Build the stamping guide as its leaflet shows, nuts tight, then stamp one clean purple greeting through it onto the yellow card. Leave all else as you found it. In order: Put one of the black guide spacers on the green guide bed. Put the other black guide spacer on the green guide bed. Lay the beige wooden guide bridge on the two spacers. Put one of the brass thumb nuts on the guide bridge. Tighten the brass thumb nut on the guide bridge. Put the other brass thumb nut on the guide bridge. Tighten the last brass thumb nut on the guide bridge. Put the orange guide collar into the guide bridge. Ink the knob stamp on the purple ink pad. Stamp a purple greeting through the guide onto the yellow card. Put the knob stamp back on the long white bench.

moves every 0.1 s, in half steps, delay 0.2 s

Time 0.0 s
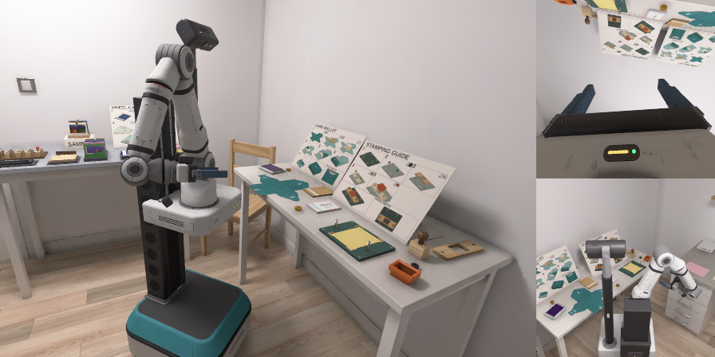C520 R468568449593506536464524590110e426493485

hold
B500500498
B500500493
B500500485
B500500474
B500500463
B500500453
R498500499 B500500443
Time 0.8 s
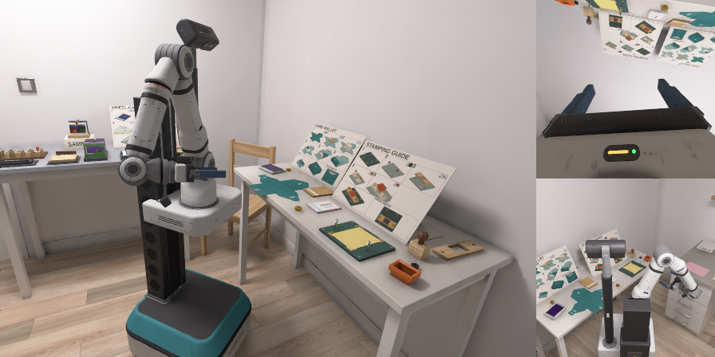C520 R466568447594506533466524591110e424493485

B501500433
B500500423
B500501415
B500501407
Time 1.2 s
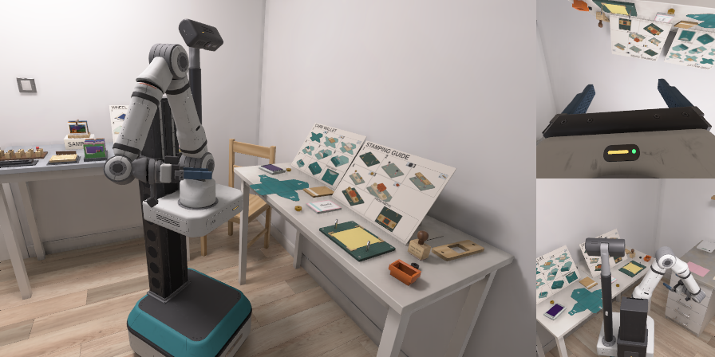C520 R458568443597506525475524594110e420493485

B500500399
B500501392
R499500502500502500500 B500501386
R498500501 B502500382
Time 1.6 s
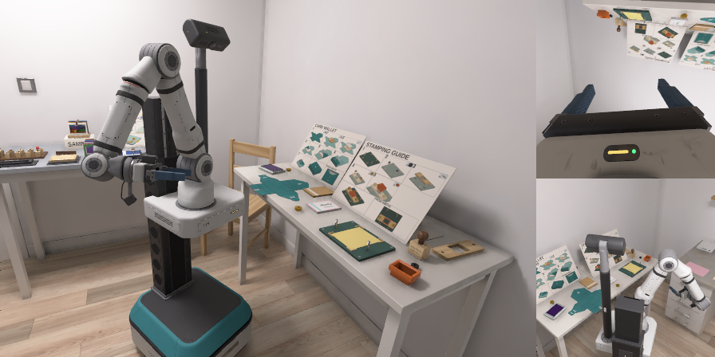C520 R443568438599506508491524597110e413493485

B501502378
B500503374
B501501373
B500502372
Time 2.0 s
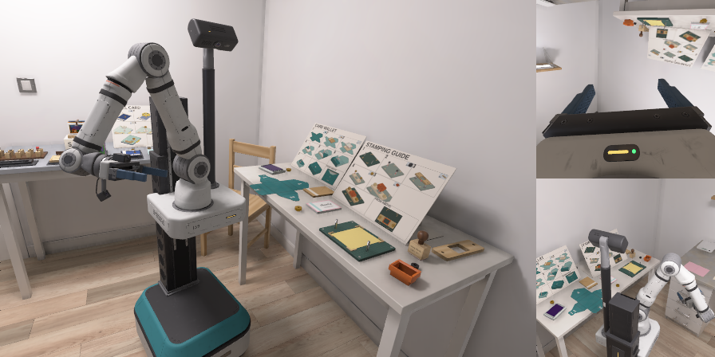C520 R422568435599506484514524596110e404493488

B499504374
B502500379
B501502381
B499506386
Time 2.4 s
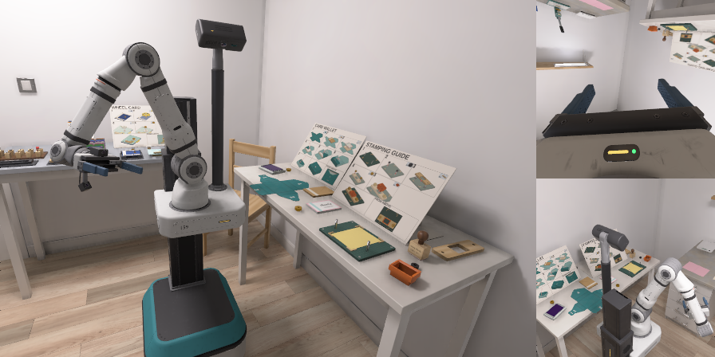C520 R398567439591506459539525589110e394493493

B502501392
B502503395
B500507402
B501503406
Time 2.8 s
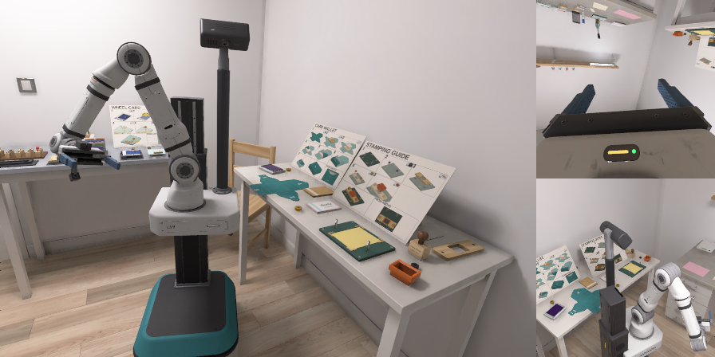C520 R374568445577506437560524576110e385492500

B500505411
R504498501 B498507419
B501503428
B500505433
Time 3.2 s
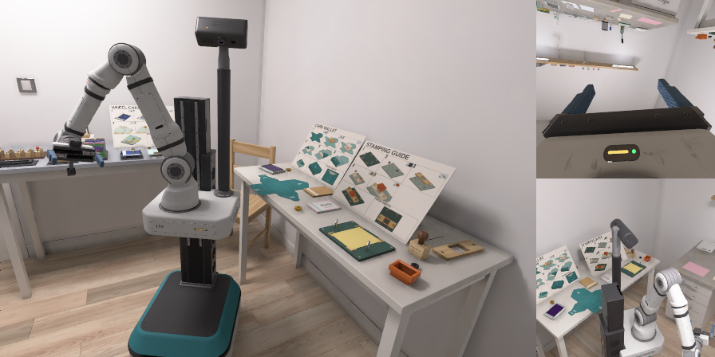C520 R359568456563506422575524562110e381493508

B499506440
B500505448
B499505456
R504500499500498500500 B499506465
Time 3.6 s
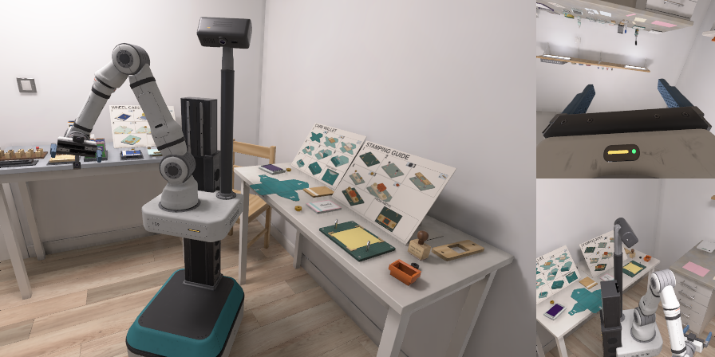C520 R351567466551506414582525551110e379492513

B500505476
B500506486
B502506495
R502498501 B505506506
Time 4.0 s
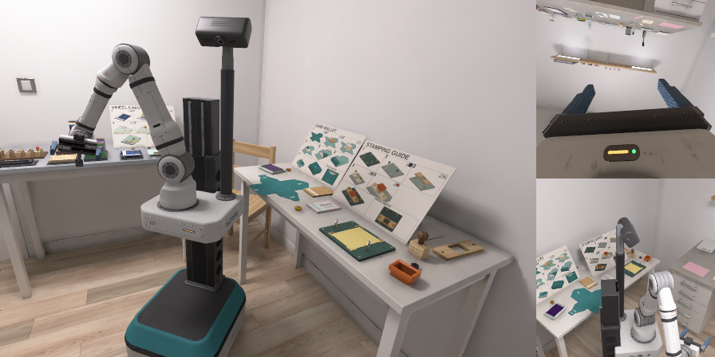C520 R346568470546506411586524546110e378493516

B508506517
B511506528
R502500499 B514506538
B517506545
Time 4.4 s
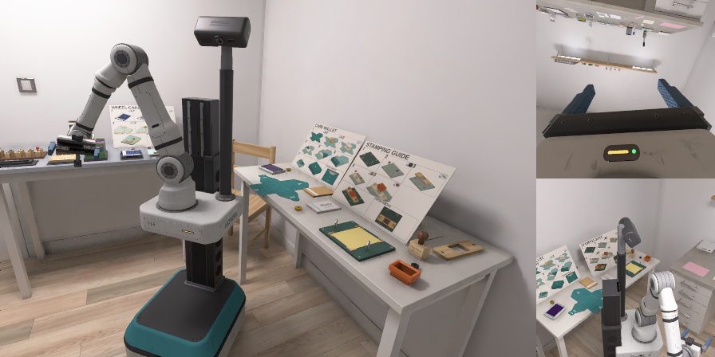C520 R346568468546506412585524546110e378493514

B519506552
B522506557
B525505562
B527505567
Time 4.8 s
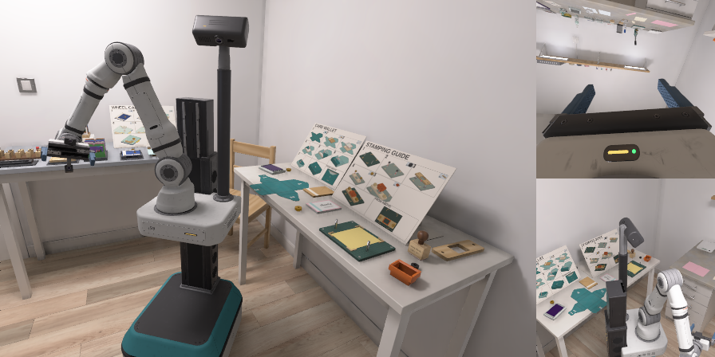C520 R352568453556506417580524556110e378492503

B529505572
B529504578
R500500500 B531505584
R503500497 B531504589
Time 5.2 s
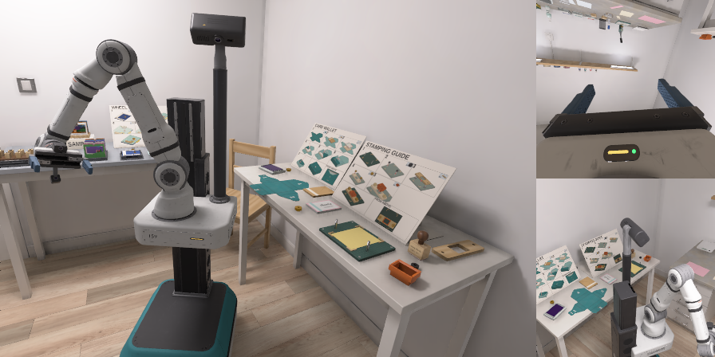C520 R364568432570506428569524569110e381492485

B533505596
B534506599
R500500500500498500500 B534505605
R498500501 B535506607
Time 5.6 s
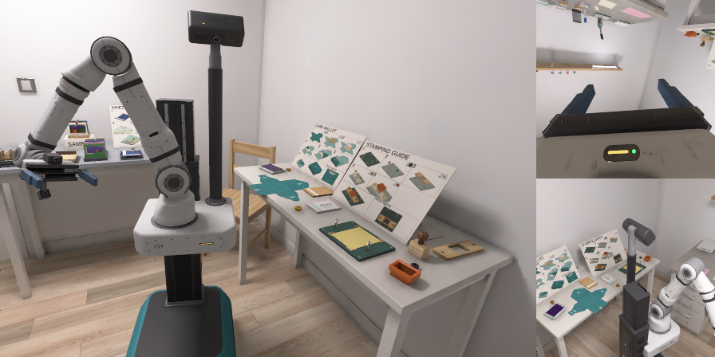C520 R383568408583506445553524582110e388492464

B537508608
B535505605
B534506605
B536509598
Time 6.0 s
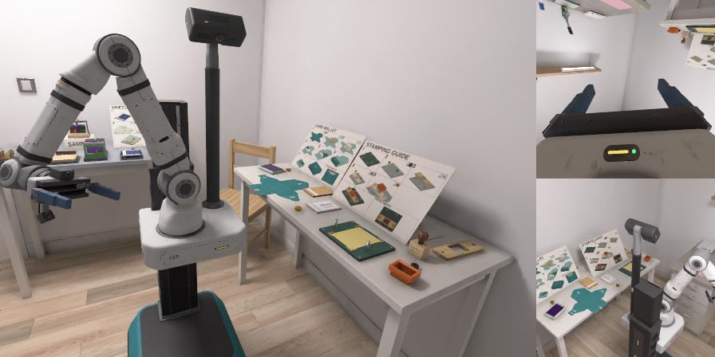C520 R416568386596507472526524594110e406493438

B532504591
B533508589
B534510580
R507500502 B530505571
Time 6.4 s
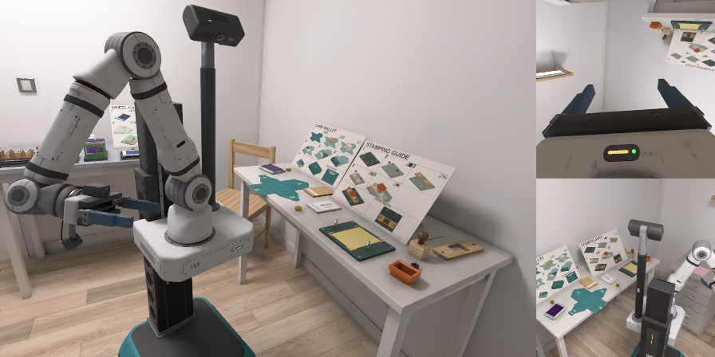C520 R443568375600506496503524597110e420493426

R481500497499502498500 B531508568
B530509563
B525506560
B524508556
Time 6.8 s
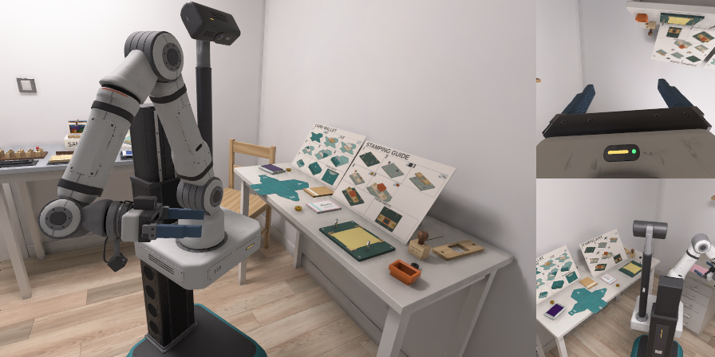C520 R475568372598506518481524595110e441493416

B522509549
B519508546
B518509541
B515509533
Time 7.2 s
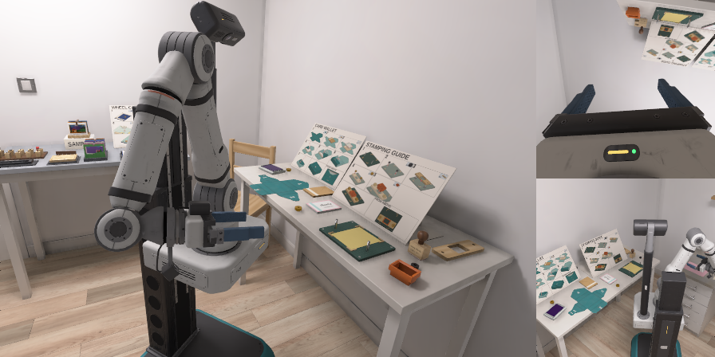C520 R499568373594506535465524590110e458493410

B512508525
B508509519
B505509514
R498500499
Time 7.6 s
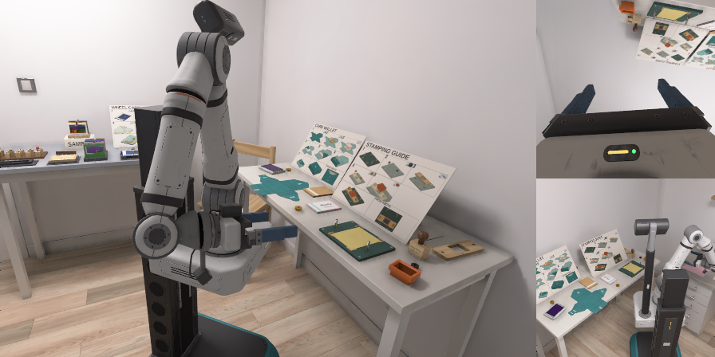C520 R509568375591506542458524587110e465493409

hold
hold
hold
hold
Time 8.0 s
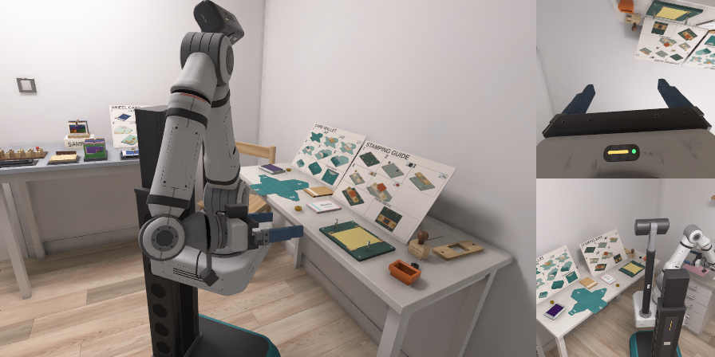C520 R511568376590506543457524587110e466493409

hold
R509506502494496502460 B500500500
R522514505486490504460
R539526508475482507460
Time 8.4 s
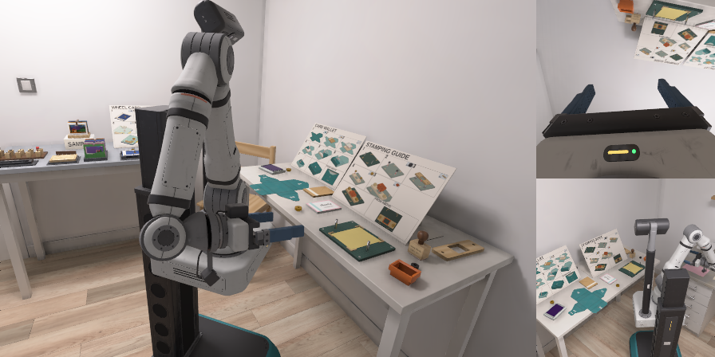C520 R511568376590506543457525587110e466493409

R555534512463474510500
R569532517453466508460
R575524518446460508460
R575520519443458505461
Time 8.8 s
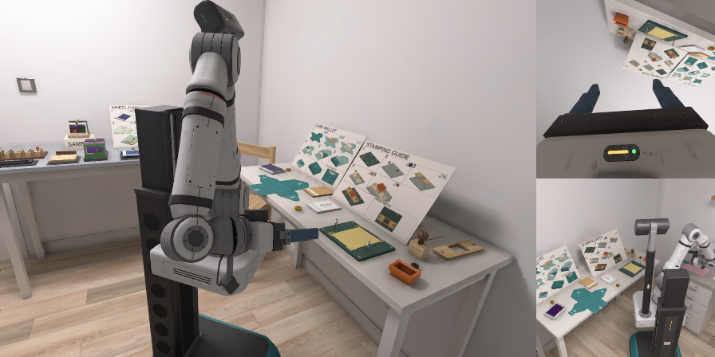C520 R520573378582521553443538573088e470493408

R575518519444458500500
R575516519445456496500
R575516518445456496500
R575516519447454493500
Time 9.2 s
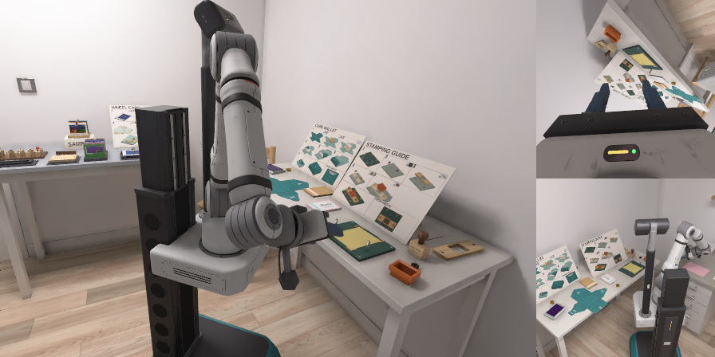C520 R536578382564546562426558533052e479491413

R576514521447454489500
R578512521449452487500
R580512522450452484500
R582512528452452484500
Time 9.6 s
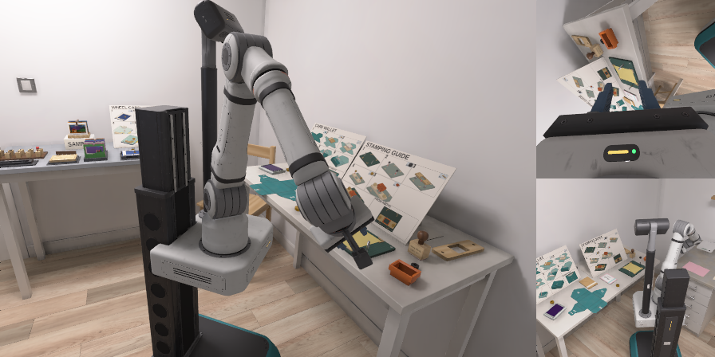C520 R554581386544569558428566477044e487491419

R585514531454452481500
R586512535453452479500
R587510539455452479500
R589508547457450476500
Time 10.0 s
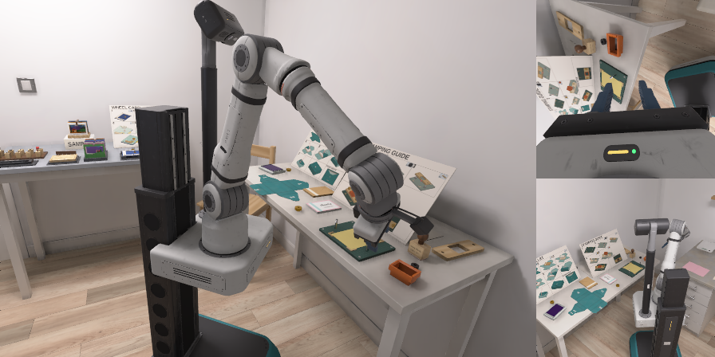C520 R569584391536580548448560439044e492491421

R592510552457450476500
R591510557458450474500
R591508563460450473500
R587506570462452473500
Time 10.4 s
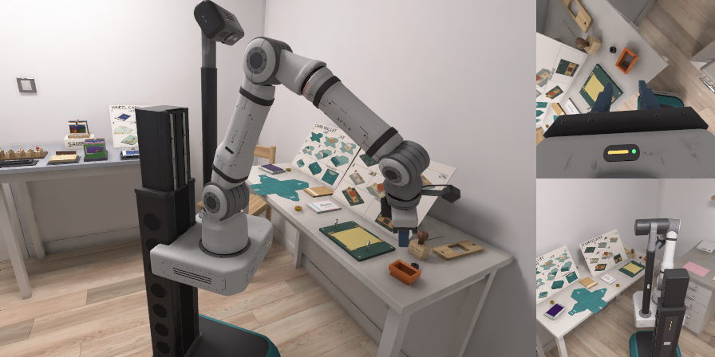C520 R588586401535588533483541410044e498491426

R584502575464454472500
R573494572469458475500
R560486563474466478500
R541486547481476484500
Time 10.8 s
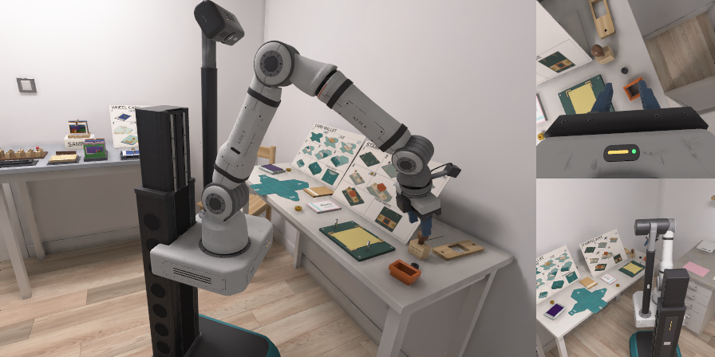C520 R607587417542588522525512404044e505493432

R525488531489486488500
R510494514497494495500
R503498503499498498500
hold
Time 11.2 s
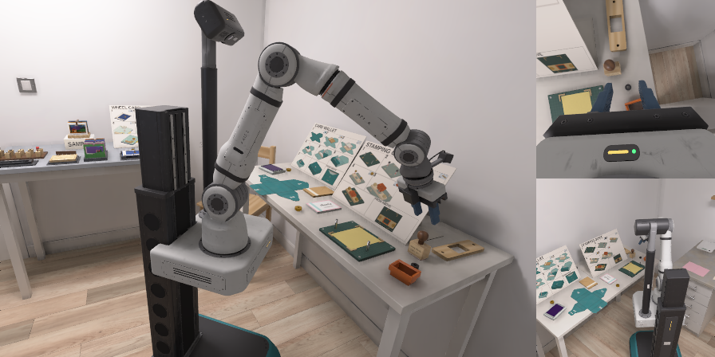C520 R614584424547586518537500407044e506493435

hold
R498502501
R498514501e500514500
R500530500e500530500
R500544500e502544499
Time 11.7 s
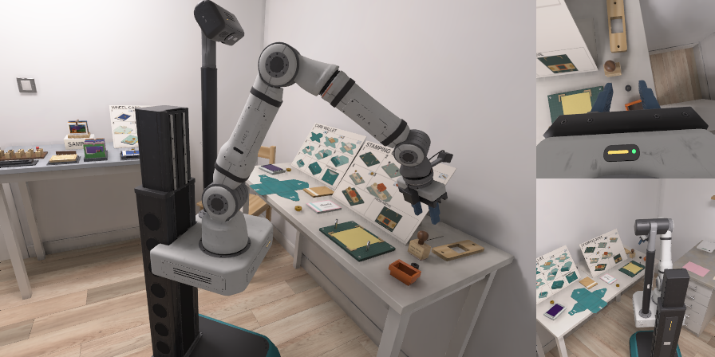C520 R613585424547586519537500407044e506493435

R500552500e504546499
R500552500e504546499
R500546500e502544499
R500540500e500542500
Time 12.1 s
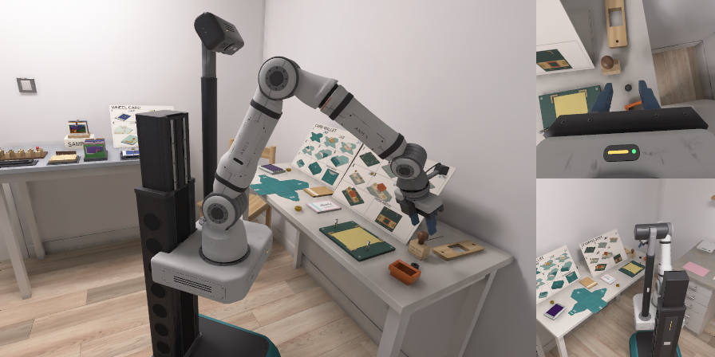C520 R614596424547586519537500407044e506502435

R500538500e498542501
R500542500e500544500
R500544500e500544500
R500542500e500544500
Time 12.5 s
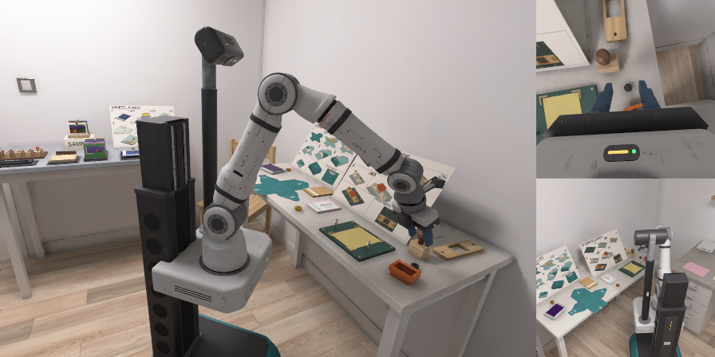C520 R614604424547586519537500407044e506511435

R500538500e498542501
R500528500e494540502
hold
hold
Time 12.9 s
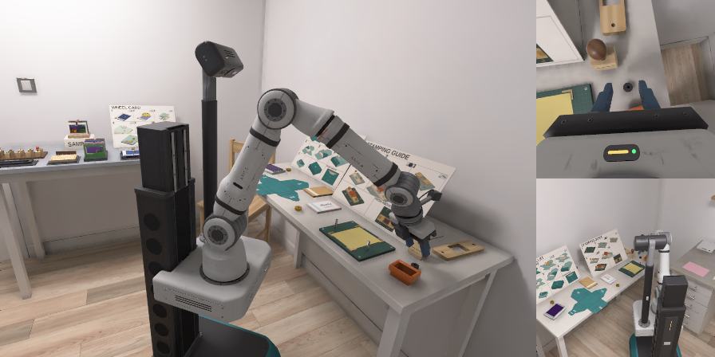C520 R614612424547586519537500407044e506518435

hold
hold
hold
R499514498500500500496
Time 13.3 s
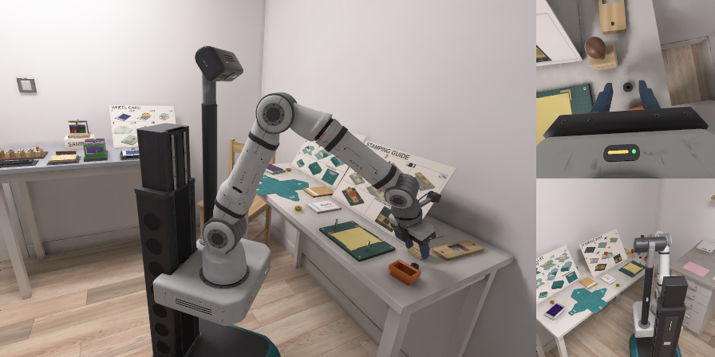C520 R614612424547586519537500407044e506521435

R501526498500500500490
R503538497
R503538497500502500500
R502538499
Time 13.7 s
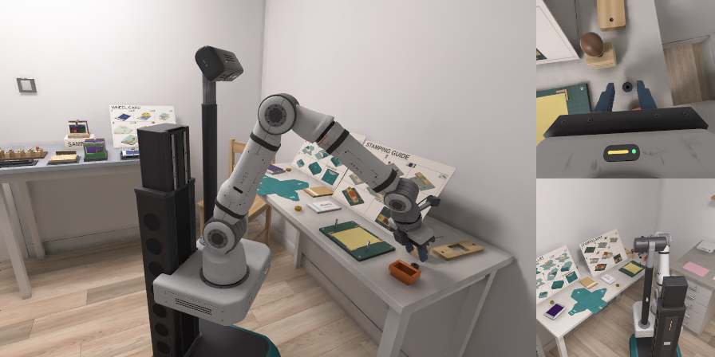C520 R614616424547586519537500407035e507521435

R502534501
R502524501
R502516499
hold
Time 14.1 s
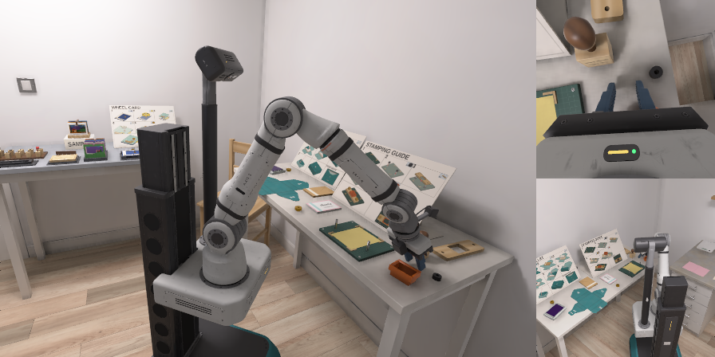C520 R615624424547586518536500407034e511523434

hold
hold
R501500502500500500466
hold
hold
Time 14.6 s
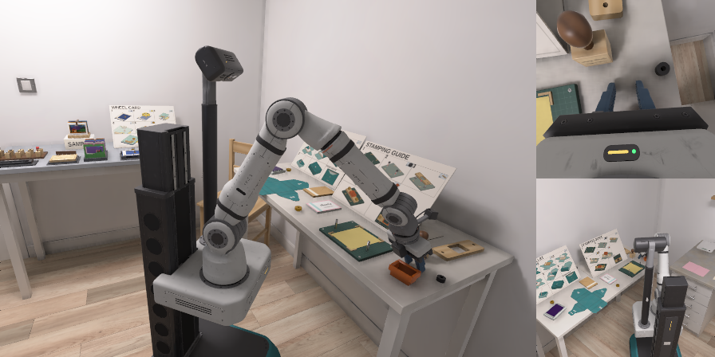C520 R615625424547586518536500407034e512523433

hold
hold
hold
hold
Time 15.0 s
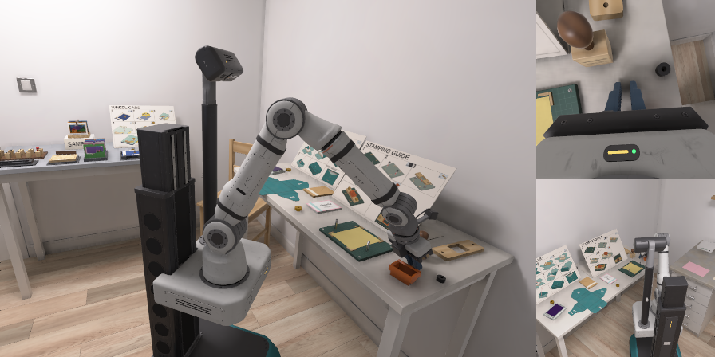C520 R615625424547586518536500407005e512524434

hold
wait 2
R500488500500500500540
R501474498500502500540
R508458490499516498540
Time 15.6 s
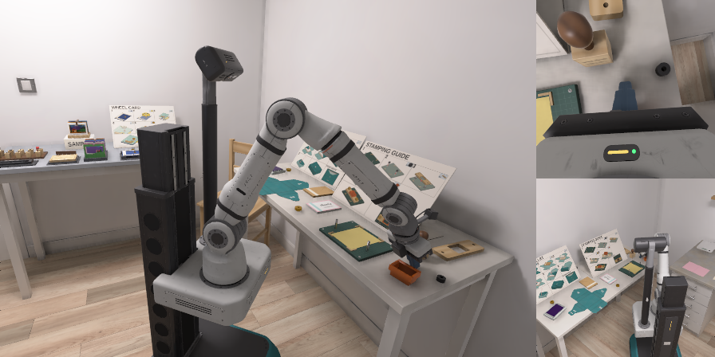C520 R615625424547586518536500407000e512524434

R518454481501534498540
R528458472501546498534
R535468462501550498500
R540480454501552498500
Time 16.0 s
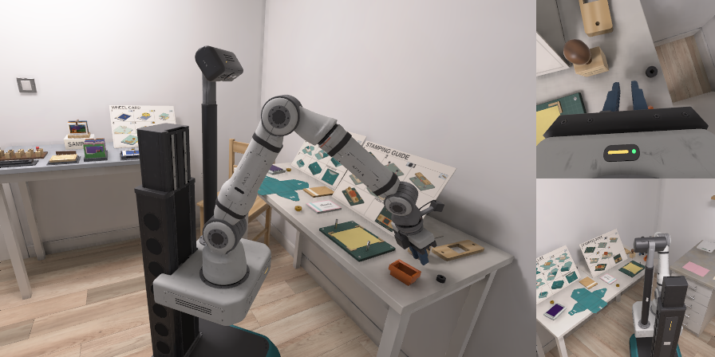C520 R617617421550586511521500402024e509522435

R540488456501550498500
R531494467499538498500
R518500481499526498500
hold
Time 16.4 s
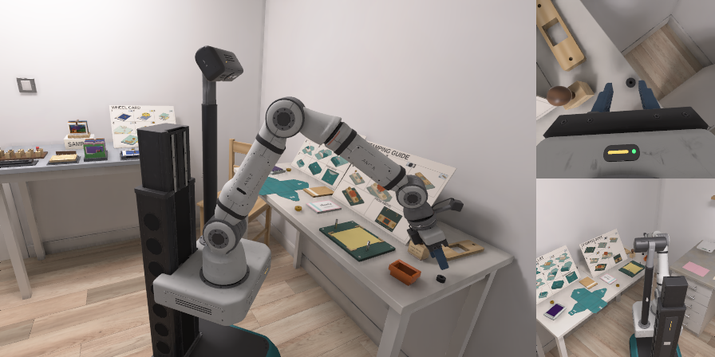C520 R625613412552585493487500401044e512523435

R501500498
hold
hold
R499520498502502501496
R499538498502502501490
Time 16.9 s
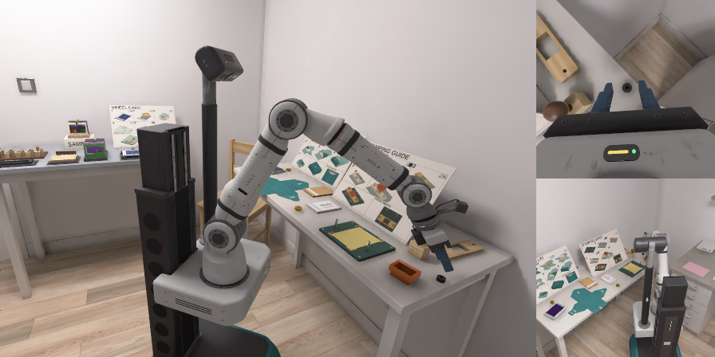C520 R626613411552585489479500402044e514524435

R503550497
R504544499
R504534499
R502522499
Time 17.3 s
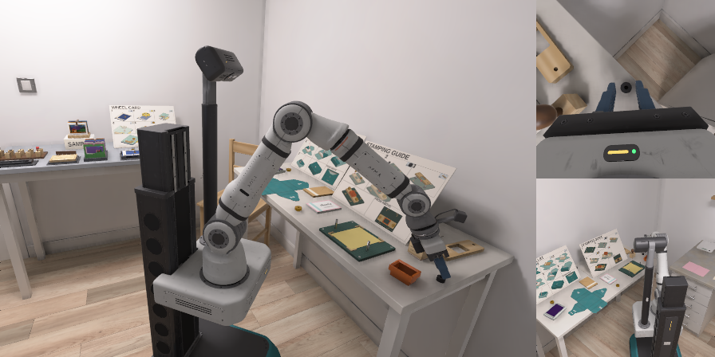C520 R627620410551585489478501402034e516526434

R502510499
hold
hold
R498500501500500500466
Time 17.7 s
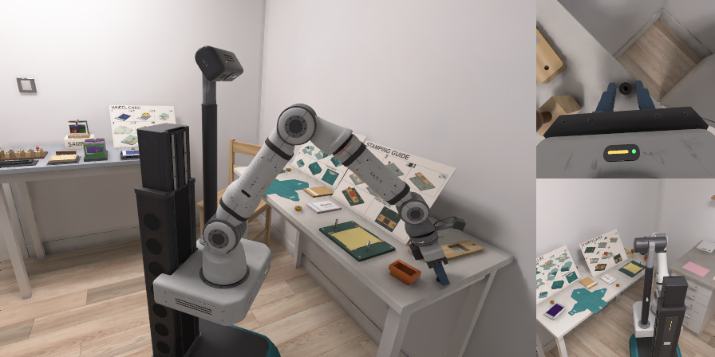C520 R627624410551585489478501402034e519527434

hold
hold
R500498500
hold
hold
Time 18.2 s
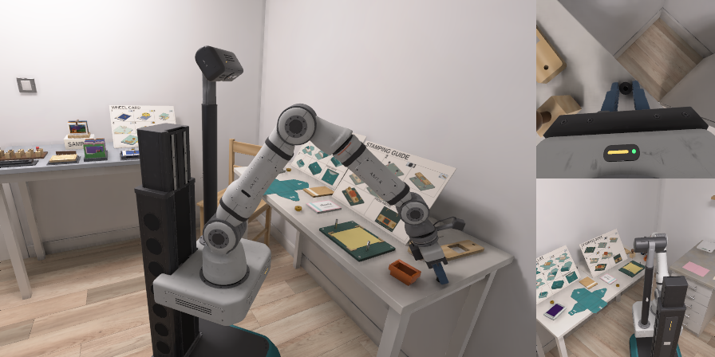C520 R627625410551585489478501402022e519527434

R500500500
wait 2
R500486500
R498470501
R489442507500498500500
R477426514500496500500
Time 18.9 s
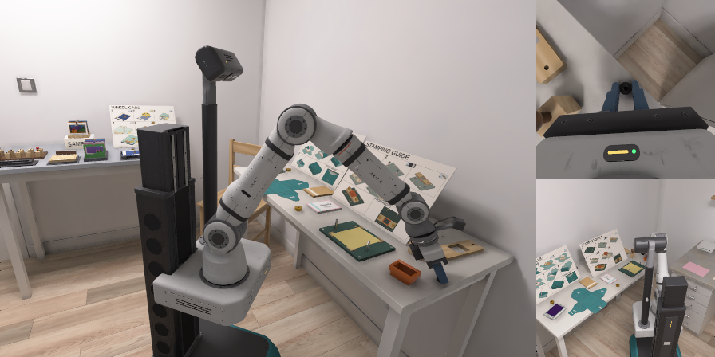C520 R627624410551585489478501402021e519527434

R458426528500494500500
R438442541500490500500
R424462551500490500500
R417476553500492500500
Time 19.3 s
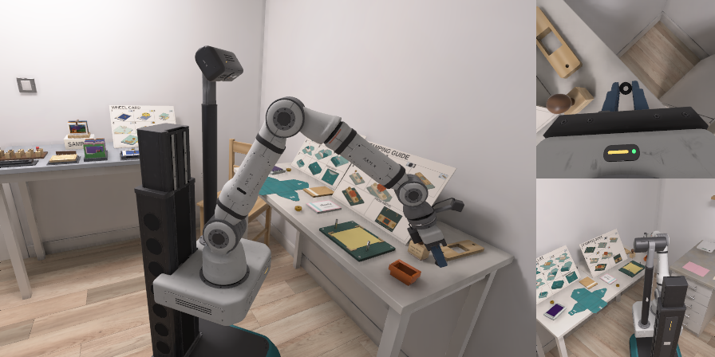C520 R621609414552585491481501402021e506521437

R415488555500494500500
R415494555500494500500
R415500555501492502500
R417504553501492502500
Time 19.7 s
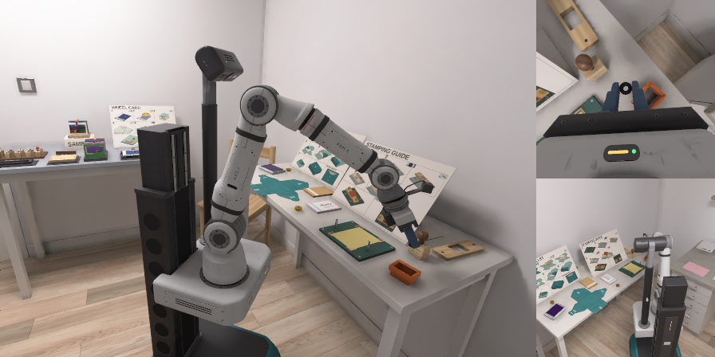C520 R604605425553585494487501401021e488516442

R426514548500492500500
R438520541500492500500
R461522525
R481516513
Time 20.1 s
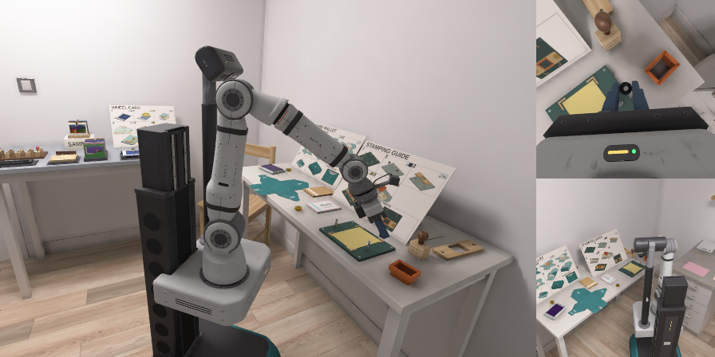C520 R590606435553585496492500400021e476514444

R495510503501498502500
hold
R500500500
hold
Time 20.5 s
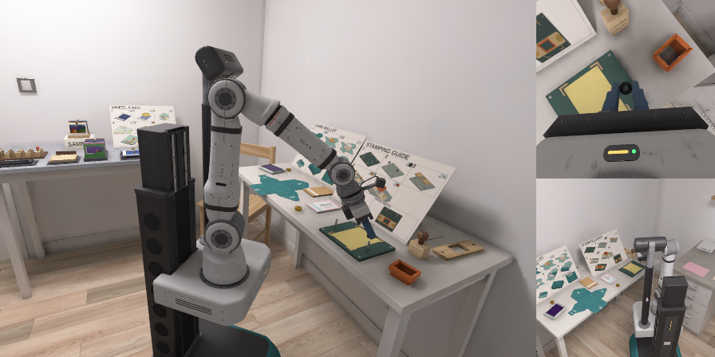C520 R584610438553585497494501400021e473514444

hold
R499504498
R498508499501500502500
R498512499
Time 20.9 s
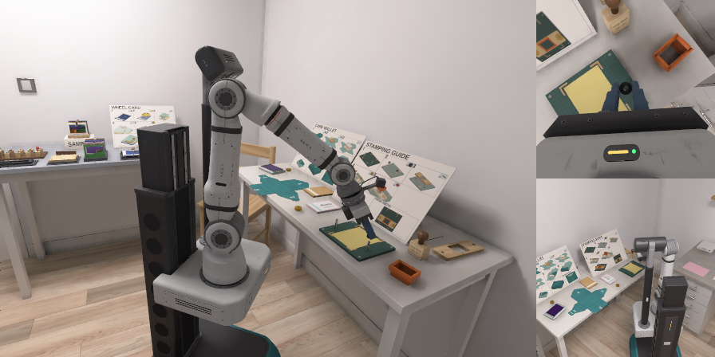C520 R584610439552585498495501400021e473514444

R498512501
R500510500
R500508500
R500510500
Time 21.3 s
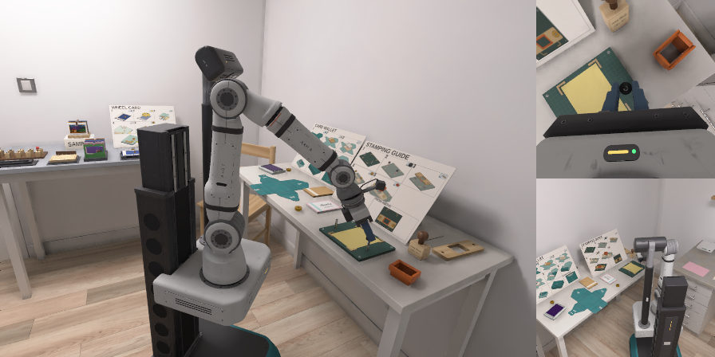C520 R584612438552586498495501400021e474514444

R500510500
R500510500
R500510500
R500510500
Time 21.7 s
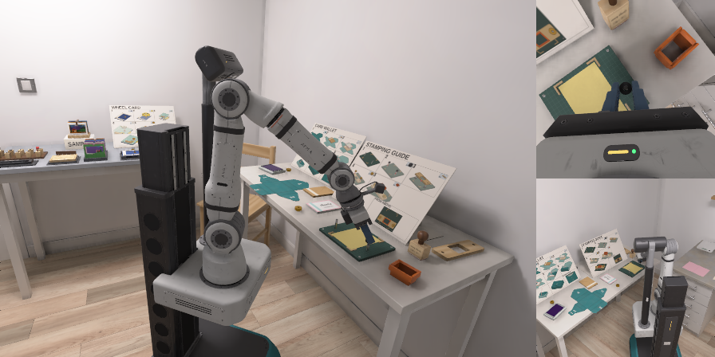C520 R584614438552586498495501400021e475514444

R500510500
R500508500
hold
R500502500
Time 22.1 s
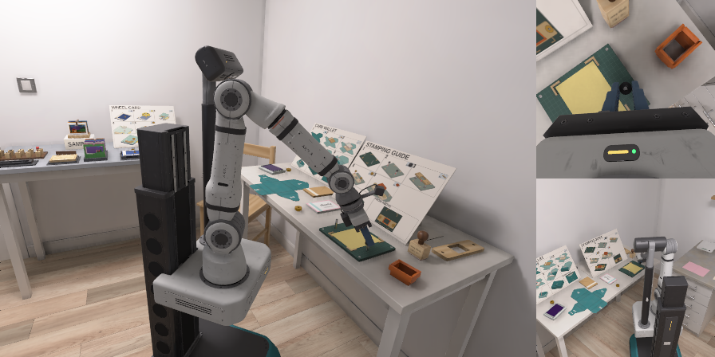C520 R584616438552586498495501400021e477514444

hold
R500502500
hold
R500504500
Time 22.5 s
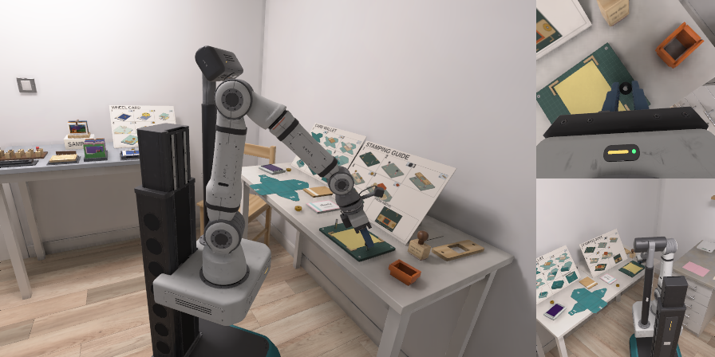C520 R584617438552586498495501400021e477514444

R500506500
R500510500
R500510500
R500512500
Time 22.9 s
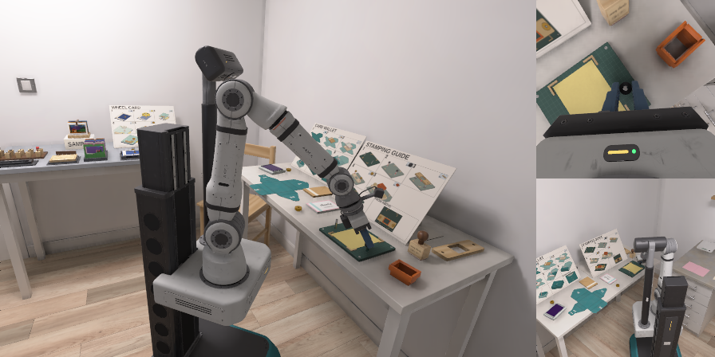C520 R584617438552586498495501400021e478514444

R500512500
R500512500
R500512500
R500512500
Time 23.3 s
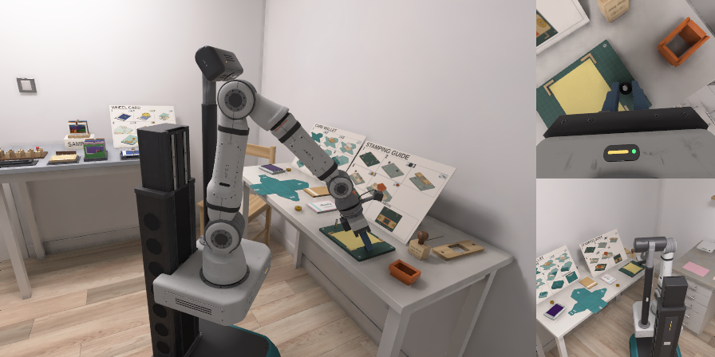C520 R584620438552586498495501400021e479514444

R500512500
hold
hold
R500502500501500502512
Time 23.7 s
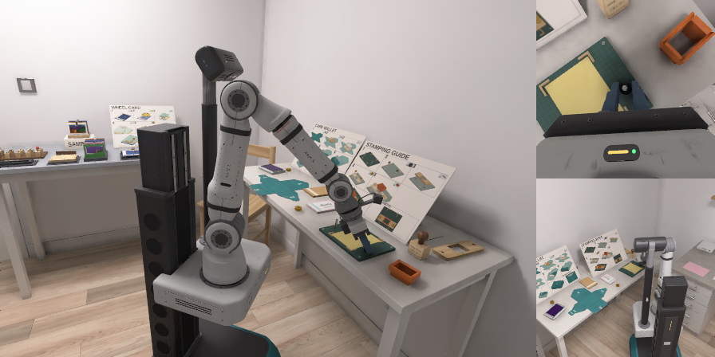C520 R584622438552586498495501400021e481515444

hold
hold
hold
hold
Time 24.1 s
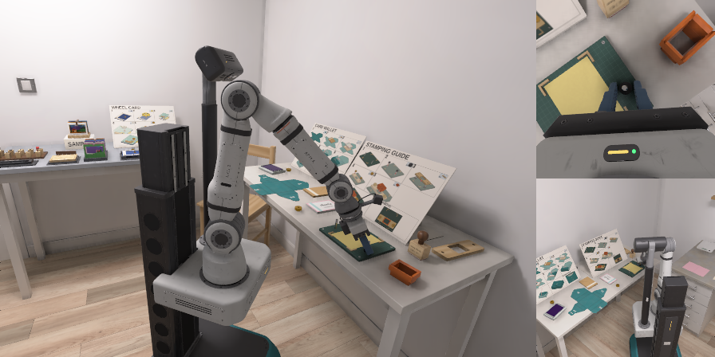C520 R584623438551586498495501400033e481515444

hold
R500486500
R498466501
R498436501
R497412503500498500500
R496394507499494498500
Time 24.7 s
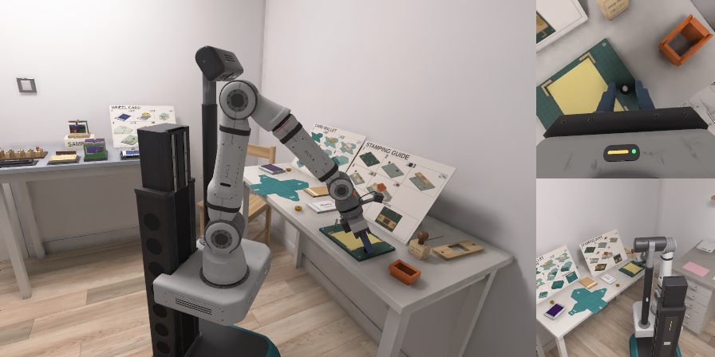C520 R584620438551586498495501400033e479514444

R493386512499490498500
R491384515500488500500
R490384517500488500500
R484388527500488500500
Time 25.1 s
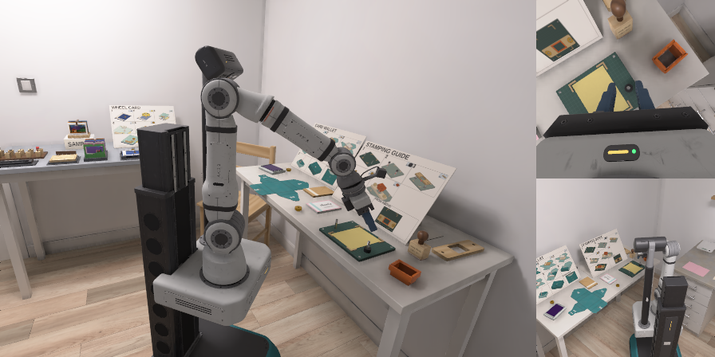C520 R583599440552585500498501400033e467514445

R475396540500486500511
R460418560500486500500
R448442576502486499500
R437468589502486499500
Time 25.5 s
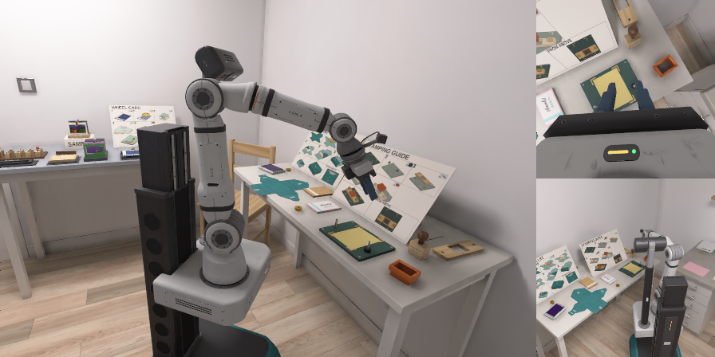C520 R580577445552585505507501400033e457515445

R434486596500488500500
R433496598500488500500
R431500601502488499500
R431502599502488499500
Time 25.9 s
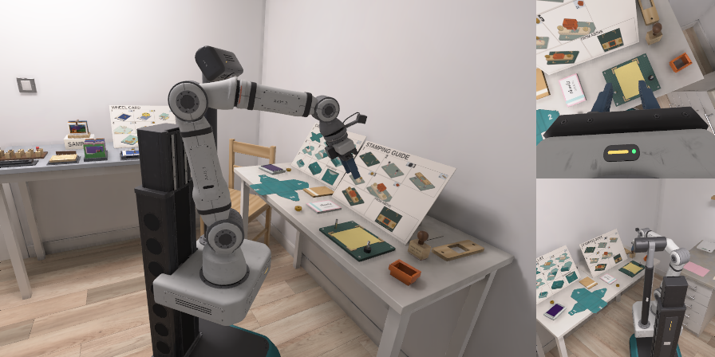C520 R568568462552585509516501401044e446517440

R431502599502486499500
R431500601502486501500
R429500601502488501500
R431502601502488499500
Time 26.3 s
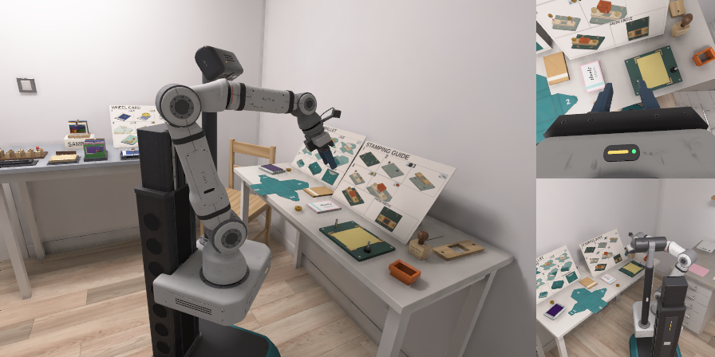C520 R554568482551585513525500403044e443519429

R431502601500488500500
R429502601501486502500
R429502601501486502500
R429502599502488501500
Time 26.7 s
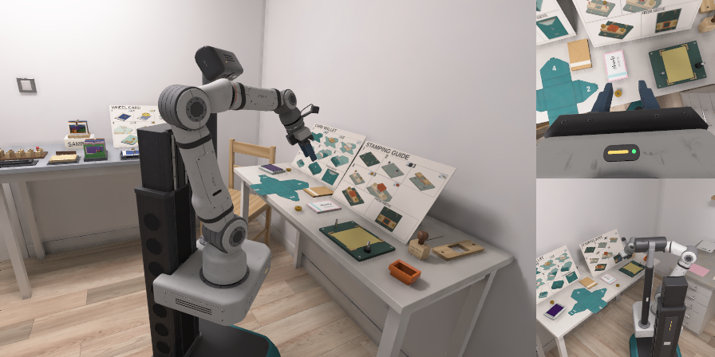C520 R540567502551584518532501405044e451519421

R429502601502488499500
R430502603502488499500
R429502601501486502500
R431502601501486502500
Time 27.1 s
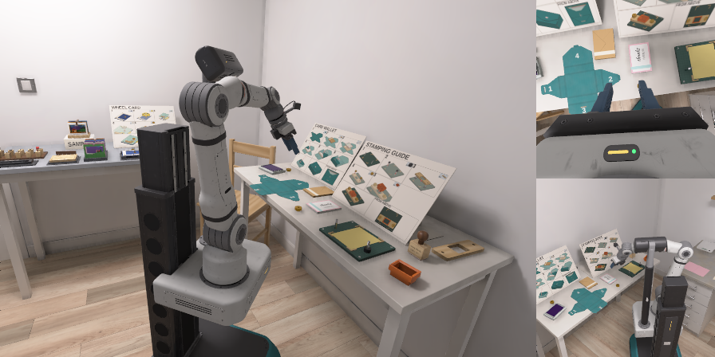C520 R526567522549584522540501408044e463517424

R431502599502488501500
R429502599502488499500
R437502589500488500500
R463502555
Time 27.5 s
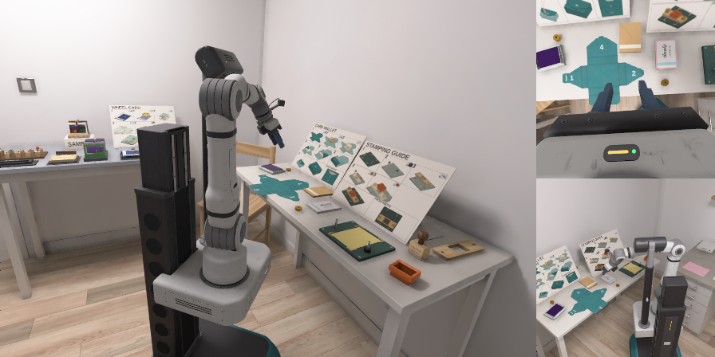C520 R512567543547584526548501412044e470515436

R489502520
R500500500
hold
hold
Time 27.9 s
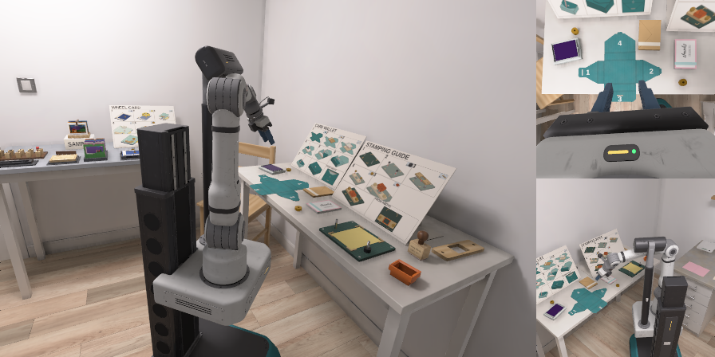C520 R504567554546584528552501415044e471514445

hold
R508502508502498499540
R518504520502496499540
R532508537500492500540
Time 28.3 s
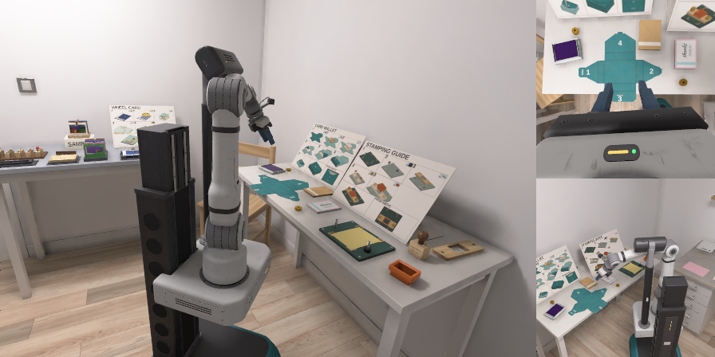C520 R505567555545584529552501415044e471514446

R544512550500490500540
R552512557500488500540
R554512556500488500540
R552512557502488499533
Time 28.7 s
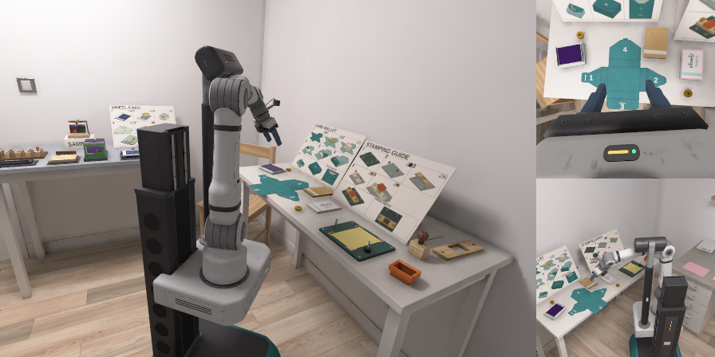C520 R511569563544584532557501418072e472514451

R552512557501488498500
R550510555501488498500
R547510552500488500500
R535508538500492500500
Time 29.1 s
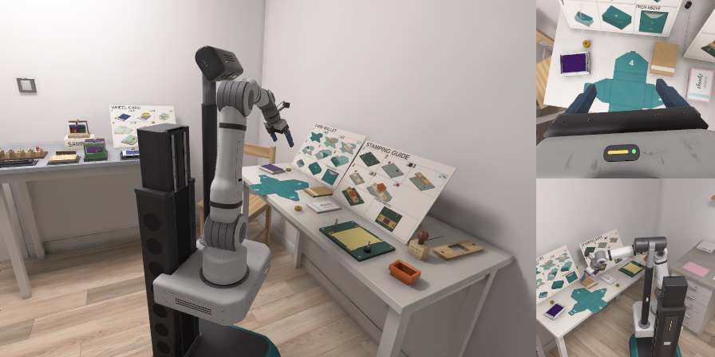C520 R523572576541584536565501424110e476516465

R523506525502494499500
R511502512
hold
hold
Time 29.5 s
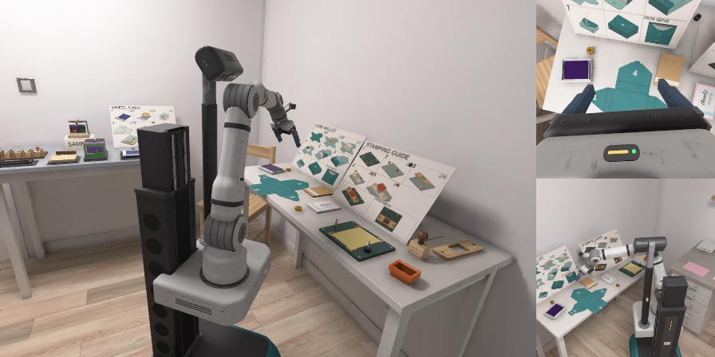C520 R529573582539584538568502427110e479518471

hold
hold
hold
R500496500
R500488500e500488500
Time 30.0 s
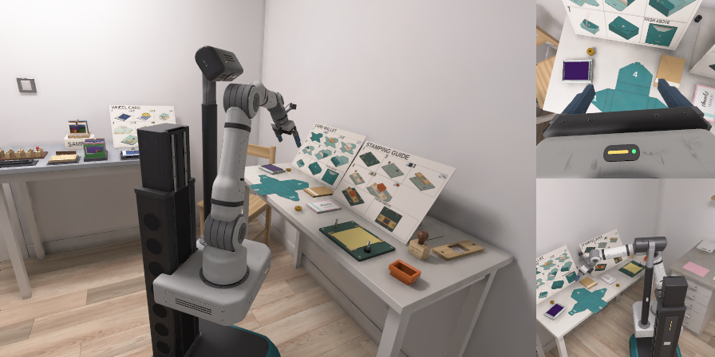C520 R529573582539584538568502427110e479518471

R500478500e500478500
R499470498e500468500
R499464498e500462500
R500456500e501456502
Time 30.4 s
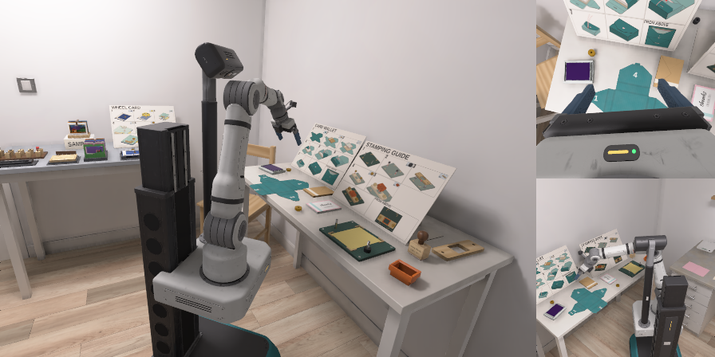C520 R529569582539584538568502427110e479514471

R500448500e501454502
R500444500e501456502
R500450500e500458500
R500456500e501458502
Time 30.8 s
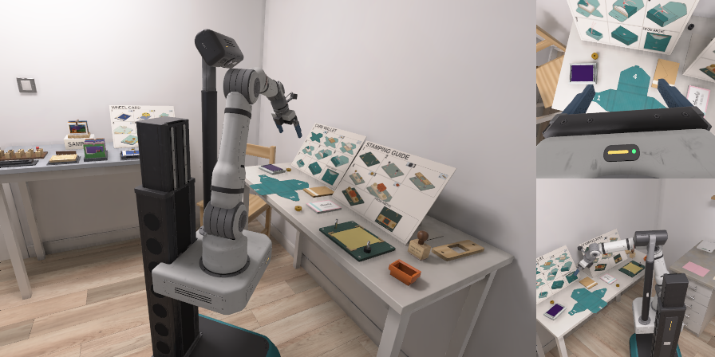C520 R529560582539584538568502427110e479507471

R500460500e501458502
R500460500e501458502
R500458500e500458500
R500458500e501458502
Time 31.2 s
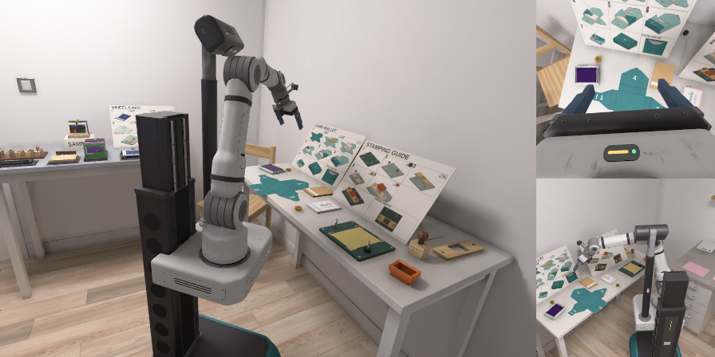C520 R529551581539584538568502427110e479499470

R500456500e500458500
R500456500e500458500
R500458500e500458500
R500460500e500458500
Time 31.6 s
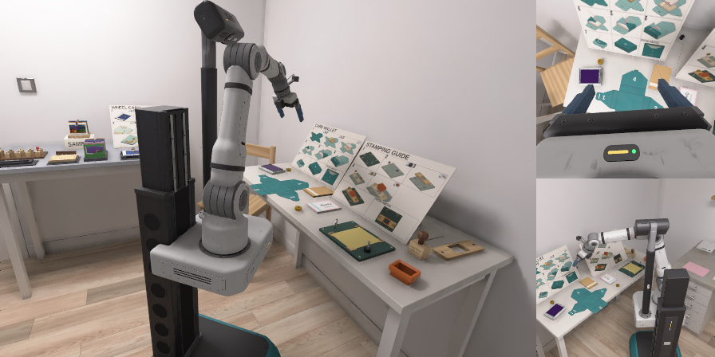C520 R529542582539584538568502427110e479490470

R500460500e500458500
R500458500e500458500
R500460500e500458500
R500456500e500458500
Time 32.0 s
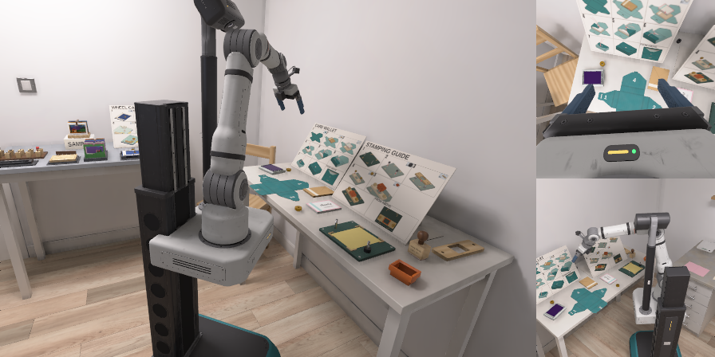C520 R529534582539584538568502427110e479481470

R500458500e500458500
R499458498e500458500
R499458498e500458500
R500458500e501458502
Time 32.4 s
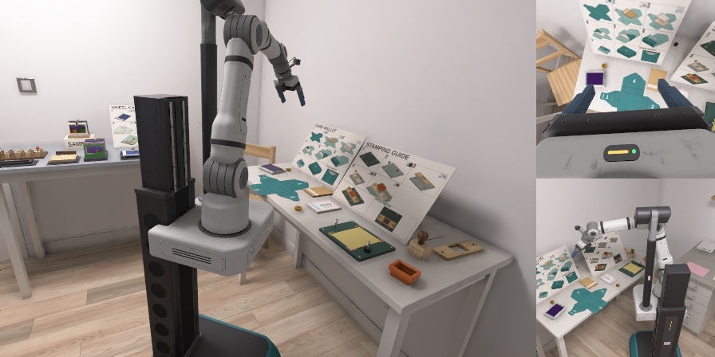C520 R529525582539584538568502427110e479473471

R500458500e501458502
R500460500e501458502
R500456500e501458502
R500456500e501458502
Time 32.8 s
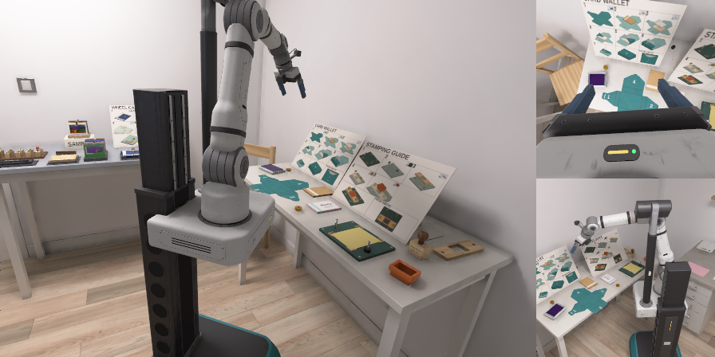C520 R529516582539584538568502427110e479462470

R500458500e501458502
R500458500e500458500
R500458500e500458500
R500458500e501458502
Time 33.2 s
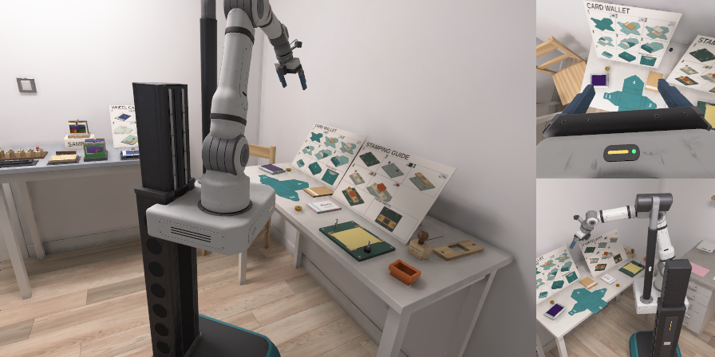C520 R529508582539584538568502427110e479455470

R500464500e501458502
R500472500e501458502
R500482500e501470502
R500490500
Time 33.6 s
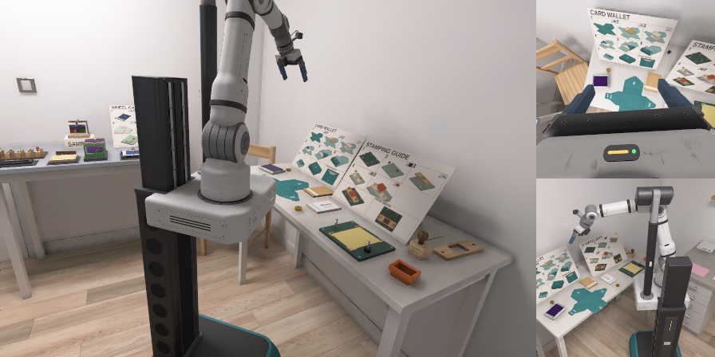C520 R529499582539584538568502427110e479445471

hold
hold
hold
hold
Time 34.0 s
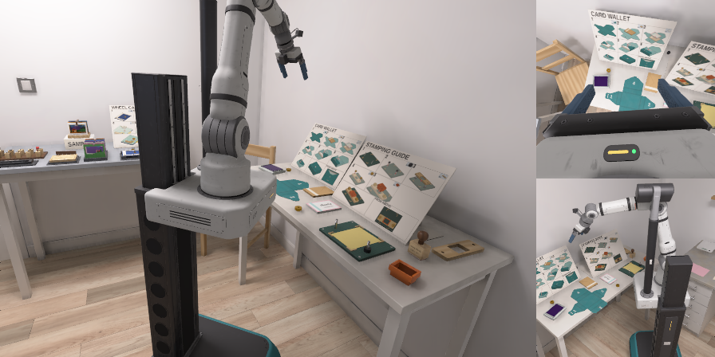C520 R529498582539584538568502427110e479443471

hold
B500500503
B500500512
B500500525
B500500542
R496500501 B501500558
B501500572
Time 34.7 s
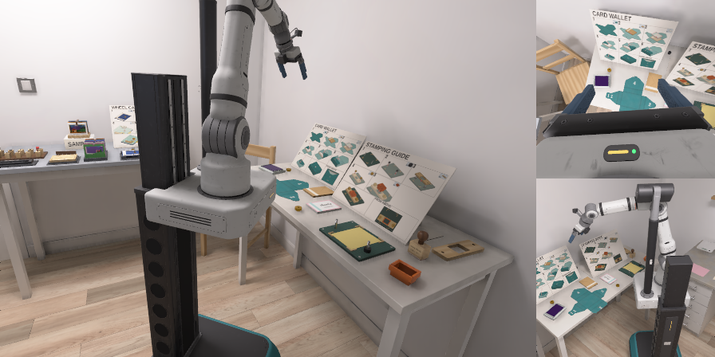C520 R527498583538584539569502428110e479443471

R498498501 B501500585
R498498501 B501499597
B502499607
R499502502 B502499612
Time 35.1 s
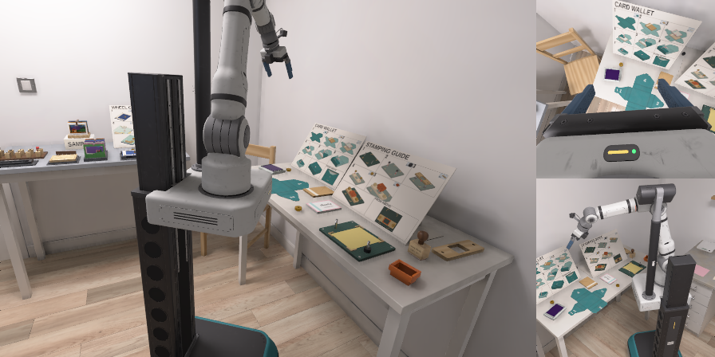C520 R509498591533584543578502437110e475443474

B501497614
B501496617
R497496497 B502498616
B501495612
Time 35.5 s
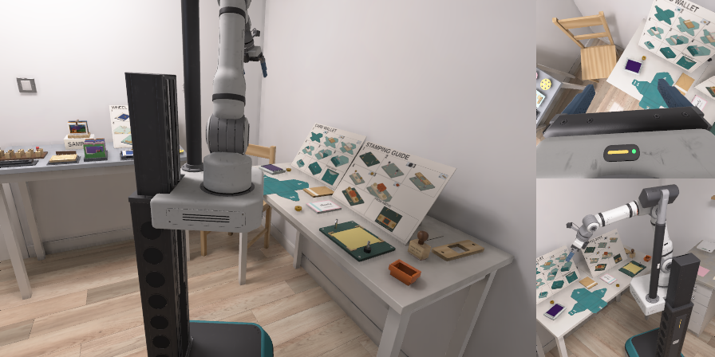C520 R473498600522584550591502458110e468443479

B499492601
B501495591
R505502505 B502495582
B500491564
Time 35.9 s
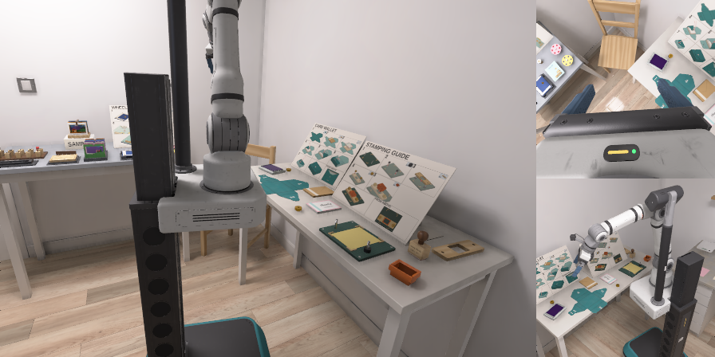C520 R439497599511583554598502478110e461443481

R500496492 B500491549
R501496496 B502491534
B504490521
R505502503 B509490513
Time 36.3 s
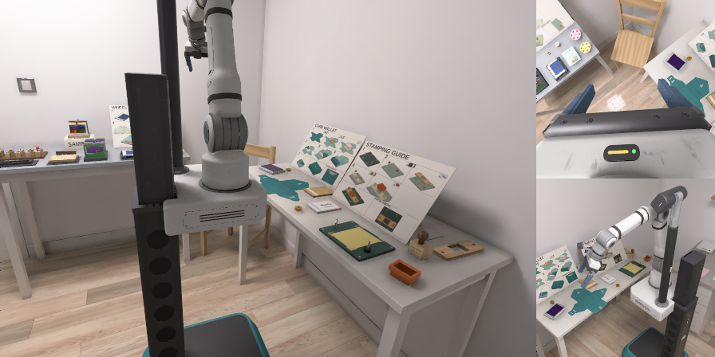C520 R422497597504584555599502490110e458443482

R505496497500500500500 B516490511
B524490511
B531491513
B538492516
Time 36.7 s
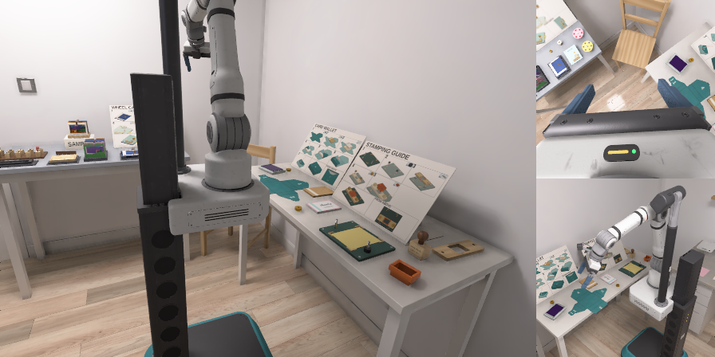C520 R424498599504584555600501491110e461443484

B544493517
B550493518
B553494518
B556495518
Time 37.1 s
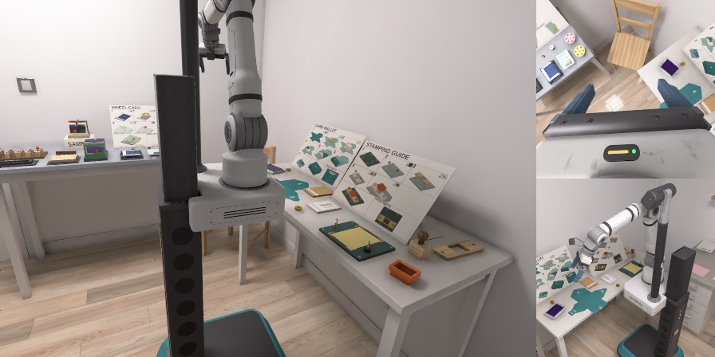C520 R439498605504584554599501490110e475443489

B558496518
B559497518
B558497518
B556498518
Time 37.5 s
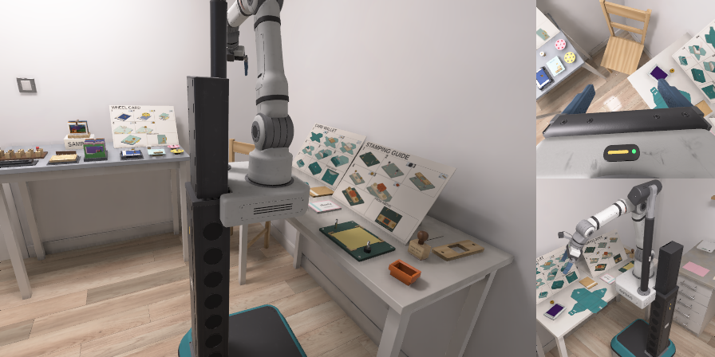C520 R463498615504584554599501490110e501443500

B553499518
B549499518
B544500518
B538500518
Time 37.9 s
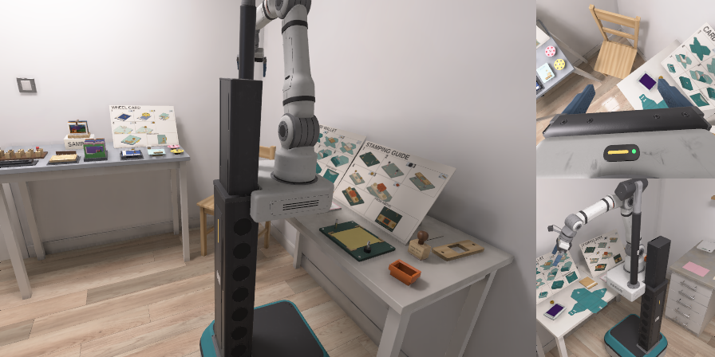C520 R481498623504584554599502490110e517443507

B531501517
B524501516
B516501515
B508501512
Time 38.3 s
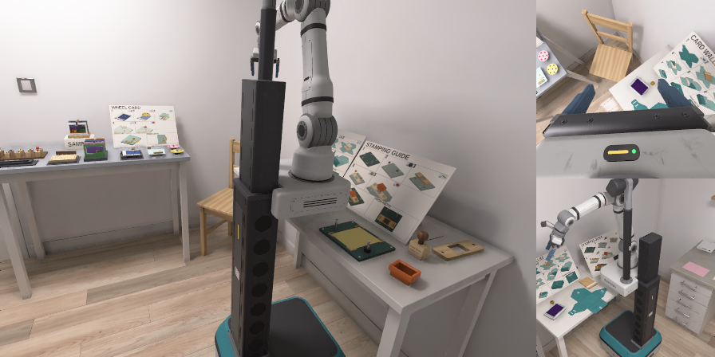C520 R496498630504584554600502491110e533443514

hold
hold
hold
hold
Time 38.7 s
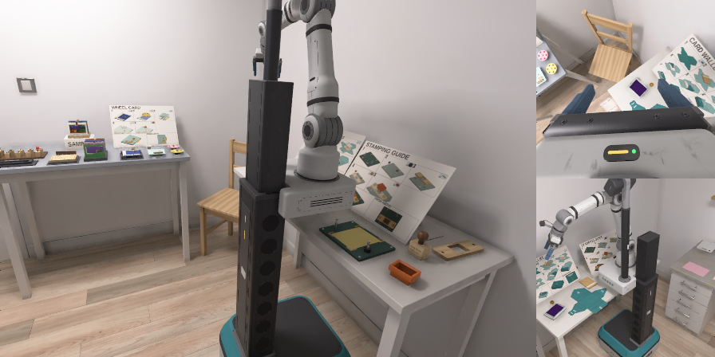C520 R497498630503584554600502492110e535443514

hold
hold
R514506492498504501460 B500500500
R537514484497508503460
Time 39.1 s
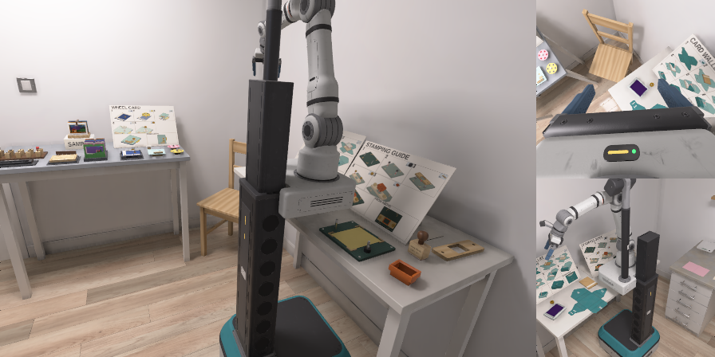C520 R496498630503584554600502492110e535443515

R568524474493514506460
R588530465491520506460
R597536460489522507460
R600538457489522507460
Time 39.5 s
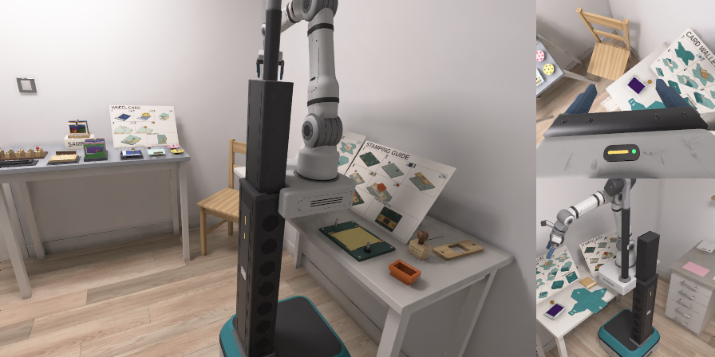C520 R506502626504586551599504485094e539441510

R602538457487522507461
R600538457487522507500
R600538457489524505500
R600538457489524505500
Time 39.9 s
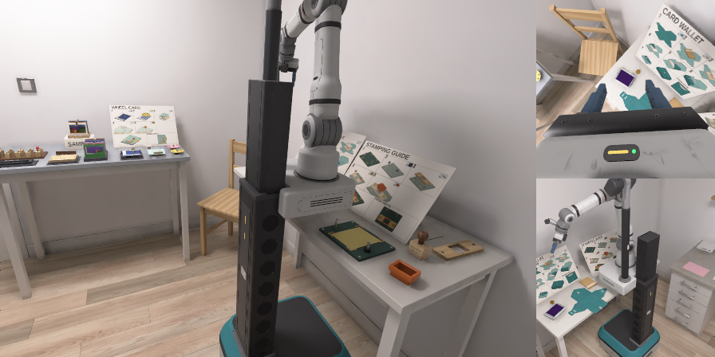C520 R523508618507589545596507472063e543440504

R600536457489522507500
R600536457489522507500
R600538457489522505500
R598538458487524505500
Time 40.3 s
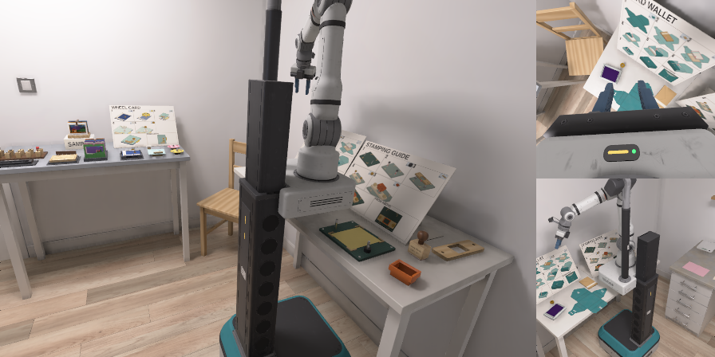C520 R544516609508593537589509456042e546440498

R598538458487524507500
R598538458489522507500
R600538457489522505500
R600536457489522505500
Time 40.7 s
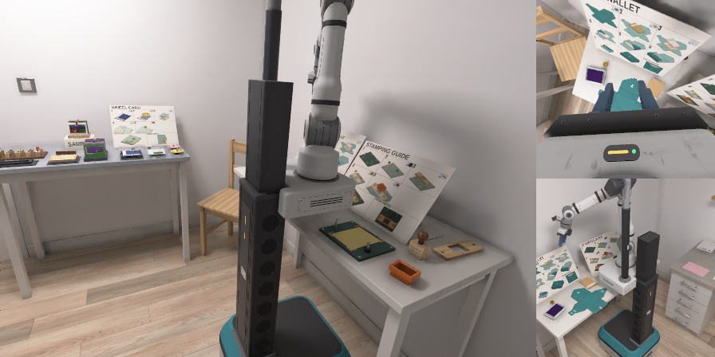C520 R566525599508596527579510440042e548439497

R598536458487524507500
R598538456487524507500
R598540456489522505500
R596542456489522505500
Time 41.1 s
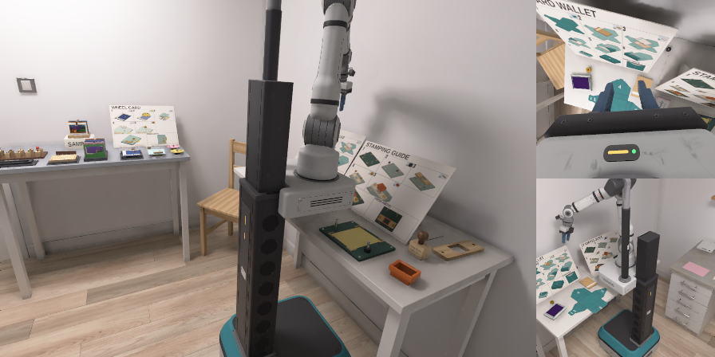C520 R584532591507598519570509429042e550440499

R592542457489522505500
R588542458489522505500
R582542458489520505500
R576540459491518504500
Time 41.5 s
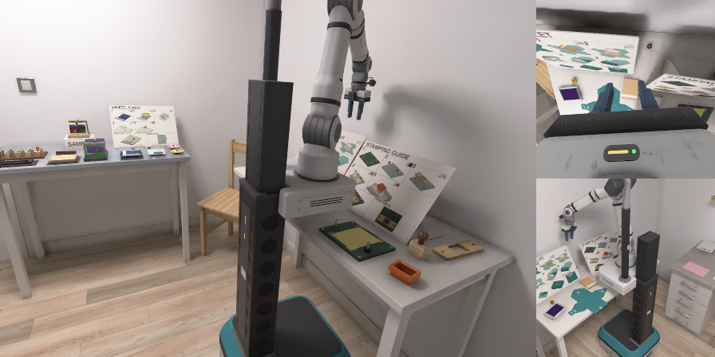C520 R606541581504599510556506417042e558441507

R571540463491518504500
R563538465493516504500
R547530473495512503500
R530520482496508501500
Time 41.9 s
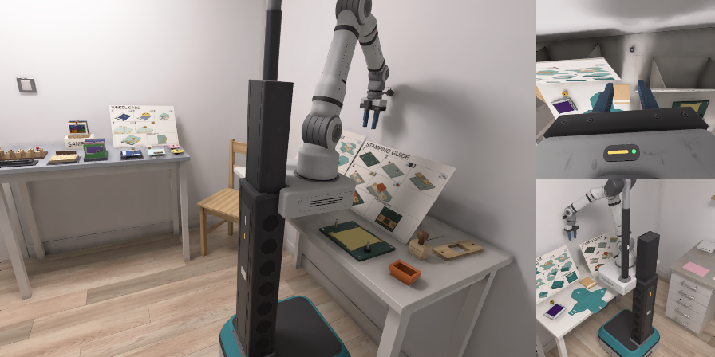C520 R619549574501600504545503411042e565443511

R514508492
R505502497498502501500
hold
hold
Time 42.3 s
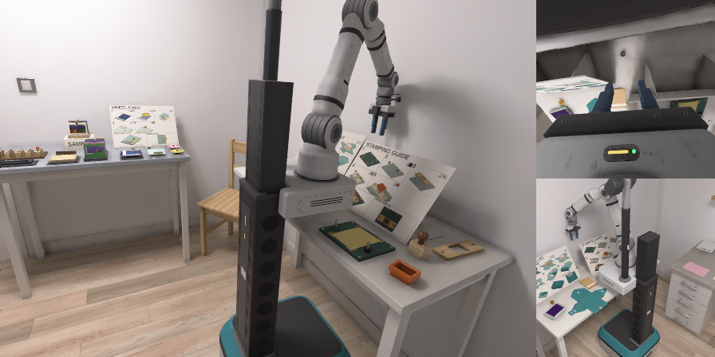C520 R627553569499600501539501408042e571445514

R498510501499502498500
R498524501499504498500
R498544501500506500500
R498560501498510501500
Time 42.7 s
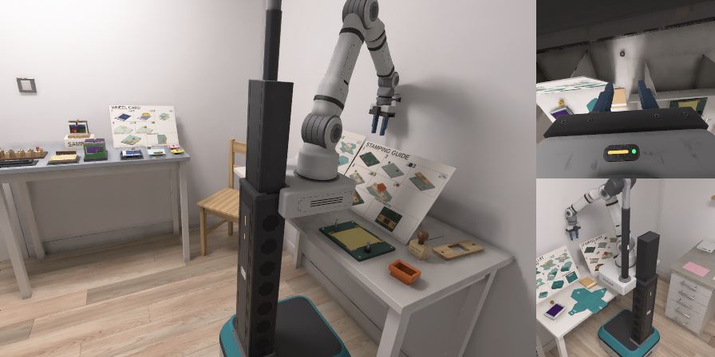C520 R626555569499600500538500408042e572446515

R496572501498514501500
R496576499498514501500
R496576499498514501500
R498576501498516501500
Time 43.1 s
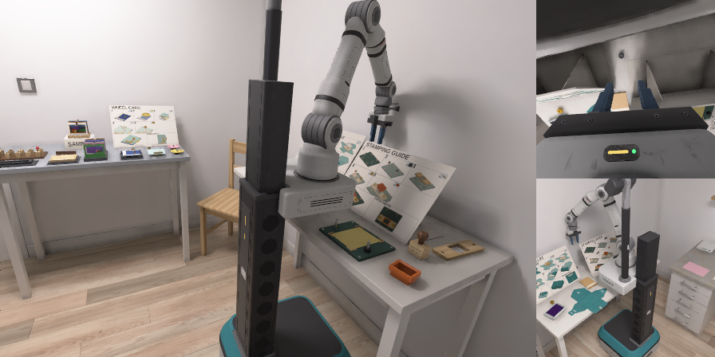C520 R626565569499600499532499405042e576448519

R498570501498518501500
R498564501498518501500
R498558499498518501500
R498558499498518501500
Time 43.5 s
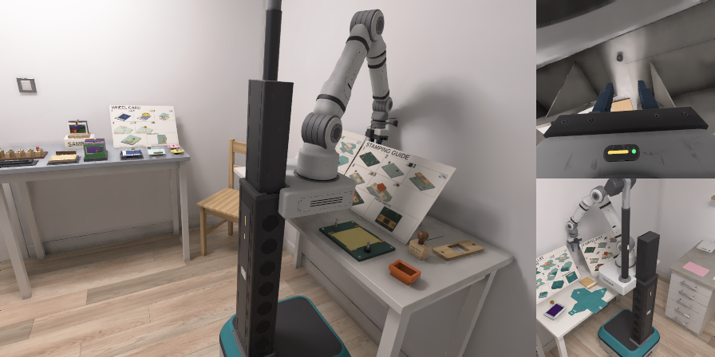C520 R626582569498600497520498402042e584455528

R498558499498516501500
R498558499500510500500
R498558501
R499558502
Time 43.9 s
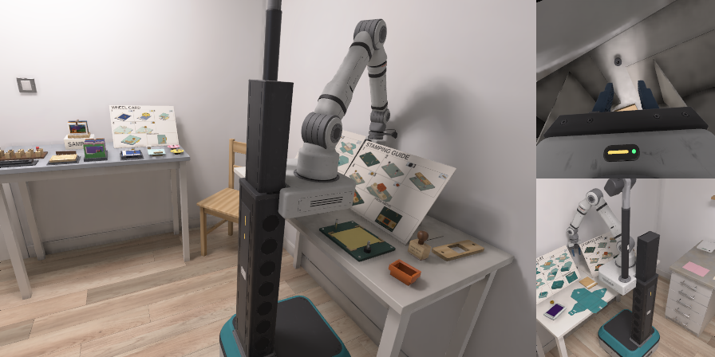C520 R625593569497600496509496400042e588459533

R499558504502492501500
R500556508502484501500
R502554508502482499500
R503548510502482499500
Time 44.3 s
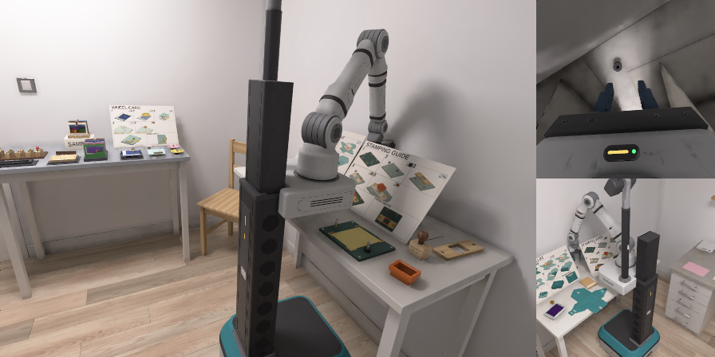C520 R625605570497600497509497400042e594466539

R502536508502486499500
R501522504502492499500
R500510500500496500500
R500502500
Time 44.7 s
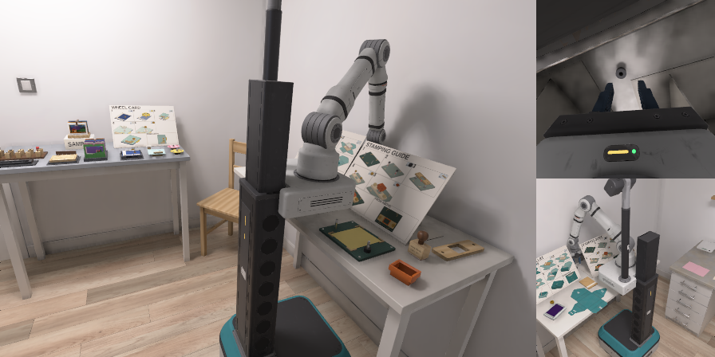C520 R626616572497600498522498402042e599474544

hold
hold
R503512505503492497500
R506526509505482497493
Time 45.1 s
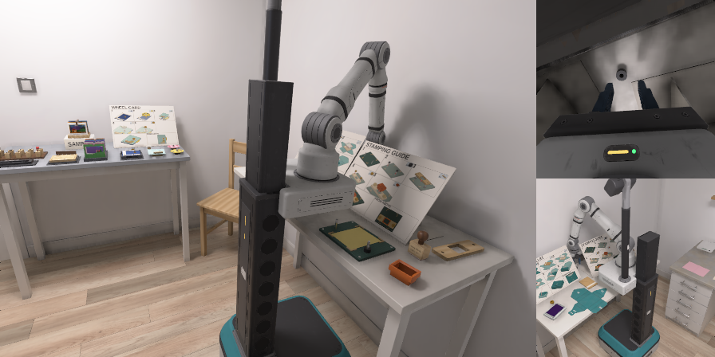C520 R626616572497600498523498403042e599474545

R509536510503482497500
R508538508504488499500
R503530505502494499500
R501520502
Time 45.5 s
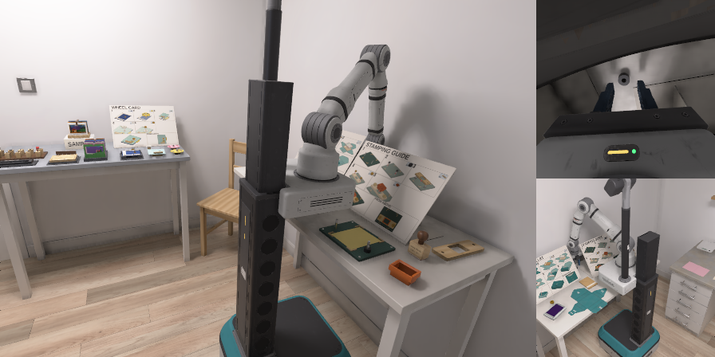C520 R627621573499600500531500405035e601477546

hold
R500502500
hold
R500500500500500500465
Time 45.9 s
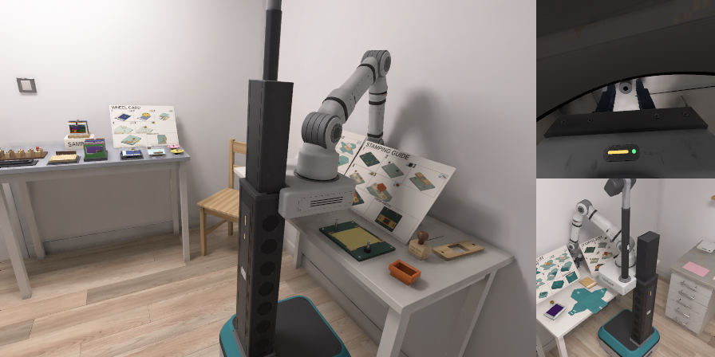C520 R627626574499600501534501406035e603481548

hold
hold
hold
hold
hold
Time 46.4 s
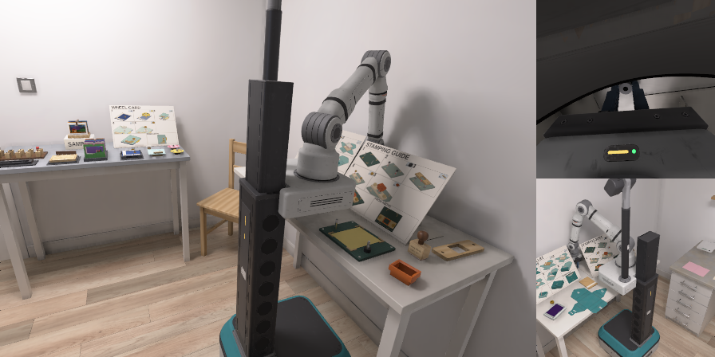C520 R627626574499600501534501406021e603481549

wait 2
R499490498
R499482498
R494466491498510501500
R490454486495520503500
R490444484495524503500
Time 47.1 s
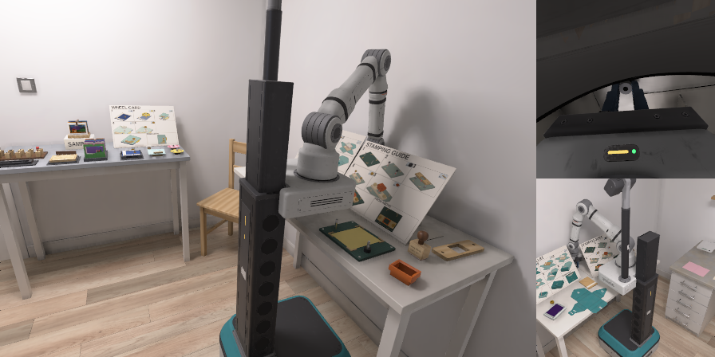C520 R627624574499600501534501406021e602480548

R493440487497524503500
R495438489496524501500
R497436488496524501500
R500436492498516501500
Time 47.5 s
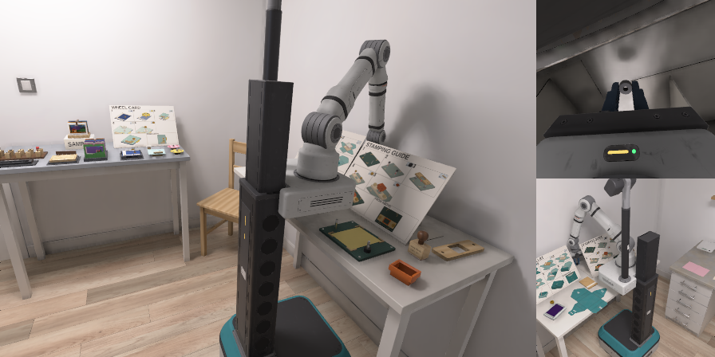C520 R625613571497600498519499402021e598471543

R500436494500508500500
R501436498500500500500
R502436499499494498500
R502436499499488498500
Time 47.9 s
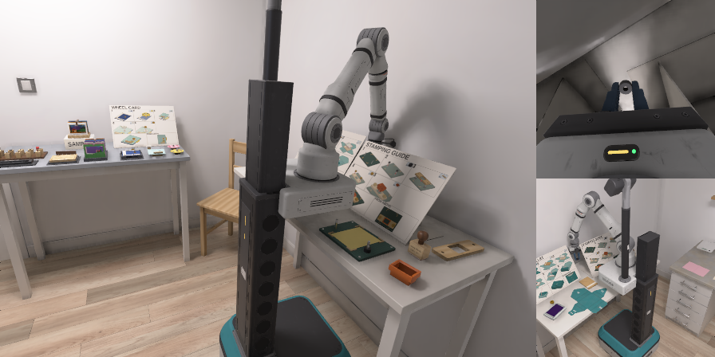C520 R625600569497600497507497400021e592463536

R502434499502482499500
R502426501502478499500
R502418501502476499500
R502412501504478499500
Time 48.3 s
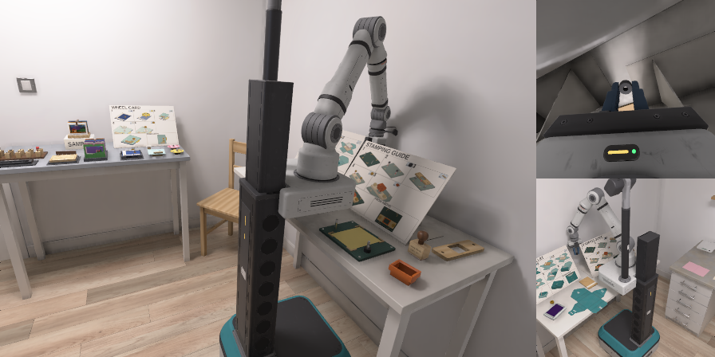C520 R625587569498600497515498401021e585456529

R504408499504482499500
R503402497502488499500
R504398491
R507398478500502500500
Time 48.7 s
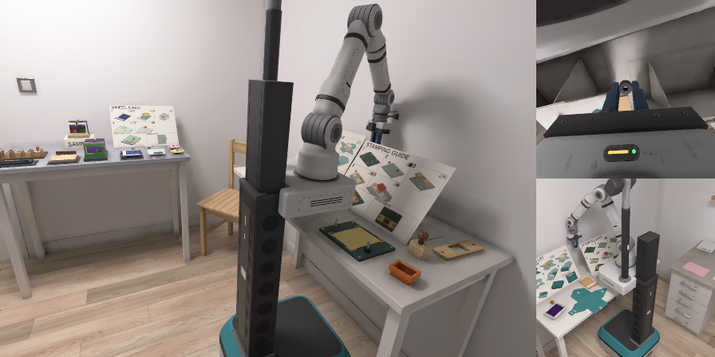C520 R626569569499600500530500405021e577449520

R512406458500506500500
R517424431500508500500
R524444409500508500500
R526460396500508500500
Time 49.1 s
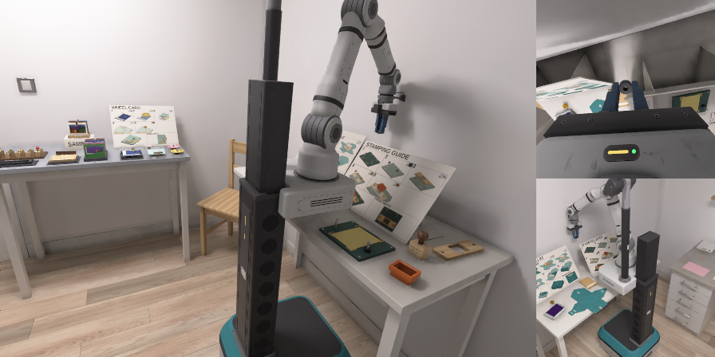C520 R628547563499600501530501405021e566443507

R527468391498508501500
R526474388498506501500
R528474387498506499500
R528474387498506499500
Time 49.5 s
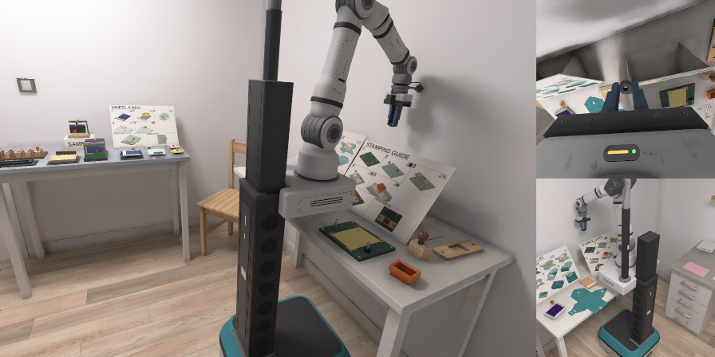C520 R632539545499600501525501403021e562441499

R529474389498508501500
R526474396498508501500
R525478407
R517484429498504499500
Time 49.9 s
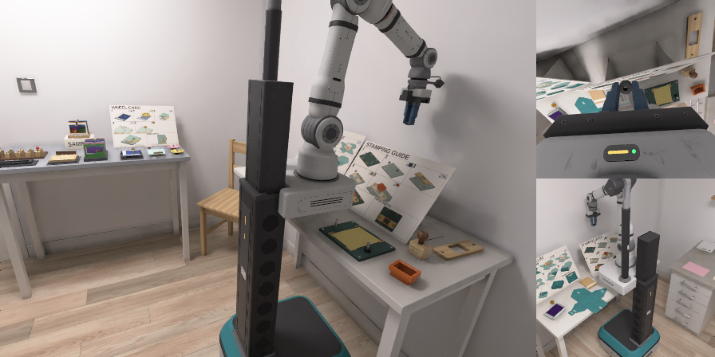C520 R637533522499600501520501402021e557440493

R513490455
R507494480
R502498493500500500500
hold
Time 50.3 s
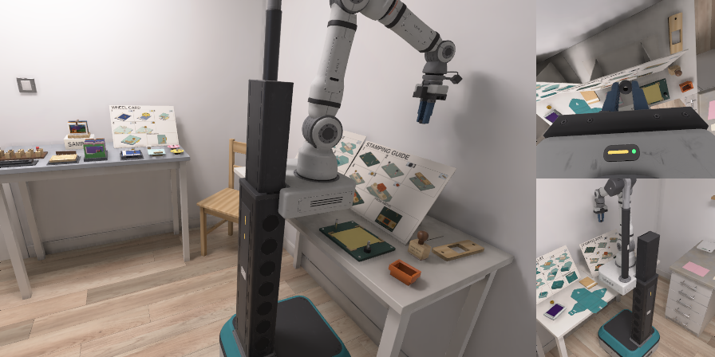C520 R641530507500600501517501401021e555440492

hold
B498500500
B493500500
B486500500
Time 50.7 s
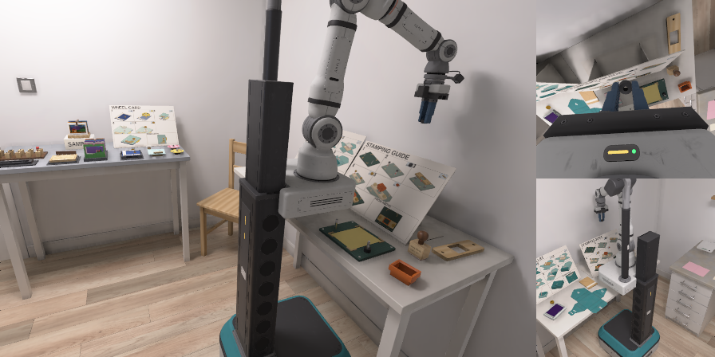C520 R641530506500600501517501401021e555440491

B478500500
B471500500
B464500500
B457500501
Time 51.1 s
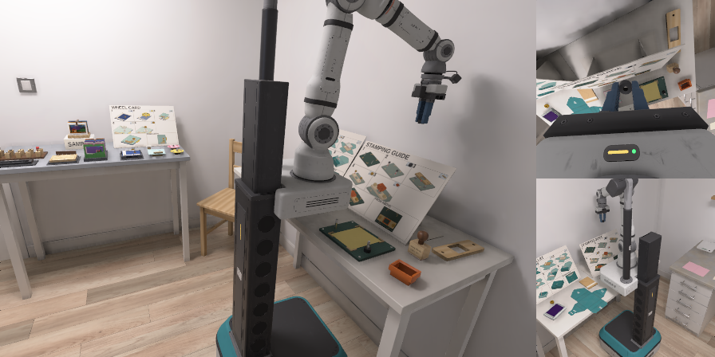C520 R636530504499600501517501401021e550440489

B452500501
B448500501
R500500500 B445500501
B443500502
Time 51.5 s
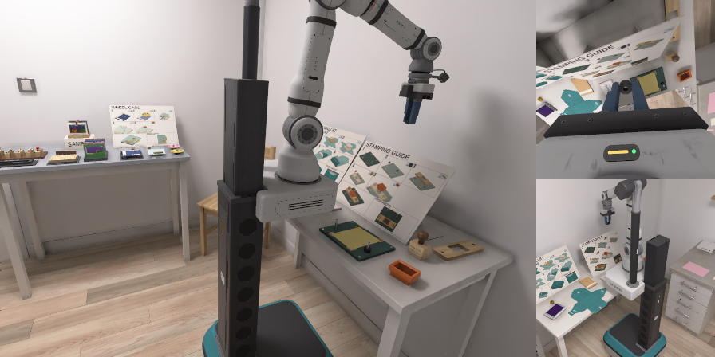C520 R618530496500600501517501401021e530440480

B442500502
B442500502
B444500502
B447499502
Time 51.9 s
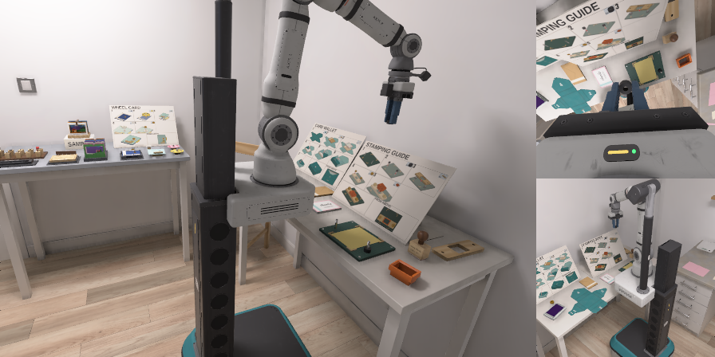C520 R600530488500600501517501401021e514440473

B451499503
B455499502
B461499501
B468499501
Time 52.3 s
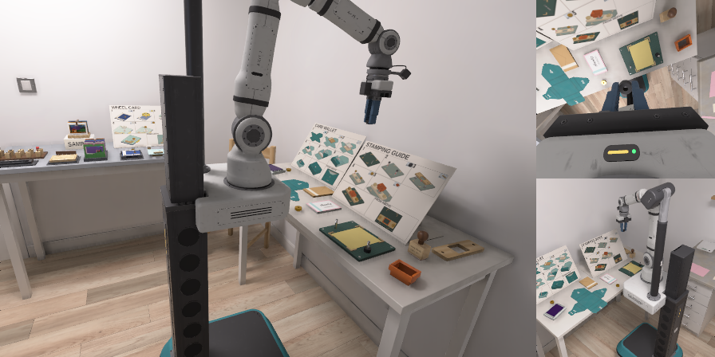C520 R580530479500600501517501402021e494440464

B475499500
B483499499
B491499499
hold
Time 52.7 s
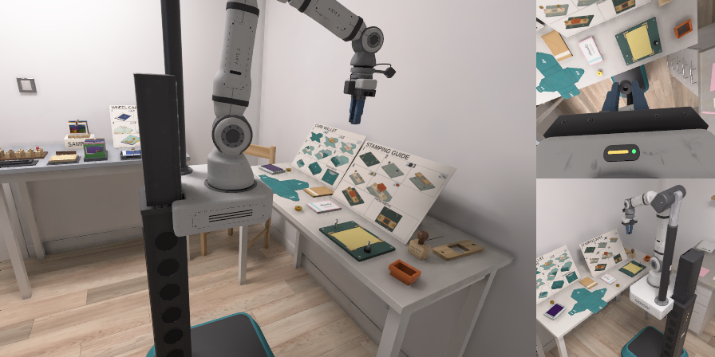C520 R567530474500600501518501402021e481440458

hold
hold
hold
B500500500
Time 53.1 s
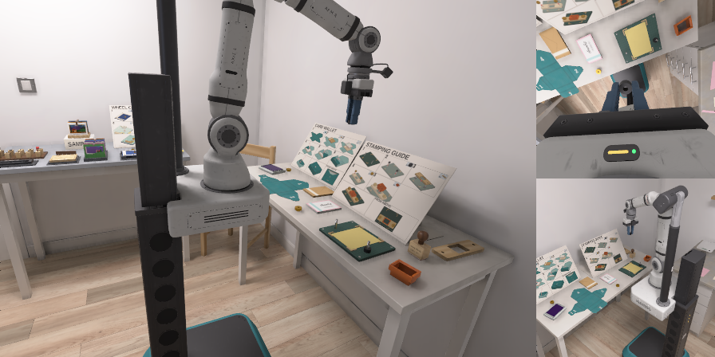C520 R565530473499600501518501402021e479440458

R500504500
R500512500e500512500
R500520500e500524500
R500528500e498532501
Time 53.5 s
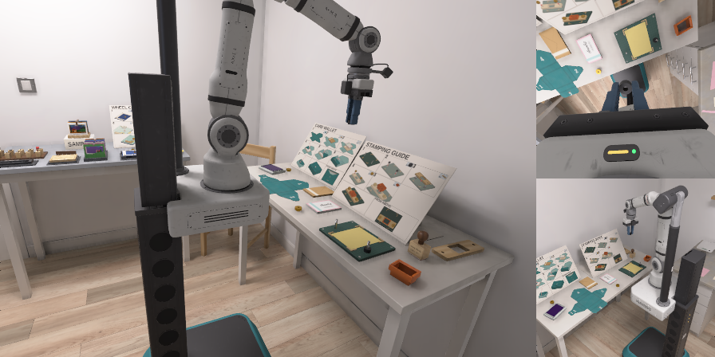C520 R565530473499600501518501402021e480440458

R500534500e500536500
R500544500e500540500
R500552500e502544501
R500554500e504544501
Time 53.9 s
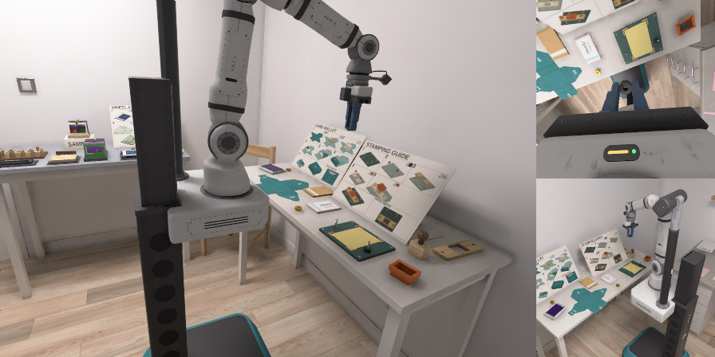C520 R565536473500600501518501402021e479445458

R500548500e502544499
R500542500e500544500
R500542500e500544500
R500542500e500544500
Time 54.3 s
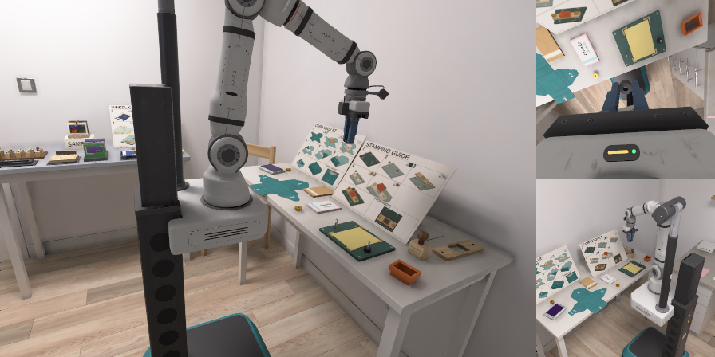C520 R565546473499600501518501402021e480454458

R500542500e500544500
R500544500e500544500
R500542500e500544500
R500544500e500544500
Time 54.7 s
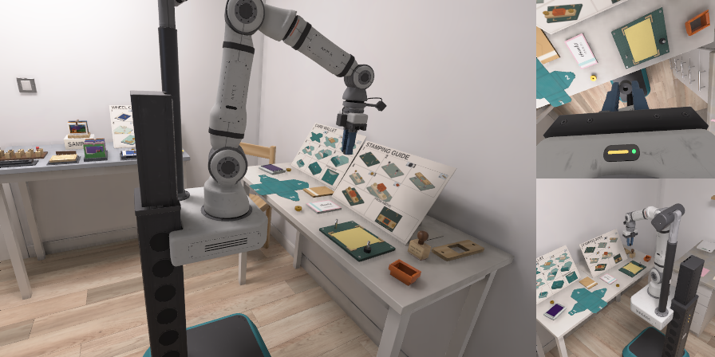C520 R565555473499600501518501402021e480463458

R500542500e498544501
R500546500e500544500
R500544500e500544500
R500542500e498544501
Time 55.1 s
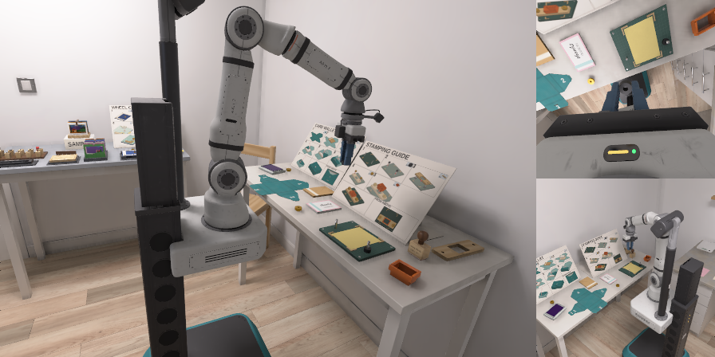C520 R565565473500600501518501402021e480475458

R500542500e498544501
R500542500e498544501
R500546500e500544500
R500542500e500544500
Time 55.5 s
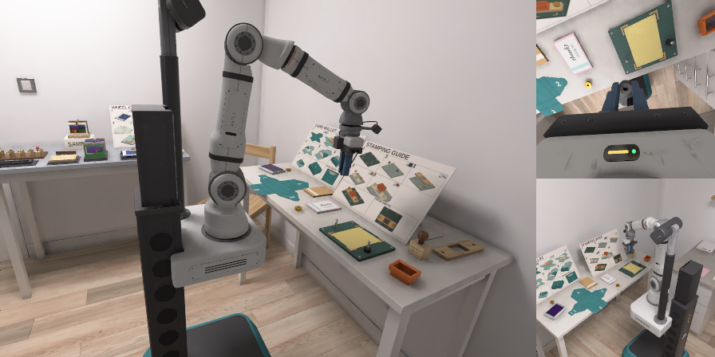C520 R565574473500600501518501402021e480484458

R500544500e500544500
R500544500e500544500
R500546500e500544500
R500542500e498544501
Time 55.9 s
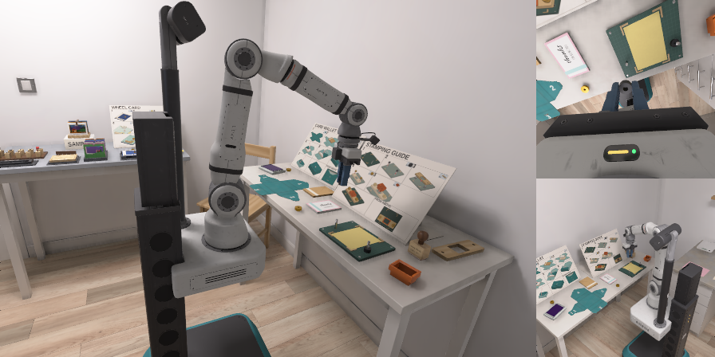C520 R565584473500600501518501402021e480493458

R498542501e498544501
R500542500e498544501
R500542500e500544500
R499544498e500544500
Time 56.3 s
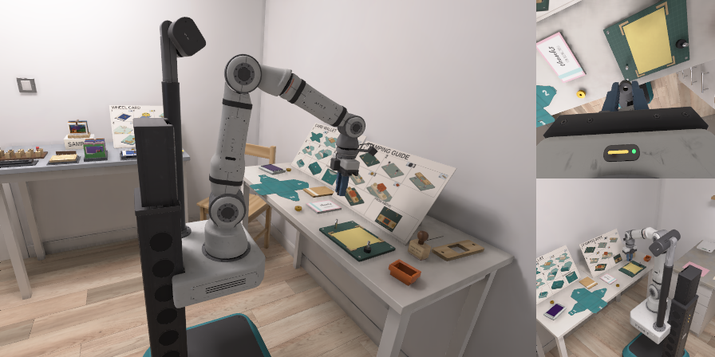C520 R565591473500600501518501402021e480500458

R500542500e500544500
R500542500e500544500
R500540500e498544501
R500536500e496544499
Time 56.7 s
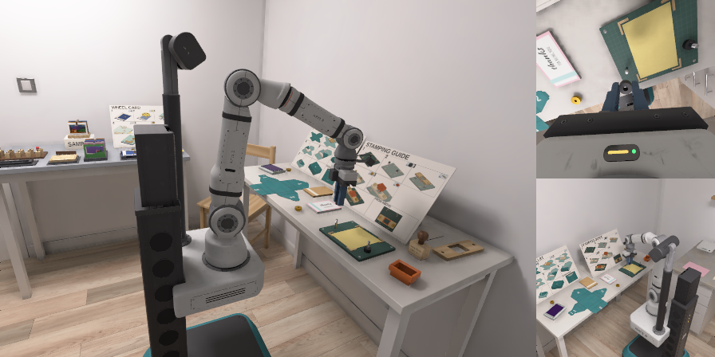C520 R565600473500600501518501402021e480509458

R500526500e496538499
R500518500e498524501
Re500510500
hold
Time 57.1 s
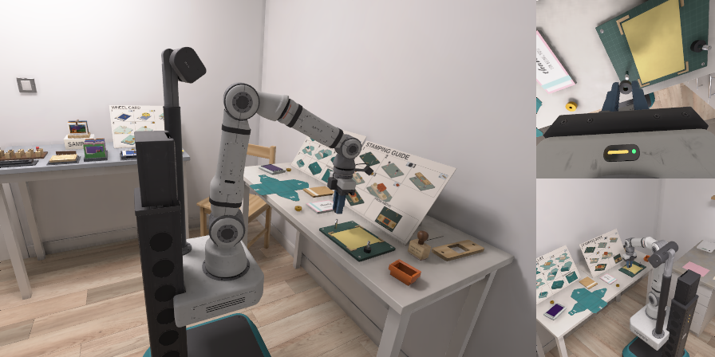C520 R565608473500600501518501402021e479518458

R500502500
hold
hold
hold
R499504498
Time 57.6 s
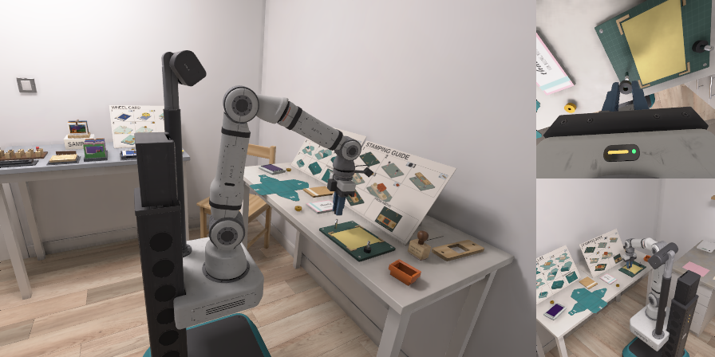C520 R565609473500600501518501402021e479519458

R501508496
R503510495498500501500
R503510497
R502512499
R500512500
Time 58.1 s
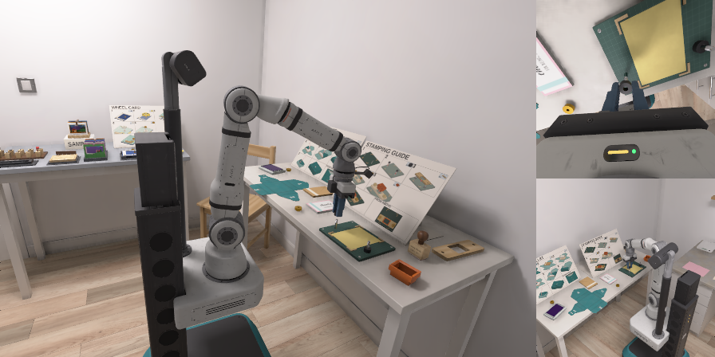C520 R565610472499600500518500402021e480519458

R498512501
R498512501
R500512500
R500512500
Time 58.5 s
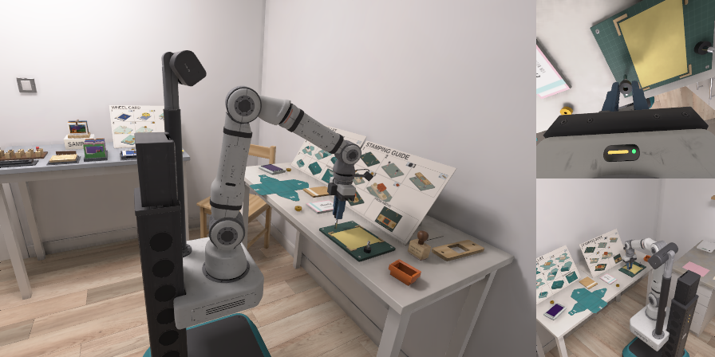C520 R566612472499600500518500402021e481519458

R500512500
R500512500
R500512500
R500512500
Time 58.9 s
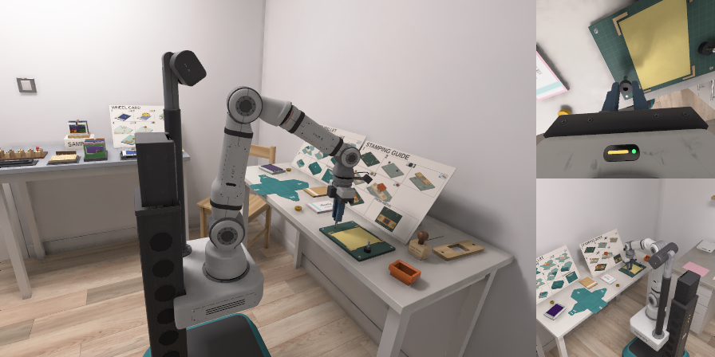C520 R565615472500600500518500402021e482519458

R500508500
R500506500
hold
R501502502
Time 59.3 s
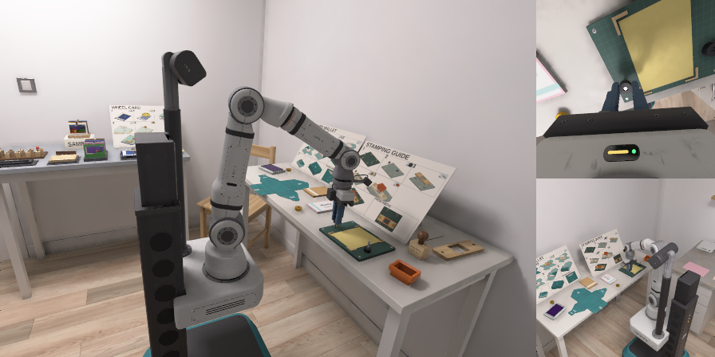C520 R566617472499600500518500402021e483519458

R500502500
hold
R499504498
R500506500
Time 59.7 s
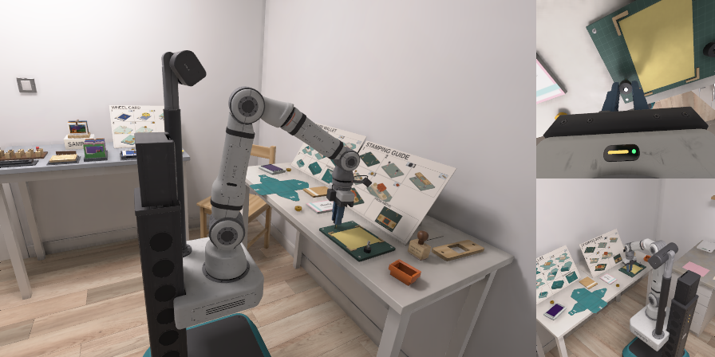C520 R566618472499600500518500402021e483519458

R500508500
R500510500
R500510500
R500512500
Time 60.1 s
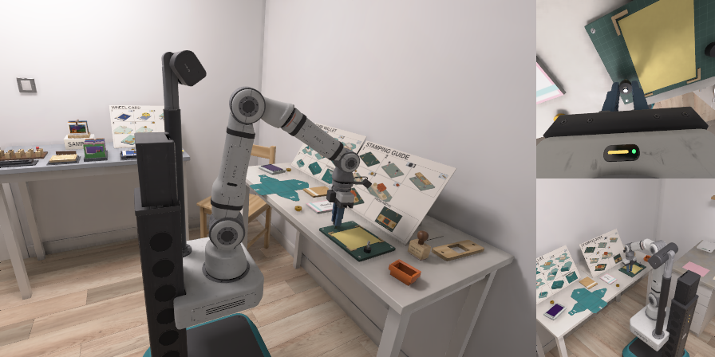C520 R566619472499600500518500402021e484519458

R500512500
R500512500
R500512500
R500512500
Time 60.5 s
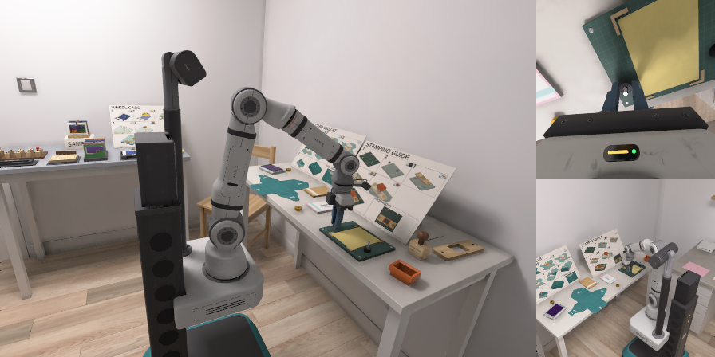C520 R566621472499600500518500402021e485519458

R500510500
hold
hold
R500500500
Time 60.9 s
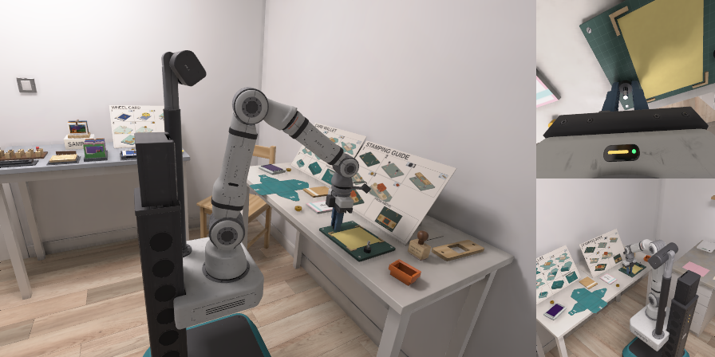C520 R566623472499600500518500402021e486520459

hold
hold
hold
R500500500500500500512
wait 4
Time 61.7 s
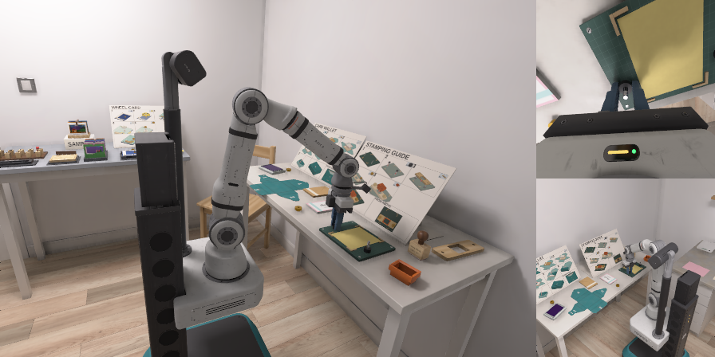C520 R566623472499600500518500402031e486520459

hold
R500486500
R500470500
R504442499
R512420497502498499540
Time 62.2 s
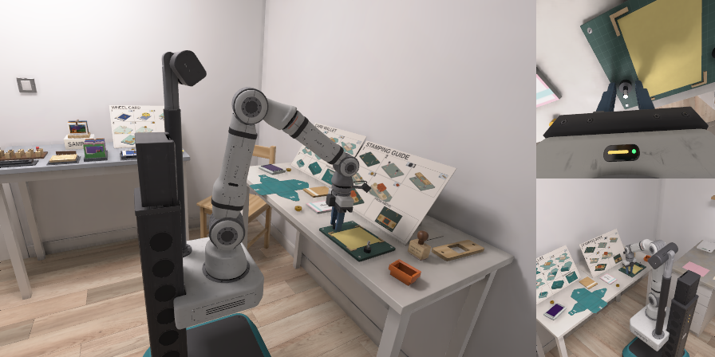C520 R566620472499600500518500402033e485519458

R527408487501498496540
R545412474502496493540
R562436451502496493535
R569462430502494493500
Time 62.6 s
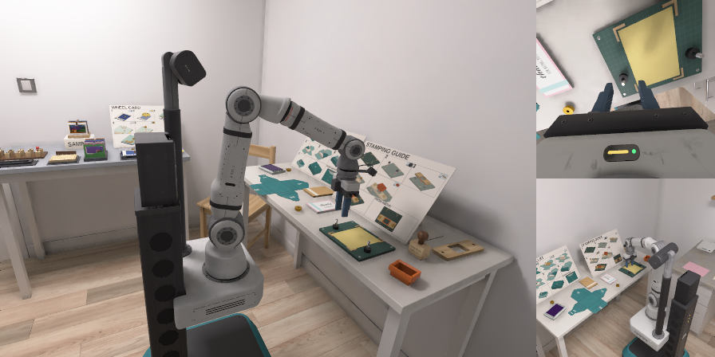C520 R571603470502600501519500402052e481519457

R571484415500496494500
R569494409500496494500
R572500411500496494500
R577500414502496491500
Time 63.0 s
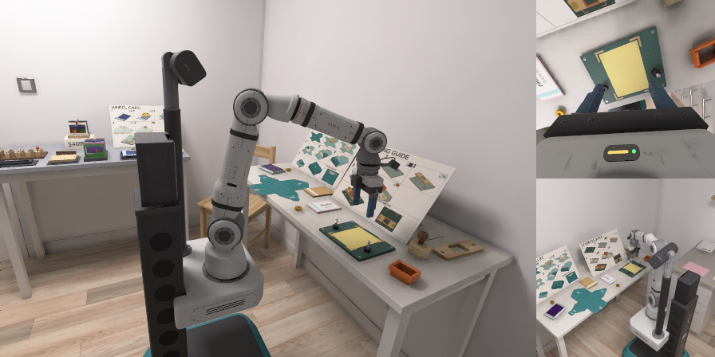C520 R583598456506600503522501403078e487520456

R583500422502496491500
R592500432502494491500
R602502455502494491500
R609502473502496491500
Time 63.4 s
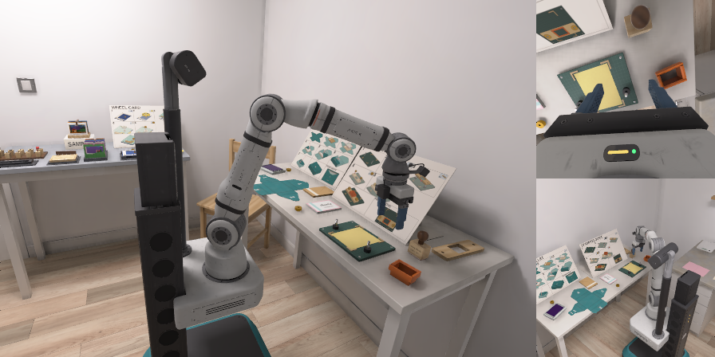C520 R601598438511599505526502404078e504524450

R612500495502496491500
R613500514502494491500
R610500531502494491500
R608502542502496491500
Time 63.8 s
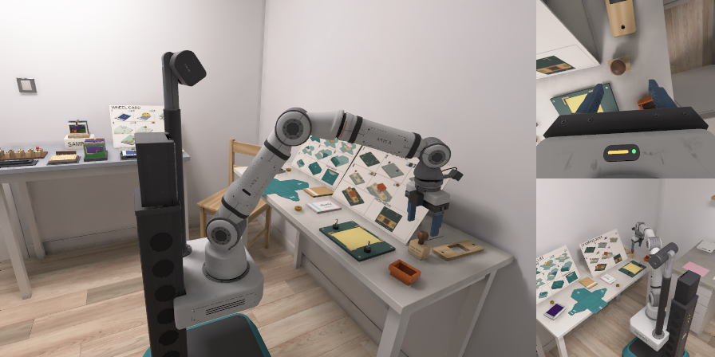C520 R624598435516598507530502405078e523534447

R605502547502496491500
R605506547502496491500
R600520542502496491500
R592540536502496491500
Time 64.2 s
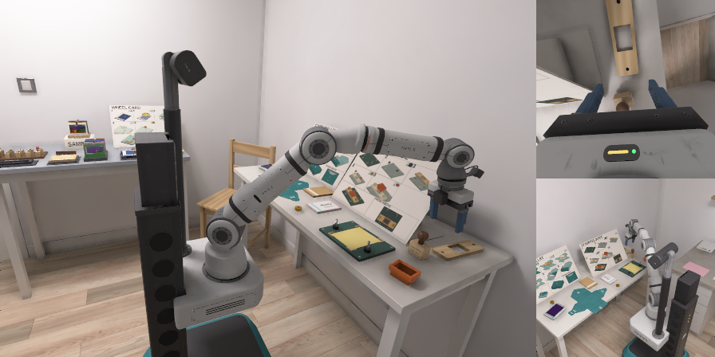C520 R646598443521597509533501406078e541548448

R573556524502496491500
R551564513502496491500
R530552504
R515536500501498496500
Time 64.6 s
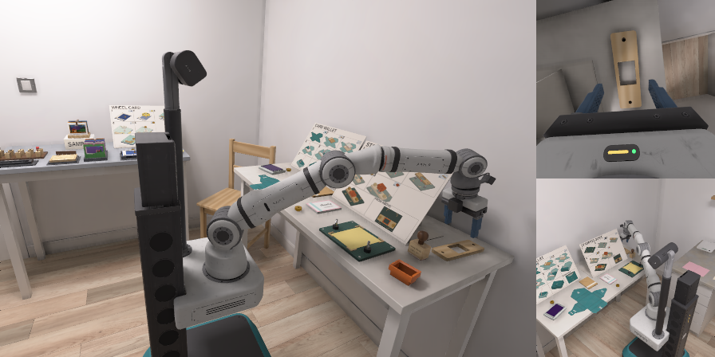C520 R661609449526596510536500407078e554563450

R506518500
hold
hold
R502518501502500499490
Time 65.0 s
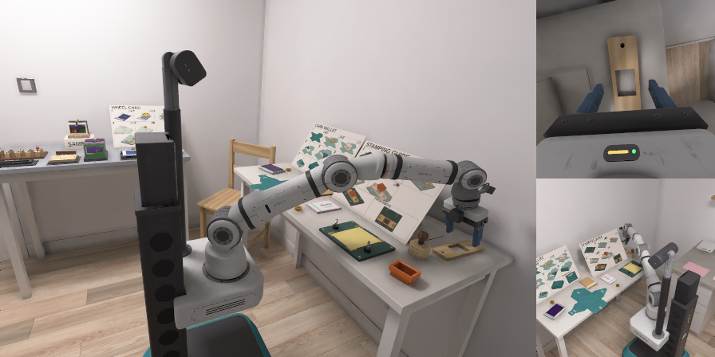C520 R663614449528595511537500407078e555564450

R504534501
R506546500
R505544503
R502534501
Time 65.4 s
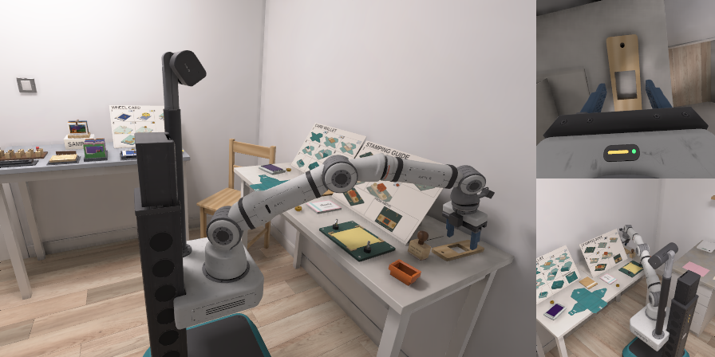C520 R664618449528595512537501407068e555565450

R501522502
R500508500
hold
hold
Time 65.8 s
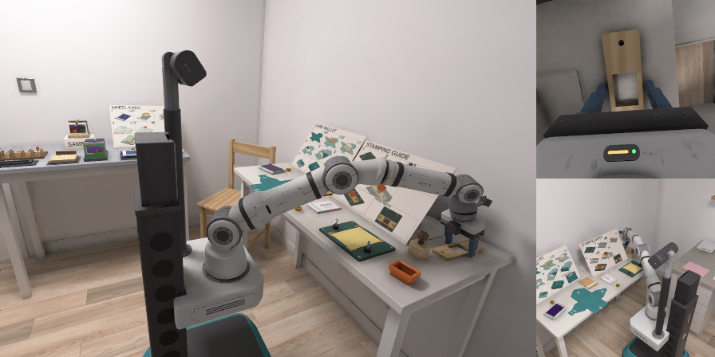C520 R665625449528595512537501407068e556566450

R500500500500500500460
R500500500500500500460
R500500500500500500460
R500498500500500500460
R500498500500500500460
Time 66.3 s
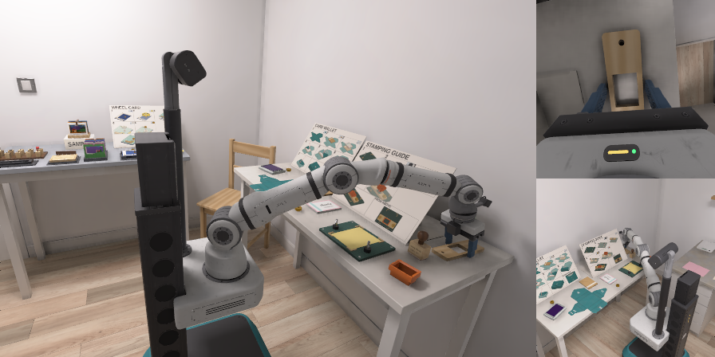C520 R665625449528595512537501407061e556566450

R500500500500500500490
R499500498500500500490
R499500498500500500490
hold
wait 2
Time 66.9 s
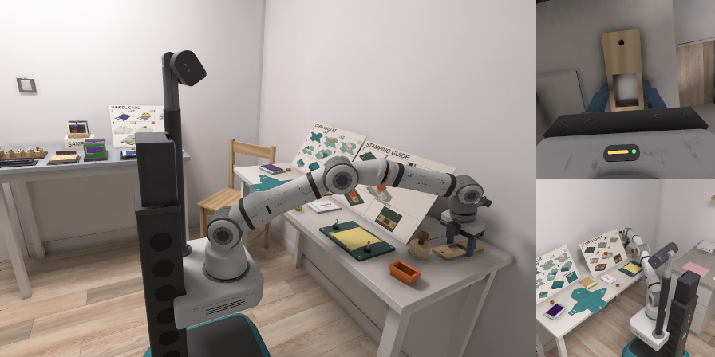C520 R665625449528595512537501407057e556566450

hold
R498484501
R498464501
R496432493500506500500
R492410484500514500500
R480400470500522500500
R466404464500528500500
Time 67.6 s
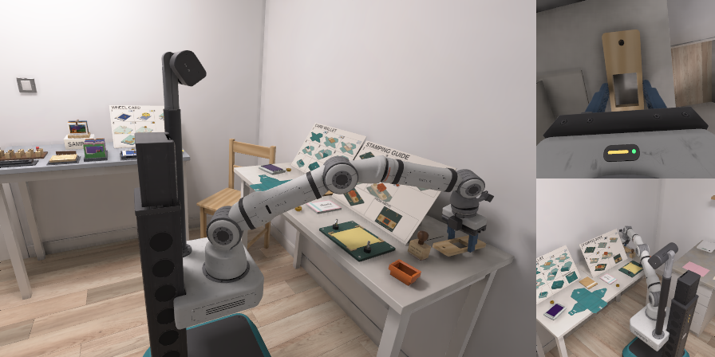C520 R664616448528595511534501406057e555565449

R441428456500534500500
R416452450500540500500
R401474447500542500500
R398488450499542502500
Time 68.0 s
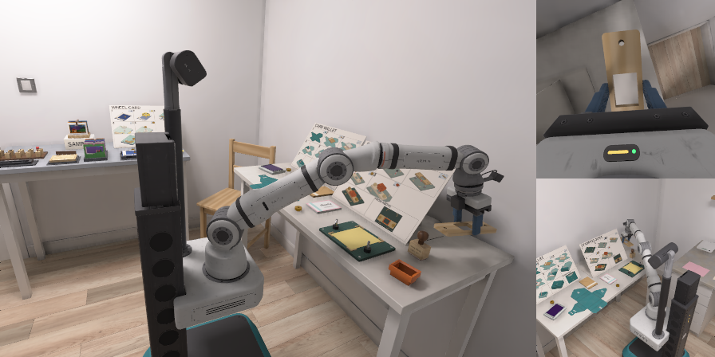C520 R658600442530595506517501401057e548556448

R395496455499542502500
R391496464498544501500
R388498482500546500500
R387502496501546502500
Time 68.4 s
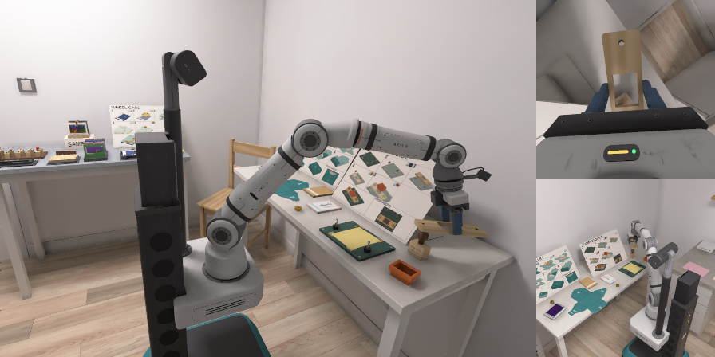C520 R637597432530595496487500401057e528536448

R388506515501546502500
R392508530501544502500
R396510546501542502500
R403510555501542502500
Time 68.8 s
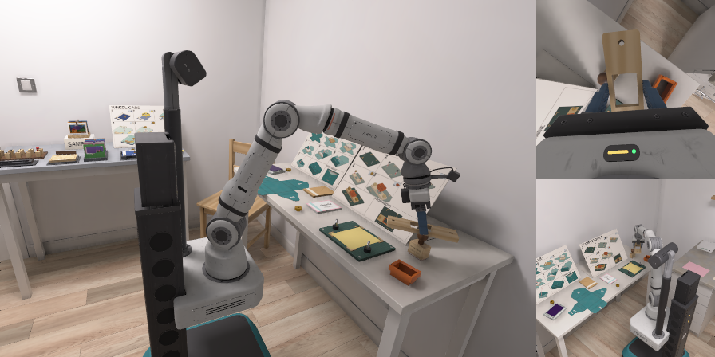C520 R614597431527595487455500410057e507525451

R406514560501540502500
R409518561501540502500
R415526555501538502500
R426534548500536500500
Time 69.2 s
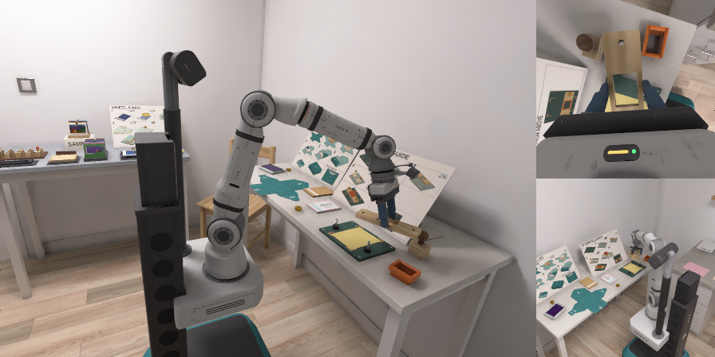C520 R591600443521595478429500430057e488520456

R446538537500530500500
R462538529500524500500
R478530518501518502500
R486520510501512502500
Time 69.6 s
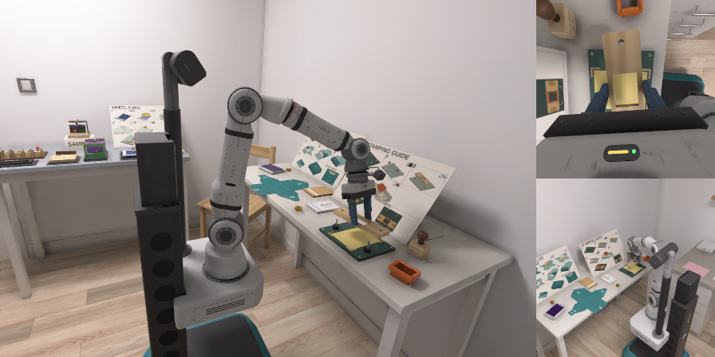C520 R578607452515595473414499449057e482519458

R495510503
hold
hold
R500498500
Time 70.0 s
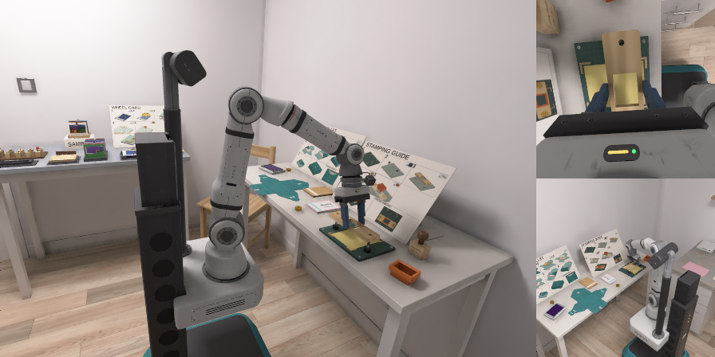C520 R575611454513595472411499455057e483519458

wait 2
R500502500
R500506500501500498500
R500510500501502498500
R500510500
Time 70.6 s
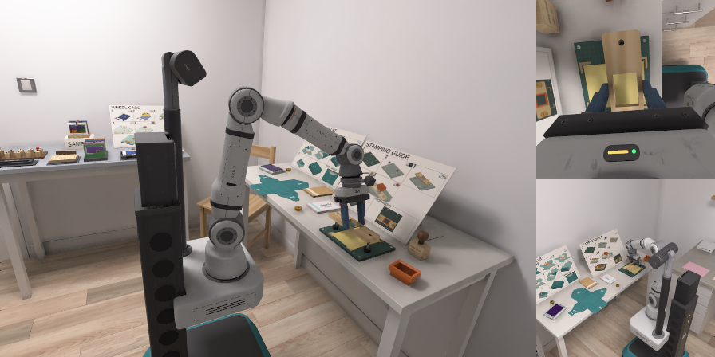C520 R575611454513595473411499455057e483519458

R500510500
R500510500
R500510500
R500510500
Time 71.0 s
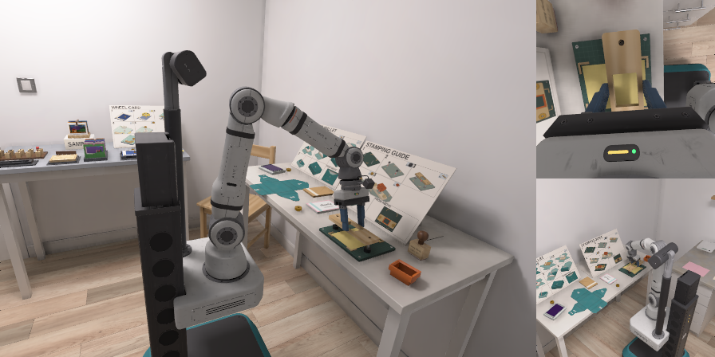C520 R575614454513595473410500456057e484519458

R500510500
R500510500
R500508500
R499506502
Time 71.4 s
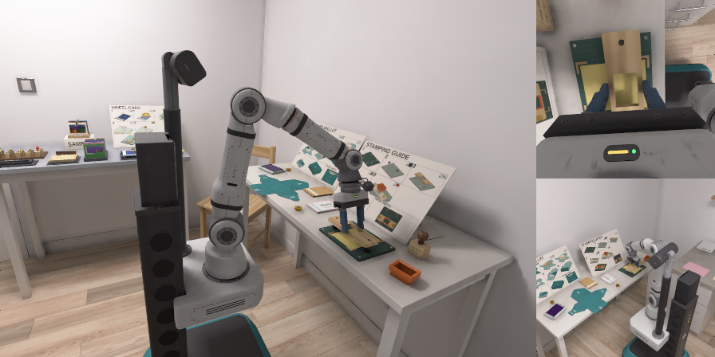C520 R575616454513595473410500456057e485519458

R501502502
hold
R502502499
R499502498
R499504498
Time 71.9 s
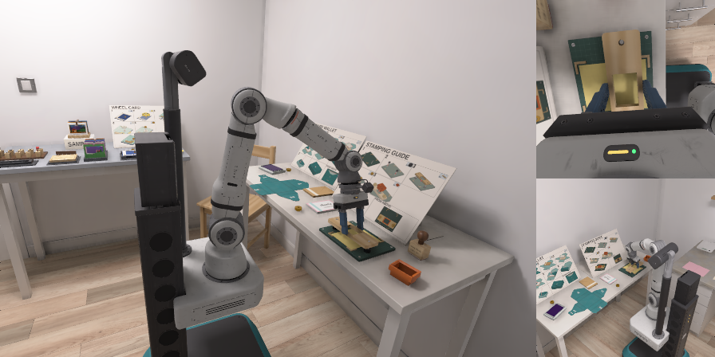C520 R575616454513595473411500455057e485519458

R500508500
R500510500
R500510500
R501510502
R501512502
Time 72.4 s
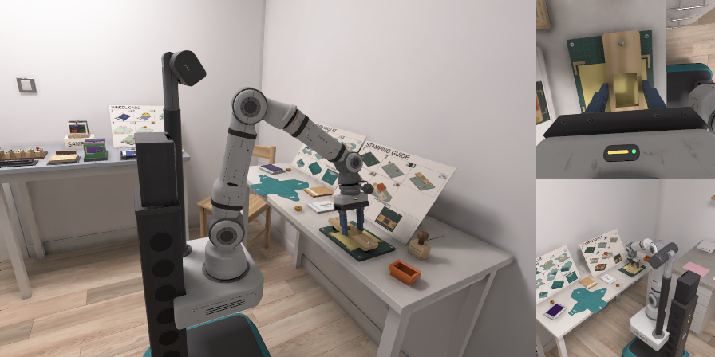C520 R575618454513595473410500456057e486520458

R501512502
R500500500
R501500502
hold
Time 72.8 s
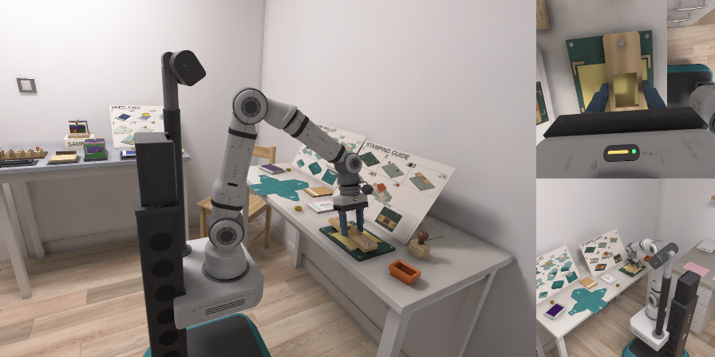C520 R575618454514595472410500456057e486519458

hold
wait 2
R501500502500500500500
R499500502493500496500
R499500502488498493500
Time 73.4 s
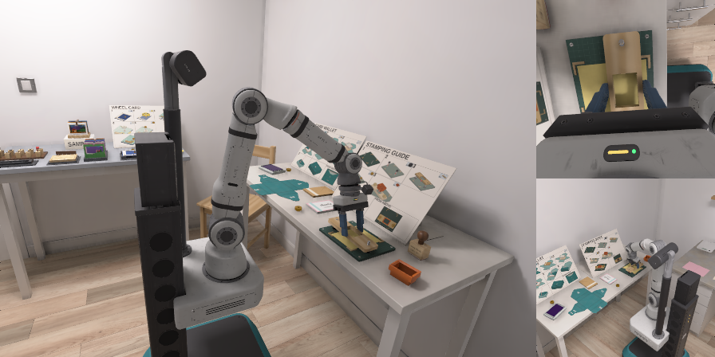C520 R575618454513595472410500455057e486520458

R501500502490498494500
R501502502496500499500
R499500502
R499500502
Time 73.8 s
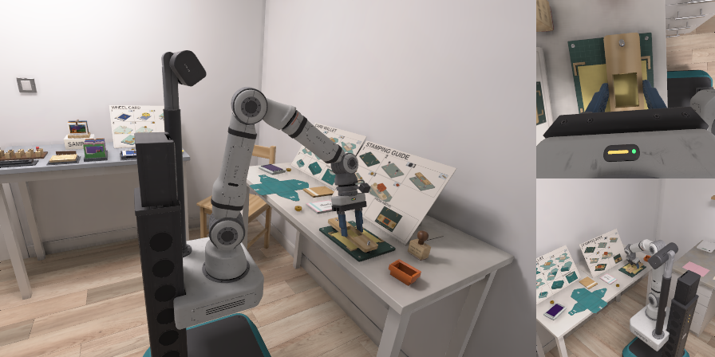C520 R575618454516593466411500455057e485519459

R499502502
R499504502
R499506502
R501506502502500501500
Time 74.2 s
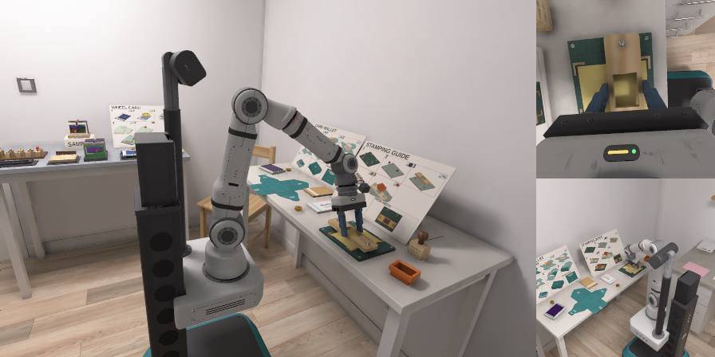C520 R575619454517592466411499455057e486520459

R501506502
hold
hold
R500500500500500500500
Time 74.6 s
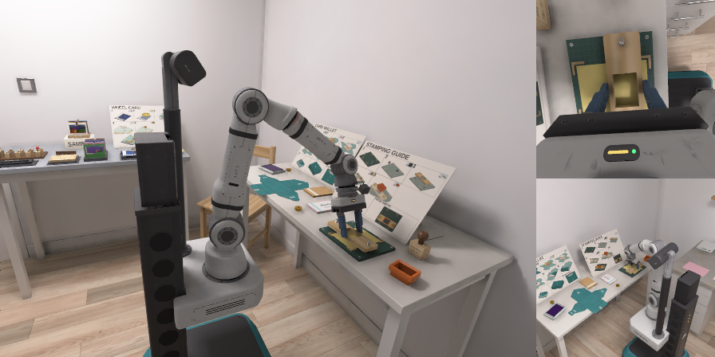C520 R575620454516593466411499455057e486520459

hold
hold
hold
hold
R500500500500500500512
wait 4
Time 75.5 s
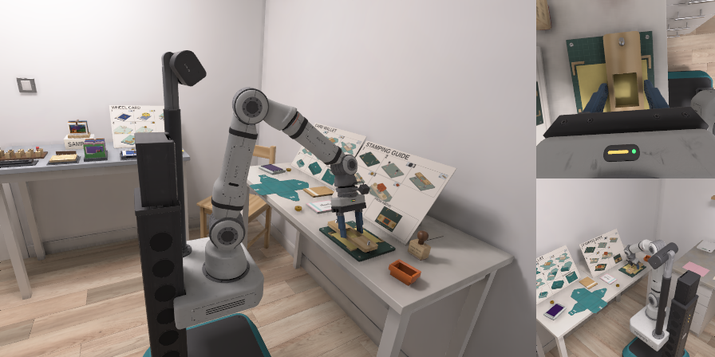C520 R575620454517593466411499455069e486520459

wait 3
R501486502
R499472504502496501500
R490456515502480506500
R480452528503460510483
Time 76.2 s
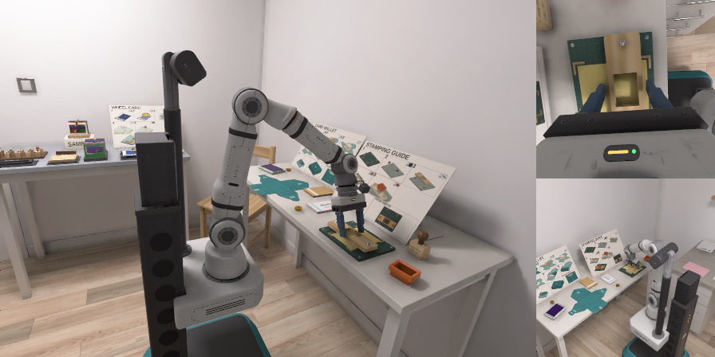C520 R575617454517593467411499454069e485519459

R472458544504446514500
R465472555504440515500
R454484570502440516500
R445490581502440516500
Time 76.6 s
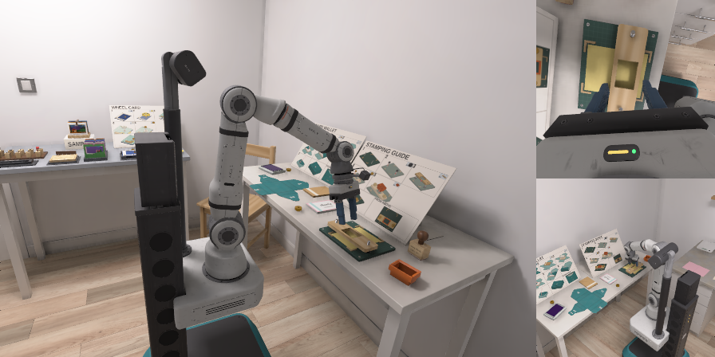C520 R570609463518595475432494427052e475518457

R442494586504440515500
R443498583504440515500
R445498581504440515500
R444498579504438515500
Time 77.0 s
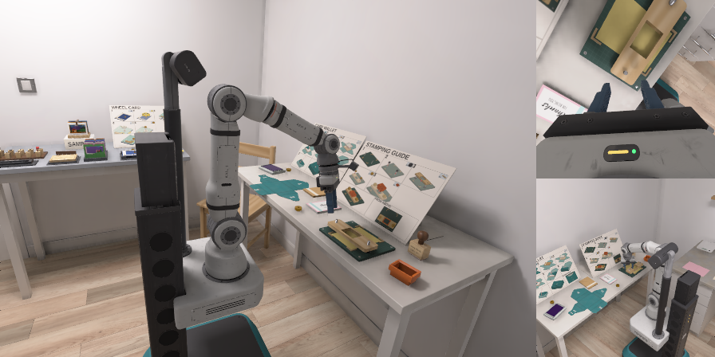C520 R560607477518597483464491407052e470518456

R445498581504440515500
R441500582504440515500
R443508581505440517500
R446514576505438517500
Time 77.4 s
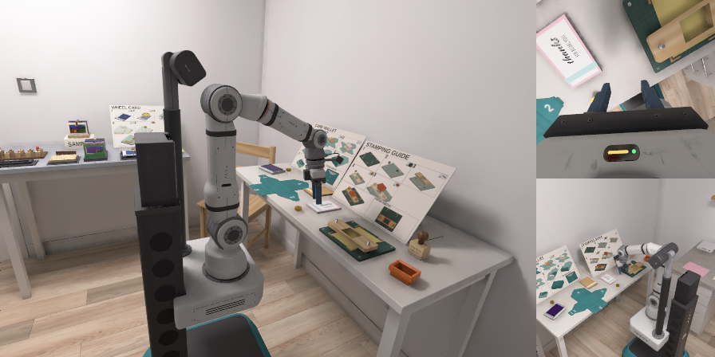C520 R548607496512599493513492401052e466518453

R455522564504440515500
R465526548504444515500
R477526529503456512500
R488522516502470508500
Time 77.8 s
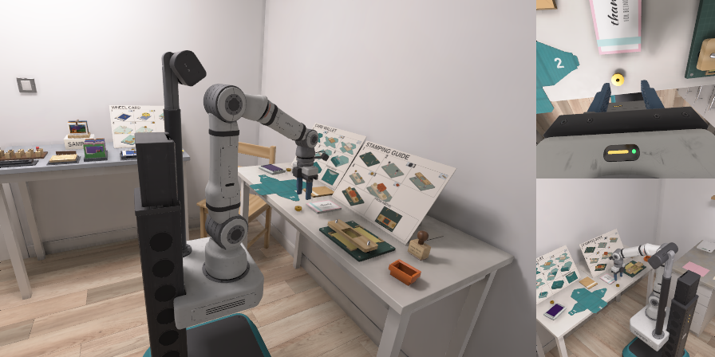C520 R538611509502600499553498415052e470518455

R495512505501486504500
hold
hold
hold
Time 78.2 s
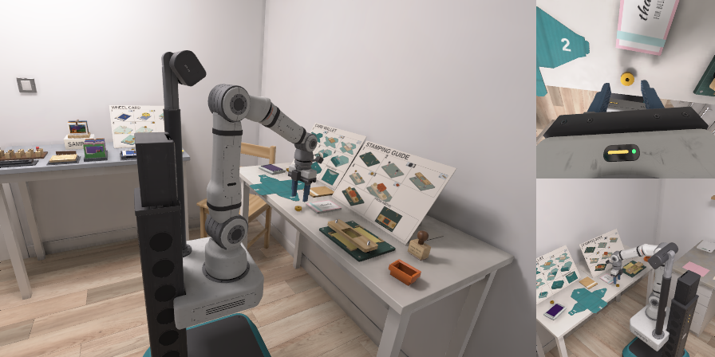C520 R537614511499600500564501423052e472518457

R499510498500508500496
R499522496500516500490
R498532494500520500500
R498536494502518499500
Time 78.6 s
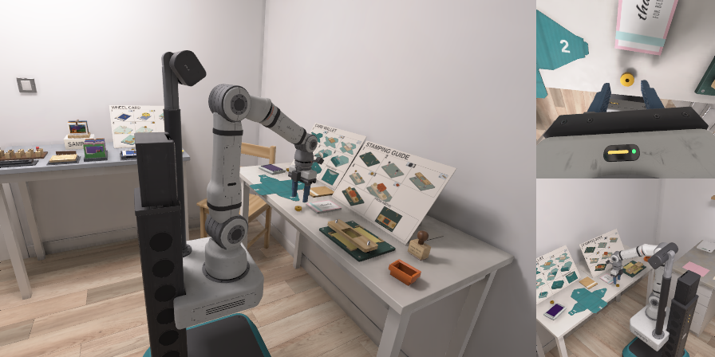C520 R536616511499600500560501420051e472518457

R498538494
R499536496500504500500
R500526500
R500518500
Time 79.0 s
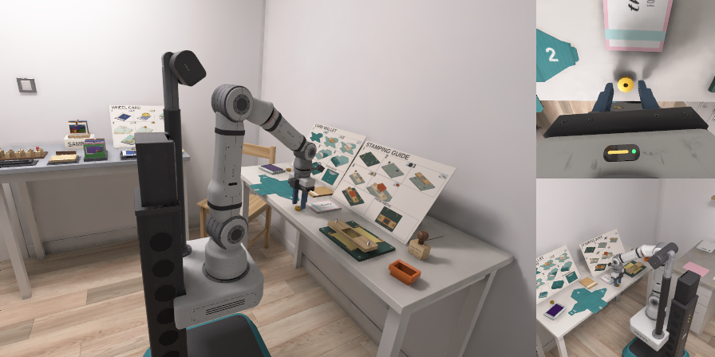C520 R536622510499600501553501415042e473518458

R500508500
hold
hold
R500498500499500498460
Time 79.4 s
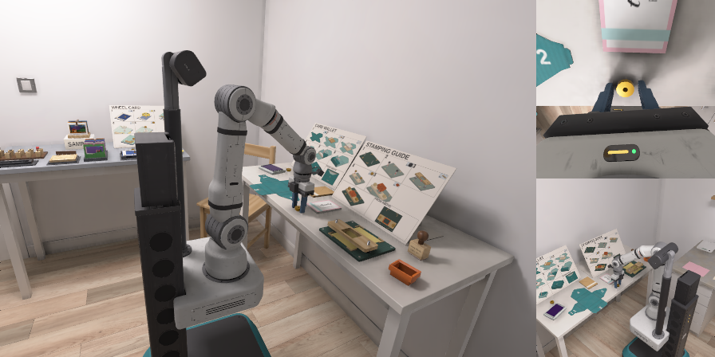C520 R536626510499600500553501415042e475519460

R500500500500500500460
R500500500500500500460
R500500500500500500462
hold
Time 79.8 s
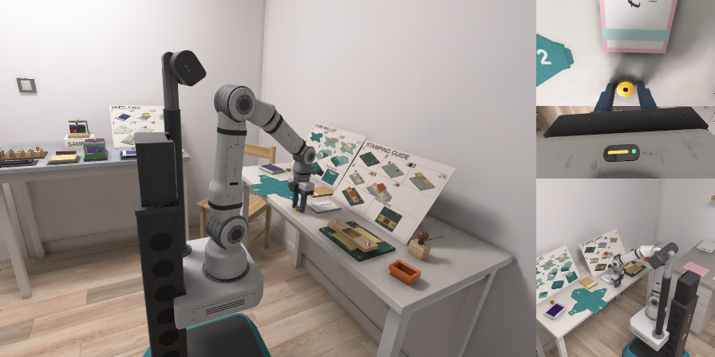C520 R536626510499600500553501415034e475519460

hold
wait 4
R500484500
R501466498500498500500
R511440487500484500500
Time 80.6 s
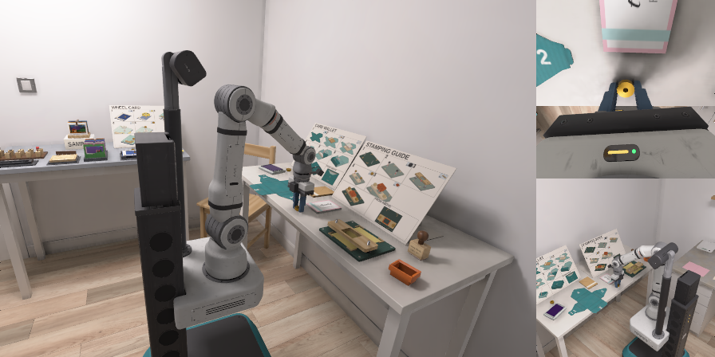C520 R536625510499600500553501415028e475519459

R523424471500468500500
R543430450500456500500
R556450429500450500500
R567472418500452500500
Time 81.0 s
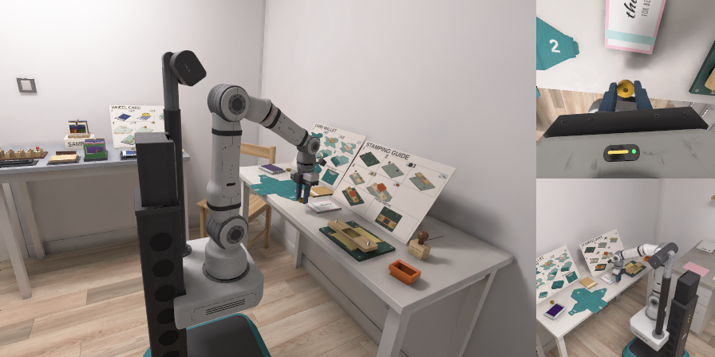C520 R539613506499600501565501424028e471518456

R570484413498456499500
R572494411498460499500
R572502411498462499500
R565514419499458498500
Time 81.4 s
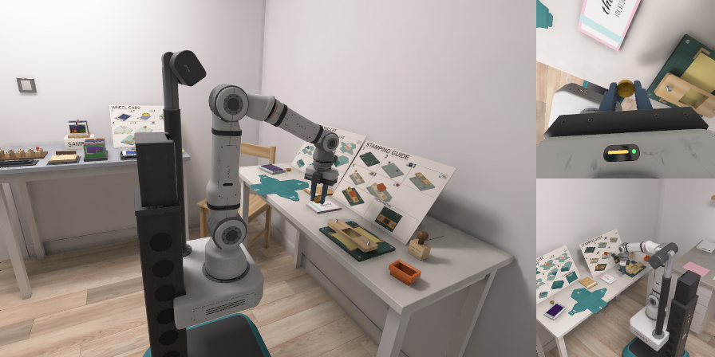C520 R554607487499600501588502452028e472518457

R557522433499456498500
R536524455498466501500
R519518476498480501500
R507510494
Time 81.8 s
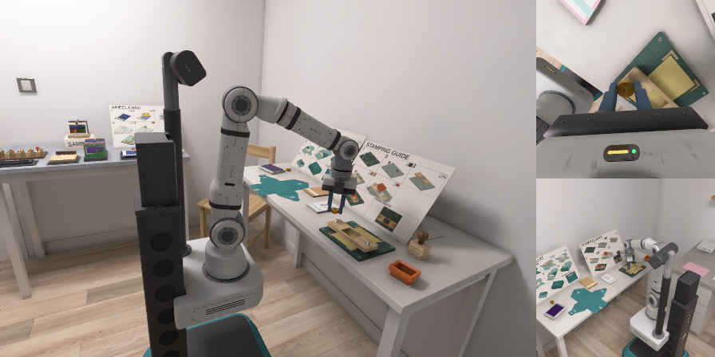C520 R565610473498600501598502478028e481519458

R502504499499496498500
hold
R498498501500500500500
R498500501
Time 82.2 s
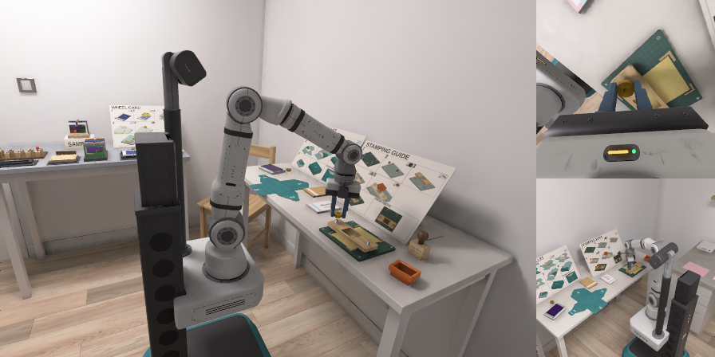C520 R566612472499600501598501482028e482519458

R498504501
R498508499
R499510498
R500510500
R500510500
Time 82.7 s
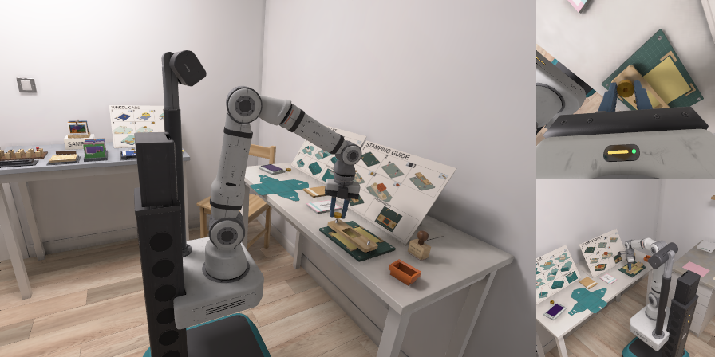C520 R566613472499600501598501482028e482519458

R500510500
R500510500
R500508500
R500504500
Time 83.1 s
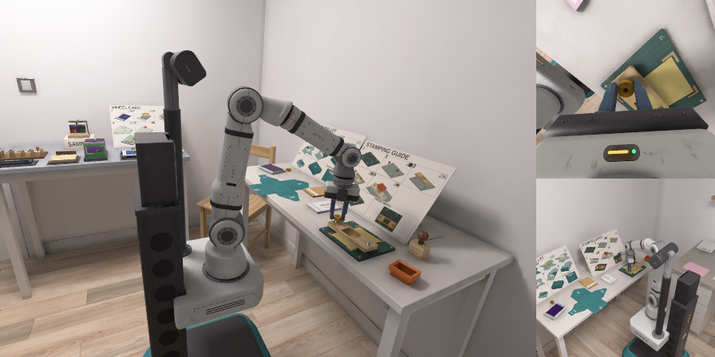C520 R566615472499600501598501482028e483519458

hold
R500500500
hold
R500500500500508500500
R500500500500546500500
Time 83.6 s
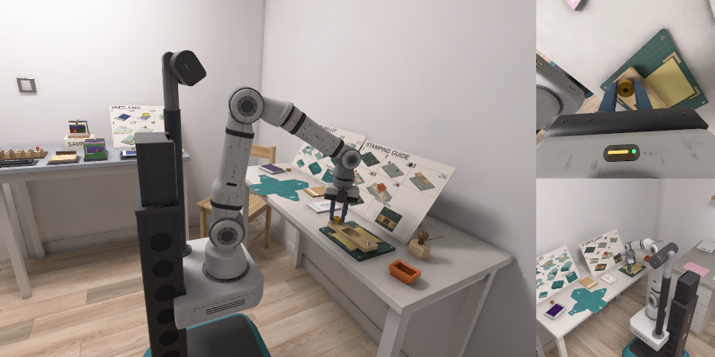C520 R566616472499600501598501482028e483519458

R500500500500588500500
R500500500500610500500
R500500500500614500500
R500500500500616500500
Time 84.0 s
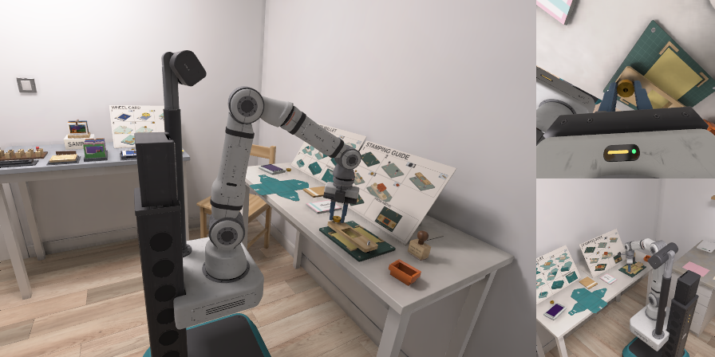C520 R566616472499600501588501453028e483519458

R500500500500616500500
R500500500500616500500
R500500500498616501500
R500500500498616501500
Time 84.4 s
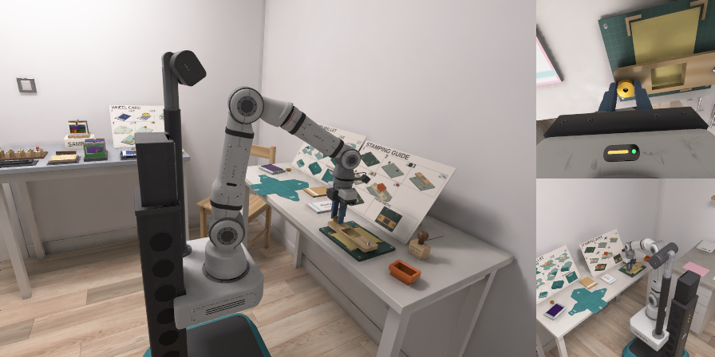C520 R566616472499600501527501404028e483519458

R500500500500616500500
R500500500500618500500
R500500500498618501500
R500500500498616501500
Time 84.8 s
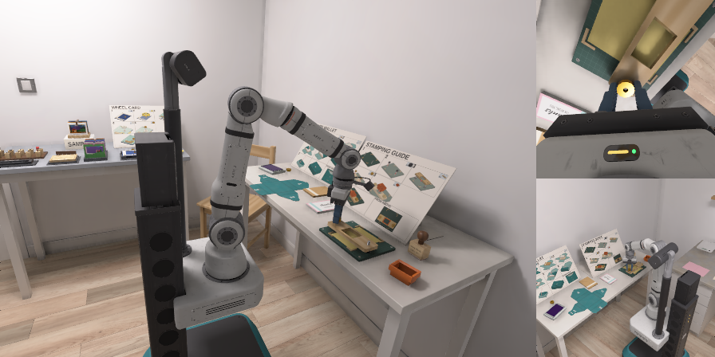C520 R566616472500600501448500415028e483519458

R500500500500616500500
R500500500500616500500
R500500500500616500500
R500500500500616500500
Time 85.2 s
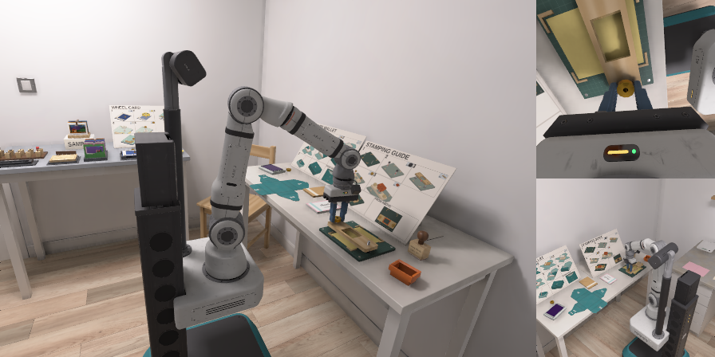C520 R566616472500600500402500480028e483519458

R500500500500616500500
R500500500500616500500
R500500500500610500500
R500500500500572500500
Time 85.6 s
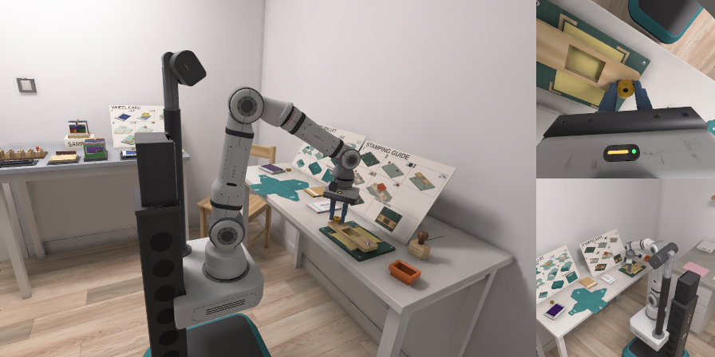C520 R566616472499600500419499558028e483519458

hold
hold
R500500500500500500500
R500500500500502500510
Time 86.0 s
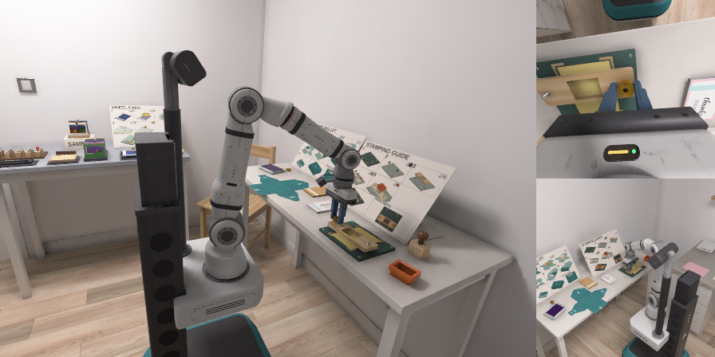C520 R566616472499600500458500591028e483519458

R500500500500500500509
hold
hold
R500500500500492500500
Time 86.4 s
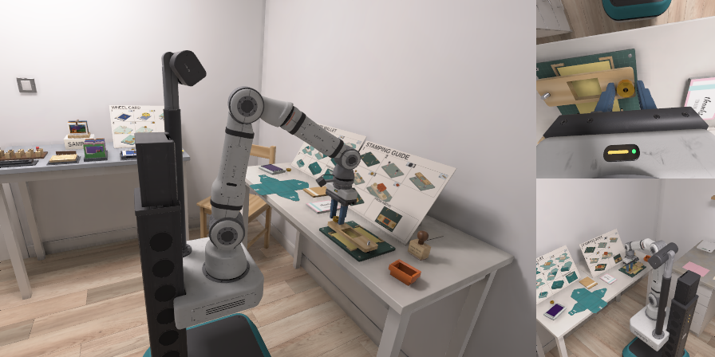C520 R566616472499600500458500591038e483519458

R500500500500452500500
R500500500500406500500
R500500500500380500500
R500500500500376500500
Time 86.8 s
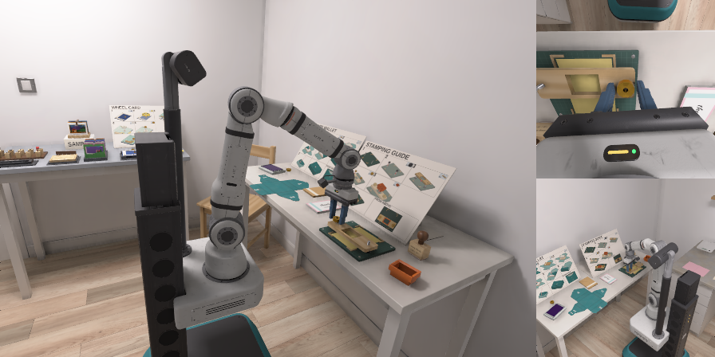C520 R566616472499600500440500580037e483519458

R500500500500374500500
R500500500500374500500
R500500500500374500500
R500500500500376500500
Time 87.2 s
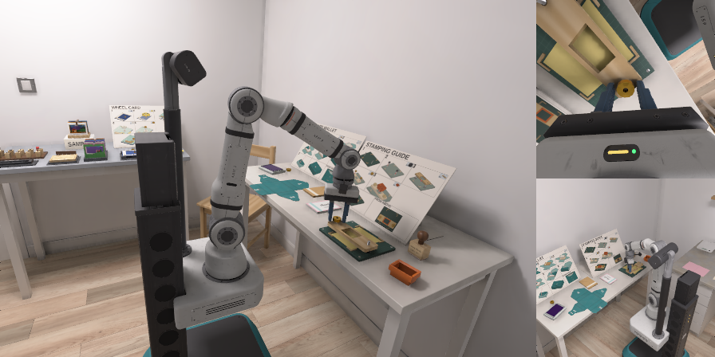C520 R566616472500600500400500493037e483519458

R500500500501376502500
R500500500501374502500
R500500500500374500500
R500498500500374500500
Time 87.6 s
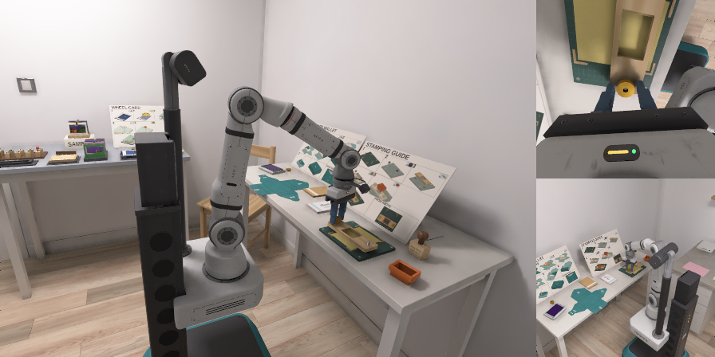C520 R566616472499600500433500426037e483519458

R500498500500374500500
R500500500500374500500
R500500500500376500500
R500500500500376500500
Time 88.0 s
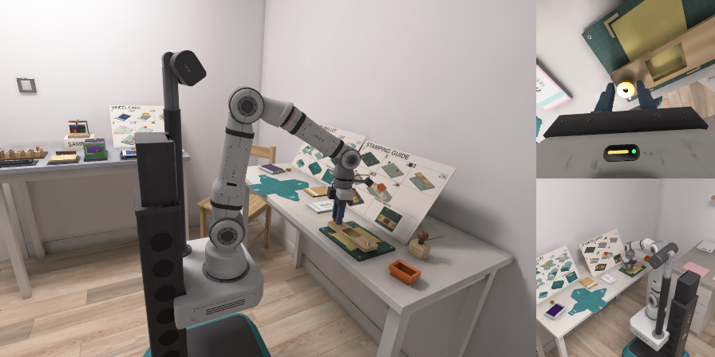C520 R566616472499600500516500401037e483519458

R500500500500374500500
R500500500500374500500
R500500500500374500500
R500500500500374500500
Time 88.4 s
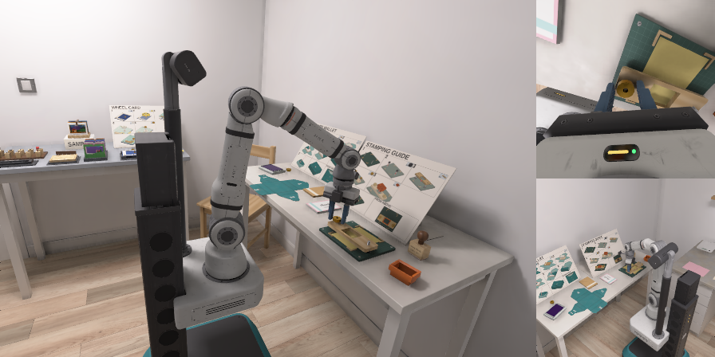C520 R566616472499600500591501459037e483519458

R500498500500374500500
R500498500500376500500
R500500500500376500500
R500500500500374500500
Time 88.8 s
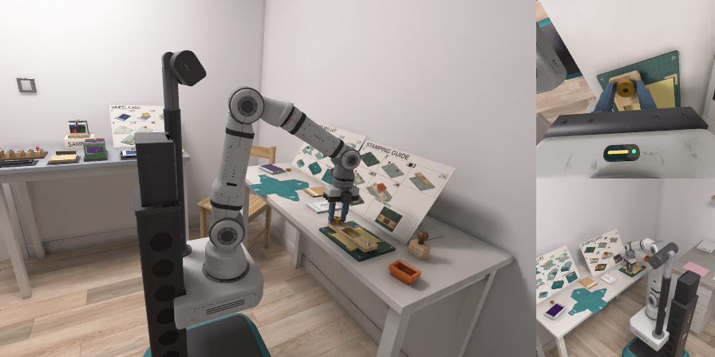C520 R566616472499600500594501535037e483519458

R500500500500374500500
R500500500500382500463
R500500500500424500500
R500500500500468500500
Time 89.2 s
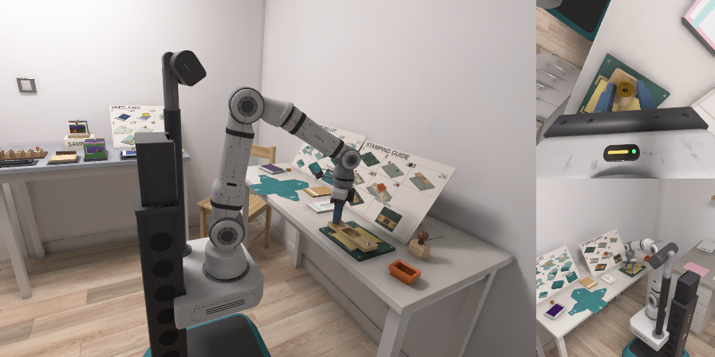C520 R566616472499600500533500594037e483519458

hold
hold
hold
R500500500500510500500
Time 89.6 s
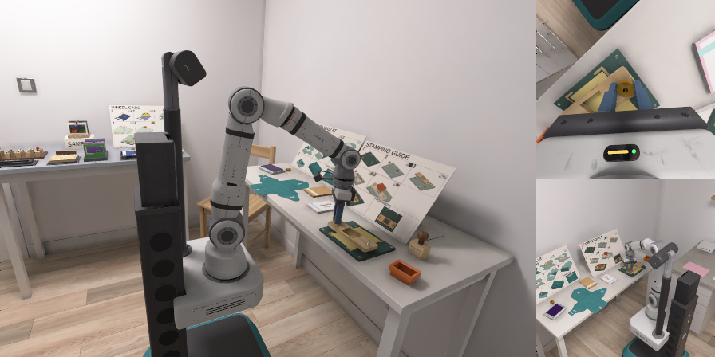C520 R566616472499600500509500600029e483519458

R500500500500550500500
R500500500500594500500
R500500500500620500500
R500500500500626500500
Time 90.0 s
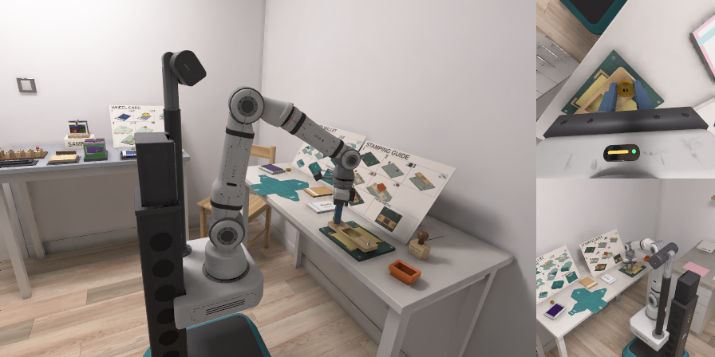C520 R566616472499600500541501591028e483519458

R500500500500626500500
R500500500500626500500
R500500500500626500500
R500500500500626500500
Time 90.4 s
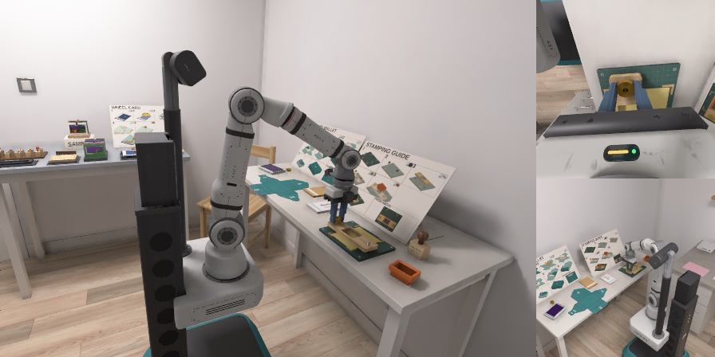C520 R566616472499600500593501536028e483519458

R500500500500624500500
R500500500500624500500
R500500500500626500500
R500500500500626500500
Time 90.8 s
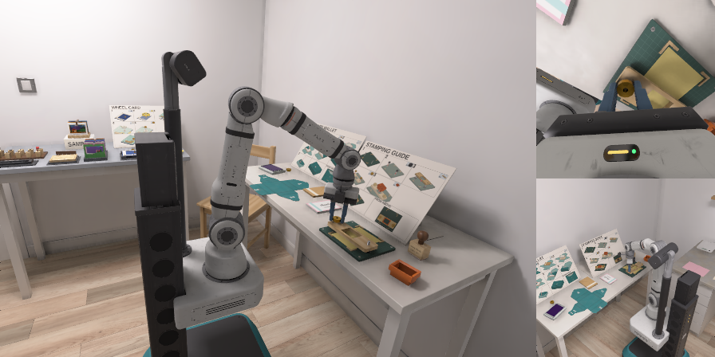C520 R566616472499600501587501451028e483519458

R500500500500626500500
R500500500500626500500
R500500500498626501500
R500500500498626501500
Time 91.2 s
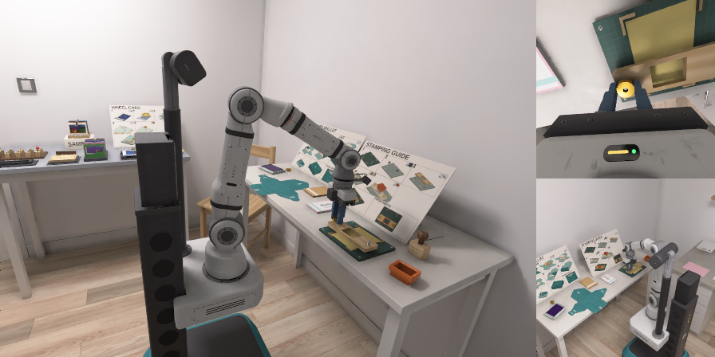C520 R566616472500600501506501400028e483519458

R500500500500626500500
R500500500500626500500
R500500500500624500500
R500500500500624500500
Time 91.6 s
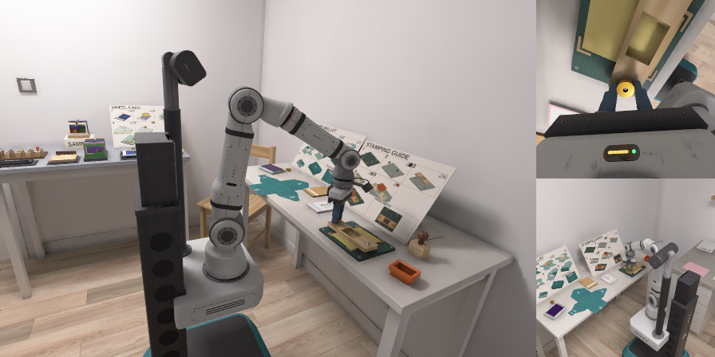C520 R566616472500600500434500425028e483519458

R500500500498626501500
R500500500498626501500
R500500500500626500500
R500500500500626500500
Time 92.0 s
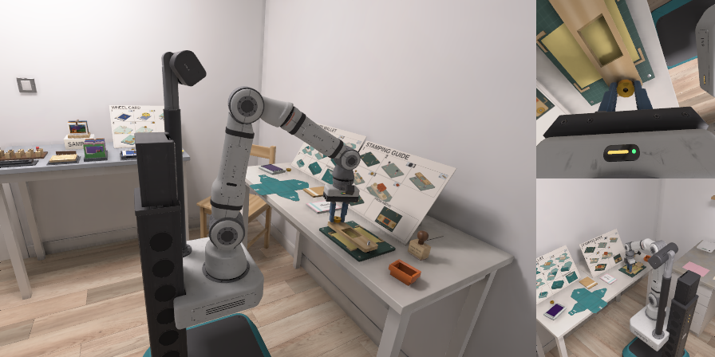C520 R566617472499600500400499503028e483519458

R500500500500626500500
R500500500500618500500
R500500500500576500500
R500500500500530500500
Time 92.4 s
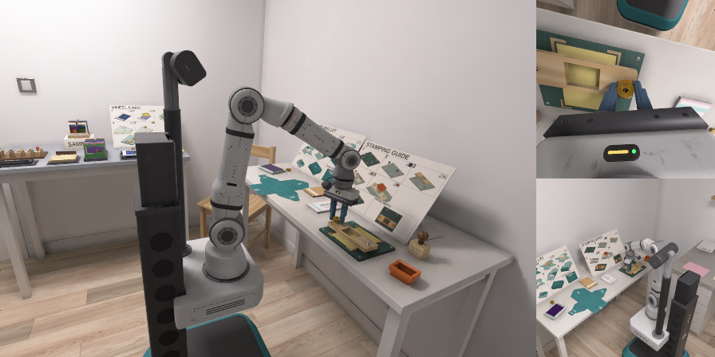C520 R566617472499600500439500579028e483519458

R500500500500506500500
hold
hold
R500500500500500500510
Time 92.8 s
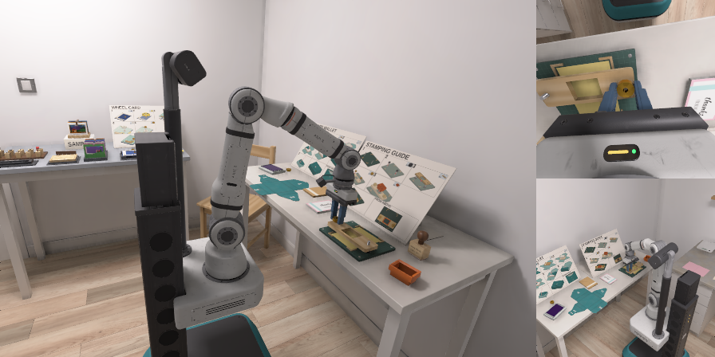C520 R566617472499600500459500591028e483519458

R500500500500500500509
hold
hold
R500500500500492500500
R500500500500450500500
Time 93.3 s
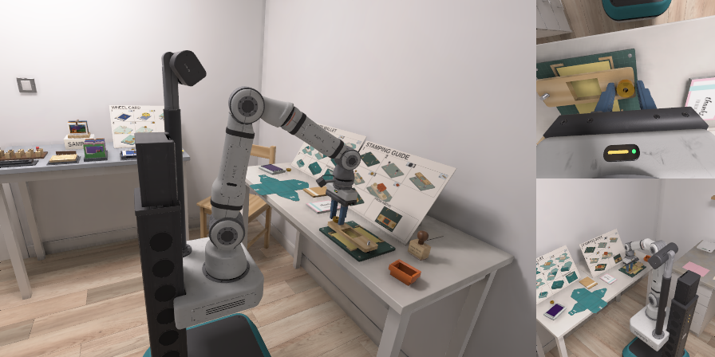C520 R566617472499600500459500591038e483519458

R500500500500406500500
R500498500500380500500
R500498500500374500500
R500500500500374500500
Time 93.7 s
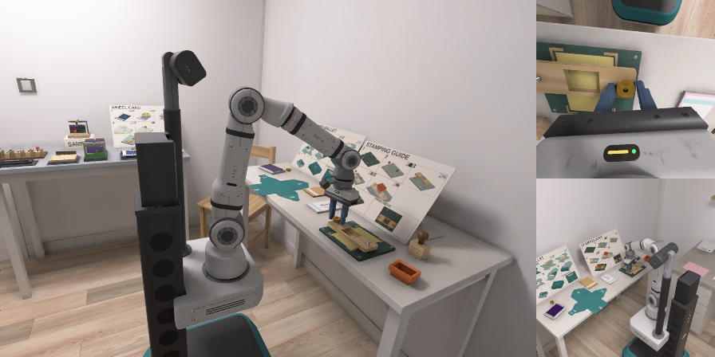C520 R566617472499600500432500573037e483519458

R500500500500374500500
R500500500501374502500
R500500500501376502500
R500500500500376500500
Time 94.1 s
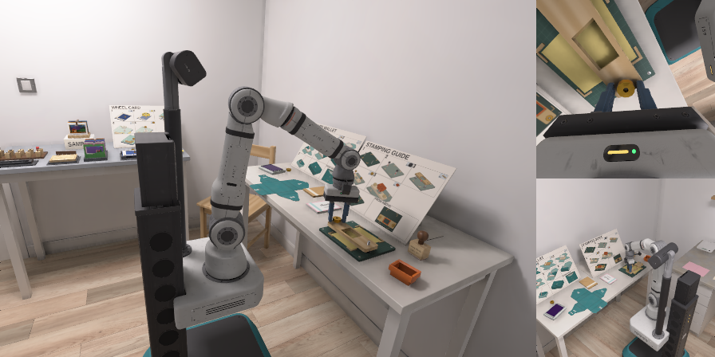C520 R566617472500600500400500493037e483519458

R500500500502374499500
R498498501500374500500
R500500500500374500500
R500500500500374500500
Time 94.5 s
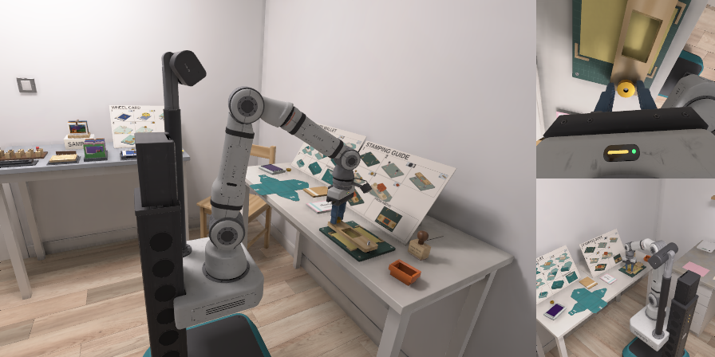C520 R566617472500600500442500419037e483519458

R499500498500376500500
R500500500500376500500
R498498501500374500500
R500500500500374500500
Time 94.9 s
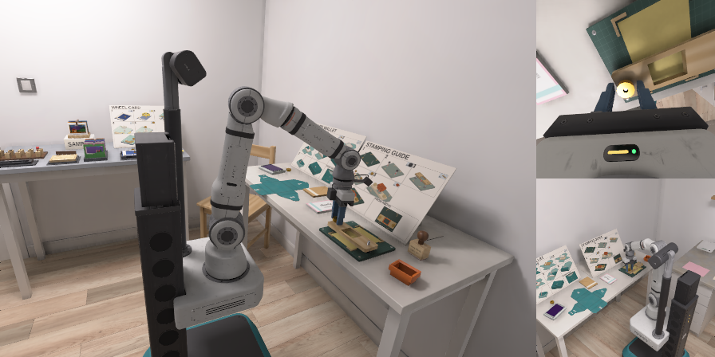C520 R566617472500600500526501403037e483519458

R500500500500374500500
R500500500500374500500
R500500500500374500500
R500500500500376500500
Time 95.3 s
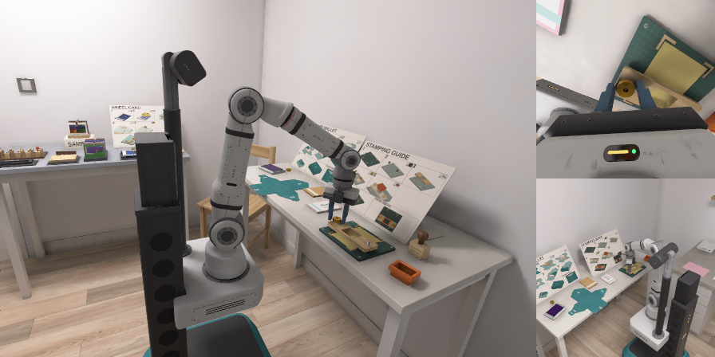C520 R566617472499600501595501470037e483519458

R500500500500376500500
R500498500500374500500
R500498500500374500500
R500500500500374500500
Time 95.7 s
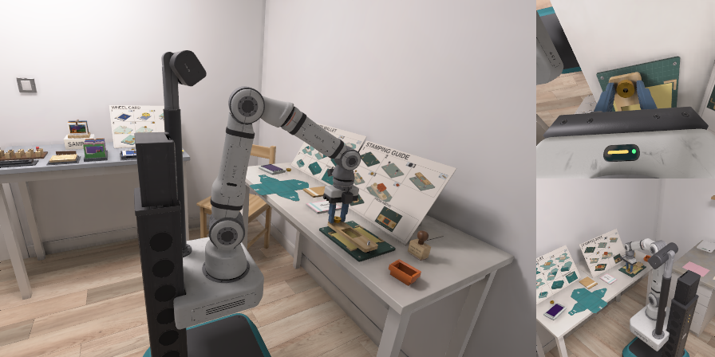C520 R566617472499600500584501554037e483519458

R500500500500382500463
R500500500502424499500
R500500500502470499500
hold
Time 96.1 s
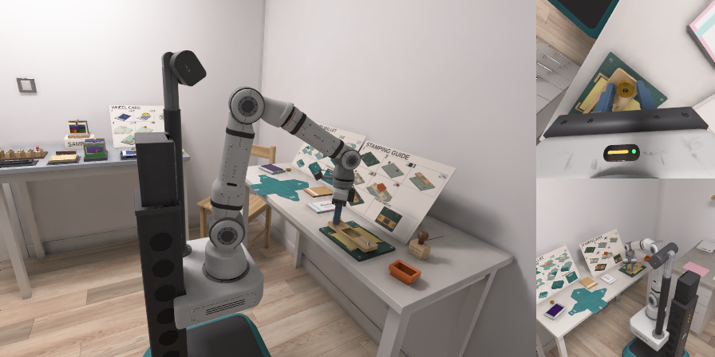C520 R566617472499600500515500599030e483519458

R500500500500508500500
R500500500500550500500
R500500500500594500500
R500500500500620500500
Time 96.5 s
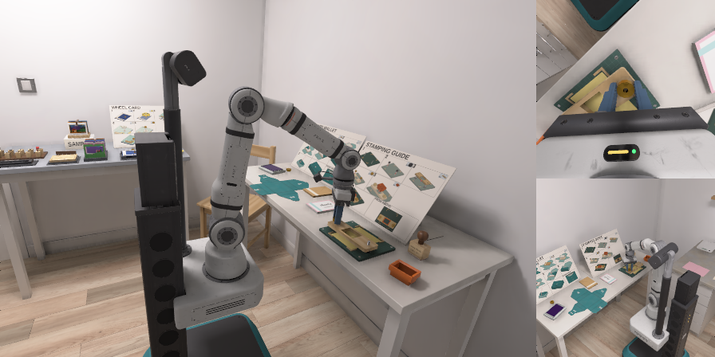C520 R566617472499600500512500599029e483519458

R500500500500624500500
R500500500500626500500
R500500500498626501500
R500500500498626501500
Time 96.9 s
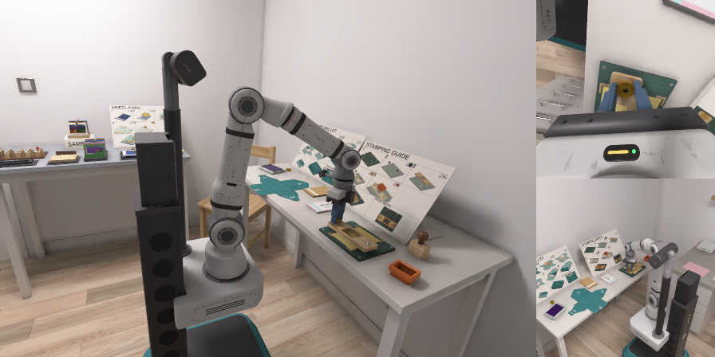C520 R566617472499600501576500565028e483519458

R500500500500624500500
R500500500500624500500
R500500500500626500500
R500500500500626500500
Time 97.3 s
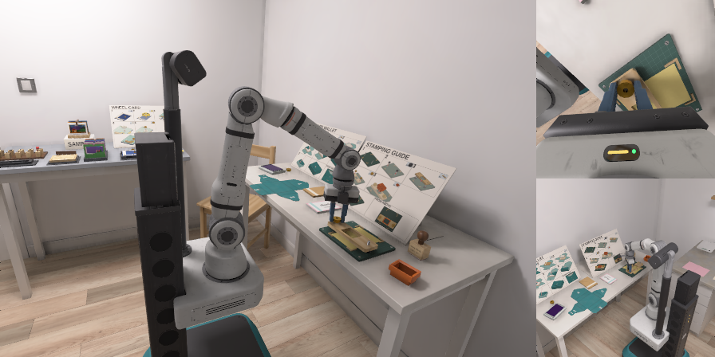C520 R566617472499600500598501482028e483519458

R500500500500626500500
R500500500500626500500
R500500500500626500500
R500500500500624500500
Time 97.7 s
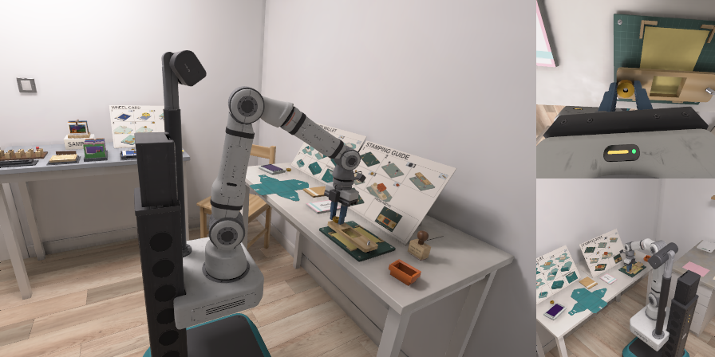C520 R566617472500600500538501408028e483519458

R500500500500624500500
R500500500500626500500
R500500500500626500500
R500500500500626500500
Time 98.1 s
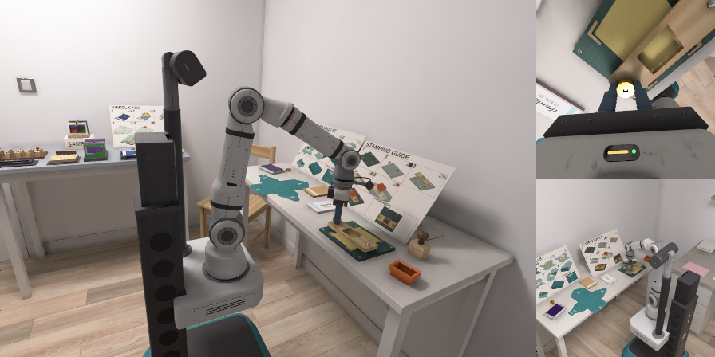C520 R566617472500600500453500412028e483519458

R500500500500626500500
R500500500500626500500
R500500500500626500500
R500500500500626500500
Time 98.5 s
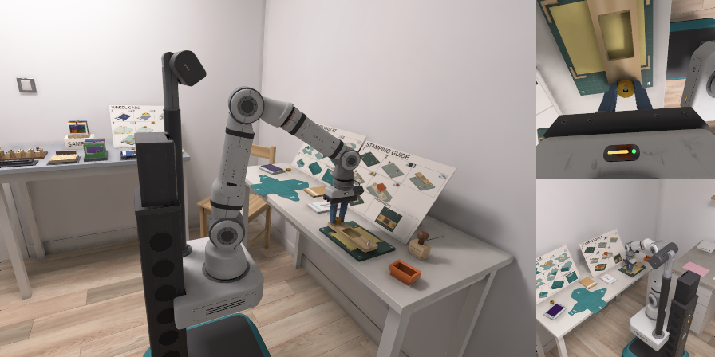C520 R566617472500600500402500481028e483519458

R500500500500624500500
R500500500500624500500
R500500500500618500500
R500500500500578500500
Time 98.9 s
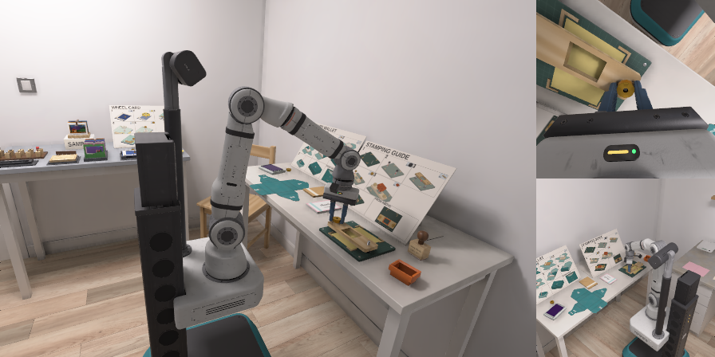C520 R566617472499600500423499563028e483519458

hold
hold
hold
R500500500500500500510
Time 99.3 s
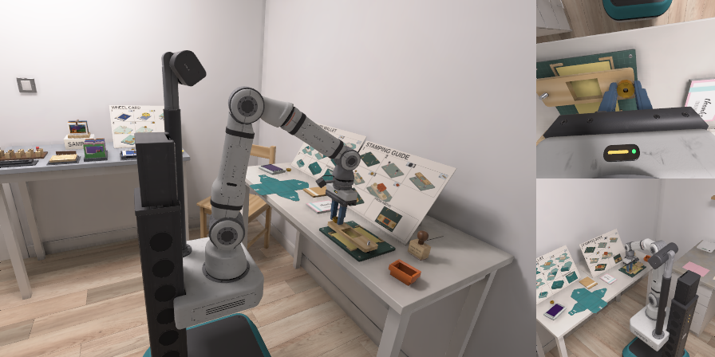C520 R566617472499600500458500591028e483519458

R500500500500500500508
hold
hold
R500500500500474500500
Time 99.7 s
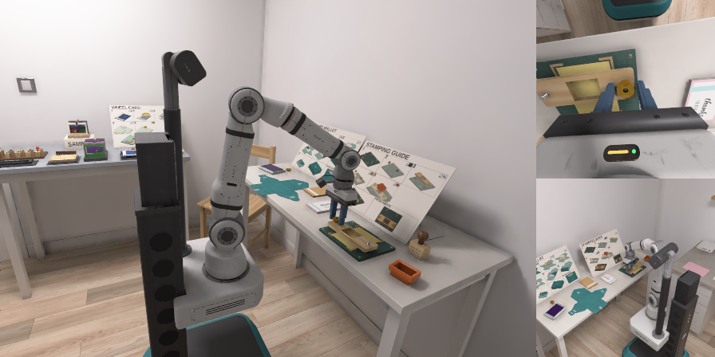C520 R566617472499600500458500591038e483519458

R500500500500426500500
R500500500500390500500
R500500500500376500500
R500500500500374500500
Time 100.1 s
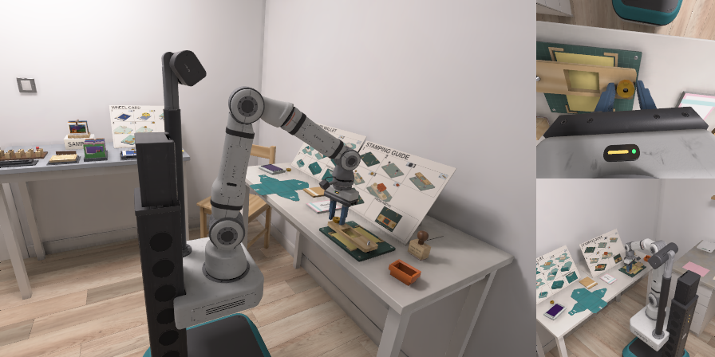C520 R566617472499600500431500572036e483519458

R500500500500374500500
R500498500500376500500
R500498500500376500500
R500500500500374500500
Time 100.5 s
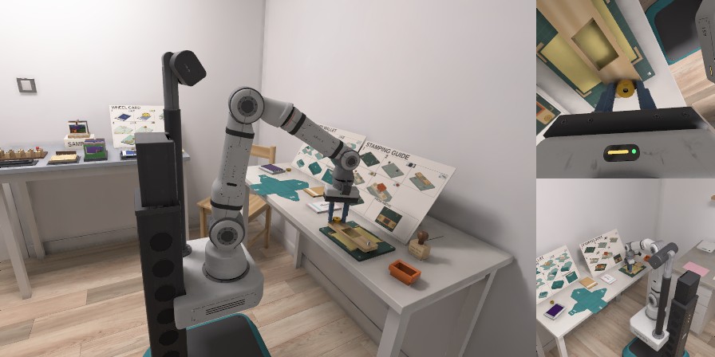C520 R566617472500600500402500482036e483519458

R500500500500374500500
R500500500501374502500
R500500500500374500500
R500500500500374500500
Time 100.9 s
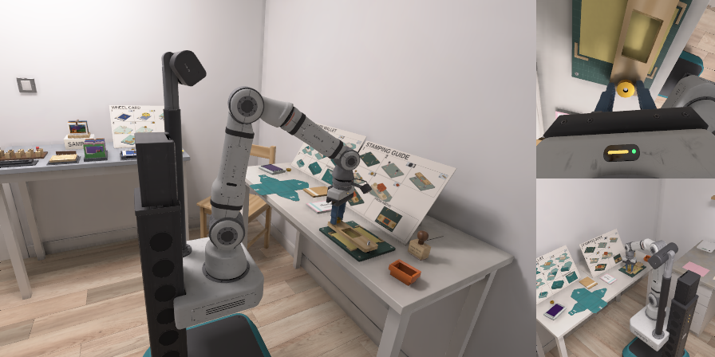C520 R566617472500600500452500412036e483519458

R500498500500376500500
R500500500500376500500
R500500500500374500500
R500500500500374500500
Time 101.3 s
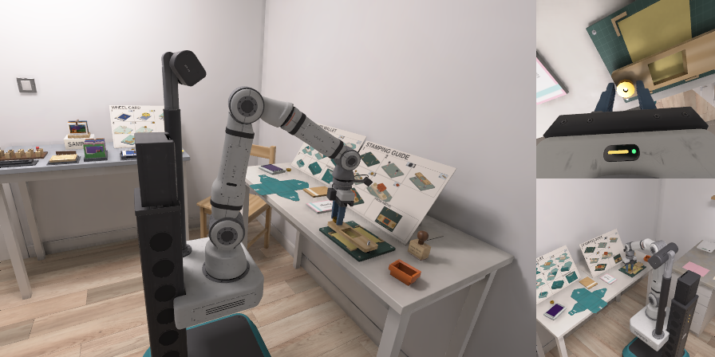C520 R566617472499600501527501404036e483519458

R500500500500374500500
R500500500500374500500
R500500500500374500500
R500500500500376500500
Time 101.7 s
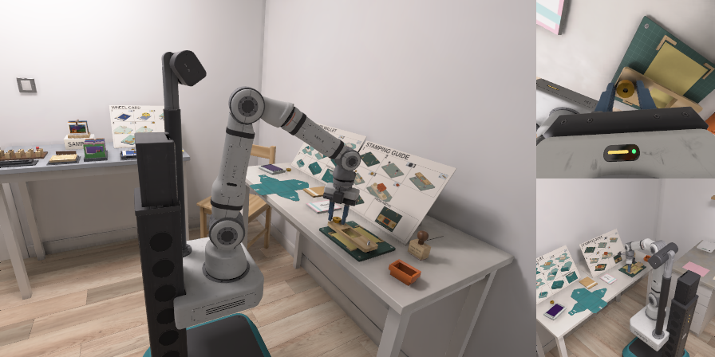C520 R566617472499600501592501460036e483519458

R500500500500376500500
R500498500500374500500
R500498500500374500500
R500500500502374499500
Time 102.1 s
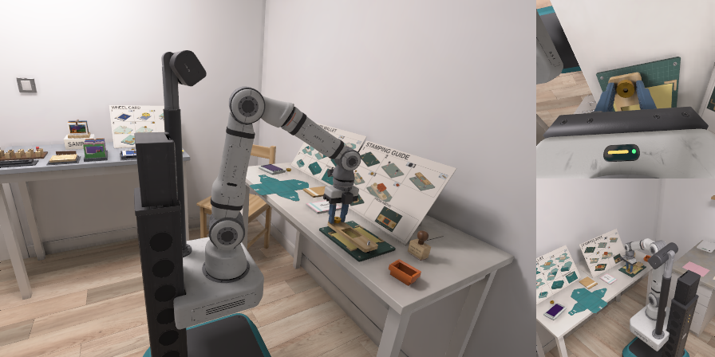C520 R566617472499600500583501555036e484519458

R500500500502374499500
R500500500500402500464
R500500500500448500500
hold
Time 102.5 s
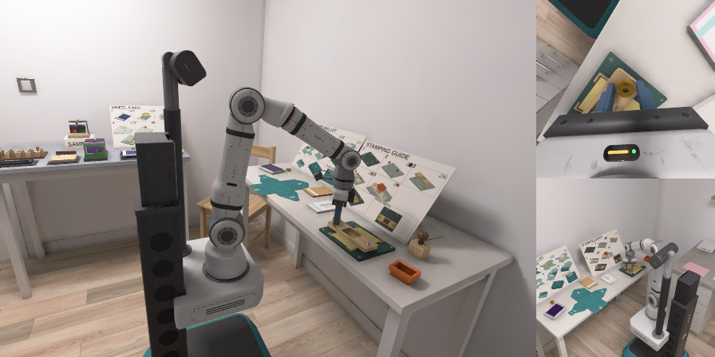C520 R566617472499600500522500598036e484519458

hold
hold
hold
R500500500500526500500
R500500500500574500500
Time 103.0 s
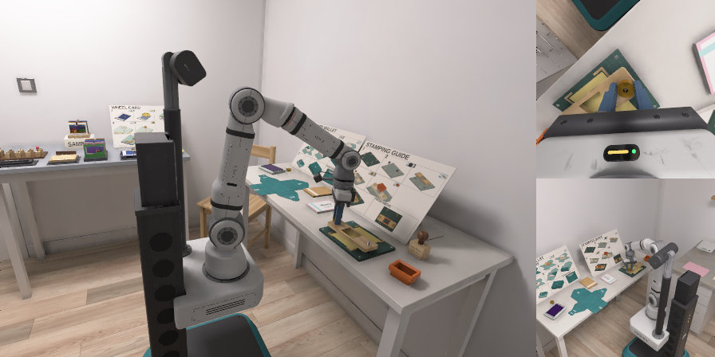C520 R566617472499600500509500600029e484519458

R500500500500612500500
R500500500500624500500
R500500500500624500500
R500500500498626501500
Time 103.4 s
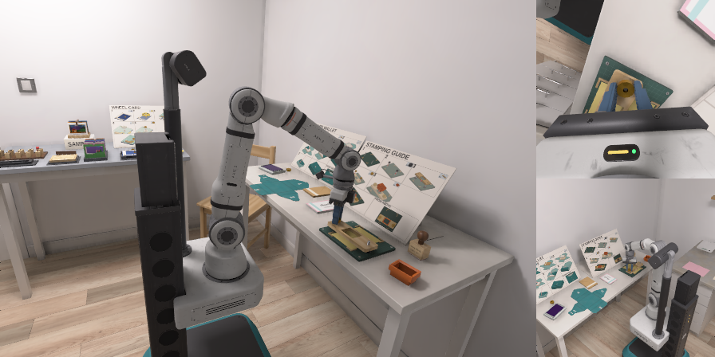C520 R566617472499600501560500580028e484519458

R500500500498626501500
R500500500500626500500
R500500500500626500500
R500500500500626500500
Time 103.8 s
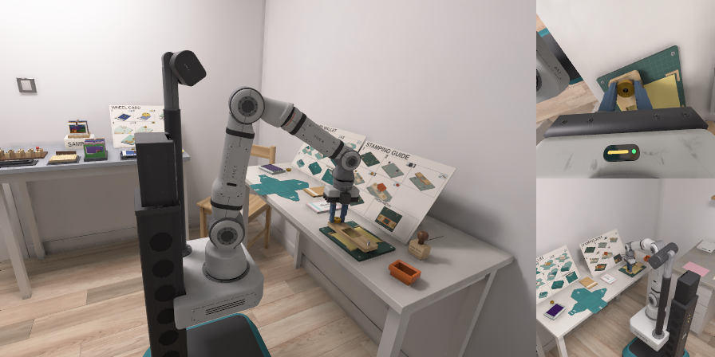C520 R566617472499600501600501505028e483519458

R500500500500626500500
R500500500500626500500
R500500500500626500500
R500500500500626500500
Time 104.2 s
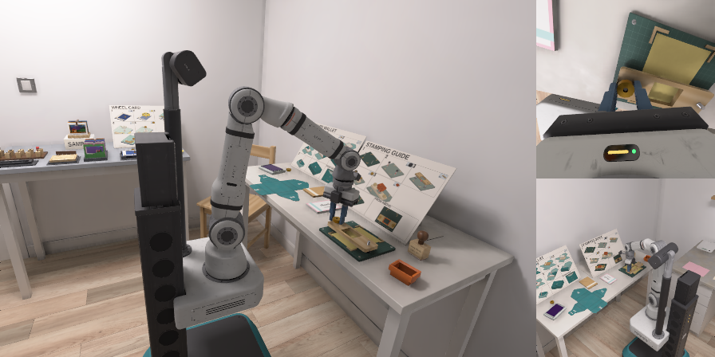C520 R566617472500600501567501425028e483519458

R500500500500624500500
R500500500500624500500
R500500500500626500500
R500500500500626500500
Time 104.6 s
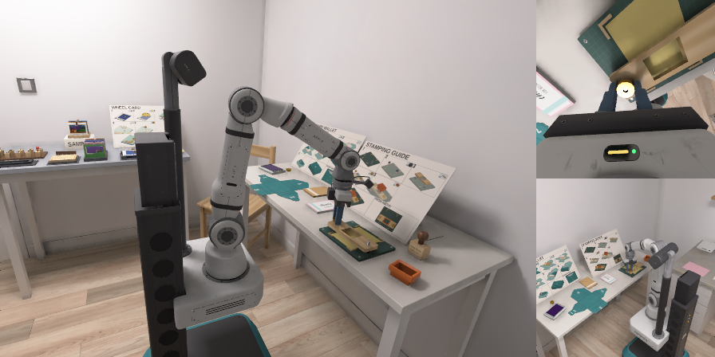C520 R566617472500600500485500401028e483519458

R500500500500626500500
R500500500500626500500
R500500500500626500500
R500500500500626500500
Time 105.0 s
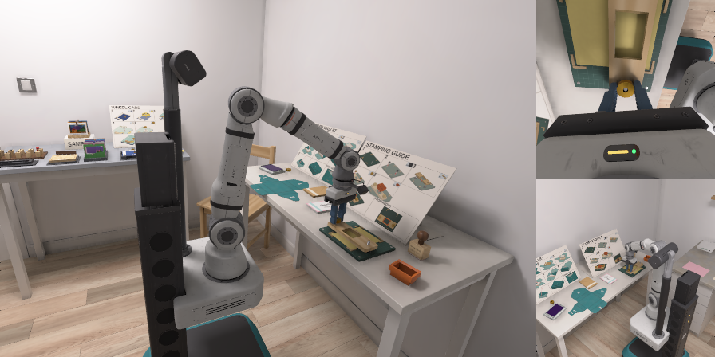C520 R566617472500600500414500450028e483519458

R500500500500626500500
R500500500500626500500
R500500500500626500500
R500500500500626500500
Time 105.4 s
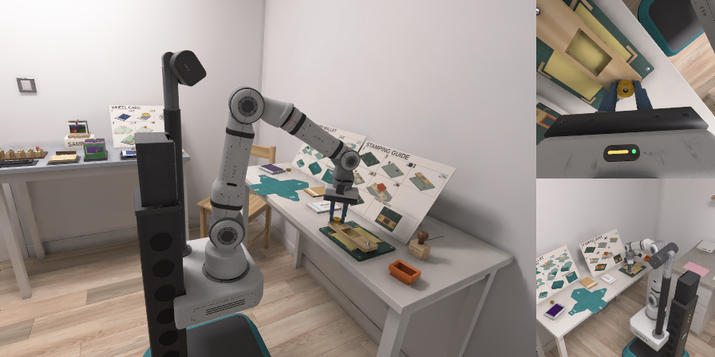C520 R566617472499600500406500535028e483519458

R500500500500598500500
R500500500500552500500
hold
hold
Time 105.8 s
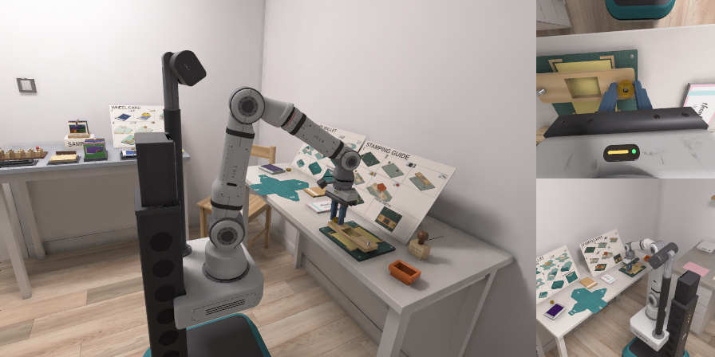C520 R566617472499600500456500590028e483519458

hold
R500500500500500500510
R500500500500500500508
hold
hold
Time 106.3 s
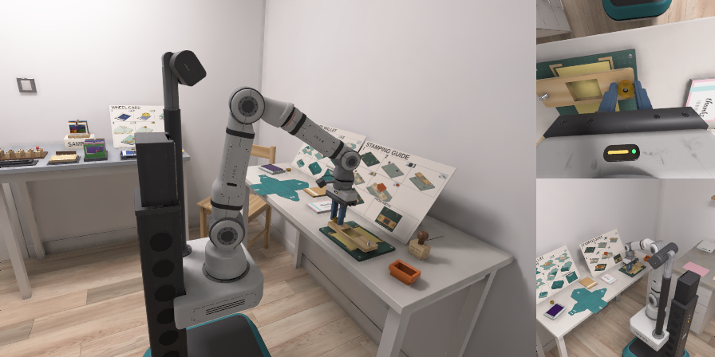C520 R566617472499600500459500591030e483519458

R500500500500474500500
R500500500500428500500
R500500500500394500500
R500500500500380500500
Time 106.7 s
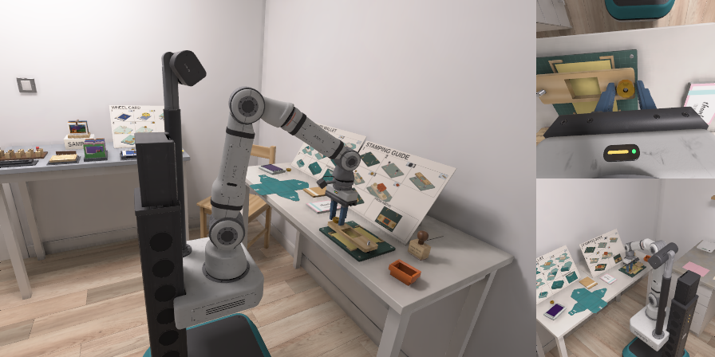C520 R566617472499600500448500585036e483519458

R500498500500378500500
R500498500501378502500
R500500500501380502500
R500500500500380500500
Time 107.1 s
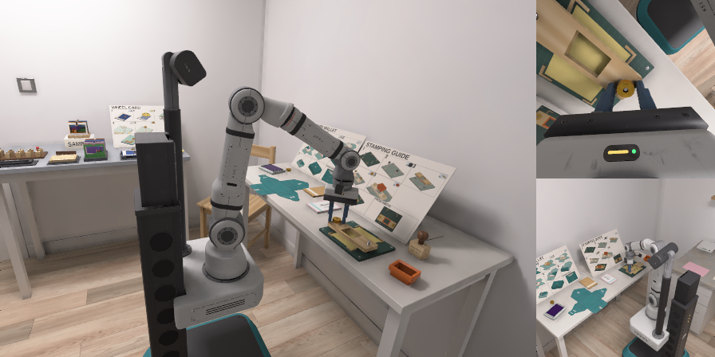C520 R566617472500600500402500518036e483519458

R500500500500378500500
R500500500500378500500
R500500500500380500500
R500500500500380500500
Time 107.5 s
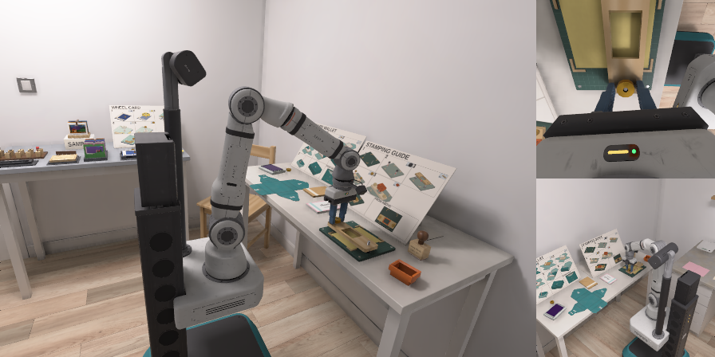C520 R566617472499600500429499430036e483519458

R500498500500378500500
R500500500501378502500
R498500501501378502500
R500500500500380500500
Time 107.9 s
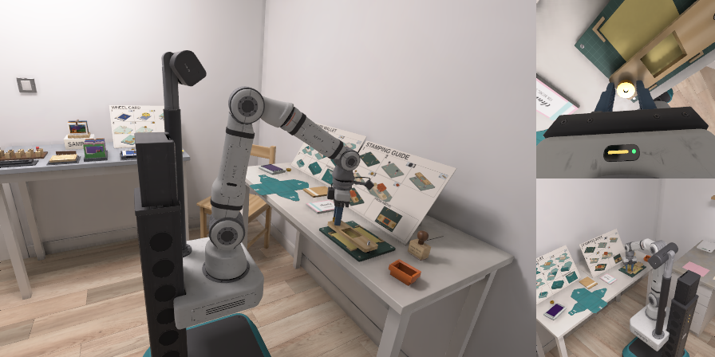C520 R566617472500600500506500400036e483519458

R500500500500380500500
R500500500500378500500
R500500500500378500500
R500500500500378500500
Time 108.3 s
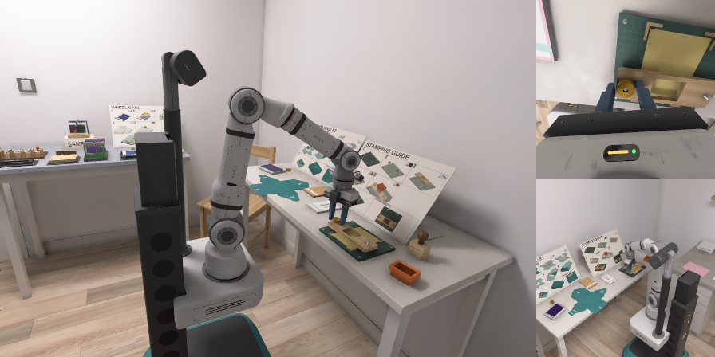C520 R566617472499600500572501431036e483519458

R500498500500380500500
R500500500500380500500
R500500500500404500464
R500500500500448500500
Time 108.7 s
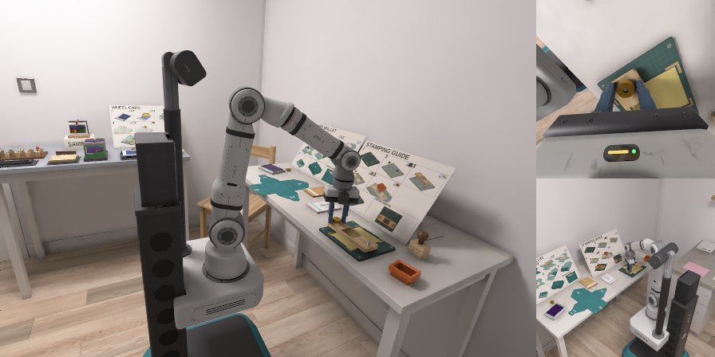C520 R566617472499600500600501509036e483519458

hold
hold
R500500500
hold
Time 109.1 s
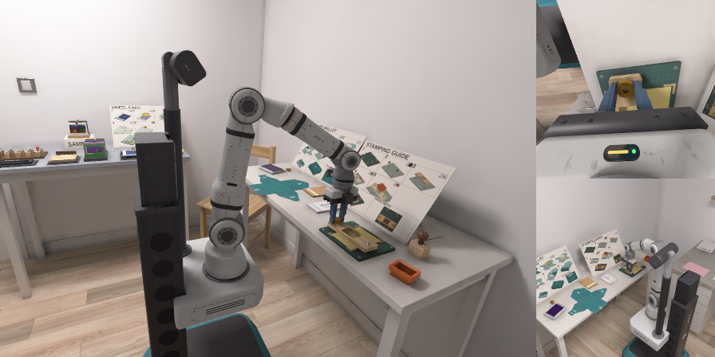C520 R566617472499600500591501542029e484519458

R500500500500528500500
R500500500500574500500
R500500500500612500500
R500500500500626500500
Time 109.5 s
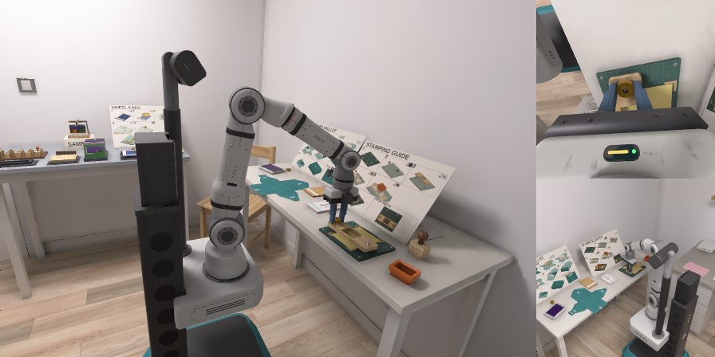C520 R566617472499600500596501529028e484519458

R500500500500626500500
R500500500500626500500
R500500500500626500500
R500500500500628500500
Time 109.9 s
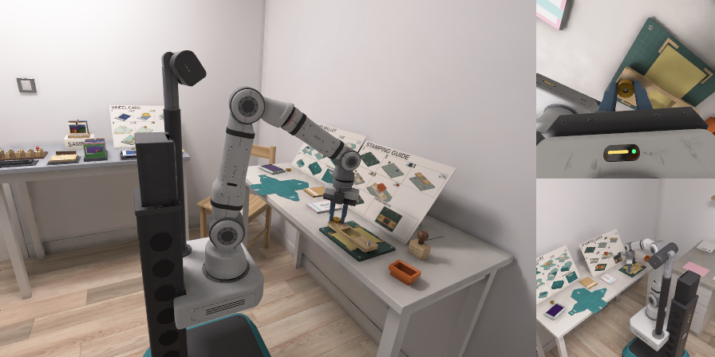C520 R566617472499600501584501446028e484519458

R500500500500628500500
R500500500500626500500
R500500500500626500500
R500500500498626501500
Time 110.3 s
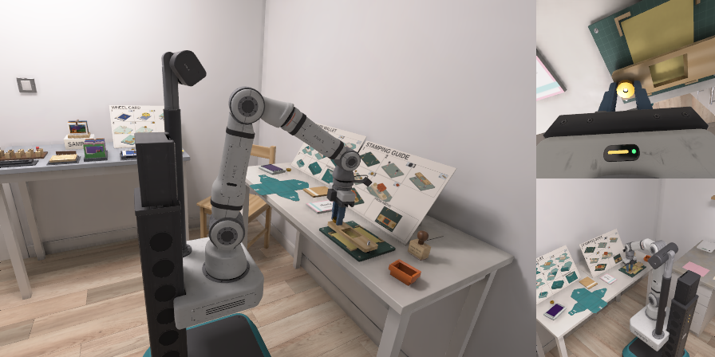C520 R566617472499600501510501401028e483519458

R500500500498628501500
R500500500500628500500
R500500500500614500500
R500500500500588500500
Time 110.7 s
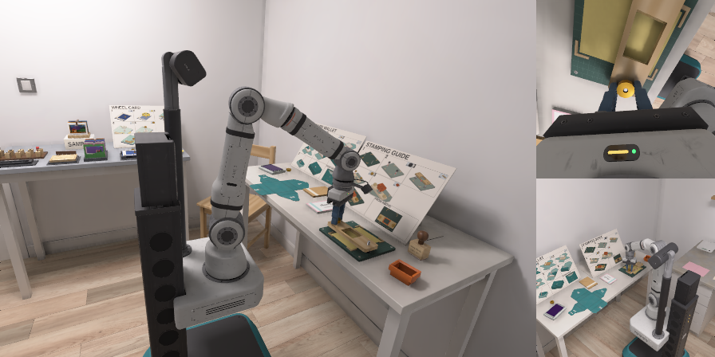C520 R566617472500600500429500430028e483519458

R500500500500568500500
R500500500500562500500
R500500500500560500500
R500500500500560500500
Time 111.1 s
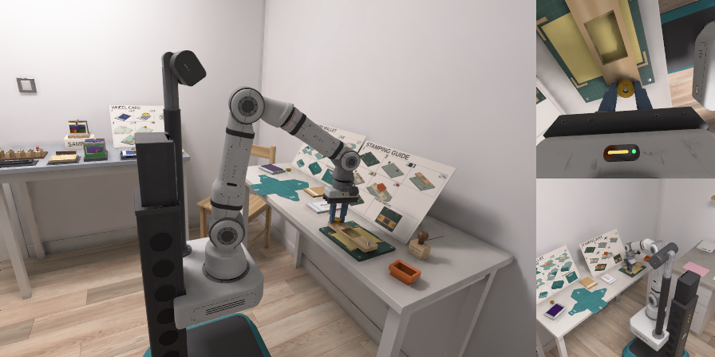C520 R566617472499600500401500488028e483519458

R500500500500550500500
hold
hold
R500500500500502500500
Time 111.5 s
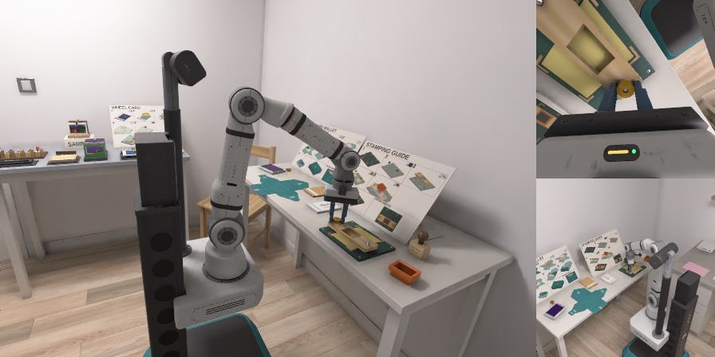C520 R566617472499600500402499519029e483519458

hold
R500500500500502500512
hold
hold
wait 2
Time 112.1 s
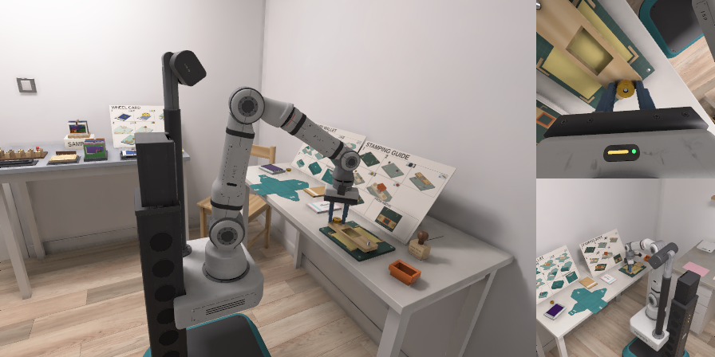C520 R566617472499600500402499520039e483519458

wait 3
R501484502
R499468504498496501500
R497458511494476500500
R495460520490452501511
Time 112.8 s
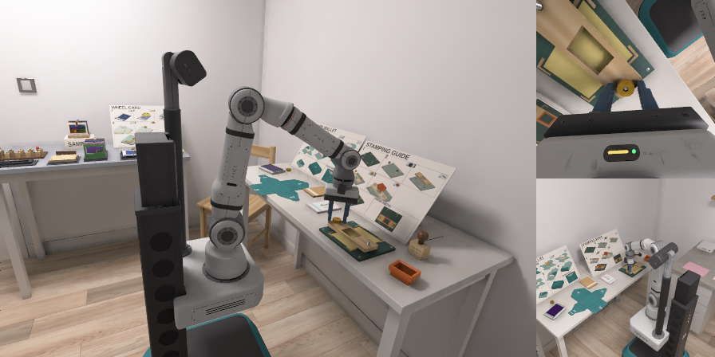C520 R566616472499600500402499521041e483519458

R496470530487436499500
R494478541487434497500
R487484568490442494500
R482486596496454493500
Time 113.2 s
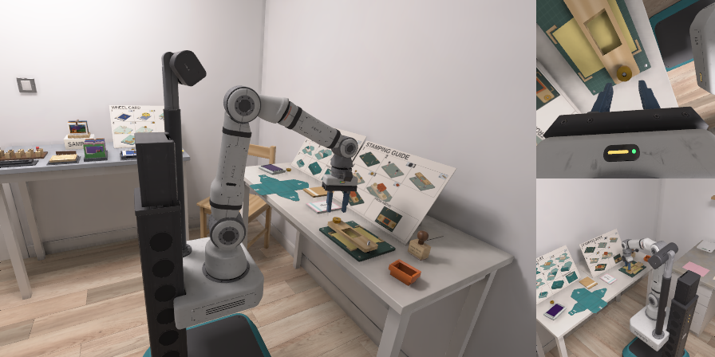C520 R565608477501600493401500486049e480519458

R478490613498460492500
R479496617498462492500
R479498617497462490500
R480498619497460490500
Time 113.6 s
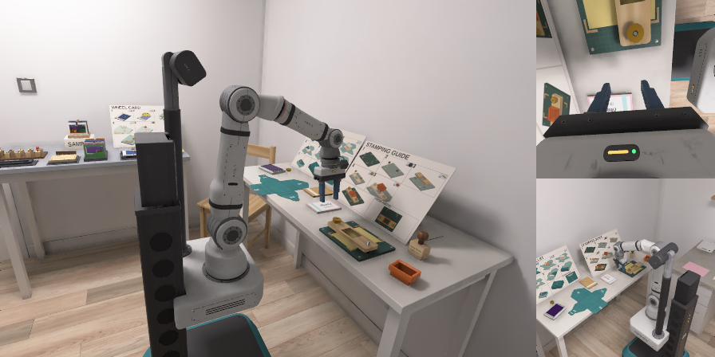C520 R561606496509599490411504454052e478519460

R477498618497458490500
R478500620499456490500
R477500618499458490500
R480498619497458490500
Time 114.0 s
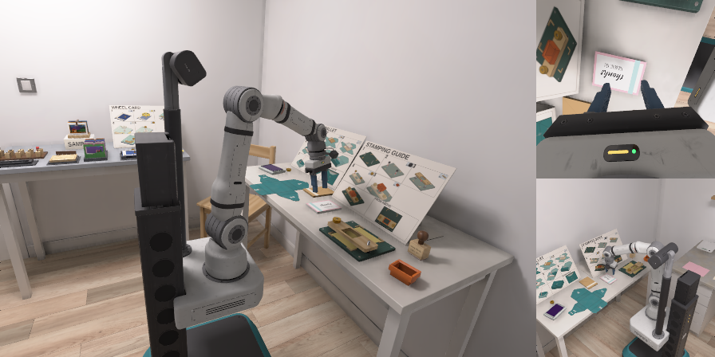C520 R557605523520598492431508428052e482520467

R480498619497458490500
R480498619497456490500
R477498618499456490500
R477498618497456490500
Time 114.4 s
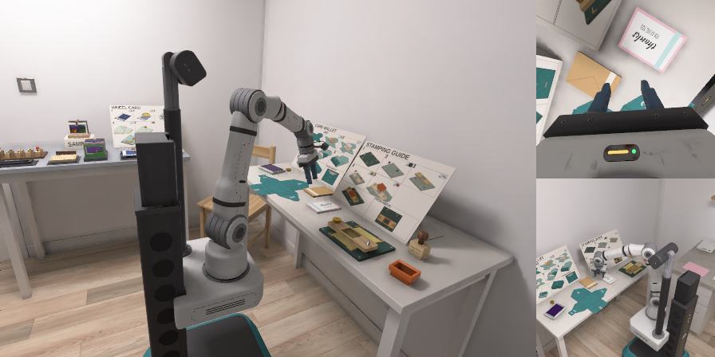C520 R553605545528596496453510412052e484521474

R477498618497458490500
R478498620497458490500
R478498620497458490500
R477498618497456490500
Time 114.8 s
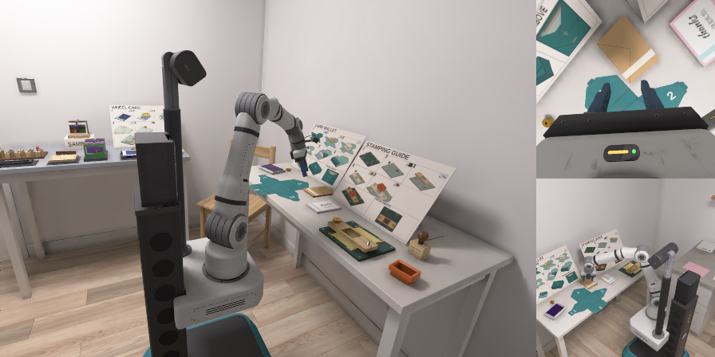C520 R549605569535594503483510402052e487524486

R477498618499456490500
R475498618499456490500
R475498618497458490500
R475500618497458490500
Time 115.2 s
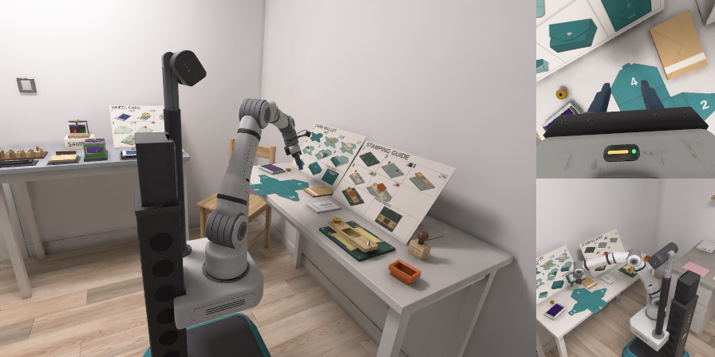C520 R545604593538591513514508401052e488530500

R475502618497458490500
R475506616499458490500
R478518605501454489500
R482528588503446489500
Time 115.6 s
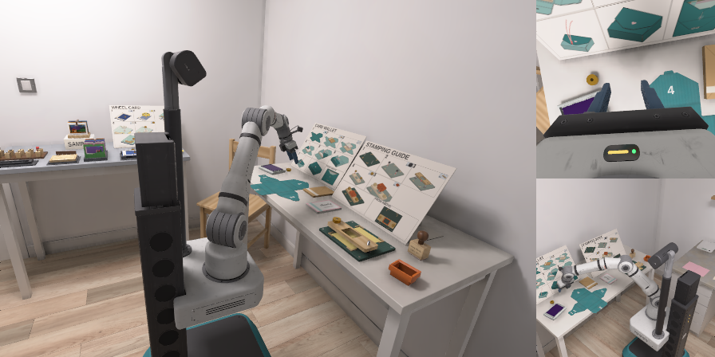C520 R539605621539589523547503412052e489542519

R487530559507440488500
R491528537510438489500
R495520520509450494500
R499514511507468496500
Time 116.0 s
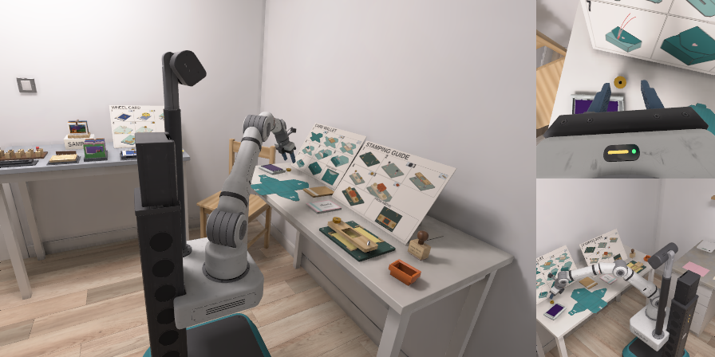C520 R536610634534586539574500433052e490547523

R497508505504484499500
hold
R500500500500500500500
hold
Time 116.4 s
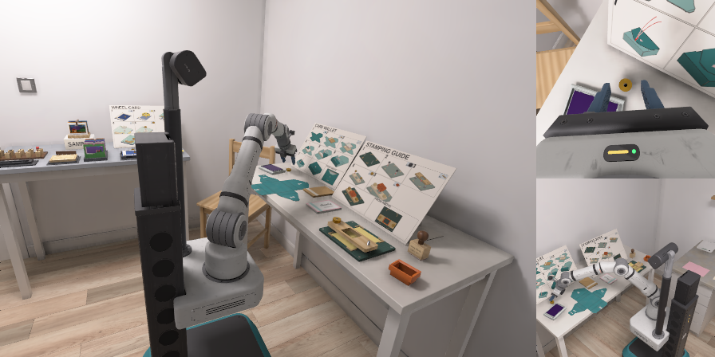C520 R535613636527583549587501450052e491545521

hold
R501508502500508500496
R502518506500516500490
R503530510500520500500
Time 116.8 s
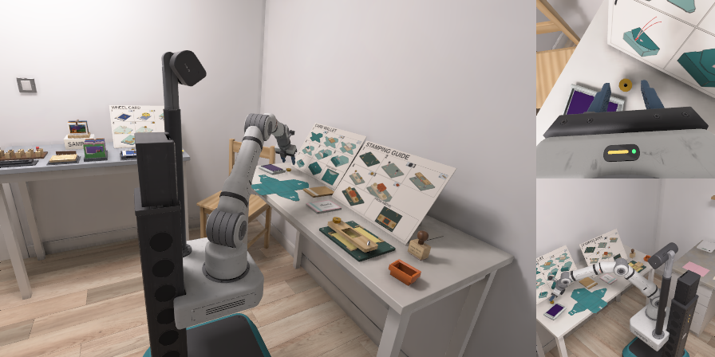C520 R536613636528583548586500450052e491545521

R503536512500520500500
R504538509
R504536507500506500500
R505526503
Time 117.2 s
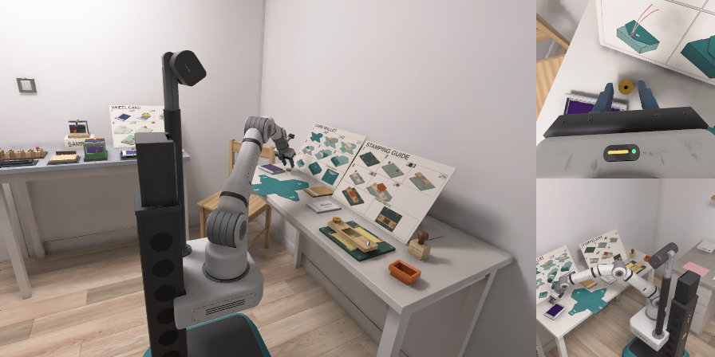C520 R536620639534583544579500438042e491550526

R501518502500500500500
R500508500
hold
hold
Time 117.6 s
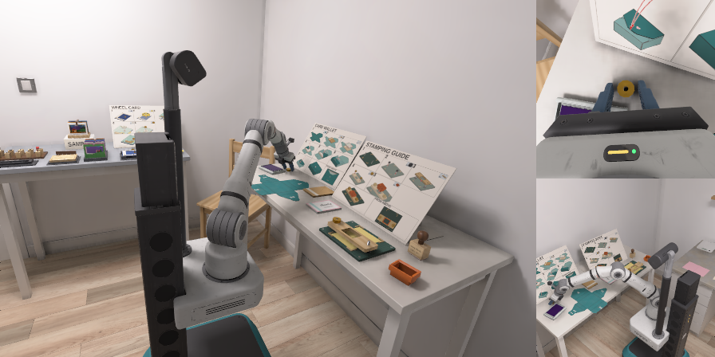C520 R537624639534583544578500438042e491551527

R500500500500500500460
R500500500500500500460
R500500500500500500460
hold
hold
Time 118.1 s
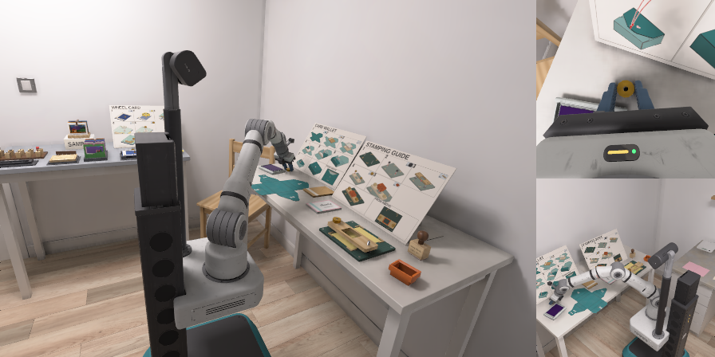C520 R537624639534583544578500438029e491551527

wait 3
R499484498
R501464496
R504432484500506500500
R510412468500512500500
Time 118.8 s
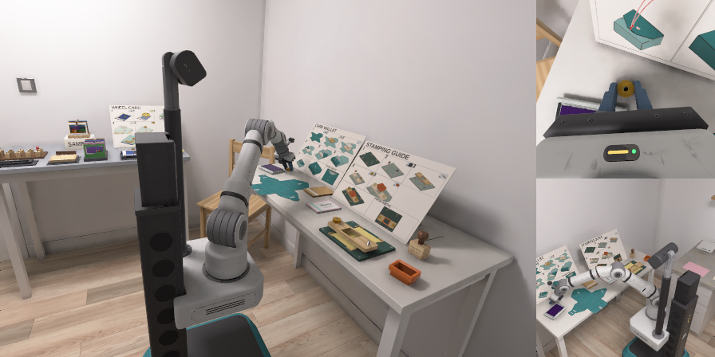C520 R537623639534583544578500438028e491551527

R517414438500516500500
R522436411500518500500
R526464394500518500500
R528482387500516500500
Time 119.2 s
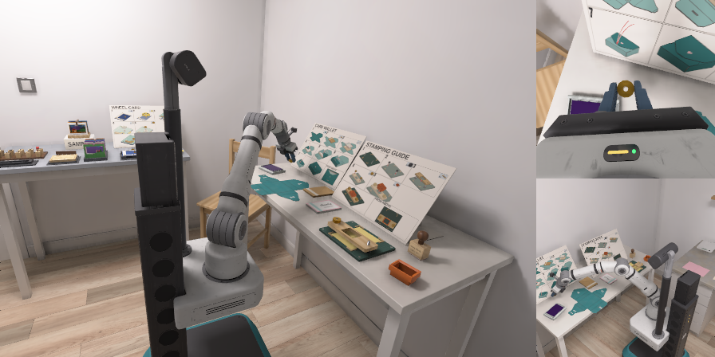C520 R540606627538583540572501430028e490541516

R530494385498516501500
R529496383498516501500
R529498383498518501500
R529498383500518500500
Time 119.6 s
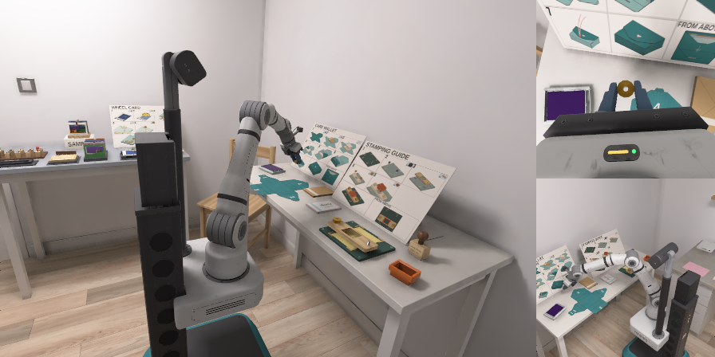C520 R545603604543583536563501422028e488530500

R530498385500516500500
R530498385498516501500
R529498383498516501500
R529498383498518501500
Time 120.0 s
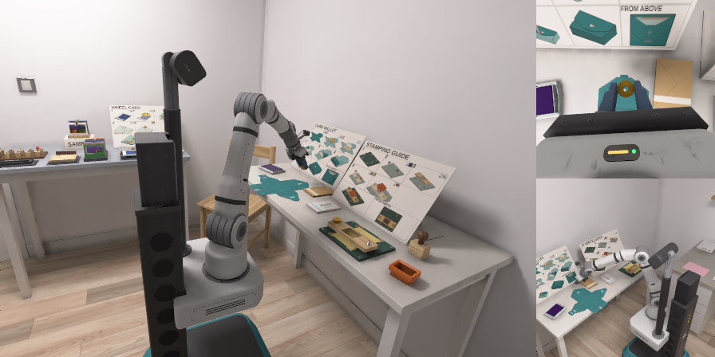C520 R551603583546583531555501416028e485525488

R529498383500518500500
R530498385500518500500
R530498385498516499500
R530496385498516499500
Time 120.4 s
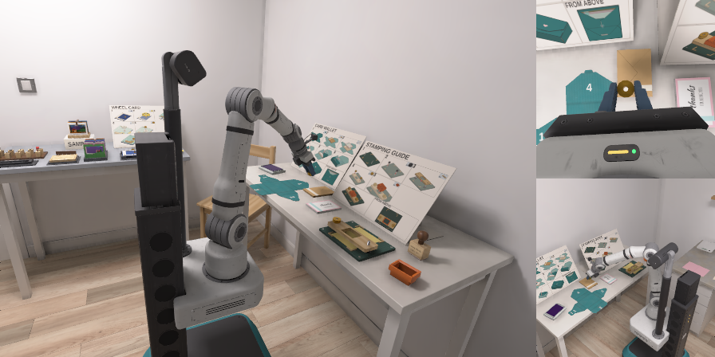C520 R556603559549583526544501410028e481520473

R529498383498516501500
R529498383500518500500
R529498383500518500500
R529498383498518501500
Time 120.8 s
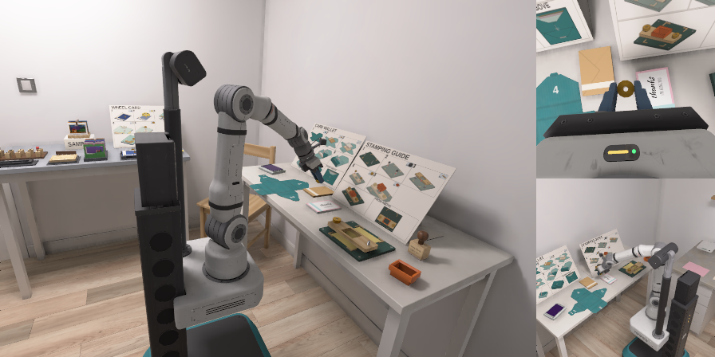C520 R563603532552583519533501405028e473518458

R531496382498518501500
R531498382498516499500
R529496383498516499500
R529498383498518499500
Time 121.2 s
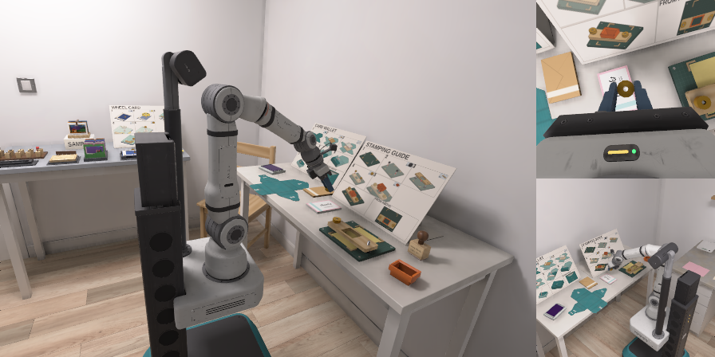C520 R568602511554583513522501403028e467518453

R529498383500518500500
R531496382500518500500
R531496382498518501500
R531498382498518499500
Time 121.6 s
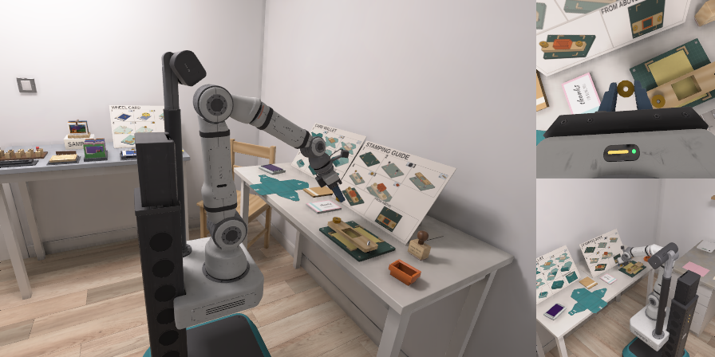C520 R573602487555583507511501401028e461519452

R531498380498516499500
R531498380498516501500
R531506382498516501500
R530516387500516500500
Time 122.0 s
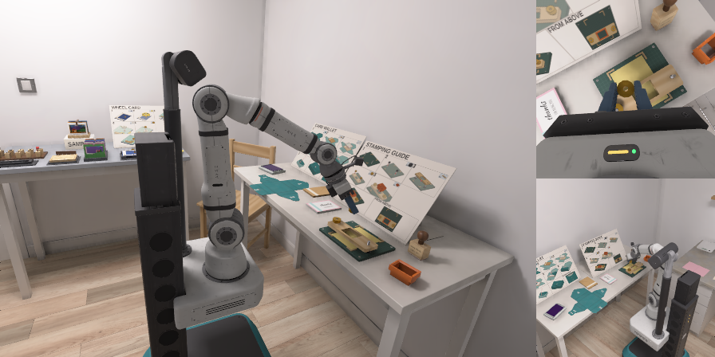C520 R578602463556583500500500400028e459519455

R523528407499516498500
R517534431498514501500
R510532460498510501500
R507522480500506500500
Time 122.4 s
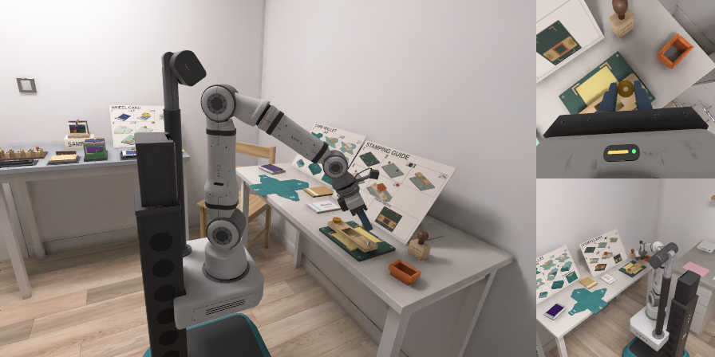C520 R583606442555583494488501401028e466518457

R502512493
R501504498500502500500
hold
hold
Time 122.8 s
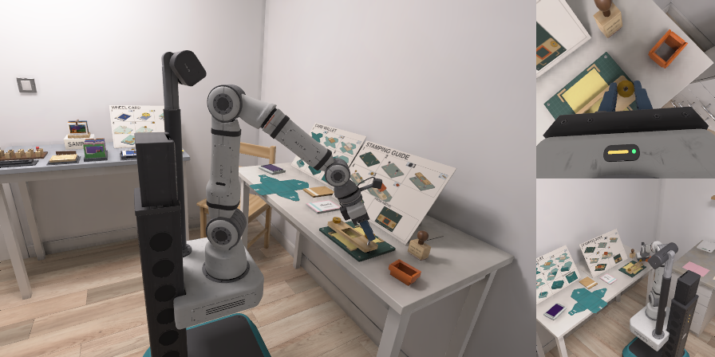C520 R584610438555583492485500401028e470518456

R501498502
R501502502
R503508503
R502510501
R501510502
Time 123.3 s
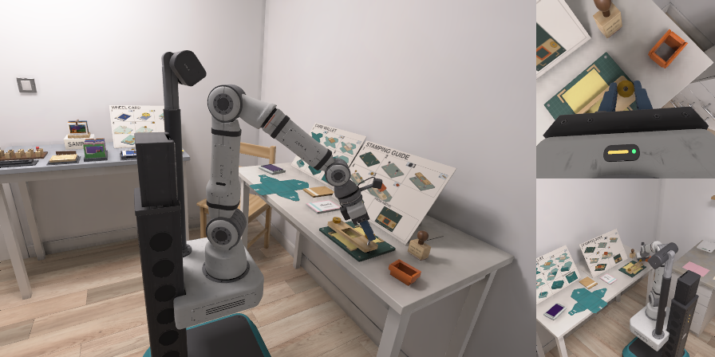C520 R584611438555583491484500401028e471518456

R498510501
R500512500
R500512500
R500510500
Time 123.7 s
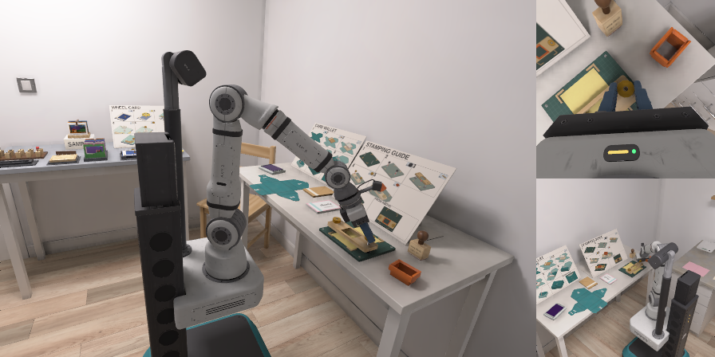C520 R584613439555583491484500401028e472518456

R500506500
hold
hold
hold
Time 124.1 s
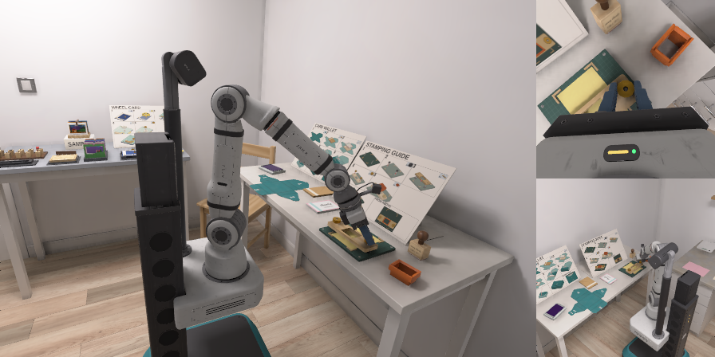C520 R584615438555583491484500401029e473518456

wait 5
R501500502500500500513
hold
hold
hold
hold
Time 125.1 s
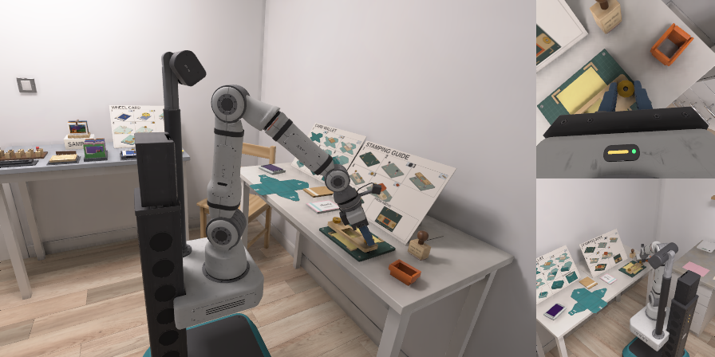C520 R584615439555583491484500401037e473518456

hold
R500500500499490504500
R500500500499472511500
R500502500500456516500
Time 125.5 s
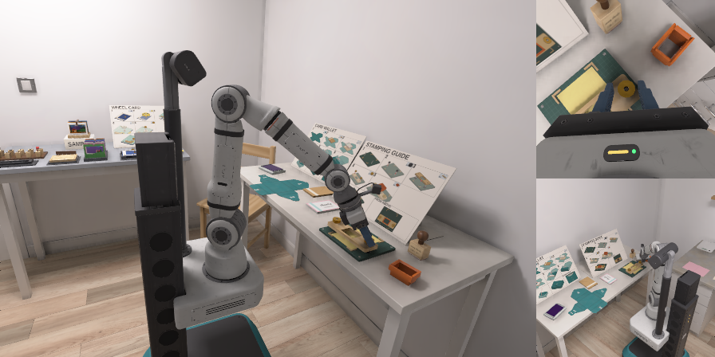C520 R584615439554584492486500401041e474518456

R501502502501450518500
R499502502498436523500
R497502503493422529500
R498502501487412530500
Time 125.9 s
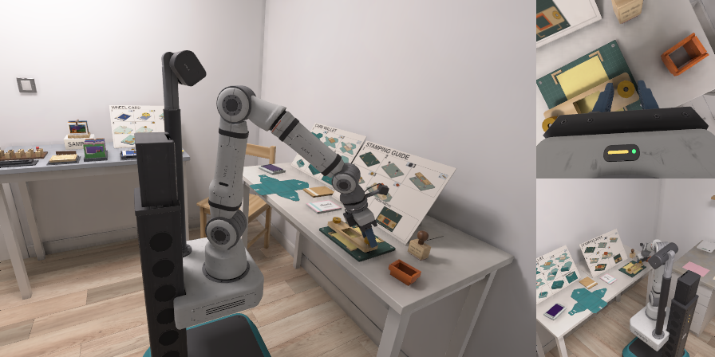C520 R584615439545589507515500401041e478519454

R498504501481410530500
R496504501477412525500
R496504499475412521500
R495502497471412516500
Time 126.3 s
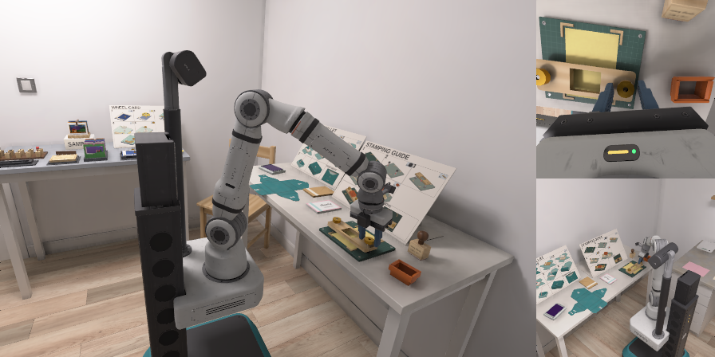C520 R584615439517597517570501428041e490520451

R499502498470416512460
R500500500479444508500
R500500500490476503500
hold
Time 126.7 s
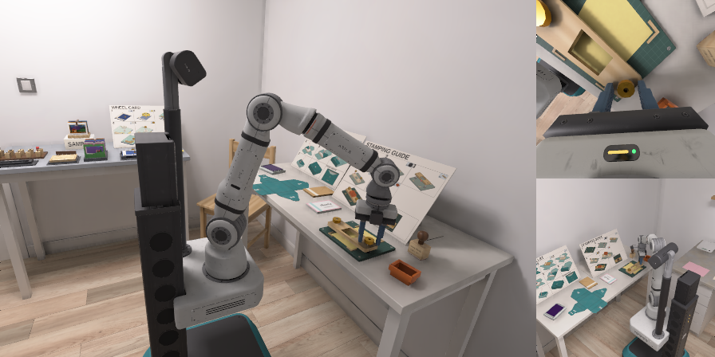C520 R583616439499600502598501483037e499522452

R499500498
hold
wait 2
R499500498500550500500
R499500498500600500500
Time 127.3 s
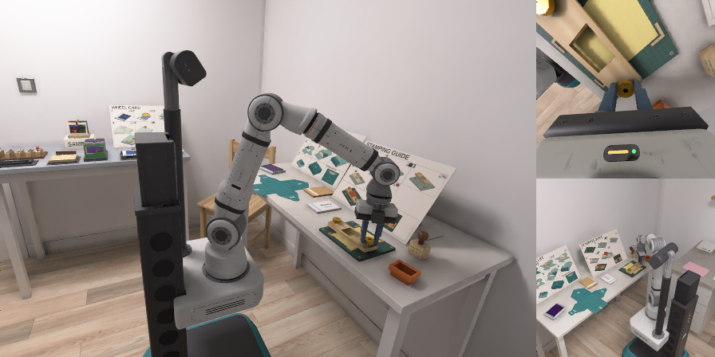C520 R583616439499600501599501485028e499522452

R499500498500626500500
R499500498500628500500
R498500499500628500500
R498500501498628501500
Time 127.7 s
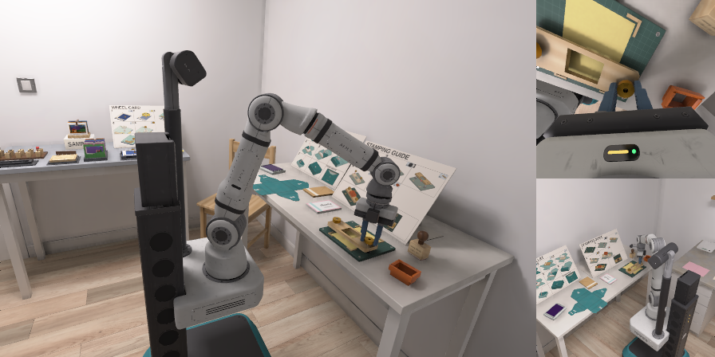C520 R583616439499600501577501436028e499522452

R498500501498628501500
R498500501500628500500
R498500501500628500500
R498500501500628500500
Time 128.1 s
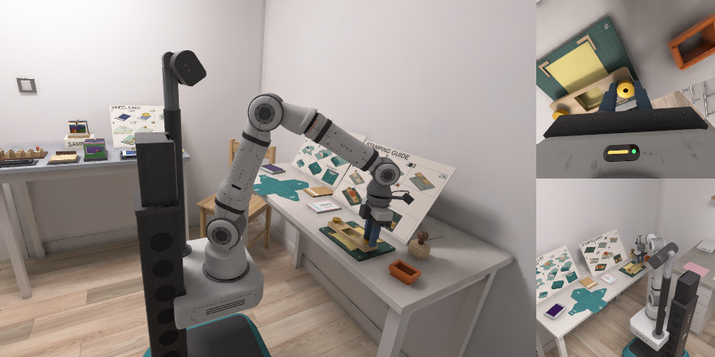C520 R583616439499600501498501400028e499522452

R499500502500628500500
R499500502498628501500
R499500502498628501500
R499500502500628500500
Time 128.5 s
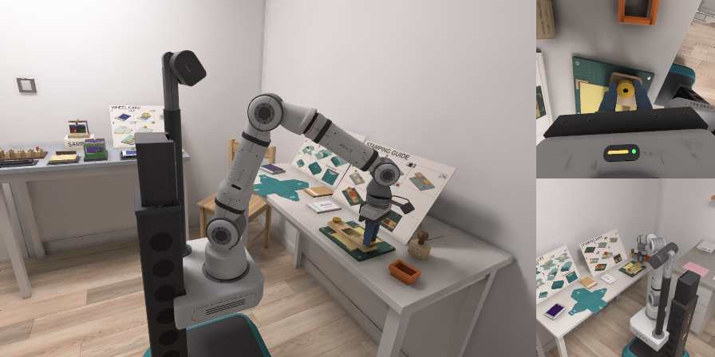C520 R583616438499600501415500448028e499522452

R499500502500628500500
R501500504500628500500
R501500504500626500500
R501500504500626500500
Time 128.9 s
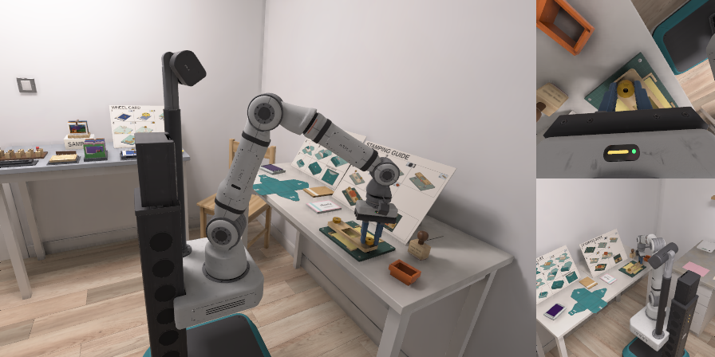C520 R583616438499600500403499523028e499522452

R501500502500628500500
R501500502500620500500
R502500501500578500500
R502500501500532500500
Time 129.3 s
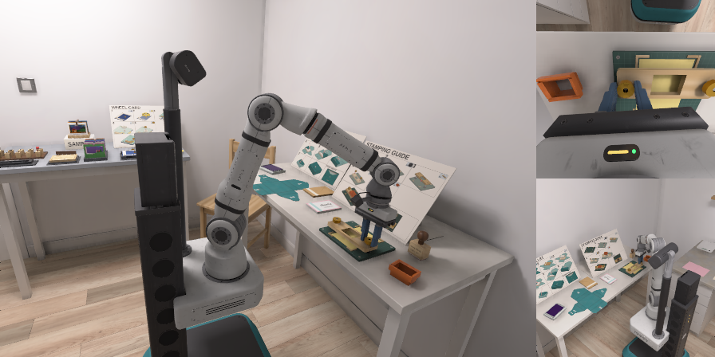C520 R583616439499600500456499590028e499522452

hold
hold
R500500500
hold
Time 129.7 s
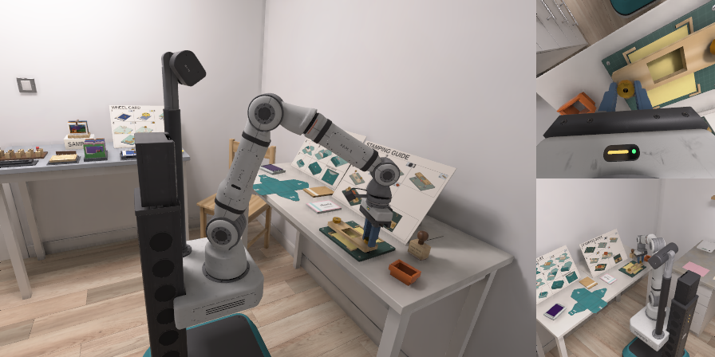C520 R583616439498600501490499599028e499523452

hold
hold
R500500500500500500510
R500500500500500500509
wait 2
R500500500500496500500
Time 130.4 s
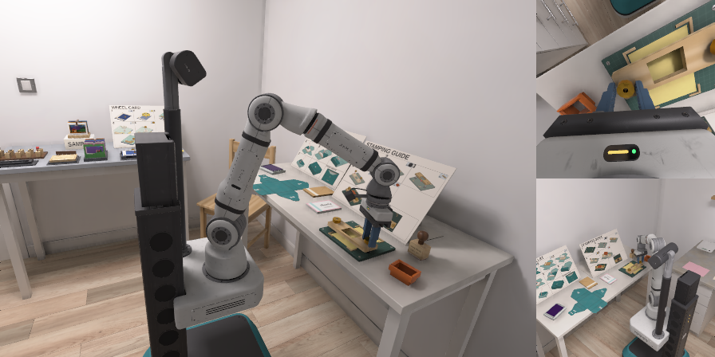C520 R583616439498600501490499599038e499522452

R500500500500460500500
R500500500500414500500
R500500500500384500500
R500498500502376499500
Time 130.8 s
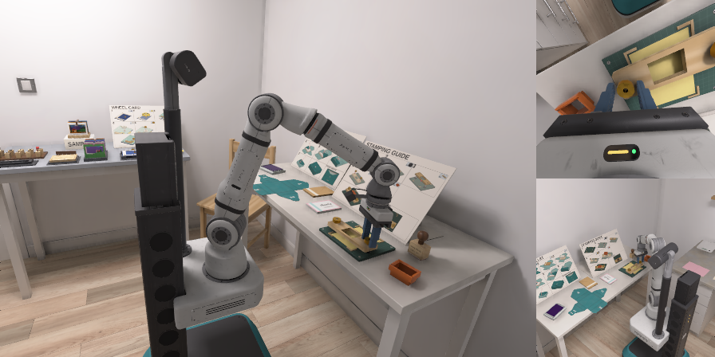C520 R583616439498600500472499596037e499522452

R500498500502374499500
R500500500502374499500
R500500500500374500500
R502500499500374500500
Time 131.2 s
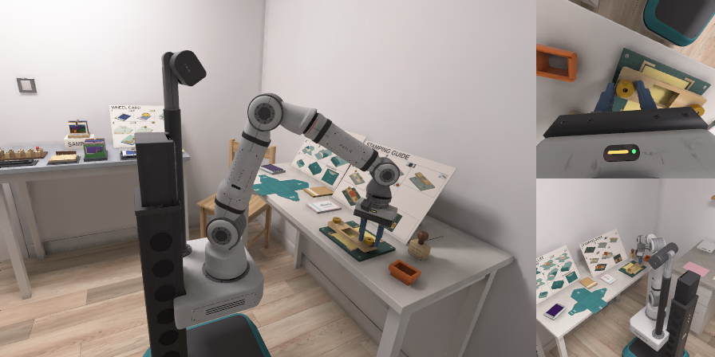C520 R583616439499600500408499540037e499522452

R500498500500374500500
R500500500502374499500
R500500500502376499500
R500500500500376500500
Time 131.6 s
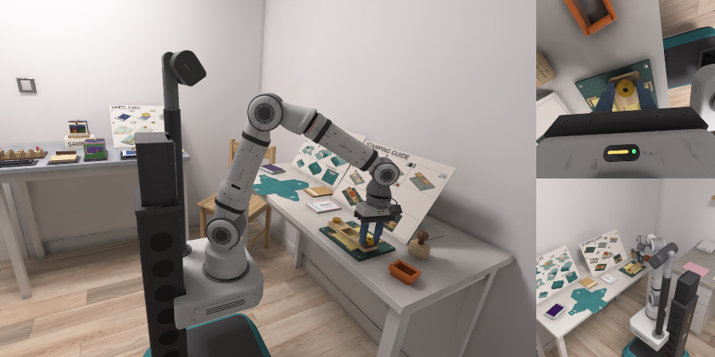C520 R583616439499600500411499454037e498522452

R500500500500374500500
R500500500500374500500
R500500500500374500500
R500500500500374500500
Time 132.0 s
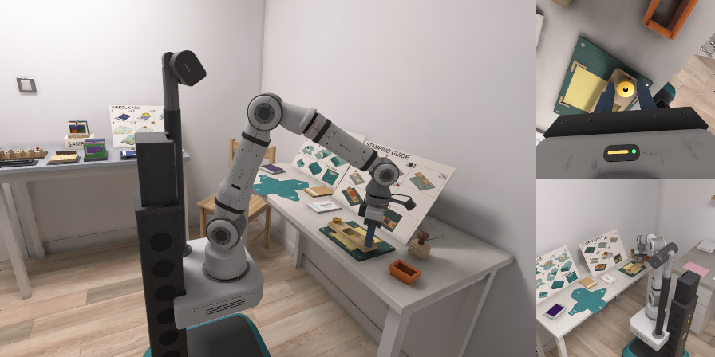C520 R583616439499600501479500402037e499522452

R500498500500374500500
R500498500500376500500
R500500500500376500500
R500500500501374502500
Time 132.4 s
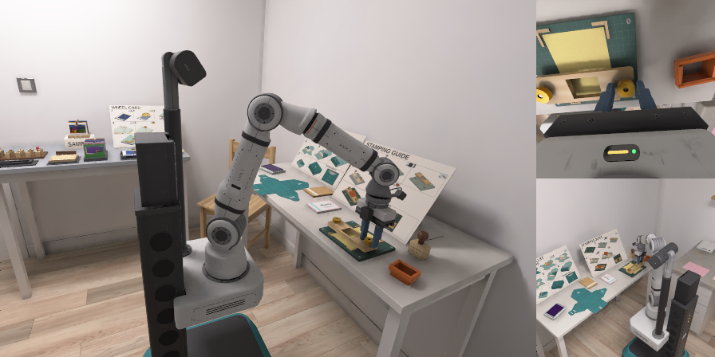C520 R583616439499600501554501416037e499522452

R500500500501374502500
R500500500502374499500
R498500501502374499500
R500500500500374500500
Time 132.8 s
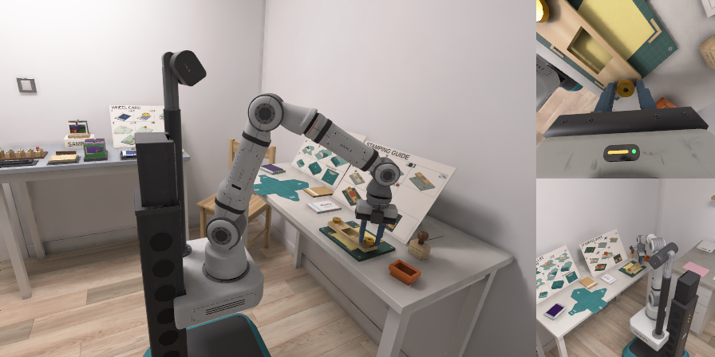C520 R583616439498600500599502488037e499523452

R500500500500376500500
R500500500502378499463
R500500500502414499500
R500500500500462500500
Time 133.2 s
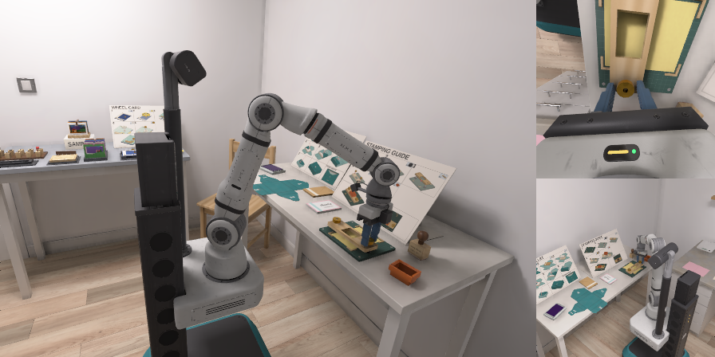C520 R583616439499600500564501577037e499523452

hold
R500500500500502500500
R500500500500540500500
R500500500500588500500
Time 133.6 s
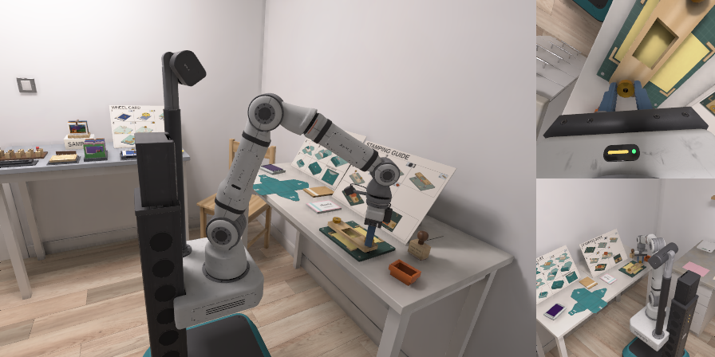C520 R583616439499600501541500591029e499523452

R500500500498618501500
R500500500498624501500
R500500500498624501500
R500500500498626501500
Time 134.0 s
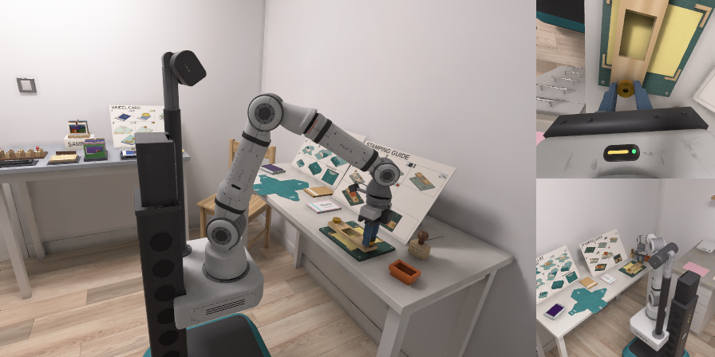C520 R583616439499600501586501551028e499522452

R500500500500626500500
R500500500500626500500
R498500501500626500500
R498500501500626500500
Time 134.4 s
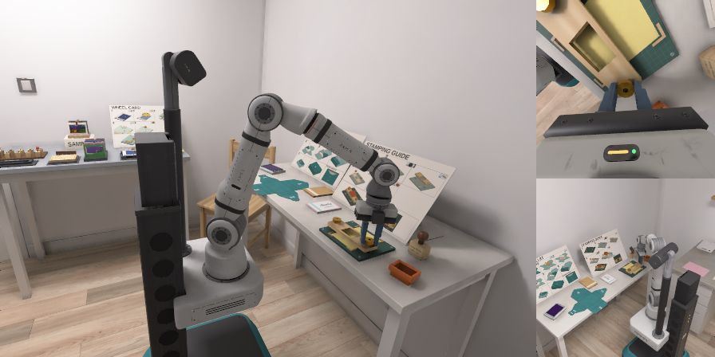C520 R583616439499600501594501466028e499522452

R498500501499624502500
R498500501501624502500
R498500501500626500500
R498500501500626500500
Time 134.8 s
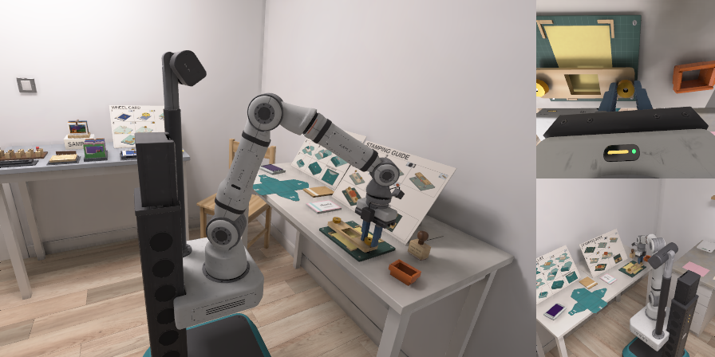C520 R583616439499600501543501410028e499522452

R498500501500626500500
R498500501498626501500
R498500501500626500500
R498500501500626500500
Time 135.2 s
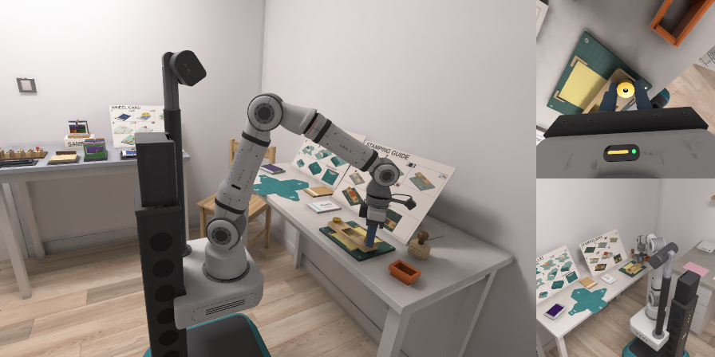C520 R583616439500600501448500415028e499522452

R498500501501626502500
R499500502501624502500
R499500502500624500500
R499500502500626500500
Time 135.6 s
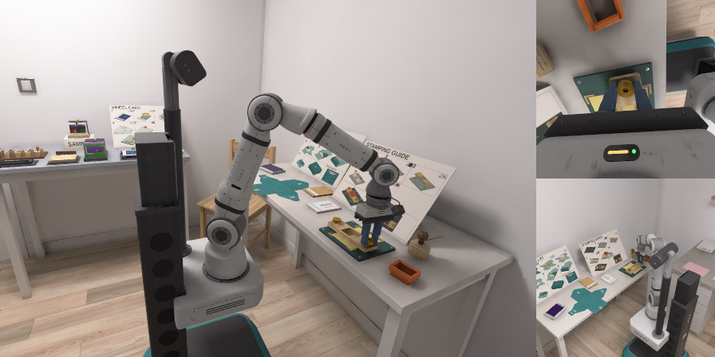C520 R583616438499600500403500476028e499522452

R499500502500626500500
R499500502500626500500
R501500502501626502500
R501500502501622502500
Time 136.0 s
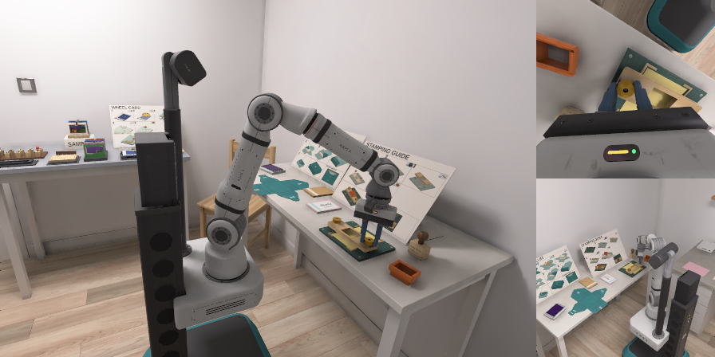C520 R583616439499600500427499568028e499522452

R500500500500586500500
R500500500500538500500
hold
hold
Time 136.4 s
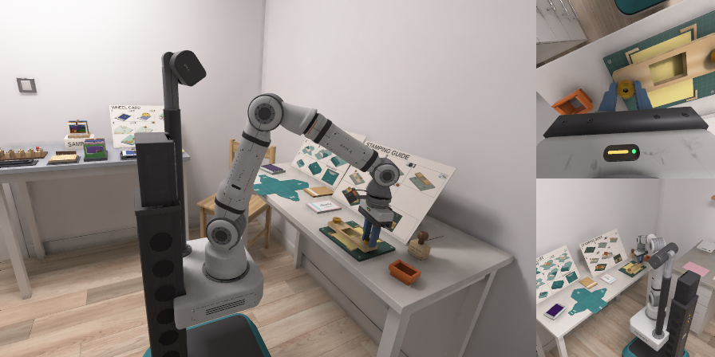C520 R583616439499600501486499599028e499522452

R500500500500500500510
R500500500500500500508
hold
hold
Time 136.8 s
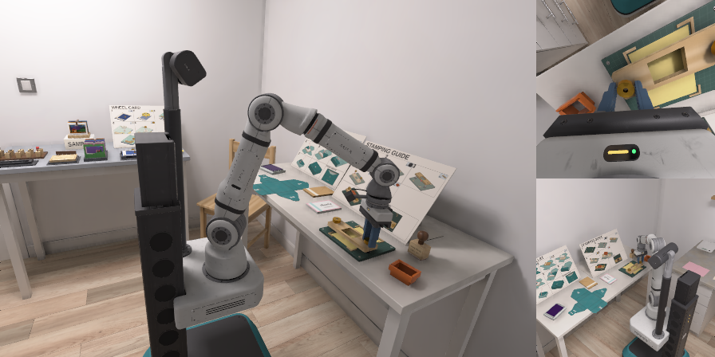C520 R583616439499600501489499599039e499523452

R500498500500482500500
R500498500500438500500
R500500500500396500500
R500500500500378500500
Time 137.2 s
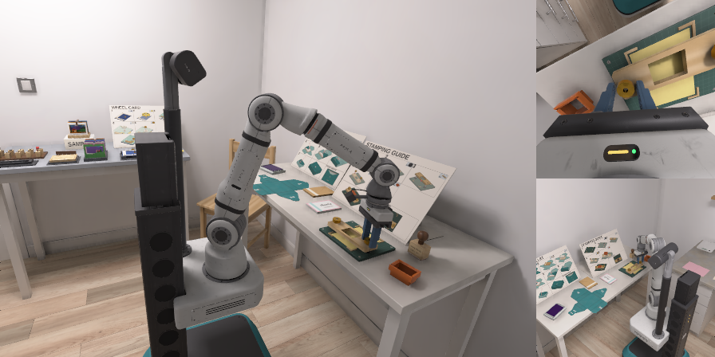C520 R583616439499600500480499598036e499523452

R500500500500374500500
R500500500500374500500
R500500500502374499500
R500500500502374499500
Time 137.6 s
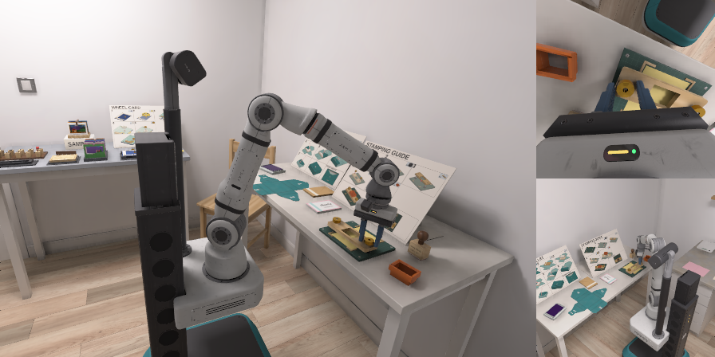C520 R583616439499600500413499550036e499522452

R500498500500374500500
R500500500500376500500
R500500500500376500500
R500500500500374500500
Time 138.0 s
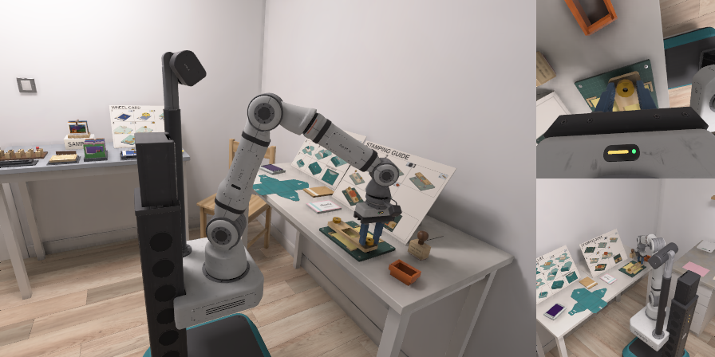C520 R583616439500600500407500464036e499522452

R500498500500374500500
R500500500501374502500
R500500500501374502500
R500500500500374500500
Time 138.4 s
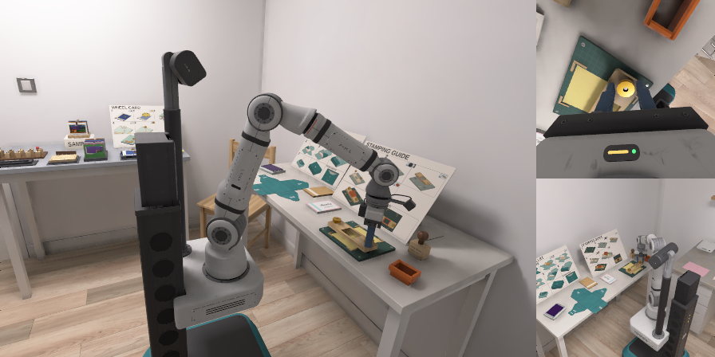C520 R583616439500600500469500405036e498522452

R500500500502376499500
R500500500502376499500
R500500500500374500500
R498498501500374500500
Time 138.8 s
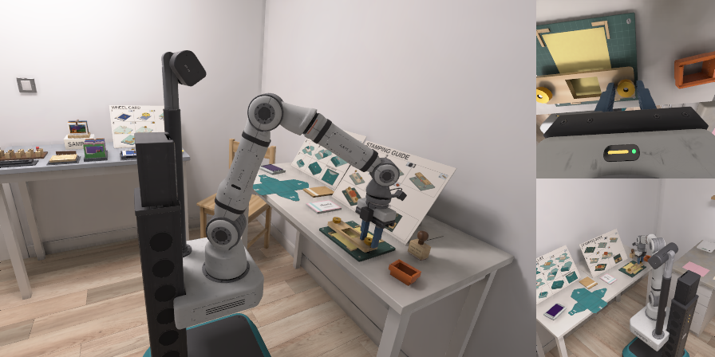C520 R583616439499600501554501416036e499522452

R498500501500374500500
R500500500500374500500
R500500500500374500500
R500498500502376499500
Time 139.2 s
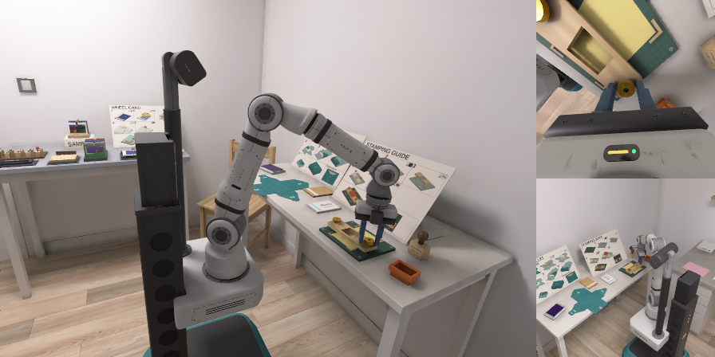C520 R583616439499600501599501488036e499522452

R500500500502376499500
R500500500500374500500
R500500500500392500464
R500500500500438500500
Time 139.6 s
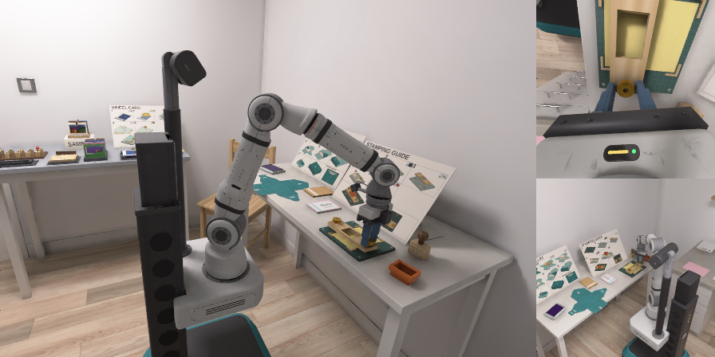C520 R583616439499600501572500569036e499523452

hold
hold
hold
hold
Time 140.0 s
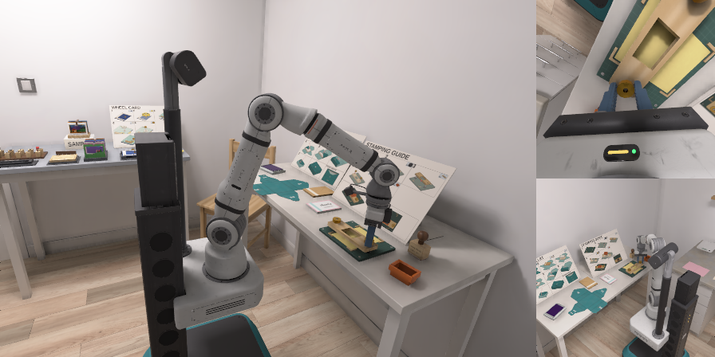C520 R583616439499600500540500591029e499523452

R500500500500518500500
R500500500500564500500
R500500500500604500500
R500500500500622500500
R500500500500626500500
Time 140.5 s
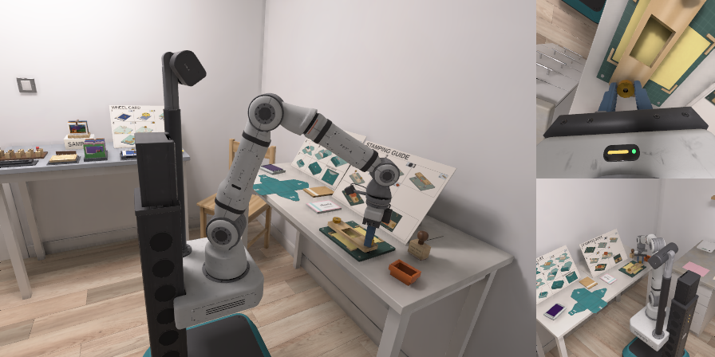C520 R583616439499600500565501576028e499523452

R500500500498626501500
R500500500498626501500
R500500500500626500500
R499500498500626500500
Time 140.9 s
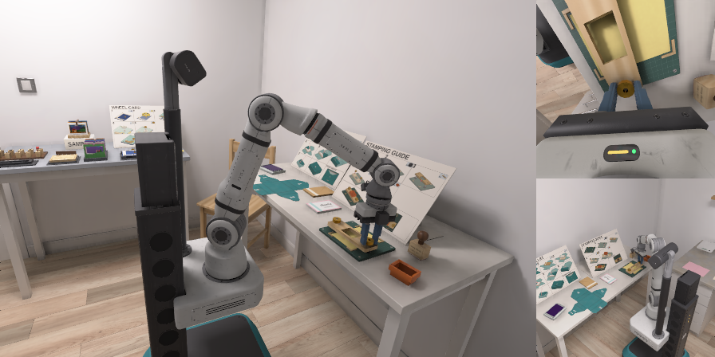C520 R583617439499600501600501510028e499523452

R498500499498626501500
R498500499498626501500
R498500501498626501500
R498500501500626500500
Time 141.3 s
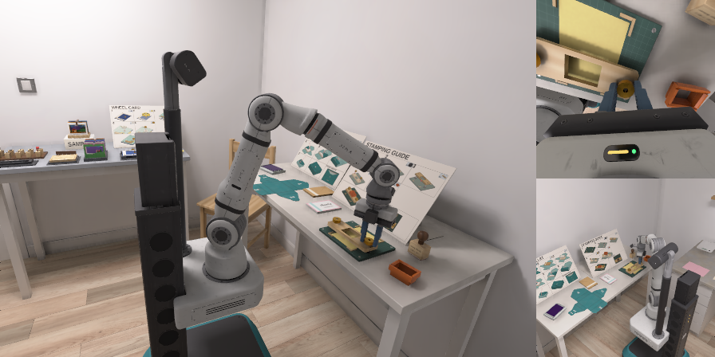C520 R583617439499600501570501429028e499522452

R498500501500626500500
R498500501498626501500
R498500501498624501500
R498500501500624500500
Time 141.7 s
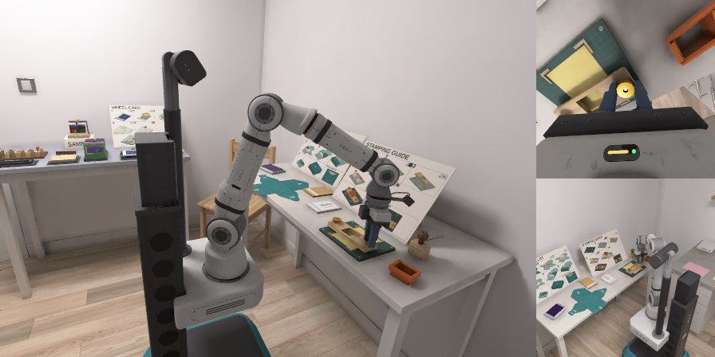C520 R583617439500600501489501401028e499522452

R498500501500626500500
R498500501501626502500
R499500502500626500500
R499500502500626500500
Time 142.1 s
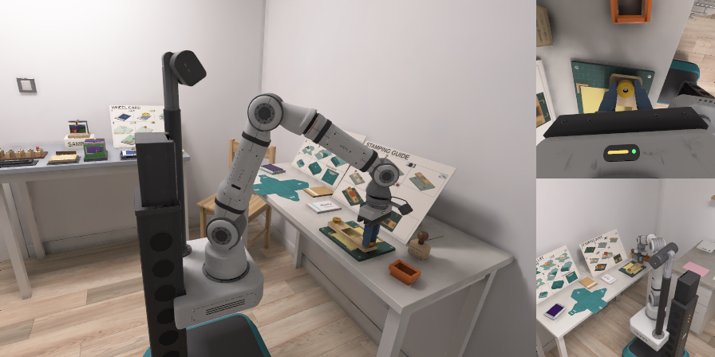C520 R583617438500600500416500445028e499522452

R499500502500626500500
R499500502500626500500
R499500502500626500500
R501500502500626500500
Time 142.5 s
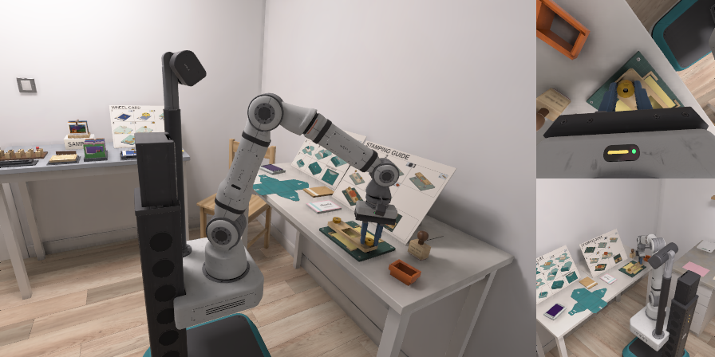C520 R583617438499600500405499530028e499522452

R501500502500626500500
R501500502500608500500
R501500502500562500500
hold
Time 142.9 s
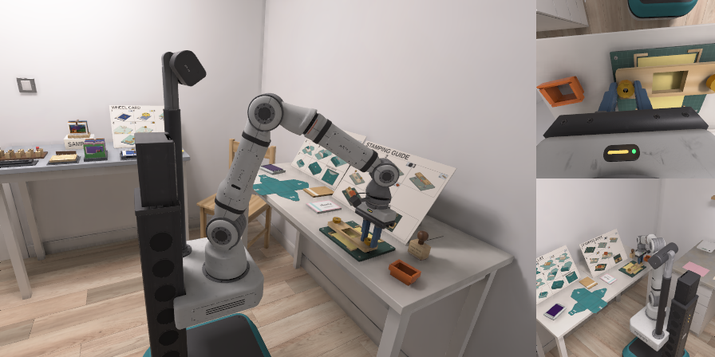C520 R583617439499600500463499593028e499522452

hold
R500500500500500500510
R500500500500500500509
hold
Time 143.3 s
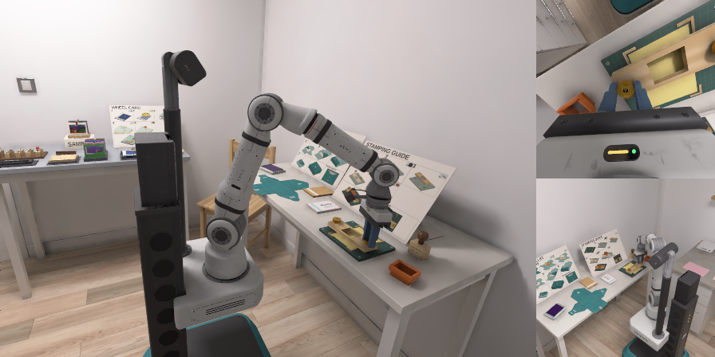C520 R583617439499600501490499600028e499522452

hold
R500498500500496500500
R500498500500460500500
R500500500500414500500
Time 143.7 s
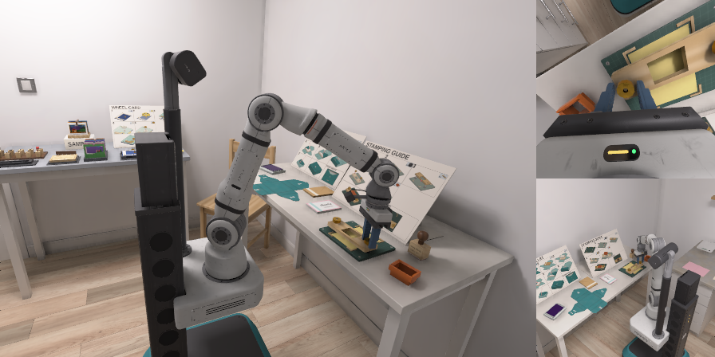C520 R583617439499600501490499600037e499522452

R500500500500384500500
R500500500500376500500
R500500500500374500500
R500500500500374500500
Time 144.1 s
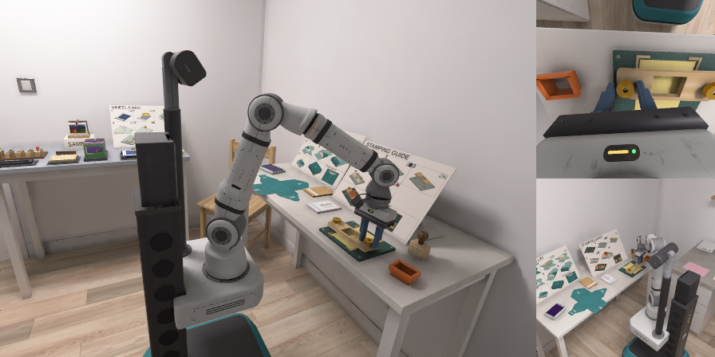C520 R583617439499600500435499576037e499522452

R500500500500374500500
R500498500500374500500
R500498500501374502500
R500500500501374502500
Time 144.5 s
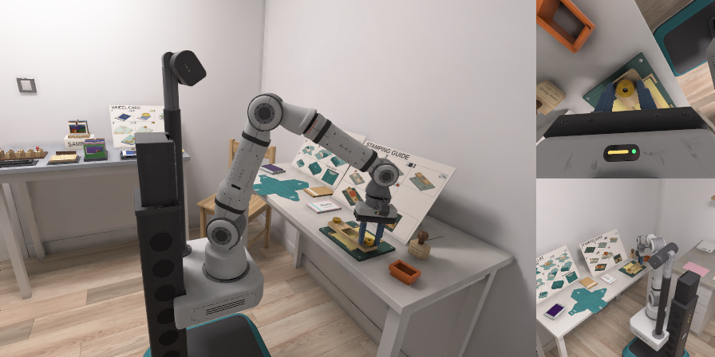C520 R583617439500600500401500486037e499522452

R500500500502374499500
R500500500502376499500
R500500500500376500500
R500500500500374500500
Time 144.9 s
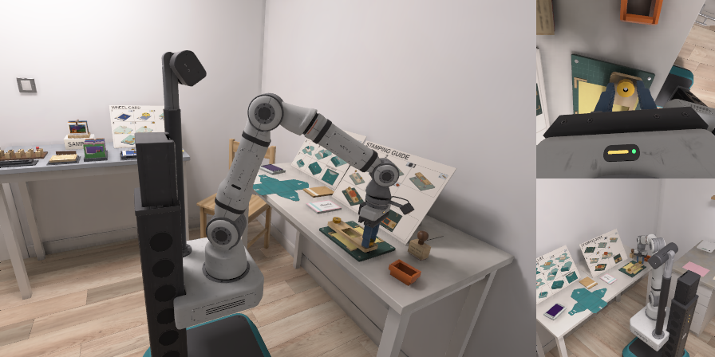C520 R583617439500600501448500415037e499522452

R500500500500374500500
R500500500500374500500
R500500500500374500500
R500500500500374500500
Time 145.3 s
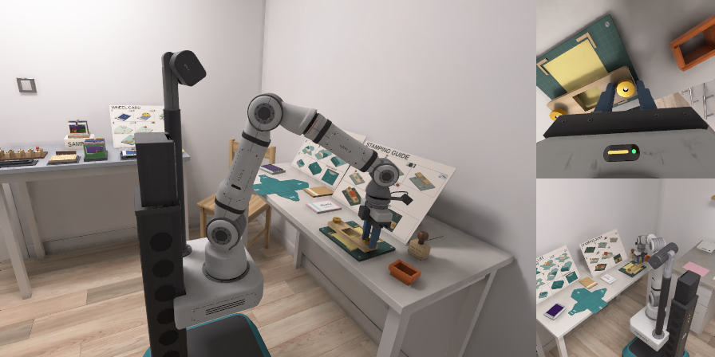C520 R583617439499600501523501403037e499522452

R500498500500376500500
R500500500500376500500
R500500500500374500500
R500500500500374500500
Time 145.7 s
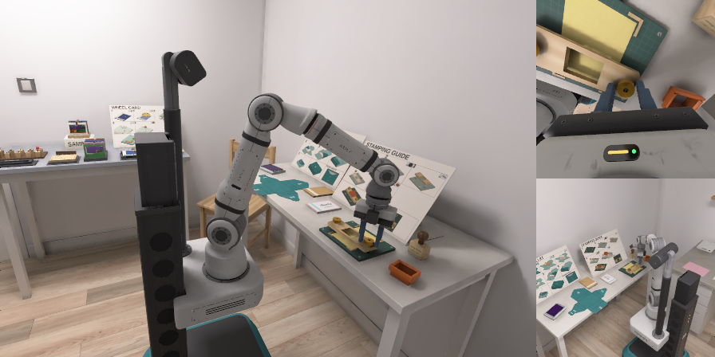C520 R583617439499600500590501456037e499522452

R500500500501374502500
R500500500502374501500
R500500500502374499500
R498498501502378499463
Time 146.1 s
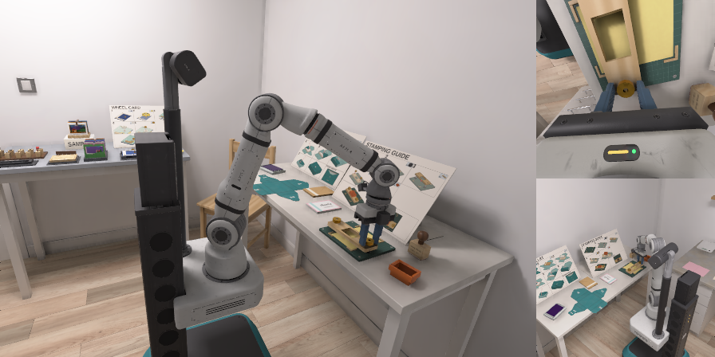C520 R583617439498600500591501542037e499523452

R498498501500416500500
R500500500500462500500
hold
hold
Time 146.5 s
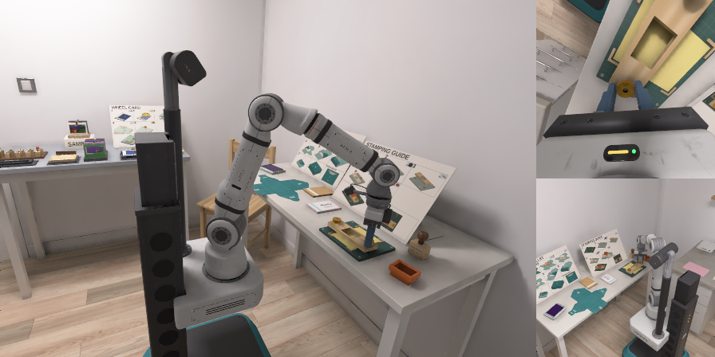C520 R583617439498600500542500591029e499523452

hold
R500500500500504500500
R500500500500540500500
R500500500500586500500
R500500500500616500500
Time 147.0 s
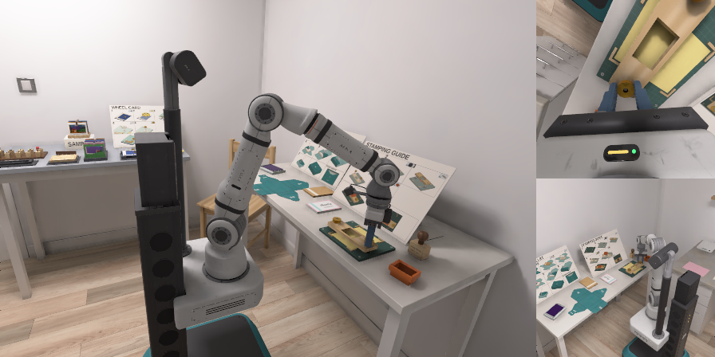C520 R583617439498600500544500590028e499523452

R500500500498624501500
R500500500498626501500
R499500498498626501500
R499500498498626501500
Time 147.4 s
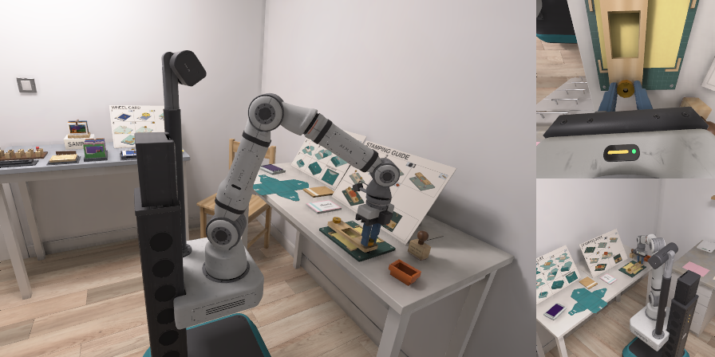C520 R583617439499600501591501542028e499523452

R499500498498626501500
R498500499498626501500
R498500499498626501500
R498500499498624501500
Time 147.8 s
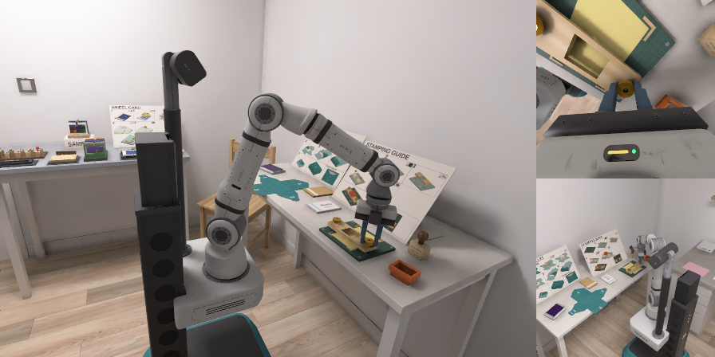C520 R583617439499600501584501446028e499523452

R498500499498624501500
R498500501498626501500
R498500501498626501500
R498500501501626502500
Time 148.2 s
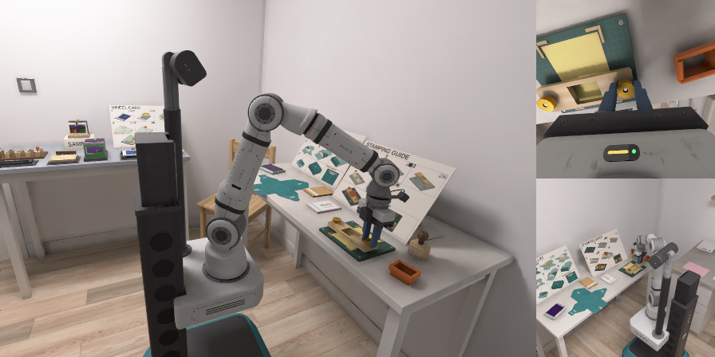C520 R583617439500600501523501403028e499522452

R496500501501626502500
R496500501500626500500
R498500501498624501500
R499500502501624502500
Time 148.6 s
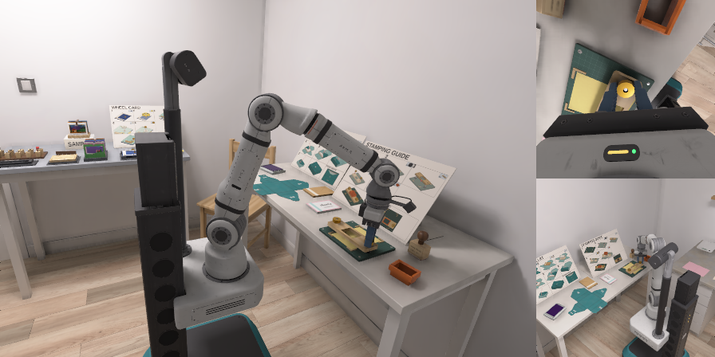C520 R583617438500600501438500421028e499522452

R499500502501626502500
R499500502500626500500
R499500502500626500500
R499500502500626500500
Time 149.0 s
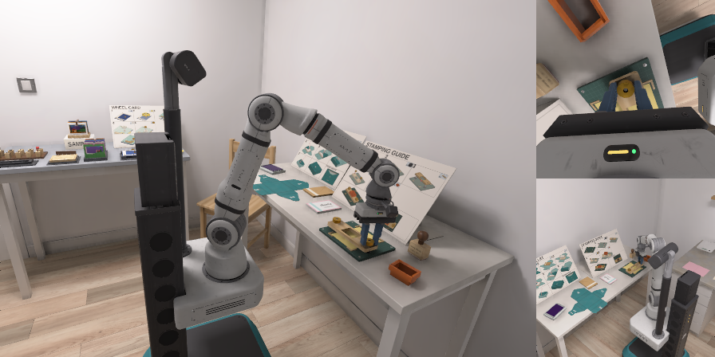C520 R583617438499600500400499497028e499523452

R501500502500626500500
R501500502498624501500
R501500502498622501500
R501500502500586500500
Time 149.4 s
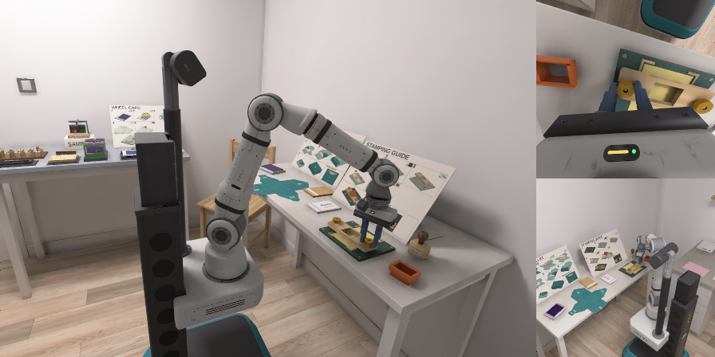C520 R583617439499600500444499583028e499523452

R501500502500540500500
hold
hold
R500500500500498500510
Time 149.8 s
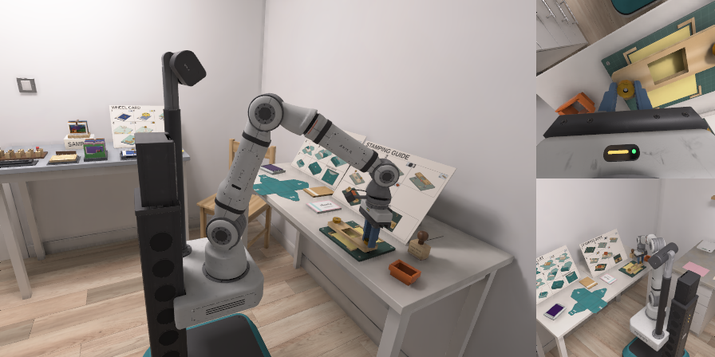C520 R583617439499600500490500600028e499523452

R500500500500498500508
hold
hold
R500500500500496500500
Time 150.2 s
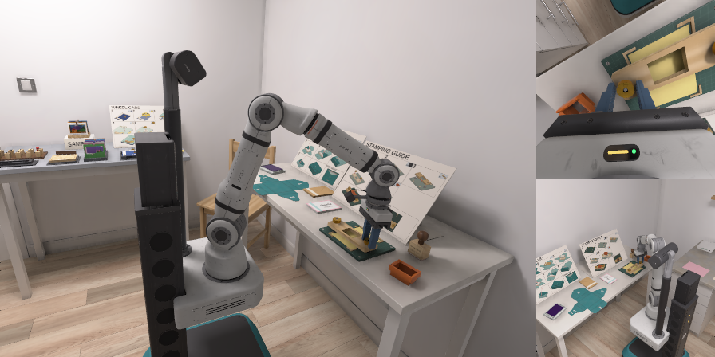C520 R583617439499600500490500599038e499523452

R500500500500462500500
R500500500500416500500
R500500500500388500500
R500500500500380500500
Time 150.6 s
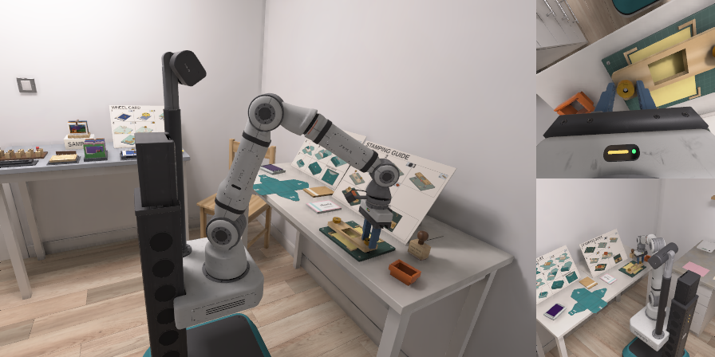C520 R583617439499600500480500598036e499523452

R500500500502378499500
R500500500502378499500
R500498500500380500500
R500498500500380500500
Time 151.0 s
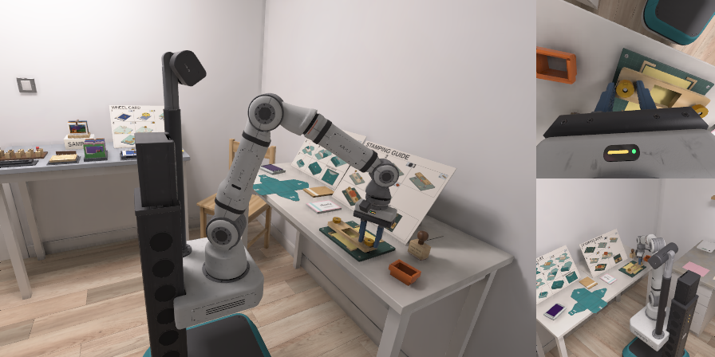C520 R583617439499600500415499552036e499523452

R500500500500378500500
R499500498501378502500
R500500500501378502500
R500500500500378500500
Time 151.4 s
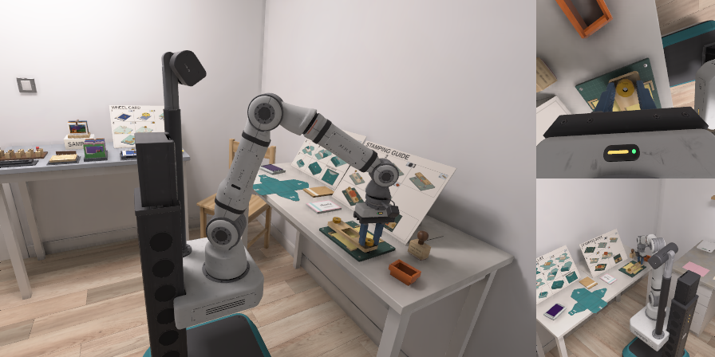C520 R583617439500600500405500470036e499522452

R500500500502380499500
R500500500502380499500
R500500500500378500500
R500500500500378500500
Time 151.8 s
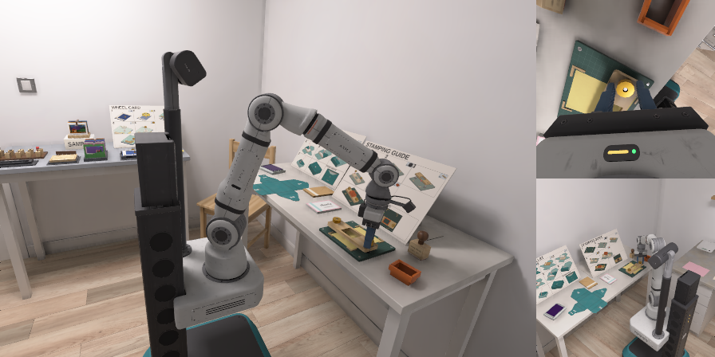C520 R583617439499600500460500408036e499522452

R500498500500378500500
R500500500500380500500
R500500500500380500500
R500500500500378500500
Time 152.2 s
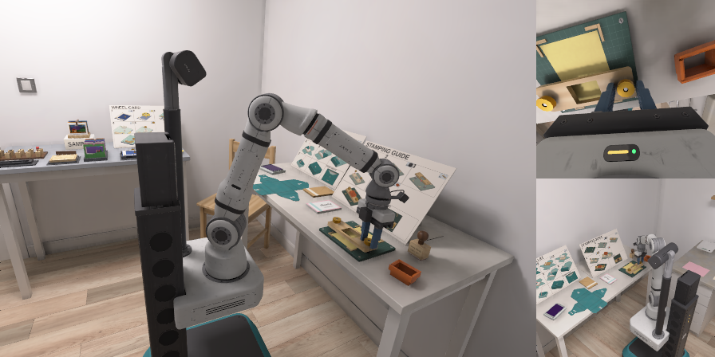C520 R583617439499600501553501415036e499523452

R500500500500378500500
R500500500502382499464
R500498500500418500500
R500500500500462500500
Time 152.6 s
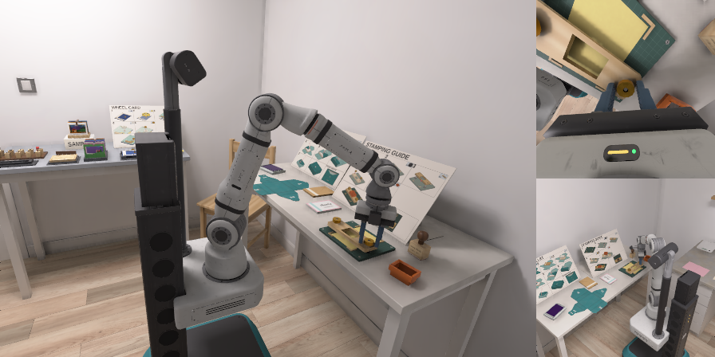C520 R583617439499600500599501484036e499523452

hold
R498500501500502500500
R498500501500538500500
R498500501500580500500
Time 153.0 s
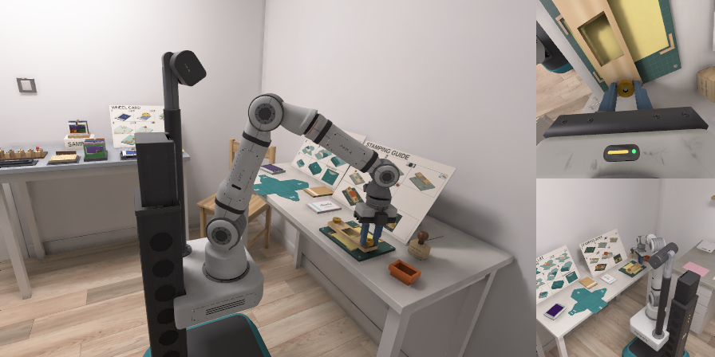C520 R583617439499600500599501511029e499523452

R498500501500606500500
R498500501500612500500
R498500501500614500500
R498500501500616500500
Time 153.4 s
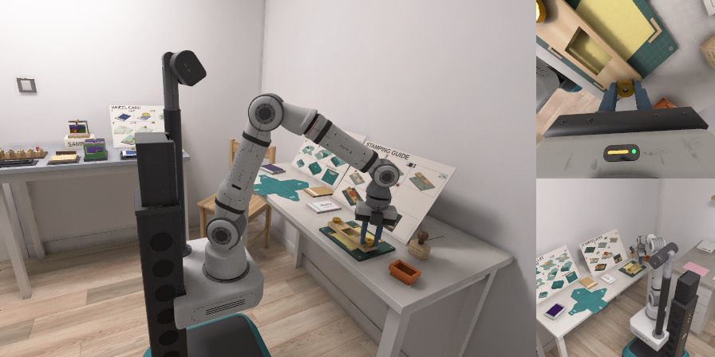C520 R583617439499600501594501467029e499523452

R498500501500616500500
R498500501500614500500
R498500501500614500500
R500500500498614501500
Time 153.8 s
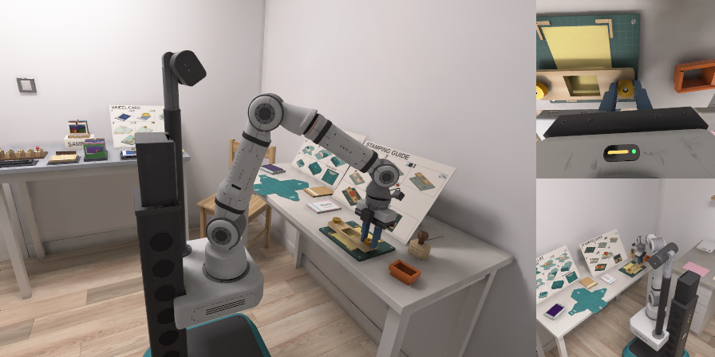C520 R583617439499600501542501409028e499523452

R500500500498614501500
R500500500500614500500
R500500500500614500500
R498500501500612500500
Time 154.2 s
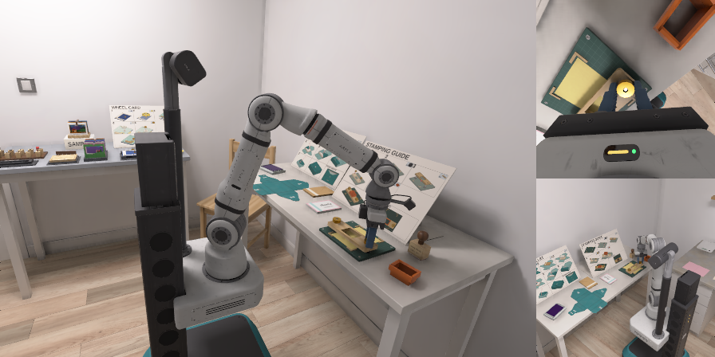C520 R583617439500600501456500410029e499523452

R498500501500596500500
R498500501500576500500
R498500501500564500500
R498500501500562500500
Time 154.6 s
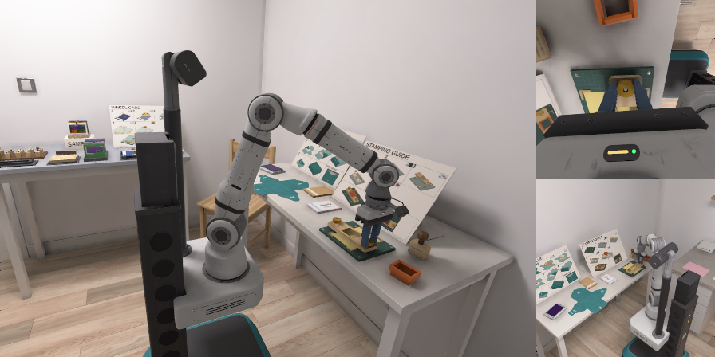C520 R583617439500600500410500456028e499522452

R498500501500562500500
R498500501501560502500
R498500501501542502500
R499500498500520500500
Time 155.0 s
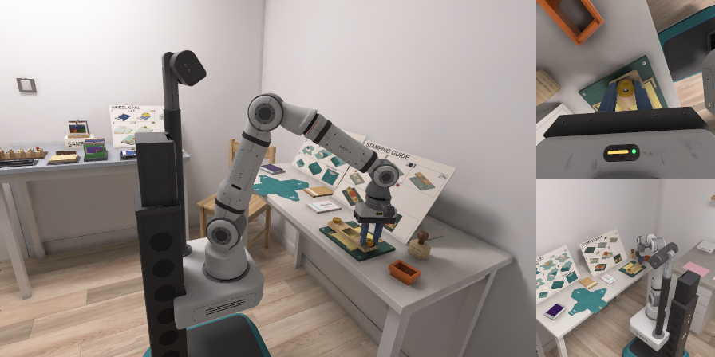C520 R583617439500600500400500504029e499523452

hold
hold
R498500499498502501512
hold
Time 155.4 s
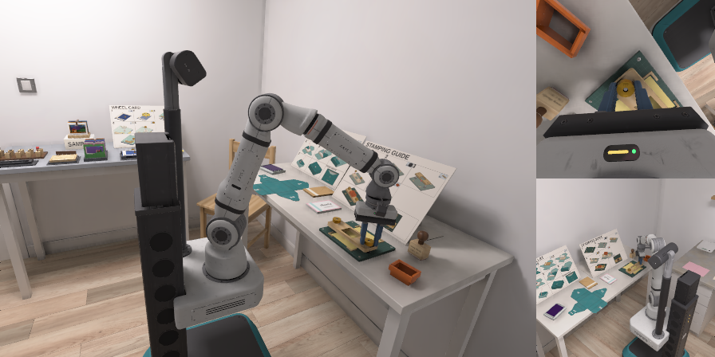C520 R583617439499600501402499518029e499523452

R498500499500500500500
hold
hold
hold
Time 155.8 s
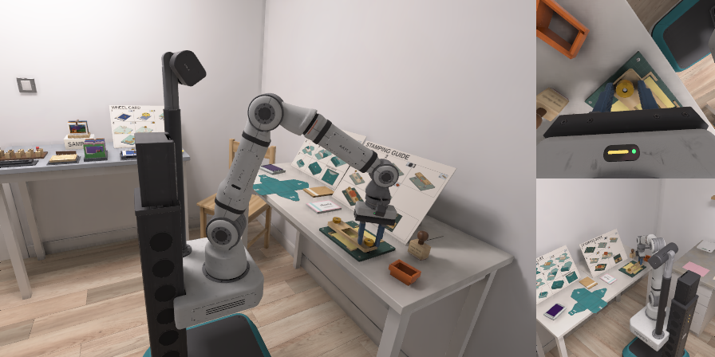C520 R583617439499600500402499518041e499523452

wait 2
R502484499
R501470498498496501500
R507458486496478499500
R510458477492458500540
R515466469489444499540
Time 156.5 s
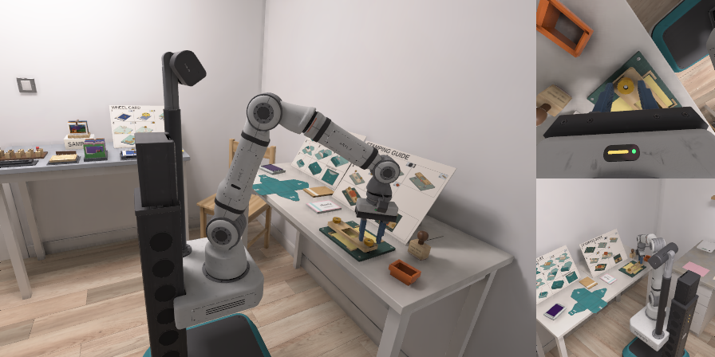C520 R583613438499600499401499516041e498522452

R513478472487438497540
R515484471488434493535
R516488473491434488500
R516492473492434486500
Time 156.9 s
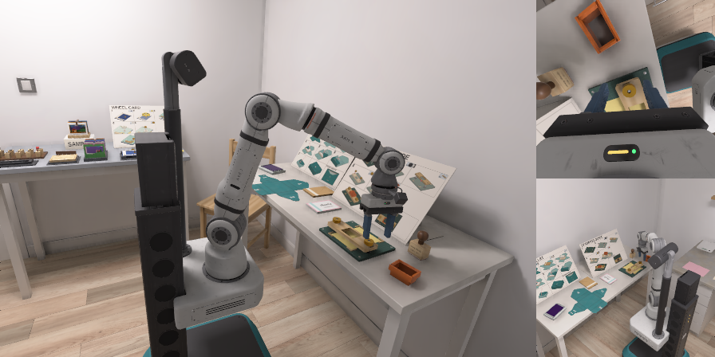C520 R586607432504600492405501470069e496522452

R517492471492436486500
R520492468490436486500
R522494465491436488500
R520494466493434487500
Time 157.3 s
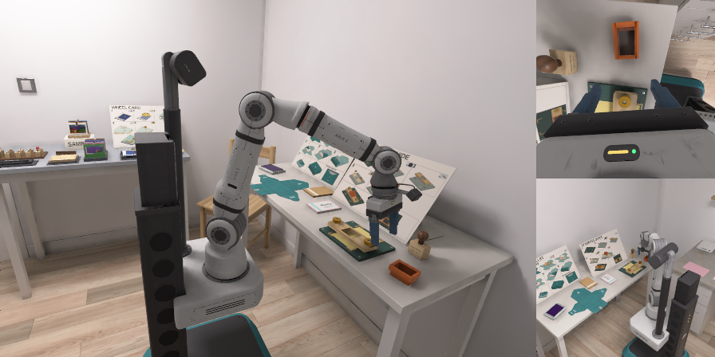C520 R590605426518598491428507430086e493521451

R520496468492434486500
R519498470492434486500
R518500473490436486500
R516502473490436486500
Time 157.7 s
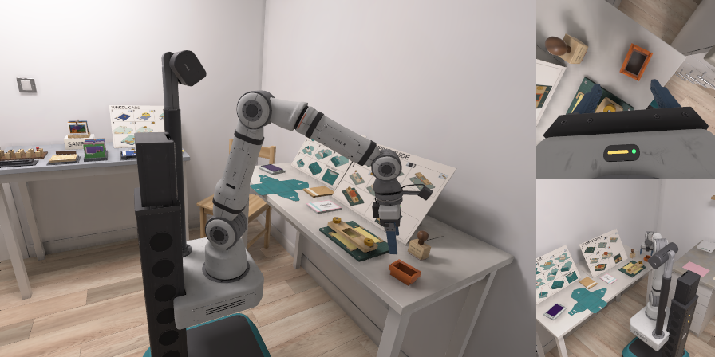C520 R594604420529596496463508408086e492521449

R515504478491434488500
R513506480493434487500
R512508482496434486500
R508512483500436485500
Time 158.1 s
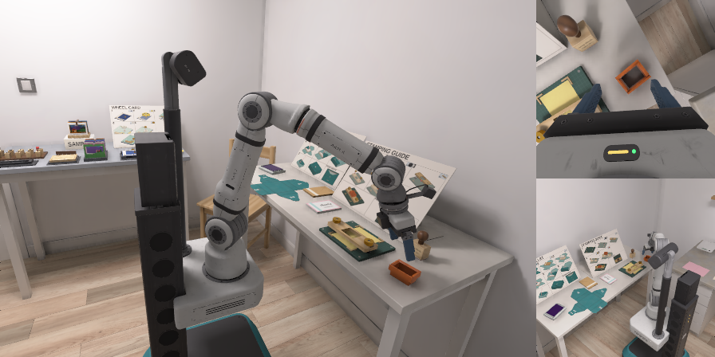C520 R597605415537593506508503400086e494521446

R509516487503442487500
R508516492504456491500
R503512495503470495500
R501506498501484498500
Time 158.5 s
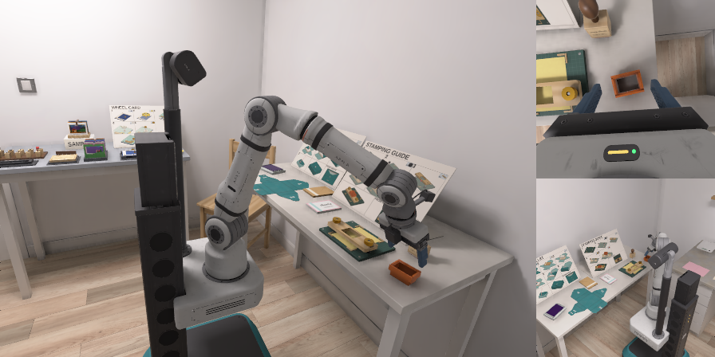C520 R599607412540588524549501413086e498523441

R500502500499494498500
hold
hold
R502516501500500500495
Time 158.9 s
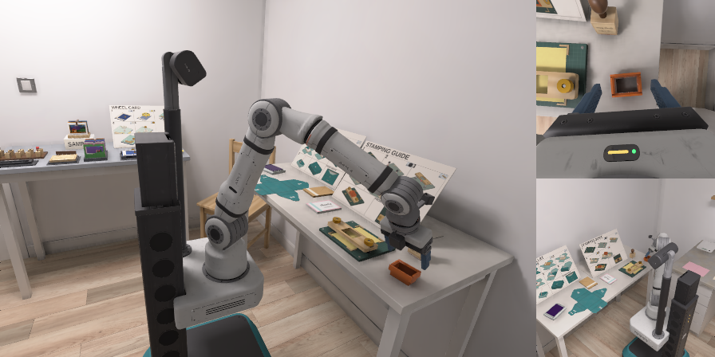C520 R599609411539587528558501418086e501525438

R507536504500500500490
R510548506
R508544506
R503532505
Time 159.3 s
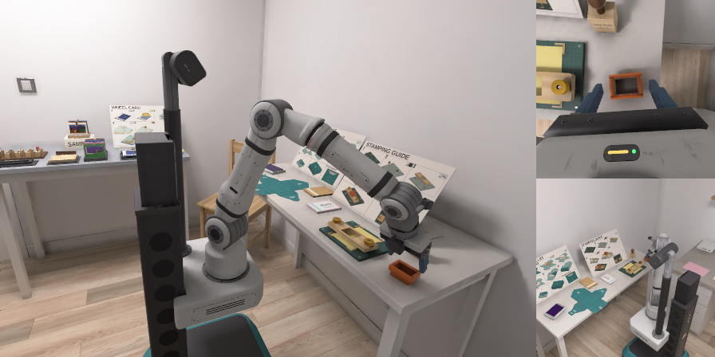C520 R600614412539587529558501418076e503525438

R503522503
R500510500
hold
hold
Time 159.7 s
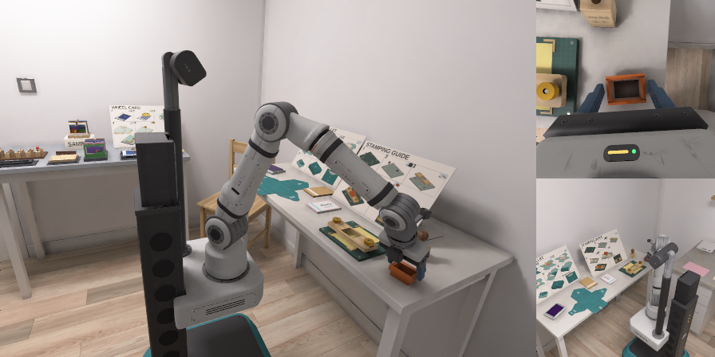C520 R601620413539587529558501418076e506527437

R500500500501500502460
R500500500501500502460
R500500500500500500460
hold
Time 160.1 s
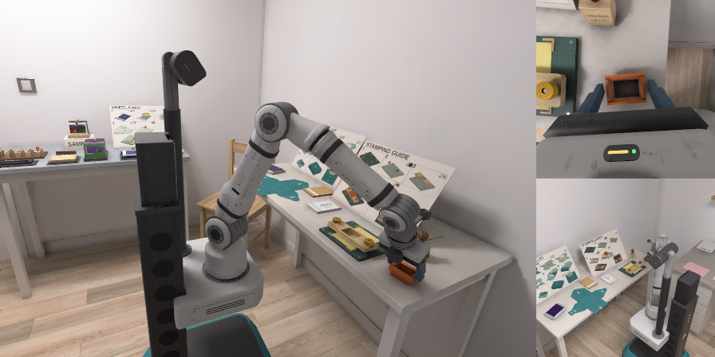C520 R601620412539588529558501418076e506527436

hold
R500500500500500500460
R500500500500500500490
R500500500500500500490
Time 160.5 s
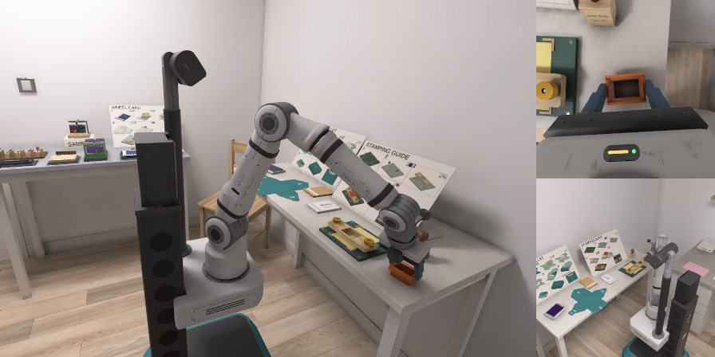C520 R601620412539588529558501418065e506527436

R500500500500500500490
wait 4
R501484502
R499466504
R487442522500504500500
R476430542500506500500
R458440567500508500500
R448464586500508500500
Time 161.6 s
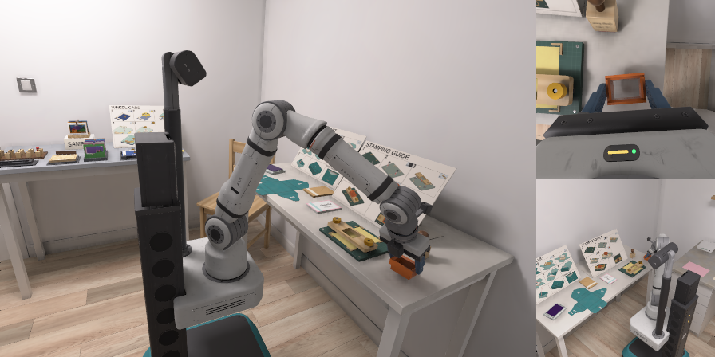C520 R599612415539588528556501417065e499524441

R442482596500508500500
R443490598500506500500
R442496596501506502500
R442500596501506502500
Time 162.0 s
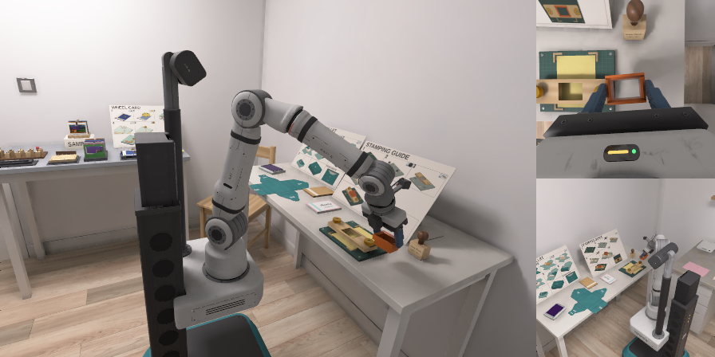C520 R591605430541588525552501414065e487520449

R448510586500506500500
R457520571502506499500
R473522546502506499500
R486516524
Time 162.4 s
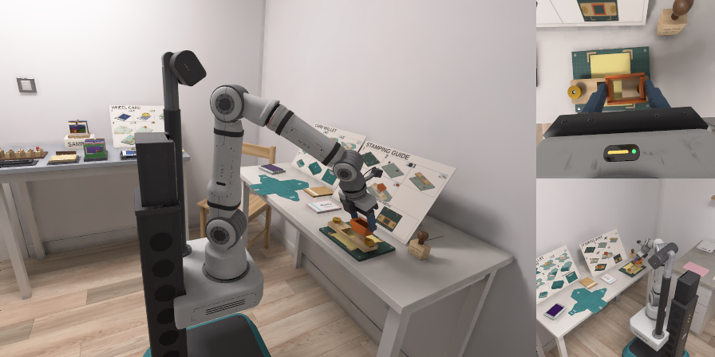C520 R578606451542588523547500412065e469518456

R496508507
R499504502
hold
R500500500
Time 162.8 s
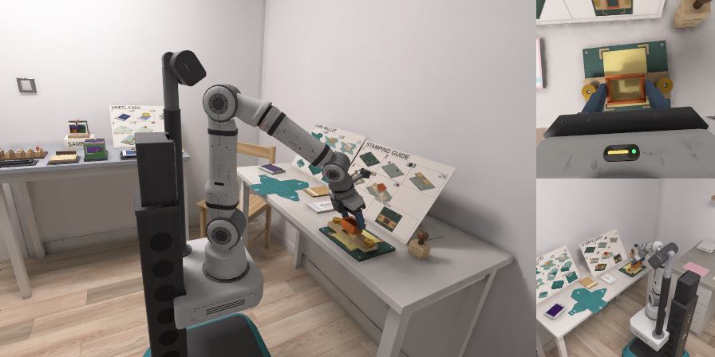C520 R576609456543588522545501411065e467518457

hold
R500504500
R500508500501500502500
R501510502
R500510500
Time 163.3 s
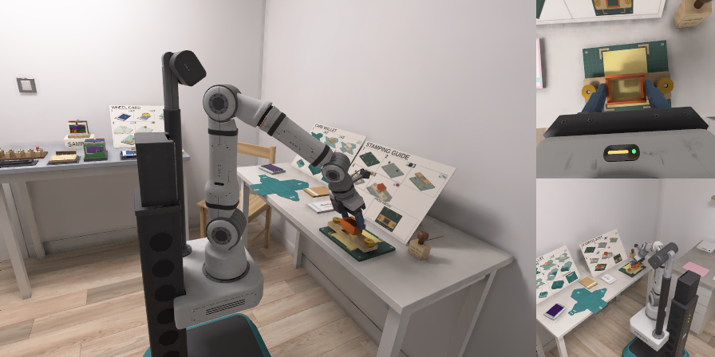C520 R575610456543588522545501411065e468518456

R500512500
R500512500
R500512500
R500512500
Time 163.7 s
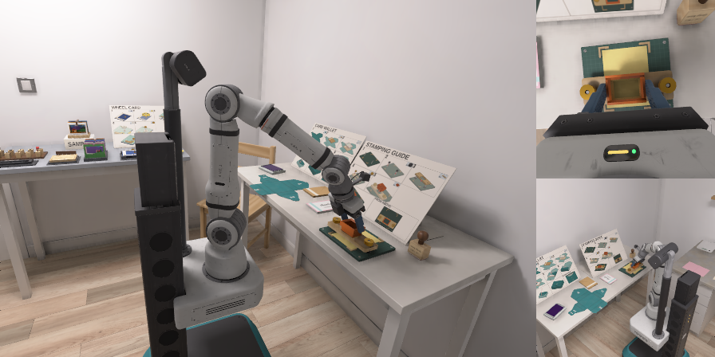C520 R575612456542588523545501411065e469518456

R500512500
R500512500
R498510501
R500510500
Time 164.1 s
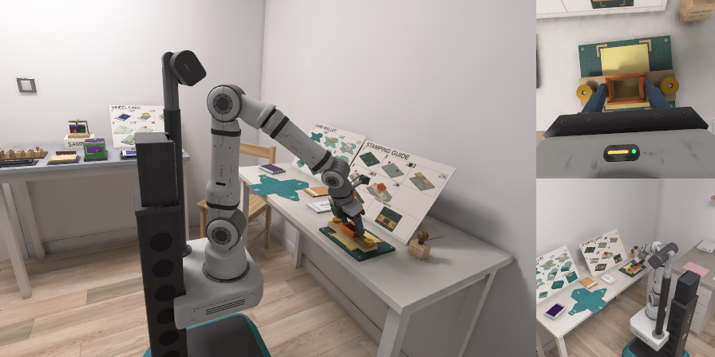C520 R576614456542588523545501411065e471518456

R500506500
hold
hold
R500500500500500500500
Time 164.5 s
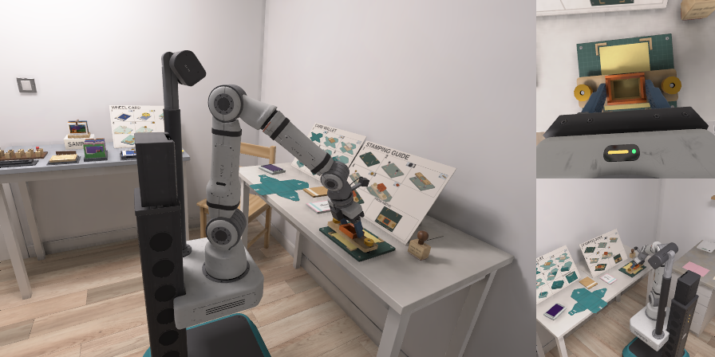C520 R576616456542588523545501411065e471518456

hold
hold
hold
R500500500500500500512
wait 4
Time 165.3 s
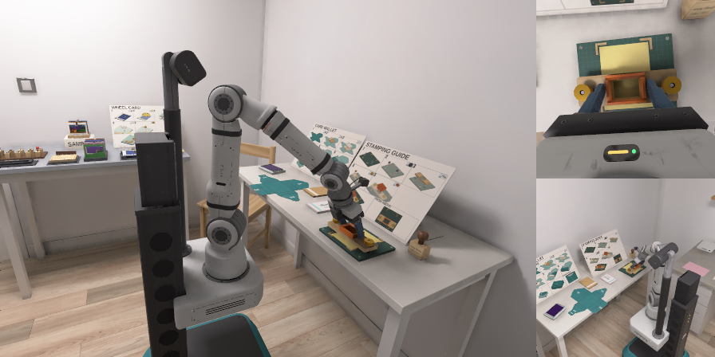C520 R575616456542588523545501411077e471518456

hold
R500488500
R502472499
R510446497
R521426494500502500465
R542420487
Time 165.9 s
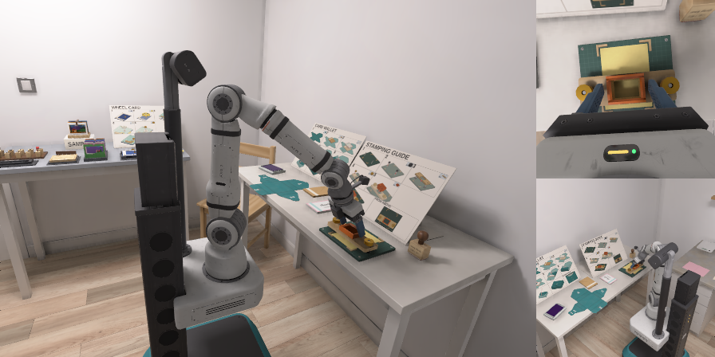C520 R576613456542588523545501411077e470518456

R563428479500502500500
R582450474501502498500
R592470472501502498500
R598484470
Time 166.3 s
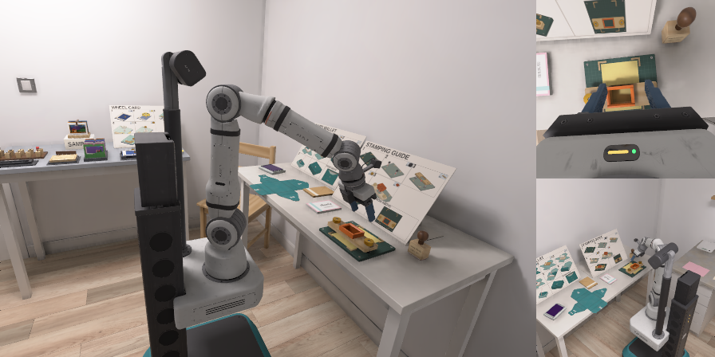C520 R583598454543588522544501410060e472518456

R602492469499502498500
R602498469
R598504470
R592514472501502498500
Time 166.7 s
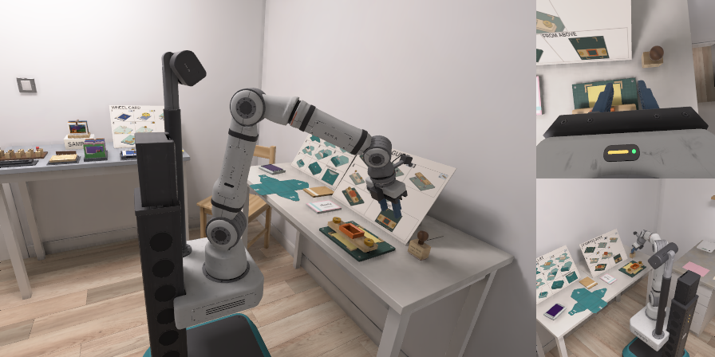C520 R603594447544587522543501410042e489520452

R580524475
R555526481
R530522490499502498500
R510512497
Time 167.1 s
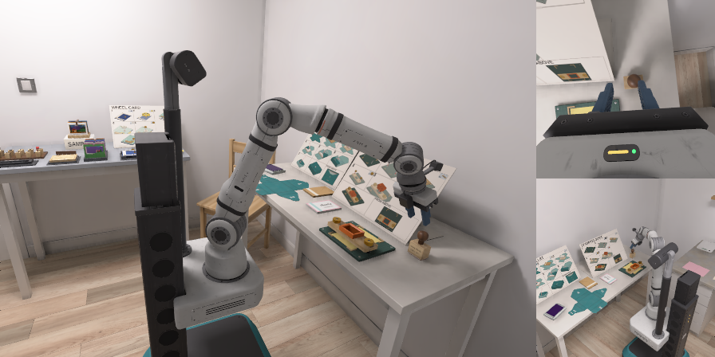C520 R622596441544587522542501409042e507525448

R502504499
hold
hold
hold
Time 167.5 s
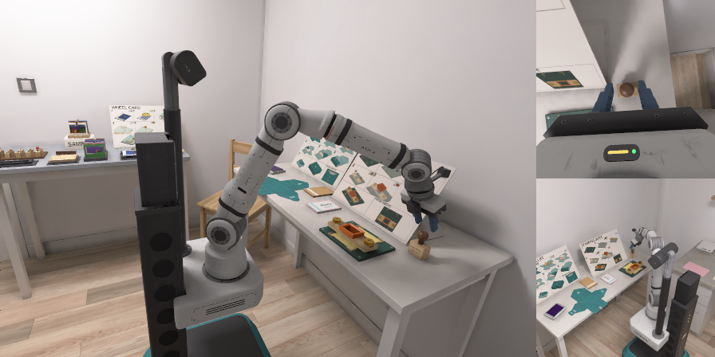C520 R626600440545587521542501409042e511527447

R502516499500498500500
R502532501
R505548503500498500500
R507548504
R507548504
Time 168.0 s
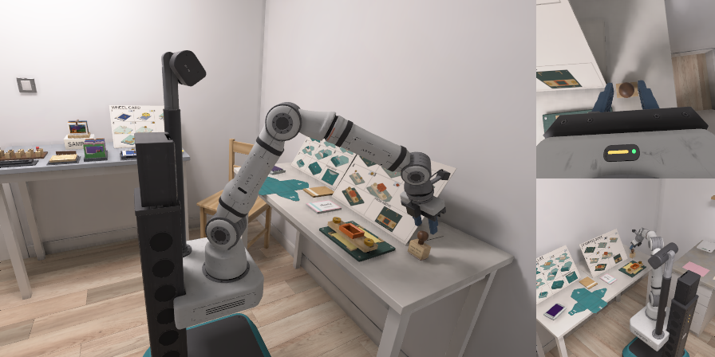C520 R626604440545587522543501409042e513528447

R507540502
R502524501
R500510500
R500504500
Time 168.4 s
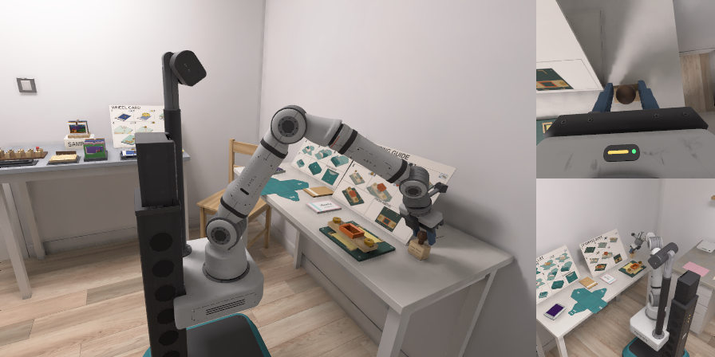C520 R627612441545587522543501410042e516530446

hold
hold
R500500500500500500495
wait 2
R500500500500500500495
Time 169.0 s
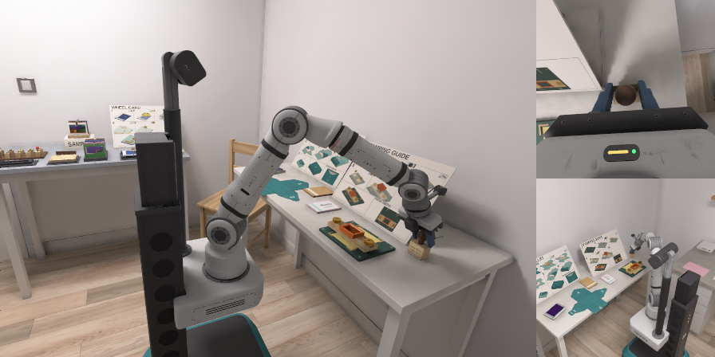C520 R627613441545586522543501410042e516530446

hold
R500500500500500500495
hold
hold
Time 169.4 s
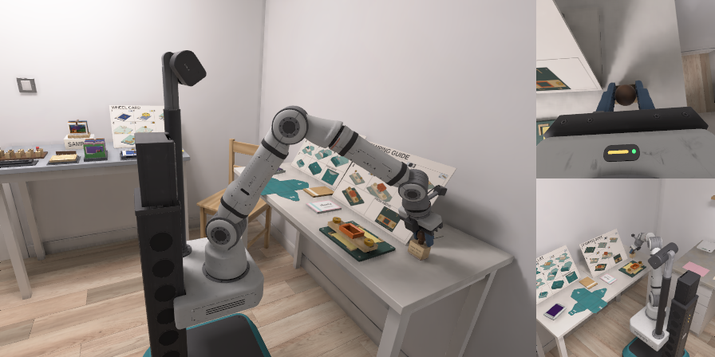C520 R627613441545586522543501410032e516530446

hold
R500500500500500500495
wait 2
R500486500
R499468502
R490438517
R478420535
R461428558
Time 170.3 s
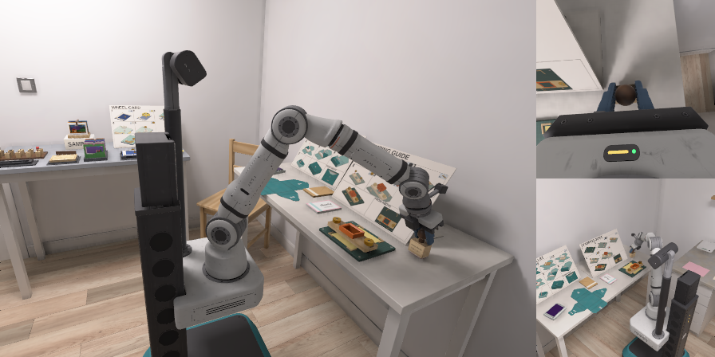C520 R627609441545586522543501410031e514528447

R448454578
R439478592
R438488595
R438494595
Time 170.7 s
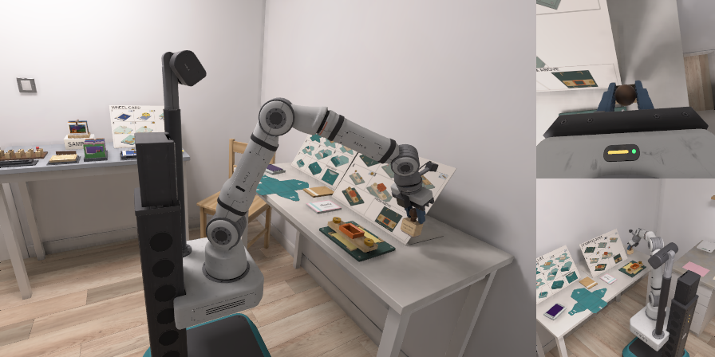C520 R619597454545586522543500410031e501523453

R438498595502498499500
R436498595
R436498595
R436498595
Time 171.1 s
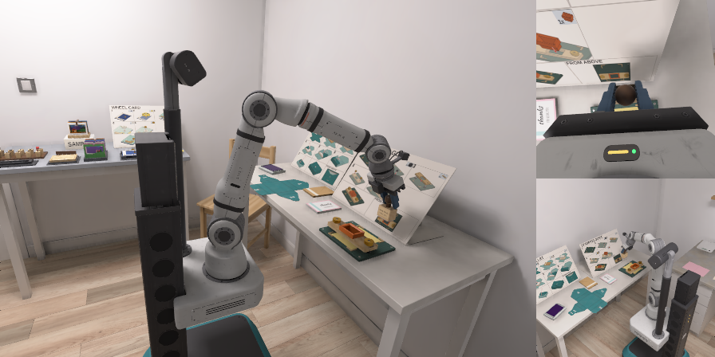C520 R606596474546586522543500410031e489520457

R438498595
R438498595
R439498597
R436498595
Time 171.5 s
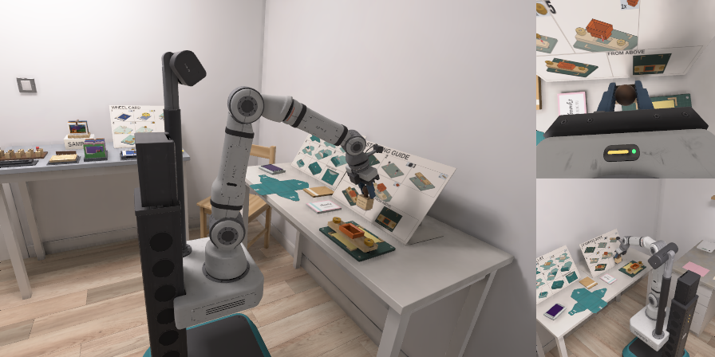C520 R595596491546586522543500410031e482519459

R436498595
R436498595
R439498597
R439498597
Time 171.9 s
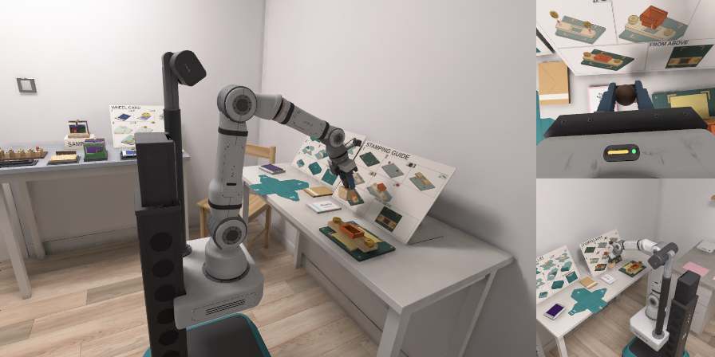C520 R582596511546586522543500410031e476519459

R438498595
R436498595502498501500
R436498595
R436500595
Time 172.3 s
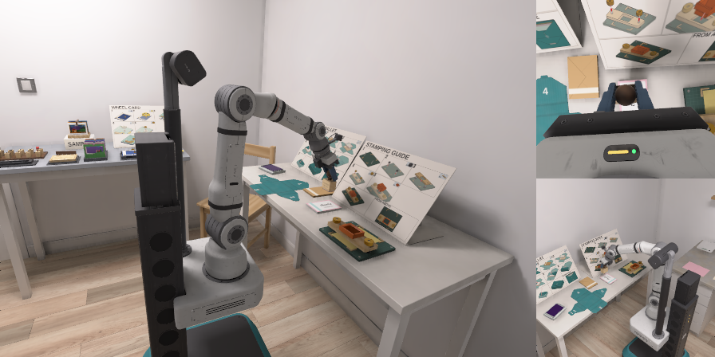C520 R570596530546586521543500410031e475519460

R438500595
R438498595
R438500595
R436500595
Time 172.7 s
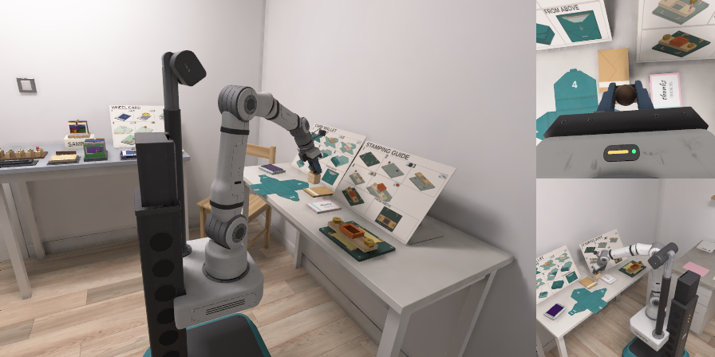C520 R556595552545586522543500410031e478519467

R436500595
R438498595
R438498595
R438498595
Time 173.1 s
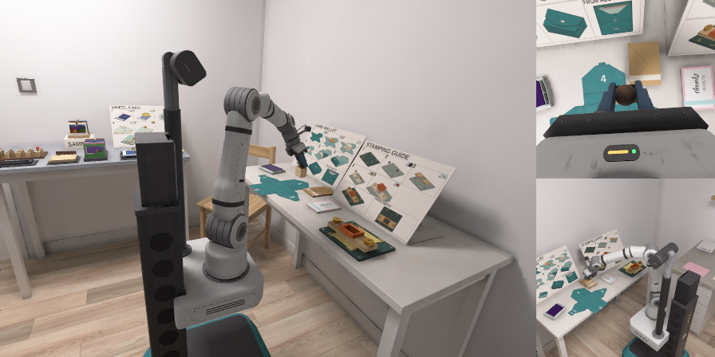C520 R545595570546586522543500410031e480521475

R436500595
R436500595
R438500595
R438498595
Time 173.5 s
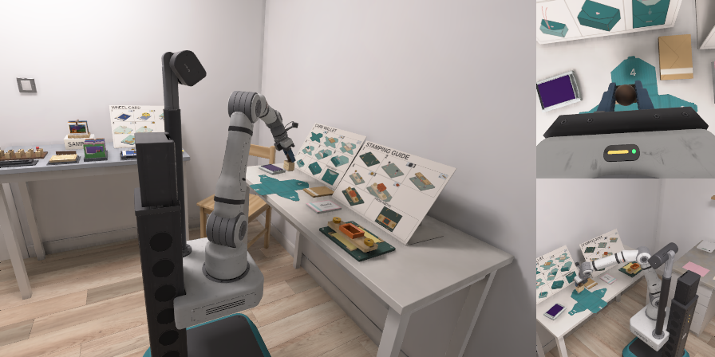C520 R532595589545586522543500410031e480525489

R438500595
R438502595
R438506593
R442516586
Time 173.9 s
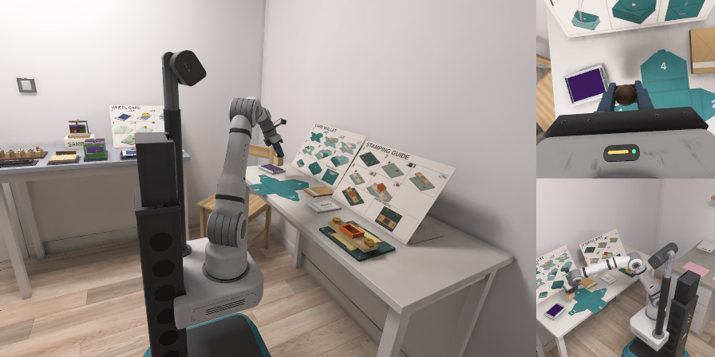C520 R518595611545586522543500410031e478534510

R451526575
R470528549
R484522525
R494510508
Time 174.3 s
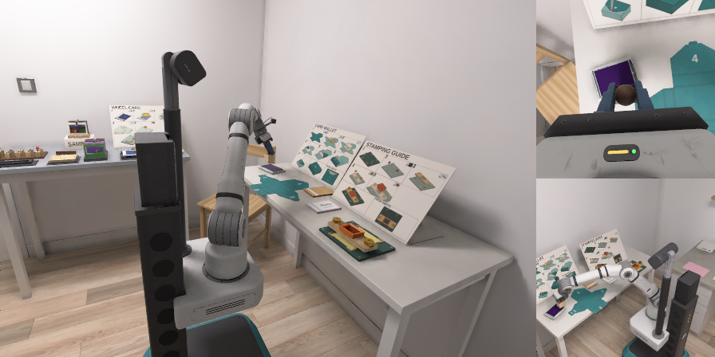C520 R508598627545586522543500410031e475543521

R499504502
hold
hold
hold
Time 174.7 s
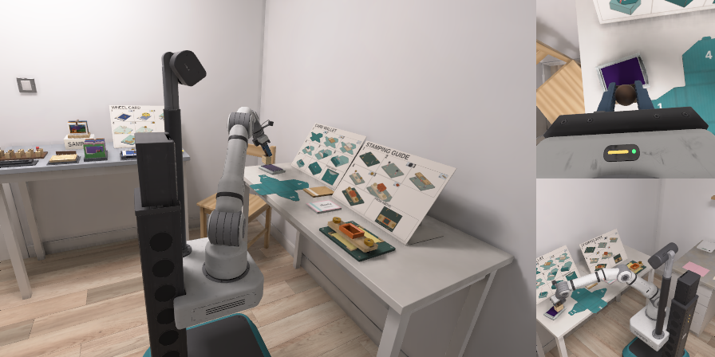C520 R506601630545586522543500410031e474545524

hold
R505502505
R513504509
R524510519499500502500
R531514525
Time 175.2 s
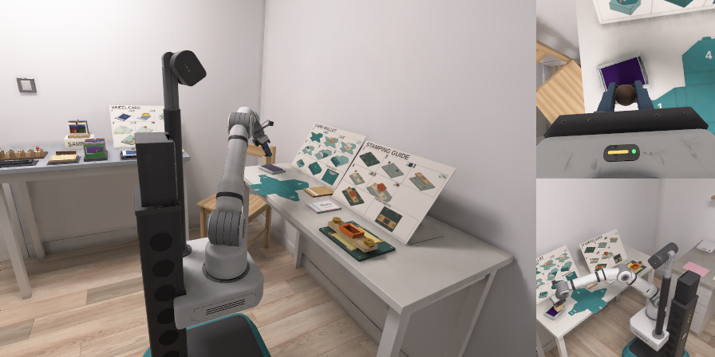C520 R506601630545586522543501410031e474546525

R531520525
R524520519
R513514511
R508510506
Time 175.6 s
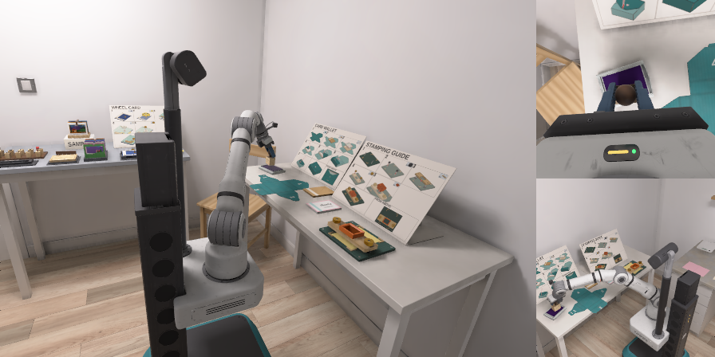C520 R512605635544587522543500410031e478552530

R502504501
hold
hold
hold
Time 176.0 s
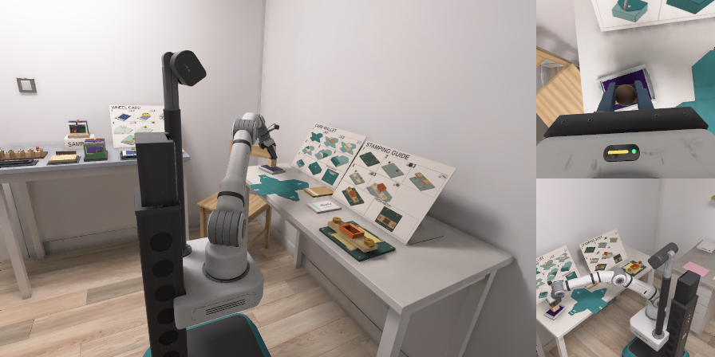C520 R514607636544587522543500410031e478553531

R500500500
R500504500
R500508500
R500510500
R500508500
R499508498
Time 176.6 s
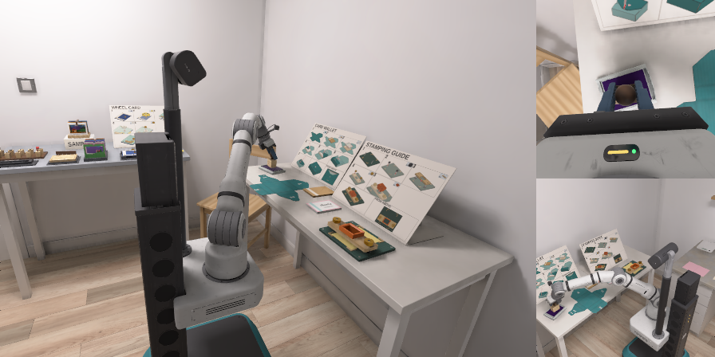C520 R514608636544587522543501410031e478553531

R500500500
hold
R500500500
hold
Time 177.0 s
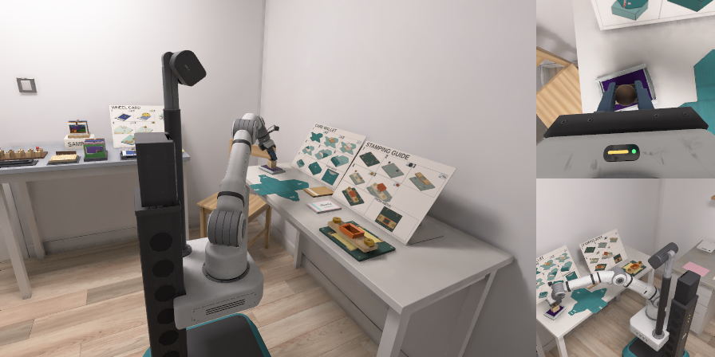C520 R514608636545587522543501410031e478553531

hold
hold
R500502500
R500504500
R500508500
R500510500
R500512500
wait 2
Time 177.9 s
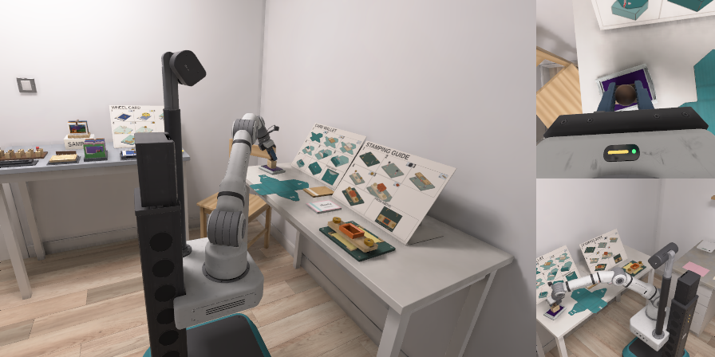C520 R514609636545587522544501410031e478553531

hold
R500504500
R500496500
R500484500
R500472500
R500462500
R500464500
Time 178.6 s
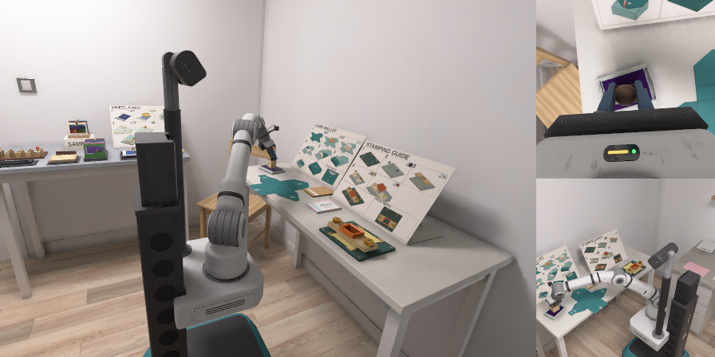C520 R514607636544587522543500410031e478553531

R500474500
hold
hold
hold
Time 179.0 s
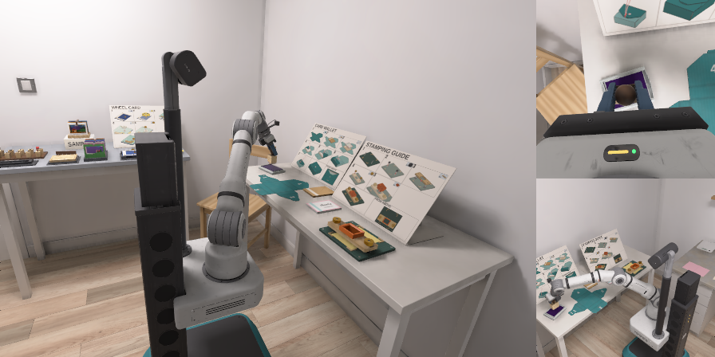C520 R514601636544587522544501410031e478553531

R505486486
R511470470
R522456441
R530460416
R537470397
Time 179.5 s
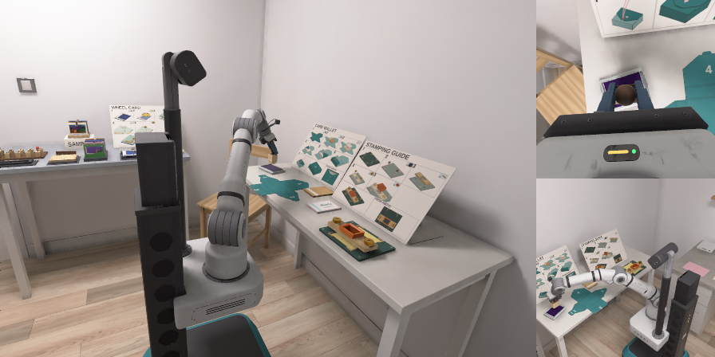C520 R515597632544587522544501410031e479547525

R539482390
R539492390498498501500
R541496388
R541496388
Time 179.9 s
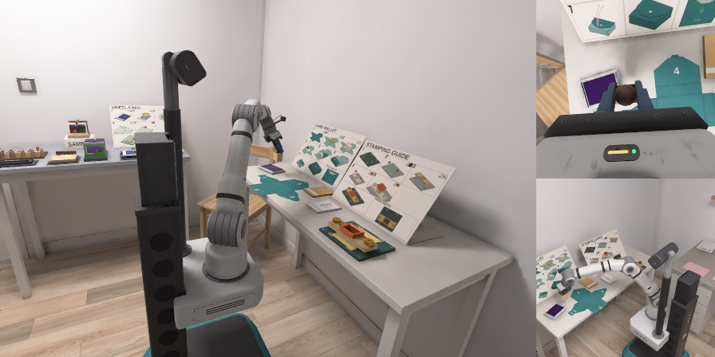C520 R522592615544587522544501410031e480535510

R541498388
R541498390
R541498390
R541496390
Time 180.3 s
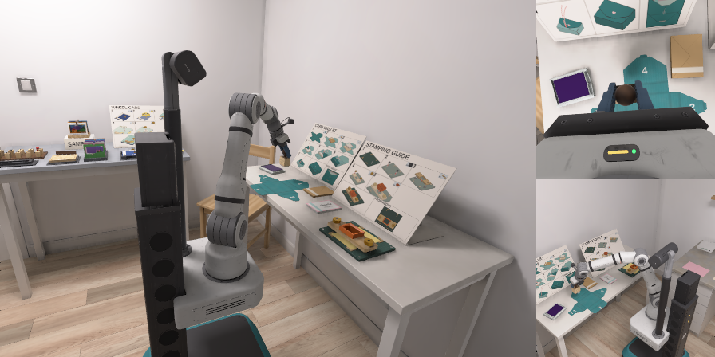C520 R530592592544587523545501411031e480525490

R541496388
R541498388
R541498388
R539498390
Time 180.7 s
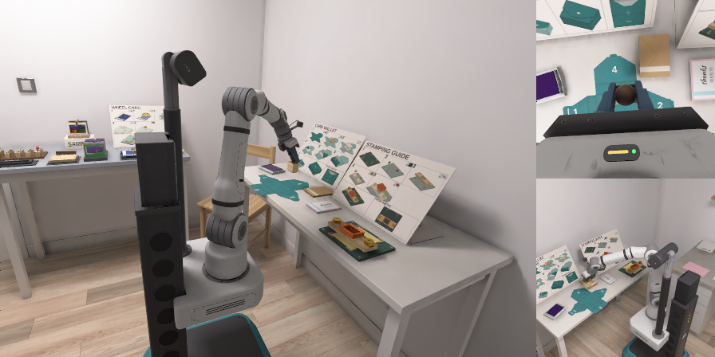C520 R538592569544587523545501411031e477520472

R541496390
R541496390
R541498388
R541498388
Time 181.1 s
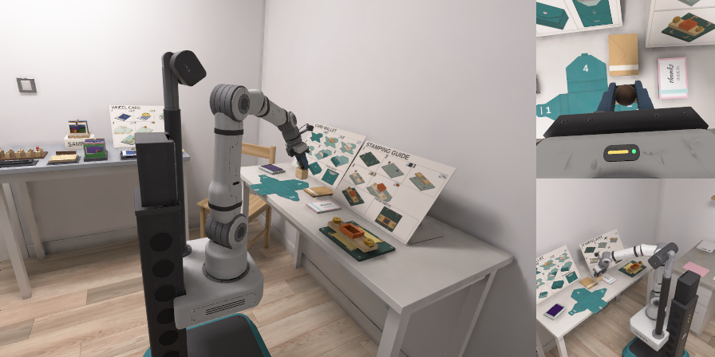C520 R546591546544587523545501411031e471518457

R541498388
R541498390
R541498388
R543498387
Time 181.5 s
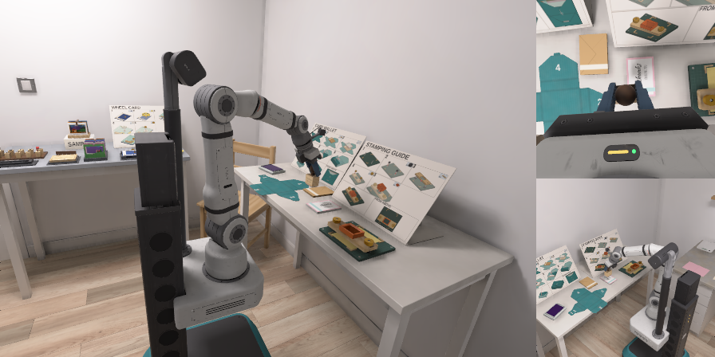C520 R554591523544587523545501411031e462519448

R543498387
R543498389498500499500
R538498401
R523498438
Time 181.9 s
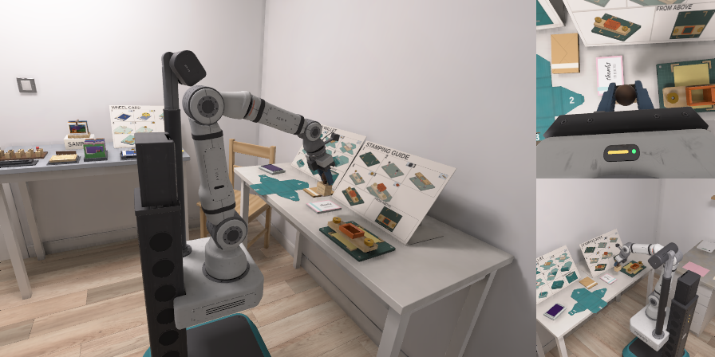C520 R562591500544587523545502411031e454520448

R510498477
hold
hold
hold
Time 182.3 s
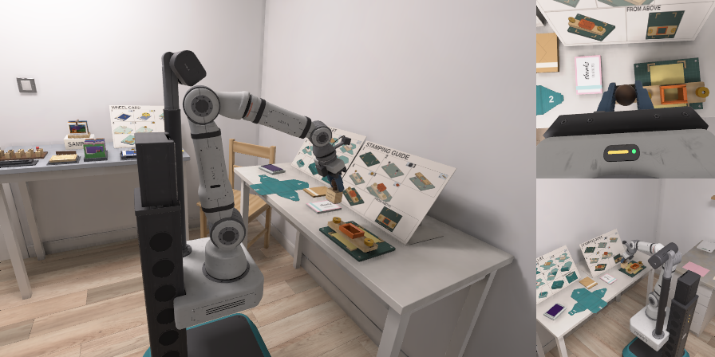C520 R567591487544587523545500411031e453520452

hold
R514502490
R531504475
R550508454
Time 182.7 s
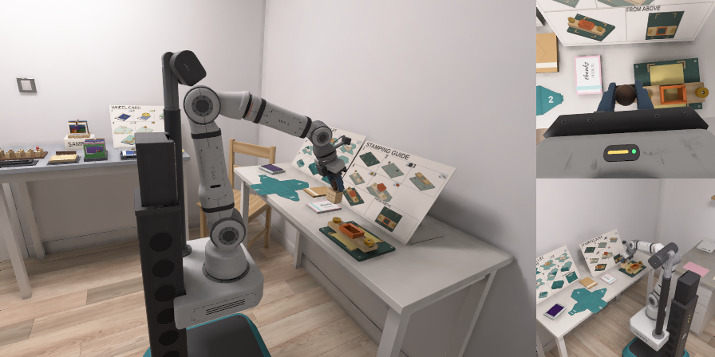C520 R568591486544587523545500411031e454520452

R559512435
R550516429500500500500
R530518432
R509516440
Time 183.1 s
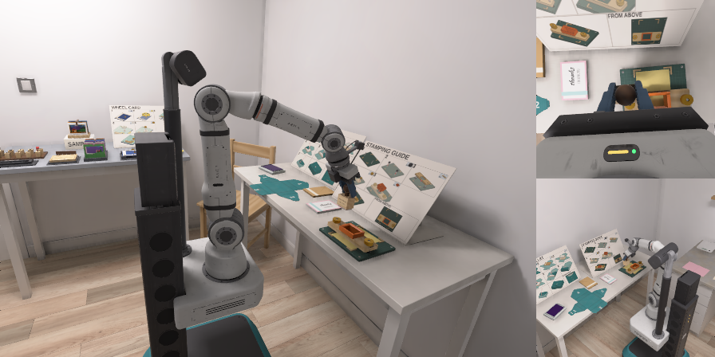C520 R577592476544587523545501411031e460519455

R500518444
R495518448
R491516451
R490512463
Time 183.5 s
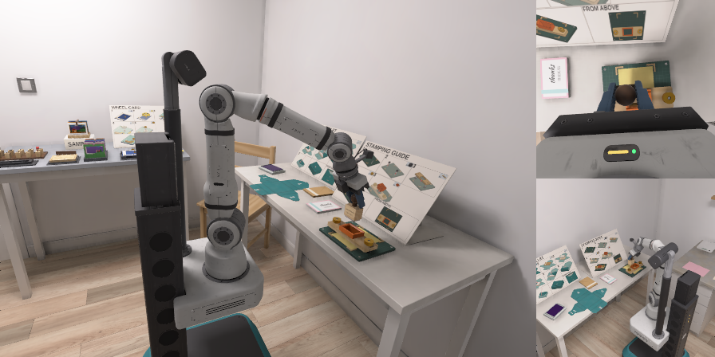C520 R579596464544587524546501411031e465519456

R494508477
R497504488
hold
hold
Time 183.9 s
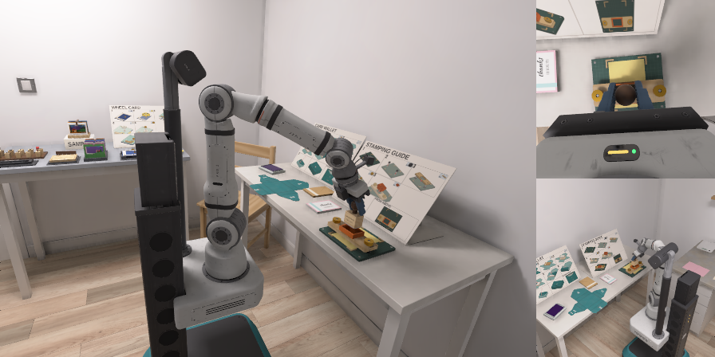C520 R578599457544587523546501411031e465519457

hold
R500502500
R499504502
R499508502
R500510500
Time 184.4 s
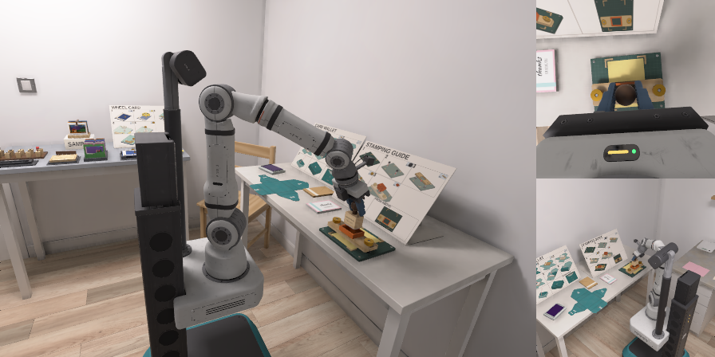C520 R577599457544587523545501411031e465519457

R500512500
R500510500
R500510500
R500510500
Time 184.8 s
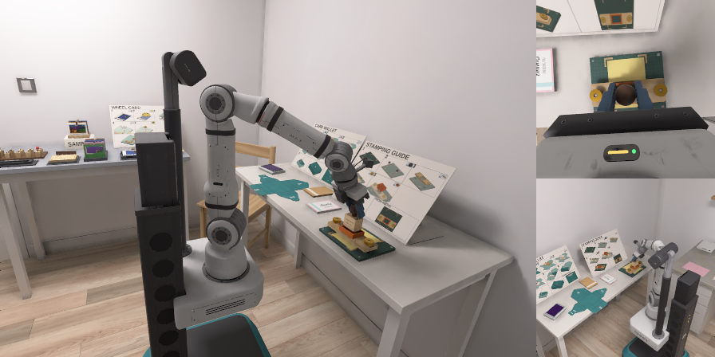C520 R577601458544587523545501411031e465519457

R500512500
R498510501
R500510500
R500512500
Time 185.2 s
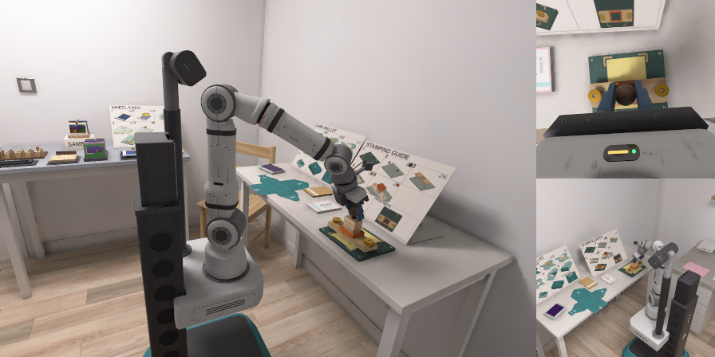C520 R577603458544587523545501411031e466518457

R500512500
R500510500
R500510500
R500510500
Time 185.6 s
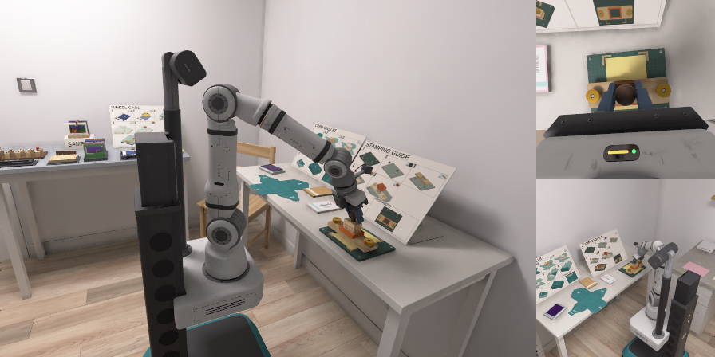C520 R577606457544587523545501411031e467518457

R500510500
R498510501
R500510500
R500510500
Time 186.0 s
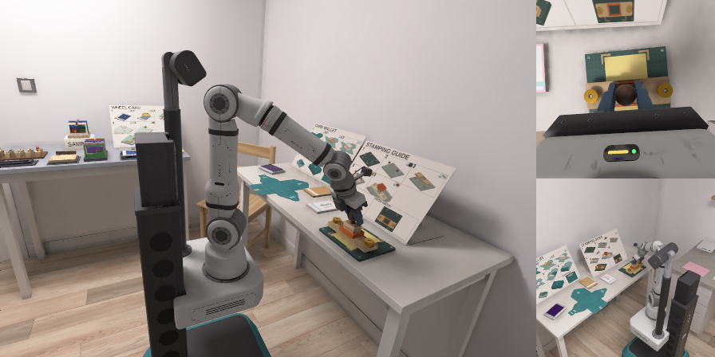C520 R577608457544587523545501411031e468518456

R500508500
hold
hold
hold
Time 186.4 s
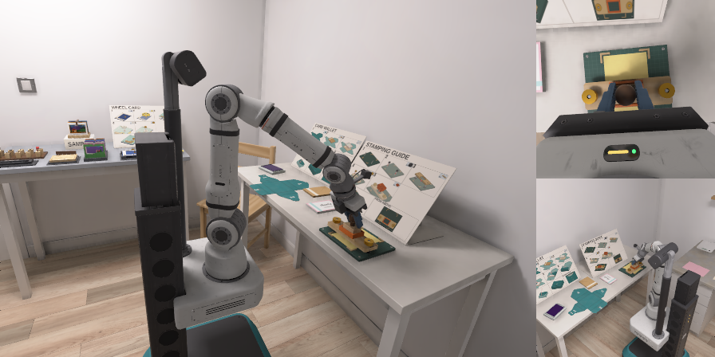C520 R577610457544587523545501411031e469518456

R500502500
R500504500
R500504500
R498502501
R498502501
R500502500
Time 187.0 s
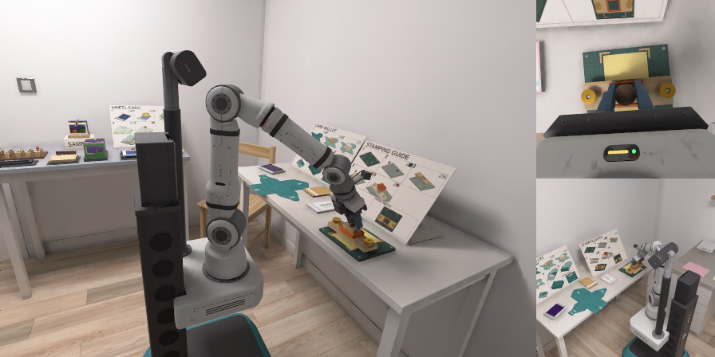C520 R577611457544587523545501411031e469518456

R500504500
hold
R500504500
hold
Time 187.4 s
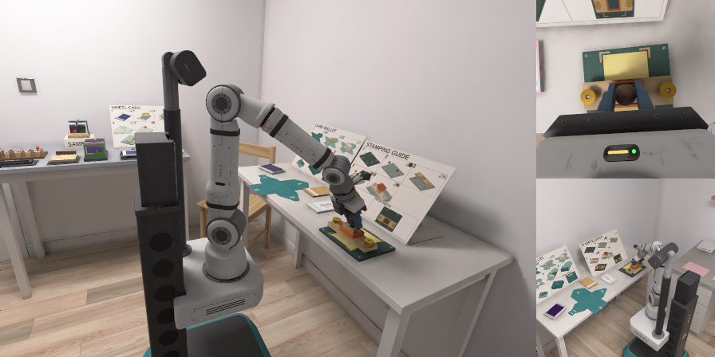C520 R577611457544587523545501411031e470518456

R500506500499500502500
R500508500
hold
R498508501
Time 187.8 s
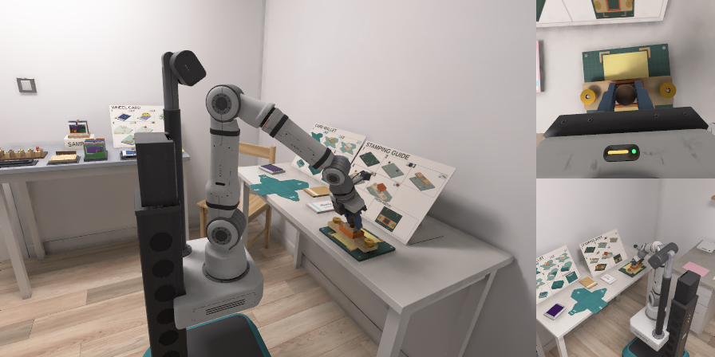C520 R577611457544587523545501411031e470518456

R498510501
R498508501
R500500500
R500492500
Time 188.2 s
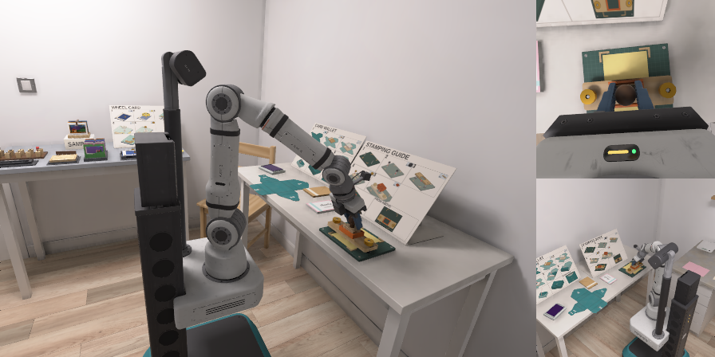C520 R577611457544587523545501411031e470518456

R500480500
R500470500
R500464500
R500460500
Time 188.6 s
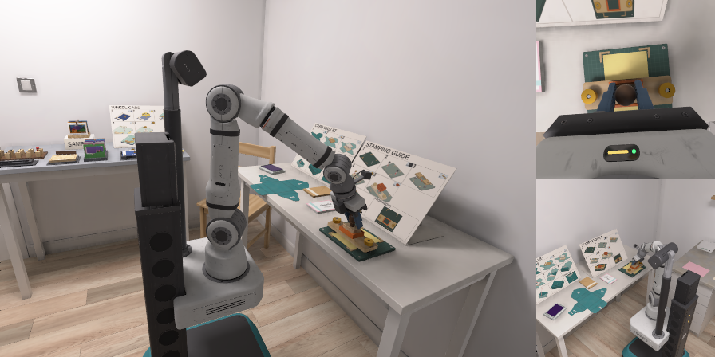C520 R577610457543587523545501411031e469518456

R498456501
R500458500
R500468500
R500478500
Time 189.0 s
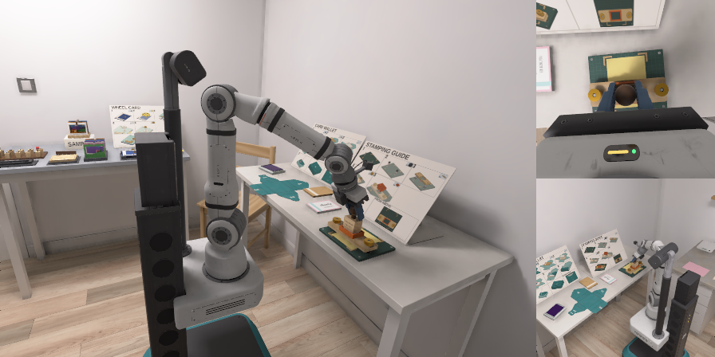C520 R577602457543587523545501411031e466519457

R500488500
hold
hold
hold
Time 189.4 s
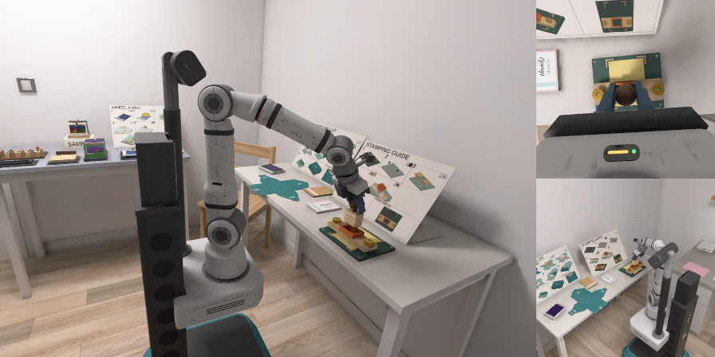C520 R577597457543587523545501411031e464519457

R517500495
R536498488
R565498479500502500500
R584496474
R598496470
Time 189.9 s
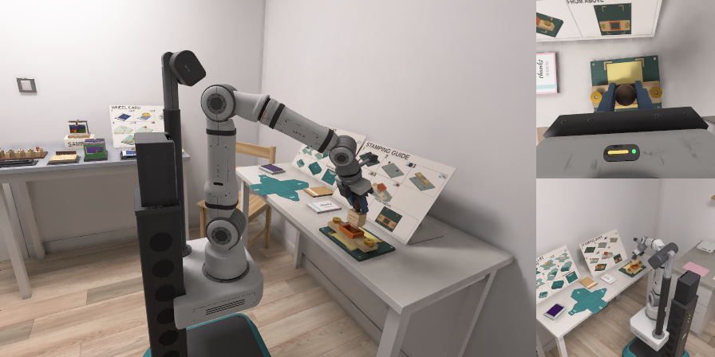C520 R581596456543587523546501411031e467518456

R599496468
R599496468
R599500468499502498500
R598512470
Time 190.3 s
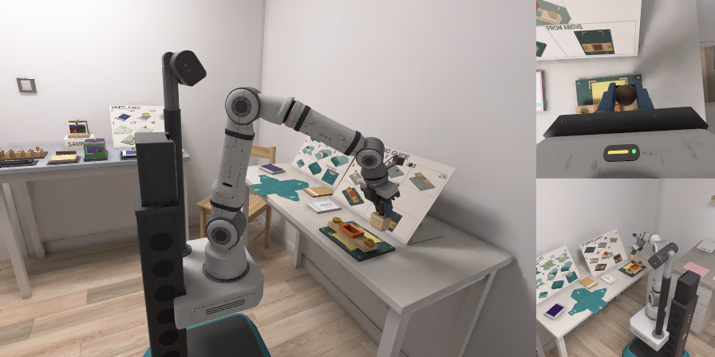C520 R599596450543587522545501411031e486520453

R590526472
R571540477
R549546483499502498500
R530548490
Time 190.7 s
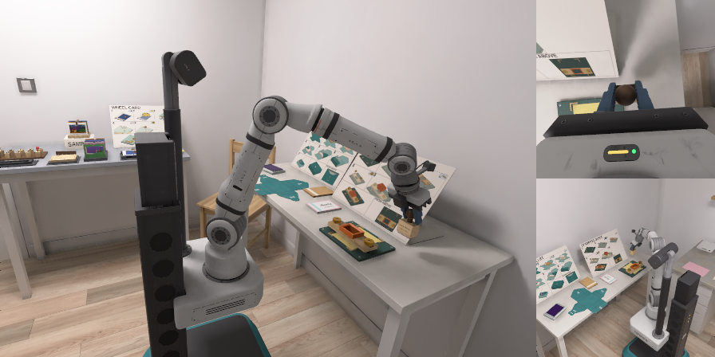C520 R619598444544587522544501410031e505525449

R521548494
R512542497
R506528498
hold
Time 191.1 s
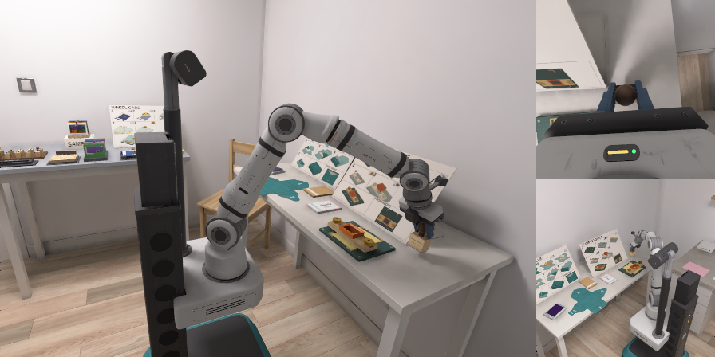C520 R627608441544587521543500410031e514529447

R500502500
hold
hold
R500502500
R499506498
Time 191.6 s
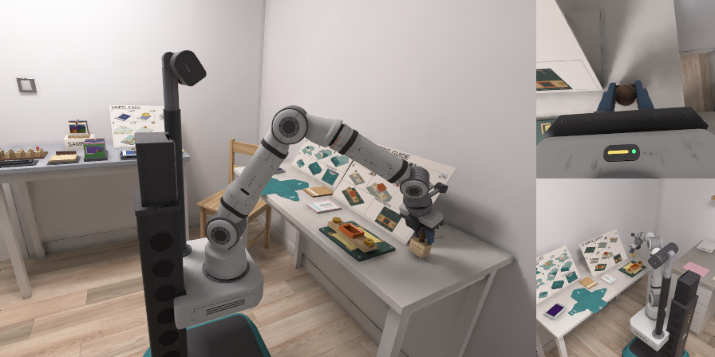C520 R628612441545587521543500410031e516530447

R499508498
R500506500
R498506501
R498506501
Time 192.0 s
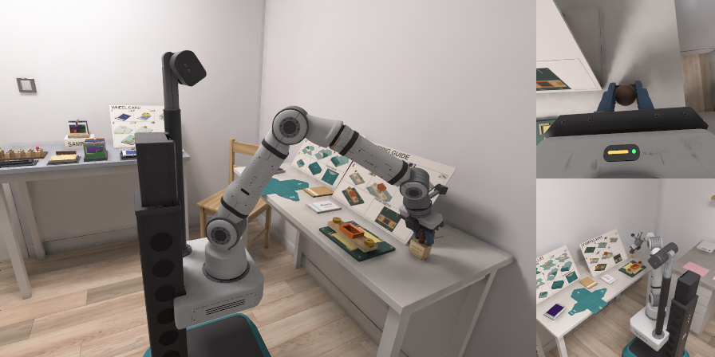C520 R628613441544587521543500410031e516530446

R500506500
R500500500
hold
hold
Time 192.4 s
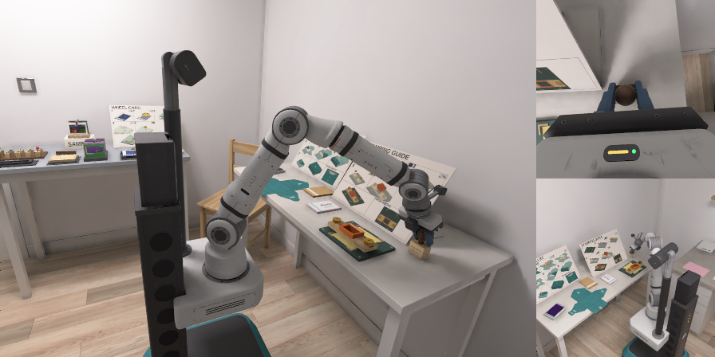C520 R628614441545587522543500410031e516530446

hold
hold
hold
R500500500500500500511
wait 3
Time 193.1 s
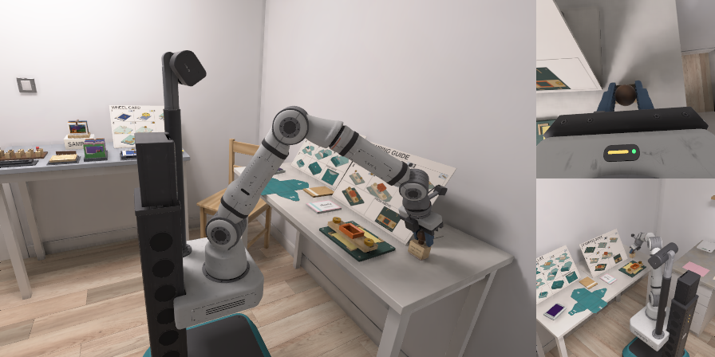C520 R628613441545587521543500410034e516530446

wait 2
R495488497
R491472496500500500540
R482448494500500500540
R474430494500500500540
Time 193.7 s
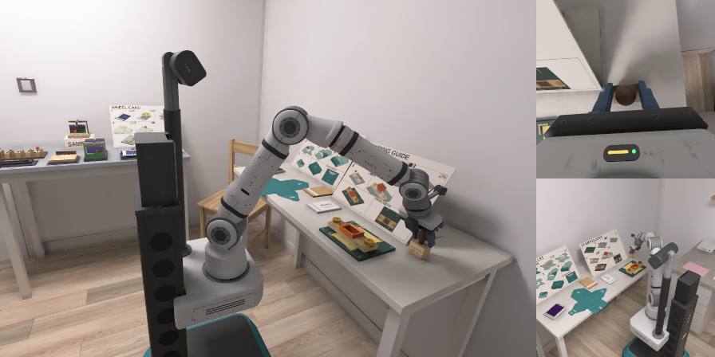C520 R627612441544587521543500410042e515529447

R454422500500502500539
R437422506
R423436512
R421450515
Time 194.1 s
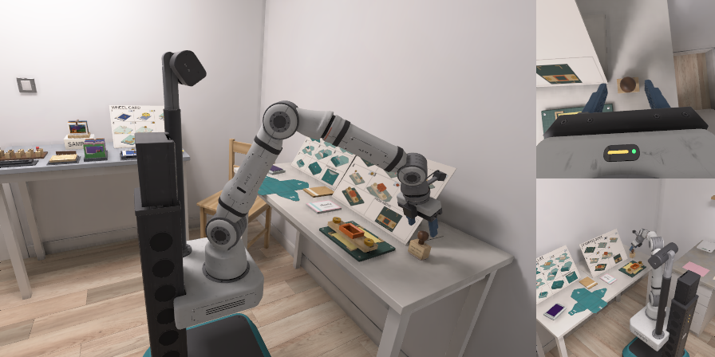C520 R620598440545587521543500410073e504524449

R435468513
R457480509
R480492503
hold
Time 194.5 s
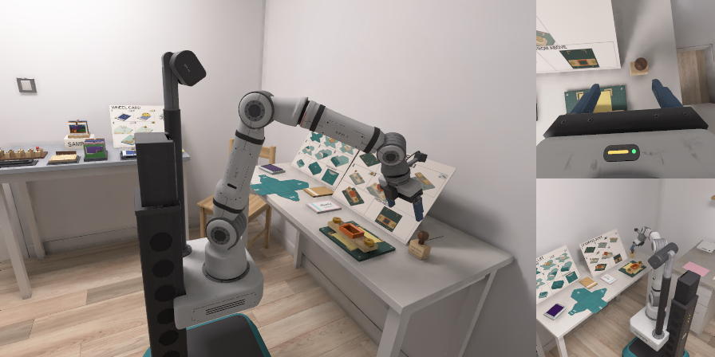C520 R607589443545587521543500410090e492521451

R498500501
hold
R500500500
hold
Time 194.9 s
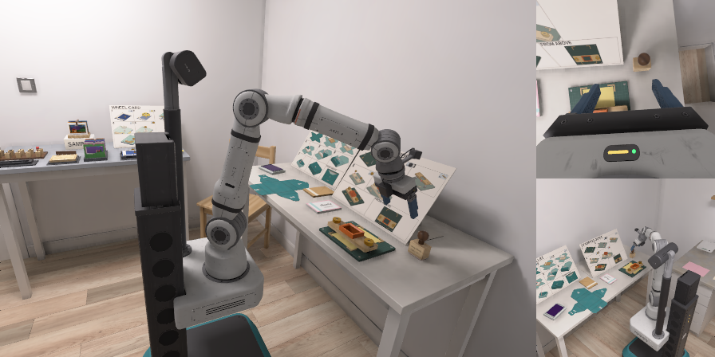C520 R604588443545587521543500410090e489520452

hold
hold
hold
hold
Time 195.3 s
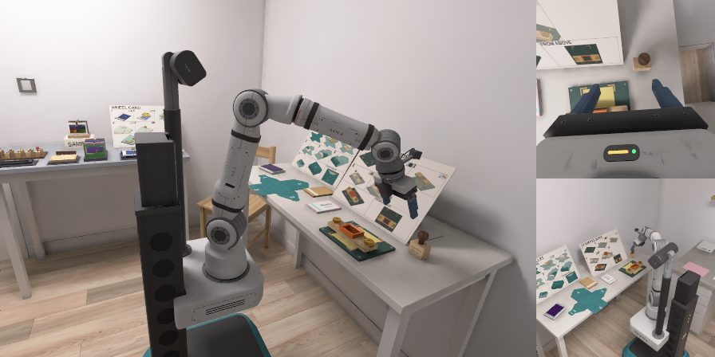C520 R604589443545587521543500410090e489520452

hold
hold
hold
hold
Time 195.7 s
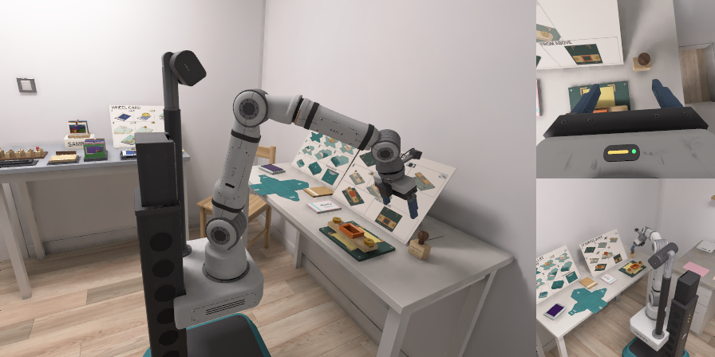C520 R604589443545587521543500410090e489520452

hold
hold
hold
hold
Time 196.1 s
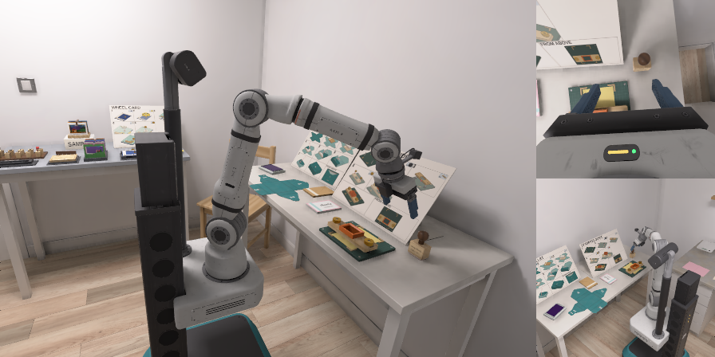C520 R604589443545587521543500410090e489520452

done
